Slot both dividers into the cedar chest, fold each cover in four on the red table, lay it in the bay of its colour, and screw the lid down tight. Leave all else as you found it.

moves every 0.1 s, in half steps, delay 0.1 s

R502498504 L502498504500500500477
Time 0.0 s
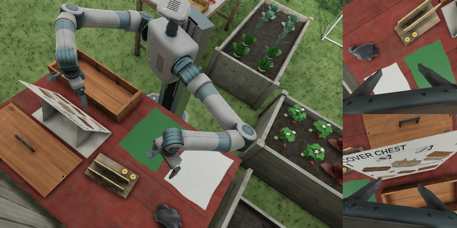C556 R422734412500600500442500581128e404680494 L528745337500600500442500581128e608698357

L482494529
L454492570500500500460
L426488610500500500477
L410486635500500500475
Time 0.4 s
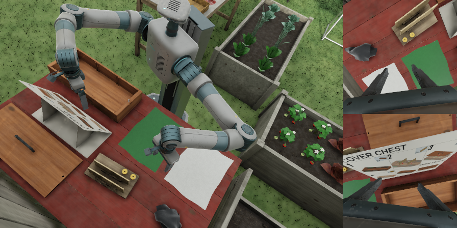C556 R422734412500600500442500581128e404680494 L525744342500600500442500581082e607696357

L406484645
L404486646500500500478
R501498502 L404486646
L403486649
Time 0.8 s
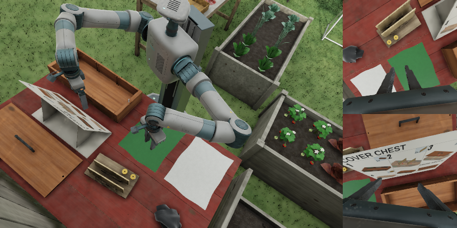C556 R422734412500600500442500581128e405680494 L508742365501600499442501581036e591682354

L420488624503502501500e399422502
L449492583
hold
hold
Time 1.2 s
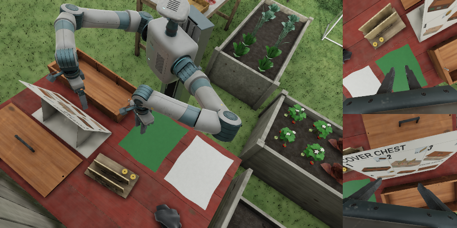C556 R421734412500600500442500581128e405680494 L498741380501600499442501582036e579672355

hold
hold
hold
hold
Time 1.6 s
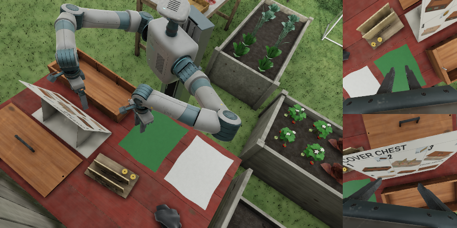C556 R422734412500600500442500581128e405680494 L498741380500600500442500582036e579672355

hold
L501496506
hold
hold
L500496504
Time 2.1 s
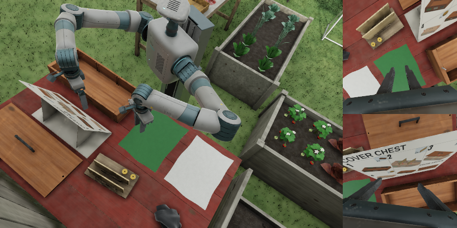C556 R422734412500600500442500581128e405680494 L498741381500600500442500582036e578671355

hold
hold
B500503502
B498510507
B496521514
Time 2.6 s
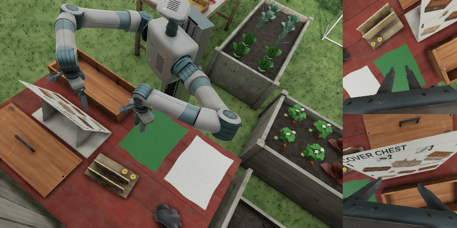C556 R423734410500600500441500581128e406680492 L499740380501600500442501581036e581671354

B493533522
B491544529
B489553535
B488559539
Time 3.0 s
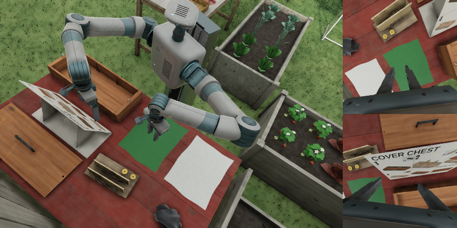C556 R441734393500600500436500577128e415680477 L519740368501600500437501577036e597671349

B487562543
B487564544
B486564544
B487563542
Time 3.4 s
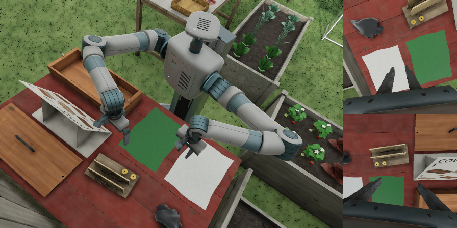C556 R477734363500600500427500568128e440680445 L557741348500600500427500569036e636672339

B487558540
B489552536
B491544530
B494534523
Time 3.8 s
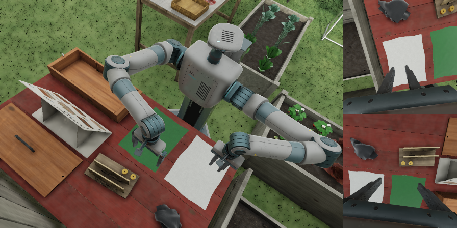C556 R512734341500600501420499560128e467680418 L594741335500600500420500560036e674671335

B496523516
B498511509
hold
hold
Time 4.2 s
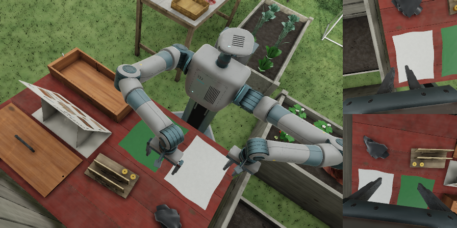C556 R525734334500600500417500557128e480680406 L607741332500600500418500557036e691671335

hold
hold
hold
hold
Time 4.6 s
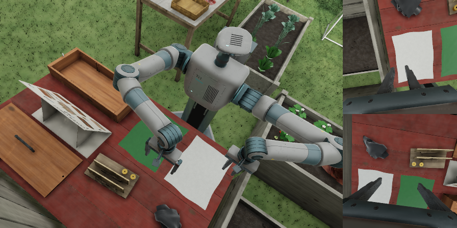C556 R524734335500600500418500557128e480680406 L606741332500600500418500557036e691671335

hold
hold
E496501
E477506
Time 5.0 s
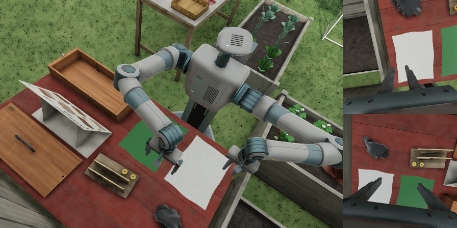C556 R524734335500600500418500557128e480680406 L606741332500600500418500557036e691671335

E446515
E412524
E389531
E382533
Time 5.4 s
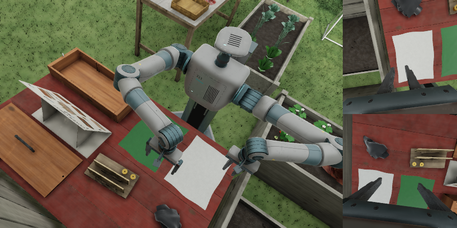C556 R524734335500600500418500557128e480680406 L606741332500600500418500557036e691671335

E396529
E426521
hold
hold
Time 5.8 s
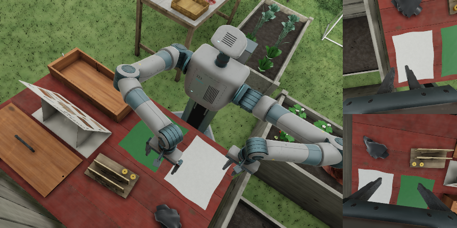C556 R524734335500600500418500557128e480680406 L606741332500600500418500557036e691671335

hold
L500498503
hold
hold
R493500501500506500481
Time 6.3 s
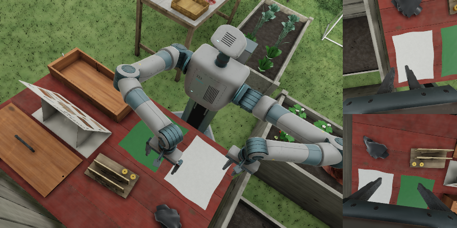C556 R524734335500600500418500557128e480680406 L606741332500600500418500557036e691671335

R453514496500532500500
R407530490500564500479
R366542484500590500500
R347548480500602500482
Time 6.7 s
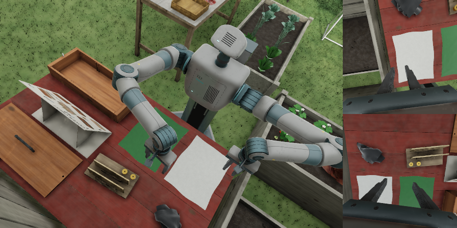C556 R514738333500600501434500575090e476682408 L607741332500600500418500557036e691671335

R341550480499608501500
R342552482499608501481
R342550482499608501500
R341550480499608501481
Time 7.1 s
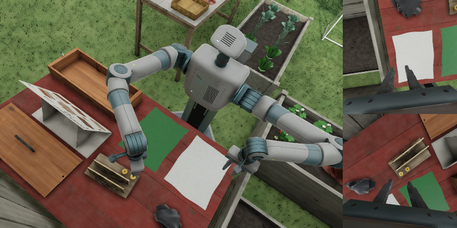C556 R493745330501600501479500598053e471686411 L606741332500600500418500557036e691671335

R339552481499610501500
R348550482500604503500
R387536489500576503500
R434520496500544503500
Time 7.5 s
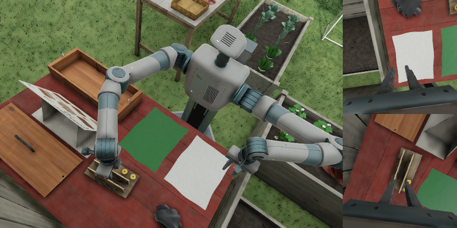C556 R467754326501600501540499592034e469693411 L606741332500600500418500557036e691672335

hold
hold
hold
hold
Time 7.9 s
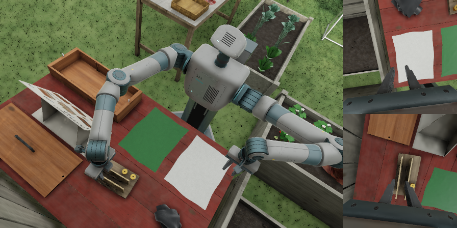C556 R463755326500600501547499588034e470693411 L607741332500600500418500557036e691672335

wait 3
R501496504
hold
R501496504
hold
hold
R501526501
R503556497
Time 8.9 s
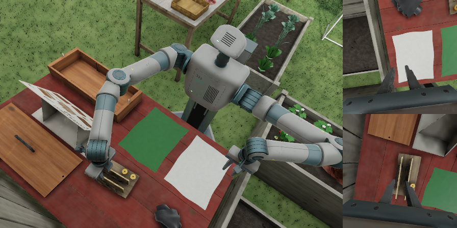C556 R463754326500600501547500588034e469693411 L606741332500600500418500557036e691672335

R503588497
R503602497
R501602499
R501594501
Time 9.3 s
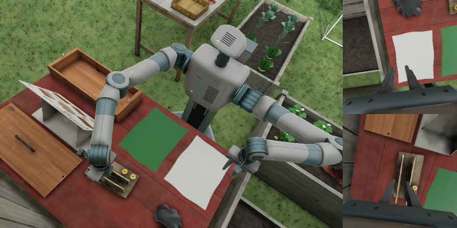C556 R464765325500600501547499588034e469699410 L606741332500600500418500557036e691672335

R500574503
R500552503497500500500
hold
R500512503497500500466
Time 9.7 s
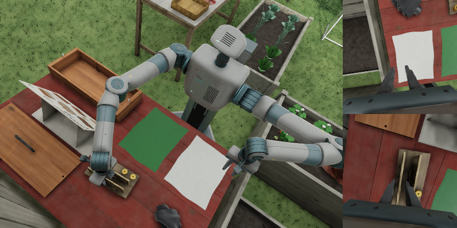C556 R464778325500600501547499588034e468706410 L606741332500600500418500557036e691672335

hold
hold
hold
hold
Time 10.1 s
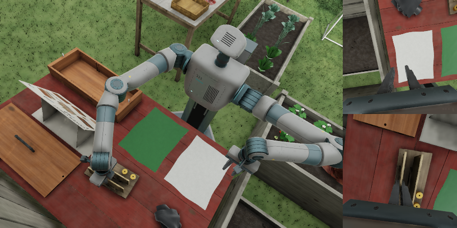C556 R464780325500600500547500588005e467707411 L606741332500600500418500557036e691672335

hold
R501482504
R500460503
R500420503e512456492
R501384504e516434491
R504358510500498500500
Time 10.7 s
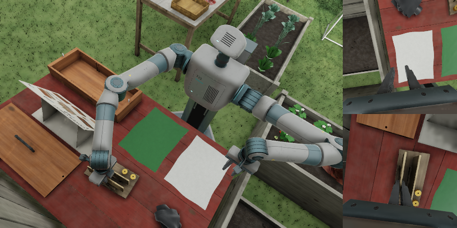C556 R464771325500600500547500588005e468702411 L606741332500600500418500557036e691672335

R509354524500494500500
R520378558500484500500
R534414594500474500500
R548450627501466499500
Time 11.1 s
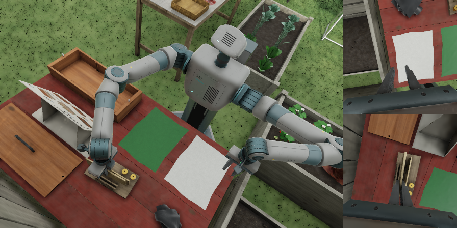C556 R466753329499600499543501590005e467692413 L607741332500600500418500557036e691671335

R557476648501460499500
R565490663503456497500
R569496670503452497500
R570498674503452497500e437496620
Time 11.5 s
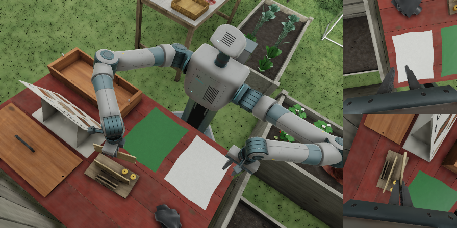C556 R475748353499600499520501598005e452687436 L606741332500600500418500557036e691672335

R569500676503450497500e445500615
R560500675501450499500e451500618
R547500673501450499500e457506616
R521500671501452499500e459510627
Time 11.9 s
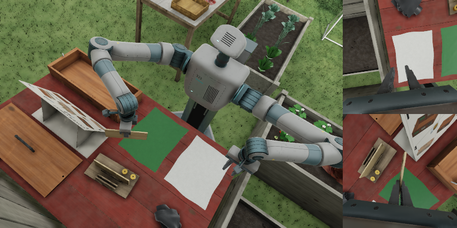C556 R484748376499600499497501600005e445686450 L606741332500600500418500557036e691672335

R490502667504452499500
R454502664504452499500
R429502660503450497500
R411502660501450499500
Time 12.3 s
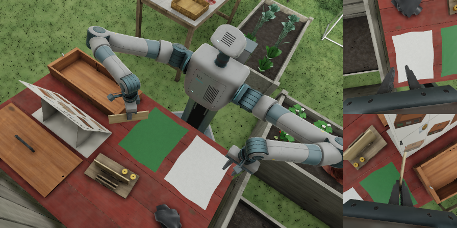C556 R482748401499600499472501596005e439688470 L606741332500600500418500557036e691672335

R404504658501450499500e494546689
R401502658501452501500
R399502657501452501500
R399502657501452501500
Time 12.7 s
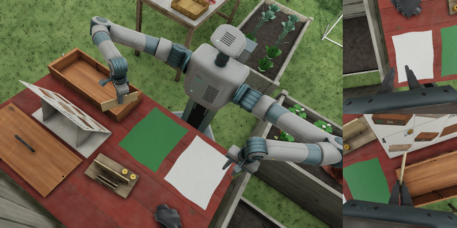C556 R465749428500600499445501584005e437698507 L606740332500600500418500557036e691672335

R399504657503452500500
R402504654503452500500
R407502647501454501500
R424502621501462501500
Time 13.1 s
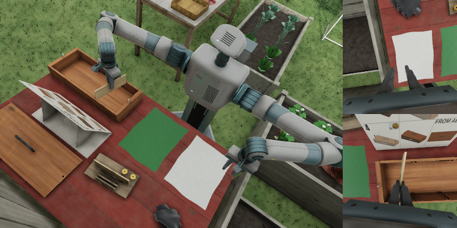C556 R450749451501600499426501567005e444707532 L606740332500600500418500557036e691672335

R443500592501472501500
R465500556
R482500530501490501500
hold
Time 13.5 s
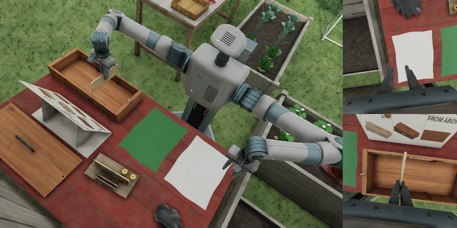C556 R443750462501600499419501558005e449710542 L606740332500600500418500557036e691672335

hold
hold
hold
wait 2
R501496499
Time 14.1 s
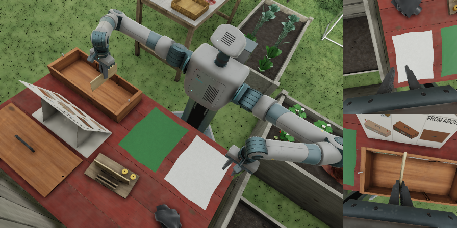C556 R443750463500600500418500557005e450710543 L606740332500600500418500557036e691672335

R503496497
hold
hold
hold
hold
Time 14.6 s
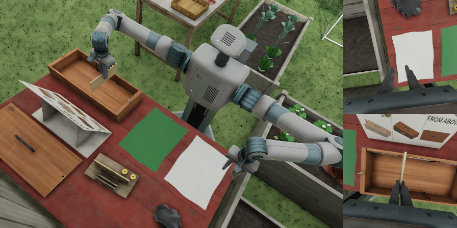C556 R443750462500600500418500557005e450710543 L606740332500600500418500557036e691672335

R503508500
R503518500
R501536501
R501550501
R500556500
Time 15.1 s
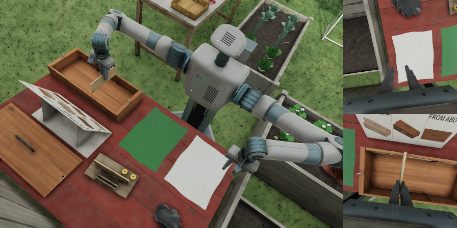C556 R443753462500600500418500557005e450711543 L606740332500600500418500557036e691672335

R501558501
R501558501
R501562501
R501568501
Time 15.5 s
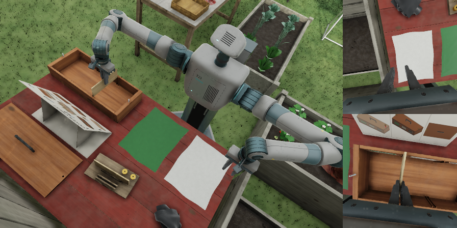C556 R443762462500600500418500557005e451712545 L606740332500600500418500557036e691672335

R503572500
R503574500
R503568500
R501556501
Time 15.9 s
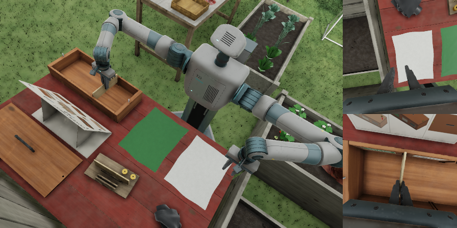C556 R443775462500600500418500557005e452713546 L606740332500600500418500557036e691672335

R501540501
R501522501
hold
hold
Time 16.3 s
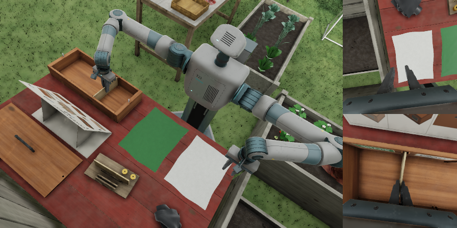C556 R442780462500600500418500557005e452714547 L606740332500600500418500557036e691672335

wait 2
R503500500500500500525
R503494500
R503480500
R503458500
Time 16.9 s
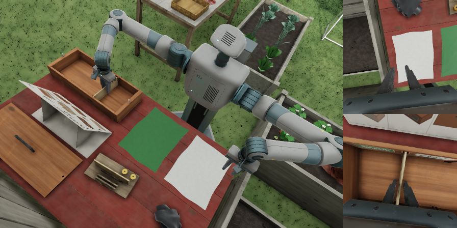C556 R443780462500600500418500557030e452714547 L606741332500600500418500557036e691672335

R501422499500502500500
R503392494
R510384472500510500500
R517394444500518500500
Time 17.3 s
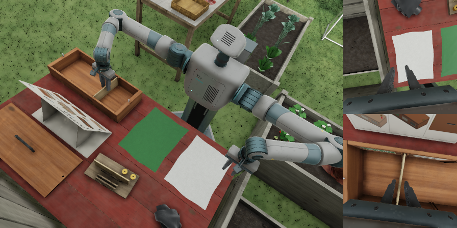C556 R443771462500600500418500557030e452713546 L606740332500600500418500557036e691672335

R527424405500532500500e445462396 Le499502499
R535454373500542500500
R541474349500550500500
R546484336500554500500
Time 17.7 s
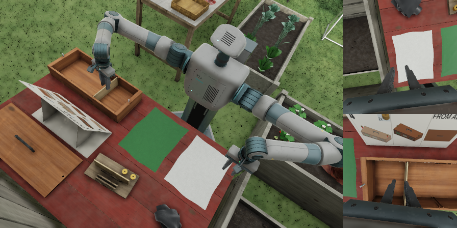C556 R445758450500600500426500567030e445709534 L606740332500600500418500557036e691672335

R547490332500556500500
R547494332500556500500
R547496332500556500500e478460322
R547496332497556500503e491462324
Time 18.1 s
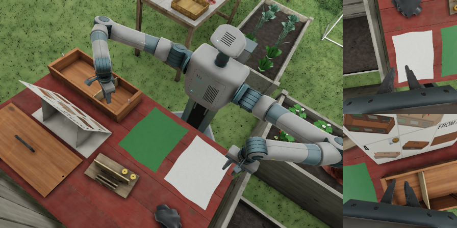C556 R452756425500600501449499586030e437701507 L606741332500600500418500557036e691672335

R549494331497556500500
R547492332497556500500
R546494331499556501500
R546494331499556501500
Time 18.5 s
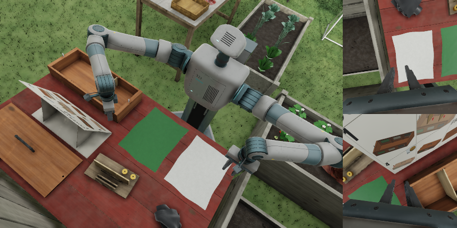C556 R459756399500600501476499597033e436696480 L606740332500600500418500557036e691672335

R544494329499556501500e544482332
R543496331497556500500e556482335
R535496330496556501500
R527496331497556503500
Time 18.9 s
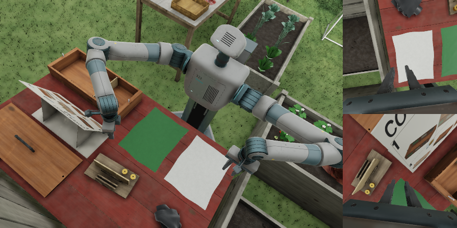C556 R466755373501600501506499600033e442692454 L606741332500600500418500557036e691672335

R516496334497554503500
R507498345499550501500
R501498374496542501500
R498498409496530501500
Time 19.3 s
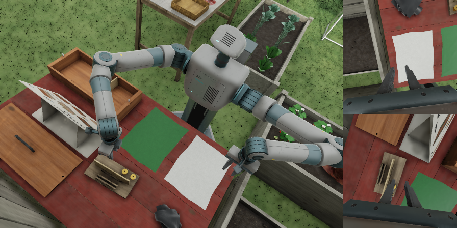C556 R470755344501600502537498593033e457692425 L606741332500600500418500557036e691672335

R497498449496518501500
hold
R496498493499504501500
hold
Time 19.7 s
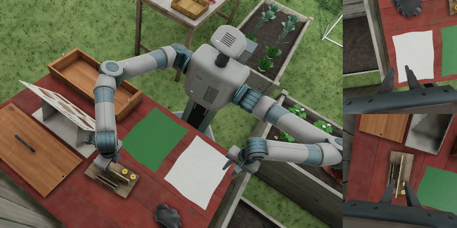C556 R470755335500600500546499589033e461692420 L606741332500600500418500557036e691672335

hold
hold
R500526503
R498556504
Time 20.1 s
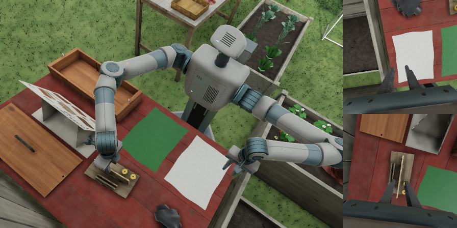C556 R469755334500600500547500588033e462692419 L606741332500600500418500557036e691672335

R498586504
R500600503
R500600503
R500592503
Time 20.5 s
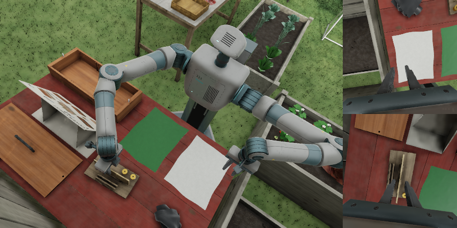C556 R469767334500600500547500588033e460700419 L606741332500600500418500557036e691672335

R500572503
R500552503
R500528503
R501514504500500500467
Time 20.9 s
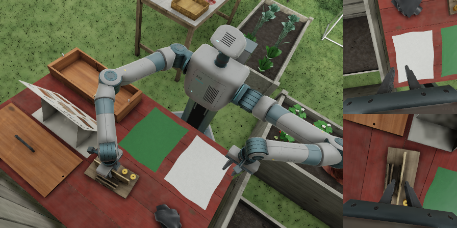C556 R469778334500600500547500588033e460705419 L606741332500600500418500557036e691672335

hold
hold
hold
hold
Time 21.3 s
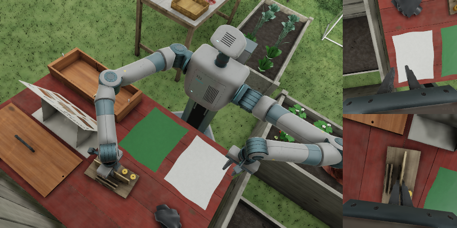C556 R469780334500600500547500588005e460706419 L606741332500600500418500557036e691672335

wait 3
R498498504
hold
hold
R498480504
R498458504
R500418503
R501386504e510438502
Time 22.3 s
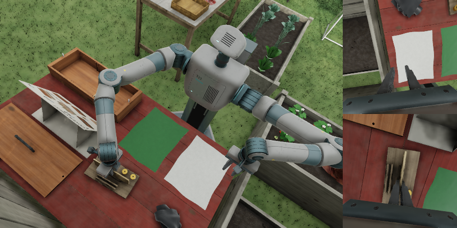C556 R469777335500600500547500588005e459705419 L606741332500600500418500557036e691672335

R502360511500502500500e510424508
R507354526500506500500e503420519
R521380559500516500500e482430546
R534416596500526500500
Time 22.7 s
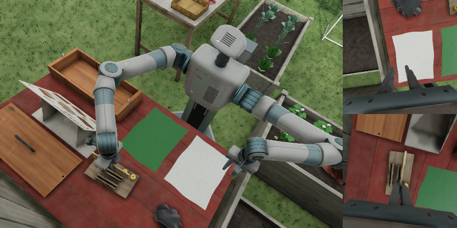C556 R470757336500600500548500588005e460694421 L606741332500600500418500557036e691672335

R548452632500536500500
R555476655500542497500
R563490670500546497500
R563498676502548496500
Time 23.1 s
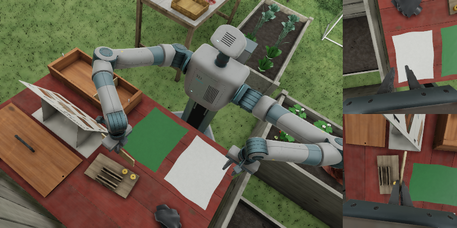C556 R477749355499600499563501577005e452686434 L606741332500600500418500557036e691672335

R559500677503548497500e452486620
R546500675503548497500e459486621
R518502671503548497500
R487502664501548499500
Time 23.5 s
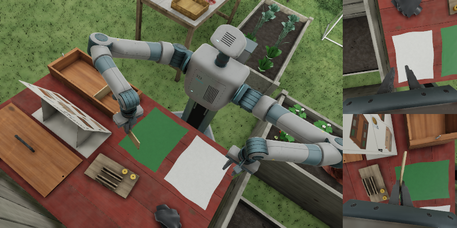C556 R485748381499600499581501559005e444684453 L606741332500600500418500557036e691672335

R448502659501548499500
R417502652501548499500
R396502647501548499500e481536678
R386502645501548499500e492542678
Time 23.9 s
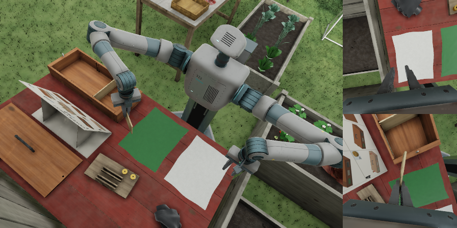C556 R477749405500600499593501537005e438686477 L606741332500600500418500557036e691672335

R383502645503550500500e502546674
R382500643503548500500e511556669
R382502643503548500500e521558660
R380502642501548501500
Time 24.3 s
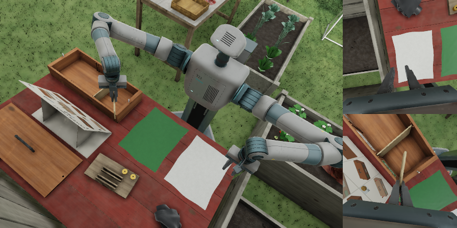C556 R457749429501600499600499509005e439695511 L606740332500600500418500557036e691672335

R380502642501548501500
R379502643501548501500
R379500643501548501500
R379500643501550501500
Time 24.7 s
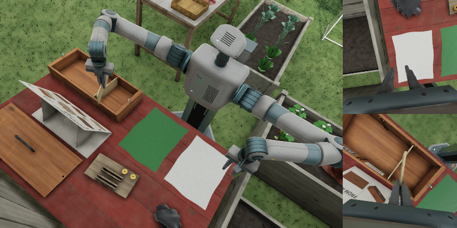C556 R441749448501600499599499487005e443703528 L606740332500600500418500557036e691672335

R380500645501548501500
R382500643501548501500
R383500639503548503500
R391500632503544503500
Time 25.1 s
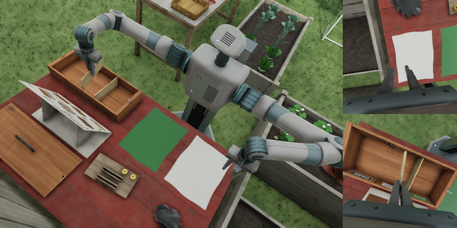C556 R422750469501600499592499462005e450711543 L606740332500600500418500557036e691672335

R410500609504536502500
R434500582503528500500
R461498549
hold
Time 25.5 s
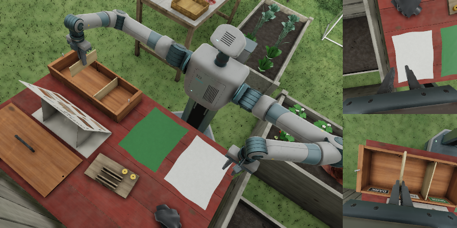C556 R408750486501600500583499444005e454714549 L606740332500600500418500557036e691672335

hold
hold
R501498501
R501498501
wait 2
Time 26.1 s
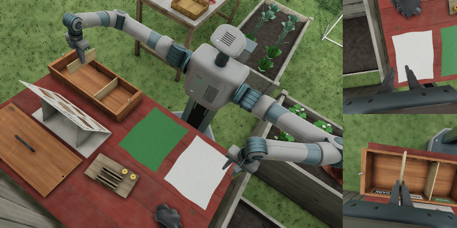C556 R407750487501600500582500443005e454714550 L606740332500600500418500557036e691672335

R503496500
R503496497
hold
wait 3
R503506500
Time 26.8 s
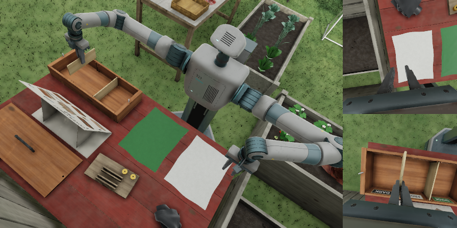C556 R407750487501600500582500443005e454714549 L606740332500600500418500557036e691672335

R504516499
R504536499e505514506 Le499500499
R504550496499500501500
R503556497
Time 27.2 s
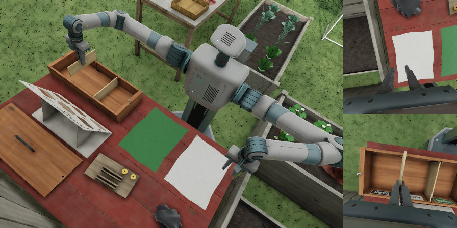C556 R407753487501600500582500443005e454715550 L606740332500600500418500557036e691672335

R503556497
R503558500
R503562500
R503568500
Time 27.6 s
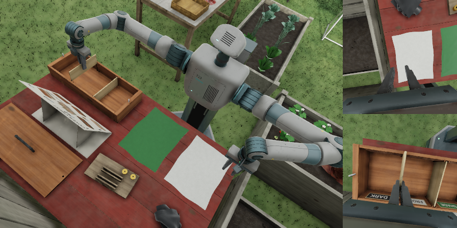C556 R407764486500600500582500443005e456717552 L606740332500600500418500557036e691672335

R503572500
R503572500
R503568500
R503554500
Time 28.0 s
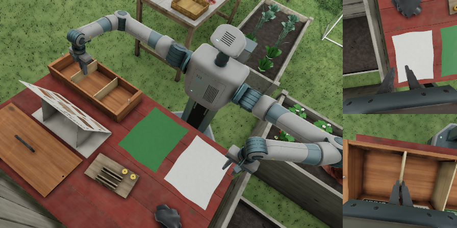C556 R407774486500600500582500443005e457718553 L606740332500600500418500557036e691672335

R503540500
hold
hold
hold
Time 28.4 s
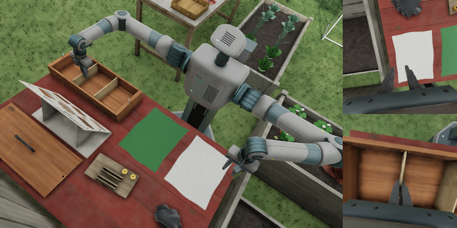C556 R407780486500600500582500443005e458718554 L606740332500600500418500557036e691672335

hold
R501498501500500500525 L483504502500514500500
R501492501 L460508504500530500500
R501476501e499508496 L416518509500560500500
R501452499 L379528513500588500500
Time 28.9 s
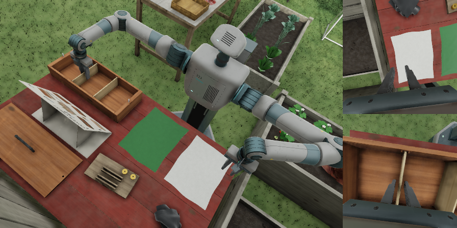C556 R407780486500600500582500443030e458718554 L604741332500600500421500561036e689671334

R503416497 L346536516500610500500e337476449
R509386492500498500500 L329542518501624501500e317488451
R527380470500488500500 L321544520501630501500e308502456
R549396441500476500500 L319544522501632501500e306518463
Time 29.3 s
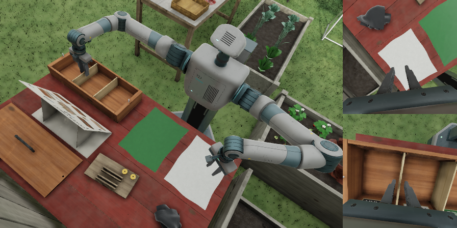C556 R407771486500600500582500443030e457719553 L583746334501600500461501592036e667667326

R576430409500464500500 L321542520500630503500e312532472
R596460380500454500500 L329540518501624504500e324540482
R609480365500446500500 L359534515501602504500e357538492
R616492357501442499503 L398524512500576503500
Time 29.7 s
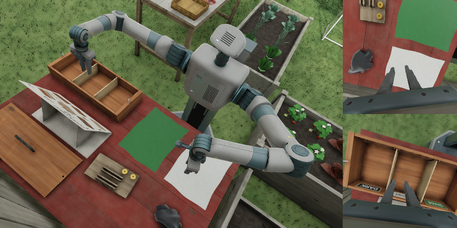C556 R418757471499600500592501460030e451713545 L553753337502600500536499593036e632672321

R621494354501442499500 L440514509500546503500
R621496351499442499500 L471504504
R621496351499442499500
R621498351499442499500
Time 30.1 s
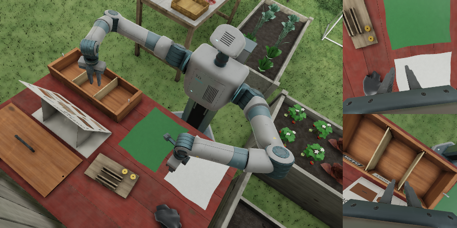C556 R433756452499600501599501486033e445706534 L543756338501600500558499581036e624674321

R621498351499440499500e460438350
R620498350499440499500e468438337
R620498350497440497500e478440328
R621498351499442499500
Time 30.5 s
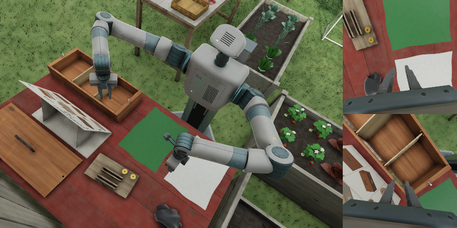C556 R451756429499600501599501517033e438697512 L542756338501600500559499580036e624674321

R620498350499442499500
R621498348499442499500
R621500348499442499500e521468310
R620498350499442499503e534474312
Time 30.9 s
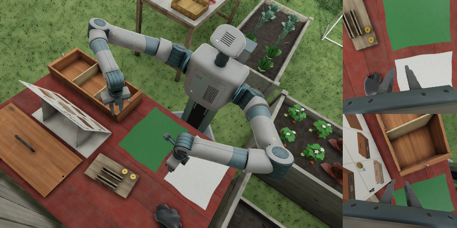C556 R471756403499600501587501550033e438688477 L542756338501600500559499580036e624674321

R617498355499442499500e545478318
R611496363499446499500e551488331
R593498388499456499500e549494363
R569498418499468499500
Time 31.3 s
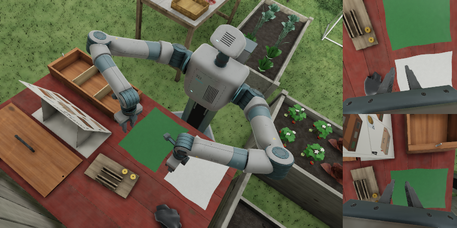C556 R486756383499600501570500571036e443685456 L542756338501600500559499580036e624674321

R542498451499480499500
hold
hold
hold
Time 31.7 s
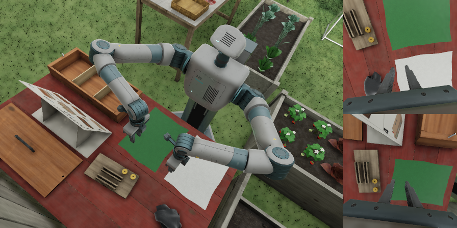C556 R494756373500600501560499580036e448685444 L542756338500600500559499580036e624674321

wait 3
L503500500
R501500504 L504500499
hold
hold
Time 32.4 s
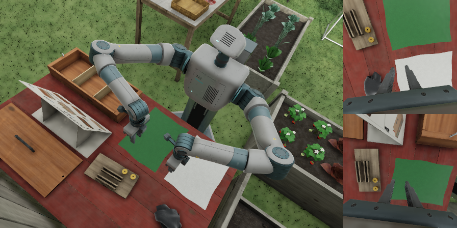C556 R495756372500600500559500581036e448685443 L542756338500600500559499581036e624674321

R501498501
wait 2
B498499500
B490494500
B476487500
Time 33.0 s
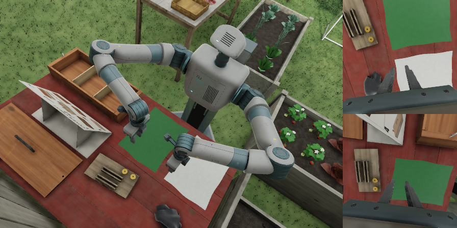C556 R495756373500600500559500581036e448685444 L543756338500600500559499581036e625674321

L502494509 B463480500
B453474499
B448471499
B448471499
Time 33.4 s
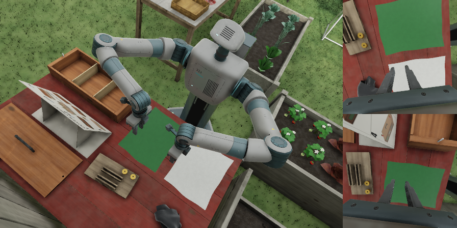C556 R496756388500600501559500581036e449685459 L544756353500600500559499580036e626674337

B453474499
B462479499
B474486500
B487493500
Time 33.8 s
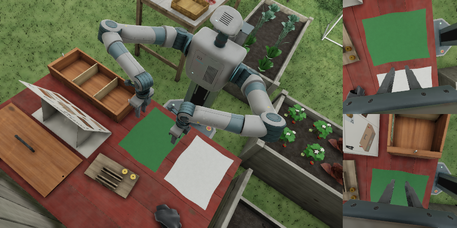C556 R498756412500600500559500580036e452685482 L546756377501600500560500580036e628674359

hold
hold
hold
hold
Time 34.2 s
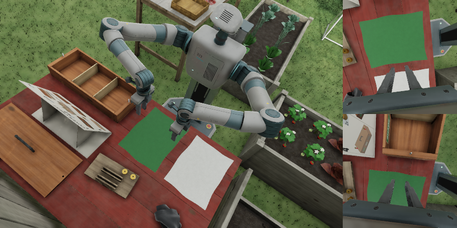C556 R498756414500600500559500580036e452685486 L546756380501600500560499580036e628675363

hold
hold
hold
hold
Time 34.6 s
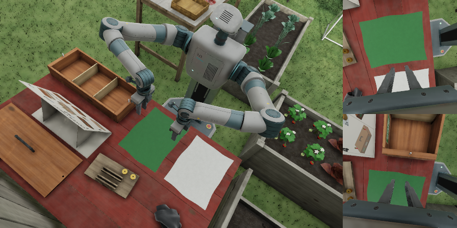C556 R498756415500600500559500580036e452685486 L546756380500600500560500580036e628674363

R503516500 L501516501
R504538502 L503536503
R504580502500498500500 L504578504500498500500
R506616500 L506616503e484560482
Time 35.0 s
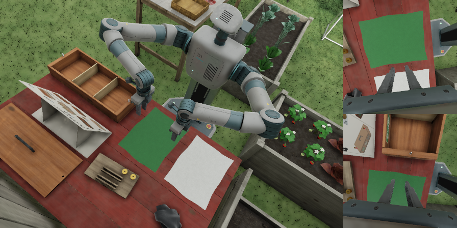C556 R499758415500600500559500580036e452686486 L546758380500600500560499580036e628675363

R504638499 L507638505500496500500
R507640499500498500500 L507640505
R506620500e496568484 L505620506
R506598503e498556489 L504598504
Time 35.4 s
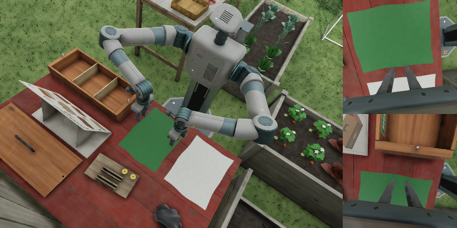C556 R499777414500600501559499581036e451697483 L547777380501600500558499581036e626685360

R503568503e499536493 L503568503
R503546503 L503546503
R501524501
R501512501499498501464 L501510501499500501464
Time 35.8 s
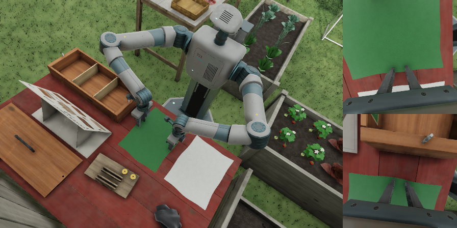C556 R499790415500600501558499581036e451704481 L547790381501600500558499581036e624693358

R501504501
R501504501500500500500 L501504501500500500500
hold
hold
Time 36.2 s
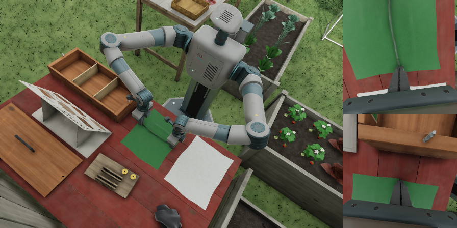C556 R500791415500600500558500582002e451704481 L547791381500600500558500581002e623693358

hold
R503490503 L506490503
R505474506 L508474506
R514440512 L515440513e515464505
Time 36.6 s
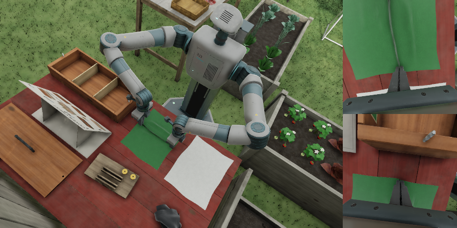C556 R500791415500600500558500581002e451704481 L547791381500600500558500581002e623693358

R522404521 L522404521e527442508
R537378534 L537378534e536426513
R549364547 L549366547e547418516
R563360559 L564358558e557414521
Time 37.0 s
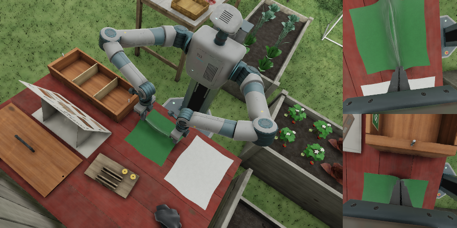C556 R503777418500600500558500581002e451698483 L551777384500600500558500581002e627686359

R574356568501498499500 L574356568e566414524
R579354574 L582354574501498499500e572414528
R582354574 L585356577e574416533
R575366567503498500500 L576366568503498497500e567426534
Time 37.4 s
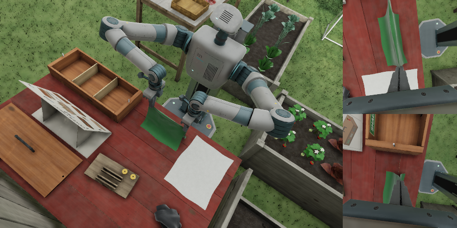C556 R514755428500600499558500582002e452684486 L561755394499600500558501582002e638672363

R560388551504498499500 L564388552
R526440511507498496500 L528440510507500493500
R490494466510500493500 L489492467509500492500
R454546423513500491500e497552459 L452546424513500491500
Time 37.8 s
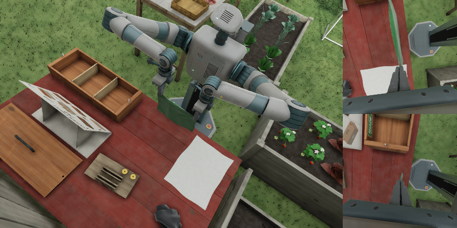C556 R522739434501600501557499582002e456672488 L570739401501600501557498582002e647662367

R431580395515500489500e498572448 L431580398515500489500
R421598388515500489500 L424598388515500489500
R421606388513500491500 L424606388513500491500e419586471
R425608395513500491500 L428608392513500491500e415586478
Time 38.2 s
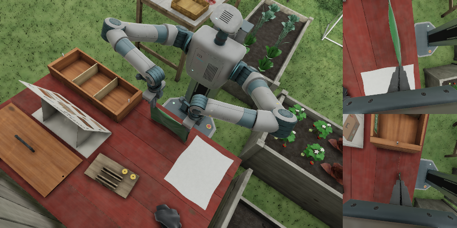C556 R512751418507599510557487581002e456681481 L560751385507599510557487581002e639672363

R428612401513500491500 L431612398513500491500e409590483
R430614404514500492500 L433614401513500491500e403594489
R433616407514500492500 L435614405513500491500
R436610410513500491500 L439610410513500491500
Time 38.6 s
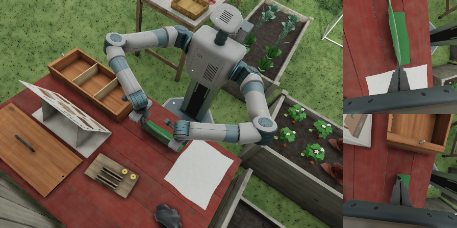C556 R501767403513597519556477580002e459694470 L549768370513597519556477580002e626685360

R438604415512500492500 L441604415512500492500
R445588426 L447590424507500493500
R453572434504500499500 L453572434
R464550452 L465550450
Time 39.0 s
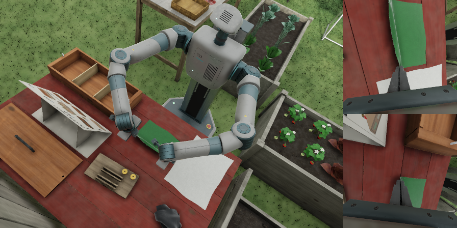C556 R491784388518595526554469578002e468709456 L539785355518595526554468578002e608703361

R474532466500500500510 L476530465499500501510
R485516481499500501508 L487516480499500501508
Le478510509
hold
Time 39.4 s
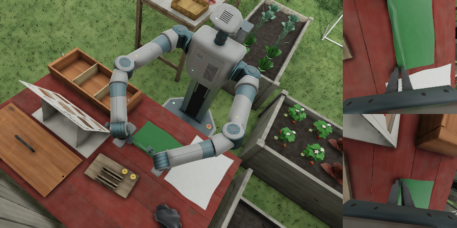C556 R488789384518595526554468578010e472712452 L536789351518595526554468578010e603707363

R500498500499500501510 L500498500499500501510
hold
L501498501500500500500
hold
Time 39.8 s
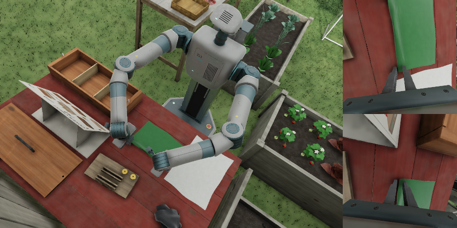C556 R488789384518595525555469578020e473713451 L536789350518595526554469578020e602706363

R500496500 L500496500
R493484490496500504500 L492484491494500503500
R487470480491502508500 L487468482487498507500
R486446467485518516500 L492442488478480509500
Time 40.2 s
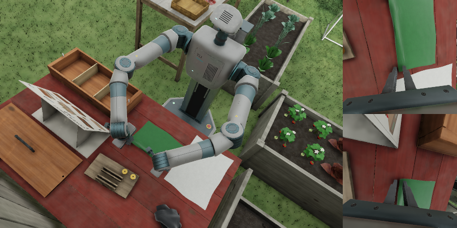C556 R487788383517595525555470578020e473712451 L535788349517595525554470578020e602706363

R490428463481540523500 L503422506470460509500e557424488
R504420466479564527500 L523412536467436509500e584392488
R518420475480580529500 L538412565467420509500e591376495
R531430480482592525503 L543420591471408507503e582370509
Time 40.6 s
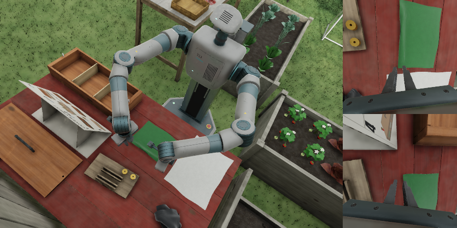C556 R486778377509599513573485567020e471705453 L535777350509599512537485592020e609696362

R545438481485600519500 L539432611477400508500e561374522
R556450478487606515506 L527446624484394506506e533388532
R569464475491610511500 L508464642490390504500e496406539
R582474471495612507505 L492480657494388503506e460418548
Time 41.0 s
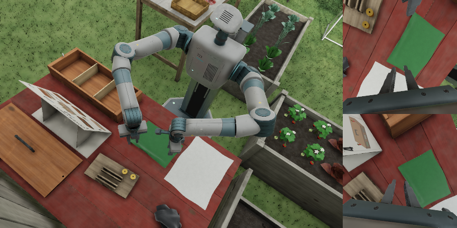C556 R492769374502600502598498521029e471695455 L541767366501600501486499599028e621675364

R590484468497612503500 L478492665499388501500e431428558
R589488467499608501500 L473500663500392500500e418434565
R576494473499590501500 L475502638501410499500
R557494480500568500500 L482502604501432499500
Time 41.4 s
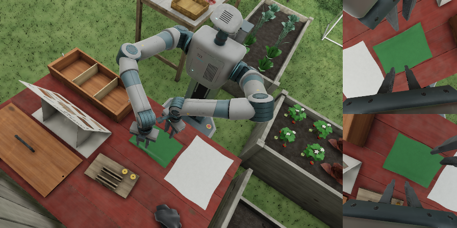C556 R506767369500600500593500464034e478690450 L538766391500600499434501575034e614662373

R534496490500540500500 L489500562503458500500
hold
R508498500
hold
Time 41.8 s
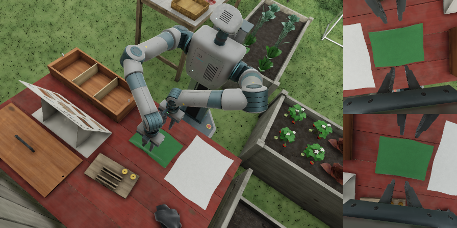C556 R511766366500600501582500443034e483689446 L536766401500600500418500558034e606657379

hold
L500498503
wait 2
L500498503
R500498503 L498498504
hold
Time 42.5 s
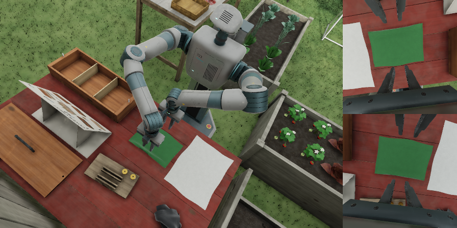C556 R511766366500600501582500443034e483689446 L535766401500600501418500557034e606657379

hold
hold
hold
R504522507500502500500 L504522502
R508548514500504500500e493520501 L507550502500502500500
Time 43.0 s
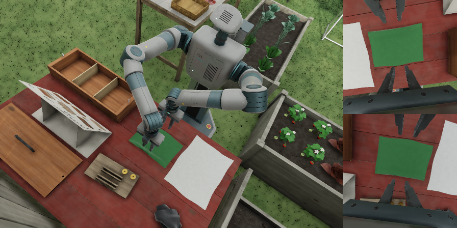C556 R511766367500600501582500443034e483689446 L535766401500600501418500557034e606657379

R512586522500506500500 L511588503500504500500
R515610525500506500500 L513612502500506500500
R513610520 L511612503
R509596513 L508596503e473576473
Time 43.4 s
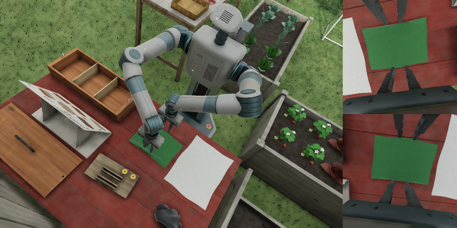C556 R513779369500600501581500441034e481693446 L537779401500600501419500559034e603662377

R507568507 L504568504499502501500e483562478
R504544504497502500500 L503546503
R503524503 L501526501
R500512503499500501490 L501512501500500500466
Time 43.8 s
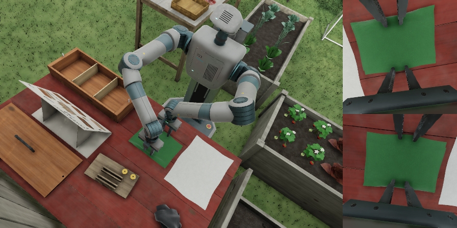C556 R514790370500600500580500440034e481700446 L537790401500600500420500560034e600672373

R499504501500500500490
R500502503500500500490
R501502501500500500490
R500502503500500500491
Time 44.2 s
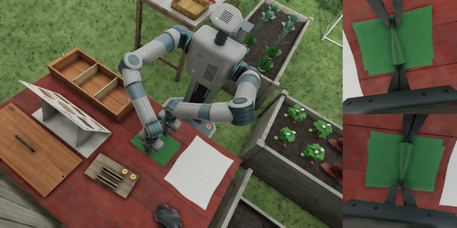C556 R514791370500600500580500440015e480700446 L537791401500600500420500560002e599673373

R500502503500500500493
hold
R499502501500500500495
hold
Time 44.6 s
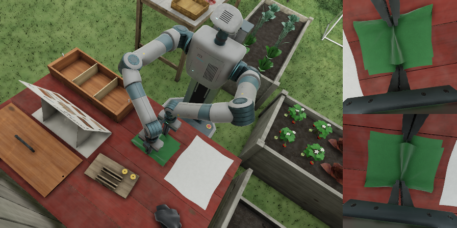C556 R514791370500600500580500440002e480700446 L537791401500600500420500560002e599673373

hold
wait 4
R501490501503500500500 L504490499499500501500
R504474499504500499500 L506474497496500501500
R510444493507500496500 L512444495493500504500
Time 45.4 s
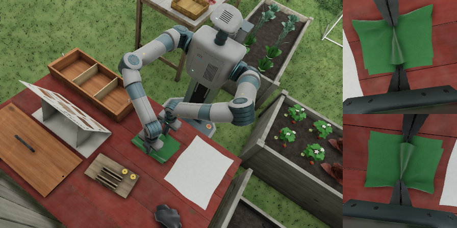C556 R514790370501600501580500440002e481700445 L537790401500600500420500560002e600672373

R519412491507500493500 L517412492490500507500
R533388483509498492500 L532388484488500508500e567422511
R548374472510498493500 L545374472490498507500e590418509
R564368457507496496500 L561370460e613424505
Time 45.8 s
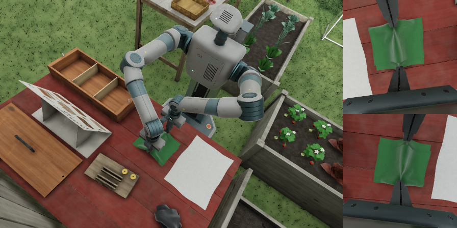C556 R517775368504600505580500440002e485694443 L541775399496600494420500560002e609661375

R577368448 L573368452497496503500e626438501
R581374447501496499500 L577374451500496500500e627450500
R571390456499496499500 L565388459499496499500
R535430482496496496500 L530432483497496494500
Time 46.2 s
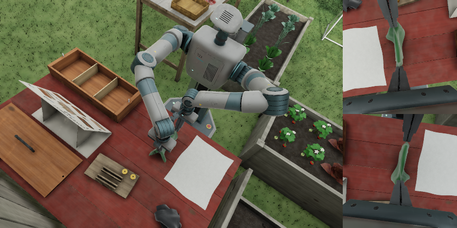C556 R527758360505600508581500442002e496689438 L551758392495600493419500558002e624653375

R491478511493498493500 L487478512495496491500
R440528541492500488500 L440530544492498488500
R407566564492500486500 L405566565489498485500e336514540
R391588576491500484500 L392588578489500485500e307530553
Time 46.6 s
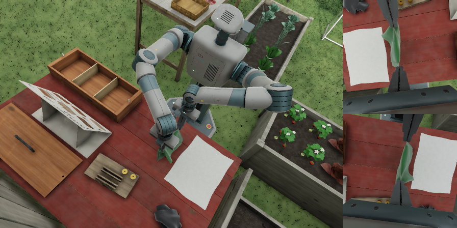C556 R526755361508600504582496443002e497685438 L549755393499600490418505557002e625649377

R389596580489500483500 L389596580488500484500
R396600579487502480500 L395600578487500482500
R402600577484502477500 L401602575484500480500
R409600570484502477500 L409602570483500478500e326598576
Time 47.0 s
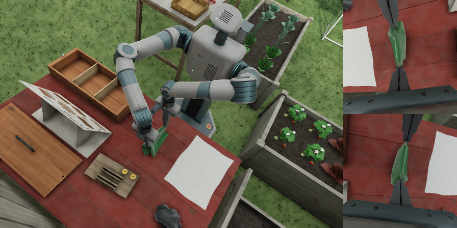C556 R509770373518598498581484443002e474693452 L532769405509598484419517556002e595654387

R417592563484502477500 L417594563484500480500e353622556
R428578555488500484500 L428580555488500487500e390626534
R441560546493500490500 L441562546492500491500e423616517
R458542534496500496500 L458542534e450590508
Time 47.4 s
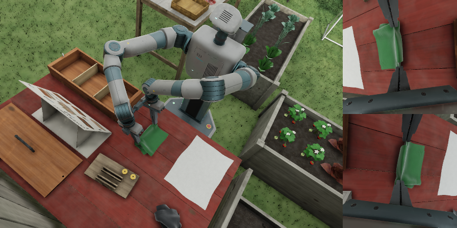C556 R496784382529595491578471444002e458705469 L519784414520595476421530554002e571671396

R471526524499500499510 L471526524497500500510e469568502
R484514515500500500508 L482514513499500501508
hold
hold
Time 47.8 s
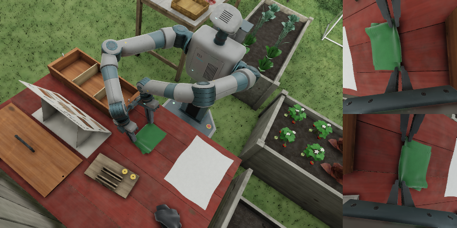C556 R491788386531595490577469444010e454710475 L514788418521595475421531553010e564682398

R501500501500500500510 L501500501501500501510
hold
hold
L503498500500500500500
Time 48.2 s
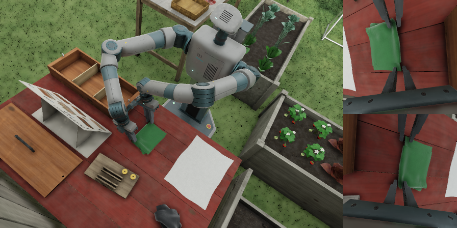C556 R491789386531595490577469444020e453710475 L513789418520595476421531553020e564683397

R501494501 L501496501
R491484508503500506500 L493484507503500503500
R481470515505498512500 L484470515505500509500
R471450519508492520500 L491444517509500513500
R468432516509482527500e518436481 L508422514509500516500
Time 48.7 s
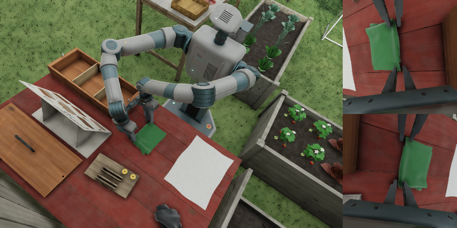C556 R490787387529595491578471444020e453708476 L512787419519595476421529554020e564682397

R474420505506470533500e528426469 L547402498508500512500
R486418491506458536503 L584392482507502507500
R495424483503450533500 L612396465506508503500e616420440
R502434479503446530505 L625410447506516500503e629432433
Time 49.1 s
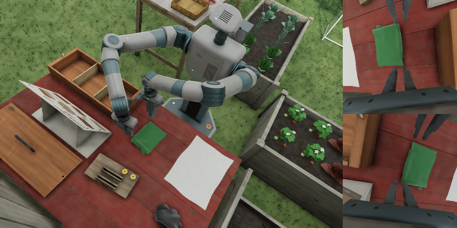C556 R485777388515599496588485454021e456698473 L516774419513597480419522555020e574673392

R509450481502444523500 L630434429507530496500e641456422
R516464482501444516505 L630456411510542493500e652484411
R520478484500444508500 L632478395513554493500e665510405
R523488484500446503505 L632492384514562492503e677528405
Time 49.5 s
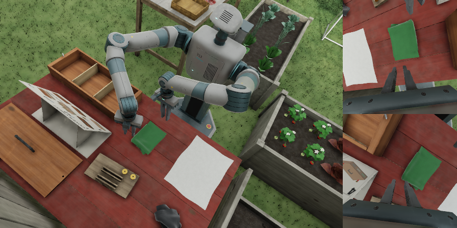C556 R486768385502600500598498482031e462691467 L535762410510598482427520566023e595663380

R526492487501446501500 L632502378514568492500e679544414
R527496488500446500505 L631504377513570493500e684548428
R527496488500446500500 L631506377513570496500e688550444
R526496487500446500505 L630504378513570496504
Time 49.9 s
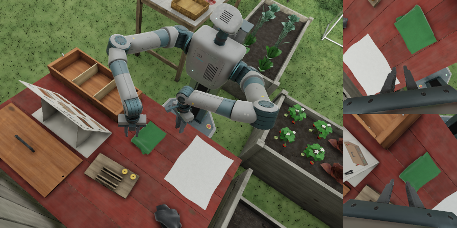C556 R489767382500600500599500511041e464691464 L555762391508599487454515588026e623668367

R526496487500446500500 L630504378511570498500
R526496487500446500505 L630504378511572498500
R525498488500446500500 L630506378511572498500e669560497
R526496490500446500505 L630504378510572499504e658558509
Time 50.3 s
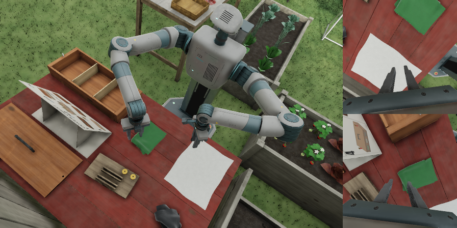C556 R493766380500600501592500539051e467692461 L575763372505600492490509599030e653677361

R526496490500446500500 L630504378508572500500e642552519
R525496488499446499505 L630504378508572500500
R523496490499448499500 L624504381507570502500
R522496491499452499500 L615504389507566502500
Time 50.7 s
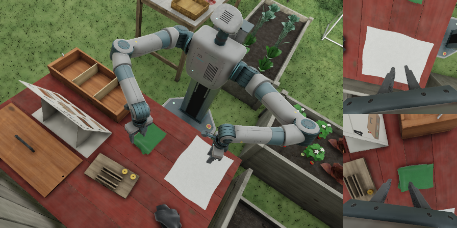C556 R497766378500600501577500564061e469693458 L595764353502600496527503596034e677685363

R517496492500460500500 L594502410506554503500
R514498495500470500500 L571500435504540502500
L543500464
L519498482
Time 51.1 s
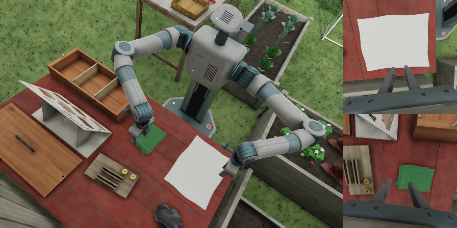C556 R500766376500600500560500580061e470694456 L610764337500600500555500583034e690692367

R500498503
L500496500497502500500
hold
hold
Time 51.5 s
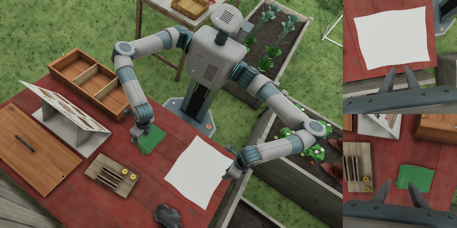C556 R501766376500600500557499582061e471694456 L613765335500600501559499581034e692693367

R503518506
R505542512501502499500
R509576519503504497500
R512598522504506496500
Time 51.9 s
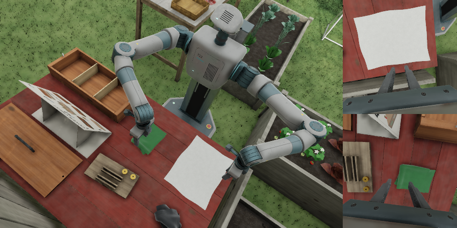C556 R501768376500600501557499582061e470695456 L613765335500600500559500580034e692693367

R511598517504506496500
R508586512
R504568507
R501556504
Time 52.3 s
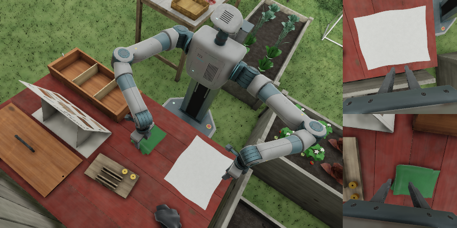C556 R503782379502600503560496580061e469703455 L613765334500600500559500580034e692693367

R501542504
R500528503
R500516503
R500506503500500500487
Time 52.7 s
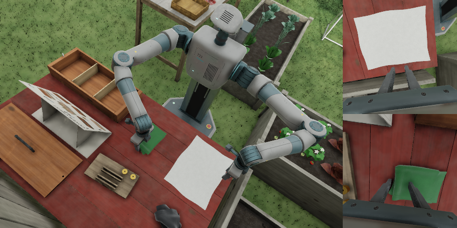C556 R503790379503600503560496580061e469708455 L613765335500600500559500580034e692693367

R504504507501500499500
R508504514503500497490
R512504519503500497490
R515504522504500496490
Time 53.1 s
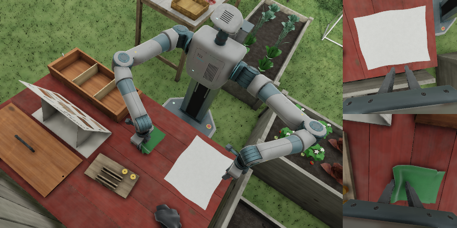C556 R503791379503600504560495580039e469708455 L613765335500600500559500580034e692693367

R516504526507500496490
R517504528509500495490
R517504528510500493490e503506497
R519504529512500492490e504504496
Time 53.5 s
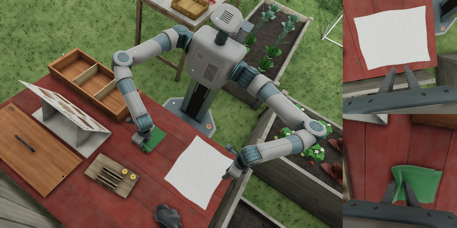C556 R506791382504600506560492580020e469708455 L613765335500600500559500580034e692693367

R515504522507500493490 Le493494498
R511504517506498495493
R505504509503500497494
R504504507501500499495
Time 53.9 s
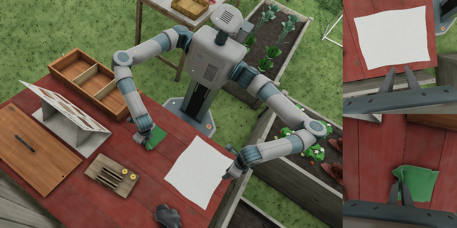C556 R507791385507599509560488579010e469708455 L613764335500600500559500580034e692693367

R503504506
R503504506501500499500
hold
hold
hold
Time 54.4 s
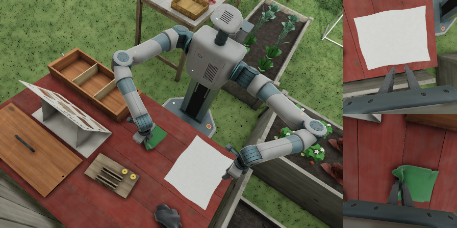C556 R507791385508599510560488579009e469708455 L613765335500600500559500580034e692692367

R508470514496500504500
R515436522488500508500
R516404526484500512500
R519392526482500513500
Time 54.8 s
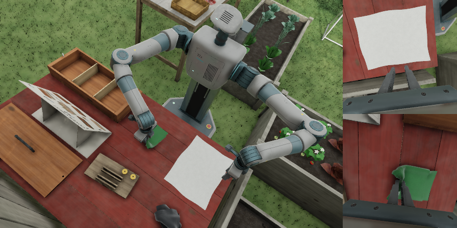C556 R509786386505600507560491580009e468706457 L613765334500600500559500580034e692692368

R513418520
R509452513
hold
R498492504499500501500
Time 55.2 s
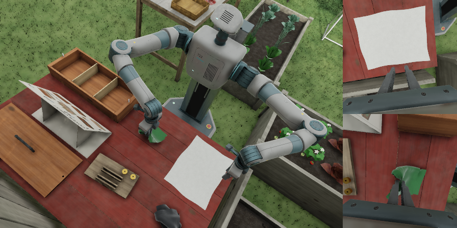C556 R511774389500600501560499580009e466696460 L613764335500600500559500580034e692692368

hold
hold
R500498503
hold
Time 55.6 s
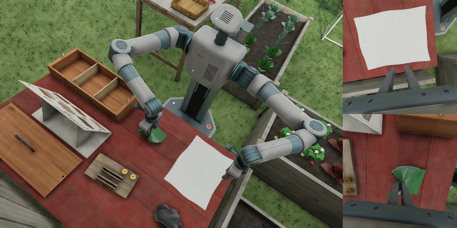C556 R511774389500600500560500580009e466695461 L613765335500600500559500580034e692692367

hold
R507484510
R515464522
R528428542
R541396560
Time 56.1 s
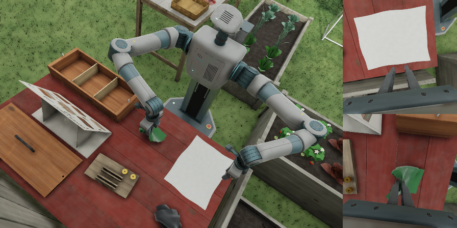C556 R512770391500600500560500580009e465693462 L613765334500600500559500580034e692692367

R552372574e499416534
R556364587
R551372603501498499500
R545390619
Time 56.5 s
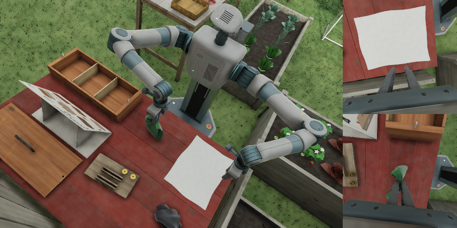C556 R519753401499600499560501580009e465683466 L613764335500600500559500580034e692692368

R532418641
R523444661501498499500
R514464675503496500500e458466599
R504476681e455474607
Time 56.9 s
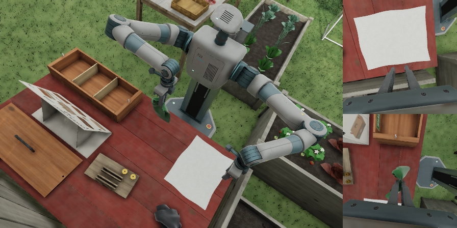C556 R525740422500600499559501581009e462673477 L613765335500600500559500580034e692692367

R483482676504496499500e451486621
R459488668e443504639
R426492653e437526659
R396496642e436546679
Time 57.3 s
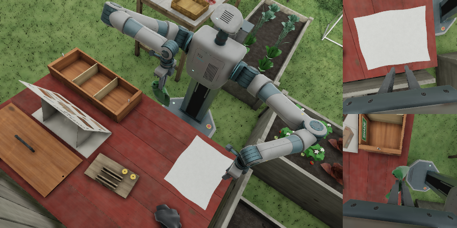C556 R522737448500600499557501582009e454669495 L613765335500600500559500580034e692692367

R377500632e442564694
R367504625e453578700
R366518615e468588693
R371532599
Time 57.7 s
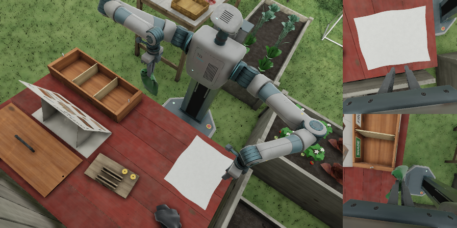C556 R504737468501600500557500582009e445677524 L613765335500600500559500580034e692692367

R381556572501500501500
R389574542
R398580496
R407580458
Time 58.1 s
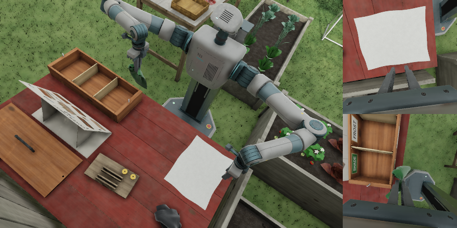C556 R486745478501600500557499582009e442692548 L613764335500600500559500580034e692692367

R414576424e489530464
R420574408e488520440
R426576402e487518433
R432580405
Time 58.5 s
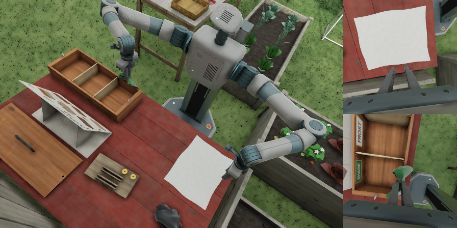C556 R471758465501600501557499582009e441699544 L613765335500600500559500580034e691692367

R438584415
R444586421
R451584429
R453578434
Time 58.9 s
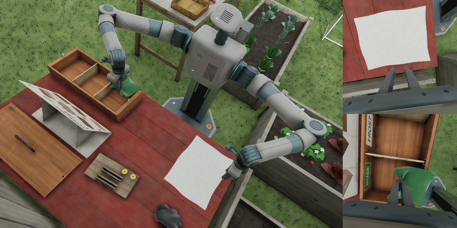C556 R463770454501600501557499582009e439702537 L613764335500600500559500580034e692692367

R457570442
R463562447
R471548459
R480534469e500510473
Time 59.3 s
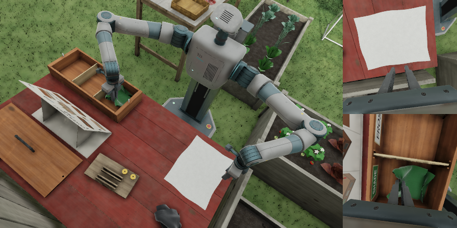C556 R456781444501600501557499582009e439707527 L613764335500600500559500580034e692692367

R488520484e501502480
hold
R499502499
hold
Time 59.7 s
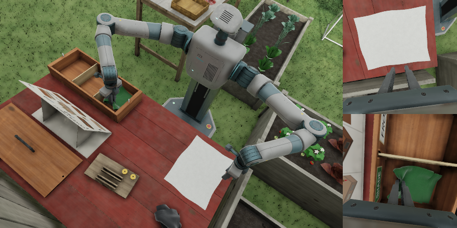C556 R454784442500600500557500582009e439707525 L613764335500600500559500580034e692692367

hold
R501498501500500500510
hold
R501498501500500500503
hold
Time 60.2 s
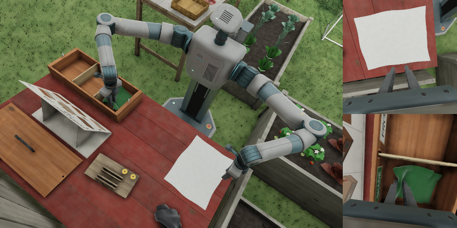C556 R455784442500600500557500582019e439707525 L613764335500600500559500580034e692692367

R497492497
R492482491
R489454488
R489414488
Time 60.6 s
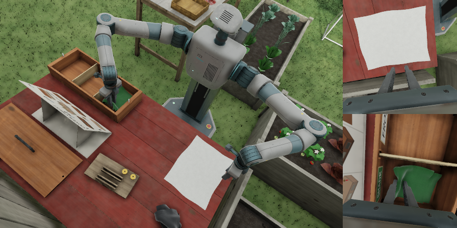C556 R454783441500600500557500582022e439707525 L613764335500600500559500580034e692692367

R496376493
R508348500
R538356495e509436481
R576384473e513438450
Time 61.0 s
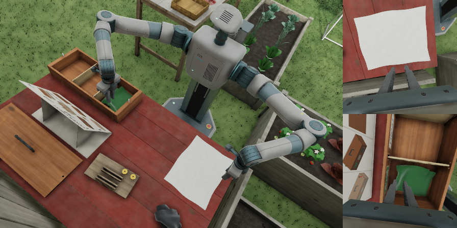C556 R453768440500600500557500582022e439701524 L613764335500600500559500580034e692692367

R614422447e518446416
R640454425e525456385
R654478413500500500503e532466367
R660496408e540474357
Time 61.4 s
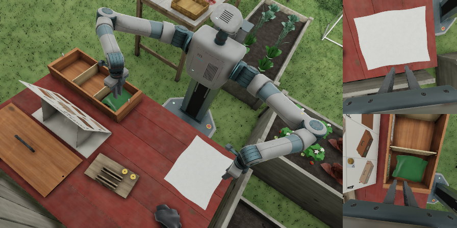C556 R467753433500600500557500582022e442692514 L613764335500600500559500580034e692692367

R660506405e550484348
R658514403e560488344
R658520400499502499503e570490346
R658522400
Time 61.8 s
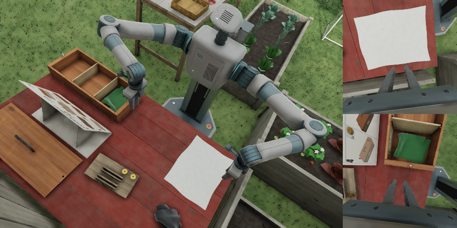C556 R491753418499600500557500582025e449688492 L613764335500600500559500580034e692692367

R658524400
R656524400
R656522400499502499504
R656522400
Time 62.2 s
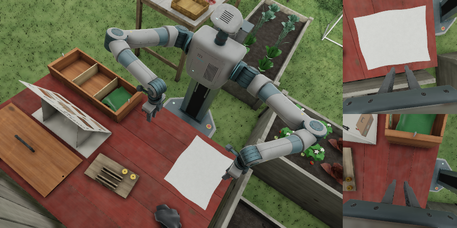C556 R515757402500600501558500581028e462687468 L613765334500600500559500580034e692692367

R657522399
R657524399e639512380
R656522400497500500503e646514390
R651522404497502500500
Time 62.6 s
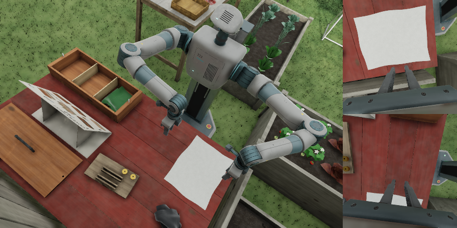C556 R539761386500600501559499581032e481689448 L613765334500600500559500580034e692692367

R632518416
R603514435
R567508457
R535504479
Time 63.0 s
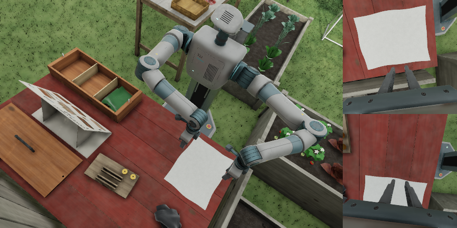C556 R561764373500600501559499580035e502692434 L613765334500600500559500580034e691692367

hold
hold
hold
hold
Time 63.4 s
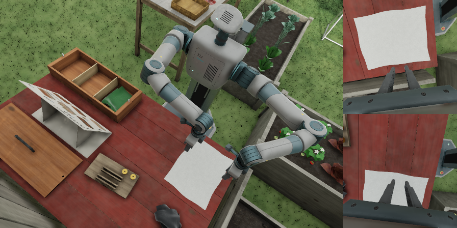C556 R565765370500600500560500580035e507693432 L613764335500600500559500580034e691692367

R499520501 L501522504
R499548501500498500500 L501550504500498500500
R499590501 L501590507
R499618501500496500500 L501618507500496500500e492540488
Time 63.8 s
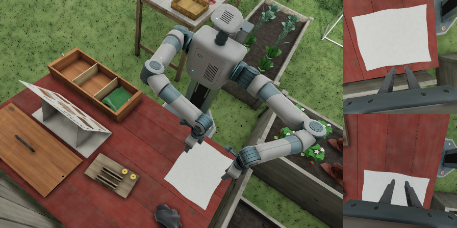C556 R565770369500600500559500581035e507696431 L613771335500600500559500581034e691695367

R499620501 L501620507
R500604503 L503604506
R500574503 L501574504
R500548503 L501548504
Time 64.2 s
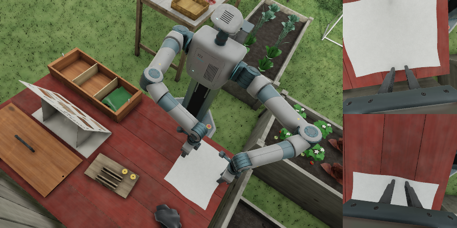C556 R565786369500600501558500581035e507704430 L613786335500600500558500582034e691699366

R500526503 L501526504
R500512503499500499465 L500512503500500500466
hold
R500502503500500500500
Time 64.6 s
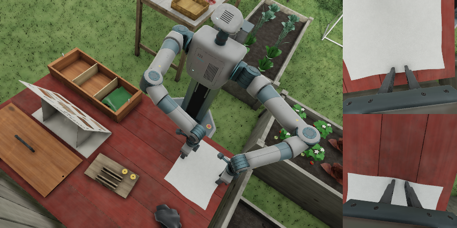C556 R565791369500600500558500581018e507708430 L613791335500600500558500582034e690702365

hold
hold
hold
hold
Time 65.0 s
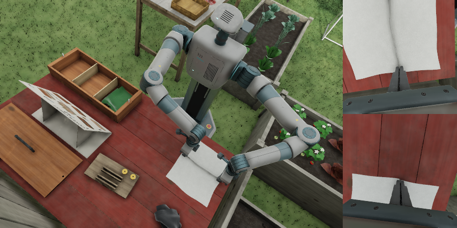C556 R565791369500600500558500581002e507708430 L613791335500600500558500581002e690702365

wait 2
R494490508 L498490510
R491474517 L492474518
R482444533 L484444533
R472416550 L472414550e494464503
R462396571 L463396572e489452502
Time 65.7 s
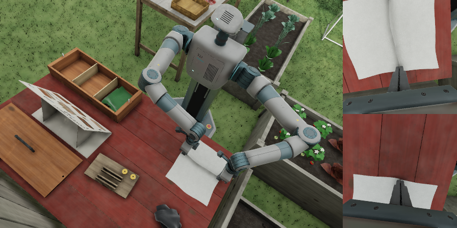C556 R563785373500600500558500581002e503704432 L611785339500600500558500582002e690700366

R452390590 L452388590
R440392609 L440392609
R433396625 L433396625
R425400637 L428402637e440436490
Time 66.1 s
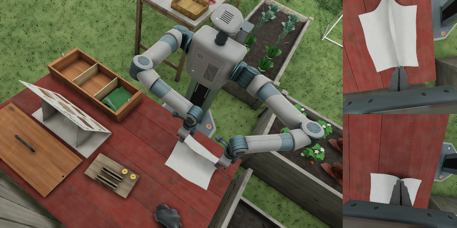C556 R557770385500600499558501581002e493695438 L604770351500600500558500582002e688693366

R422402645 L425402643e427428491
R420404647 L423404647e415420494
R422404648503498500500 L423404647e404414499
R420404647 L423404647503498500500e396410506
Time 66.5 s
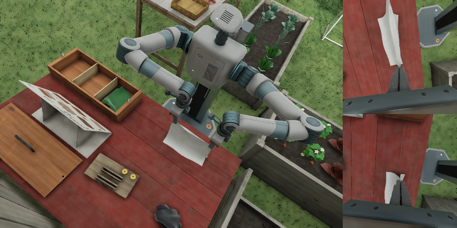C556 R545756406500600499558501582002e477684453 L593756372500600499558500582002e679682365

R420404647 L423404647e389408512
R419410637 L421412638e386410518
R419426618504500499500 L420426620
R416462569506500497500 L418464570506500497500
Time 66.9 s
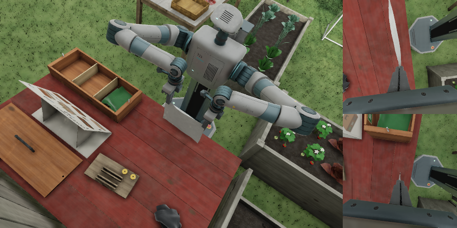C556 R533741427500600499557501582002e463676472 L581741394500600500557500582002e663668366

R416506512512500495500e457532553 L416504512510500493500
R414550451513500493500e473560509 L414550451514500492500
R413580409516500491500e485576475 L413580409516500491500
R415598390516500491500 L417600389514500492500
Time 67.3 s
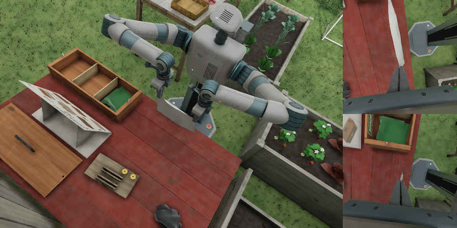C556 R520742429504600505557494582002e456678484 L568742396504600505557494582002e647664366

R417606386513500491500 L418608385513500491500
R422610392513500491500 L424612388513500491500e412590475
R426614396513500491500 L429614394513500491500e407590482
R431616401513500491500 L433616398513500491500
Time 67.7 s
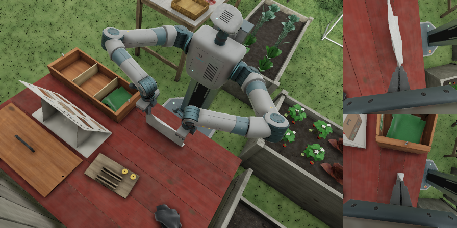C556 R507758412510599514557483581002e455691476 L555758379510598514556483581002e634678361

R433616404515500489500 L435616402513500491500
R436612407513500491500 L437614405513500491500
R440606411512498492500 L440608411513500491500
R447590421509498495500 L447592419e397584518
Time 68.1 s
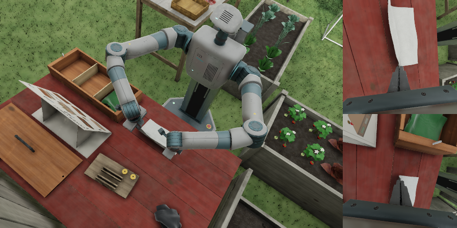C556 R496776397516596522555473579002e461705465 L545776364515596523555473579002e619692359

R453572432 L455572430504500496500
R464550449 L465550448
R475532464499500501510 L477532464497500500510
R487516480499500501508 L487516480497500500508
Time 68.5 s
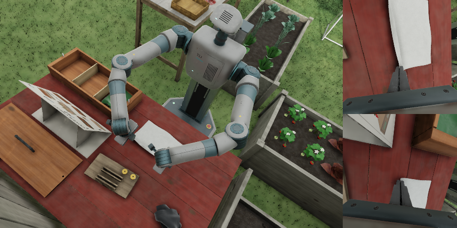C556 R489787386518595526554469578002e469713455 L538787353518595526554468578002e606703362

hold
L497502497
R500498500499500501510 L500500500500500500510
hold
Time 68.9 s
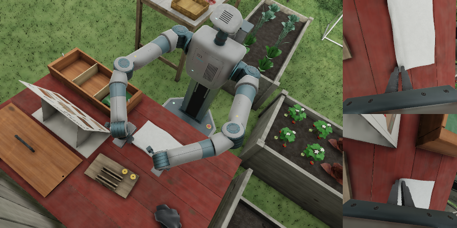C556 R488789384518595525554469578010e471715452 L536789351518595526554469578012e602706363

hold
R501498501500500500500
R500496500 L500496500499500501500
R493484490496500504500 L493484490494500505500
R487470480491504508500 L488468481488496508500
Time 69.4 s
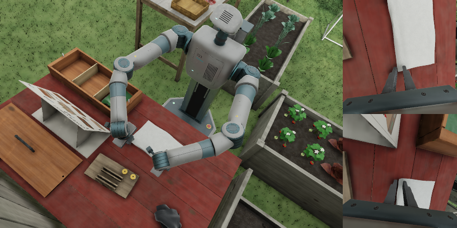C556 R488789384518595525554469578020e472715452 L536789351518595526554468578020e602706363

R486446467484520518500 L492444488478480509500
R490428463481540523500e494440508 L503422506470460509500
R504420466479564527500e489424515 L521412538467438509500e578390490
R518420475482580528500 L538410565467420509500e589378497
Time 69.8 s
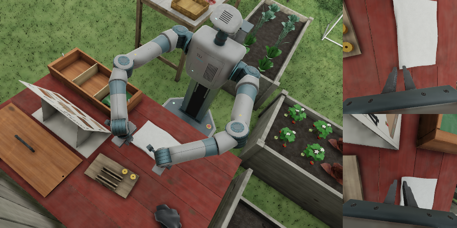C556 R486783380513598518562478575020e471710453 L535783349513598518549478584020e607700362

R533428480482592525503 L543420591471408507503e580370510
R545440481485600519500 L539432611477398508500e559378522
R555450477487606515506 L526446626484394506506e530388532
R569464475491610511500 L508464642490390504500e493404542
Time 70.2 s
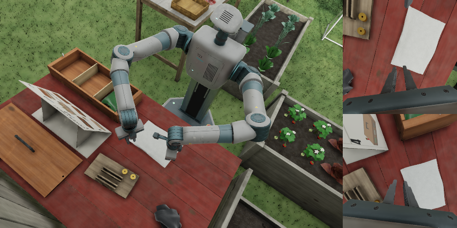C556 R489771376504600505591495541023e469698456 L540770360503600504507496600023e620680363

R582474471495612507505 L492480657496388501505e458418549
R590484468497612503500 L479494666499388501500e428428558
R590488468499608501500 L471500663500392500500e415434564
R576492473500590500500 L473502636500410500500
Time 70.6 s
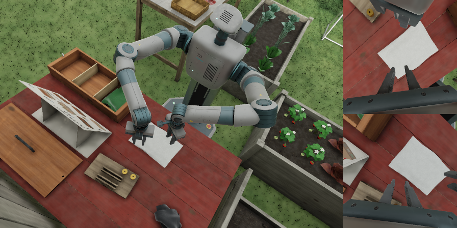C556 R501767371500600500599500484034e475692452 L540765382500600500451500587034e617664370

R559496481500568500500 L480502603501432499500
R536496489 L490500563503458500500
R520498495499520499503 L496500531503478500503
L499500514
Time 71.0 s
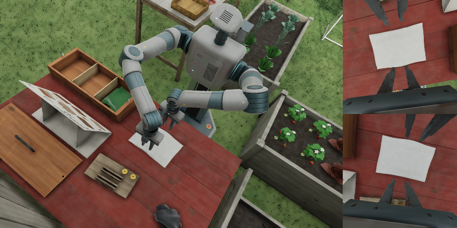C556 R511766367500600501583500445034e482690447 L536766401500600499419501559034e606656379

hold
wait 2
L501498501
hold
hold
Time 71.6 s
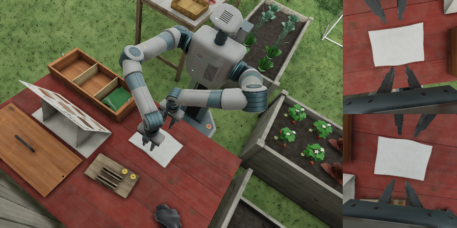C556 R512766367501600500582500443037e482690447 L536766402500600500418500557037e606657379

hold
R502520509499502501500 L503522503500502500500
R505548514499504501500 L506548503500504500500
R508586520500506500500 L508588503500506500500e468546486
R509612522500506500500 L508612503500506500500e460560483
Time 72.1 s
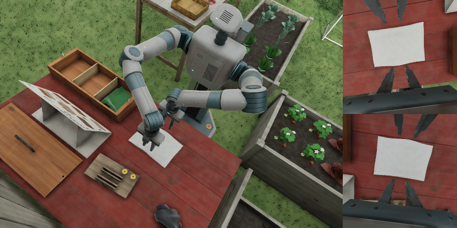C556 R512768368500600500582500442037e481691447 L536769402500600500418500558037e605658378

R506612519500506500500 L508614503e464574476
R507596513 L506596503499504501500e474582469
R504568507 L504568504
R503546506 L503546503
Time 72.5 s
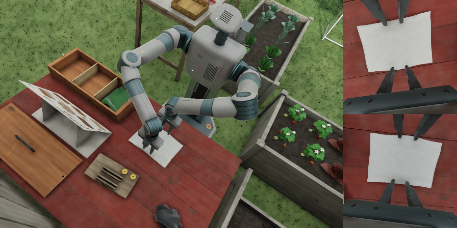C556 R513785370500600500580500440037e479699447 L537785402501600501420500560037e600668375

R503524503
R501512504500500500490 L501512501500500500463
R500502503500500500490
R501502501500500500490
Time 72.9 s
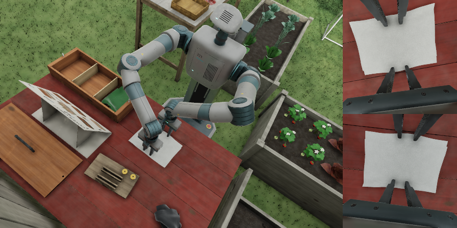C556 R513791371500600500580500440027e479703446 L537791402500600500420500560026e599672373

R501502501500500500490
R501500501500500500492
R501500501500500500491
hold
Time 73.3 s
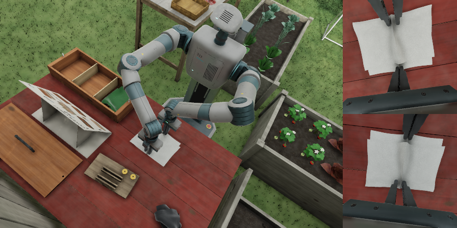C556 R513791371500600500580500440007e479703446 L537791402500600500420500560002e599673373

R501500501500500500495
hold
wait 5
R501490501501500499500 L503490500499500501500
R504474499503500497500 L507474499497500503500
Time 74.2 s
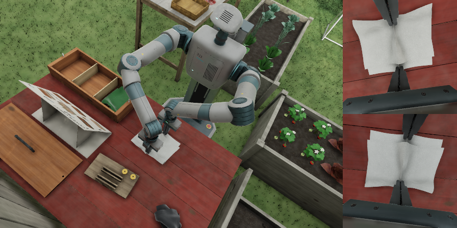C556 R513791371500600500580500440002e479703446 L537791402500600500420500560002e599673373

R512442495507500496500 L512444495493500504500
R519412491510500493500 L519412491490500507500
R532388482510498493500 L530388483488498508500e566422513
R547376471510498493500 L545374472e590420509
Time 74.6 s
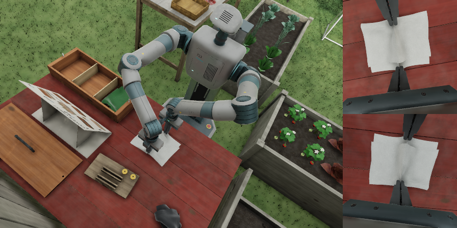C556 R514784370502600503580500440002e481700445 L538785401498600497420500560002e603668374

R564368457506496495500 L561370460494496503500
R579368449503496497500 L573368452
R581374447 L577374451497496500500
R574390454499496499500 L567388457499496499500
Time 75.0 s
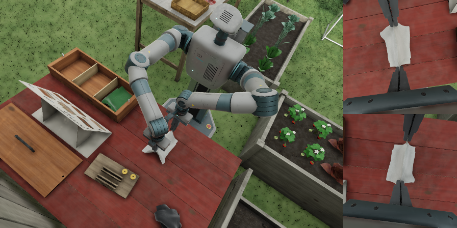C556 R522765364505600507581500441002e491692440 L546765396495600493419500559002e619655375

R536430480497496497500 L533430483496496496500e543470512
R493478510495496494500 L488478511495496491500e467482520
R440528541492498488500 L442530543492498488500e387496531
R404564564489500485500 L405566565491498487500e334514541
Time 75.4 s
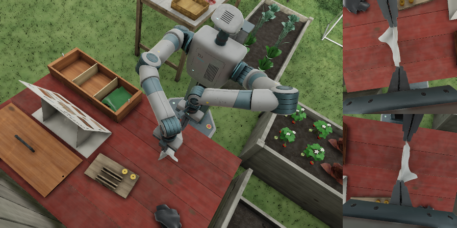C556 R531752359506600506582499443002e500687436 L554752391496600492418502557002e630649376

R389588578489502483500 L389588578489500485500e307532550
R391596582489502483500 L389596580488500484500e301548561
R396600579487500480500 L395600578487500482500e300562573
R402602574485500478500 L401602575484498480500
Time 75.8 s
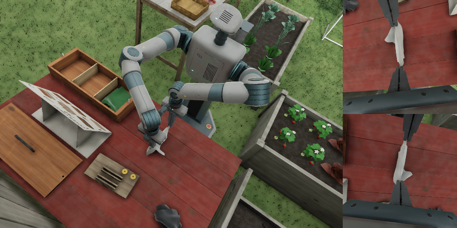C556 R515764369514599501581489443002e478693449 L538764401505599487418512556002e603652384

R411600568484500477500 L408600568484498480500e326598576
R418594562485502478500 L417596563484500480500e353626553
R428578555488502484500 L428580555486500485500e390630531
R440560544492502488500 L441562546492500491500e420620516
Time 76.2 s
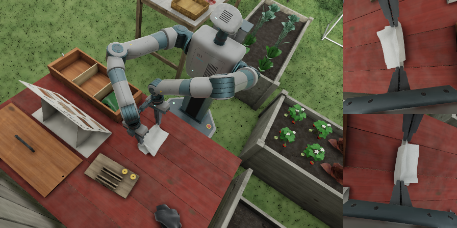C556 R500779379526596493579475444002e460705466 L523779411517596479420526554002e575665395

R458540534 L456542535e450590508
R471526524499500499510 L471528524497500500510e472564502
R484514515500500500508 L484514515499500501508e485542498
L493506507e493522498
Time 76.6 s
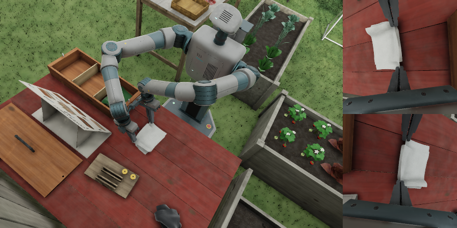C556 R492787385530595489577469444002e454712475 L515788418521595475421531553012e565680398

Le497514497
hold
hold
R501498501500500500510 L503498500500500500510
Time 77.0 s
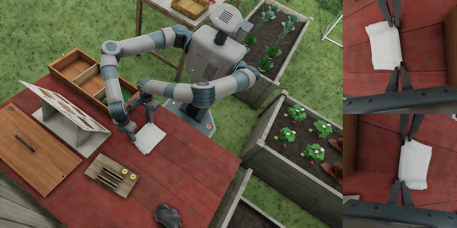C556 R491789386530595489577469444010e453712476 L514789418521595475421531553010e564683398

hold
hold
hold
R501496501 L500496503501500501500
R493486507503500506500 L491486508504500504500
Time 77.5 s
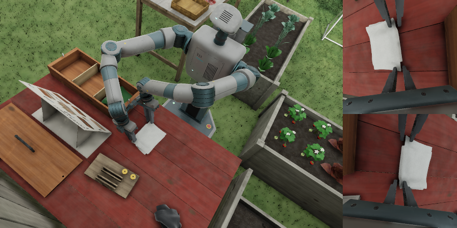C556 R491789386531595489577469444020e453712476 L514789418521595475421531553020e564683397

R482472513505498512500 L484472515507500510500
R472450517509492519500e509452489 L488448516509500513500
R468434518510484526500e515436484 L504426516511502515500
R474422507507472531500 L541406500508502512500
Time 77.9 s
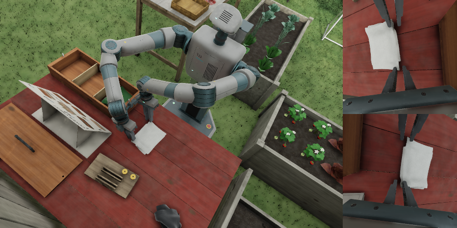C556 R488786388527596492579473445020e453709476 L512786420517596478420527554020e565681397

R486420494504460534503 L578396485
R498424483501448534500 L606394468504502504500e611416444
R505432479500440530505 L619400453504506502504e627424437
R514446477500432524500 L623414436508514500500e642444427
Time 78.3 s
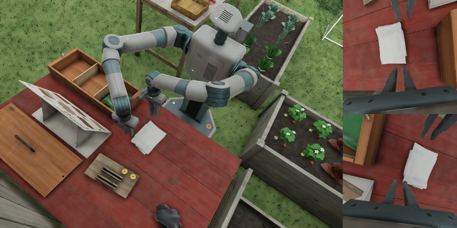C556 R485774388511599498591489459023e457698472 L520771419512597481420521556020e577670390

R522460477501428516508 L625430420510520499507e653468419
R531476477501422510500 L624446402513526499500e671490411
R538486476500418506508 L625458391514532501504e682510411
R540492479500414503500 L625464382515534502500e692522419
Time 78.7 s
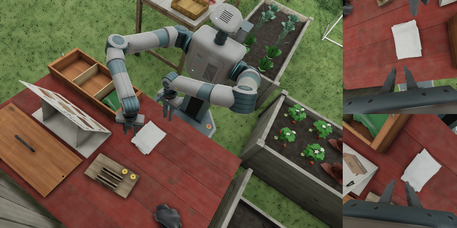C556 R487767384501600500600499496036e462693466 L538759407509598484425517564027e601662378

R542494478500414500508 L625466382517536504503e697532430
R540494479500412500500 L624468381515536505500e692540446
R540494479500414500507 L621468383515536505503e689546460
R539494480500416500500 L618470386513536505500e677550473
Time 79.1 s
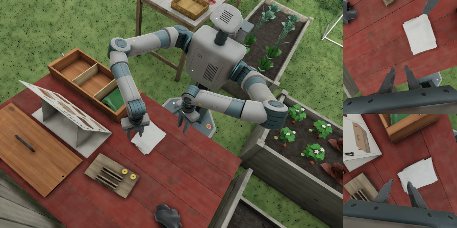C556 R493766380500600500592500540052e466694461 L557754389505600492438509578034e631665366

R538496482500422500503 L610472396513534505500e658550485
R530496486500436500500 L590478415508528503500e621542492
R522498491500454500500 L566482439506520503500e582532498
R513498496500472500500 L538490465503512500500e545518499
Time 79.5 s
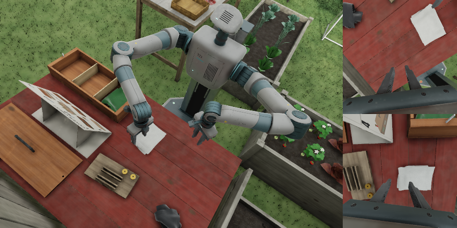C556 R499766377500600500567500574062e469695457 L574749372501600499453501588037e658673363

hold
hold
hold
hold
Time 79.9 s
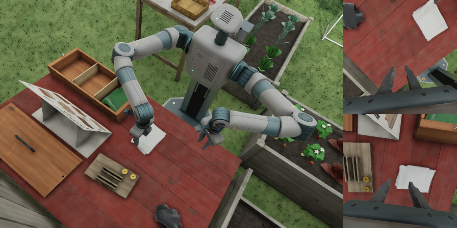C556 R501766376500600500557500582062e470695456 L579748367500600500457500590037e664675363

hold
R503518506
R505542509501502499500
R507576513504502496500
R507598513506504495500
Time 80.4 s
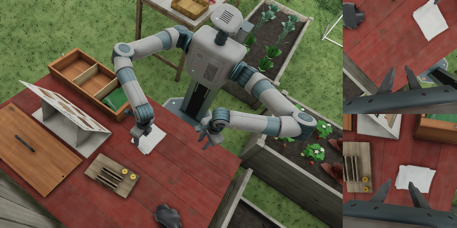C556 R501768377500600501557500582062e470696456 L579748367500600500457500590037e664675363

R507600513
R505586509
R503568506
R501554504
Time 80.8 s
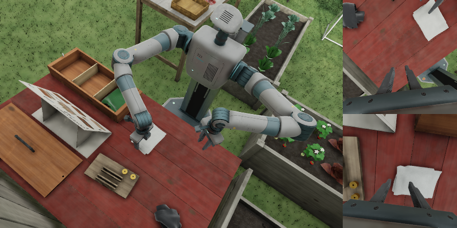C556 R502783378502600503559496581062e470705455 L579748367501600500457500590037e664675363

R500540503
R500528503
R500516503
R500506503500500500486
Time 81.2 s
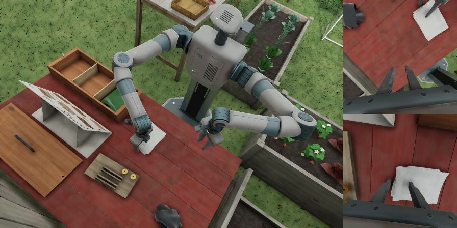C556 R502790378502600503559496581062e470710454 L579748367501600500457500590037e664675363

R504504507501500499500
R509504513503500497479
R512502519503500497500
R513502520503500497490
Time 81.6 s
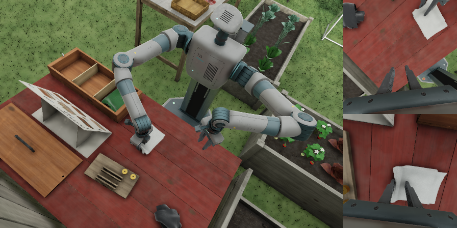C556 R503791379503600504559495581034e469710454 L579748367501600500457500590037e663675363

R515502525506500495490
R516504526509500495490
R517502528510500493490
R516504526510500493492
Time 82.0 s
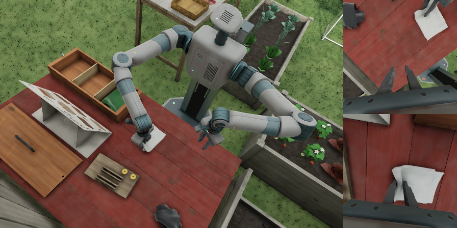C556 R505791381505600506559492581015e469710455 L579748367501600500457500590037e663675363

R513504520506500495492
R509504516504500496493
hold
hold
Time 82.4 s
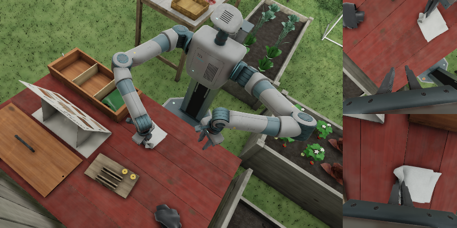C556 R507791384507599509558488580006e469711455 L579748367501600500457500590037e663675363

hold
R501504504
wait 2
R507470513496500504500
R513436520490500509500e488450516
R516404526484500512495e480426529
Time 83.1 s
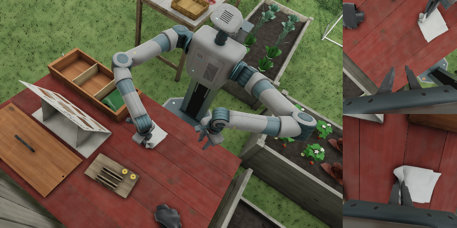C556 R507790385507599510558488580005e468711455 L579748367501600500457500590037e663675363

R517392528482500513500
R513418523487500509500
hold
L499498501
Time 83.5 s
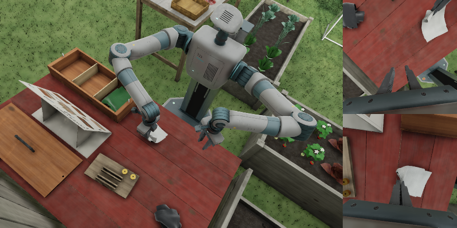C556 R510776388501600501559499581003e466699460 L579748367501600500457500590037e664675363

hold
R500496503
hold
hold
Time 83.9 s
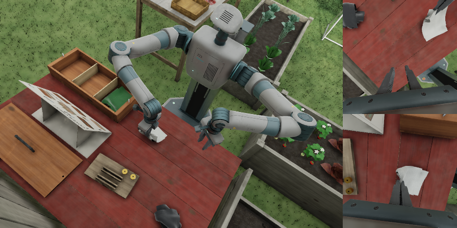C556 R510774389500600500559500581003e465698461 L579748367501600500457500590037e663675363

hold
hold
R507484510
R513464520
R528428539
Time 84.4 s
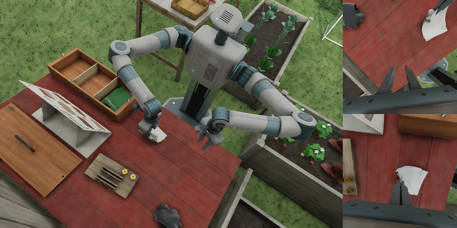C556 R510773389500600500559500581003e465697461 L579748367501600500457500590037e663675363

R541396560
R551370576
R554362589
R552372604e492418548
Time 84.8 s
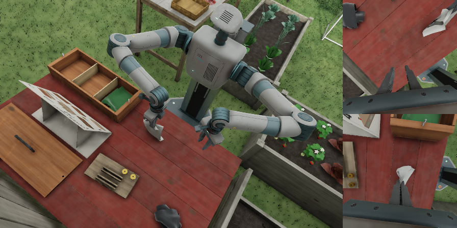C556 R516758397500600499559501581003e464689464 L579748367501600500457500590037e663675363

R546390621e486424559
R537420643501498499500e474442573
R527444662e465454586
R518464676
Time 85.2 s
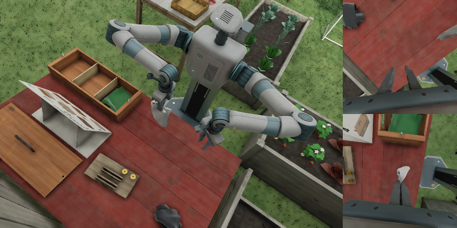C556 R523742415500600499558501581003e462677473 L579748367501600500457500590037e663675363

R509476682501498499500
R488484676
R463488667503498500500
R429492653e438520657
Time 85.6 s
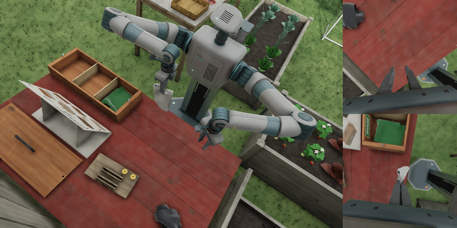C556 R523737445500600498557501582003e453672494 L579748367500600500457500590037e663675363

R399496639e437540677
R376498628e444558693
R362500622e453574703
R355500620e470582707
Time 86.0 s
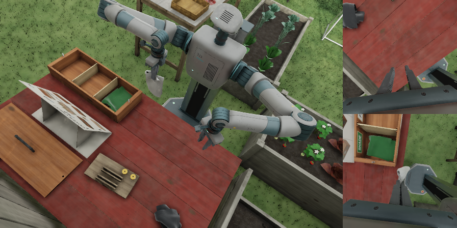C556 R509737463500600499557501582003e446676515 L579748367501600500457500590037e663675363

R352500620e487586708
R351500618e503590698
R352500617e518588685
R352500617e530584668
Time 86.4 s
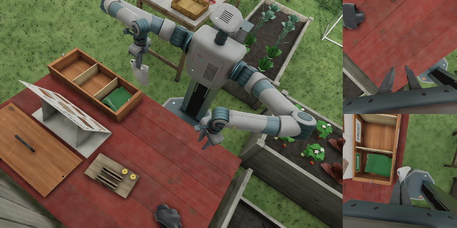C556 R486737480501600499557501582003e443689547 L579748367501600500457500590037e663675363

R354504616e539578652
R358516609
R364534595
R377556570
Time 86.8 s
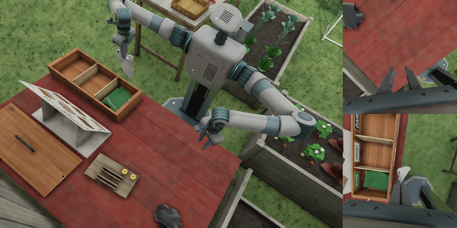C556 R464738497501600499557500582003e448702572 L579748367501600500457500590037e663675363

R386572542
R398580499
R408580459
R415576426
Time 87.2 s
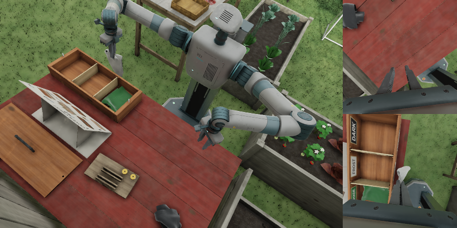C556 R447748502501600500557500582003e452709582 L579748368501600500457500590037e663675363

R420574408
R426576402e464484416
R432580405e465488415
R439582413e469496419
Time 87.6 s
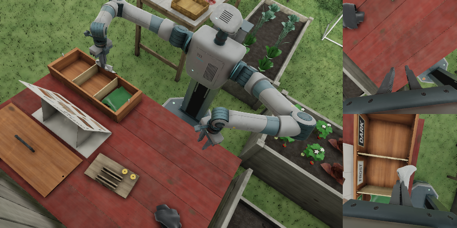C556 R435760489501600501557499582003e448708573 L579748367501600500457500590037e663675363

R444584421e472504420
R451582429
R453580434
R459572440
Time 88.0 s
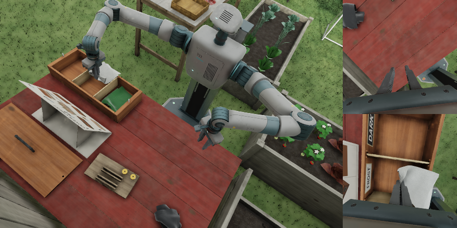C556 R426773477501600500557499582003e443708561 L579748367501600500457500590037e663675363

R464562446
R472548458
R480534469
hold
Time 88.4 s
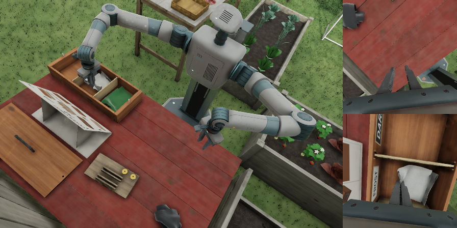C556 R420782468500600500557500582003e441710552 L579748367501600500457500590037e663675363

R496508493
hold
hold
hold
hold
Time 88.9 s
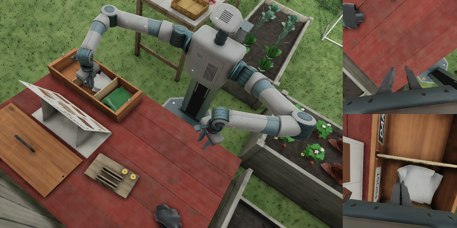C556 R419784467500600500557500582003e440710550 L579748367501600500457500590037e663675363

hold
R503496500
R504496499
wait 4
R501498501500500500510
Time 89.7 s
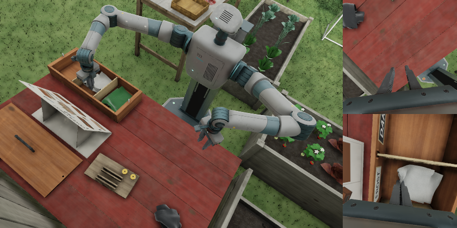C556 R420784467500600500557500582003e440710549 L579748367501600500457500590037e663675363

R501498501500500500508
hold
hold
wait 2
R503496500500500500511
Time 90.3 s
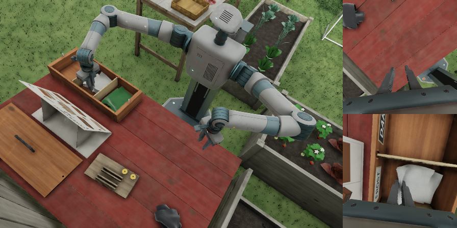C556 R419784467500600500557500582011e440710549 L579748367501600500457500590037e663675363

hold
hold
hold
R500496497
R499494493
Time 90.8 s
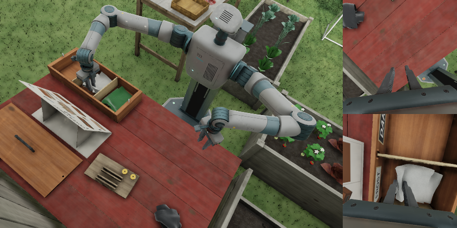C556 R420784467500600500557500582022e440710549 L579748367501600500457500590037e663675363

R497486481
R494478470
R493456469
R495426474
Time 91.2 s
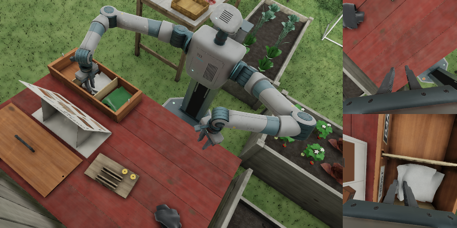C556 R419782464500600500557500582022e440710547 L579748367501600500457500590037e663675363

R499394490e501460486
R504368510
R506370524
R506388527
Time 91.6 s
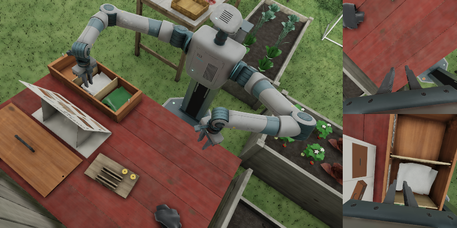C556 R418767462500600500557500582022e440705545 L579748367501600500457500590037e663675363

R506422521
R504454513
hold
hold
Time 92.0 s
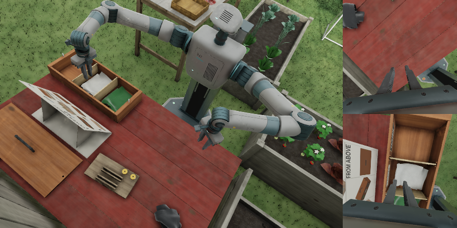C556 R419755465500600500557500582022e441701547 L579748367501600500457500590037e663675363

hold
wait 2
R503492500e499494496 L503494500e499496499
R503482500e499484496 L503484500e499486499
R503468500e499470496 L503470500e499472499
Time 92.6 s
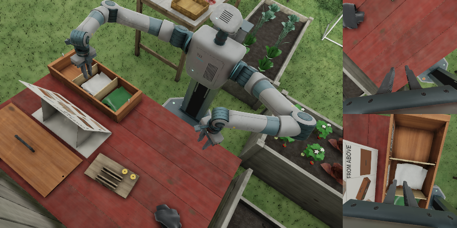C556 R419754465500600500557500582022e441700547 L579748367501600500457500590037e663674363

R504456502e499456496 L503456503e499460499
R504442502e500446494 L503442503e497448500
R504430502e499440493 L503430503e499442501
R501430501e499442493 L503432500e499442501
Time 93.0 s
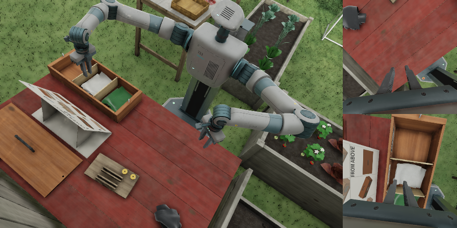C556 R419749465500600500557500582022e441695547 L579742368501600500457500590037e663669363

R501434501e499444493 L503436500e497444500
R503442500e500446494 L503444500e499446499
R503442500e500444494 L503444500e497446497
R503440500e499442496 L501442501e497444497
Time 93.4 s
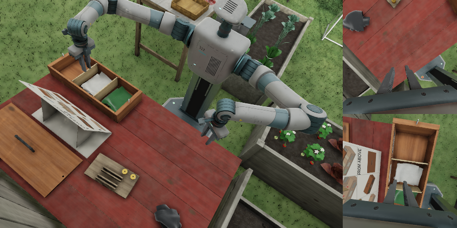C556 R419739466500600500557500582022e441686547 L579732367501600500457500590037e664660364

R503438500e499438496 L501440501e497442497
R501436501e499438496 L501438501e497440500
R501440501e500442494 L503440500e497444500
R501442501e499446493 L503442500e497448500
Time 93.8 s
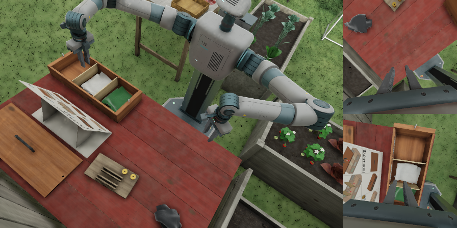C556 R419729465500600500557500582022e441675547 L579722368501600500457500590037e663649364

R503446500e499448493 L503446500e499450499
R503446500e497448494 L503448500e499450499
R503444500e499448496 L503446500e499448499
R504444502e499446496 L504446502e499448499
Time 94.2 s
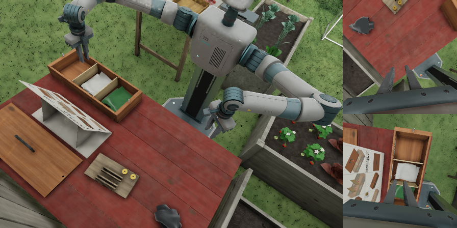C556 R418721465500600500557500582022e441667547 L579714367501600500457500590037e664641364

R504444502e499446496 L503444503e499448499
R504446502e499446496 L503446503e497448497
R503442500e499444493 L501444501e496444498
R503440500e499444493 L503442500e496444498
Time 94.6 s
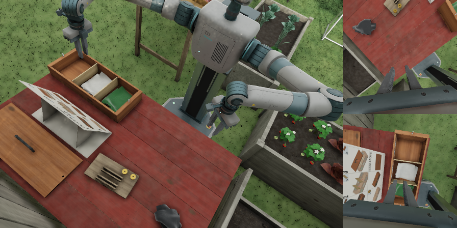C556 R419713465500600500557500582022e441660547 L579707368501600500457500590037e664634364

R503442500e499444493 L503444500e499446499
R503450500e499446496 L503450500e497450497
R503462503e499454496 L503462500e497458497
R503474503 Le497472497
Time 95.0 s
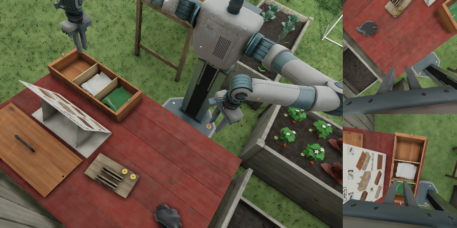C556 R419705465500600500557500582022e441652547 L579698367501600500457500590037e664626364

hold
R503492500
hold
R503496500
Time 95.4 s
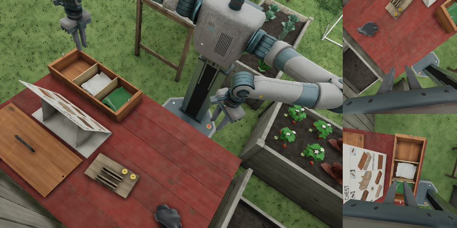C556 R419702466500600500557500582022e441648547 L579696367501600500457500590037e663622363

hold
hold
R518506502 L500510492500496500500
R538518503500500500503 L497530476500492500500
R573542509 L489562450500484500500
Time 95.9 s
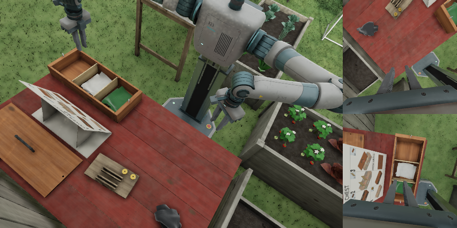C556 R419702465500600500557500582022e441648547 L579696367501600500457500590037e663622363

R606562511500500500503 L482592424499478501500
R632578514 L479616403499470501500e466560475
R648586516 L475632393499468501500e456568473
R658592518 L474638386499466501500e449572474
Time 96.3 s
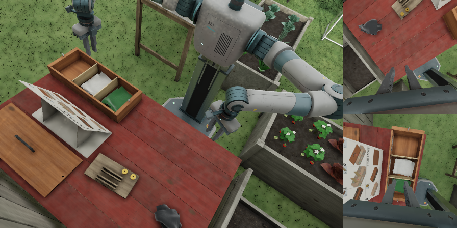C556 R432711467499600500557500582028e441651551 L576708358501600500448500585037e660629360

R661594518499500499505 L472642384499464501500e443576476
R662596519 L474642383499464501500
R662596517 L474642383499464501500
R658592518 L474638386497464500500
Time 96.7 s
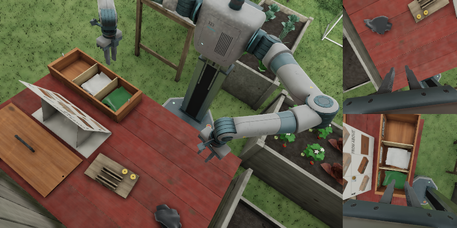C556 R458727469499600500557501582033e441656552 L571732338501600501431500573037e649643356

R651588516500500497503 L475630393496466501500
R623570515e491524446 L480606413496472501500e429576494
R593552512 L486578437497480503500e446556498
R556528508 L492544461
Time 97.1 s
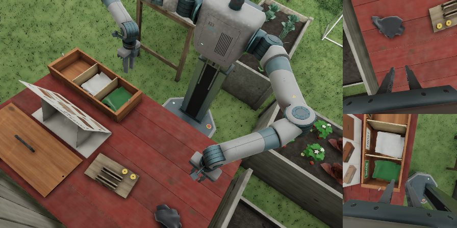C556 R478739471499600500557501582036e440660546 L567750323501600501421500561037e641654355

hold
R514504503
hold
hold
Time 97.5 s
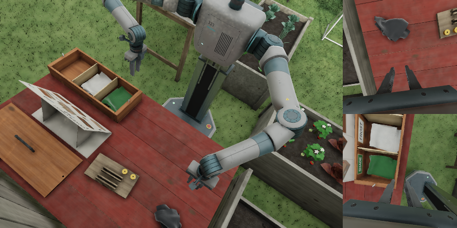C556 R484743472500600500557500582036e439661543 L566755319500600501418500557037e638657355

hold
hold
hold
hold
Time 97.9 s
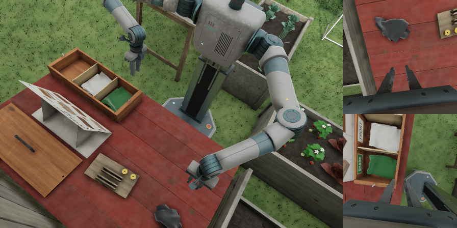C556 R485743472500600500557500582036e439661543 L566756318500600500418500557037e638657355

L504498502
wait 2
B502500500
B509500500
B520500500
B531500500
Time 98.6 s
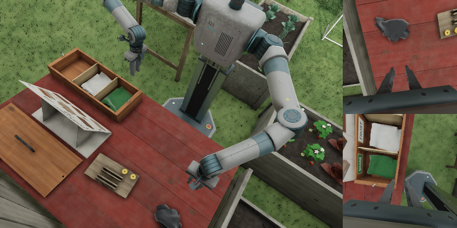C556 R484743472500600500557500582036e439661542 L566755318500600500418500557037e637657354

B539500500
B545500499
B550500499
B551500500
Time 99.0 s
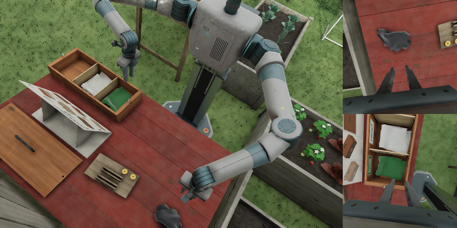C556 R473743456500600500557500582036e427661525 L555756302500600500418500557037e625658337

B550500500
B547500500
B542500500
B534500500
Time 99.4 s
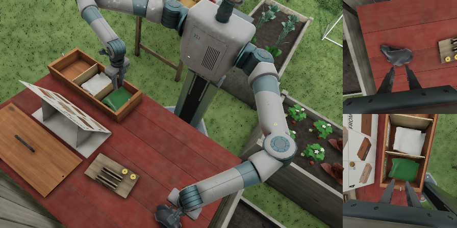C556 R463743441500600500557500582036e418661512 L544756287500600500418500557037e616657324

B525500499
B515500500
hold
hold
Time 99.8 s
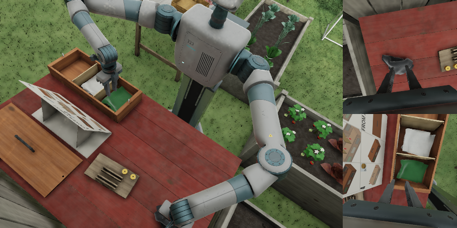C556 R456743432500600500557500582036e412661503 L538756278500600500418500557037e610657314

hold
hold
hold
hold
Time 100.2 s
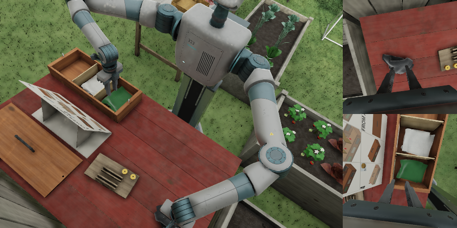C556 R457743433500600500557500582036e412661503 L538755279500600500418500557037e610657314

hold
hold
L495508515
L486524532499498499500
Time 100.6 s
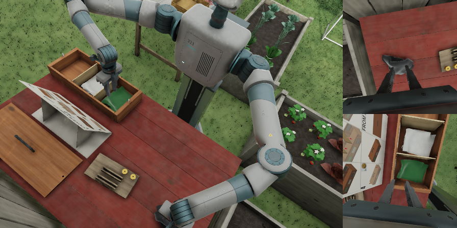C556 R457743432500600500557500582036e412661503 L538756278500600500418500557037e610657314

L466552561499494499500
L451574586497490497500
L441590601497490497500e430542507
L442598602497490497500e426544511
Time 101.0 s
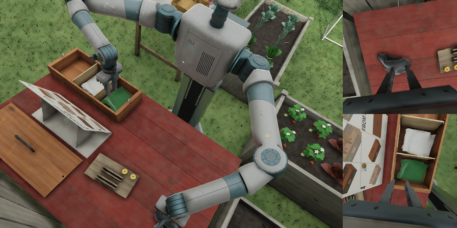C556 R457743432500600500557500582036e412661503 L534762285501600500417501555037e606660315

L453600584497492497500
L471598557
L493586528
L511570506
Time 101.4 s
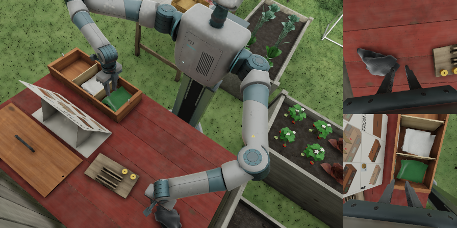C556 R456743432500600500557500582036e412661503 L526777299503600498414503551037e596667316

L527548491
R503498500 L535534484
L530528486
L520528492
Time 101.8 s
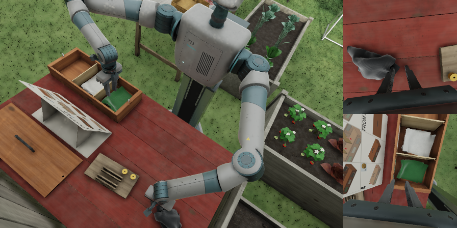C556 R457743432500600500557500582036e412661503 L529787298503600498414503551037e597674317

L512522495
L507512496500500500487
L509504495
L514500495500500500475
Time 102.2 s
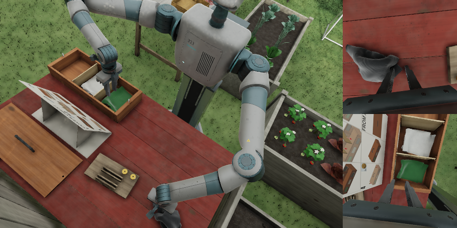C556 R456743432500600500557500582036e412661503 L531791297503600498414503551025e598676317

L517500492
L520500492500500500494e507498499
L519500491500500500494
L519500491
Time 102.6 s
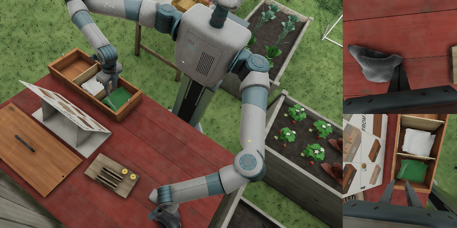C556 R457743432500600500557500582036e412661503 L532791296503600498414503551002e599676317

L516500494
hold
hold
hold
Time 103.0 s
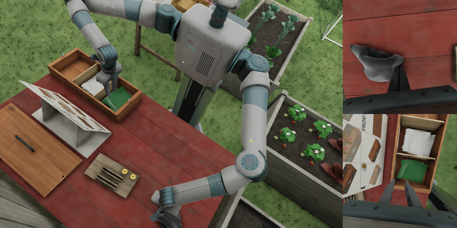C556 R456743432500600500557500582036e412661503 L534791295503600498414503551002e600675316

hold
L504488502
L504472504
L505442506
L505412509499502501495e522444491
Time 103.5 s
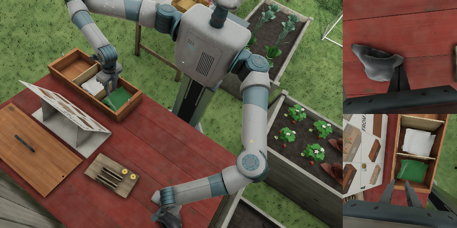C556 R456743432500600500557500582036e412661503 L535790295503600498414504551002e601674316

L504384510499508501500e530426491
L502362511498516504500e534414490
L498344513498528504500e540404496
L494332514496538504500e541400500
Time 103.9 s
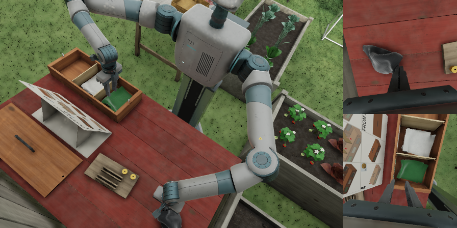C556 R457743432500600500557500582036e412661503 L535775296502600497416503554002e606664315

L492324512494546505500e538404503
L490320512491552505500e539406507
L488318514491554505500e538406511
L484318515490554507500e529412514
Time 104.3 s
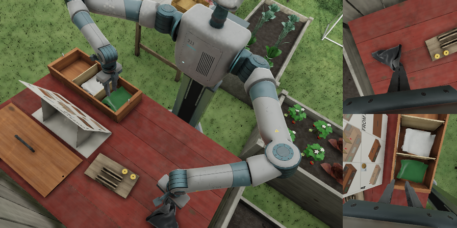C556 R457743432500600500557500582036e412661503 L534748298498600494429503571002e613648315

L478320518488556505500e522412518
L468324524487558507500e512418519
L452332533487562507500e496424520
L437338541486564508500e484432521
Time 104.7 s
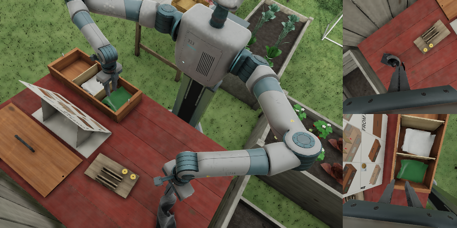C556 R457743432500600500557500582036e412661503 L530721300492599489453506588002e618634317

L422346548486566508500e468436521
L413354553484566509500e460442521
L399374558485566511500e443450520
L388396565488564511500
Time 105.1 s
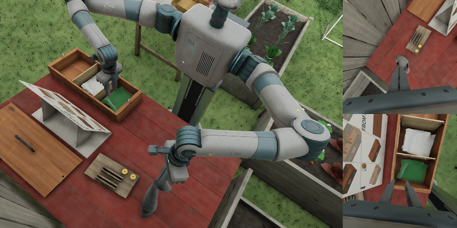C556 R457743432500600500557500582036e412661503 L519697306484598486485512598002e615623321

L373426571491560511500
L358452576493556510500
L348472580495554510500e379504519
L342482583497552511500e372512523
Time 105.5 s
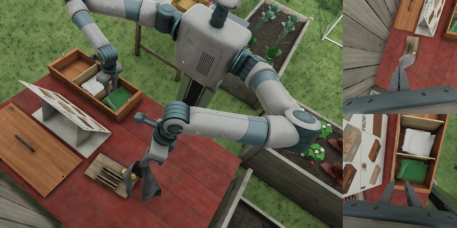C556 R457743432500600500557500582036e412661502 L501683317474596488517517597002e603619323

L345486583495552513500e376516528
L354488580495548513500e383522529
L383490565495540513500e403520527
L415494549495528510500
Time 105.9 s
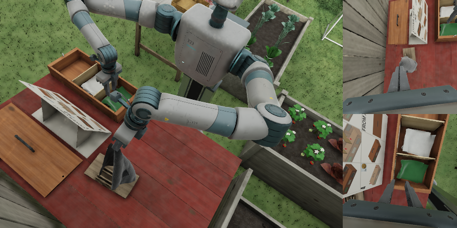C556 R456743432500600500557500582036e412661502 L476681329467594494542521588002e584620327

L452496528498516507500
L478496515
hold
hold
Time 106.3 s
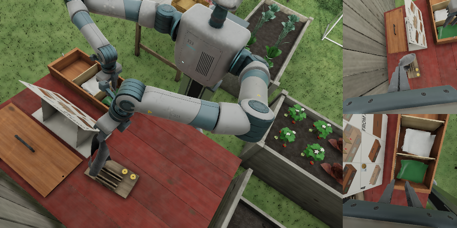C556 R456743432500600500557500582036e412661502 L465680335463593496552524582002e575622330

hold
hold
hold
hold
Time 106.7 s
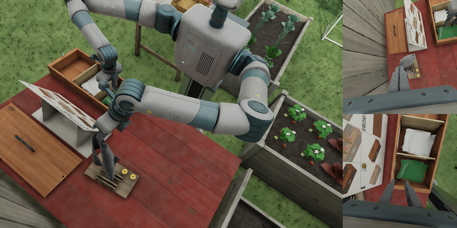C556 R456743432500600500557500582036e412661502 L465680335463593497552524582002e575622330

L507498499
hold
hold
hold
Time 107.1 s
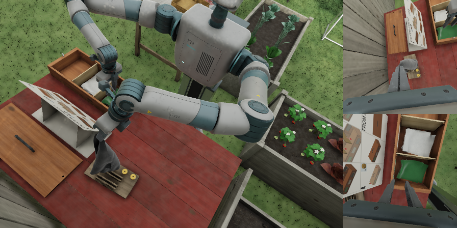C556 R456743432500600500557500582036e412661503 L465680335463593497552524582002e575622330

hold
hold
B496500500
B486500500
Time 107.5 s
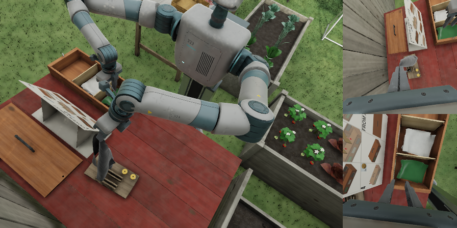C556 R456743432500600500557500582036e412661502 L465680335463593497552524582002e575622330

B471500500
B456501499
B445501499
B440501499
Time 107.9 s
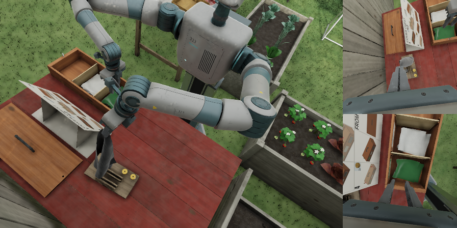C556 R462744440500600500557499582036e418661512 L470681343463593497552523582002e582622339

L506498500499500501500 B440500500
B445500499
B454500499
B468500499
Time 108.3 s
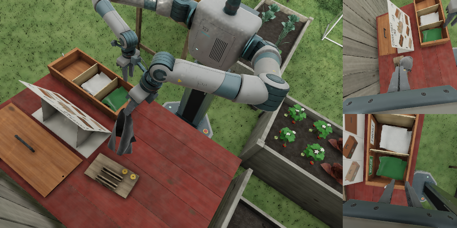C556 R477743462500600500558501582036e432661532 L486680365462592496552525582002e596622359

B483500500
hold
hold
hold
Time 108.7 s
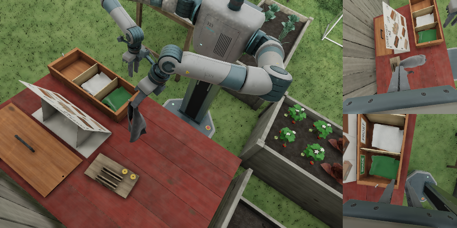C556 R482743469500600500558500582036e437661539 L490680372462592496552525582002e600623366

hold
hold
hold
hold
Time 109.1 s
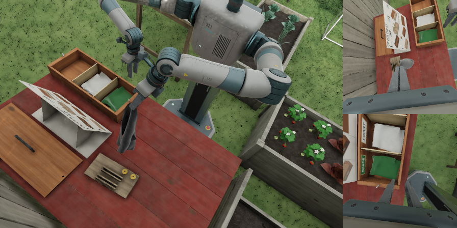C556 R482743468500600500558500582036e437661539 L490681371462593497552524582002e601622366

hold
hold
hold
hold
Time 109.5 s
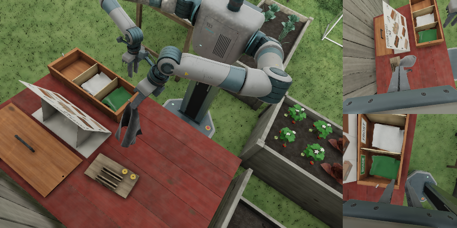C556 R482743469500600500558500582036e437661539 L490681371462593497552524582002e601622366

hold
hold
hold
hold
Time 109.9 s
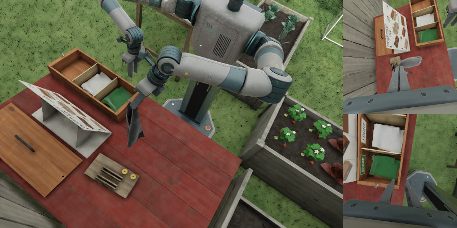C556 R482743469500600500558500582036e437661539 L490680372462593497552524582002e601622366

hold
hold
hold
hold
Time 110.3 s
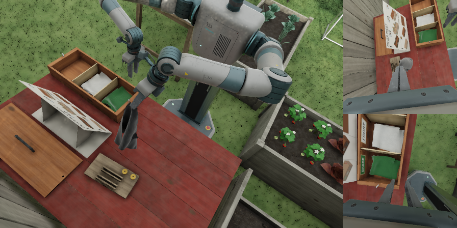C556 R482743469500600500558500582036e437661539 L490681371462593497552524582002e601622366

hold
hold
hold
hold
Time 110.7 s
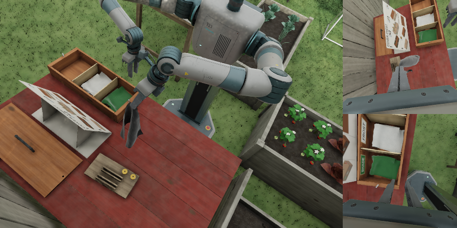C556 R482743469500600500558500582036e437661539 L490681371462593497552524582002e601622366

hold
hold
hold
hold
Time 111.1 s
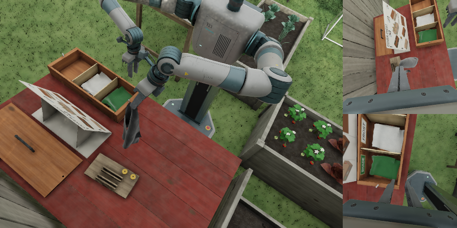C556 R482743469500600500558500582036e437661539 L490681371462593497552524582002e601622366

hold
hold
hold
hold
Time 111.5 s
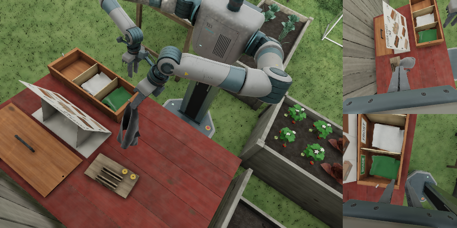C556 R482743469500600500558500582036e437661539 L490681371462593497552524582002e601622366

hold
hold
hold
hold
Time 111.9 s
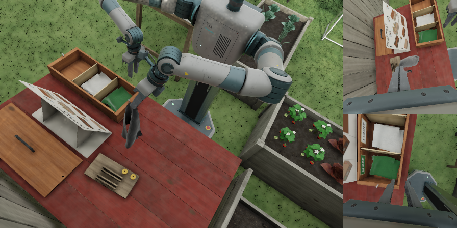C556 R482743469500600500558500582036e437661539 L490681371462593497552524582002e601622366

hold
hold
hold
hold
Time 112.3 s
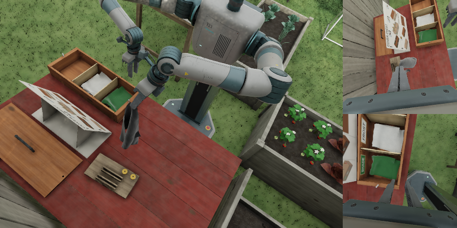C556 R482743469500600500558500582036e437661539 L490681371462593497552524582002e601622366

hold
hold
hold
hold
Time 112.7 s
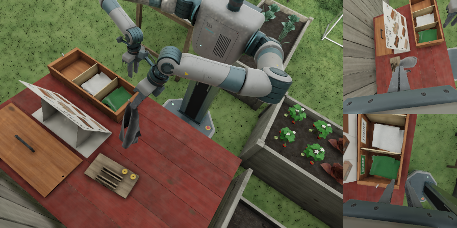C556 R482743469500600500558500582036e437661539 L490681371462593497552524582002e601622366

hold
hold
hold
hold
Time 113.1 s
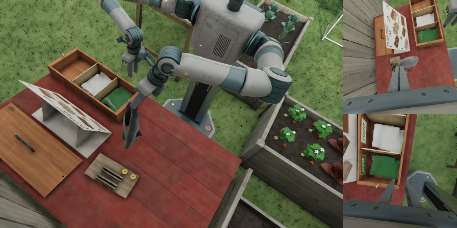C556 R482743469500600500558500582036e437661539 L490681371462593497552524582002e601622366

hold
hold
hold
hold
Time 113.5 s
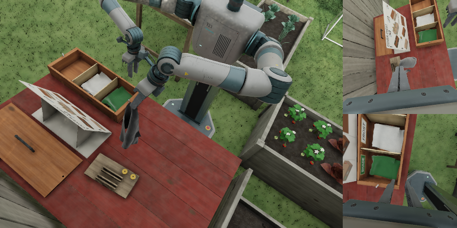C556 R482743469500600500558500582036e437661539 L490681371462593497552524582002e601622366

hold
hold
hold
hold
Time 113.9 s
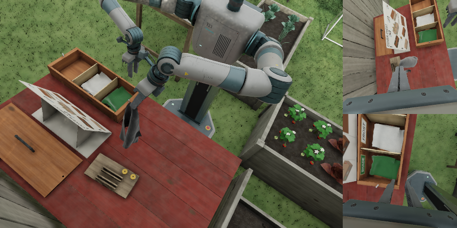C556 R482743469500600500558500582036e437661539 L490681371462593497552524582002e601622366

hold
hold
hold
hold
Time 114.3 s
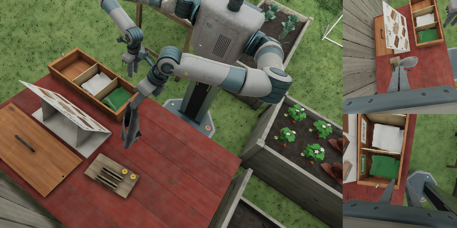C556 R482743469500600500558500582036e437661539 L490681371462593497552524582002e601622366

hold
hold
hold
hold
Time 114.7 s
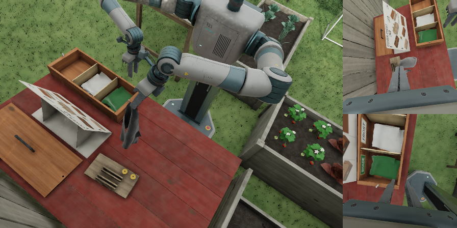C556 R482743469500600500558500582036e437661539 L490681371462593497552524582002e601622366

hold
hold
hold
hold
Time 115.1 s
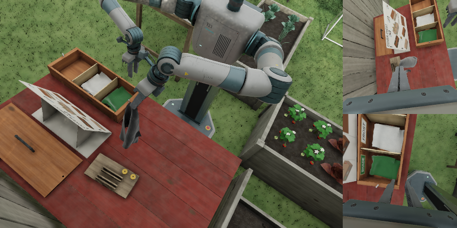C556 R482743469500600500558500582036e437661539 L490681371462593497552524582002e601622366

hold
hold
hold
L516512499501500499500
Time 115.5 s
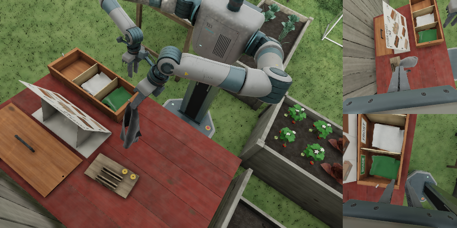C556 R482743469500600500558500582036e437661539 L490681371462593497552524582002e601622366

L530532497504500499500
L557566494507502496500
L582596489509502495500e560552458
L607618485509502492500e578562452
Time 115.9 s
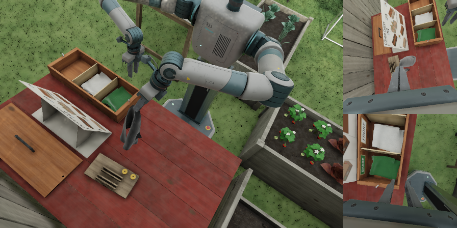C556 R482743469500600500558500582036e437661539 L494686371463593499553522582002e603624364

L621628486509502492500e588562454
L629630486505502490500
L633630488502500490500
L638630487500500489500
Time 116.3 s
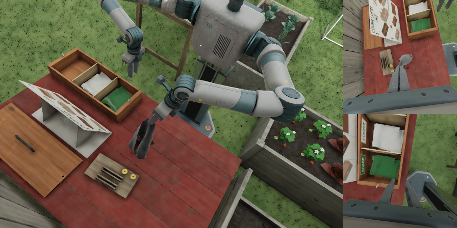C556 R482743469500600500558500582036e437661539 L512706368467594502554517582002e617633357

R503498500 L641628487500500489500e593560474
R506498495 L641628487500500489500e593556479
R510500485 L639628485500500489500
R520502462 L641628487500500489500
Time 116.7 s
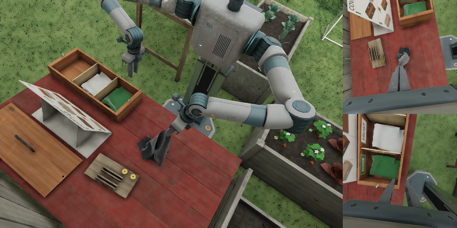C556 R482743468500600500558500582036e437661538 L535729366473596502555514582002e636644351

R532504435 L639626485500500489500
R549506397 L642624485499500487500
R563508368e506504322 L644622484499500487500e583556502
R572508348e518504305 L646620484499500484500e586550505
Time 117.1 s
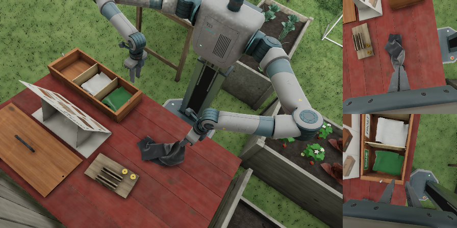C556 R487744458500600500558500582036e436662528 L554746363478598502556511582002e647652350

R578510340e534508302 L648618485499500484500e585548509
R579510336e545508308 L649616487498500483500e579548514
R581510334 L648612485498500483500e576546514
R580510333 L646604487498500483500e573544517
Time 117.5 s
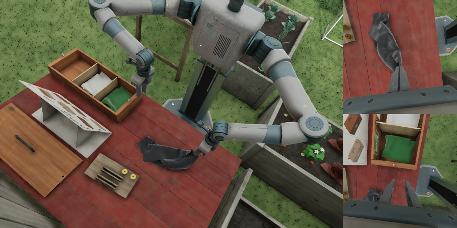C556 R499746430500600501558499582036e443663490 L579767360487599501556506582002e663661352

R580510333 L643596487499500484500e570540519
R577510333 L636582488499500484500e569536521
R577510333 L625568487498500486500e566540524
R578510334 L601548491499500487500e559536522
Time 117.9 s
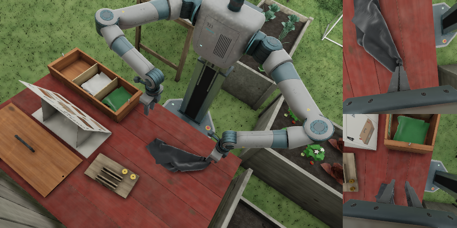C556 R510748407500600501558499582036e452664471 L598779358494600501557503582002e672666355

R577510336 L574532494499500490500e543526517
R574510338497498500500 L544516497e519516509
R569510348 Le506506503
R554508376
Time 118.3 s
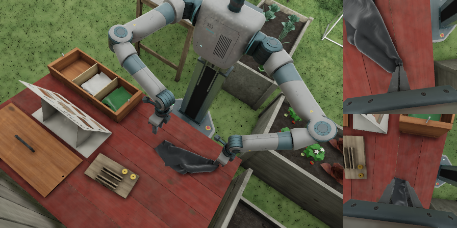C556 R522750381500600501557499582036e469667450 L609785357499600500557500582002e681670358

R540504411
R522500447
hold
hold
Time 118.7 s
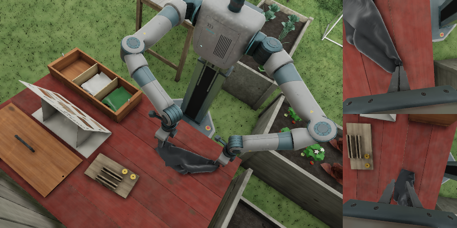C556 R529751367500600501557499582036e483669438 L610785357499600500557500582002e681670358

hold
hold
hold
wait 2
R497498506 L498498504
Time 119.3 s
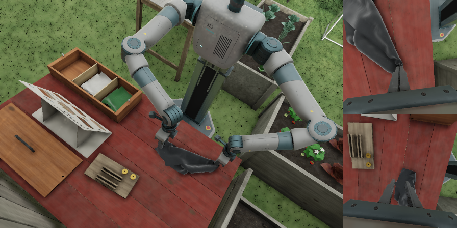C556 R529751366500600500557500582036e484669437 L610785357499600500557500582002e681670358

L497498506
R497500506
L496498504
hold
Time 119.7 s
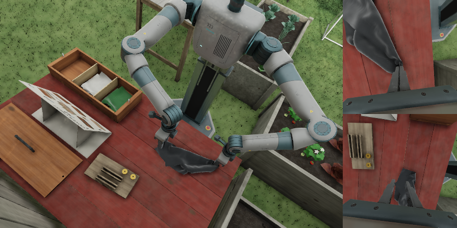C556 R528751366500600500557500582036e483669438 L610785357500600500557500582002e681670358

hold
hold
R498506507500512500500
R497516511500528500500
R492536521500558497500
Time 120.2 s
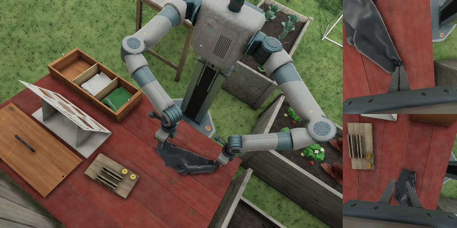C556 R528751366500600500558500582036e483669438 L609785357499600500557500582002e681671358

R489556526500584497500
R485572533500606497500
R486584538502616496500
R487594536502614496500
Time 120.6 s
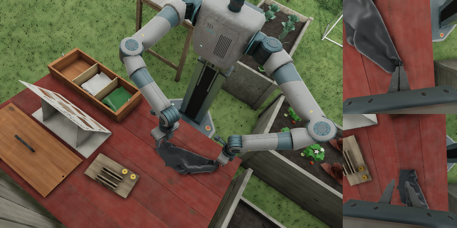C556 R527760370501600500588499548036e480676441 L609785357499600500557500582002e681671358

R489604532502600496500
R492614524500570497500
R495618513500540500500
R497604508500518500500
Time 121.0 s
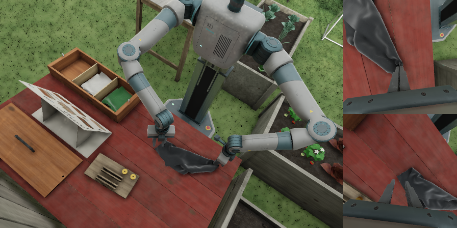C556 R525774374503600500600497503036e479684444 L609785357499600500557500582002e681671358

R500582506
R500554503
R500534503
R500518503
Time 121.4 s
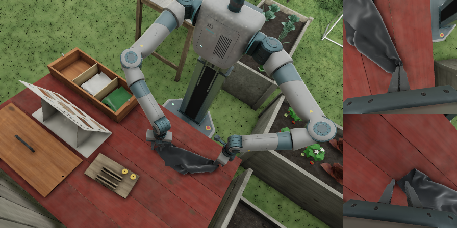C556 R525789375503600500600497495036e482693444 L609785357499600500557500582002e681671358

R503508503499500501488
R507502502
R515500502500500500483
R518500502
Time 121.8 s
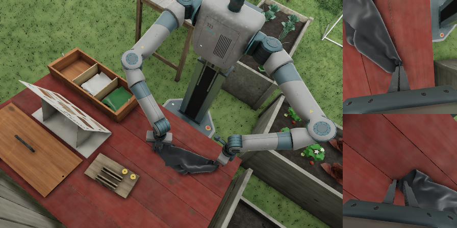C556 R525791375503600500600497495024e483694444 L609785357499600500557500582002e681670358

R518500502500500500494
R521500502500500500494
R520500504
R515500502
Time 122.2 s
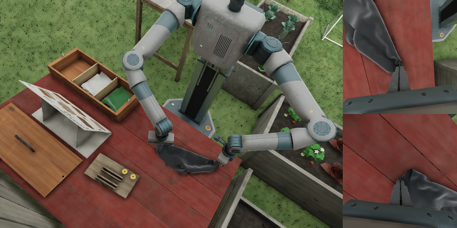C556 R528791375503600500600497495002e484695443 L609785357499600500557500582002e681671358

hold
hold
hold
R501500504
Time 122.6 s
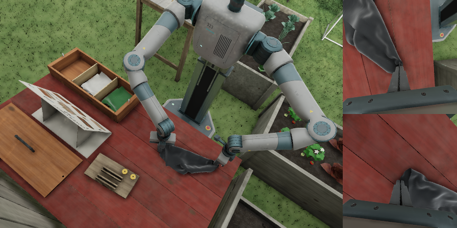C556 R530791374503600500600497495002e485695443 L609785357499600500557500582002e681671358

hold
R501498504 L500496503
R501488504 L500484503
R500470503 L500468503
R497438503 L499438501
R493408501 L494410497
R479378498 L478384482e504446499
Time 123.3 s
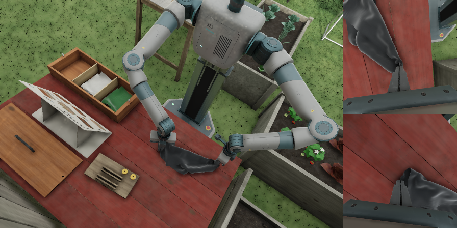C556 R530788374503600500600497495002e484693443 L609782357499600500557500582002e682669358

R465360494 L462372465e488440492
R445346491 L441364446e462434486
R431338488 L425360431
R424340486499494501500 L414362422
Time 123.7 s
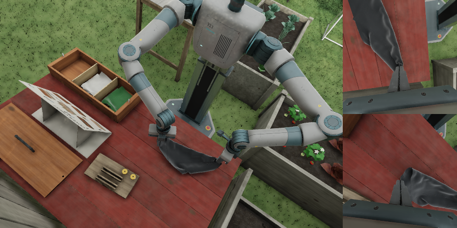C556 R525768373503600500600497495002e478681444 L605763352499600500557500582002e682660358

R417344484496486501500 L410366418496500501500
R414364484491468508500 L405380413490500507500
R410386483485446514500 L401400409483500511500e431458485
R407416483481420526500 L394424404475500518500e433470486
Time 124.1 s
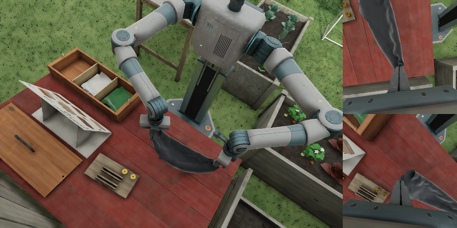C556 R511742370501600497600499505002e470664448 L589741338498600498557503582002e670650354

R403438481478398535500 L390442400470500520500e437480488
R400456481477386543500 L389456398465500524500e437492488
R407470485481386547500 L397470407465500524500
R437508509489406541500 L431508444472500517500
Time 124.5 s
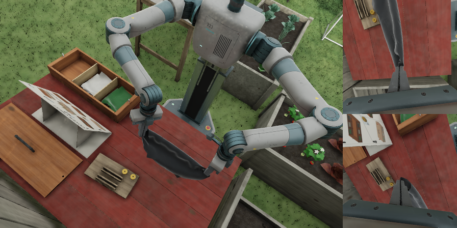C556 R499733367491598485587515546002e465658453 L575733324490598486556518581002e663647353

R477548537498434527500 L473548492
R524578573505462512500 L521578546496500501500
R559590601510482499500e481542523 L556594590507500496500e532538503
R581592622514494492500 L578594616513502491500
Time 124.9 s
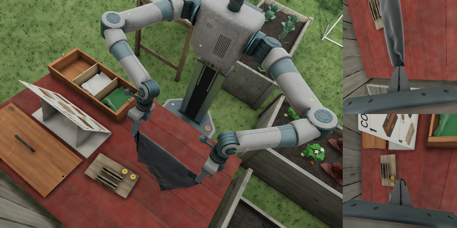C556 R492738370482595475557530576002e460659459 L567737319483595475554530579002e660650352

R589590631516498488500 L587590629517502489500
R589592631519500488500 L589590631517500489500
R582594626516500488500 L585592626517500489500
R581596622517500489500 L582596620516500488500e531540507
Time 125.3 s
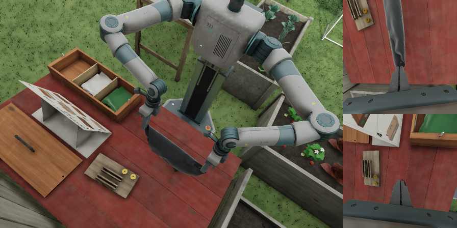C556 R505752389487597482556522580002e457666462 L580752336487597482556522580002e668656353

R579596617515500489500 L579598617516500488500
R579596615515500489500e508570506 L578596616515500489500
R578598616515500489500 L578596616515500489500
R575592610515500489500 L575592613515500489500
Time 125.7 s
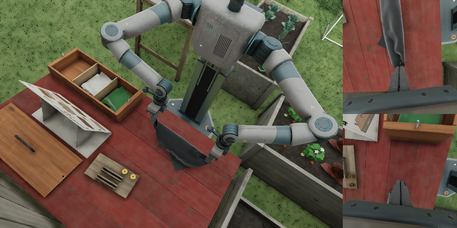C556 R518769409493599491557512582002e458679464 L594769356493599491556511582002e674665355

R571588606513500491500 L571586606513500491500
R563574594512500492500 L563574594512500492500
R556564584510500493500 L555562583509500495500
R543546564 L542544565507500496500
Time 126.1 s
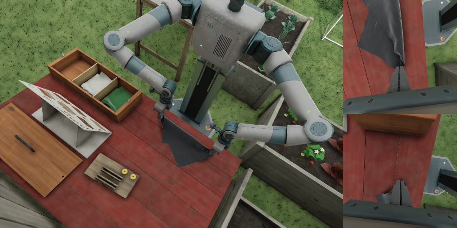C556 R528781423498600497557504582002e460688465 L603781370498600497557504582002e677671356

R529532546 L531530548e503516503
R516516529503500497500e504514502 L517516528e497508500
Re503506500 L508508514
hold
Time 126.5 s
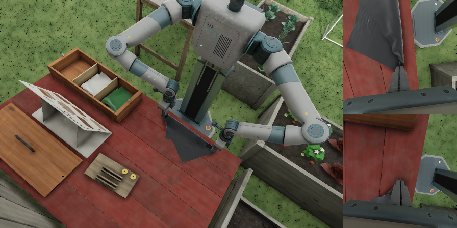C556 R534787431499600500557501582002e461695466 L609787379499600500557501582002e678675357

hold
R500500503
hold
hold
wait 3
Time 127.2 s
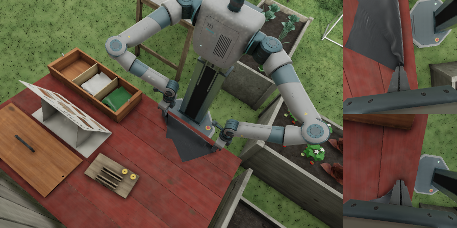C556 R534788431500600500557500582002e461695467 L609788379499600500557500582002e678675357

hold
R500500500499500501516 L500500503495500532500
R501500501499500501534 L499500501489500562500
L503496503488500563500
R503498503500500500500
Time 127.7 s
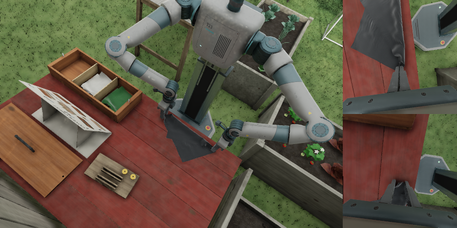C556 R534788431500600500557500582036e461695466 L609788379483599497556512582002e686676361

R500498503 L501492504
R496498501
R491478503 L497498503500500503500
R493452504
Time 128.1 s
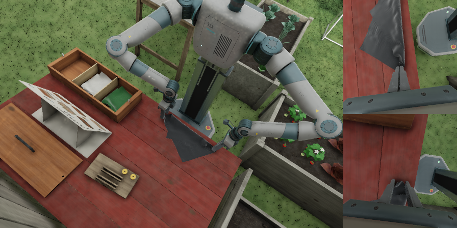C556 R534788431500600500557500582036e461695467 L609788379470595495554522582002e699677368

R493414496e483438491
R494388481
R492388439
R497406394
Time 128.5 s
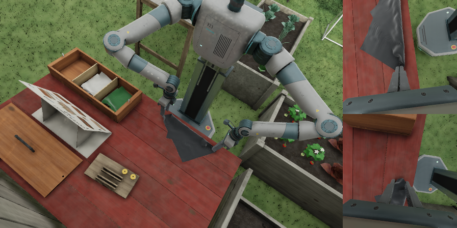C556 R533775430500600500557500582036e459688466 L609788379469595495553522582002e699677368

R502426356
R506438333
R508444323
R508446321
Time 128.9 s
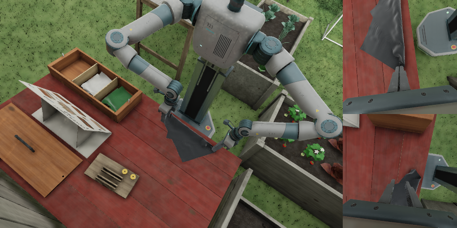C556 R533764408500600501557499582036e464678456 L609788379469595495553522582002e699677368

R508448323
R507450332
R506460360
R504468395
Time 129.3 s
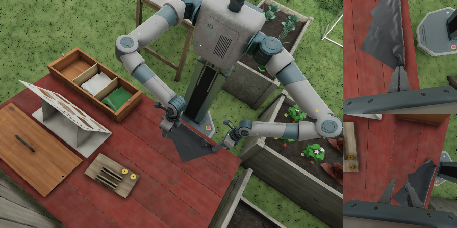C556 R534756381500600501557499582036e476674444 L609788379469595495553522582002e699677368

R502480438
L498498504
R499496490
hold
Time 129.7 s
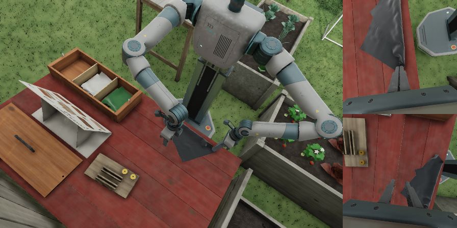C556 R535753370500600501557499582036e484672437 L609788379469595495553522582002e699677368

hold
hold
R511506498500498500500
R527516494500494500500
R559534484501486499500
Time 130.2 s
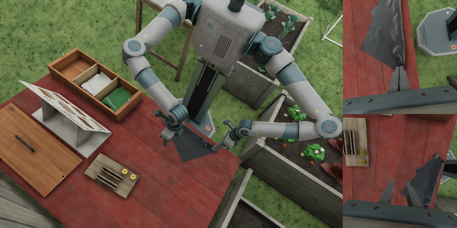C556 R536754369500600500557500582036e486673436 L609788379469595495553522582002e699677368

R586552472501478499500
R612568464501472499500
R623580459503468500500
R613592463501472499500
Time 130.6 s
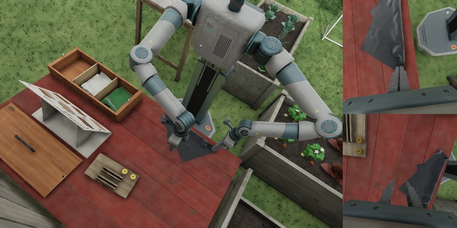C556 R546761366501600502549498587036e495677432 L609788379469595495553522582002e699677368

R593606471501476499500
R560612482
R531608493
R510592499
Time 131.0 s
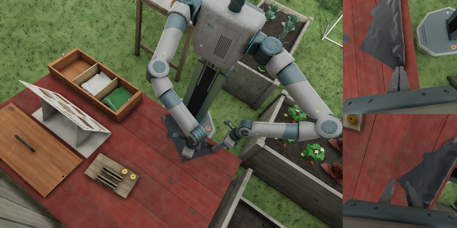C556 R562776360501600504537496593036e514687426 L609788379469595495553522582002e699677368

R503572503499498499500
R500548503
R500532503
R500516503
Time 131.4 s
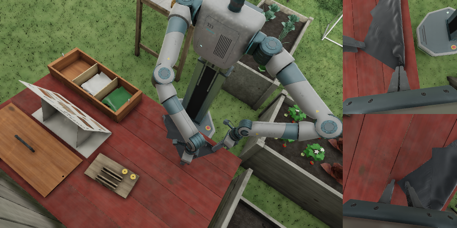C556 R563789360501600504535496593036e520695427 L609788379469595495553522582002e699677368

R501506507499500501488
R502502511
R505502517500500500486
R506502521
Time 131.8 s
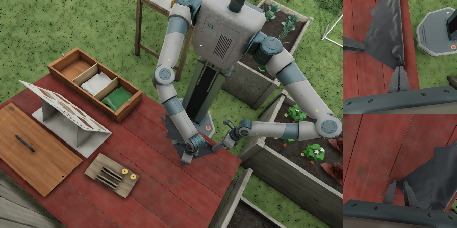C556 R563791360501600503535497594024e520696427 L609788379469595495553522582002e699677368

R506502521500500500494
R506502524500500500494
R505502523500500500495
R504502519
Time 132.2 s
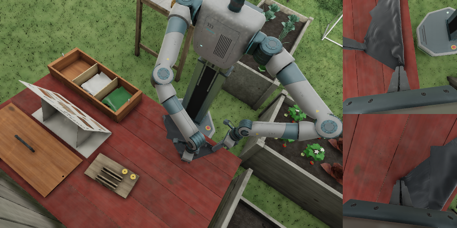C556 R564791362501600503535497594003e518696428 L609788379469595495553522582002e699677368

hold
hold
hold
R500502506
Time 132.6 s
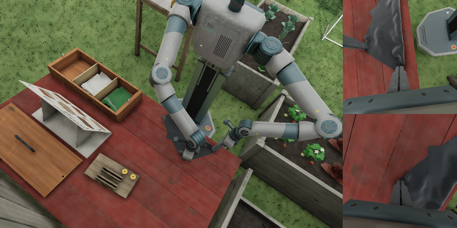C556 R565791364501600503535497594002e517696428 L609788379469595495553522582002e699677368

hold
R500500506 L499496501499502499500
R500492506500502500500 L499486501499506496500
R500476506500504500500 L499472501500512492500
R498448504499508501500 L500446503501524483500
R497418508496512501500 L498422504501536475500e471460478
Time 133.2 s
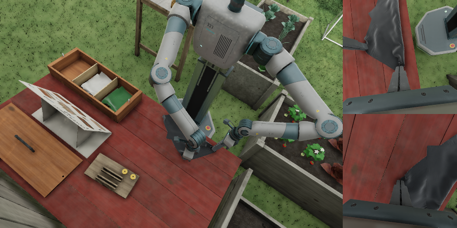C556 R565789365501600503536497593002e516695428 L609786379471596496557521580002e699676367

R491394522496516501500 L495398510500548470500
R484380539497518500500 L491384514498556472500
R477370560500518500500 L487374521499560476500
R469364578501518499500 L482370525498562480500
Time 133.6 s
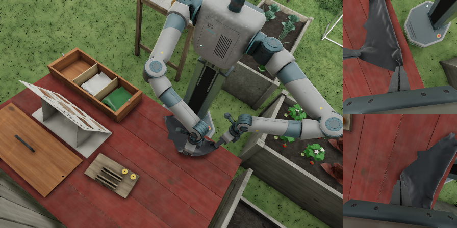C556 R564774368500600500543500590002e509687428 L608771380484599500577512563002e694669364

R464360591504518499500 L479368528498562483500
R461358599506520497500 L478370529498564486500
R461358602506520497500 L476368530501564486500e444420478
R460360603506520497500e419414542 L475370532501564486500e440416479
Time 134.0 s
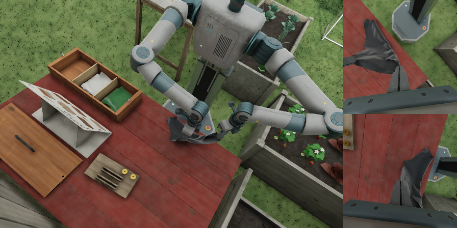C556 R559753380501600501552498585002e494674432 L605751383494600503594505534002e688659360

R458364607509520497500 L470374536502562487500e436416481
R458372613509520497500 L466380543503562489500e427420483
R455384624509518497500 L457390554506560492500e420422484
R453394631509518497500 L451400565506560495500
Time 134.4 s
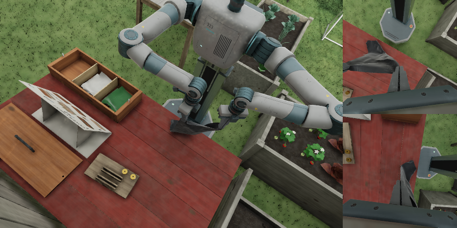C556 R552733396503600503561496579002e481661439 L601732389501600504600499502002e678646357

R448404641509518497500 L444408574507558496500
R448412647509518497500 L436414581509558497500
R448418650509518497500 L435418585510558499500
R449420651510518496500 L435420585511556500500e392440502
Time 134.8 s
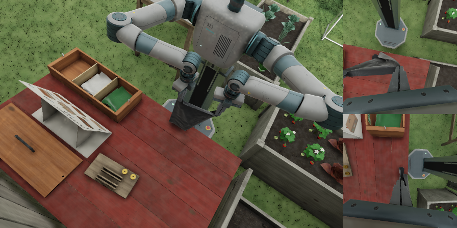C556 R545718417505600506568492573002e468652451 L592718399505600507596497470002e663635355

R451422647510516496500 L436422584510554502500
R454426638509516497500 L439428578510550502500
R463440613509512497500e455458583 L451442565507540502500
R472458584507510499500 L466456548507530502500
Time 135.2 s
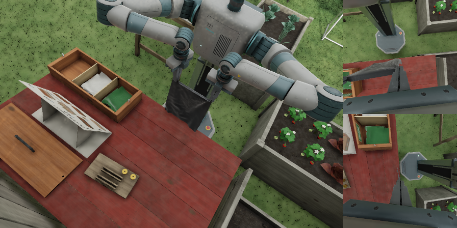C556 R537706438507599509574489567002e456644466 L582706411507599510583500445002e647625356

R484474550 L482474528504518502500
hold
hold
hold
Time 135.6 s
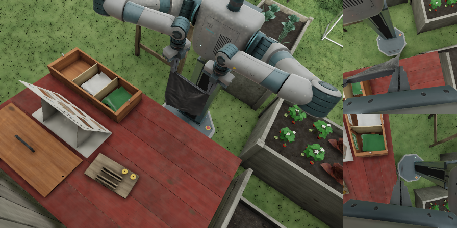C556 R534702446508599511576487564002e452640474 L578702416507599511577502436002e640622357

hold
hold
L501498504
hold
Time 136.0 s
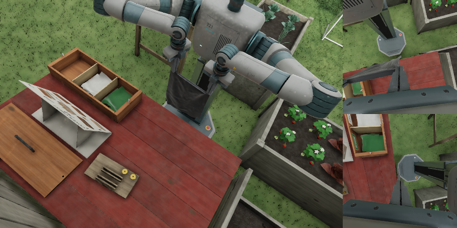C556 R534702447508599511576486564002e452640474 L578702416507599512577502436002e640622357

hold
hold
hold
hold
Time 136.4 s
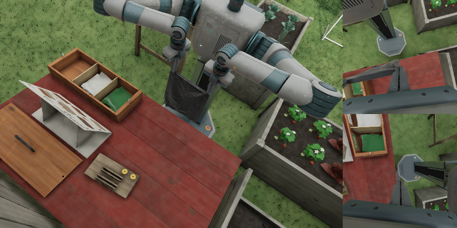C556 R534702446508599511576486564002e452640474 L578702416507599512577502436002e640622357

hold
hold
hold
hold
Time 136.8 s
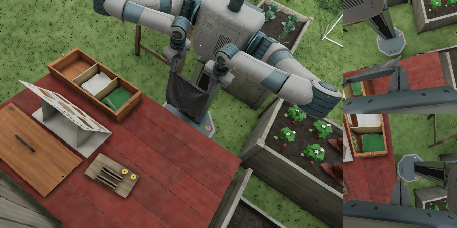C556 R534702446508599511576486564002e452640474 L578702416507599512577502436002e640622357

hold
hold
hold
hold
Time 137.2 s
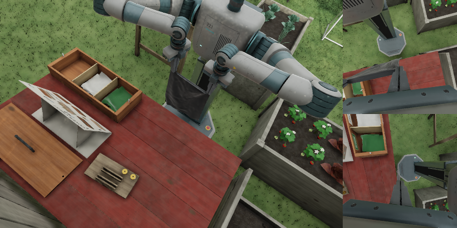C556 R534702446508599511576486564002e452640474 L578702416507599512577502436002e640622357

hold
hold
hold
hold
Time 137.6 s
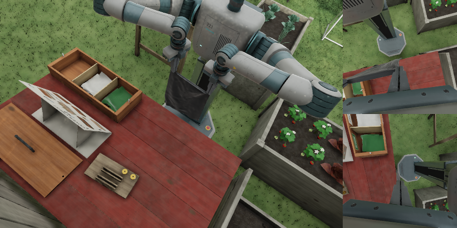C556 R534702446508599511576486564002e452640474 L578702416507599512577502436002e640622357

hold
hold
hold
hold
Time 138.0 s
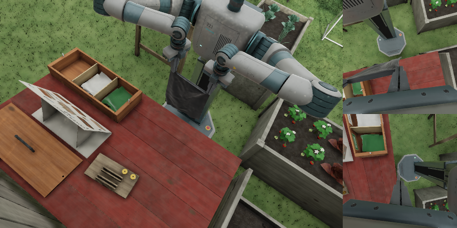C556 R534702446508599511576486564002e452640474 L578702416507599512577502436002e640622357

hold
R490512490 L493512487
R480530472 L481530471
R460560445 L460560442e486550483
R442586420 L443586419e478568479
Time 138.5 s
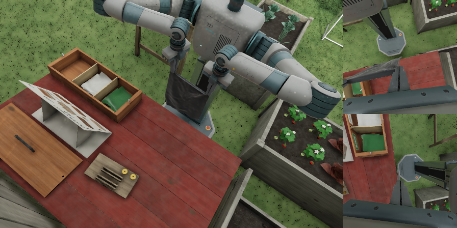C556 R533704445508599511576486564002e452641474 L578703415507599512577502436002e639624357

R430610404 L433610401e470580479
R426624400 L429624397e467588479
R427632398 L430632396e464592482
R429636400 L433636399e459592486
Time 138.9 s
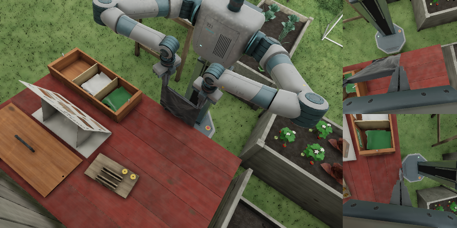C556 R524718432509599512576485563002e450653474 L568718401508599513577502436002e636635353

R427638401 L433636399
R427638401 L432636397
R426634400 L429634397
R424630398 L429630397e440586504
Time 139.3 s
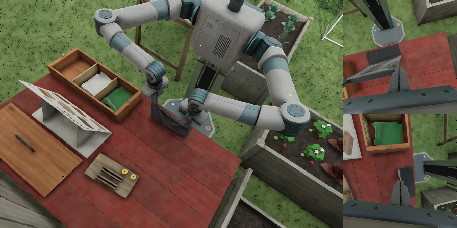C556 R513739416509599512576485563002e451667472 L557738386508599513577502436002e629649351

R426622397e524550475 L427622396e435580509
R423614397e544558451 L429614394e429578512
R425608395 L427608393e423578520
R425602395 L427600393
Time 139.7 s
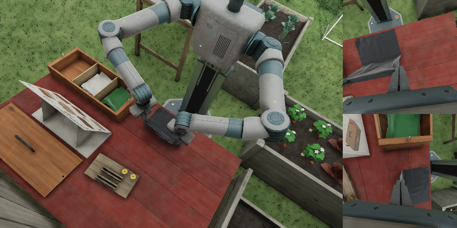C556 R502758400509599512576485563002e456676466 L546758370508599513577502436002e620661352

R426596397496500504500 L429594394494500503500
R426584400493500507500 L430582398491500505500
R428568403488500511500 L433568401487500507500
R433554407485500514500 L436554404484500509500
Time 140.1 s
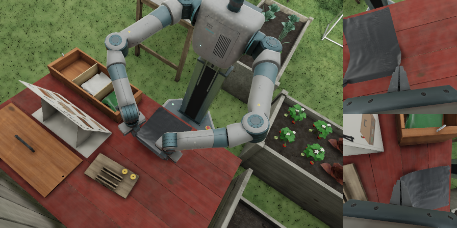C556 R491773384509599511576486564002e465685457 L535773354508599512577502436002e608673356

R435544413481500515500 L438544410481500512500e435542536
R442540423480500516500 L443538419477500516500
R457540445471500522500 L461538441470500520500
R474540469467500526500 L479538465462500524500
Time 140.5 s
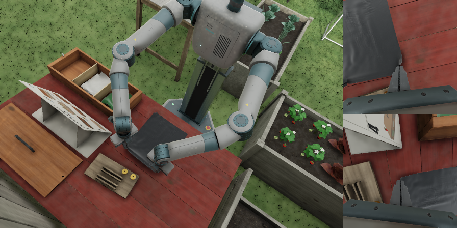C556 R481782370503600504577495564002e474689450 L525781340502600505577501436002e599680361

R490534490465500524500 L493534487464500523500
R500526503471500519513 L500524503471500522513
R504514504481500512500
R506508503 L500506506
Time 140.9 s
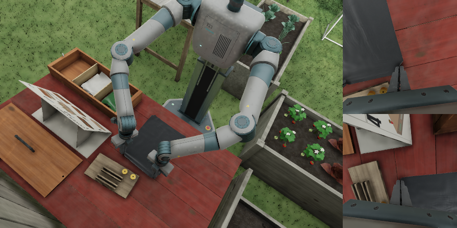C556 R478787366491599488576515563002e470691454 L523787335491599487577498436015e603681359

hold
R501500501499500501515 L500500503499500501515
hold
R500492503500500500500 L500492503500500500500
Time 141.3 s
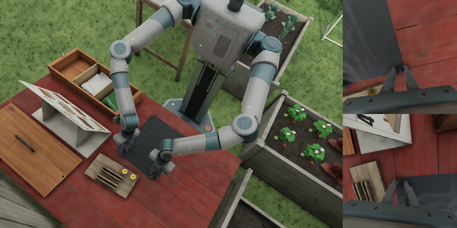C556 R478789366488598483575520562030e469691456 L523788336488598483577499436030e605681359

R498472504507500493500 L501472499507500496500
R496446504516498488500 L506446497516498488500e479480503
R498418513525498482500 L513416502526486484500e477462502
R506402527530494480503 L523400516532468481500e482452501
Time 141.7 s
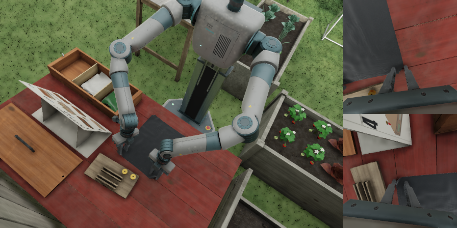C556 R478786367490599486576517563030e469690455 L523786335490598486577499437030e605679358

R521412549523490484500 L538412538527440488500e505450490
R539434568515486489500 L549434561519414494503e529454484
R550458580507484496500 L557458576509396497500
R556468584503482497500 L561470583504388499500
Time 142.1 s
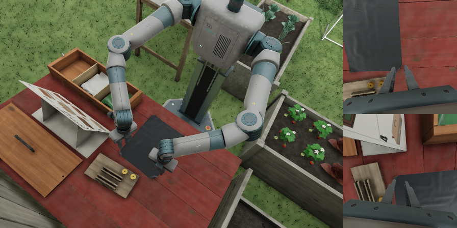C556 R480773372499600498574502567030e466683455 L527773339499600499591501458033e606671357

R556474587501482499505 L562474584501384499500
R558476588501482499500 L562478584501384499500e549472485
R558478588501482499500 L561476586501382499500e543472487
R561478588501482499500 L562478587501380499503e544474489
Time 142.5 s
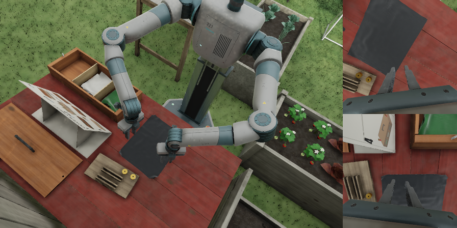C556 R488769385500600499567501574035e459680463 L536768351499600499599501516033e615665354

R558478586501482499500 L559476584503384500500e540476490
R548480572501484499500 L553482571503402500500
R536486554 L538486552501428499500
R520490533 L523490531501456499500
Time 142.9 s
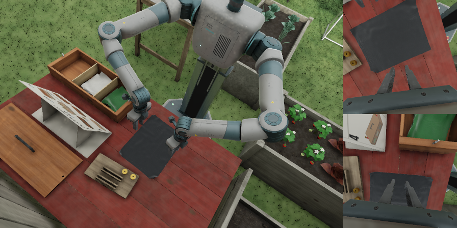C556 R497766398500600499560501580035e454678469 L545765364499600499572501570036e622661352

R511496517
R504498507500498500500
L501498504
hold
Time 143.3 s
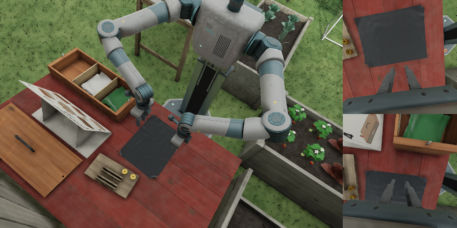C556 R499765401500600500558500582035e453678471 L548764368500600500557500582036e623660352

hold
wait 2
R503498500
hold
hold
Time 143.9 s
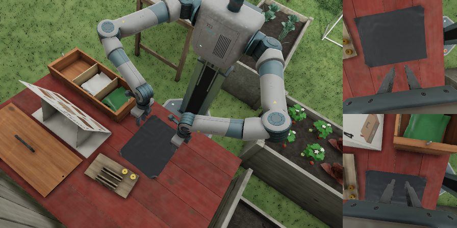C556 R499765401500600500557500582035e453678471 L548764368500600500557500582036e623660352

hold
R501500501 L501500501
R501512501 L499514501
R500530500500502500500 L496532501
R499564499e515534489 L490566501500502500500
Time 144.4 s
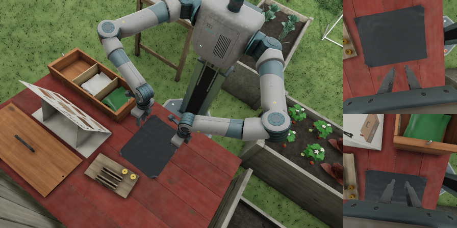C556 R500766401500600500557500582035e454679470 L548766368500600500557500582036e623661352

R497590497501504501500 L486592499
R497604497 L486606499
R499602499 L489604500499502501500
R500586500 L493588501e471558513
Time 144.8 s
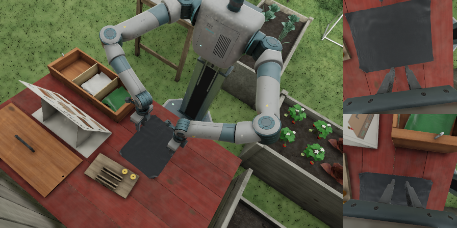C556 R499779401500600501559500581035e456684469 L546779367500600501558499582036e619668353

R501568501 L497568503499502501500
R503548503 L500546503
R501532501 L500530503
L501518501
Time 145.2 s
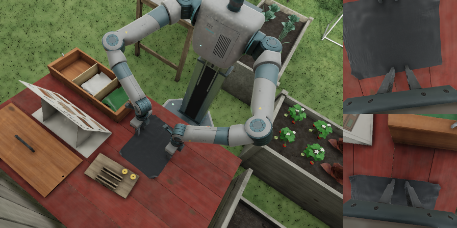C556 R499790401500600501559500581035e458691468 L545789368500600500559500581036e616676354

R500506500499500499465 L501508501500500500464
hold
hold
hold
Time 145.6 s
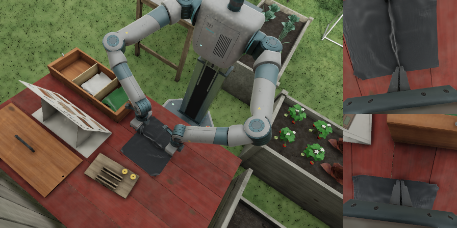C556 R499791400500600500559500581002e459692468 L545791368500600500559500581002e616677355

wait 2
R503490506 L504490504
R507474510 L508474509
R512444519 L514444517
R522412529 L520412528
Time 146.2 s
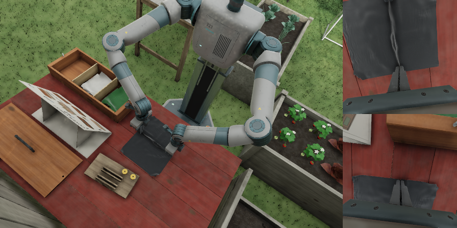C556 R500788401500600500559500581002e458691469 L545788368500600500559500581002e617676354

R532390544 L534390545e533432486
R543380561 L545378560e534420487
R554374576 L558374577
R563374589 L568374590501498499500
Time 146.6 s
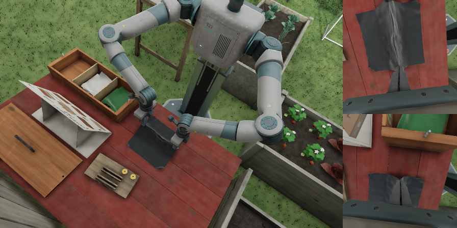C556 R504773407500600499559500581002e454684472 L550773374499600500559501581002e621667352

R570374599501498501500e480432513 L574374600
R576374605e483432511 L578374605
R577374606503498500500e489428502 L581374608501498499500
R574378603 L578378605
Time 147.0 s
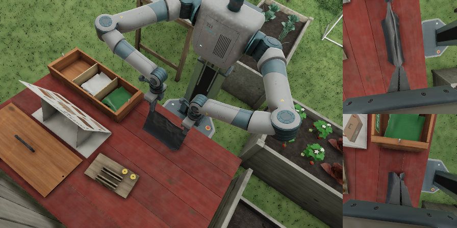C556 R515754422500600499558501581002e450674475 L561754389499600500558501582002e629655351

R559398584504498499500 L565398584503498497500
R539426557506498497500 L545428554503498494500
R503478506509498495500 L507478504507498493500
R470526456512500492500 L472526458510500490500e490518498
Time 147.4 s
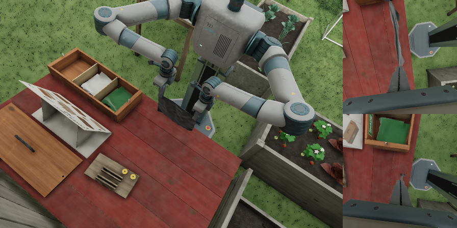C556 R523739434500600500557500582002e450664474 L570739401500600500557500582002e633645352

R442566417515500489500 L442564417513500491500e482546495
R427588396515500489500 L427586396515500489500e466562496
R422598390513500491500 L423598388514500492500e453574500
R423602391512500492500 L425602390514500492500
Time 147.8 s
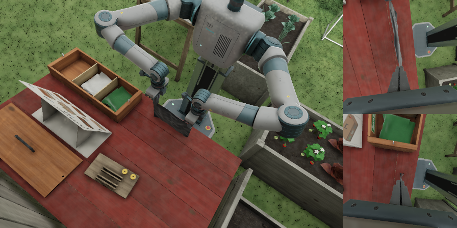C556 R514750419507599510557488581002e451671473 L560750387507599509557488582002e629652351

R427606398513500491500 L429606397514500492500
R430606404513500491500 L433606401513500491500
R434610408513500491500 L435610407513500491500
R437610411513500491500 L438610410513500491500e403598530
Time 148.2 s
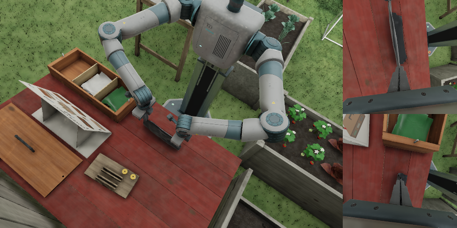C556 R504764406512598517556479580002e455678468 L551764373512598517556480580002e622662352

R441604416512500492500 L441604416512500492500
R442596420510500493500 L445596420510500493500
R449582430507500496500 L450582429507500496500
R457566439 L457566439
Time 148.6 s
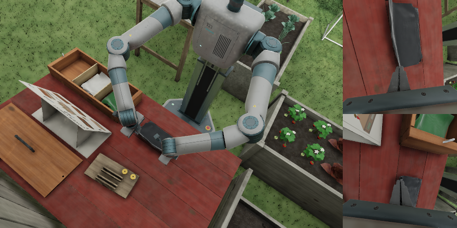C556 R495780392517595524555470578002e466688457 L542780360516596524554471579002e608676357

R466546452 L468546454
R477530467500498500510 L477530469499500499510
R487514480499498501508 L486514483499500499508
R495506491 L493506493
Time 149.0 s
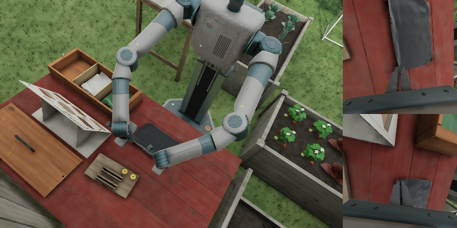C556 R489788384518595526554468578012e477694449 L536788352517595526554469578012e597686363

R499502499499500501500
R500500503499500501510 L500498500499500501510
hold
hold
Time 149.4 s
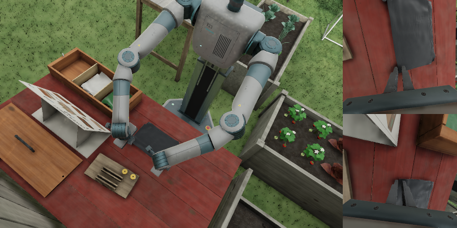C556 R489789384518595525554469578020e479694447 L536789351517595526554469578020e595687364

hold
R500494500 L501496501
R495484491497500503500 L495486491494500503500
R487470480491502508500 L486472483490498507500
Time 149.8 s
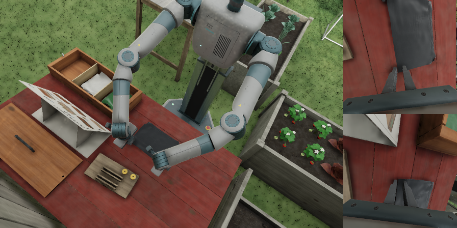C556 R489789384518595525554469578020e479694447 L536788351517595526554469578020e595687364

R484452471487516515500 L489450485480486508500e526448475
R488436467482532522500 L499432499473468509500e551424461
R498428469481552523500 L518420525470448509500e574406450
R511426476482568525500 L534420551471432507500e584406455
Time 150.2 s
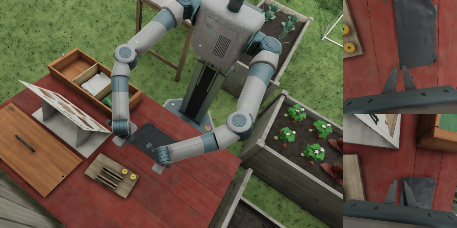C556 R486782379512598518563479574020e476690448 L534781349512598516548480586020e599680361

R520430484484580523503 L546422572474422508503e581408463
R532438484485586519500e480468508 L543432591479414506500e565418475
R540448484487592515500e487464504 L535442602484408507500e542430486
R552458482487594512506e502474487 L523454615487404507506
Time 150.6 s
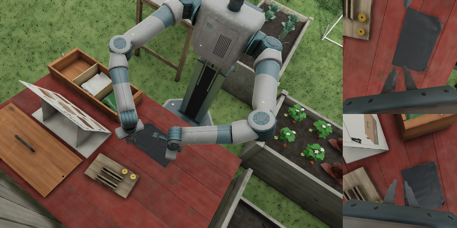C556 R490771375503600505592495538023e468681452 L540769361502600503504496600023e614662354

R562466478493598510500 L505468626493402504500
R572476477494598505505 L492482638496400501505
R580484472497600503500 L481492646499400501500e446526515
R585490470499602501500 L473500653500398500500e433544522
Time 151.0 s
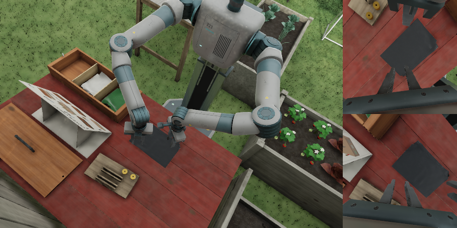C556 R499767372500600500600500494034e470678450 L541765378500600500460500592034e613657354

R577494474500592500500 L474502639500408500500e434548523
R563494480500574500500 L478500611500426500500
R543496487500548500500 L486500576501450501500
R524496494500526500503 L491500544503472500503
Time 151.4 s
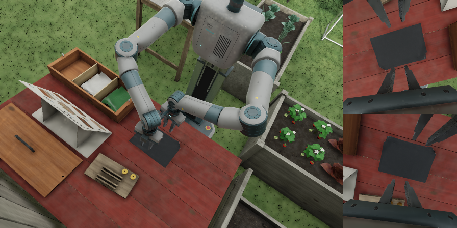C556 R510766368500600500586500450034e476679444 L537766398500600499423500564034e603663357

R511498498500512500500
hold
hold
hold
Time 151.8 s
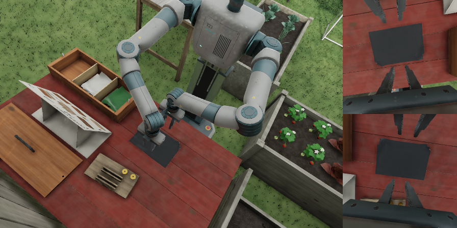C556 R512766367500600501582500443037e478679443 L536766402500600500418500557037e601664358

hold
hold
hold
L501498501
hold
L503498500
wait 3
R501502504 L501502501
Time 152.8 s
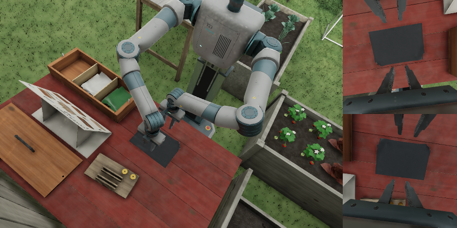C556 R512766367500600500582500443037e478679443 L536766401500600501418500557037e601664358

R503520506 L500522500
R505546512500502500500 L499550496499502501500
R508584514499504499500 L496586490499504501500
R509610519499506499500 L496612487499506501500e488576514
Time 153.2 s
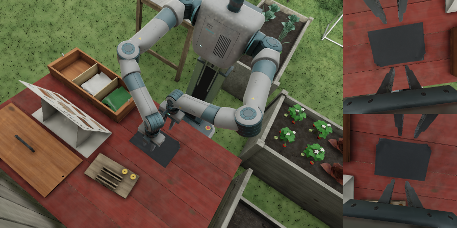C556 R512770368500600500582500442037e479681443 L536770401500600500418500557037e601666358

R508612517 L498614489
R505596512 L500598494
R503568506 L501570499
R503546503499500501500 L501546501
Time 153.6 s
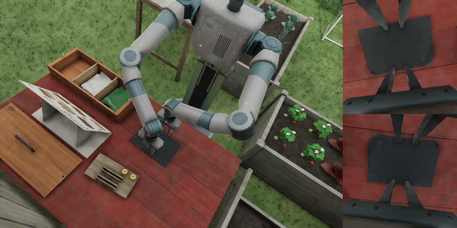C556 R513786369501600500580500441037e481690444 L535787399500600500419500559037e599677360

R501526504 L501524501
R500512503499500501463 L501512501500500500463
hold
hold
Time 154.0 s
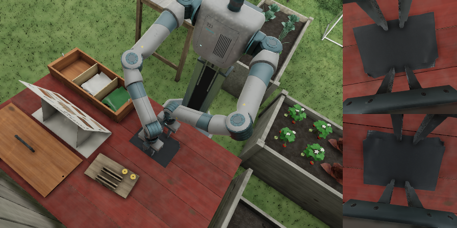C556 R513791370500600500580500441023e483694444 L535791399499600500420500559023e599681361

hold
L501504501
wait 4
R503488500501500499500 L503492500499500501500
R506474497504500499500 L507476499496500501500
R512442492507500496500 L513444493493500504500e512456486
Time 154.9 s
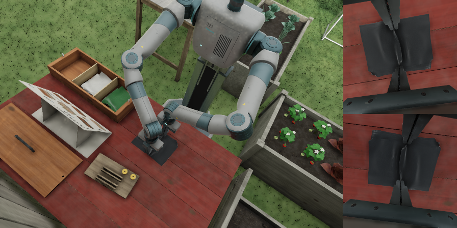C556 R513790370500600500580500441002e483694444 L535790399499600500420500559002e599681361

R520412489510500493500 L520412489490500507500
R533388480510500493500 L535388481490500507500
R551376472509498492500 L548376472491498505500
R568370456 L565370458e582402465
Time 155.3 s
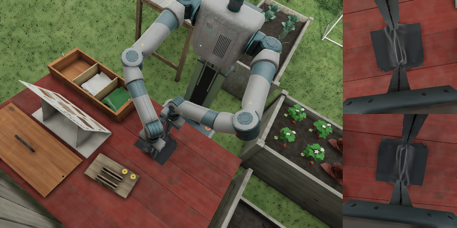C556 R516778367503600505580500440002e484688441 L539778397496600494420500559002e602673358

R581368446503496497500 L578370449499496501500
R587374444 L584376446
R580388450500496500500 L575388455499496499500
R543428476497498497500 L540428479497496494500
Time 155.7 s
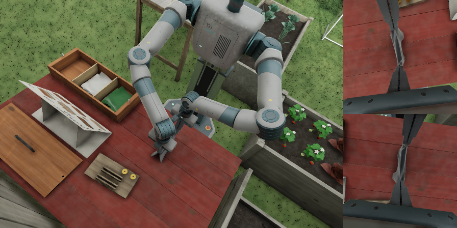C556 R528758359505600507581500442002e492678434 L550759389494600493418499558002e617659353

R498474504496498493500 L496472507495498491500e467476509
R446526539492500488500 L446526539492498488500e396512523
R409564563491500484500 L409562563491500487500e347542541
R390588578489500483500e378562598 L391588577489500485500e321566560
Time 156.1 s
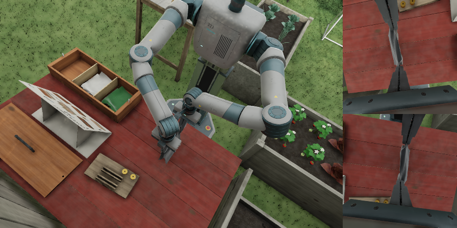C556 R528754359508600505582496443002e492675433 L550754389499600491418504557002e618652353

R388596582489500483500 L387596581488500484500e318580577
R394598580487500480500 L393598578485498481500e320582594
R401602576485502478500 L401602576484498480500e326586610
R408600569484502477500 L407600570482498478500
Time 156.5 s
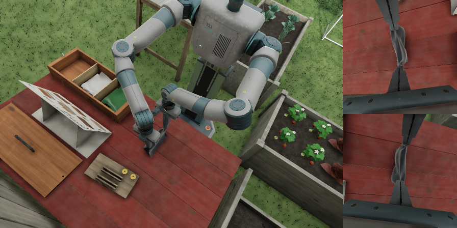C556 R509771372520598497580482443002e469687453 L531771402510598483419518555002e583666367

R414594563484502477500 L414594563484500480500
R424578554486502483500 L424578557486500485500
R437562547 L439564546
R455542534 L456544535
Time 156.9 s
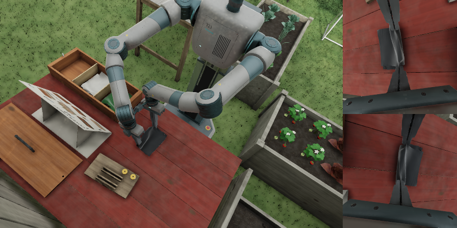C556 R496785381530595490577470444002e461697468 L518785411520595476421530553002e565678385

R472526523497500500510 L469528523497500500510
R484514512500500500508 L484514512500500500508
L493506507
hold
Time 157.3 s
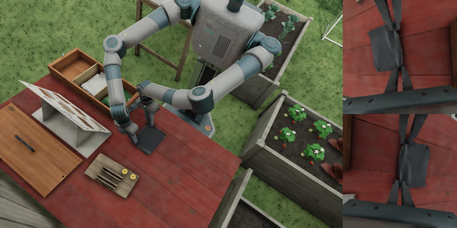C556 R493788384530595489577469445010e459699472 L514788414521595475421531553012e561682389

hold
hold
hold
hold
R504498502500500500510 L503498500499500501510
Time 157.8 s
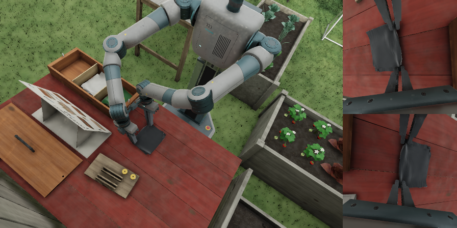C556 R492789384531595490577469444010e459699472 L514789414521595475421531553010e561682390

hold
hold
hold
R500496503 L501496501501500501500
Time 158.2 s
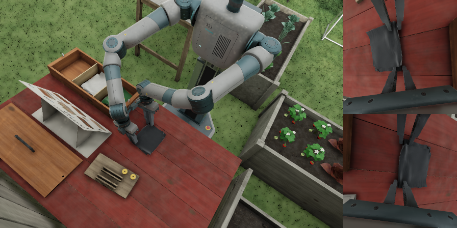C556 R492789384531595490577469444020e459699472 L514789414520595475421531553020e561682390

R491486508503500506500 L493486507504500504500
R481472515505498512500 L485472514507500507500
R471452516508492520500 L489448518509502513500e514466476
R468434516508484526500 L505426517511502515500e525446460
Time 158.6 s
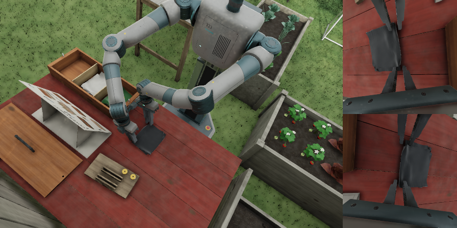C556 R491787385528596491578472444020e458698472 L512786415518596477420528554020e561681389

R472424505507472531500 L542408504e545428439
R481420491504460534503 L580396489505500509500e565420423
R494424479503448533500 L609396473504502504500e584418414
R502432473502442528506 L623400456504506502503e599418410
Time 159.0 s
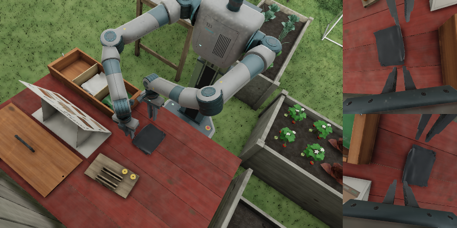C556 R486774385511599497591489460023e458686467 L520771415511597481419520555020e570668378

R514446474502434523500 L627416439507514499500e619428408
R521460475499428517507 L627430422510520499506e638436407
R528474477500422511500 L627446404513526499500e660446408
R536484477500416506509 L626456391515532502503
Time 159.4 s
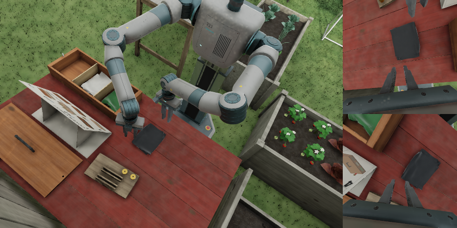C556 R488767381501600500600499495036e461679460 L539759404509598484425517563027e590657363

R540492479500414503500 L627464384515534502500
R542492477500414500508 L626466383517536503504
R542492477500414500500 L625466381515536505500e707470455
R542494480500414500507 L623468383515538505503
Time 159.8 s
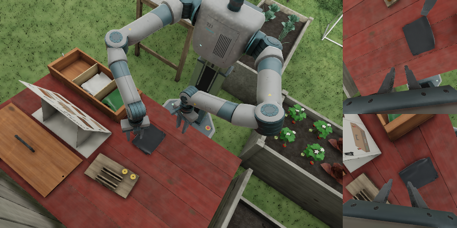C556 R493766378500600500594500535053e464678456 L556755388505599491436511576034e613653354

R540494482500416500500 L617468385513536505500
R536496483500420500500 L610470395513534505500
R530496486500436500500 L588476415510528505500
R520498489500452500500 L564482440507520504500
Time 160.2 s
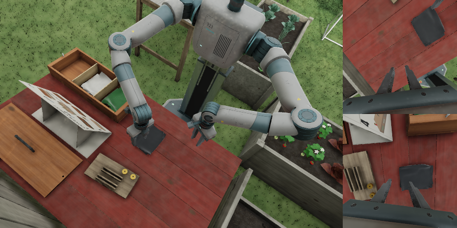C556 R500766374500600500570500572060e468678452 L574750371501600498451503587037e645649351

R513498496 L537488466
R504498502500486500503 L518494484500506500500
hold
L501498501
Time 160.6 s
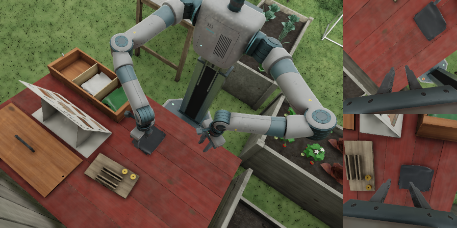C556 R502766373500600500557500582063e470678450 L580748364499600500457500590037e658649352

R500498503
hold
hold
hold
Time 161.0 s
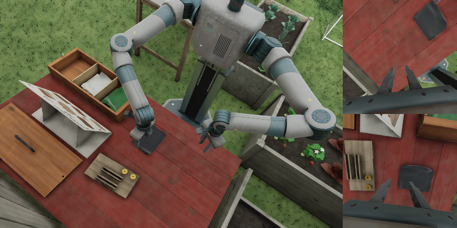C556 R502766373500600500557500582063e470678450 L580749364500600500457500590037e658649352

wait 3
R498498504 L497498503
hold
hold
R498498504
hold
hold
R504518510
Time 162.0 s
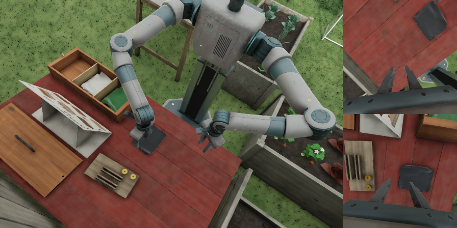C556 R501766373500600500557500582063e470678450 L580749364500600500457500590037e658649352

R508540517501502499500
R513574526504502496500
R517596530506504495500
R516598526
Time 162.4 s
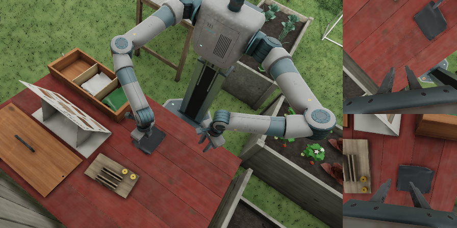C556 R503773376501600502558498582063e470681451 L580749364500600500457500590037e658649352

R512586519
R507570510
R503556506
R500542503
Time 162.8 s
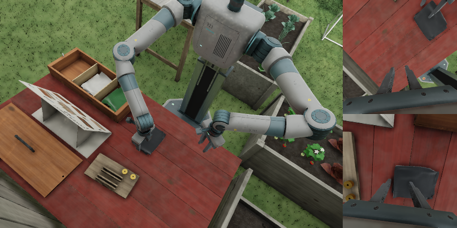C556 R504786378502600504559496581063e473689451 L580749364500600500457500590037e658649352

R500528503
R500516503
R501506504500500500485
R503504509501500499500
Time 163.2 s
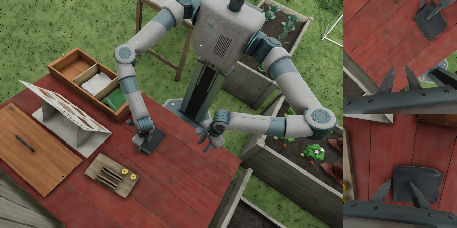C556 R504791378502600503559496581061e474693451 L580748364500600500457500590037e658649352

R508504514503500497486 L500498503
R512504519
R512504522504500496490
R516504526506500495490
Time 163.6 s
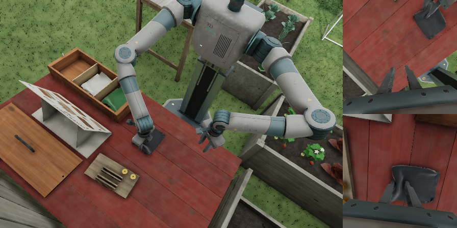C556 R506791379503600504559495581025e474693451 L580749364500600500457500590037e658649352

R516504526509500495490
R517504528510500493490
R519504529510500493491
R515504525507500493492
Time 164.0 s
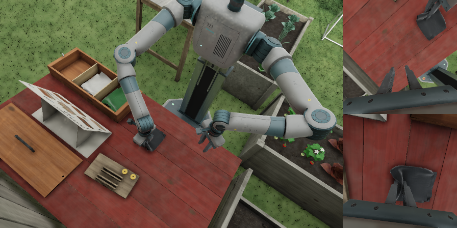C556 R507791382506600508558491581016e474693451 L580749364500600500457500590037e658649352

R511504520506500495492
hold
R503504509
hold
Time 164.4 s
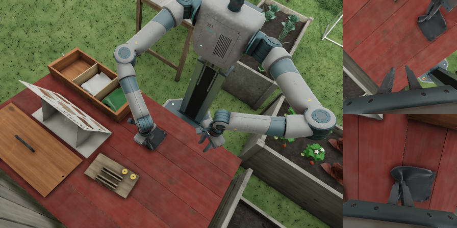C556 R509791384508599510558488580008e474694452 L580748364500600500457500590037e658649352

hold
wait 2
R509470516496500504500
R513436523490500510500
R517402528484500512500
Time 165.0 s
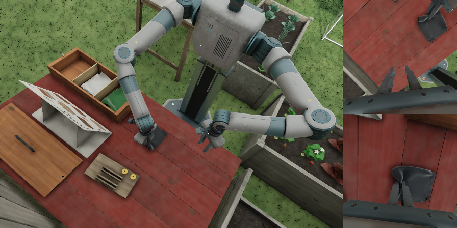C556 R509789385507599509558488580007e473694452 L580749364500600500457500590037e658649352

R517392528481500512495
R513418523
hold
R503480506499500501500
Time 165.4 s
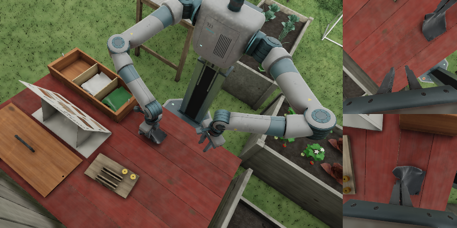C556 R512775388501600500559499581003e466684456 L580748364500600500457500590037e658649352

R500494503
hold
hold
hold
hold
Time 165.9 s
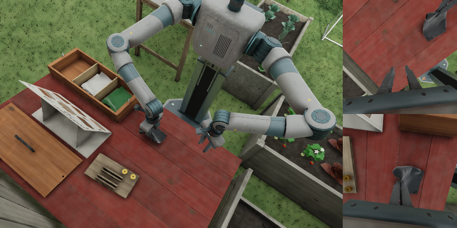C556 R512774388500600500559500581003e465683456 L580749364500600500457500590037e658649352

hold
R505484512
R513464520
R527428541e481452506
R542396560e477436510 Le494494500
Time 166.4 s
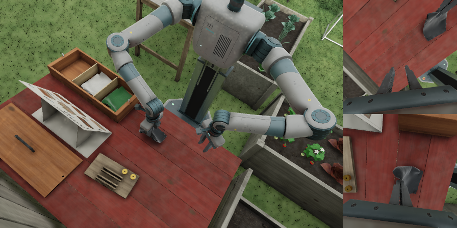C556 R513772389500600500559500581003e465682457 L580749364500600500457500590037e658649352

R552372577
R555362588
R550372604
R542390622
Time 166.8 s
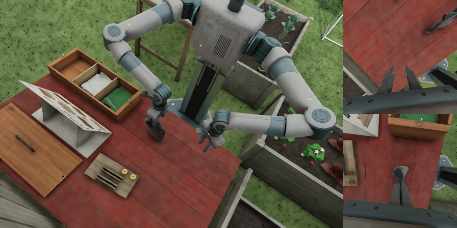C556 R521753401500600499559501581003e460668460 L580748364500600500457500590037e657648352

R530418644
R521444663503498500500
R511464679e451476573
R499476678
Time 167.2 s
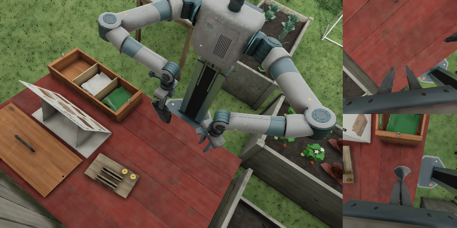C556 R525741418500600499558501581003e455663466 L580749364500600500457500590037e657648352

R473482650503498500500
R441488615
R396492588
R360496578e432494691
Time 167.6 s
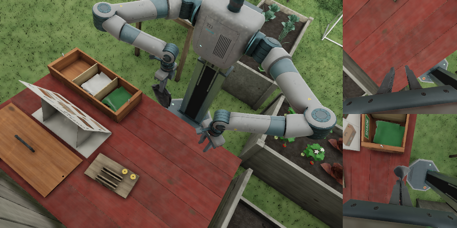C556 R523737442500600499557501582003e447661479 L580748364500600500457500590037e658648352

R334498589e441492730
R325498606500500500500e458492752
R329498624e481496767
R338498640e506500768
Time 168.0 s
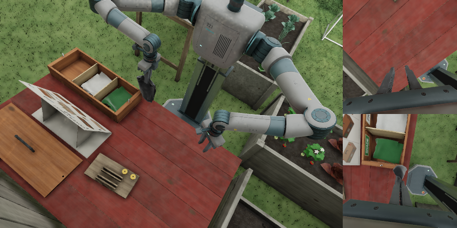C556 R499737454501600500557500582003e437660512 L579748364500600500457500590037e657648352

R354500652e532506760
R371500658e552508747
R392500660
R405498657
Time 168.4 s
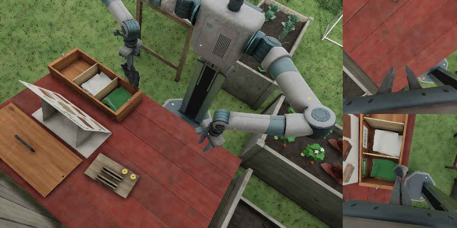C556 R475737476501600499557500582003e440660554 L579748365500600500457500590037e657648352

R399498644
R384498630
R367498621
R357498617e569506592
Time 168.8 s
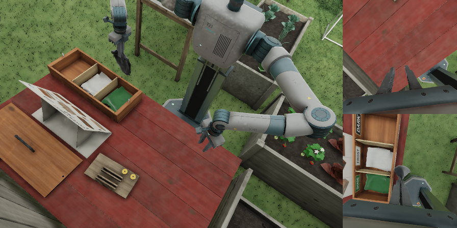C556 R459737499501600499557500582003e453662584 L579748365500600500457500590037e657648352

R353498615e558508571
R355502611e545508554
R360514603e529510531
R367530589
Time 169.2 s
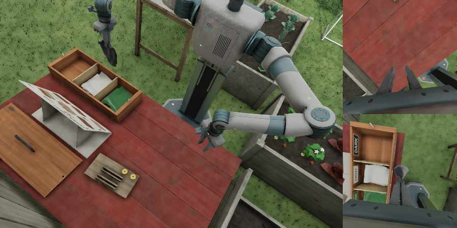C556 R437737516501600499557500582003e463663597 L579748364500600500457500590037e657648352

R377554565
R388570536
R400578492
R410576453
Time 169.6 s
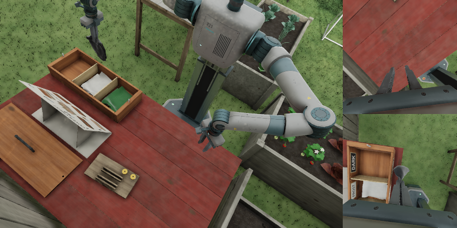C556 R417744528502600500557499582003e464663598 L579748365500600500457500590037e657648352

R417574419
R423572400
R429574397
R434576400
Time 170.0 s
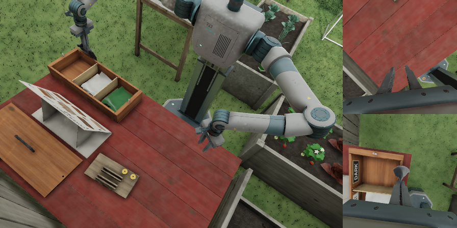C556 R403756520501600500557499582003e453663584 L579748364500600500457500590037e657648352

R442580409e442518373
R449582416
R455580425
R459574432
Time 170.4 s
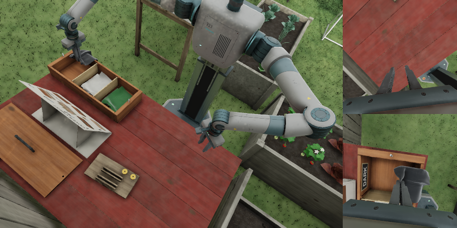C556 R393769506501600500557499582003e444666565 L579748364500600500457500590037e657648352

R463566439
R467558446
R473544457
R481532468
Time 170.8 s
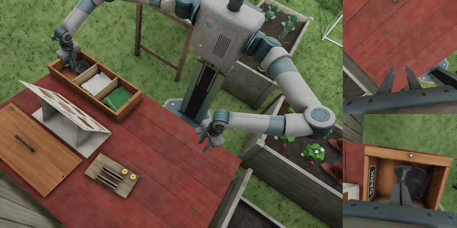C556 R387780496501600500557499582003e439671549 L579748364500600500457500590037e657648352

hold
R497506491
hold
hold
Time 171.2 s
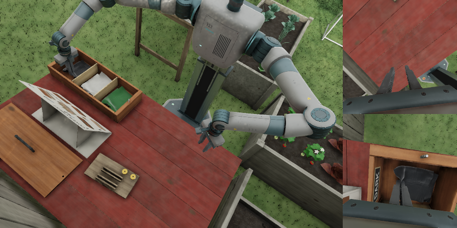C556 R384784492500600500557500582003e439674543 L579748364500600500457500590037e657648352

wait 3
R504496499
R506496497
hold
hold
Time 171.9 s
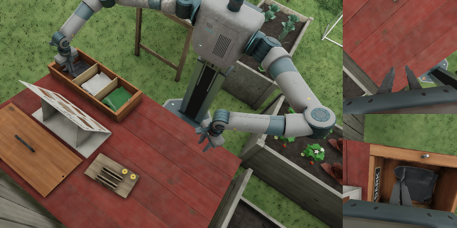C556 R384784491500600500557500582003e438674542 L579748364500600500457500590037e657648352

hold
R503496500500500500510
R503496500500500500508
R503496500500500500509
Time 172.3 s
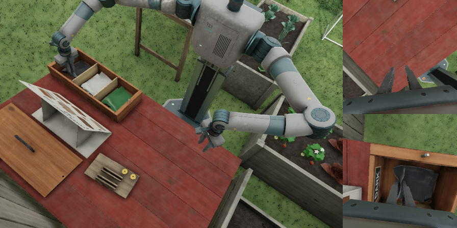C556 R385784491500600500557500582013e438674542 L579748365500600500457500590037e657648352

hold
hold
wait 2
R502492496
R496486487
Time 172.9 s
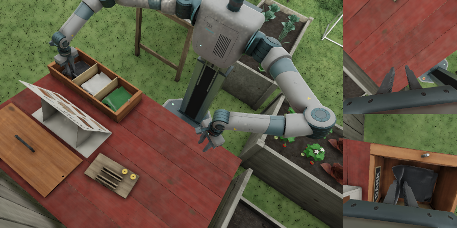C556 R385784491500600500557500582022e438674542 L579748365500600500457500590037e657648352

R492468477
R488446470
R492406477
R499366496e499442528
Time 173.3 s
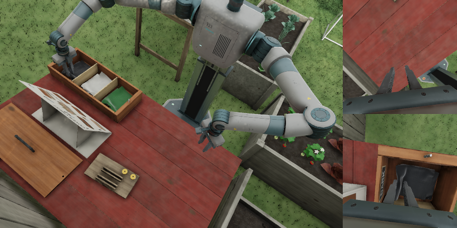C556 R383780488500600500557500582022e438673541 L579748364500600500457500590037e657648352

R507354513
R510366523
R512406522
R507446513
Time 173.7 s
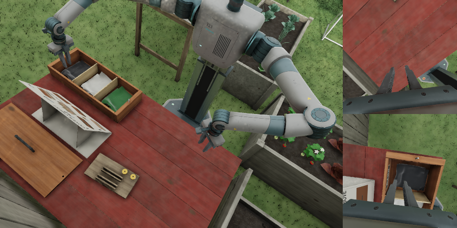C556 R383759489500600500557500582022e439665547 L579748365500600500457500590037e657648352

hold
R503490500
R503494500
hold
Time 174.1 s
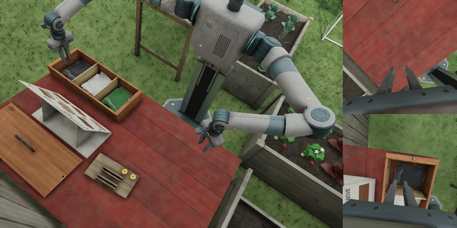C556 R384755490500600500557500582022e439663550 L579748364500600500457500590037e657648352

hold
hold
R503496500 L503496500
R503484500e499486493 L503486500e496488498
R503468500e499470493 L503468500e494470500
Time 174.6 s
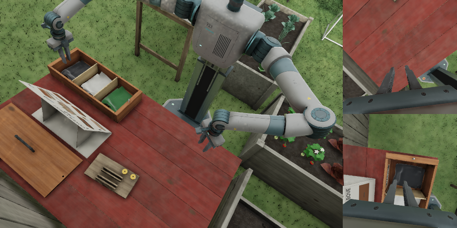C556 R384755490500600500557500582022e439662550 L579748365500600500457500590037e657648352

R503446500e499454496 L503448500e497454500
R504434502e499446496 L504436502e499444501
R504436502e499448496 L503438503e497448500
R504440502e499446493 L501442501e496446498
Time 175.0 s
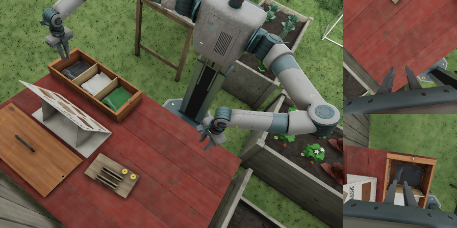C556 R384749490500600500557500582022e439657551 L579742364500600500457500590037e658642352

R503450500e499446490 L501452501e493450498
R503464500e498458489 L501468499e493462498
hold
R503490500
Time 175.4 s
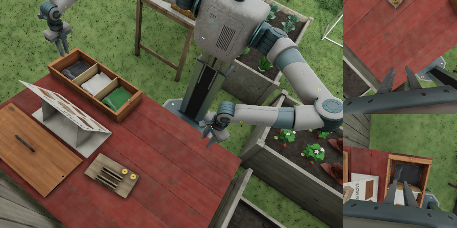C556 R384740490500600500557500582022e439648550 L579734365500600500457500590037e657634352

hold
L504496502
hold
hold
R519494494
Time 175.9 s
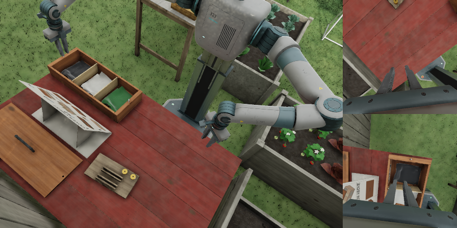C556 R384740490500600500557500582022e439647550 L579733365500600500457500590037e657633352

R540494484
R578492466
R612488450
R642486436
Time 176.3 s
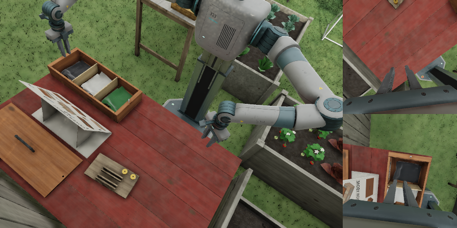C556 R388740488500600500557500582022e440647552 L579733365500600500457500590037e657633352

R660486428
R668486425e496492490
R670486427e494492476
R671486425e490492460
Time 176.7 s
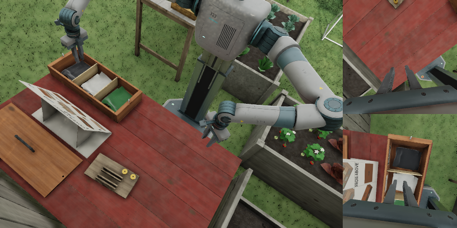C556 R410738477499600500557500582022e440646554 L579733365500600500457500590037e657633352

R671486425e488494446
R671486423e486492429
R671486425e485494416
R671486425e487492398
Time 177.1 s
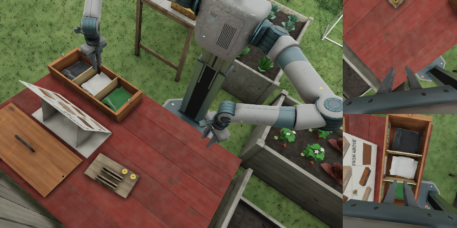C556 R436736466499600500557500582022e439645548 L579733365500600500457500590037e657633352

R671486425e487494389
R665486428e492494377
R655486432e498498371
R629490445e501498387
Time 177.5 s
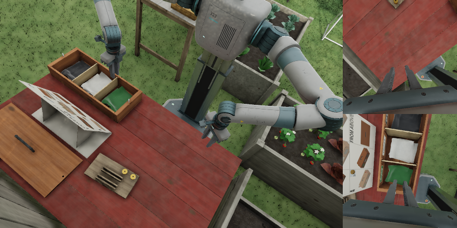C556 R461734454500600500557500582022e437644532 L579733364500600500457500590037e657633352

R596492460
R557494477
hold
hold
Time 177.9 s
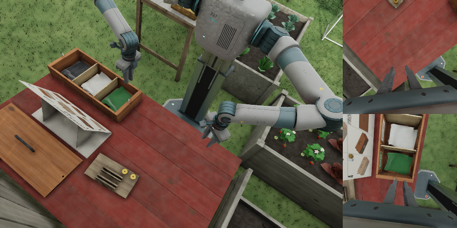C556 R478733446500600500557500582022e437643517 L580733364500600500457500590037e657633352

L500498503
hold
hold
hold
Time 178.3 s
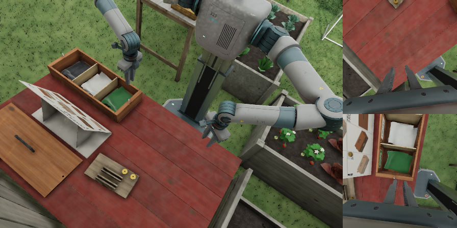C556 R480733446500600500557500582022e437644516 L579733364500600500457500590037e657633352

hold
hold
R500500503
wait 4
B505496504
B514490512
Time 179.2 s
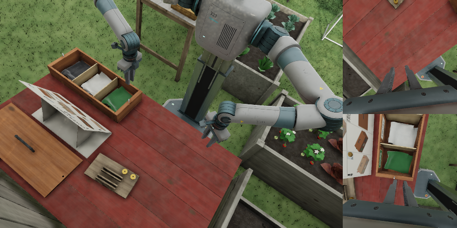C556 R479733446500600500557500582022e437644516 L579733364500600500457500590037e657633352

B525482521
B535475528
R493504498 B543470533
B549467538
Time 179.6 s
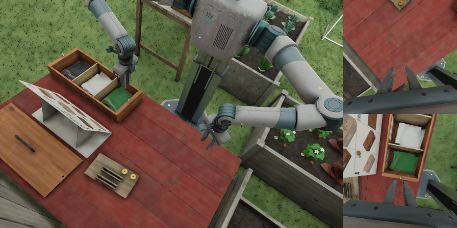C556 R473733435500600500553500585022e426644503 L577733360499600500453500588037e654633351

B551465541
B552464542
B550466540
B546469537
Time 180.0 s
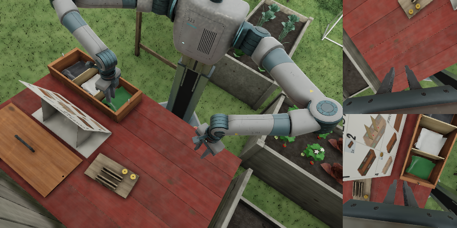C556 R457734411500600500543500590022e404644473 L569734348500600500443500582037e649633349

B539473532
B532478526
B522484518
B511492509
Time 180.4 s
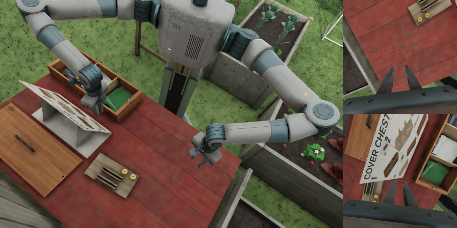C556 R447734390501600500534499594022e389644447 L565734338500600500435500576037e644633346

hold
hold
hold
hold
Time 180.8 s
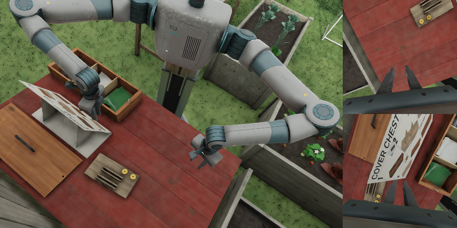C556 R447733387500600500532500595022e386644443 L565733337500600500434500575037e644633346

hold
hold
hold
hold
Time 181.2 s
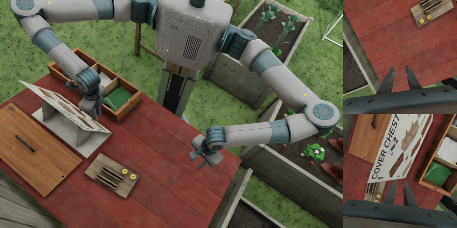C556 R447734386500600500532500595022e386644442 L565734336500600500434500575037e643633346

hold
hold
hold
hold
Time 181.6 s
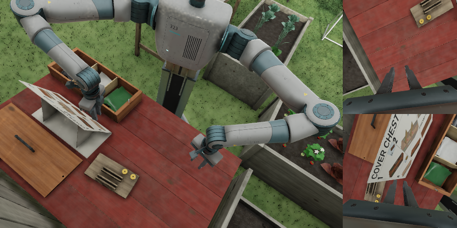C556 R447733387500600500532500595022e386644442 L565733336500600500434500575037e644633346

hold
R499496503500500500505
R494484501
R481464498500502500511
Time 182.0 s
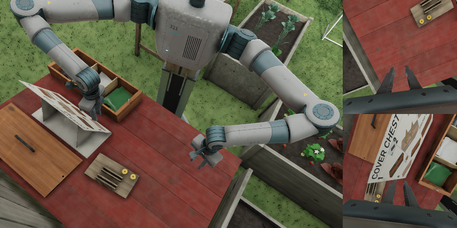C556 R447733387500600500532500595027e386644442 L565733336500600500434500575037e643633346

R461434493500506500500
R438408489500508500506
R409404483500510500500
R386414479500510500500
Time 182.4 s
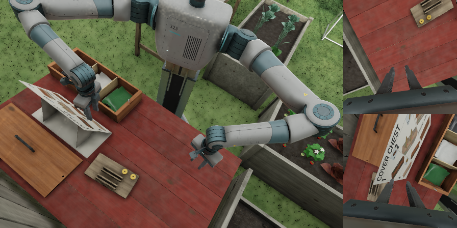C556 R442726386500600500534500594044e385640447 L565733336500600500434500575037e644633346

R361444474500510500500e487480554
R343468470500510500500
R333486468500512500500
R328494466499512503500
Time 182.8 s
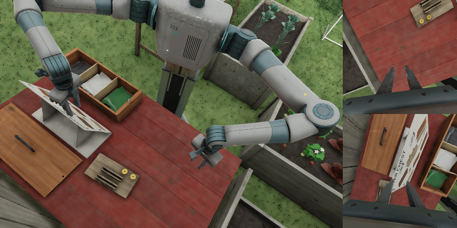C556 R423715381501600500539499592044e382637456 L565733336500600500434500575037e644633346

R328500466499512503500
R331506467499510503500e501506493
R342524470499510503500
R354546473499512503500
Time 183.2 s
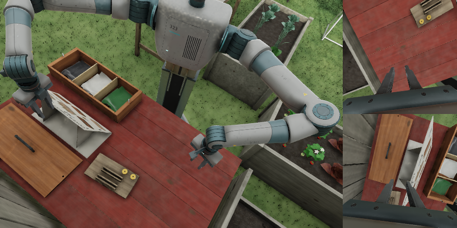C556 R396715376501600500545499589044e381638460 L565733336500600500434500575037e644633346

R374580476499512503500
R391610479499512503500
R405634481499510503500
R415648483499510503500
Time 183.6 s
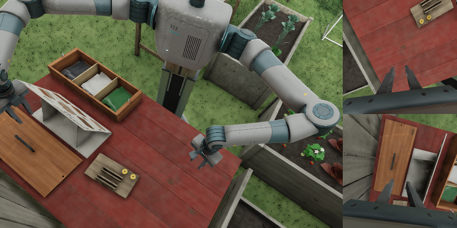C556 R375725372502600501550499586044e382642455 L565733336500600500434500575037e644633346

R420650484499510503500
R427644485499510503500
R443618489498508505500e528566436
R461588493498506505500
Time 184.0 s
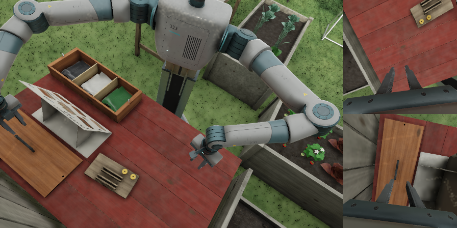C556 R362747369502600501555498584044e385653446 L565733336500600500434500575037e644633346

R478552496
hold
R498508501
hold
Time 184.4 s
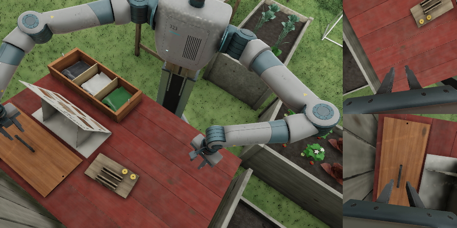C556 R356758368500600500557500582044e388659441 L565733336500600500434500575037e644633346

R503500501500500500500
R503498501
hold
hold
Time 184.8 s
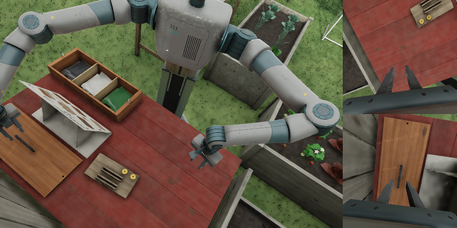C556 R356759368500600500557500582044e388659441 L565733336500600500434500575037e644633346

hold
hold
R504496503
hold
hold
R504496503
hold
R503496501
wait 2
R503522501500500500496
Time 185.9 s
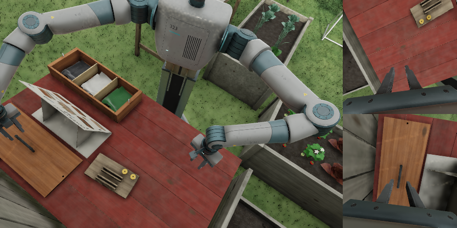C556 R356758368500600500557500582044e388659441 L565733336500600500434500575037e644633346

R503550501500500500492
R503588501
R502612499
R501620502
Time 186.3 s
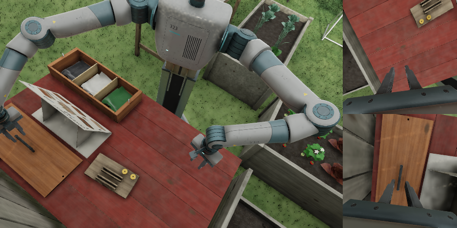C556 R356767367500600501557499582036e389663439 L565733336500600500434500575037e644633346

R503612501
R502588504
R504562504
R504534504
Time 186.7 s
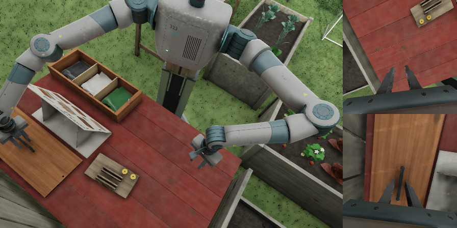C556 R356784367501600501557499582036e396676432 L565733336500600500434500575037e644633346

R502516504498500501464
hold
hold
hold
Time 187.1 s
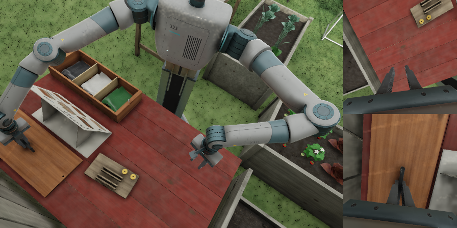C556 R356787367501600500557500582011e398679430 L565733336500600500434500575037e644633346

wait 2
R504490503
R503480501
R503460501
R503434501
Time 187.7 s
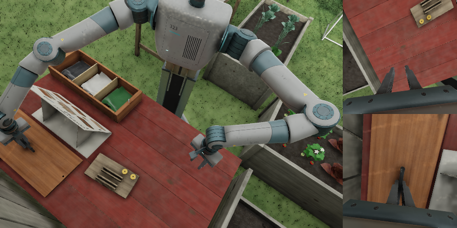C556 R356787367500600500557500582012e398679431 L565734336500600500434500575037e644633346

R502402504
R503374505500500500500
R504350503
R505338502e465406533
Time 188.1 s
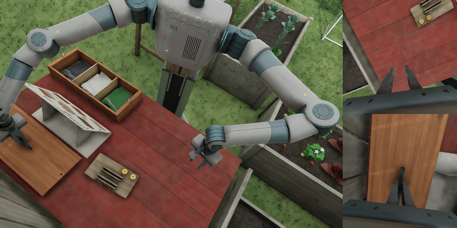C556 R356776367500600500557500582012e392670436 L565733336500600500434500575037e644633346

R503332501e472404534
R503328501
R504326503
R504326503
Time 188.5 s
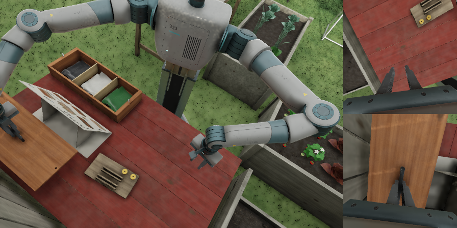C556 R356752367500600500557500582012e387655442 L565733336500600500434500575037e644633346

R505326502
R506330504
R518346513500498500500
R532368528500496500500
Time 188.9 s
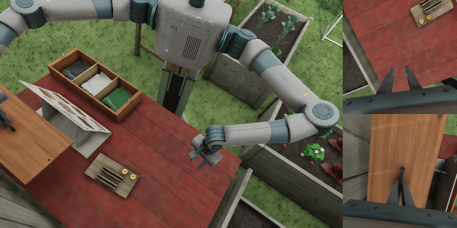C556 R356726367500600500557500582012e385644447 L565733336500600500434500575037e644633346

R558406553500492500500e484462571
R584442578499490498500e479474591
R604470600499486498500
R616486609499486498500
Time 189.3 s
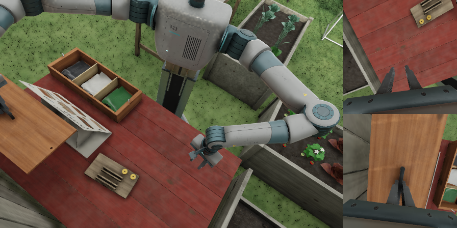C556 R362710373499600500555500584012e382637457 L565733336500600500434500575037e644633346

R623494615501484497500
R626498616501484497500
R626498616501484497500
R626500616501484497500
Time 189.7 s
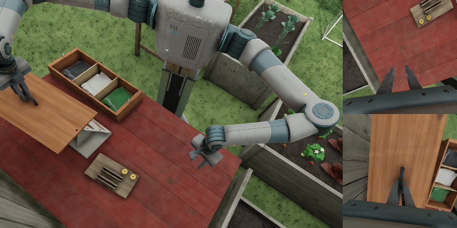C556 R380709390499600500548501588012e379638476 L565733336500600500434500575037e644633346

R624500617501484497500
R624500617501482497500
R622498613501484497500
R617498607502484499500
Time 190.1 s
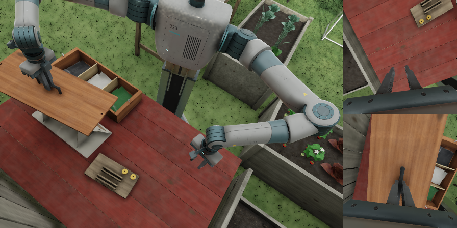C556 R398710408499600500540501592012e379641491 L565733336500600500434500575037e643633346

R596498588502488499500
R572498567502490499500
R545498540
hold
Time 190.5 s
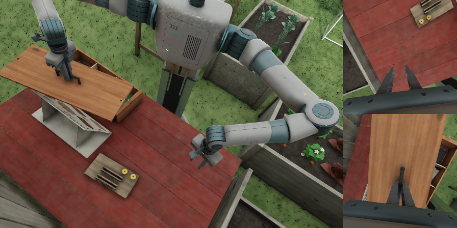C556 R413710422499600500534501594012e381643500 L565733336500600500434500575037e643633346

hold
hold
hold
hold
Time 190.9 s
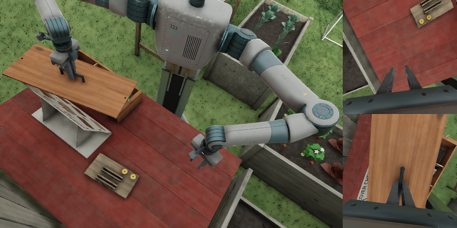C556 R416710424500600500532500595012e381644502 L565733336500600500434500575037e643633346

hold
B500500499
B498503490
B494507474
B491512455
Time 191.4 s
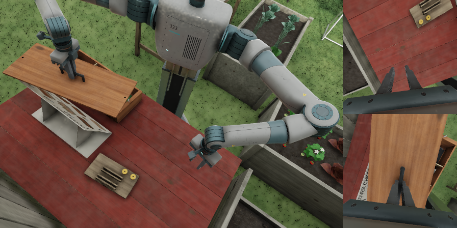C556 R416711427500600501534499594012e381644503 L563734336500600500435500576037e643633345

B489515443
B487516437
B487516439
B489514446
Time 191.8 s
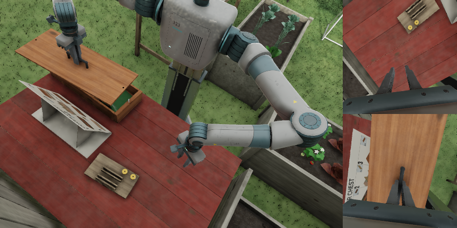C556 R417710452500600500549500587012e394644531 L547733338500600500449500586037e628633334

B493510461
B496505479
hold
hold
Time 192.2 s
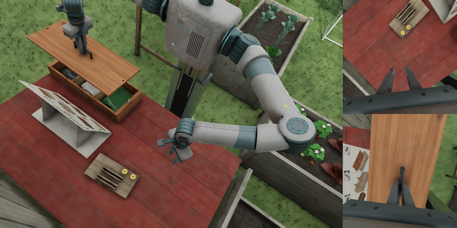C556 R419710466500600500557500582012e406644550 L538733340500600500457500590037e615633328

hold
hold
hold
hold
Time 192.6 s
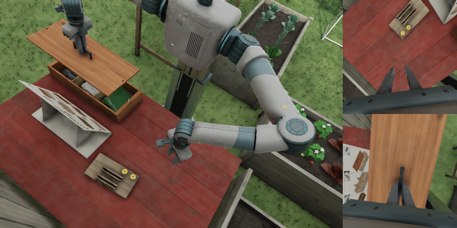C556 R419710466500600500557500582012e406644550 L538733340500600500457500590037e616633328

hold
hold
hold
hold
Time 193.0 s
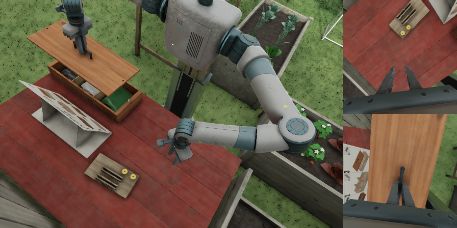C556 R419710466500600500557500582012e406644550 L538733340500600500457500590037e616633328

hold
R507510504
R508530506
R512568513
R516600520
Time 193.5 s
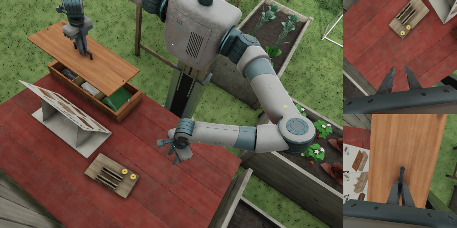C556 R419712467500600500557500582012e407644551 L538733340500600500457500590037e616633328

R522626526
R524636529
R524632529
R522622526
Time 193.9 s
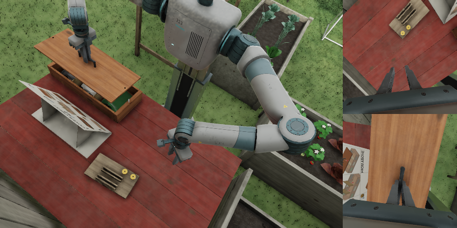C556 R421730470500600501557500582012e407647552 L538733340500600500457500590037e616633328

R522608523
R519592521
R516568518
R512546513
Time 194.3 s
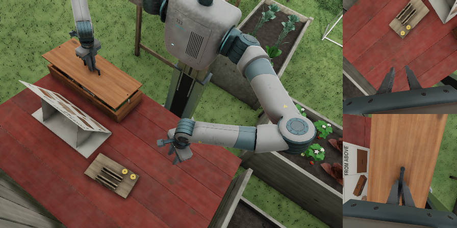C556 R424749473500600500557500582012e407650550 L538733340500600500457500590037e616633328

R508524509
hold
hold
hold
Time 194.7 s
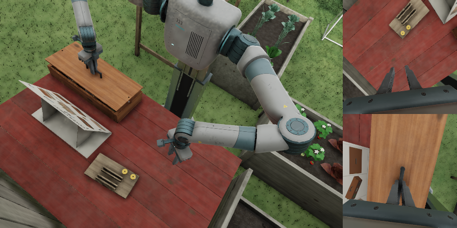C556 R425755475500600500557500582012e406652549 L538733340500600500457500590037e616633328

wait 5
R503496500
R503498500
R501502499
R503504500
R503510500
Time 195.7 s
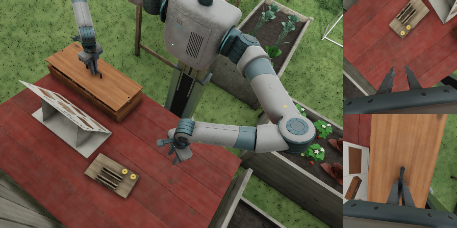C556 R425756475500600500557500582012e406652549 L538733340500600500457500590037e616633328

R503514500500498500500
R503520500e491502481
R503522500
R503524500
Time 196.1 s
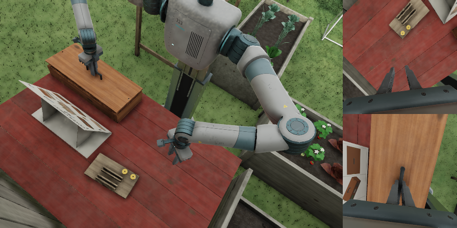C556 R425759475500600501557499582012e405653547 L538733340500600500457500590037e616633328

R503526500
R503522503
R504516502
hold
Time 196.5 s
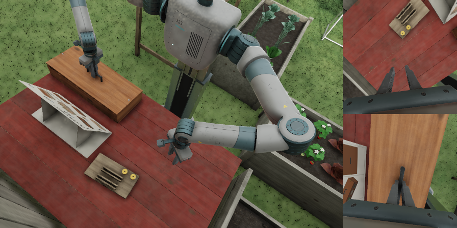C556 R425763475501600500557499582012e404653545 L538733340500600500457500590037e616633328

hold
hold
R503500500501500501510 L550518495500464500503
R503500500501500501526 L594538489500428500505
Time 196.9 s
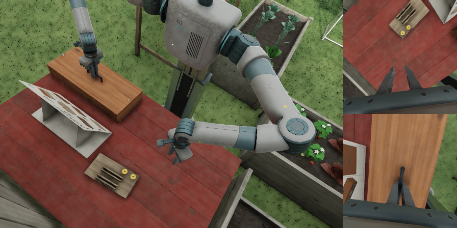C556 R425764475500600500557500582012e404654545 L538733340500600500457500590037e616633328

R503498500 L635554484500398500500e626538524
R504492502 L645558483501392501500e636540535
R504474502 L612544489500418500500
R503452500 L565526494500452500500
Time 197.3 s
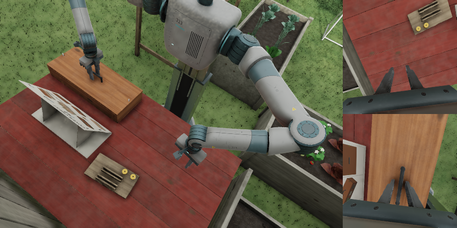C556 R425764474500600501557499582038e404653544 L554740338500600500424500565042e631638331

R503420492
R509402478499498499500
R529414440500492500500
R550442404500486500500e457496389
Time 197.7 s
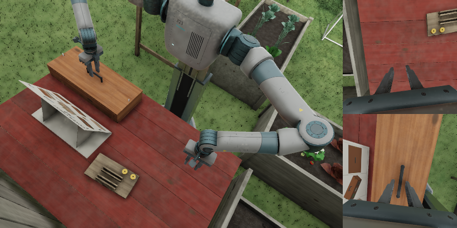C556 R426755473500600500557500582038e405652547 L561743337500600500412500547042e639640333

R568472371500482500500e442502330
R576492353500480500500e447510296
R579500344500478500500e458510282
R582504342500478500503
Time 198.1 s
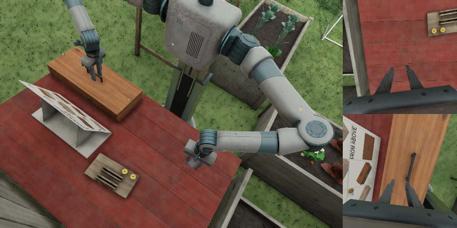C556 R435748453500600501549500587038e396652519 L562744337500600500412500547042e639640333

R582504342500478500500
R584506343499478499500
R584506340497478500500e526516299
R584506340497478500500e540512305
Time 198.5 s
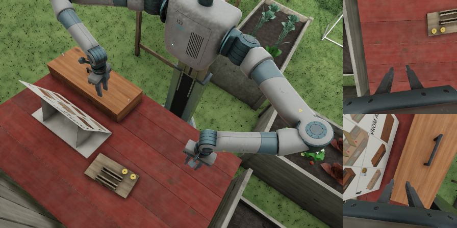C556 R446749432500600501539499592041e395654494 L562743337500600500412500547042e639640333

R584506340497478500500
R582506342499478499500
R582506342499478499500
R582504342499478499500
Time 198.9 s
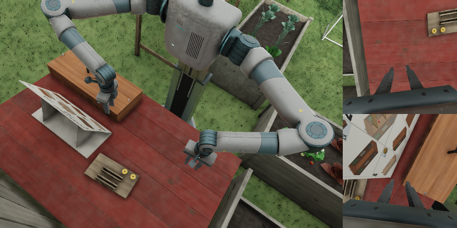C556 R458750407500600501528499596041e402656464 L562744337500600500412500547042e639640333

R581506343497478500500e590510348
R581504343497480500500e597512358
R579504342497478500500e605510364
R579504342497478500500
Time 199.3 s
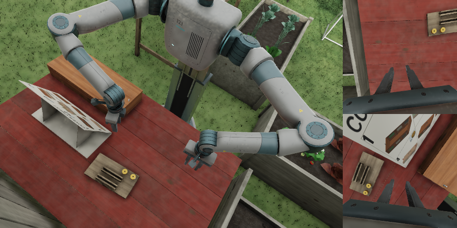C556 R471752382500600501517499599041e415658440 L562744337500600500412500547042e639640333

R579506342497478500500
R578508343497478500500
R576518350497480500500
R570534361497482500500
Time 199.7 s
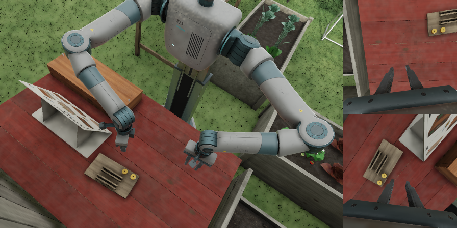C556 R483753357500600502505498600041e433660421 L562744337500600500412500547042e639640333

R558566383
R543592408496492501500
R529596437
R517582462
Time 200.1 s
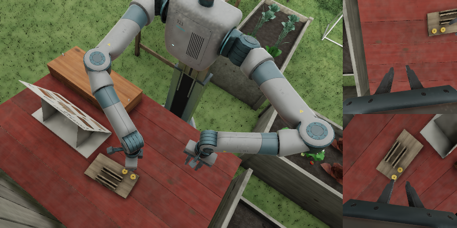C556 R494761337500600502497498600041e454668408 L562744337500600500412500547042e639640333

R506552480
hold
hold
hold
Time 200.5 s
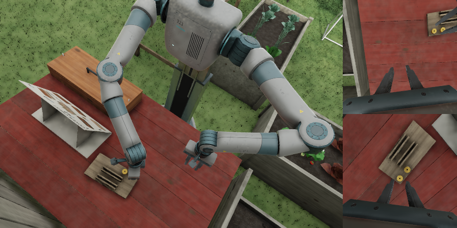C556 R496771332500600501497499600041e464675406 L562744337500600500412500547042e639640333

hold
hold
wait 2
R496498504
R494500505
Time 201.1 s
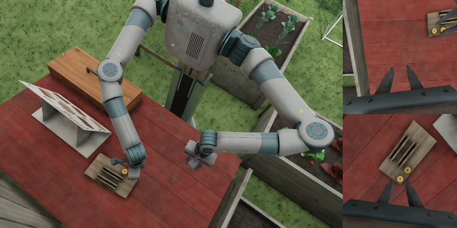C556 R496772332500600500497500600041e464676406 L562744337500600500412500547042e639640333

hold
hold
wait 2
R501508504
R501522504
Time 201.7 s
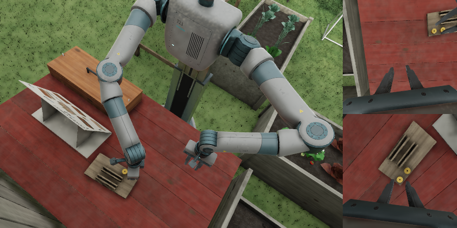C556 R495772332500600500497500600041e463676406 L562744337500600500412500547042e639640333

R504542504
R504556504
R504562504
R501558504500500500500
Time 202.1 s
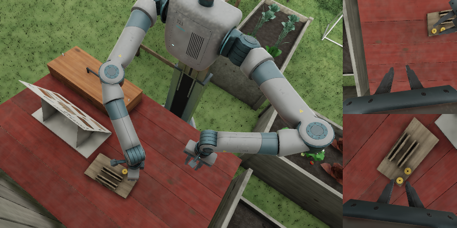C556 R496778332500600500497500600041e466679407 L562744337500600500412500547042e639640333

R500546503
R498532504
hold
R500506503500500500491
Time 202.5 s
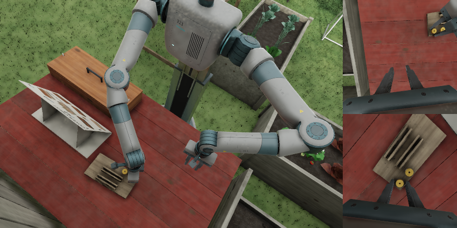C556 R496786332500600501497499600041e470684407 L562744337500600500412500547042e639640333

hold
hold
hold
R498498504499500501490
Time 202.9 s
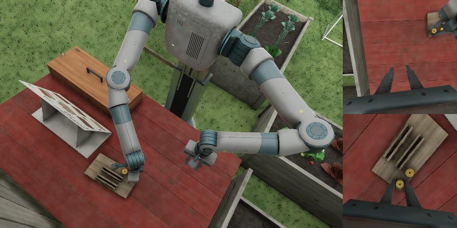C556 R496787332500600501497499600032e472685407 L562744337500600500412500547042e639640333

hold
R498498504500500500490
R498498504500500500490
R501498504500500500490
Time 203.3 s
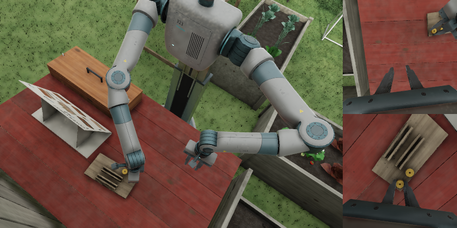C556 R496787332500600501497499600025e472685407 L562743337500600500412500547042e639640333

R501498504
hold
hold
R500482503
R498464504
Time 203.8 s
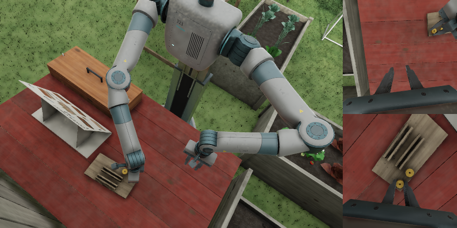C556 R496787332500600501497499600025e471685407 L562744337500600500412500547042e639640333

R494430508
R488404519
R470390547
R449388575
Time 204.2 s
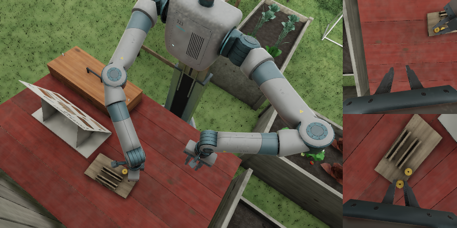C556 R495779333499600500497500600025e466680407 L562744337500600500412500547042e639640333

R431392602
R421396617 L496498504
R415400629 L483500505
R413404633 L463502504
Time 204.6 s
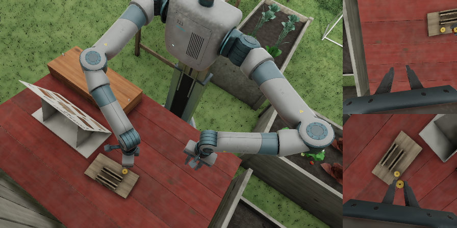C556 R487763345499600499497501600025e444668414 L562744337500600500412500547042e639640333

R410414635501498499500 L429508503
R407428638 L394512503
R403450645501494499500e391456623 L361518503
R400468648504492499500e401464628 L338520505
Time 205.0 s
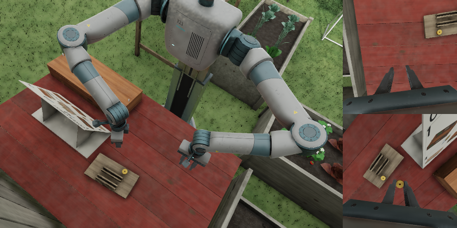C556 R473750365499600499496501600025e423658430 L553745337500600500412500547042e630641330

R398484652503490500500e409474637 L326522506
R397494653503490500500e415482647 L321524508
R398498655503488500500e424490656 L319522508
R398500655501488499500e433488663 L321524508
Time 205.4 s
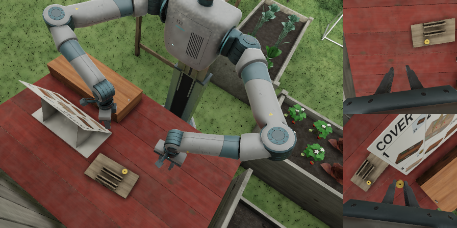C556 R457746387500600499491500600025e408652451 L528748337501600500412501547042e603643326

R398500655501488499500 L327532508
R398500655501488499500 L338546505e345550533
R400500653500488500500 L363576505e361568539
R401500652501488501500 L392600505e381582542
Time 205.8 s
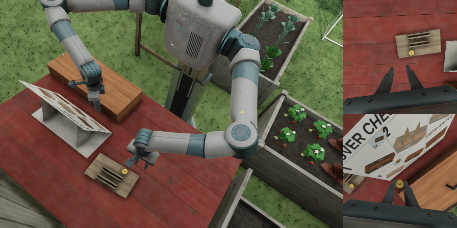C556 R441746410500600500485500599025e398651478 L501753338501600500412501547042e577649329

R401500652501488501500 L428602502
R401500649501488501500 L456584500
R401500649501488501500 L479554498
R401500649501488501500
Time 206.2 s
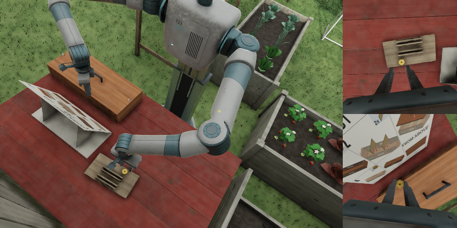C556 R425747434500600500478500598025e395649508 L486768339501600501412501547042e561660334

R401500652501488501500
R401500652501488501500
R401500652501488501500
R400500651501488501500
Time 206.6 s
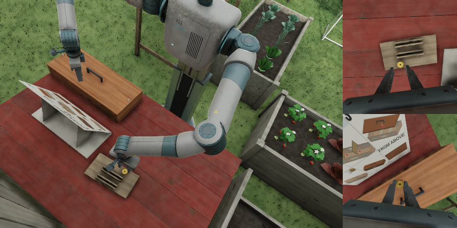C556 R408747460500600500471500596025e403649542 L485771339500600500412500547042e560663335

R400500651501488501500
R400500651501488501500
R400500651501488501500
R400498651501488501500e558504583 Le497504503
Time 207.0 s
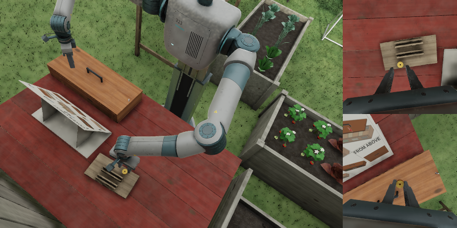C556 R394747480500600500466500594025e410649558 L485771338500600500412500547042e560663335

R403498648501488501500e551504570
R410498638501490501500e545506557
R428500613501492501500e531506537
R449498583501494501500
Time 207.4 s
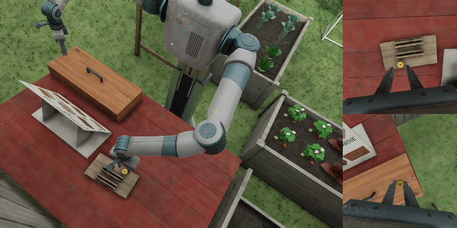C556 R376748505500600500460500592025e421649572 L485771339500600500412500547042e560663335

R469496548
hold
hold
hold
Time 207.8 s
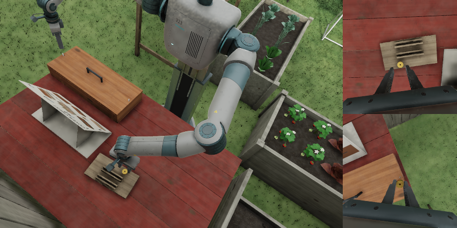C556 R371748513500600500458500591025e422650574 L485771338500600500412500547042e560663335

hold
R504498502
hold
R506498500 L503498500
R507498499 L504498499
L506498497
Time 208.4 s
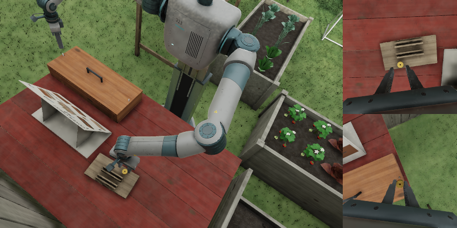C556 R371748513500600500458500591025e423650574 L485771338500600500412500547042e560663335

hold
hold
hold
L501500501
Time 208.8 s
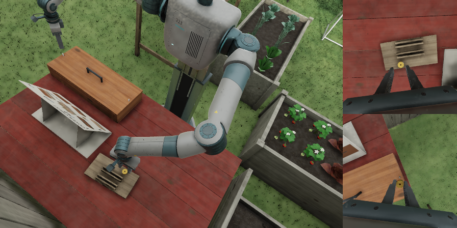C556 R371748513500600500458500591025e423650574 L485771338500600500412500547042e560663335

L501510501
L500522503
L498542504
L498558504e478540518
L498566504e478546520
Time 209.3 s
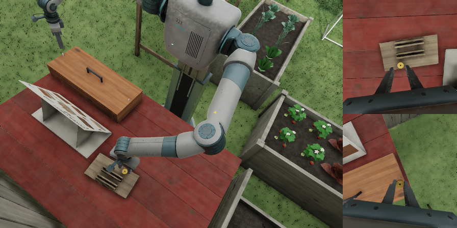C556 R371748513500600500458500591025e423650574 L485775338500600500412500547042e559667337

L500564503e481544521
L501552501e484540518
L503536500e488530514
L504520502e494518508
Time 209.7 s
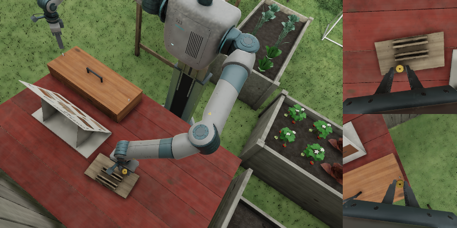C556 R371748513500600500458500591025e423650574 L484784339500600500412500547042e557672339

L503508500499498501490e491508505
hold
hold
hold
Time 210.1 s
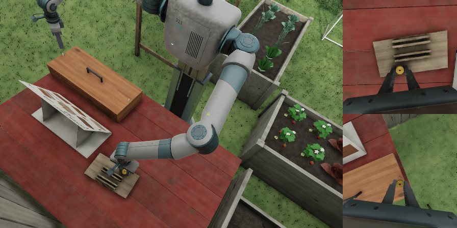C556 R371748513500600500458500591025e423649574 L484787339500600500412500547032e556673339

L503498500500500500490
hold
hold
hold
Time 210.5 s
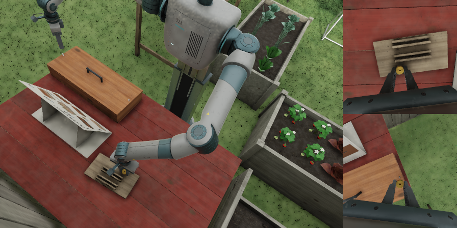C556 R371748513500600500458500591025e423649574 L484787339500600500411500547027e556673339

L504498502500500500490
L504498502500500500490
L504498502500500500490
L503498500
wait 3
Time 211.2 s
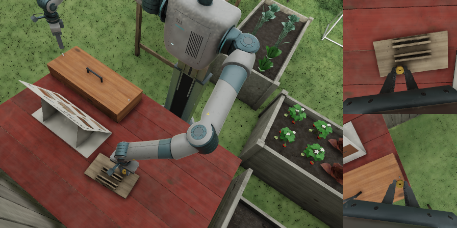C556 R371748513500600500458500591025e423649574 L484787339500600500411500547026e556673339

hold
L501484501
L501464501
L501432504
R503496500 L502402511
R501496499 L502378534e512422478
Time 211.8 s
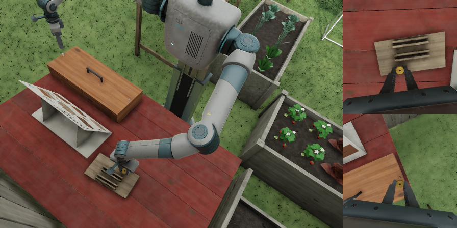C556 R371748513500600500458500591025e423649574 L484783339500600499412500547026e557671338

L499364558e509408481
L500362582e499406487
R500498500 L499366599e492410494
R500498500 L499384616501498499500e479422503
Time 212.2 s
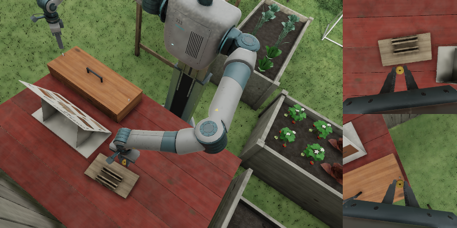C556 R371748512500600500458500591025e422649574 L484764345500600499411500547026e559658335

L498406630501494499500e467438512
R501496499 L497438647503488500500e451460521
R501496499 L496464660501484499500
L495486668500482500500
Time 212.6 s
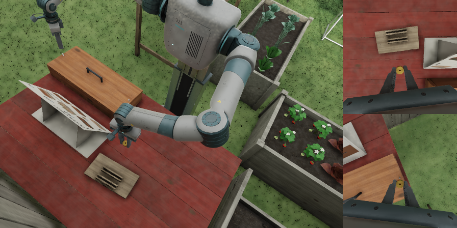C556 R371748512500600500458500591025e422649573 L483748364500600499410500544026e556646336

L495496674500482500500
L495502677501480501500e404512559
L494502678501480501500
L494502678501480501500
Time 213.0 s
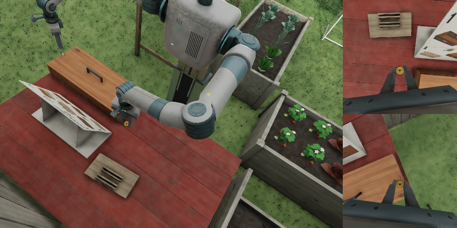C556 R370748512500600500458500591025e422650573 L482747390500600499406500535026e543646342

L495502677503480500500
L495504674503480500500
L496504663501482501500
L498504633500486500500
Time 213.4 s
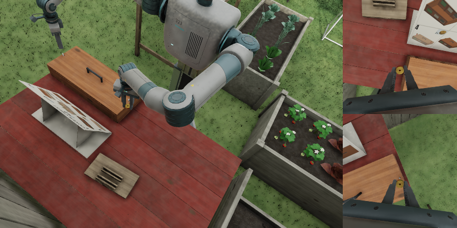C556 R371748512500600500458500591025e422650573 L480748417500600500403500525026e528650354

L501500598500490500500e445514562
L501500557e467506538
L502498528501496501500
hold
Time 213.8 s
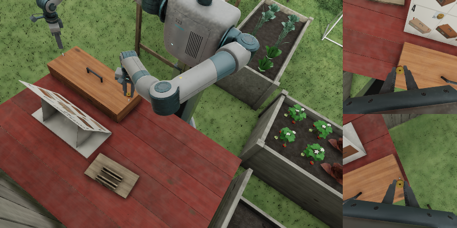C556 R370748512500600500458500591025e422650573 L479748435500600499402500519026e518653365

L503498503
hold
hold
hold
hold
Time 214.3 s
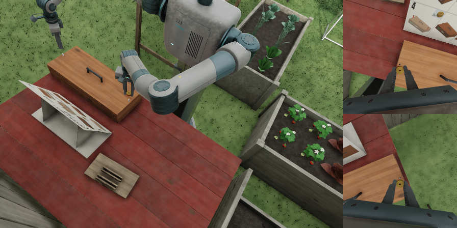C556 R371748512500600500458500591025e422650573 L479748436500600500402500518026e517653366

R501496501
hold
hold
R503496500
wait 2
R503506500 L503506500
R503516500 L504516502
R504536499 L503534503
R504552499 L504550504
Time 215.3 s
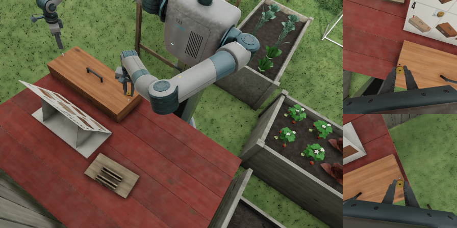C556 R370749512500600500458500591025e422649573 L479749436500600500402500518026e517653366

R504560499 L504558504
R503560500 L503558503
R503552500 L503552503
R504544502 L503544503e504548507
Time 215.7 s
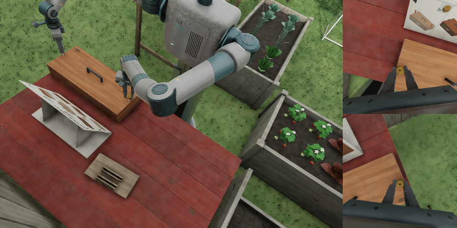C556 R370757512500600500458500591025e419649569 L479757437500600500402500518026e517659367

R503532500 L504534502e508548503
R504522502 L503524500e511546500
Le508532500
L503504500
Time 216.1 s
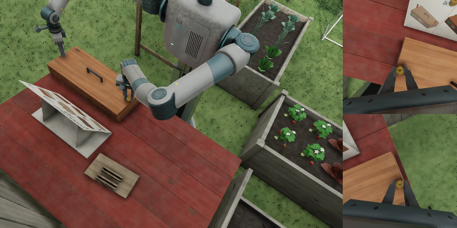C556 R370764512500600500458500591025e417650567 L479764437500600500402500518026e518666367

R503500500
hold
hold
R503500500500546500500 L503500500500546500500
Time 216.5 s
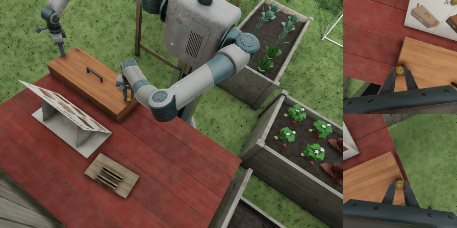C556 R370764512500600500458500591025e416649566 L479764437500600500402500518026e519668367

R503500500500592500500 L503500500500594500500
R503500500500632500500e496506496 L503500500500634500500e481460512
R503500500500650500500 L503500500500650500500
R503500500500658500500 L503500500500656500500
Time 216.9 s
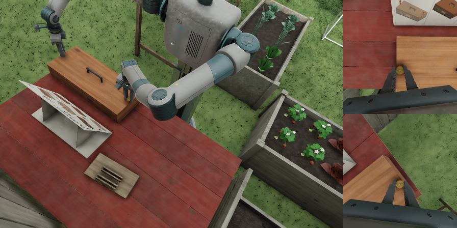C556 R370764512500600500501500600025e416650566 L479764437500600500420500560025e517664368

R503500500500660500500 L503500500500658500500e478454518
R503500500500660500500 L503500500500658500500
R503500500500660500500 L503500500499660501500
R501500501501662501500 L503500500499660501500e481462521
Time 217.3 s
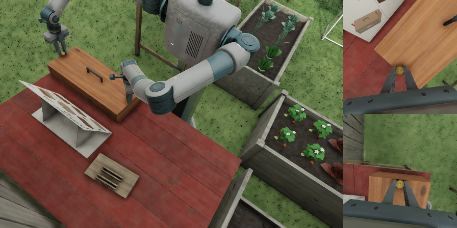C556 R370764512500600500568500574025e416650566 L479765437500600500480500598025e515659370

R501500501501662501500 L503500500499660501500
R503500503501662501500 L503500500499658501500
R503500503501660501500e499504496 L501500501499660501500e485466522
R503500503501660501500 L501500501499660501500
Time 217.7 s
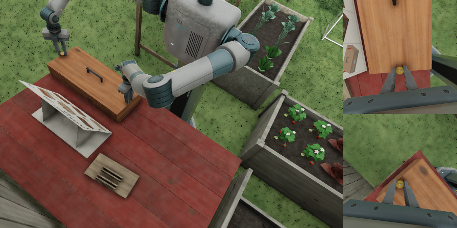C556 R370764512500600500600500498025e416649566 L479765437500600500560500580025e513653372

R504500502500660500500 L503500500499660501500
R504500502500660500500 L503500500499658501500e484468523
R504500502501656501500 L503500500499654501500
R504500502501652501500 L503500503499650501500e496498507
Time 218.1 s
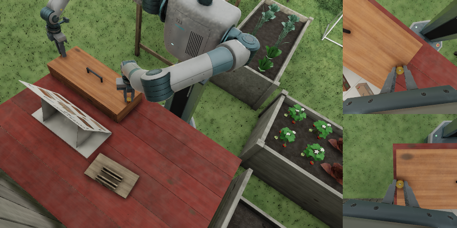C556 R370764512500600500565500424025e416650566 L479765437500600500600500508025e511648375

R506500503500654500500 L504500502500652500500
R506500503500656500500 L504500502500654500500
R506500503500656500500 L504500502500654500500
R507500502500652500500 L504500502500650500500e501510499
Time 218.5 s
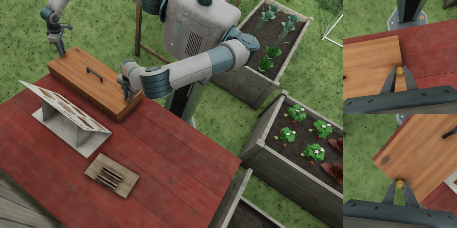C556 R370764512500600500490500401025e417650567 L479765437500600500575500434025e510646376

R506500500500652500500e497504491 L504500502500650500500e504514496
R506500500500654500500 L504500502500652500500
R506500500500658500500 L504500502500656500500
R506500500500660500500 L504500502500658500500
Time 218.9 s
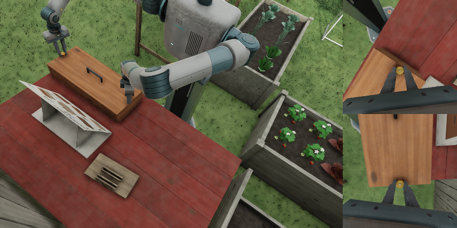C556 R370764512500600500421500438025e417650567 L479765437500600500504500400025e510647376

R506500500500638500500 L503500500500638500500
R506500500500594500500 L503500500500594500500
hold
R504500499500522500500
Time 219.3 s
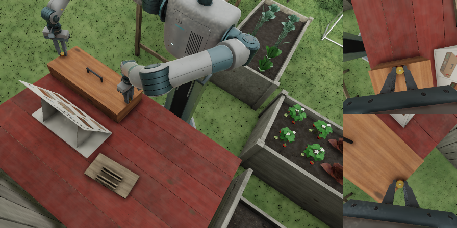C556 R370764512500600500400500508025e417650567 L479765437500600500436500424025e509644377

hold
hold
hold
hold
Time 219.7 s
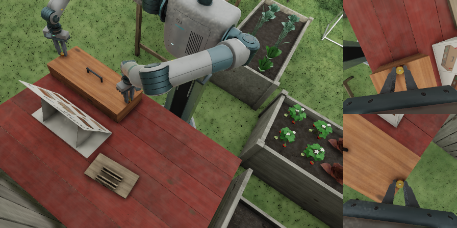C556 R370764512500600500401500517025e417650567 L479765437500600500429500430025e509644377

R504500499500500500513 L503500500500500500513
hold
hold
hold
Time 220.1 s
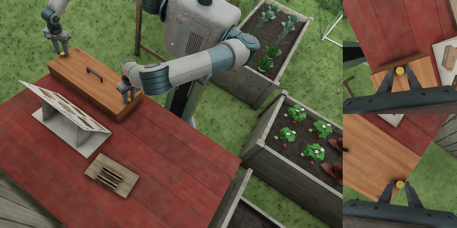C556 R370765512500600500401500517038e417650566 L479765437500600500429500430038e509644377

R503496503500478500500 L503498503500478500500e509528486
R503498503500434500500e496504496 L503498503500434500500e531582460
R501498501500390500500 L503498500500390500500e540600449
R501498499500362500500 L504500499500360500500
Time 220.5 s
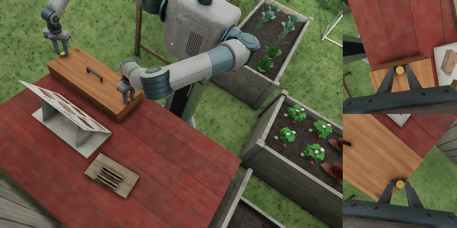C556 R370765512500600500400500500038e417650566 L479765437500600500442500419038e510648375

R503496500500348500500 L503498497499348501500
R503496500500344500500 L503498500499344501500
R503498503500342500500 L503498500499342501500
R503498500500342500500 L503500500500340500500
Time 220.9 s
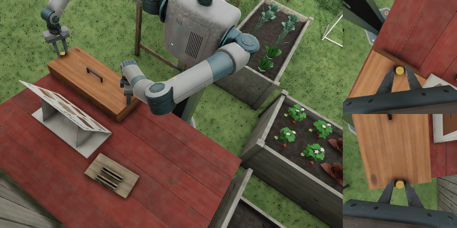C556 R370765512500600500430500429038e417650566 L479765437500600500517500401038e515660369

R503498500500340500500 L503500500500340500500
R503496497500340500500 L503500500500340500500
R503496497500340500500e497504497 L503498500500342500500e513538499
R503498500500342500500 L503498500499342501500e521554497
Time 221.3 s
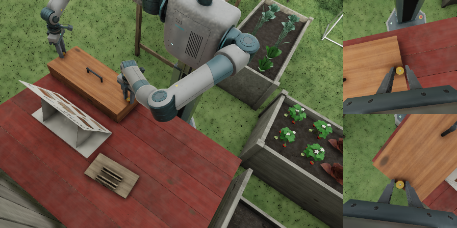C556 R370765512500600500506500400038e416649566 L479765437500600500585500448038e519668367

R503498500500342500500 L503498500499342501500
R503498503500342500500 L504500502500340500500
R503498500500340500500 L503500500500340500500
R503496500500340500500 L503500500500340500500e523558504
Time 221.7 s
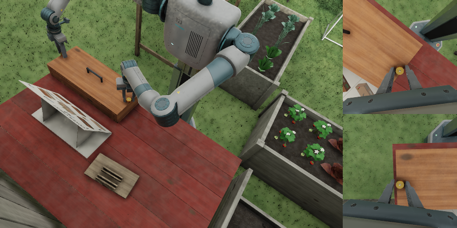C556 R370765512500600500579500438038e416650566 L479765437500600500596500529038e522677366

R504496499500340500500 L503498500500340500500
R503496500500340500500 L501498501499342501500
R503498500500340500500 L503498503500342500500
R504498502500340500500e497502494 L503498500500342500500
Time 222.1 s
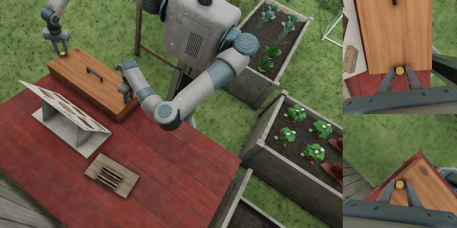C556 R370765512500600500598500518038e416650566 L479765437500600500542500591038e526686367

R503498500500342500500 L503500500500340500500
R503496500500342500500 L503500500499340501500
R503496500501342499500 L503500500499340501500
R504498502501340499500e496504496 L503498500500342500500e530570532
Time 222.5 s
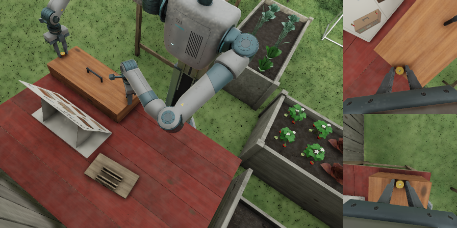C556 R370765512500600500552500585038e416649566 L479765437500600500460500592038e531697369

R504498502501340499500 L503498500500342500500
R503498500500354500500 L503500500500354500500
R503496500500396500500 L503500500499396501500
R504498502500442500462 L504500499499442501462
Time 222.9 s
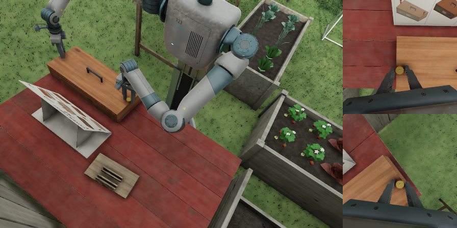C556 R370765512500600500473500596038e416650566 L479765437500600500406500534038e536708375

hold
R503498500 L503498500
L503498500500498500500
R503498500500514500500 L503498500500514500500
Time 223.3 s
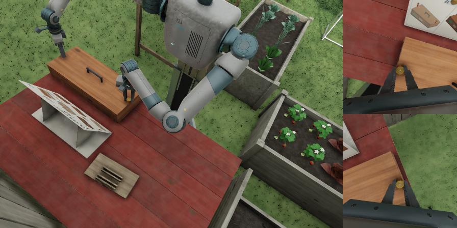C556 R370765512500600500458500591027e416650566 L479765437500600500402500518026e538712377

R503498500500556500500 L503498500500556500500e481468482
R503498500500600500500 L503498500500602500500
R503498500500634500500 L503498500500634500500
R503498500500650500500 L503498500500650500500
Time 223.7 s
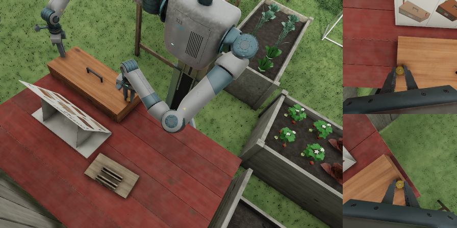C556 R370765512500600500496500600027e416650566 L479765437500600500417500555026e535706373

R503498500500656500500 L503498500500656500500e463422472
R503498500500658500500 L503498500500658500500
R503498500501660501500 L503498500500658500500
R501498501501660501500e499502496 L503498500499658501500
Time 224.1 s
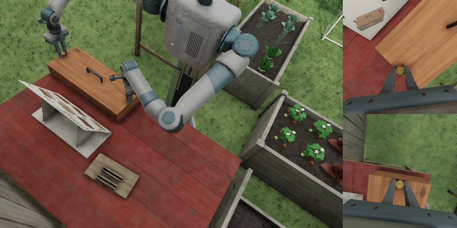C556 R370765512500600500563500577027e416649566 L479765437500600500474500597026e531698369

R501498501501660501500 L503498500499660501500
R501498501500660500500 L503498500499660501500
R503498503499660501500 L503498500499660501500e468432497
R503498503499660501500e500502497 L503498500500658500500
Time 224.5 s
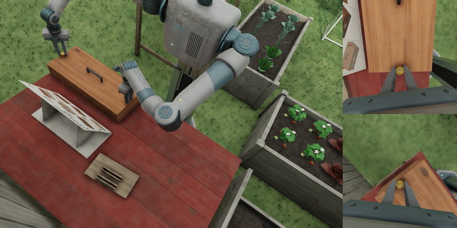C556 R370765512500600500600500504027e416650566 L479765437500600500555500584026e527687367

R503498503501660501500 L503498500500658500500
R504498502501660501500 L503498500499660501500
R504498502501660501500 L503498500499660501500
R504498502500658500500 L503498500499660501500
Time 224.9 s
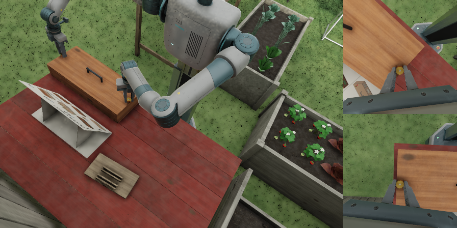C556 R370765512500600500569500427026e416650566 L479765437500600500599500514026e523677366

R504498502500658500500e497506497 L503498500500658500500e473440512
R506498503500658500500 L503498500500658500500
R506498503500660500500 L503498500500660500500
R504498502500660500500 L503498500499660501500
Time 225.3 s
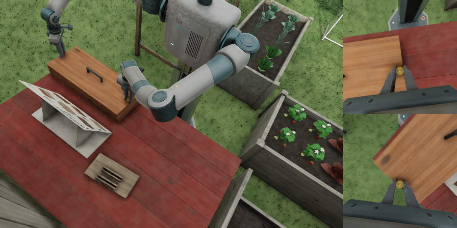C556 R370765512500600500492500400026e416650566 L479765437500600500577500436025e519668367

R506498500500660500500 L503498500499660501500
R506498500500660500500 L503498500499658501500
R506498500500660500500 L503498500499658501500
R506498500500660500500e499502496 L501498501499660501500
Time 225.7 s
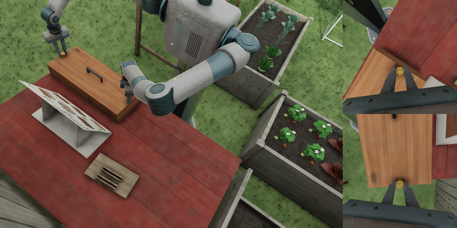C556 R370765512500600500420500440026e416650566 L479765437500600500503500400025e516661369

R506498500500652500500 L501498501499652501500
R506498500500612500500 L501498501500614500500
R506498500500566500500
hold
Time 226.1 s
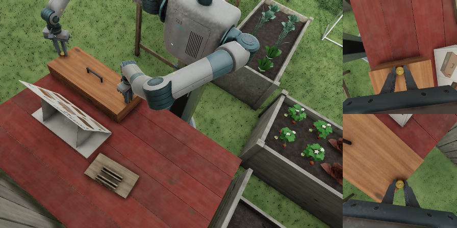C556 R370765512500600500400500510026e416650566 L479765437500600500435500424025e513655371

hold
hold
hold
R504498499500500500512 L503498500499500501513
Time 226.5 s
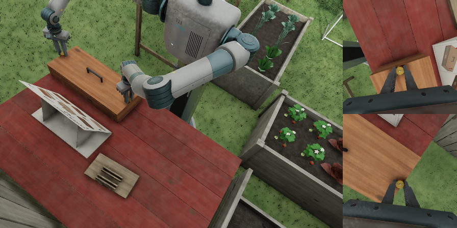C556 R370765512500600500402500517026e416650566 L479765437500600500429500430025e513655372

hold
hold
hold
hold
hold
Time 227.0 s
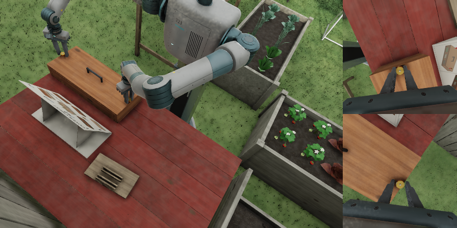C556 R370765512500600500402500518038e416650566 L479765437500600500429500430025e513655372

hold
L503498500500500500500
R503496500500492500500 L503498500500492500500
R503496500500452500500 L501498501500452500500e509526492
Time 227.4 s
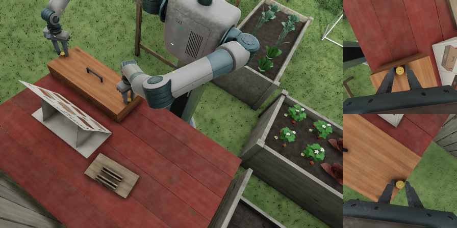C556 R370765512500600500402500517038e416650566 L479765437500600500429500430038e513654372

R501496501500406500500 L503498500500408500500
R501498501500370500500 L504498502501370501500
R503498500500352500500 L503498500500352500500
R503498500500346500500e499502496 L503498500500344500500
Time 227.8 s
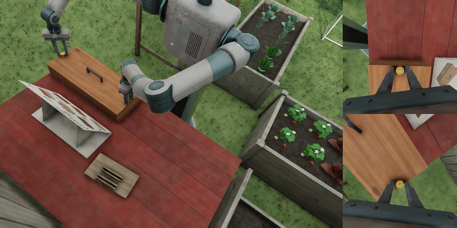C556 R370765512500600500404500471038e416650566 L479765437500600500468500405038e515659370

R503496500500342500500 L503500500500342500500
R504498502500342500500 L503500500499342501500
R503496500500340500500 L503498500499342501500
R503498500500340500500 L504498502499340501500
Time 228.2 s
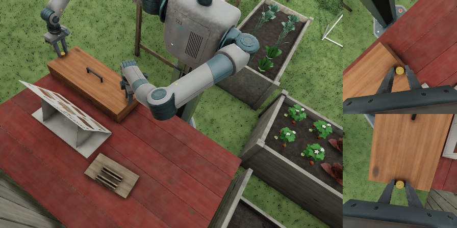C556 R370765512500600500457501410038e416650566 L479765437500600500549500413038e518666368

R503498500500340500500 L503498500500340500500
R503498500500340500500e499504499 L503500500500340500500e517542498
R503496500499342499500 L503500500500342500500e523552498
R503496500499342499500 L503500500500342500500
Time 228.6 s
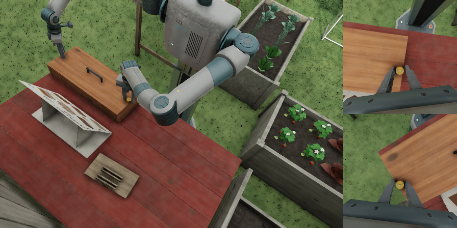C556 R370765512500600501549500413038e416650566 L479765437500600500599500489038e522676366

R503496500499342499500 L503498500500340500500
R503498500500340500500 L503498500499340501500
R504498499500340500500 L504498502499340501500
R503498500500340500500 L503498500499342501500
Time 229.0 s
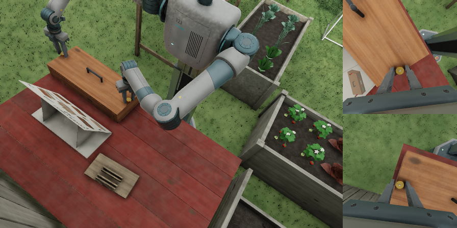C556 R370765512500600500595500468038e416650566 L479765437500600500581500559038e525683366

R504498502500340500500e500502497 L503500500500342500500
R503496500500340500500 L503500500500340500500
R503496500500342500500 L503500500500340500500e527568524
R503496500500342500500 L503498500500340500500
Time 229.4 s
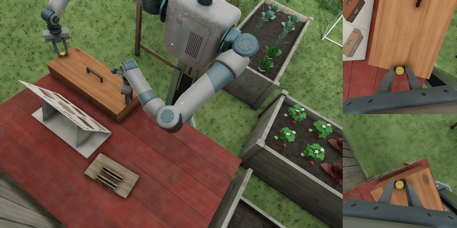C556 R370765512500600500587500550038e416650566 L479765437500600500510500600038e530694368

R503498500500342500500 L503498500500342500500
R503498500500340500500e499502496 L503500500500342500500
R504498502500340500500 L503500500499342501500
R504496502500344500500 L503500500499344501500e529570546
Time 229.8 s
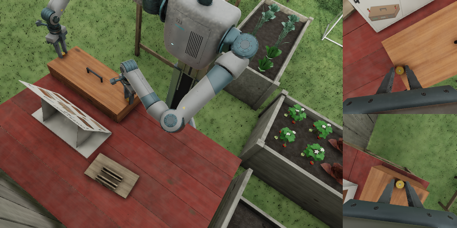C556 R370765512500600500521500598038e416649566 L479765437500600500432500573038e535705373

R504496502501378499500 L503498500499378501500
R503496500500424500462 L503498500500424500462
R503498500
R503498500500488500500
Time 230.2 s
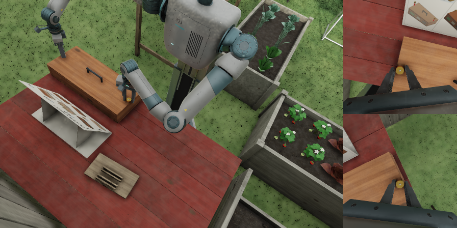C556 R370765512500600500459500591027e416649566 L479765437500600500402500519026e539715379

hold
R503498500500502500500 L503498500499502501500
R503498500500538500500e500506497 L503498500499538501500
R503498500500584500500 L503498500499584501500
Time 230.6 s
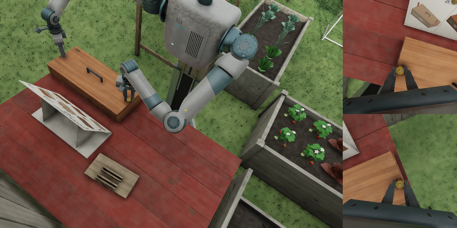C556 R370765512500600500458500591027e416649566 L479765437500600500402500518026e539715379

R503498500500624500500 L503498500500624500500
R503498500500646500500 L503498500500646500500e465426459
R503498500500654500500 L503498500500654500500
R503498500500658500500 L503498500500658500500
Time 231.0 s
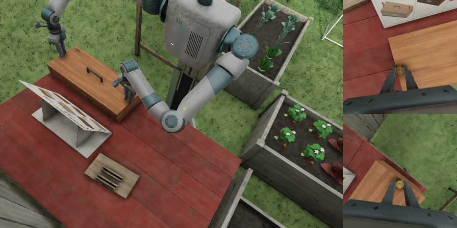C556 R371765512500600500518500598027e416650566 L479765437500600500431500572026e536708374

R501498501500660500500e499502496 L503498500500658500500
R501498501500660500500 L503498500500660500500
R501498501500660500500 L503498500500660500500
R501498501501660501500 L503498500499660501500e465424486
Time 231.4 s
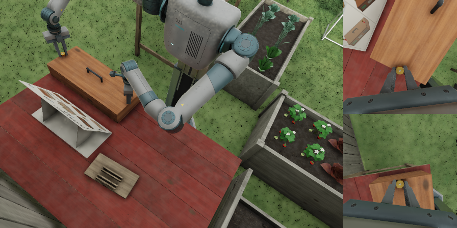C556 R370765512500600500586500552027e416650566 L479765437500600500508500600026e531697369

R503498503501660501500e499502496 L503498500499658501500
R503498503501658501500 L503498500499658501500
R503498503500658500500 L503498500499658501500
R503498503500658500500 L503498500499660501500
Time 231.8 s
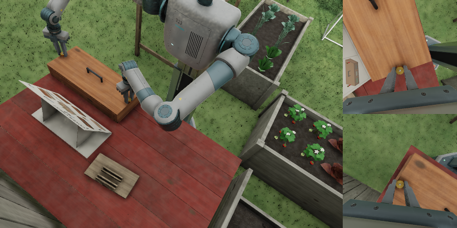C556 R370765512500600500595500470027e416650566 L479765437500600500579500561026e526686367

R504498502500660500500 L503498500499660501500
R506498503500660500500e497504497 L503498500499660501500e481460504
R506498503500660500500 L503498500500658500500e471442510
R506498503500660500500 L503498500500658500500
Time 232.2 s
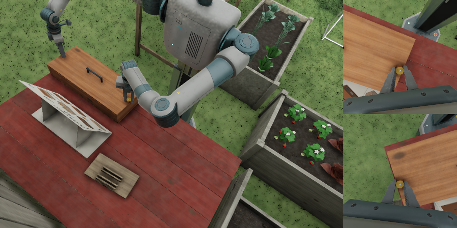C556 R370765512500600500541500409027e416649566 L479765437500600500598500481026e522677366

R506498503500660500500 L503498500500658500500
R506498503500660500500 L503498500499660501500
R507498502500658500500 L503498500499660501500
R506498500500658500500e497502494 L503498500499660501500
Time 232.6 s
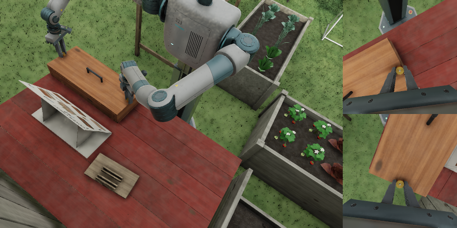C556 R370765512500600500459500409027e416650566 L479765437500600500551500414026e519668367

R506498500500658500500 L503498500500660500500
R506498500500660500500 L503498500500660500500
R506498500500660500500 L503498500500658500500e478456520
R506498500500630500500e497502494 L503498500499630501500
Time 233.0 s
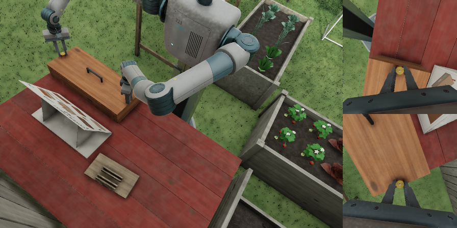C556 R370765512500600500405500470027e416650566 L479765437500600500469500405026e516661369

R506498500500584500500 L503498500499584501500
R504498499500542500500
hold
hold
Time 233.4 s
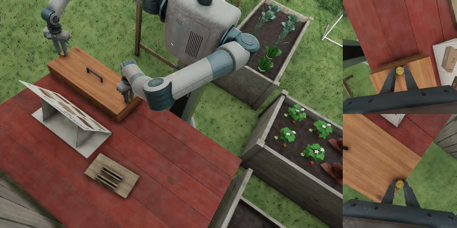C556 R370765512500600500401500516027e416650566 L479765437500600500430500429026e514656371

L503498500500502500500
hold
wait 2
R504498499500498500511 L503498500500500500512
hold
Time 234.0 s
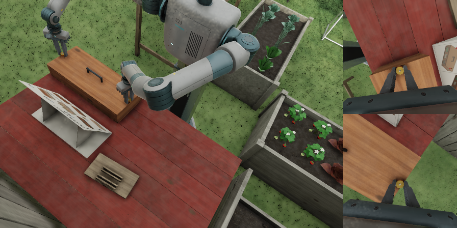C556 R370765512500600500402500518027e416650566 L479765437500600500429500430026e514656371

hold
R503498500500470500500 L503498500500470500500e506524497
R501498501500426500500 L504498502500426500500
R501498501500384500500 L504498502500382500500
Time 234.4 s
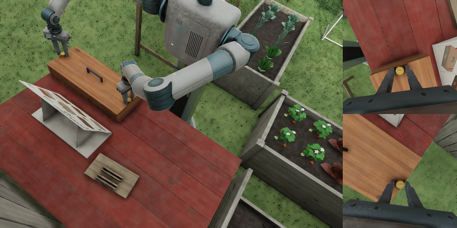C556 R371765512500600500401500515038e416650566 L479765437500600500431500428038e514656371

R503496500500358500500e499502496 L503500500500358500500
R503496500500346500500 L503498500500346500500
R503496500500342500500 L503500500499342501500
R501498501500342500500 L503498500499342501500
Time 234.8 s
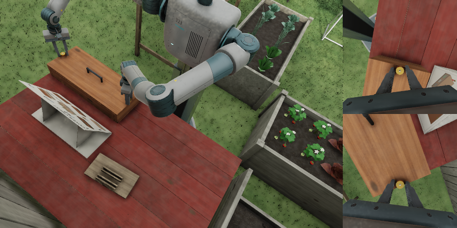C556 R370765512500600500413500451038e416650566 L479765437500600500490500401038e517664368

R503498500500340500500 L504500502499342501500
R501496499500340500500 L503498500500342500500
R503496500500340500500e499504496 L503498500500340500500
R503496500500342500500 L503498500500340500500
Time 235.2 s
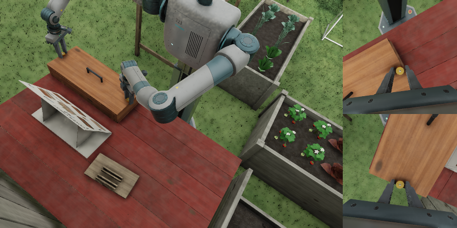C556 R370765512500600500479500402038e416649566 L479765437500600500567500426038e520672367

R503498500500342500500 L501498501500340500500
R503498500500342500500 L503498500500340500500
R503498500500340500500 L503500500499340501500
R503496500499340499500 L503500500499342501500
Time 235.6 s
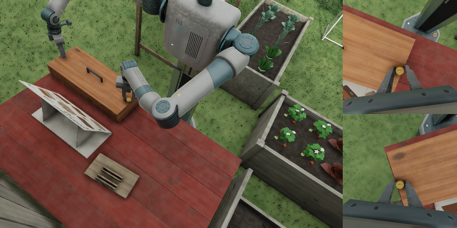C556 R370765512500600501559500419038e416650566 L479765437500600500600500502038e524681366

R503498500499340499500 L503500500499342501500
R503496500500340500500e497506497 L503498500500342500500e526562517
R504498502500340500500 L503500500500340500500
R504496499500338500500 L503498500500340500500
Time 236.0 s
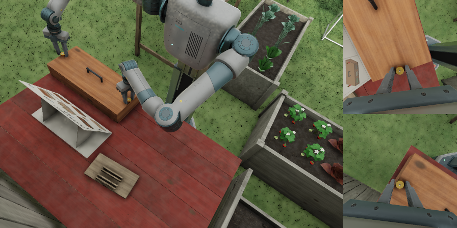C556 R370765512500600500599500490038e416649566 L479765437500600500565500576038e528691368

R504498499500336500500 L504500502500340500500
R504498502500338500500 L503498500500342500500
R503498500500340500500 L503500500500342500500
R504498502500340500500 L503498500499342501500e530570541
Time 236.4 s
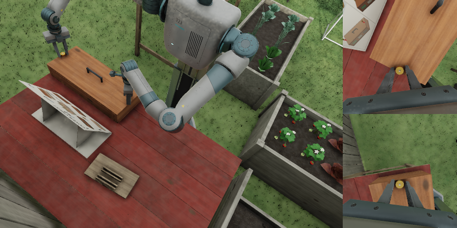C556 R370765512500600500565500576038e416649566 L479765437500600500476500597038e535705373

R504498502500340500500e499502496 L503500500499340501500
R503496500500342500500 L503498500499340501500
R503496500500362500500 L503500500500362500500
R503496500500406500500 L503498500500406500500
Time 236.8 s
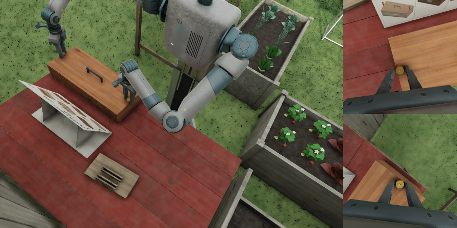C556 R371765512500600500497500600038e416649566 L479765437500600500417500556038e539714378

R503498500500450500462 L503498500500450500462
L503498500
hold
hold
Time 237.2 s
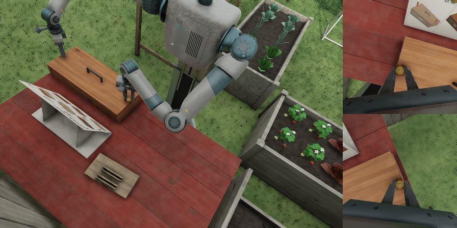C556 R371765512500600500458500591027e416649566 L479765437500600500402500518027e541719382

R503498500500520500500 L503500500499522501500
R503498500500566500500 L503500500499566501500e480464472
R503498500500610500500 L503500500499610501500
R503498500500640500500 L503498500500640500500
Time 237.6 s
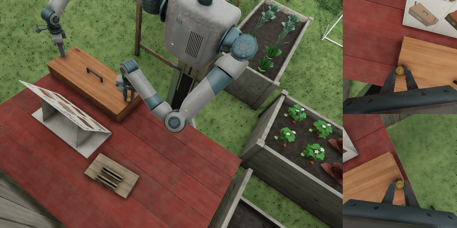C556 R370765512500600500473500596026e416649566 L479765437500600500406500534027e539716379

R503498500500652500500 L503498500500652500500
R503498500500656500500e499504496 L503498500500656500500
R503498500500658500500 L503498500500658500500e463420463
R503498500500658500500e500504497 L503498500500658500500
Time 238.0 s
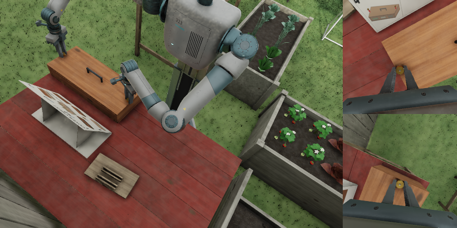C556 R370765512500600500540500591025e416649566 L479765437500600500449500586027e536707374

R503498500500660500500 L501498501500660500500
R503498500500660500500 L501498501500658500500
R501498501500660500500 L501498501500660500500
R504498502500660500500 L501498501500658500500
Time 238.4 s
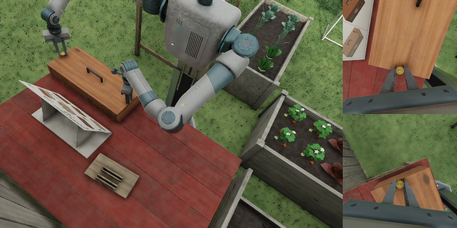C556 R370765512500600500595500531025e416650566 L480765437500600500530500595027e531696369

R504498502500660500500 L501498501499660501500e466426490
R504496502500660500500e499504496 L501498501499658501500
R504496502500658500500 L501498501500660500500
R504496502500658500500 L503498503500660500500
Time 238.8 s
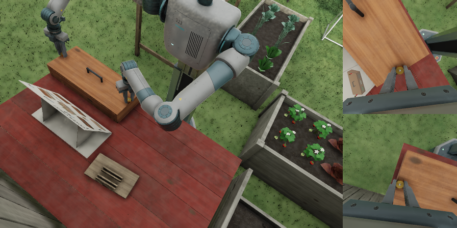C556 R370765512500600500586500449025e416649566 L479765437500600500591500541027e526685367

R504496502500658500500 L503498503500660500500
R504496502500660500500 L503498500500660500500
R504496502500660500500e497504497 L503498497500660500500e484462504
R504496502500662500500 L501498499501658501500e477444508
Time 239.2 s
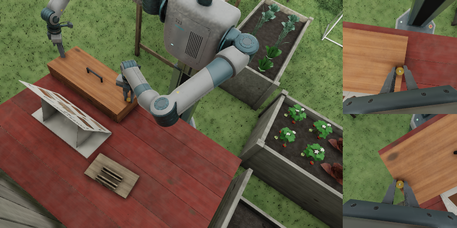C556 R370765512500600500520500402025e416649566 L480765437500600500591499458026e521676367

R504496502500662500500 L501498499501658501500
R503498503500662500500 L500498500500660500500
R503498503500662500500 L503496500500662500500
R504498502500662500500 L503496500500662500500
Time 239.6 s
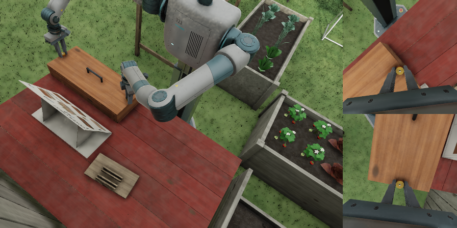C556 R370765512500600500440500420027e416650566 L479766437500600500531500405028e518667368

R504498502500660500500e499504496 L504496502500660500500
R506498500500648500500 L504496502500646500500
R504498502500604500500 L503498500500604500500
R504496502500558500500 L503498500500560500500
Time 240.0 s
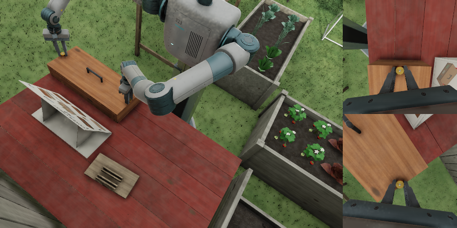C556 R370765512500600500400500491026e416650566 L479765437500600500450500414028e515660370

hold
hold
hold
hold
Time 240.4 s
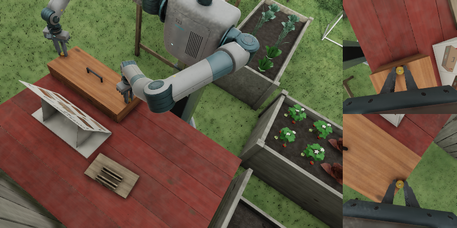C556 R370765512500600500401500516027e416650566 L479765437500600500429500429025e514658370

R504496499500504500518 L503498500500502500519
hold
R503496500500502500500
R503498500
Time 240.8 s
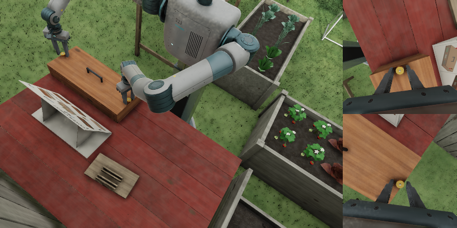C556 R371765512500600500401500517044e416650566 L479765437500600500429500430044e514658370

R503490500 L503490500
R503466500 L503466500
R505434506 L508436506
R510402526e545504554 L523402516e499430496
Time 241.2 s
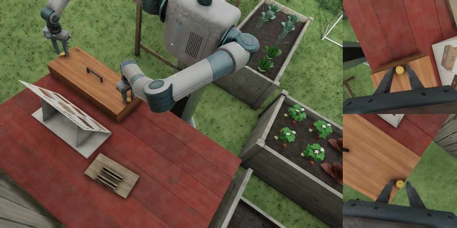C556 R370763512500600500401500517044e417650567 L479763437500600500429500430044e514658370

R518382549e564510572 L543384531e494418497
R526380572e550512554 L562380546e494416505
R530392582e579510576 L570392552
R526416572 L563416545
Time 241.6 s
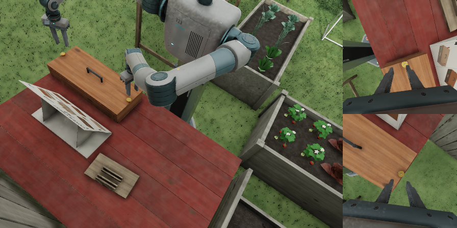C556 R372746519500600500401500517044e426650577 L485746442500600500429500430044e514646369

R521440555 L546442531
R513466532 L528468518
R508482514
L507494502
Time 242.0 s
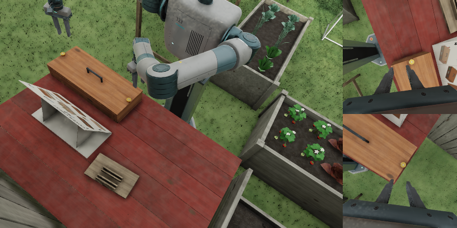C556 R375737527500600500401500517044e435651585 L492737447500600500429500430044e514639370

hold
hold
hold
hold
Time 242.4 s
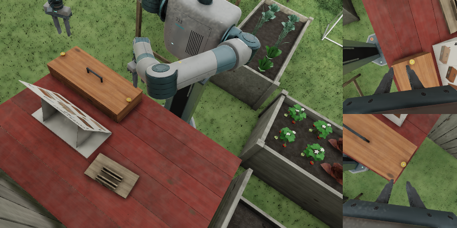C556 R375737527500600500401500517044e435651586 L492737447500600500429500430044e513638371

hold
hold
hold
hold
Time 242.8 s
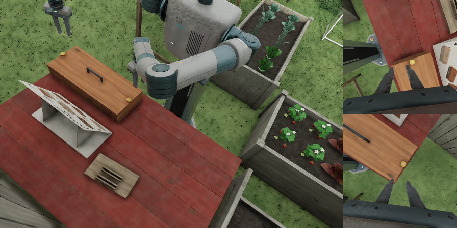C556 R375737528500600500401500517044e435651586 L492737447500600500429500430044e513638371

hold
hold
hold
hold
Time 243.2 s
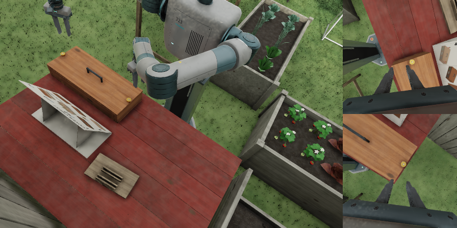C556 R375737528500600500401500517044e435651586 L492737447500600500429500430044e513638371

done
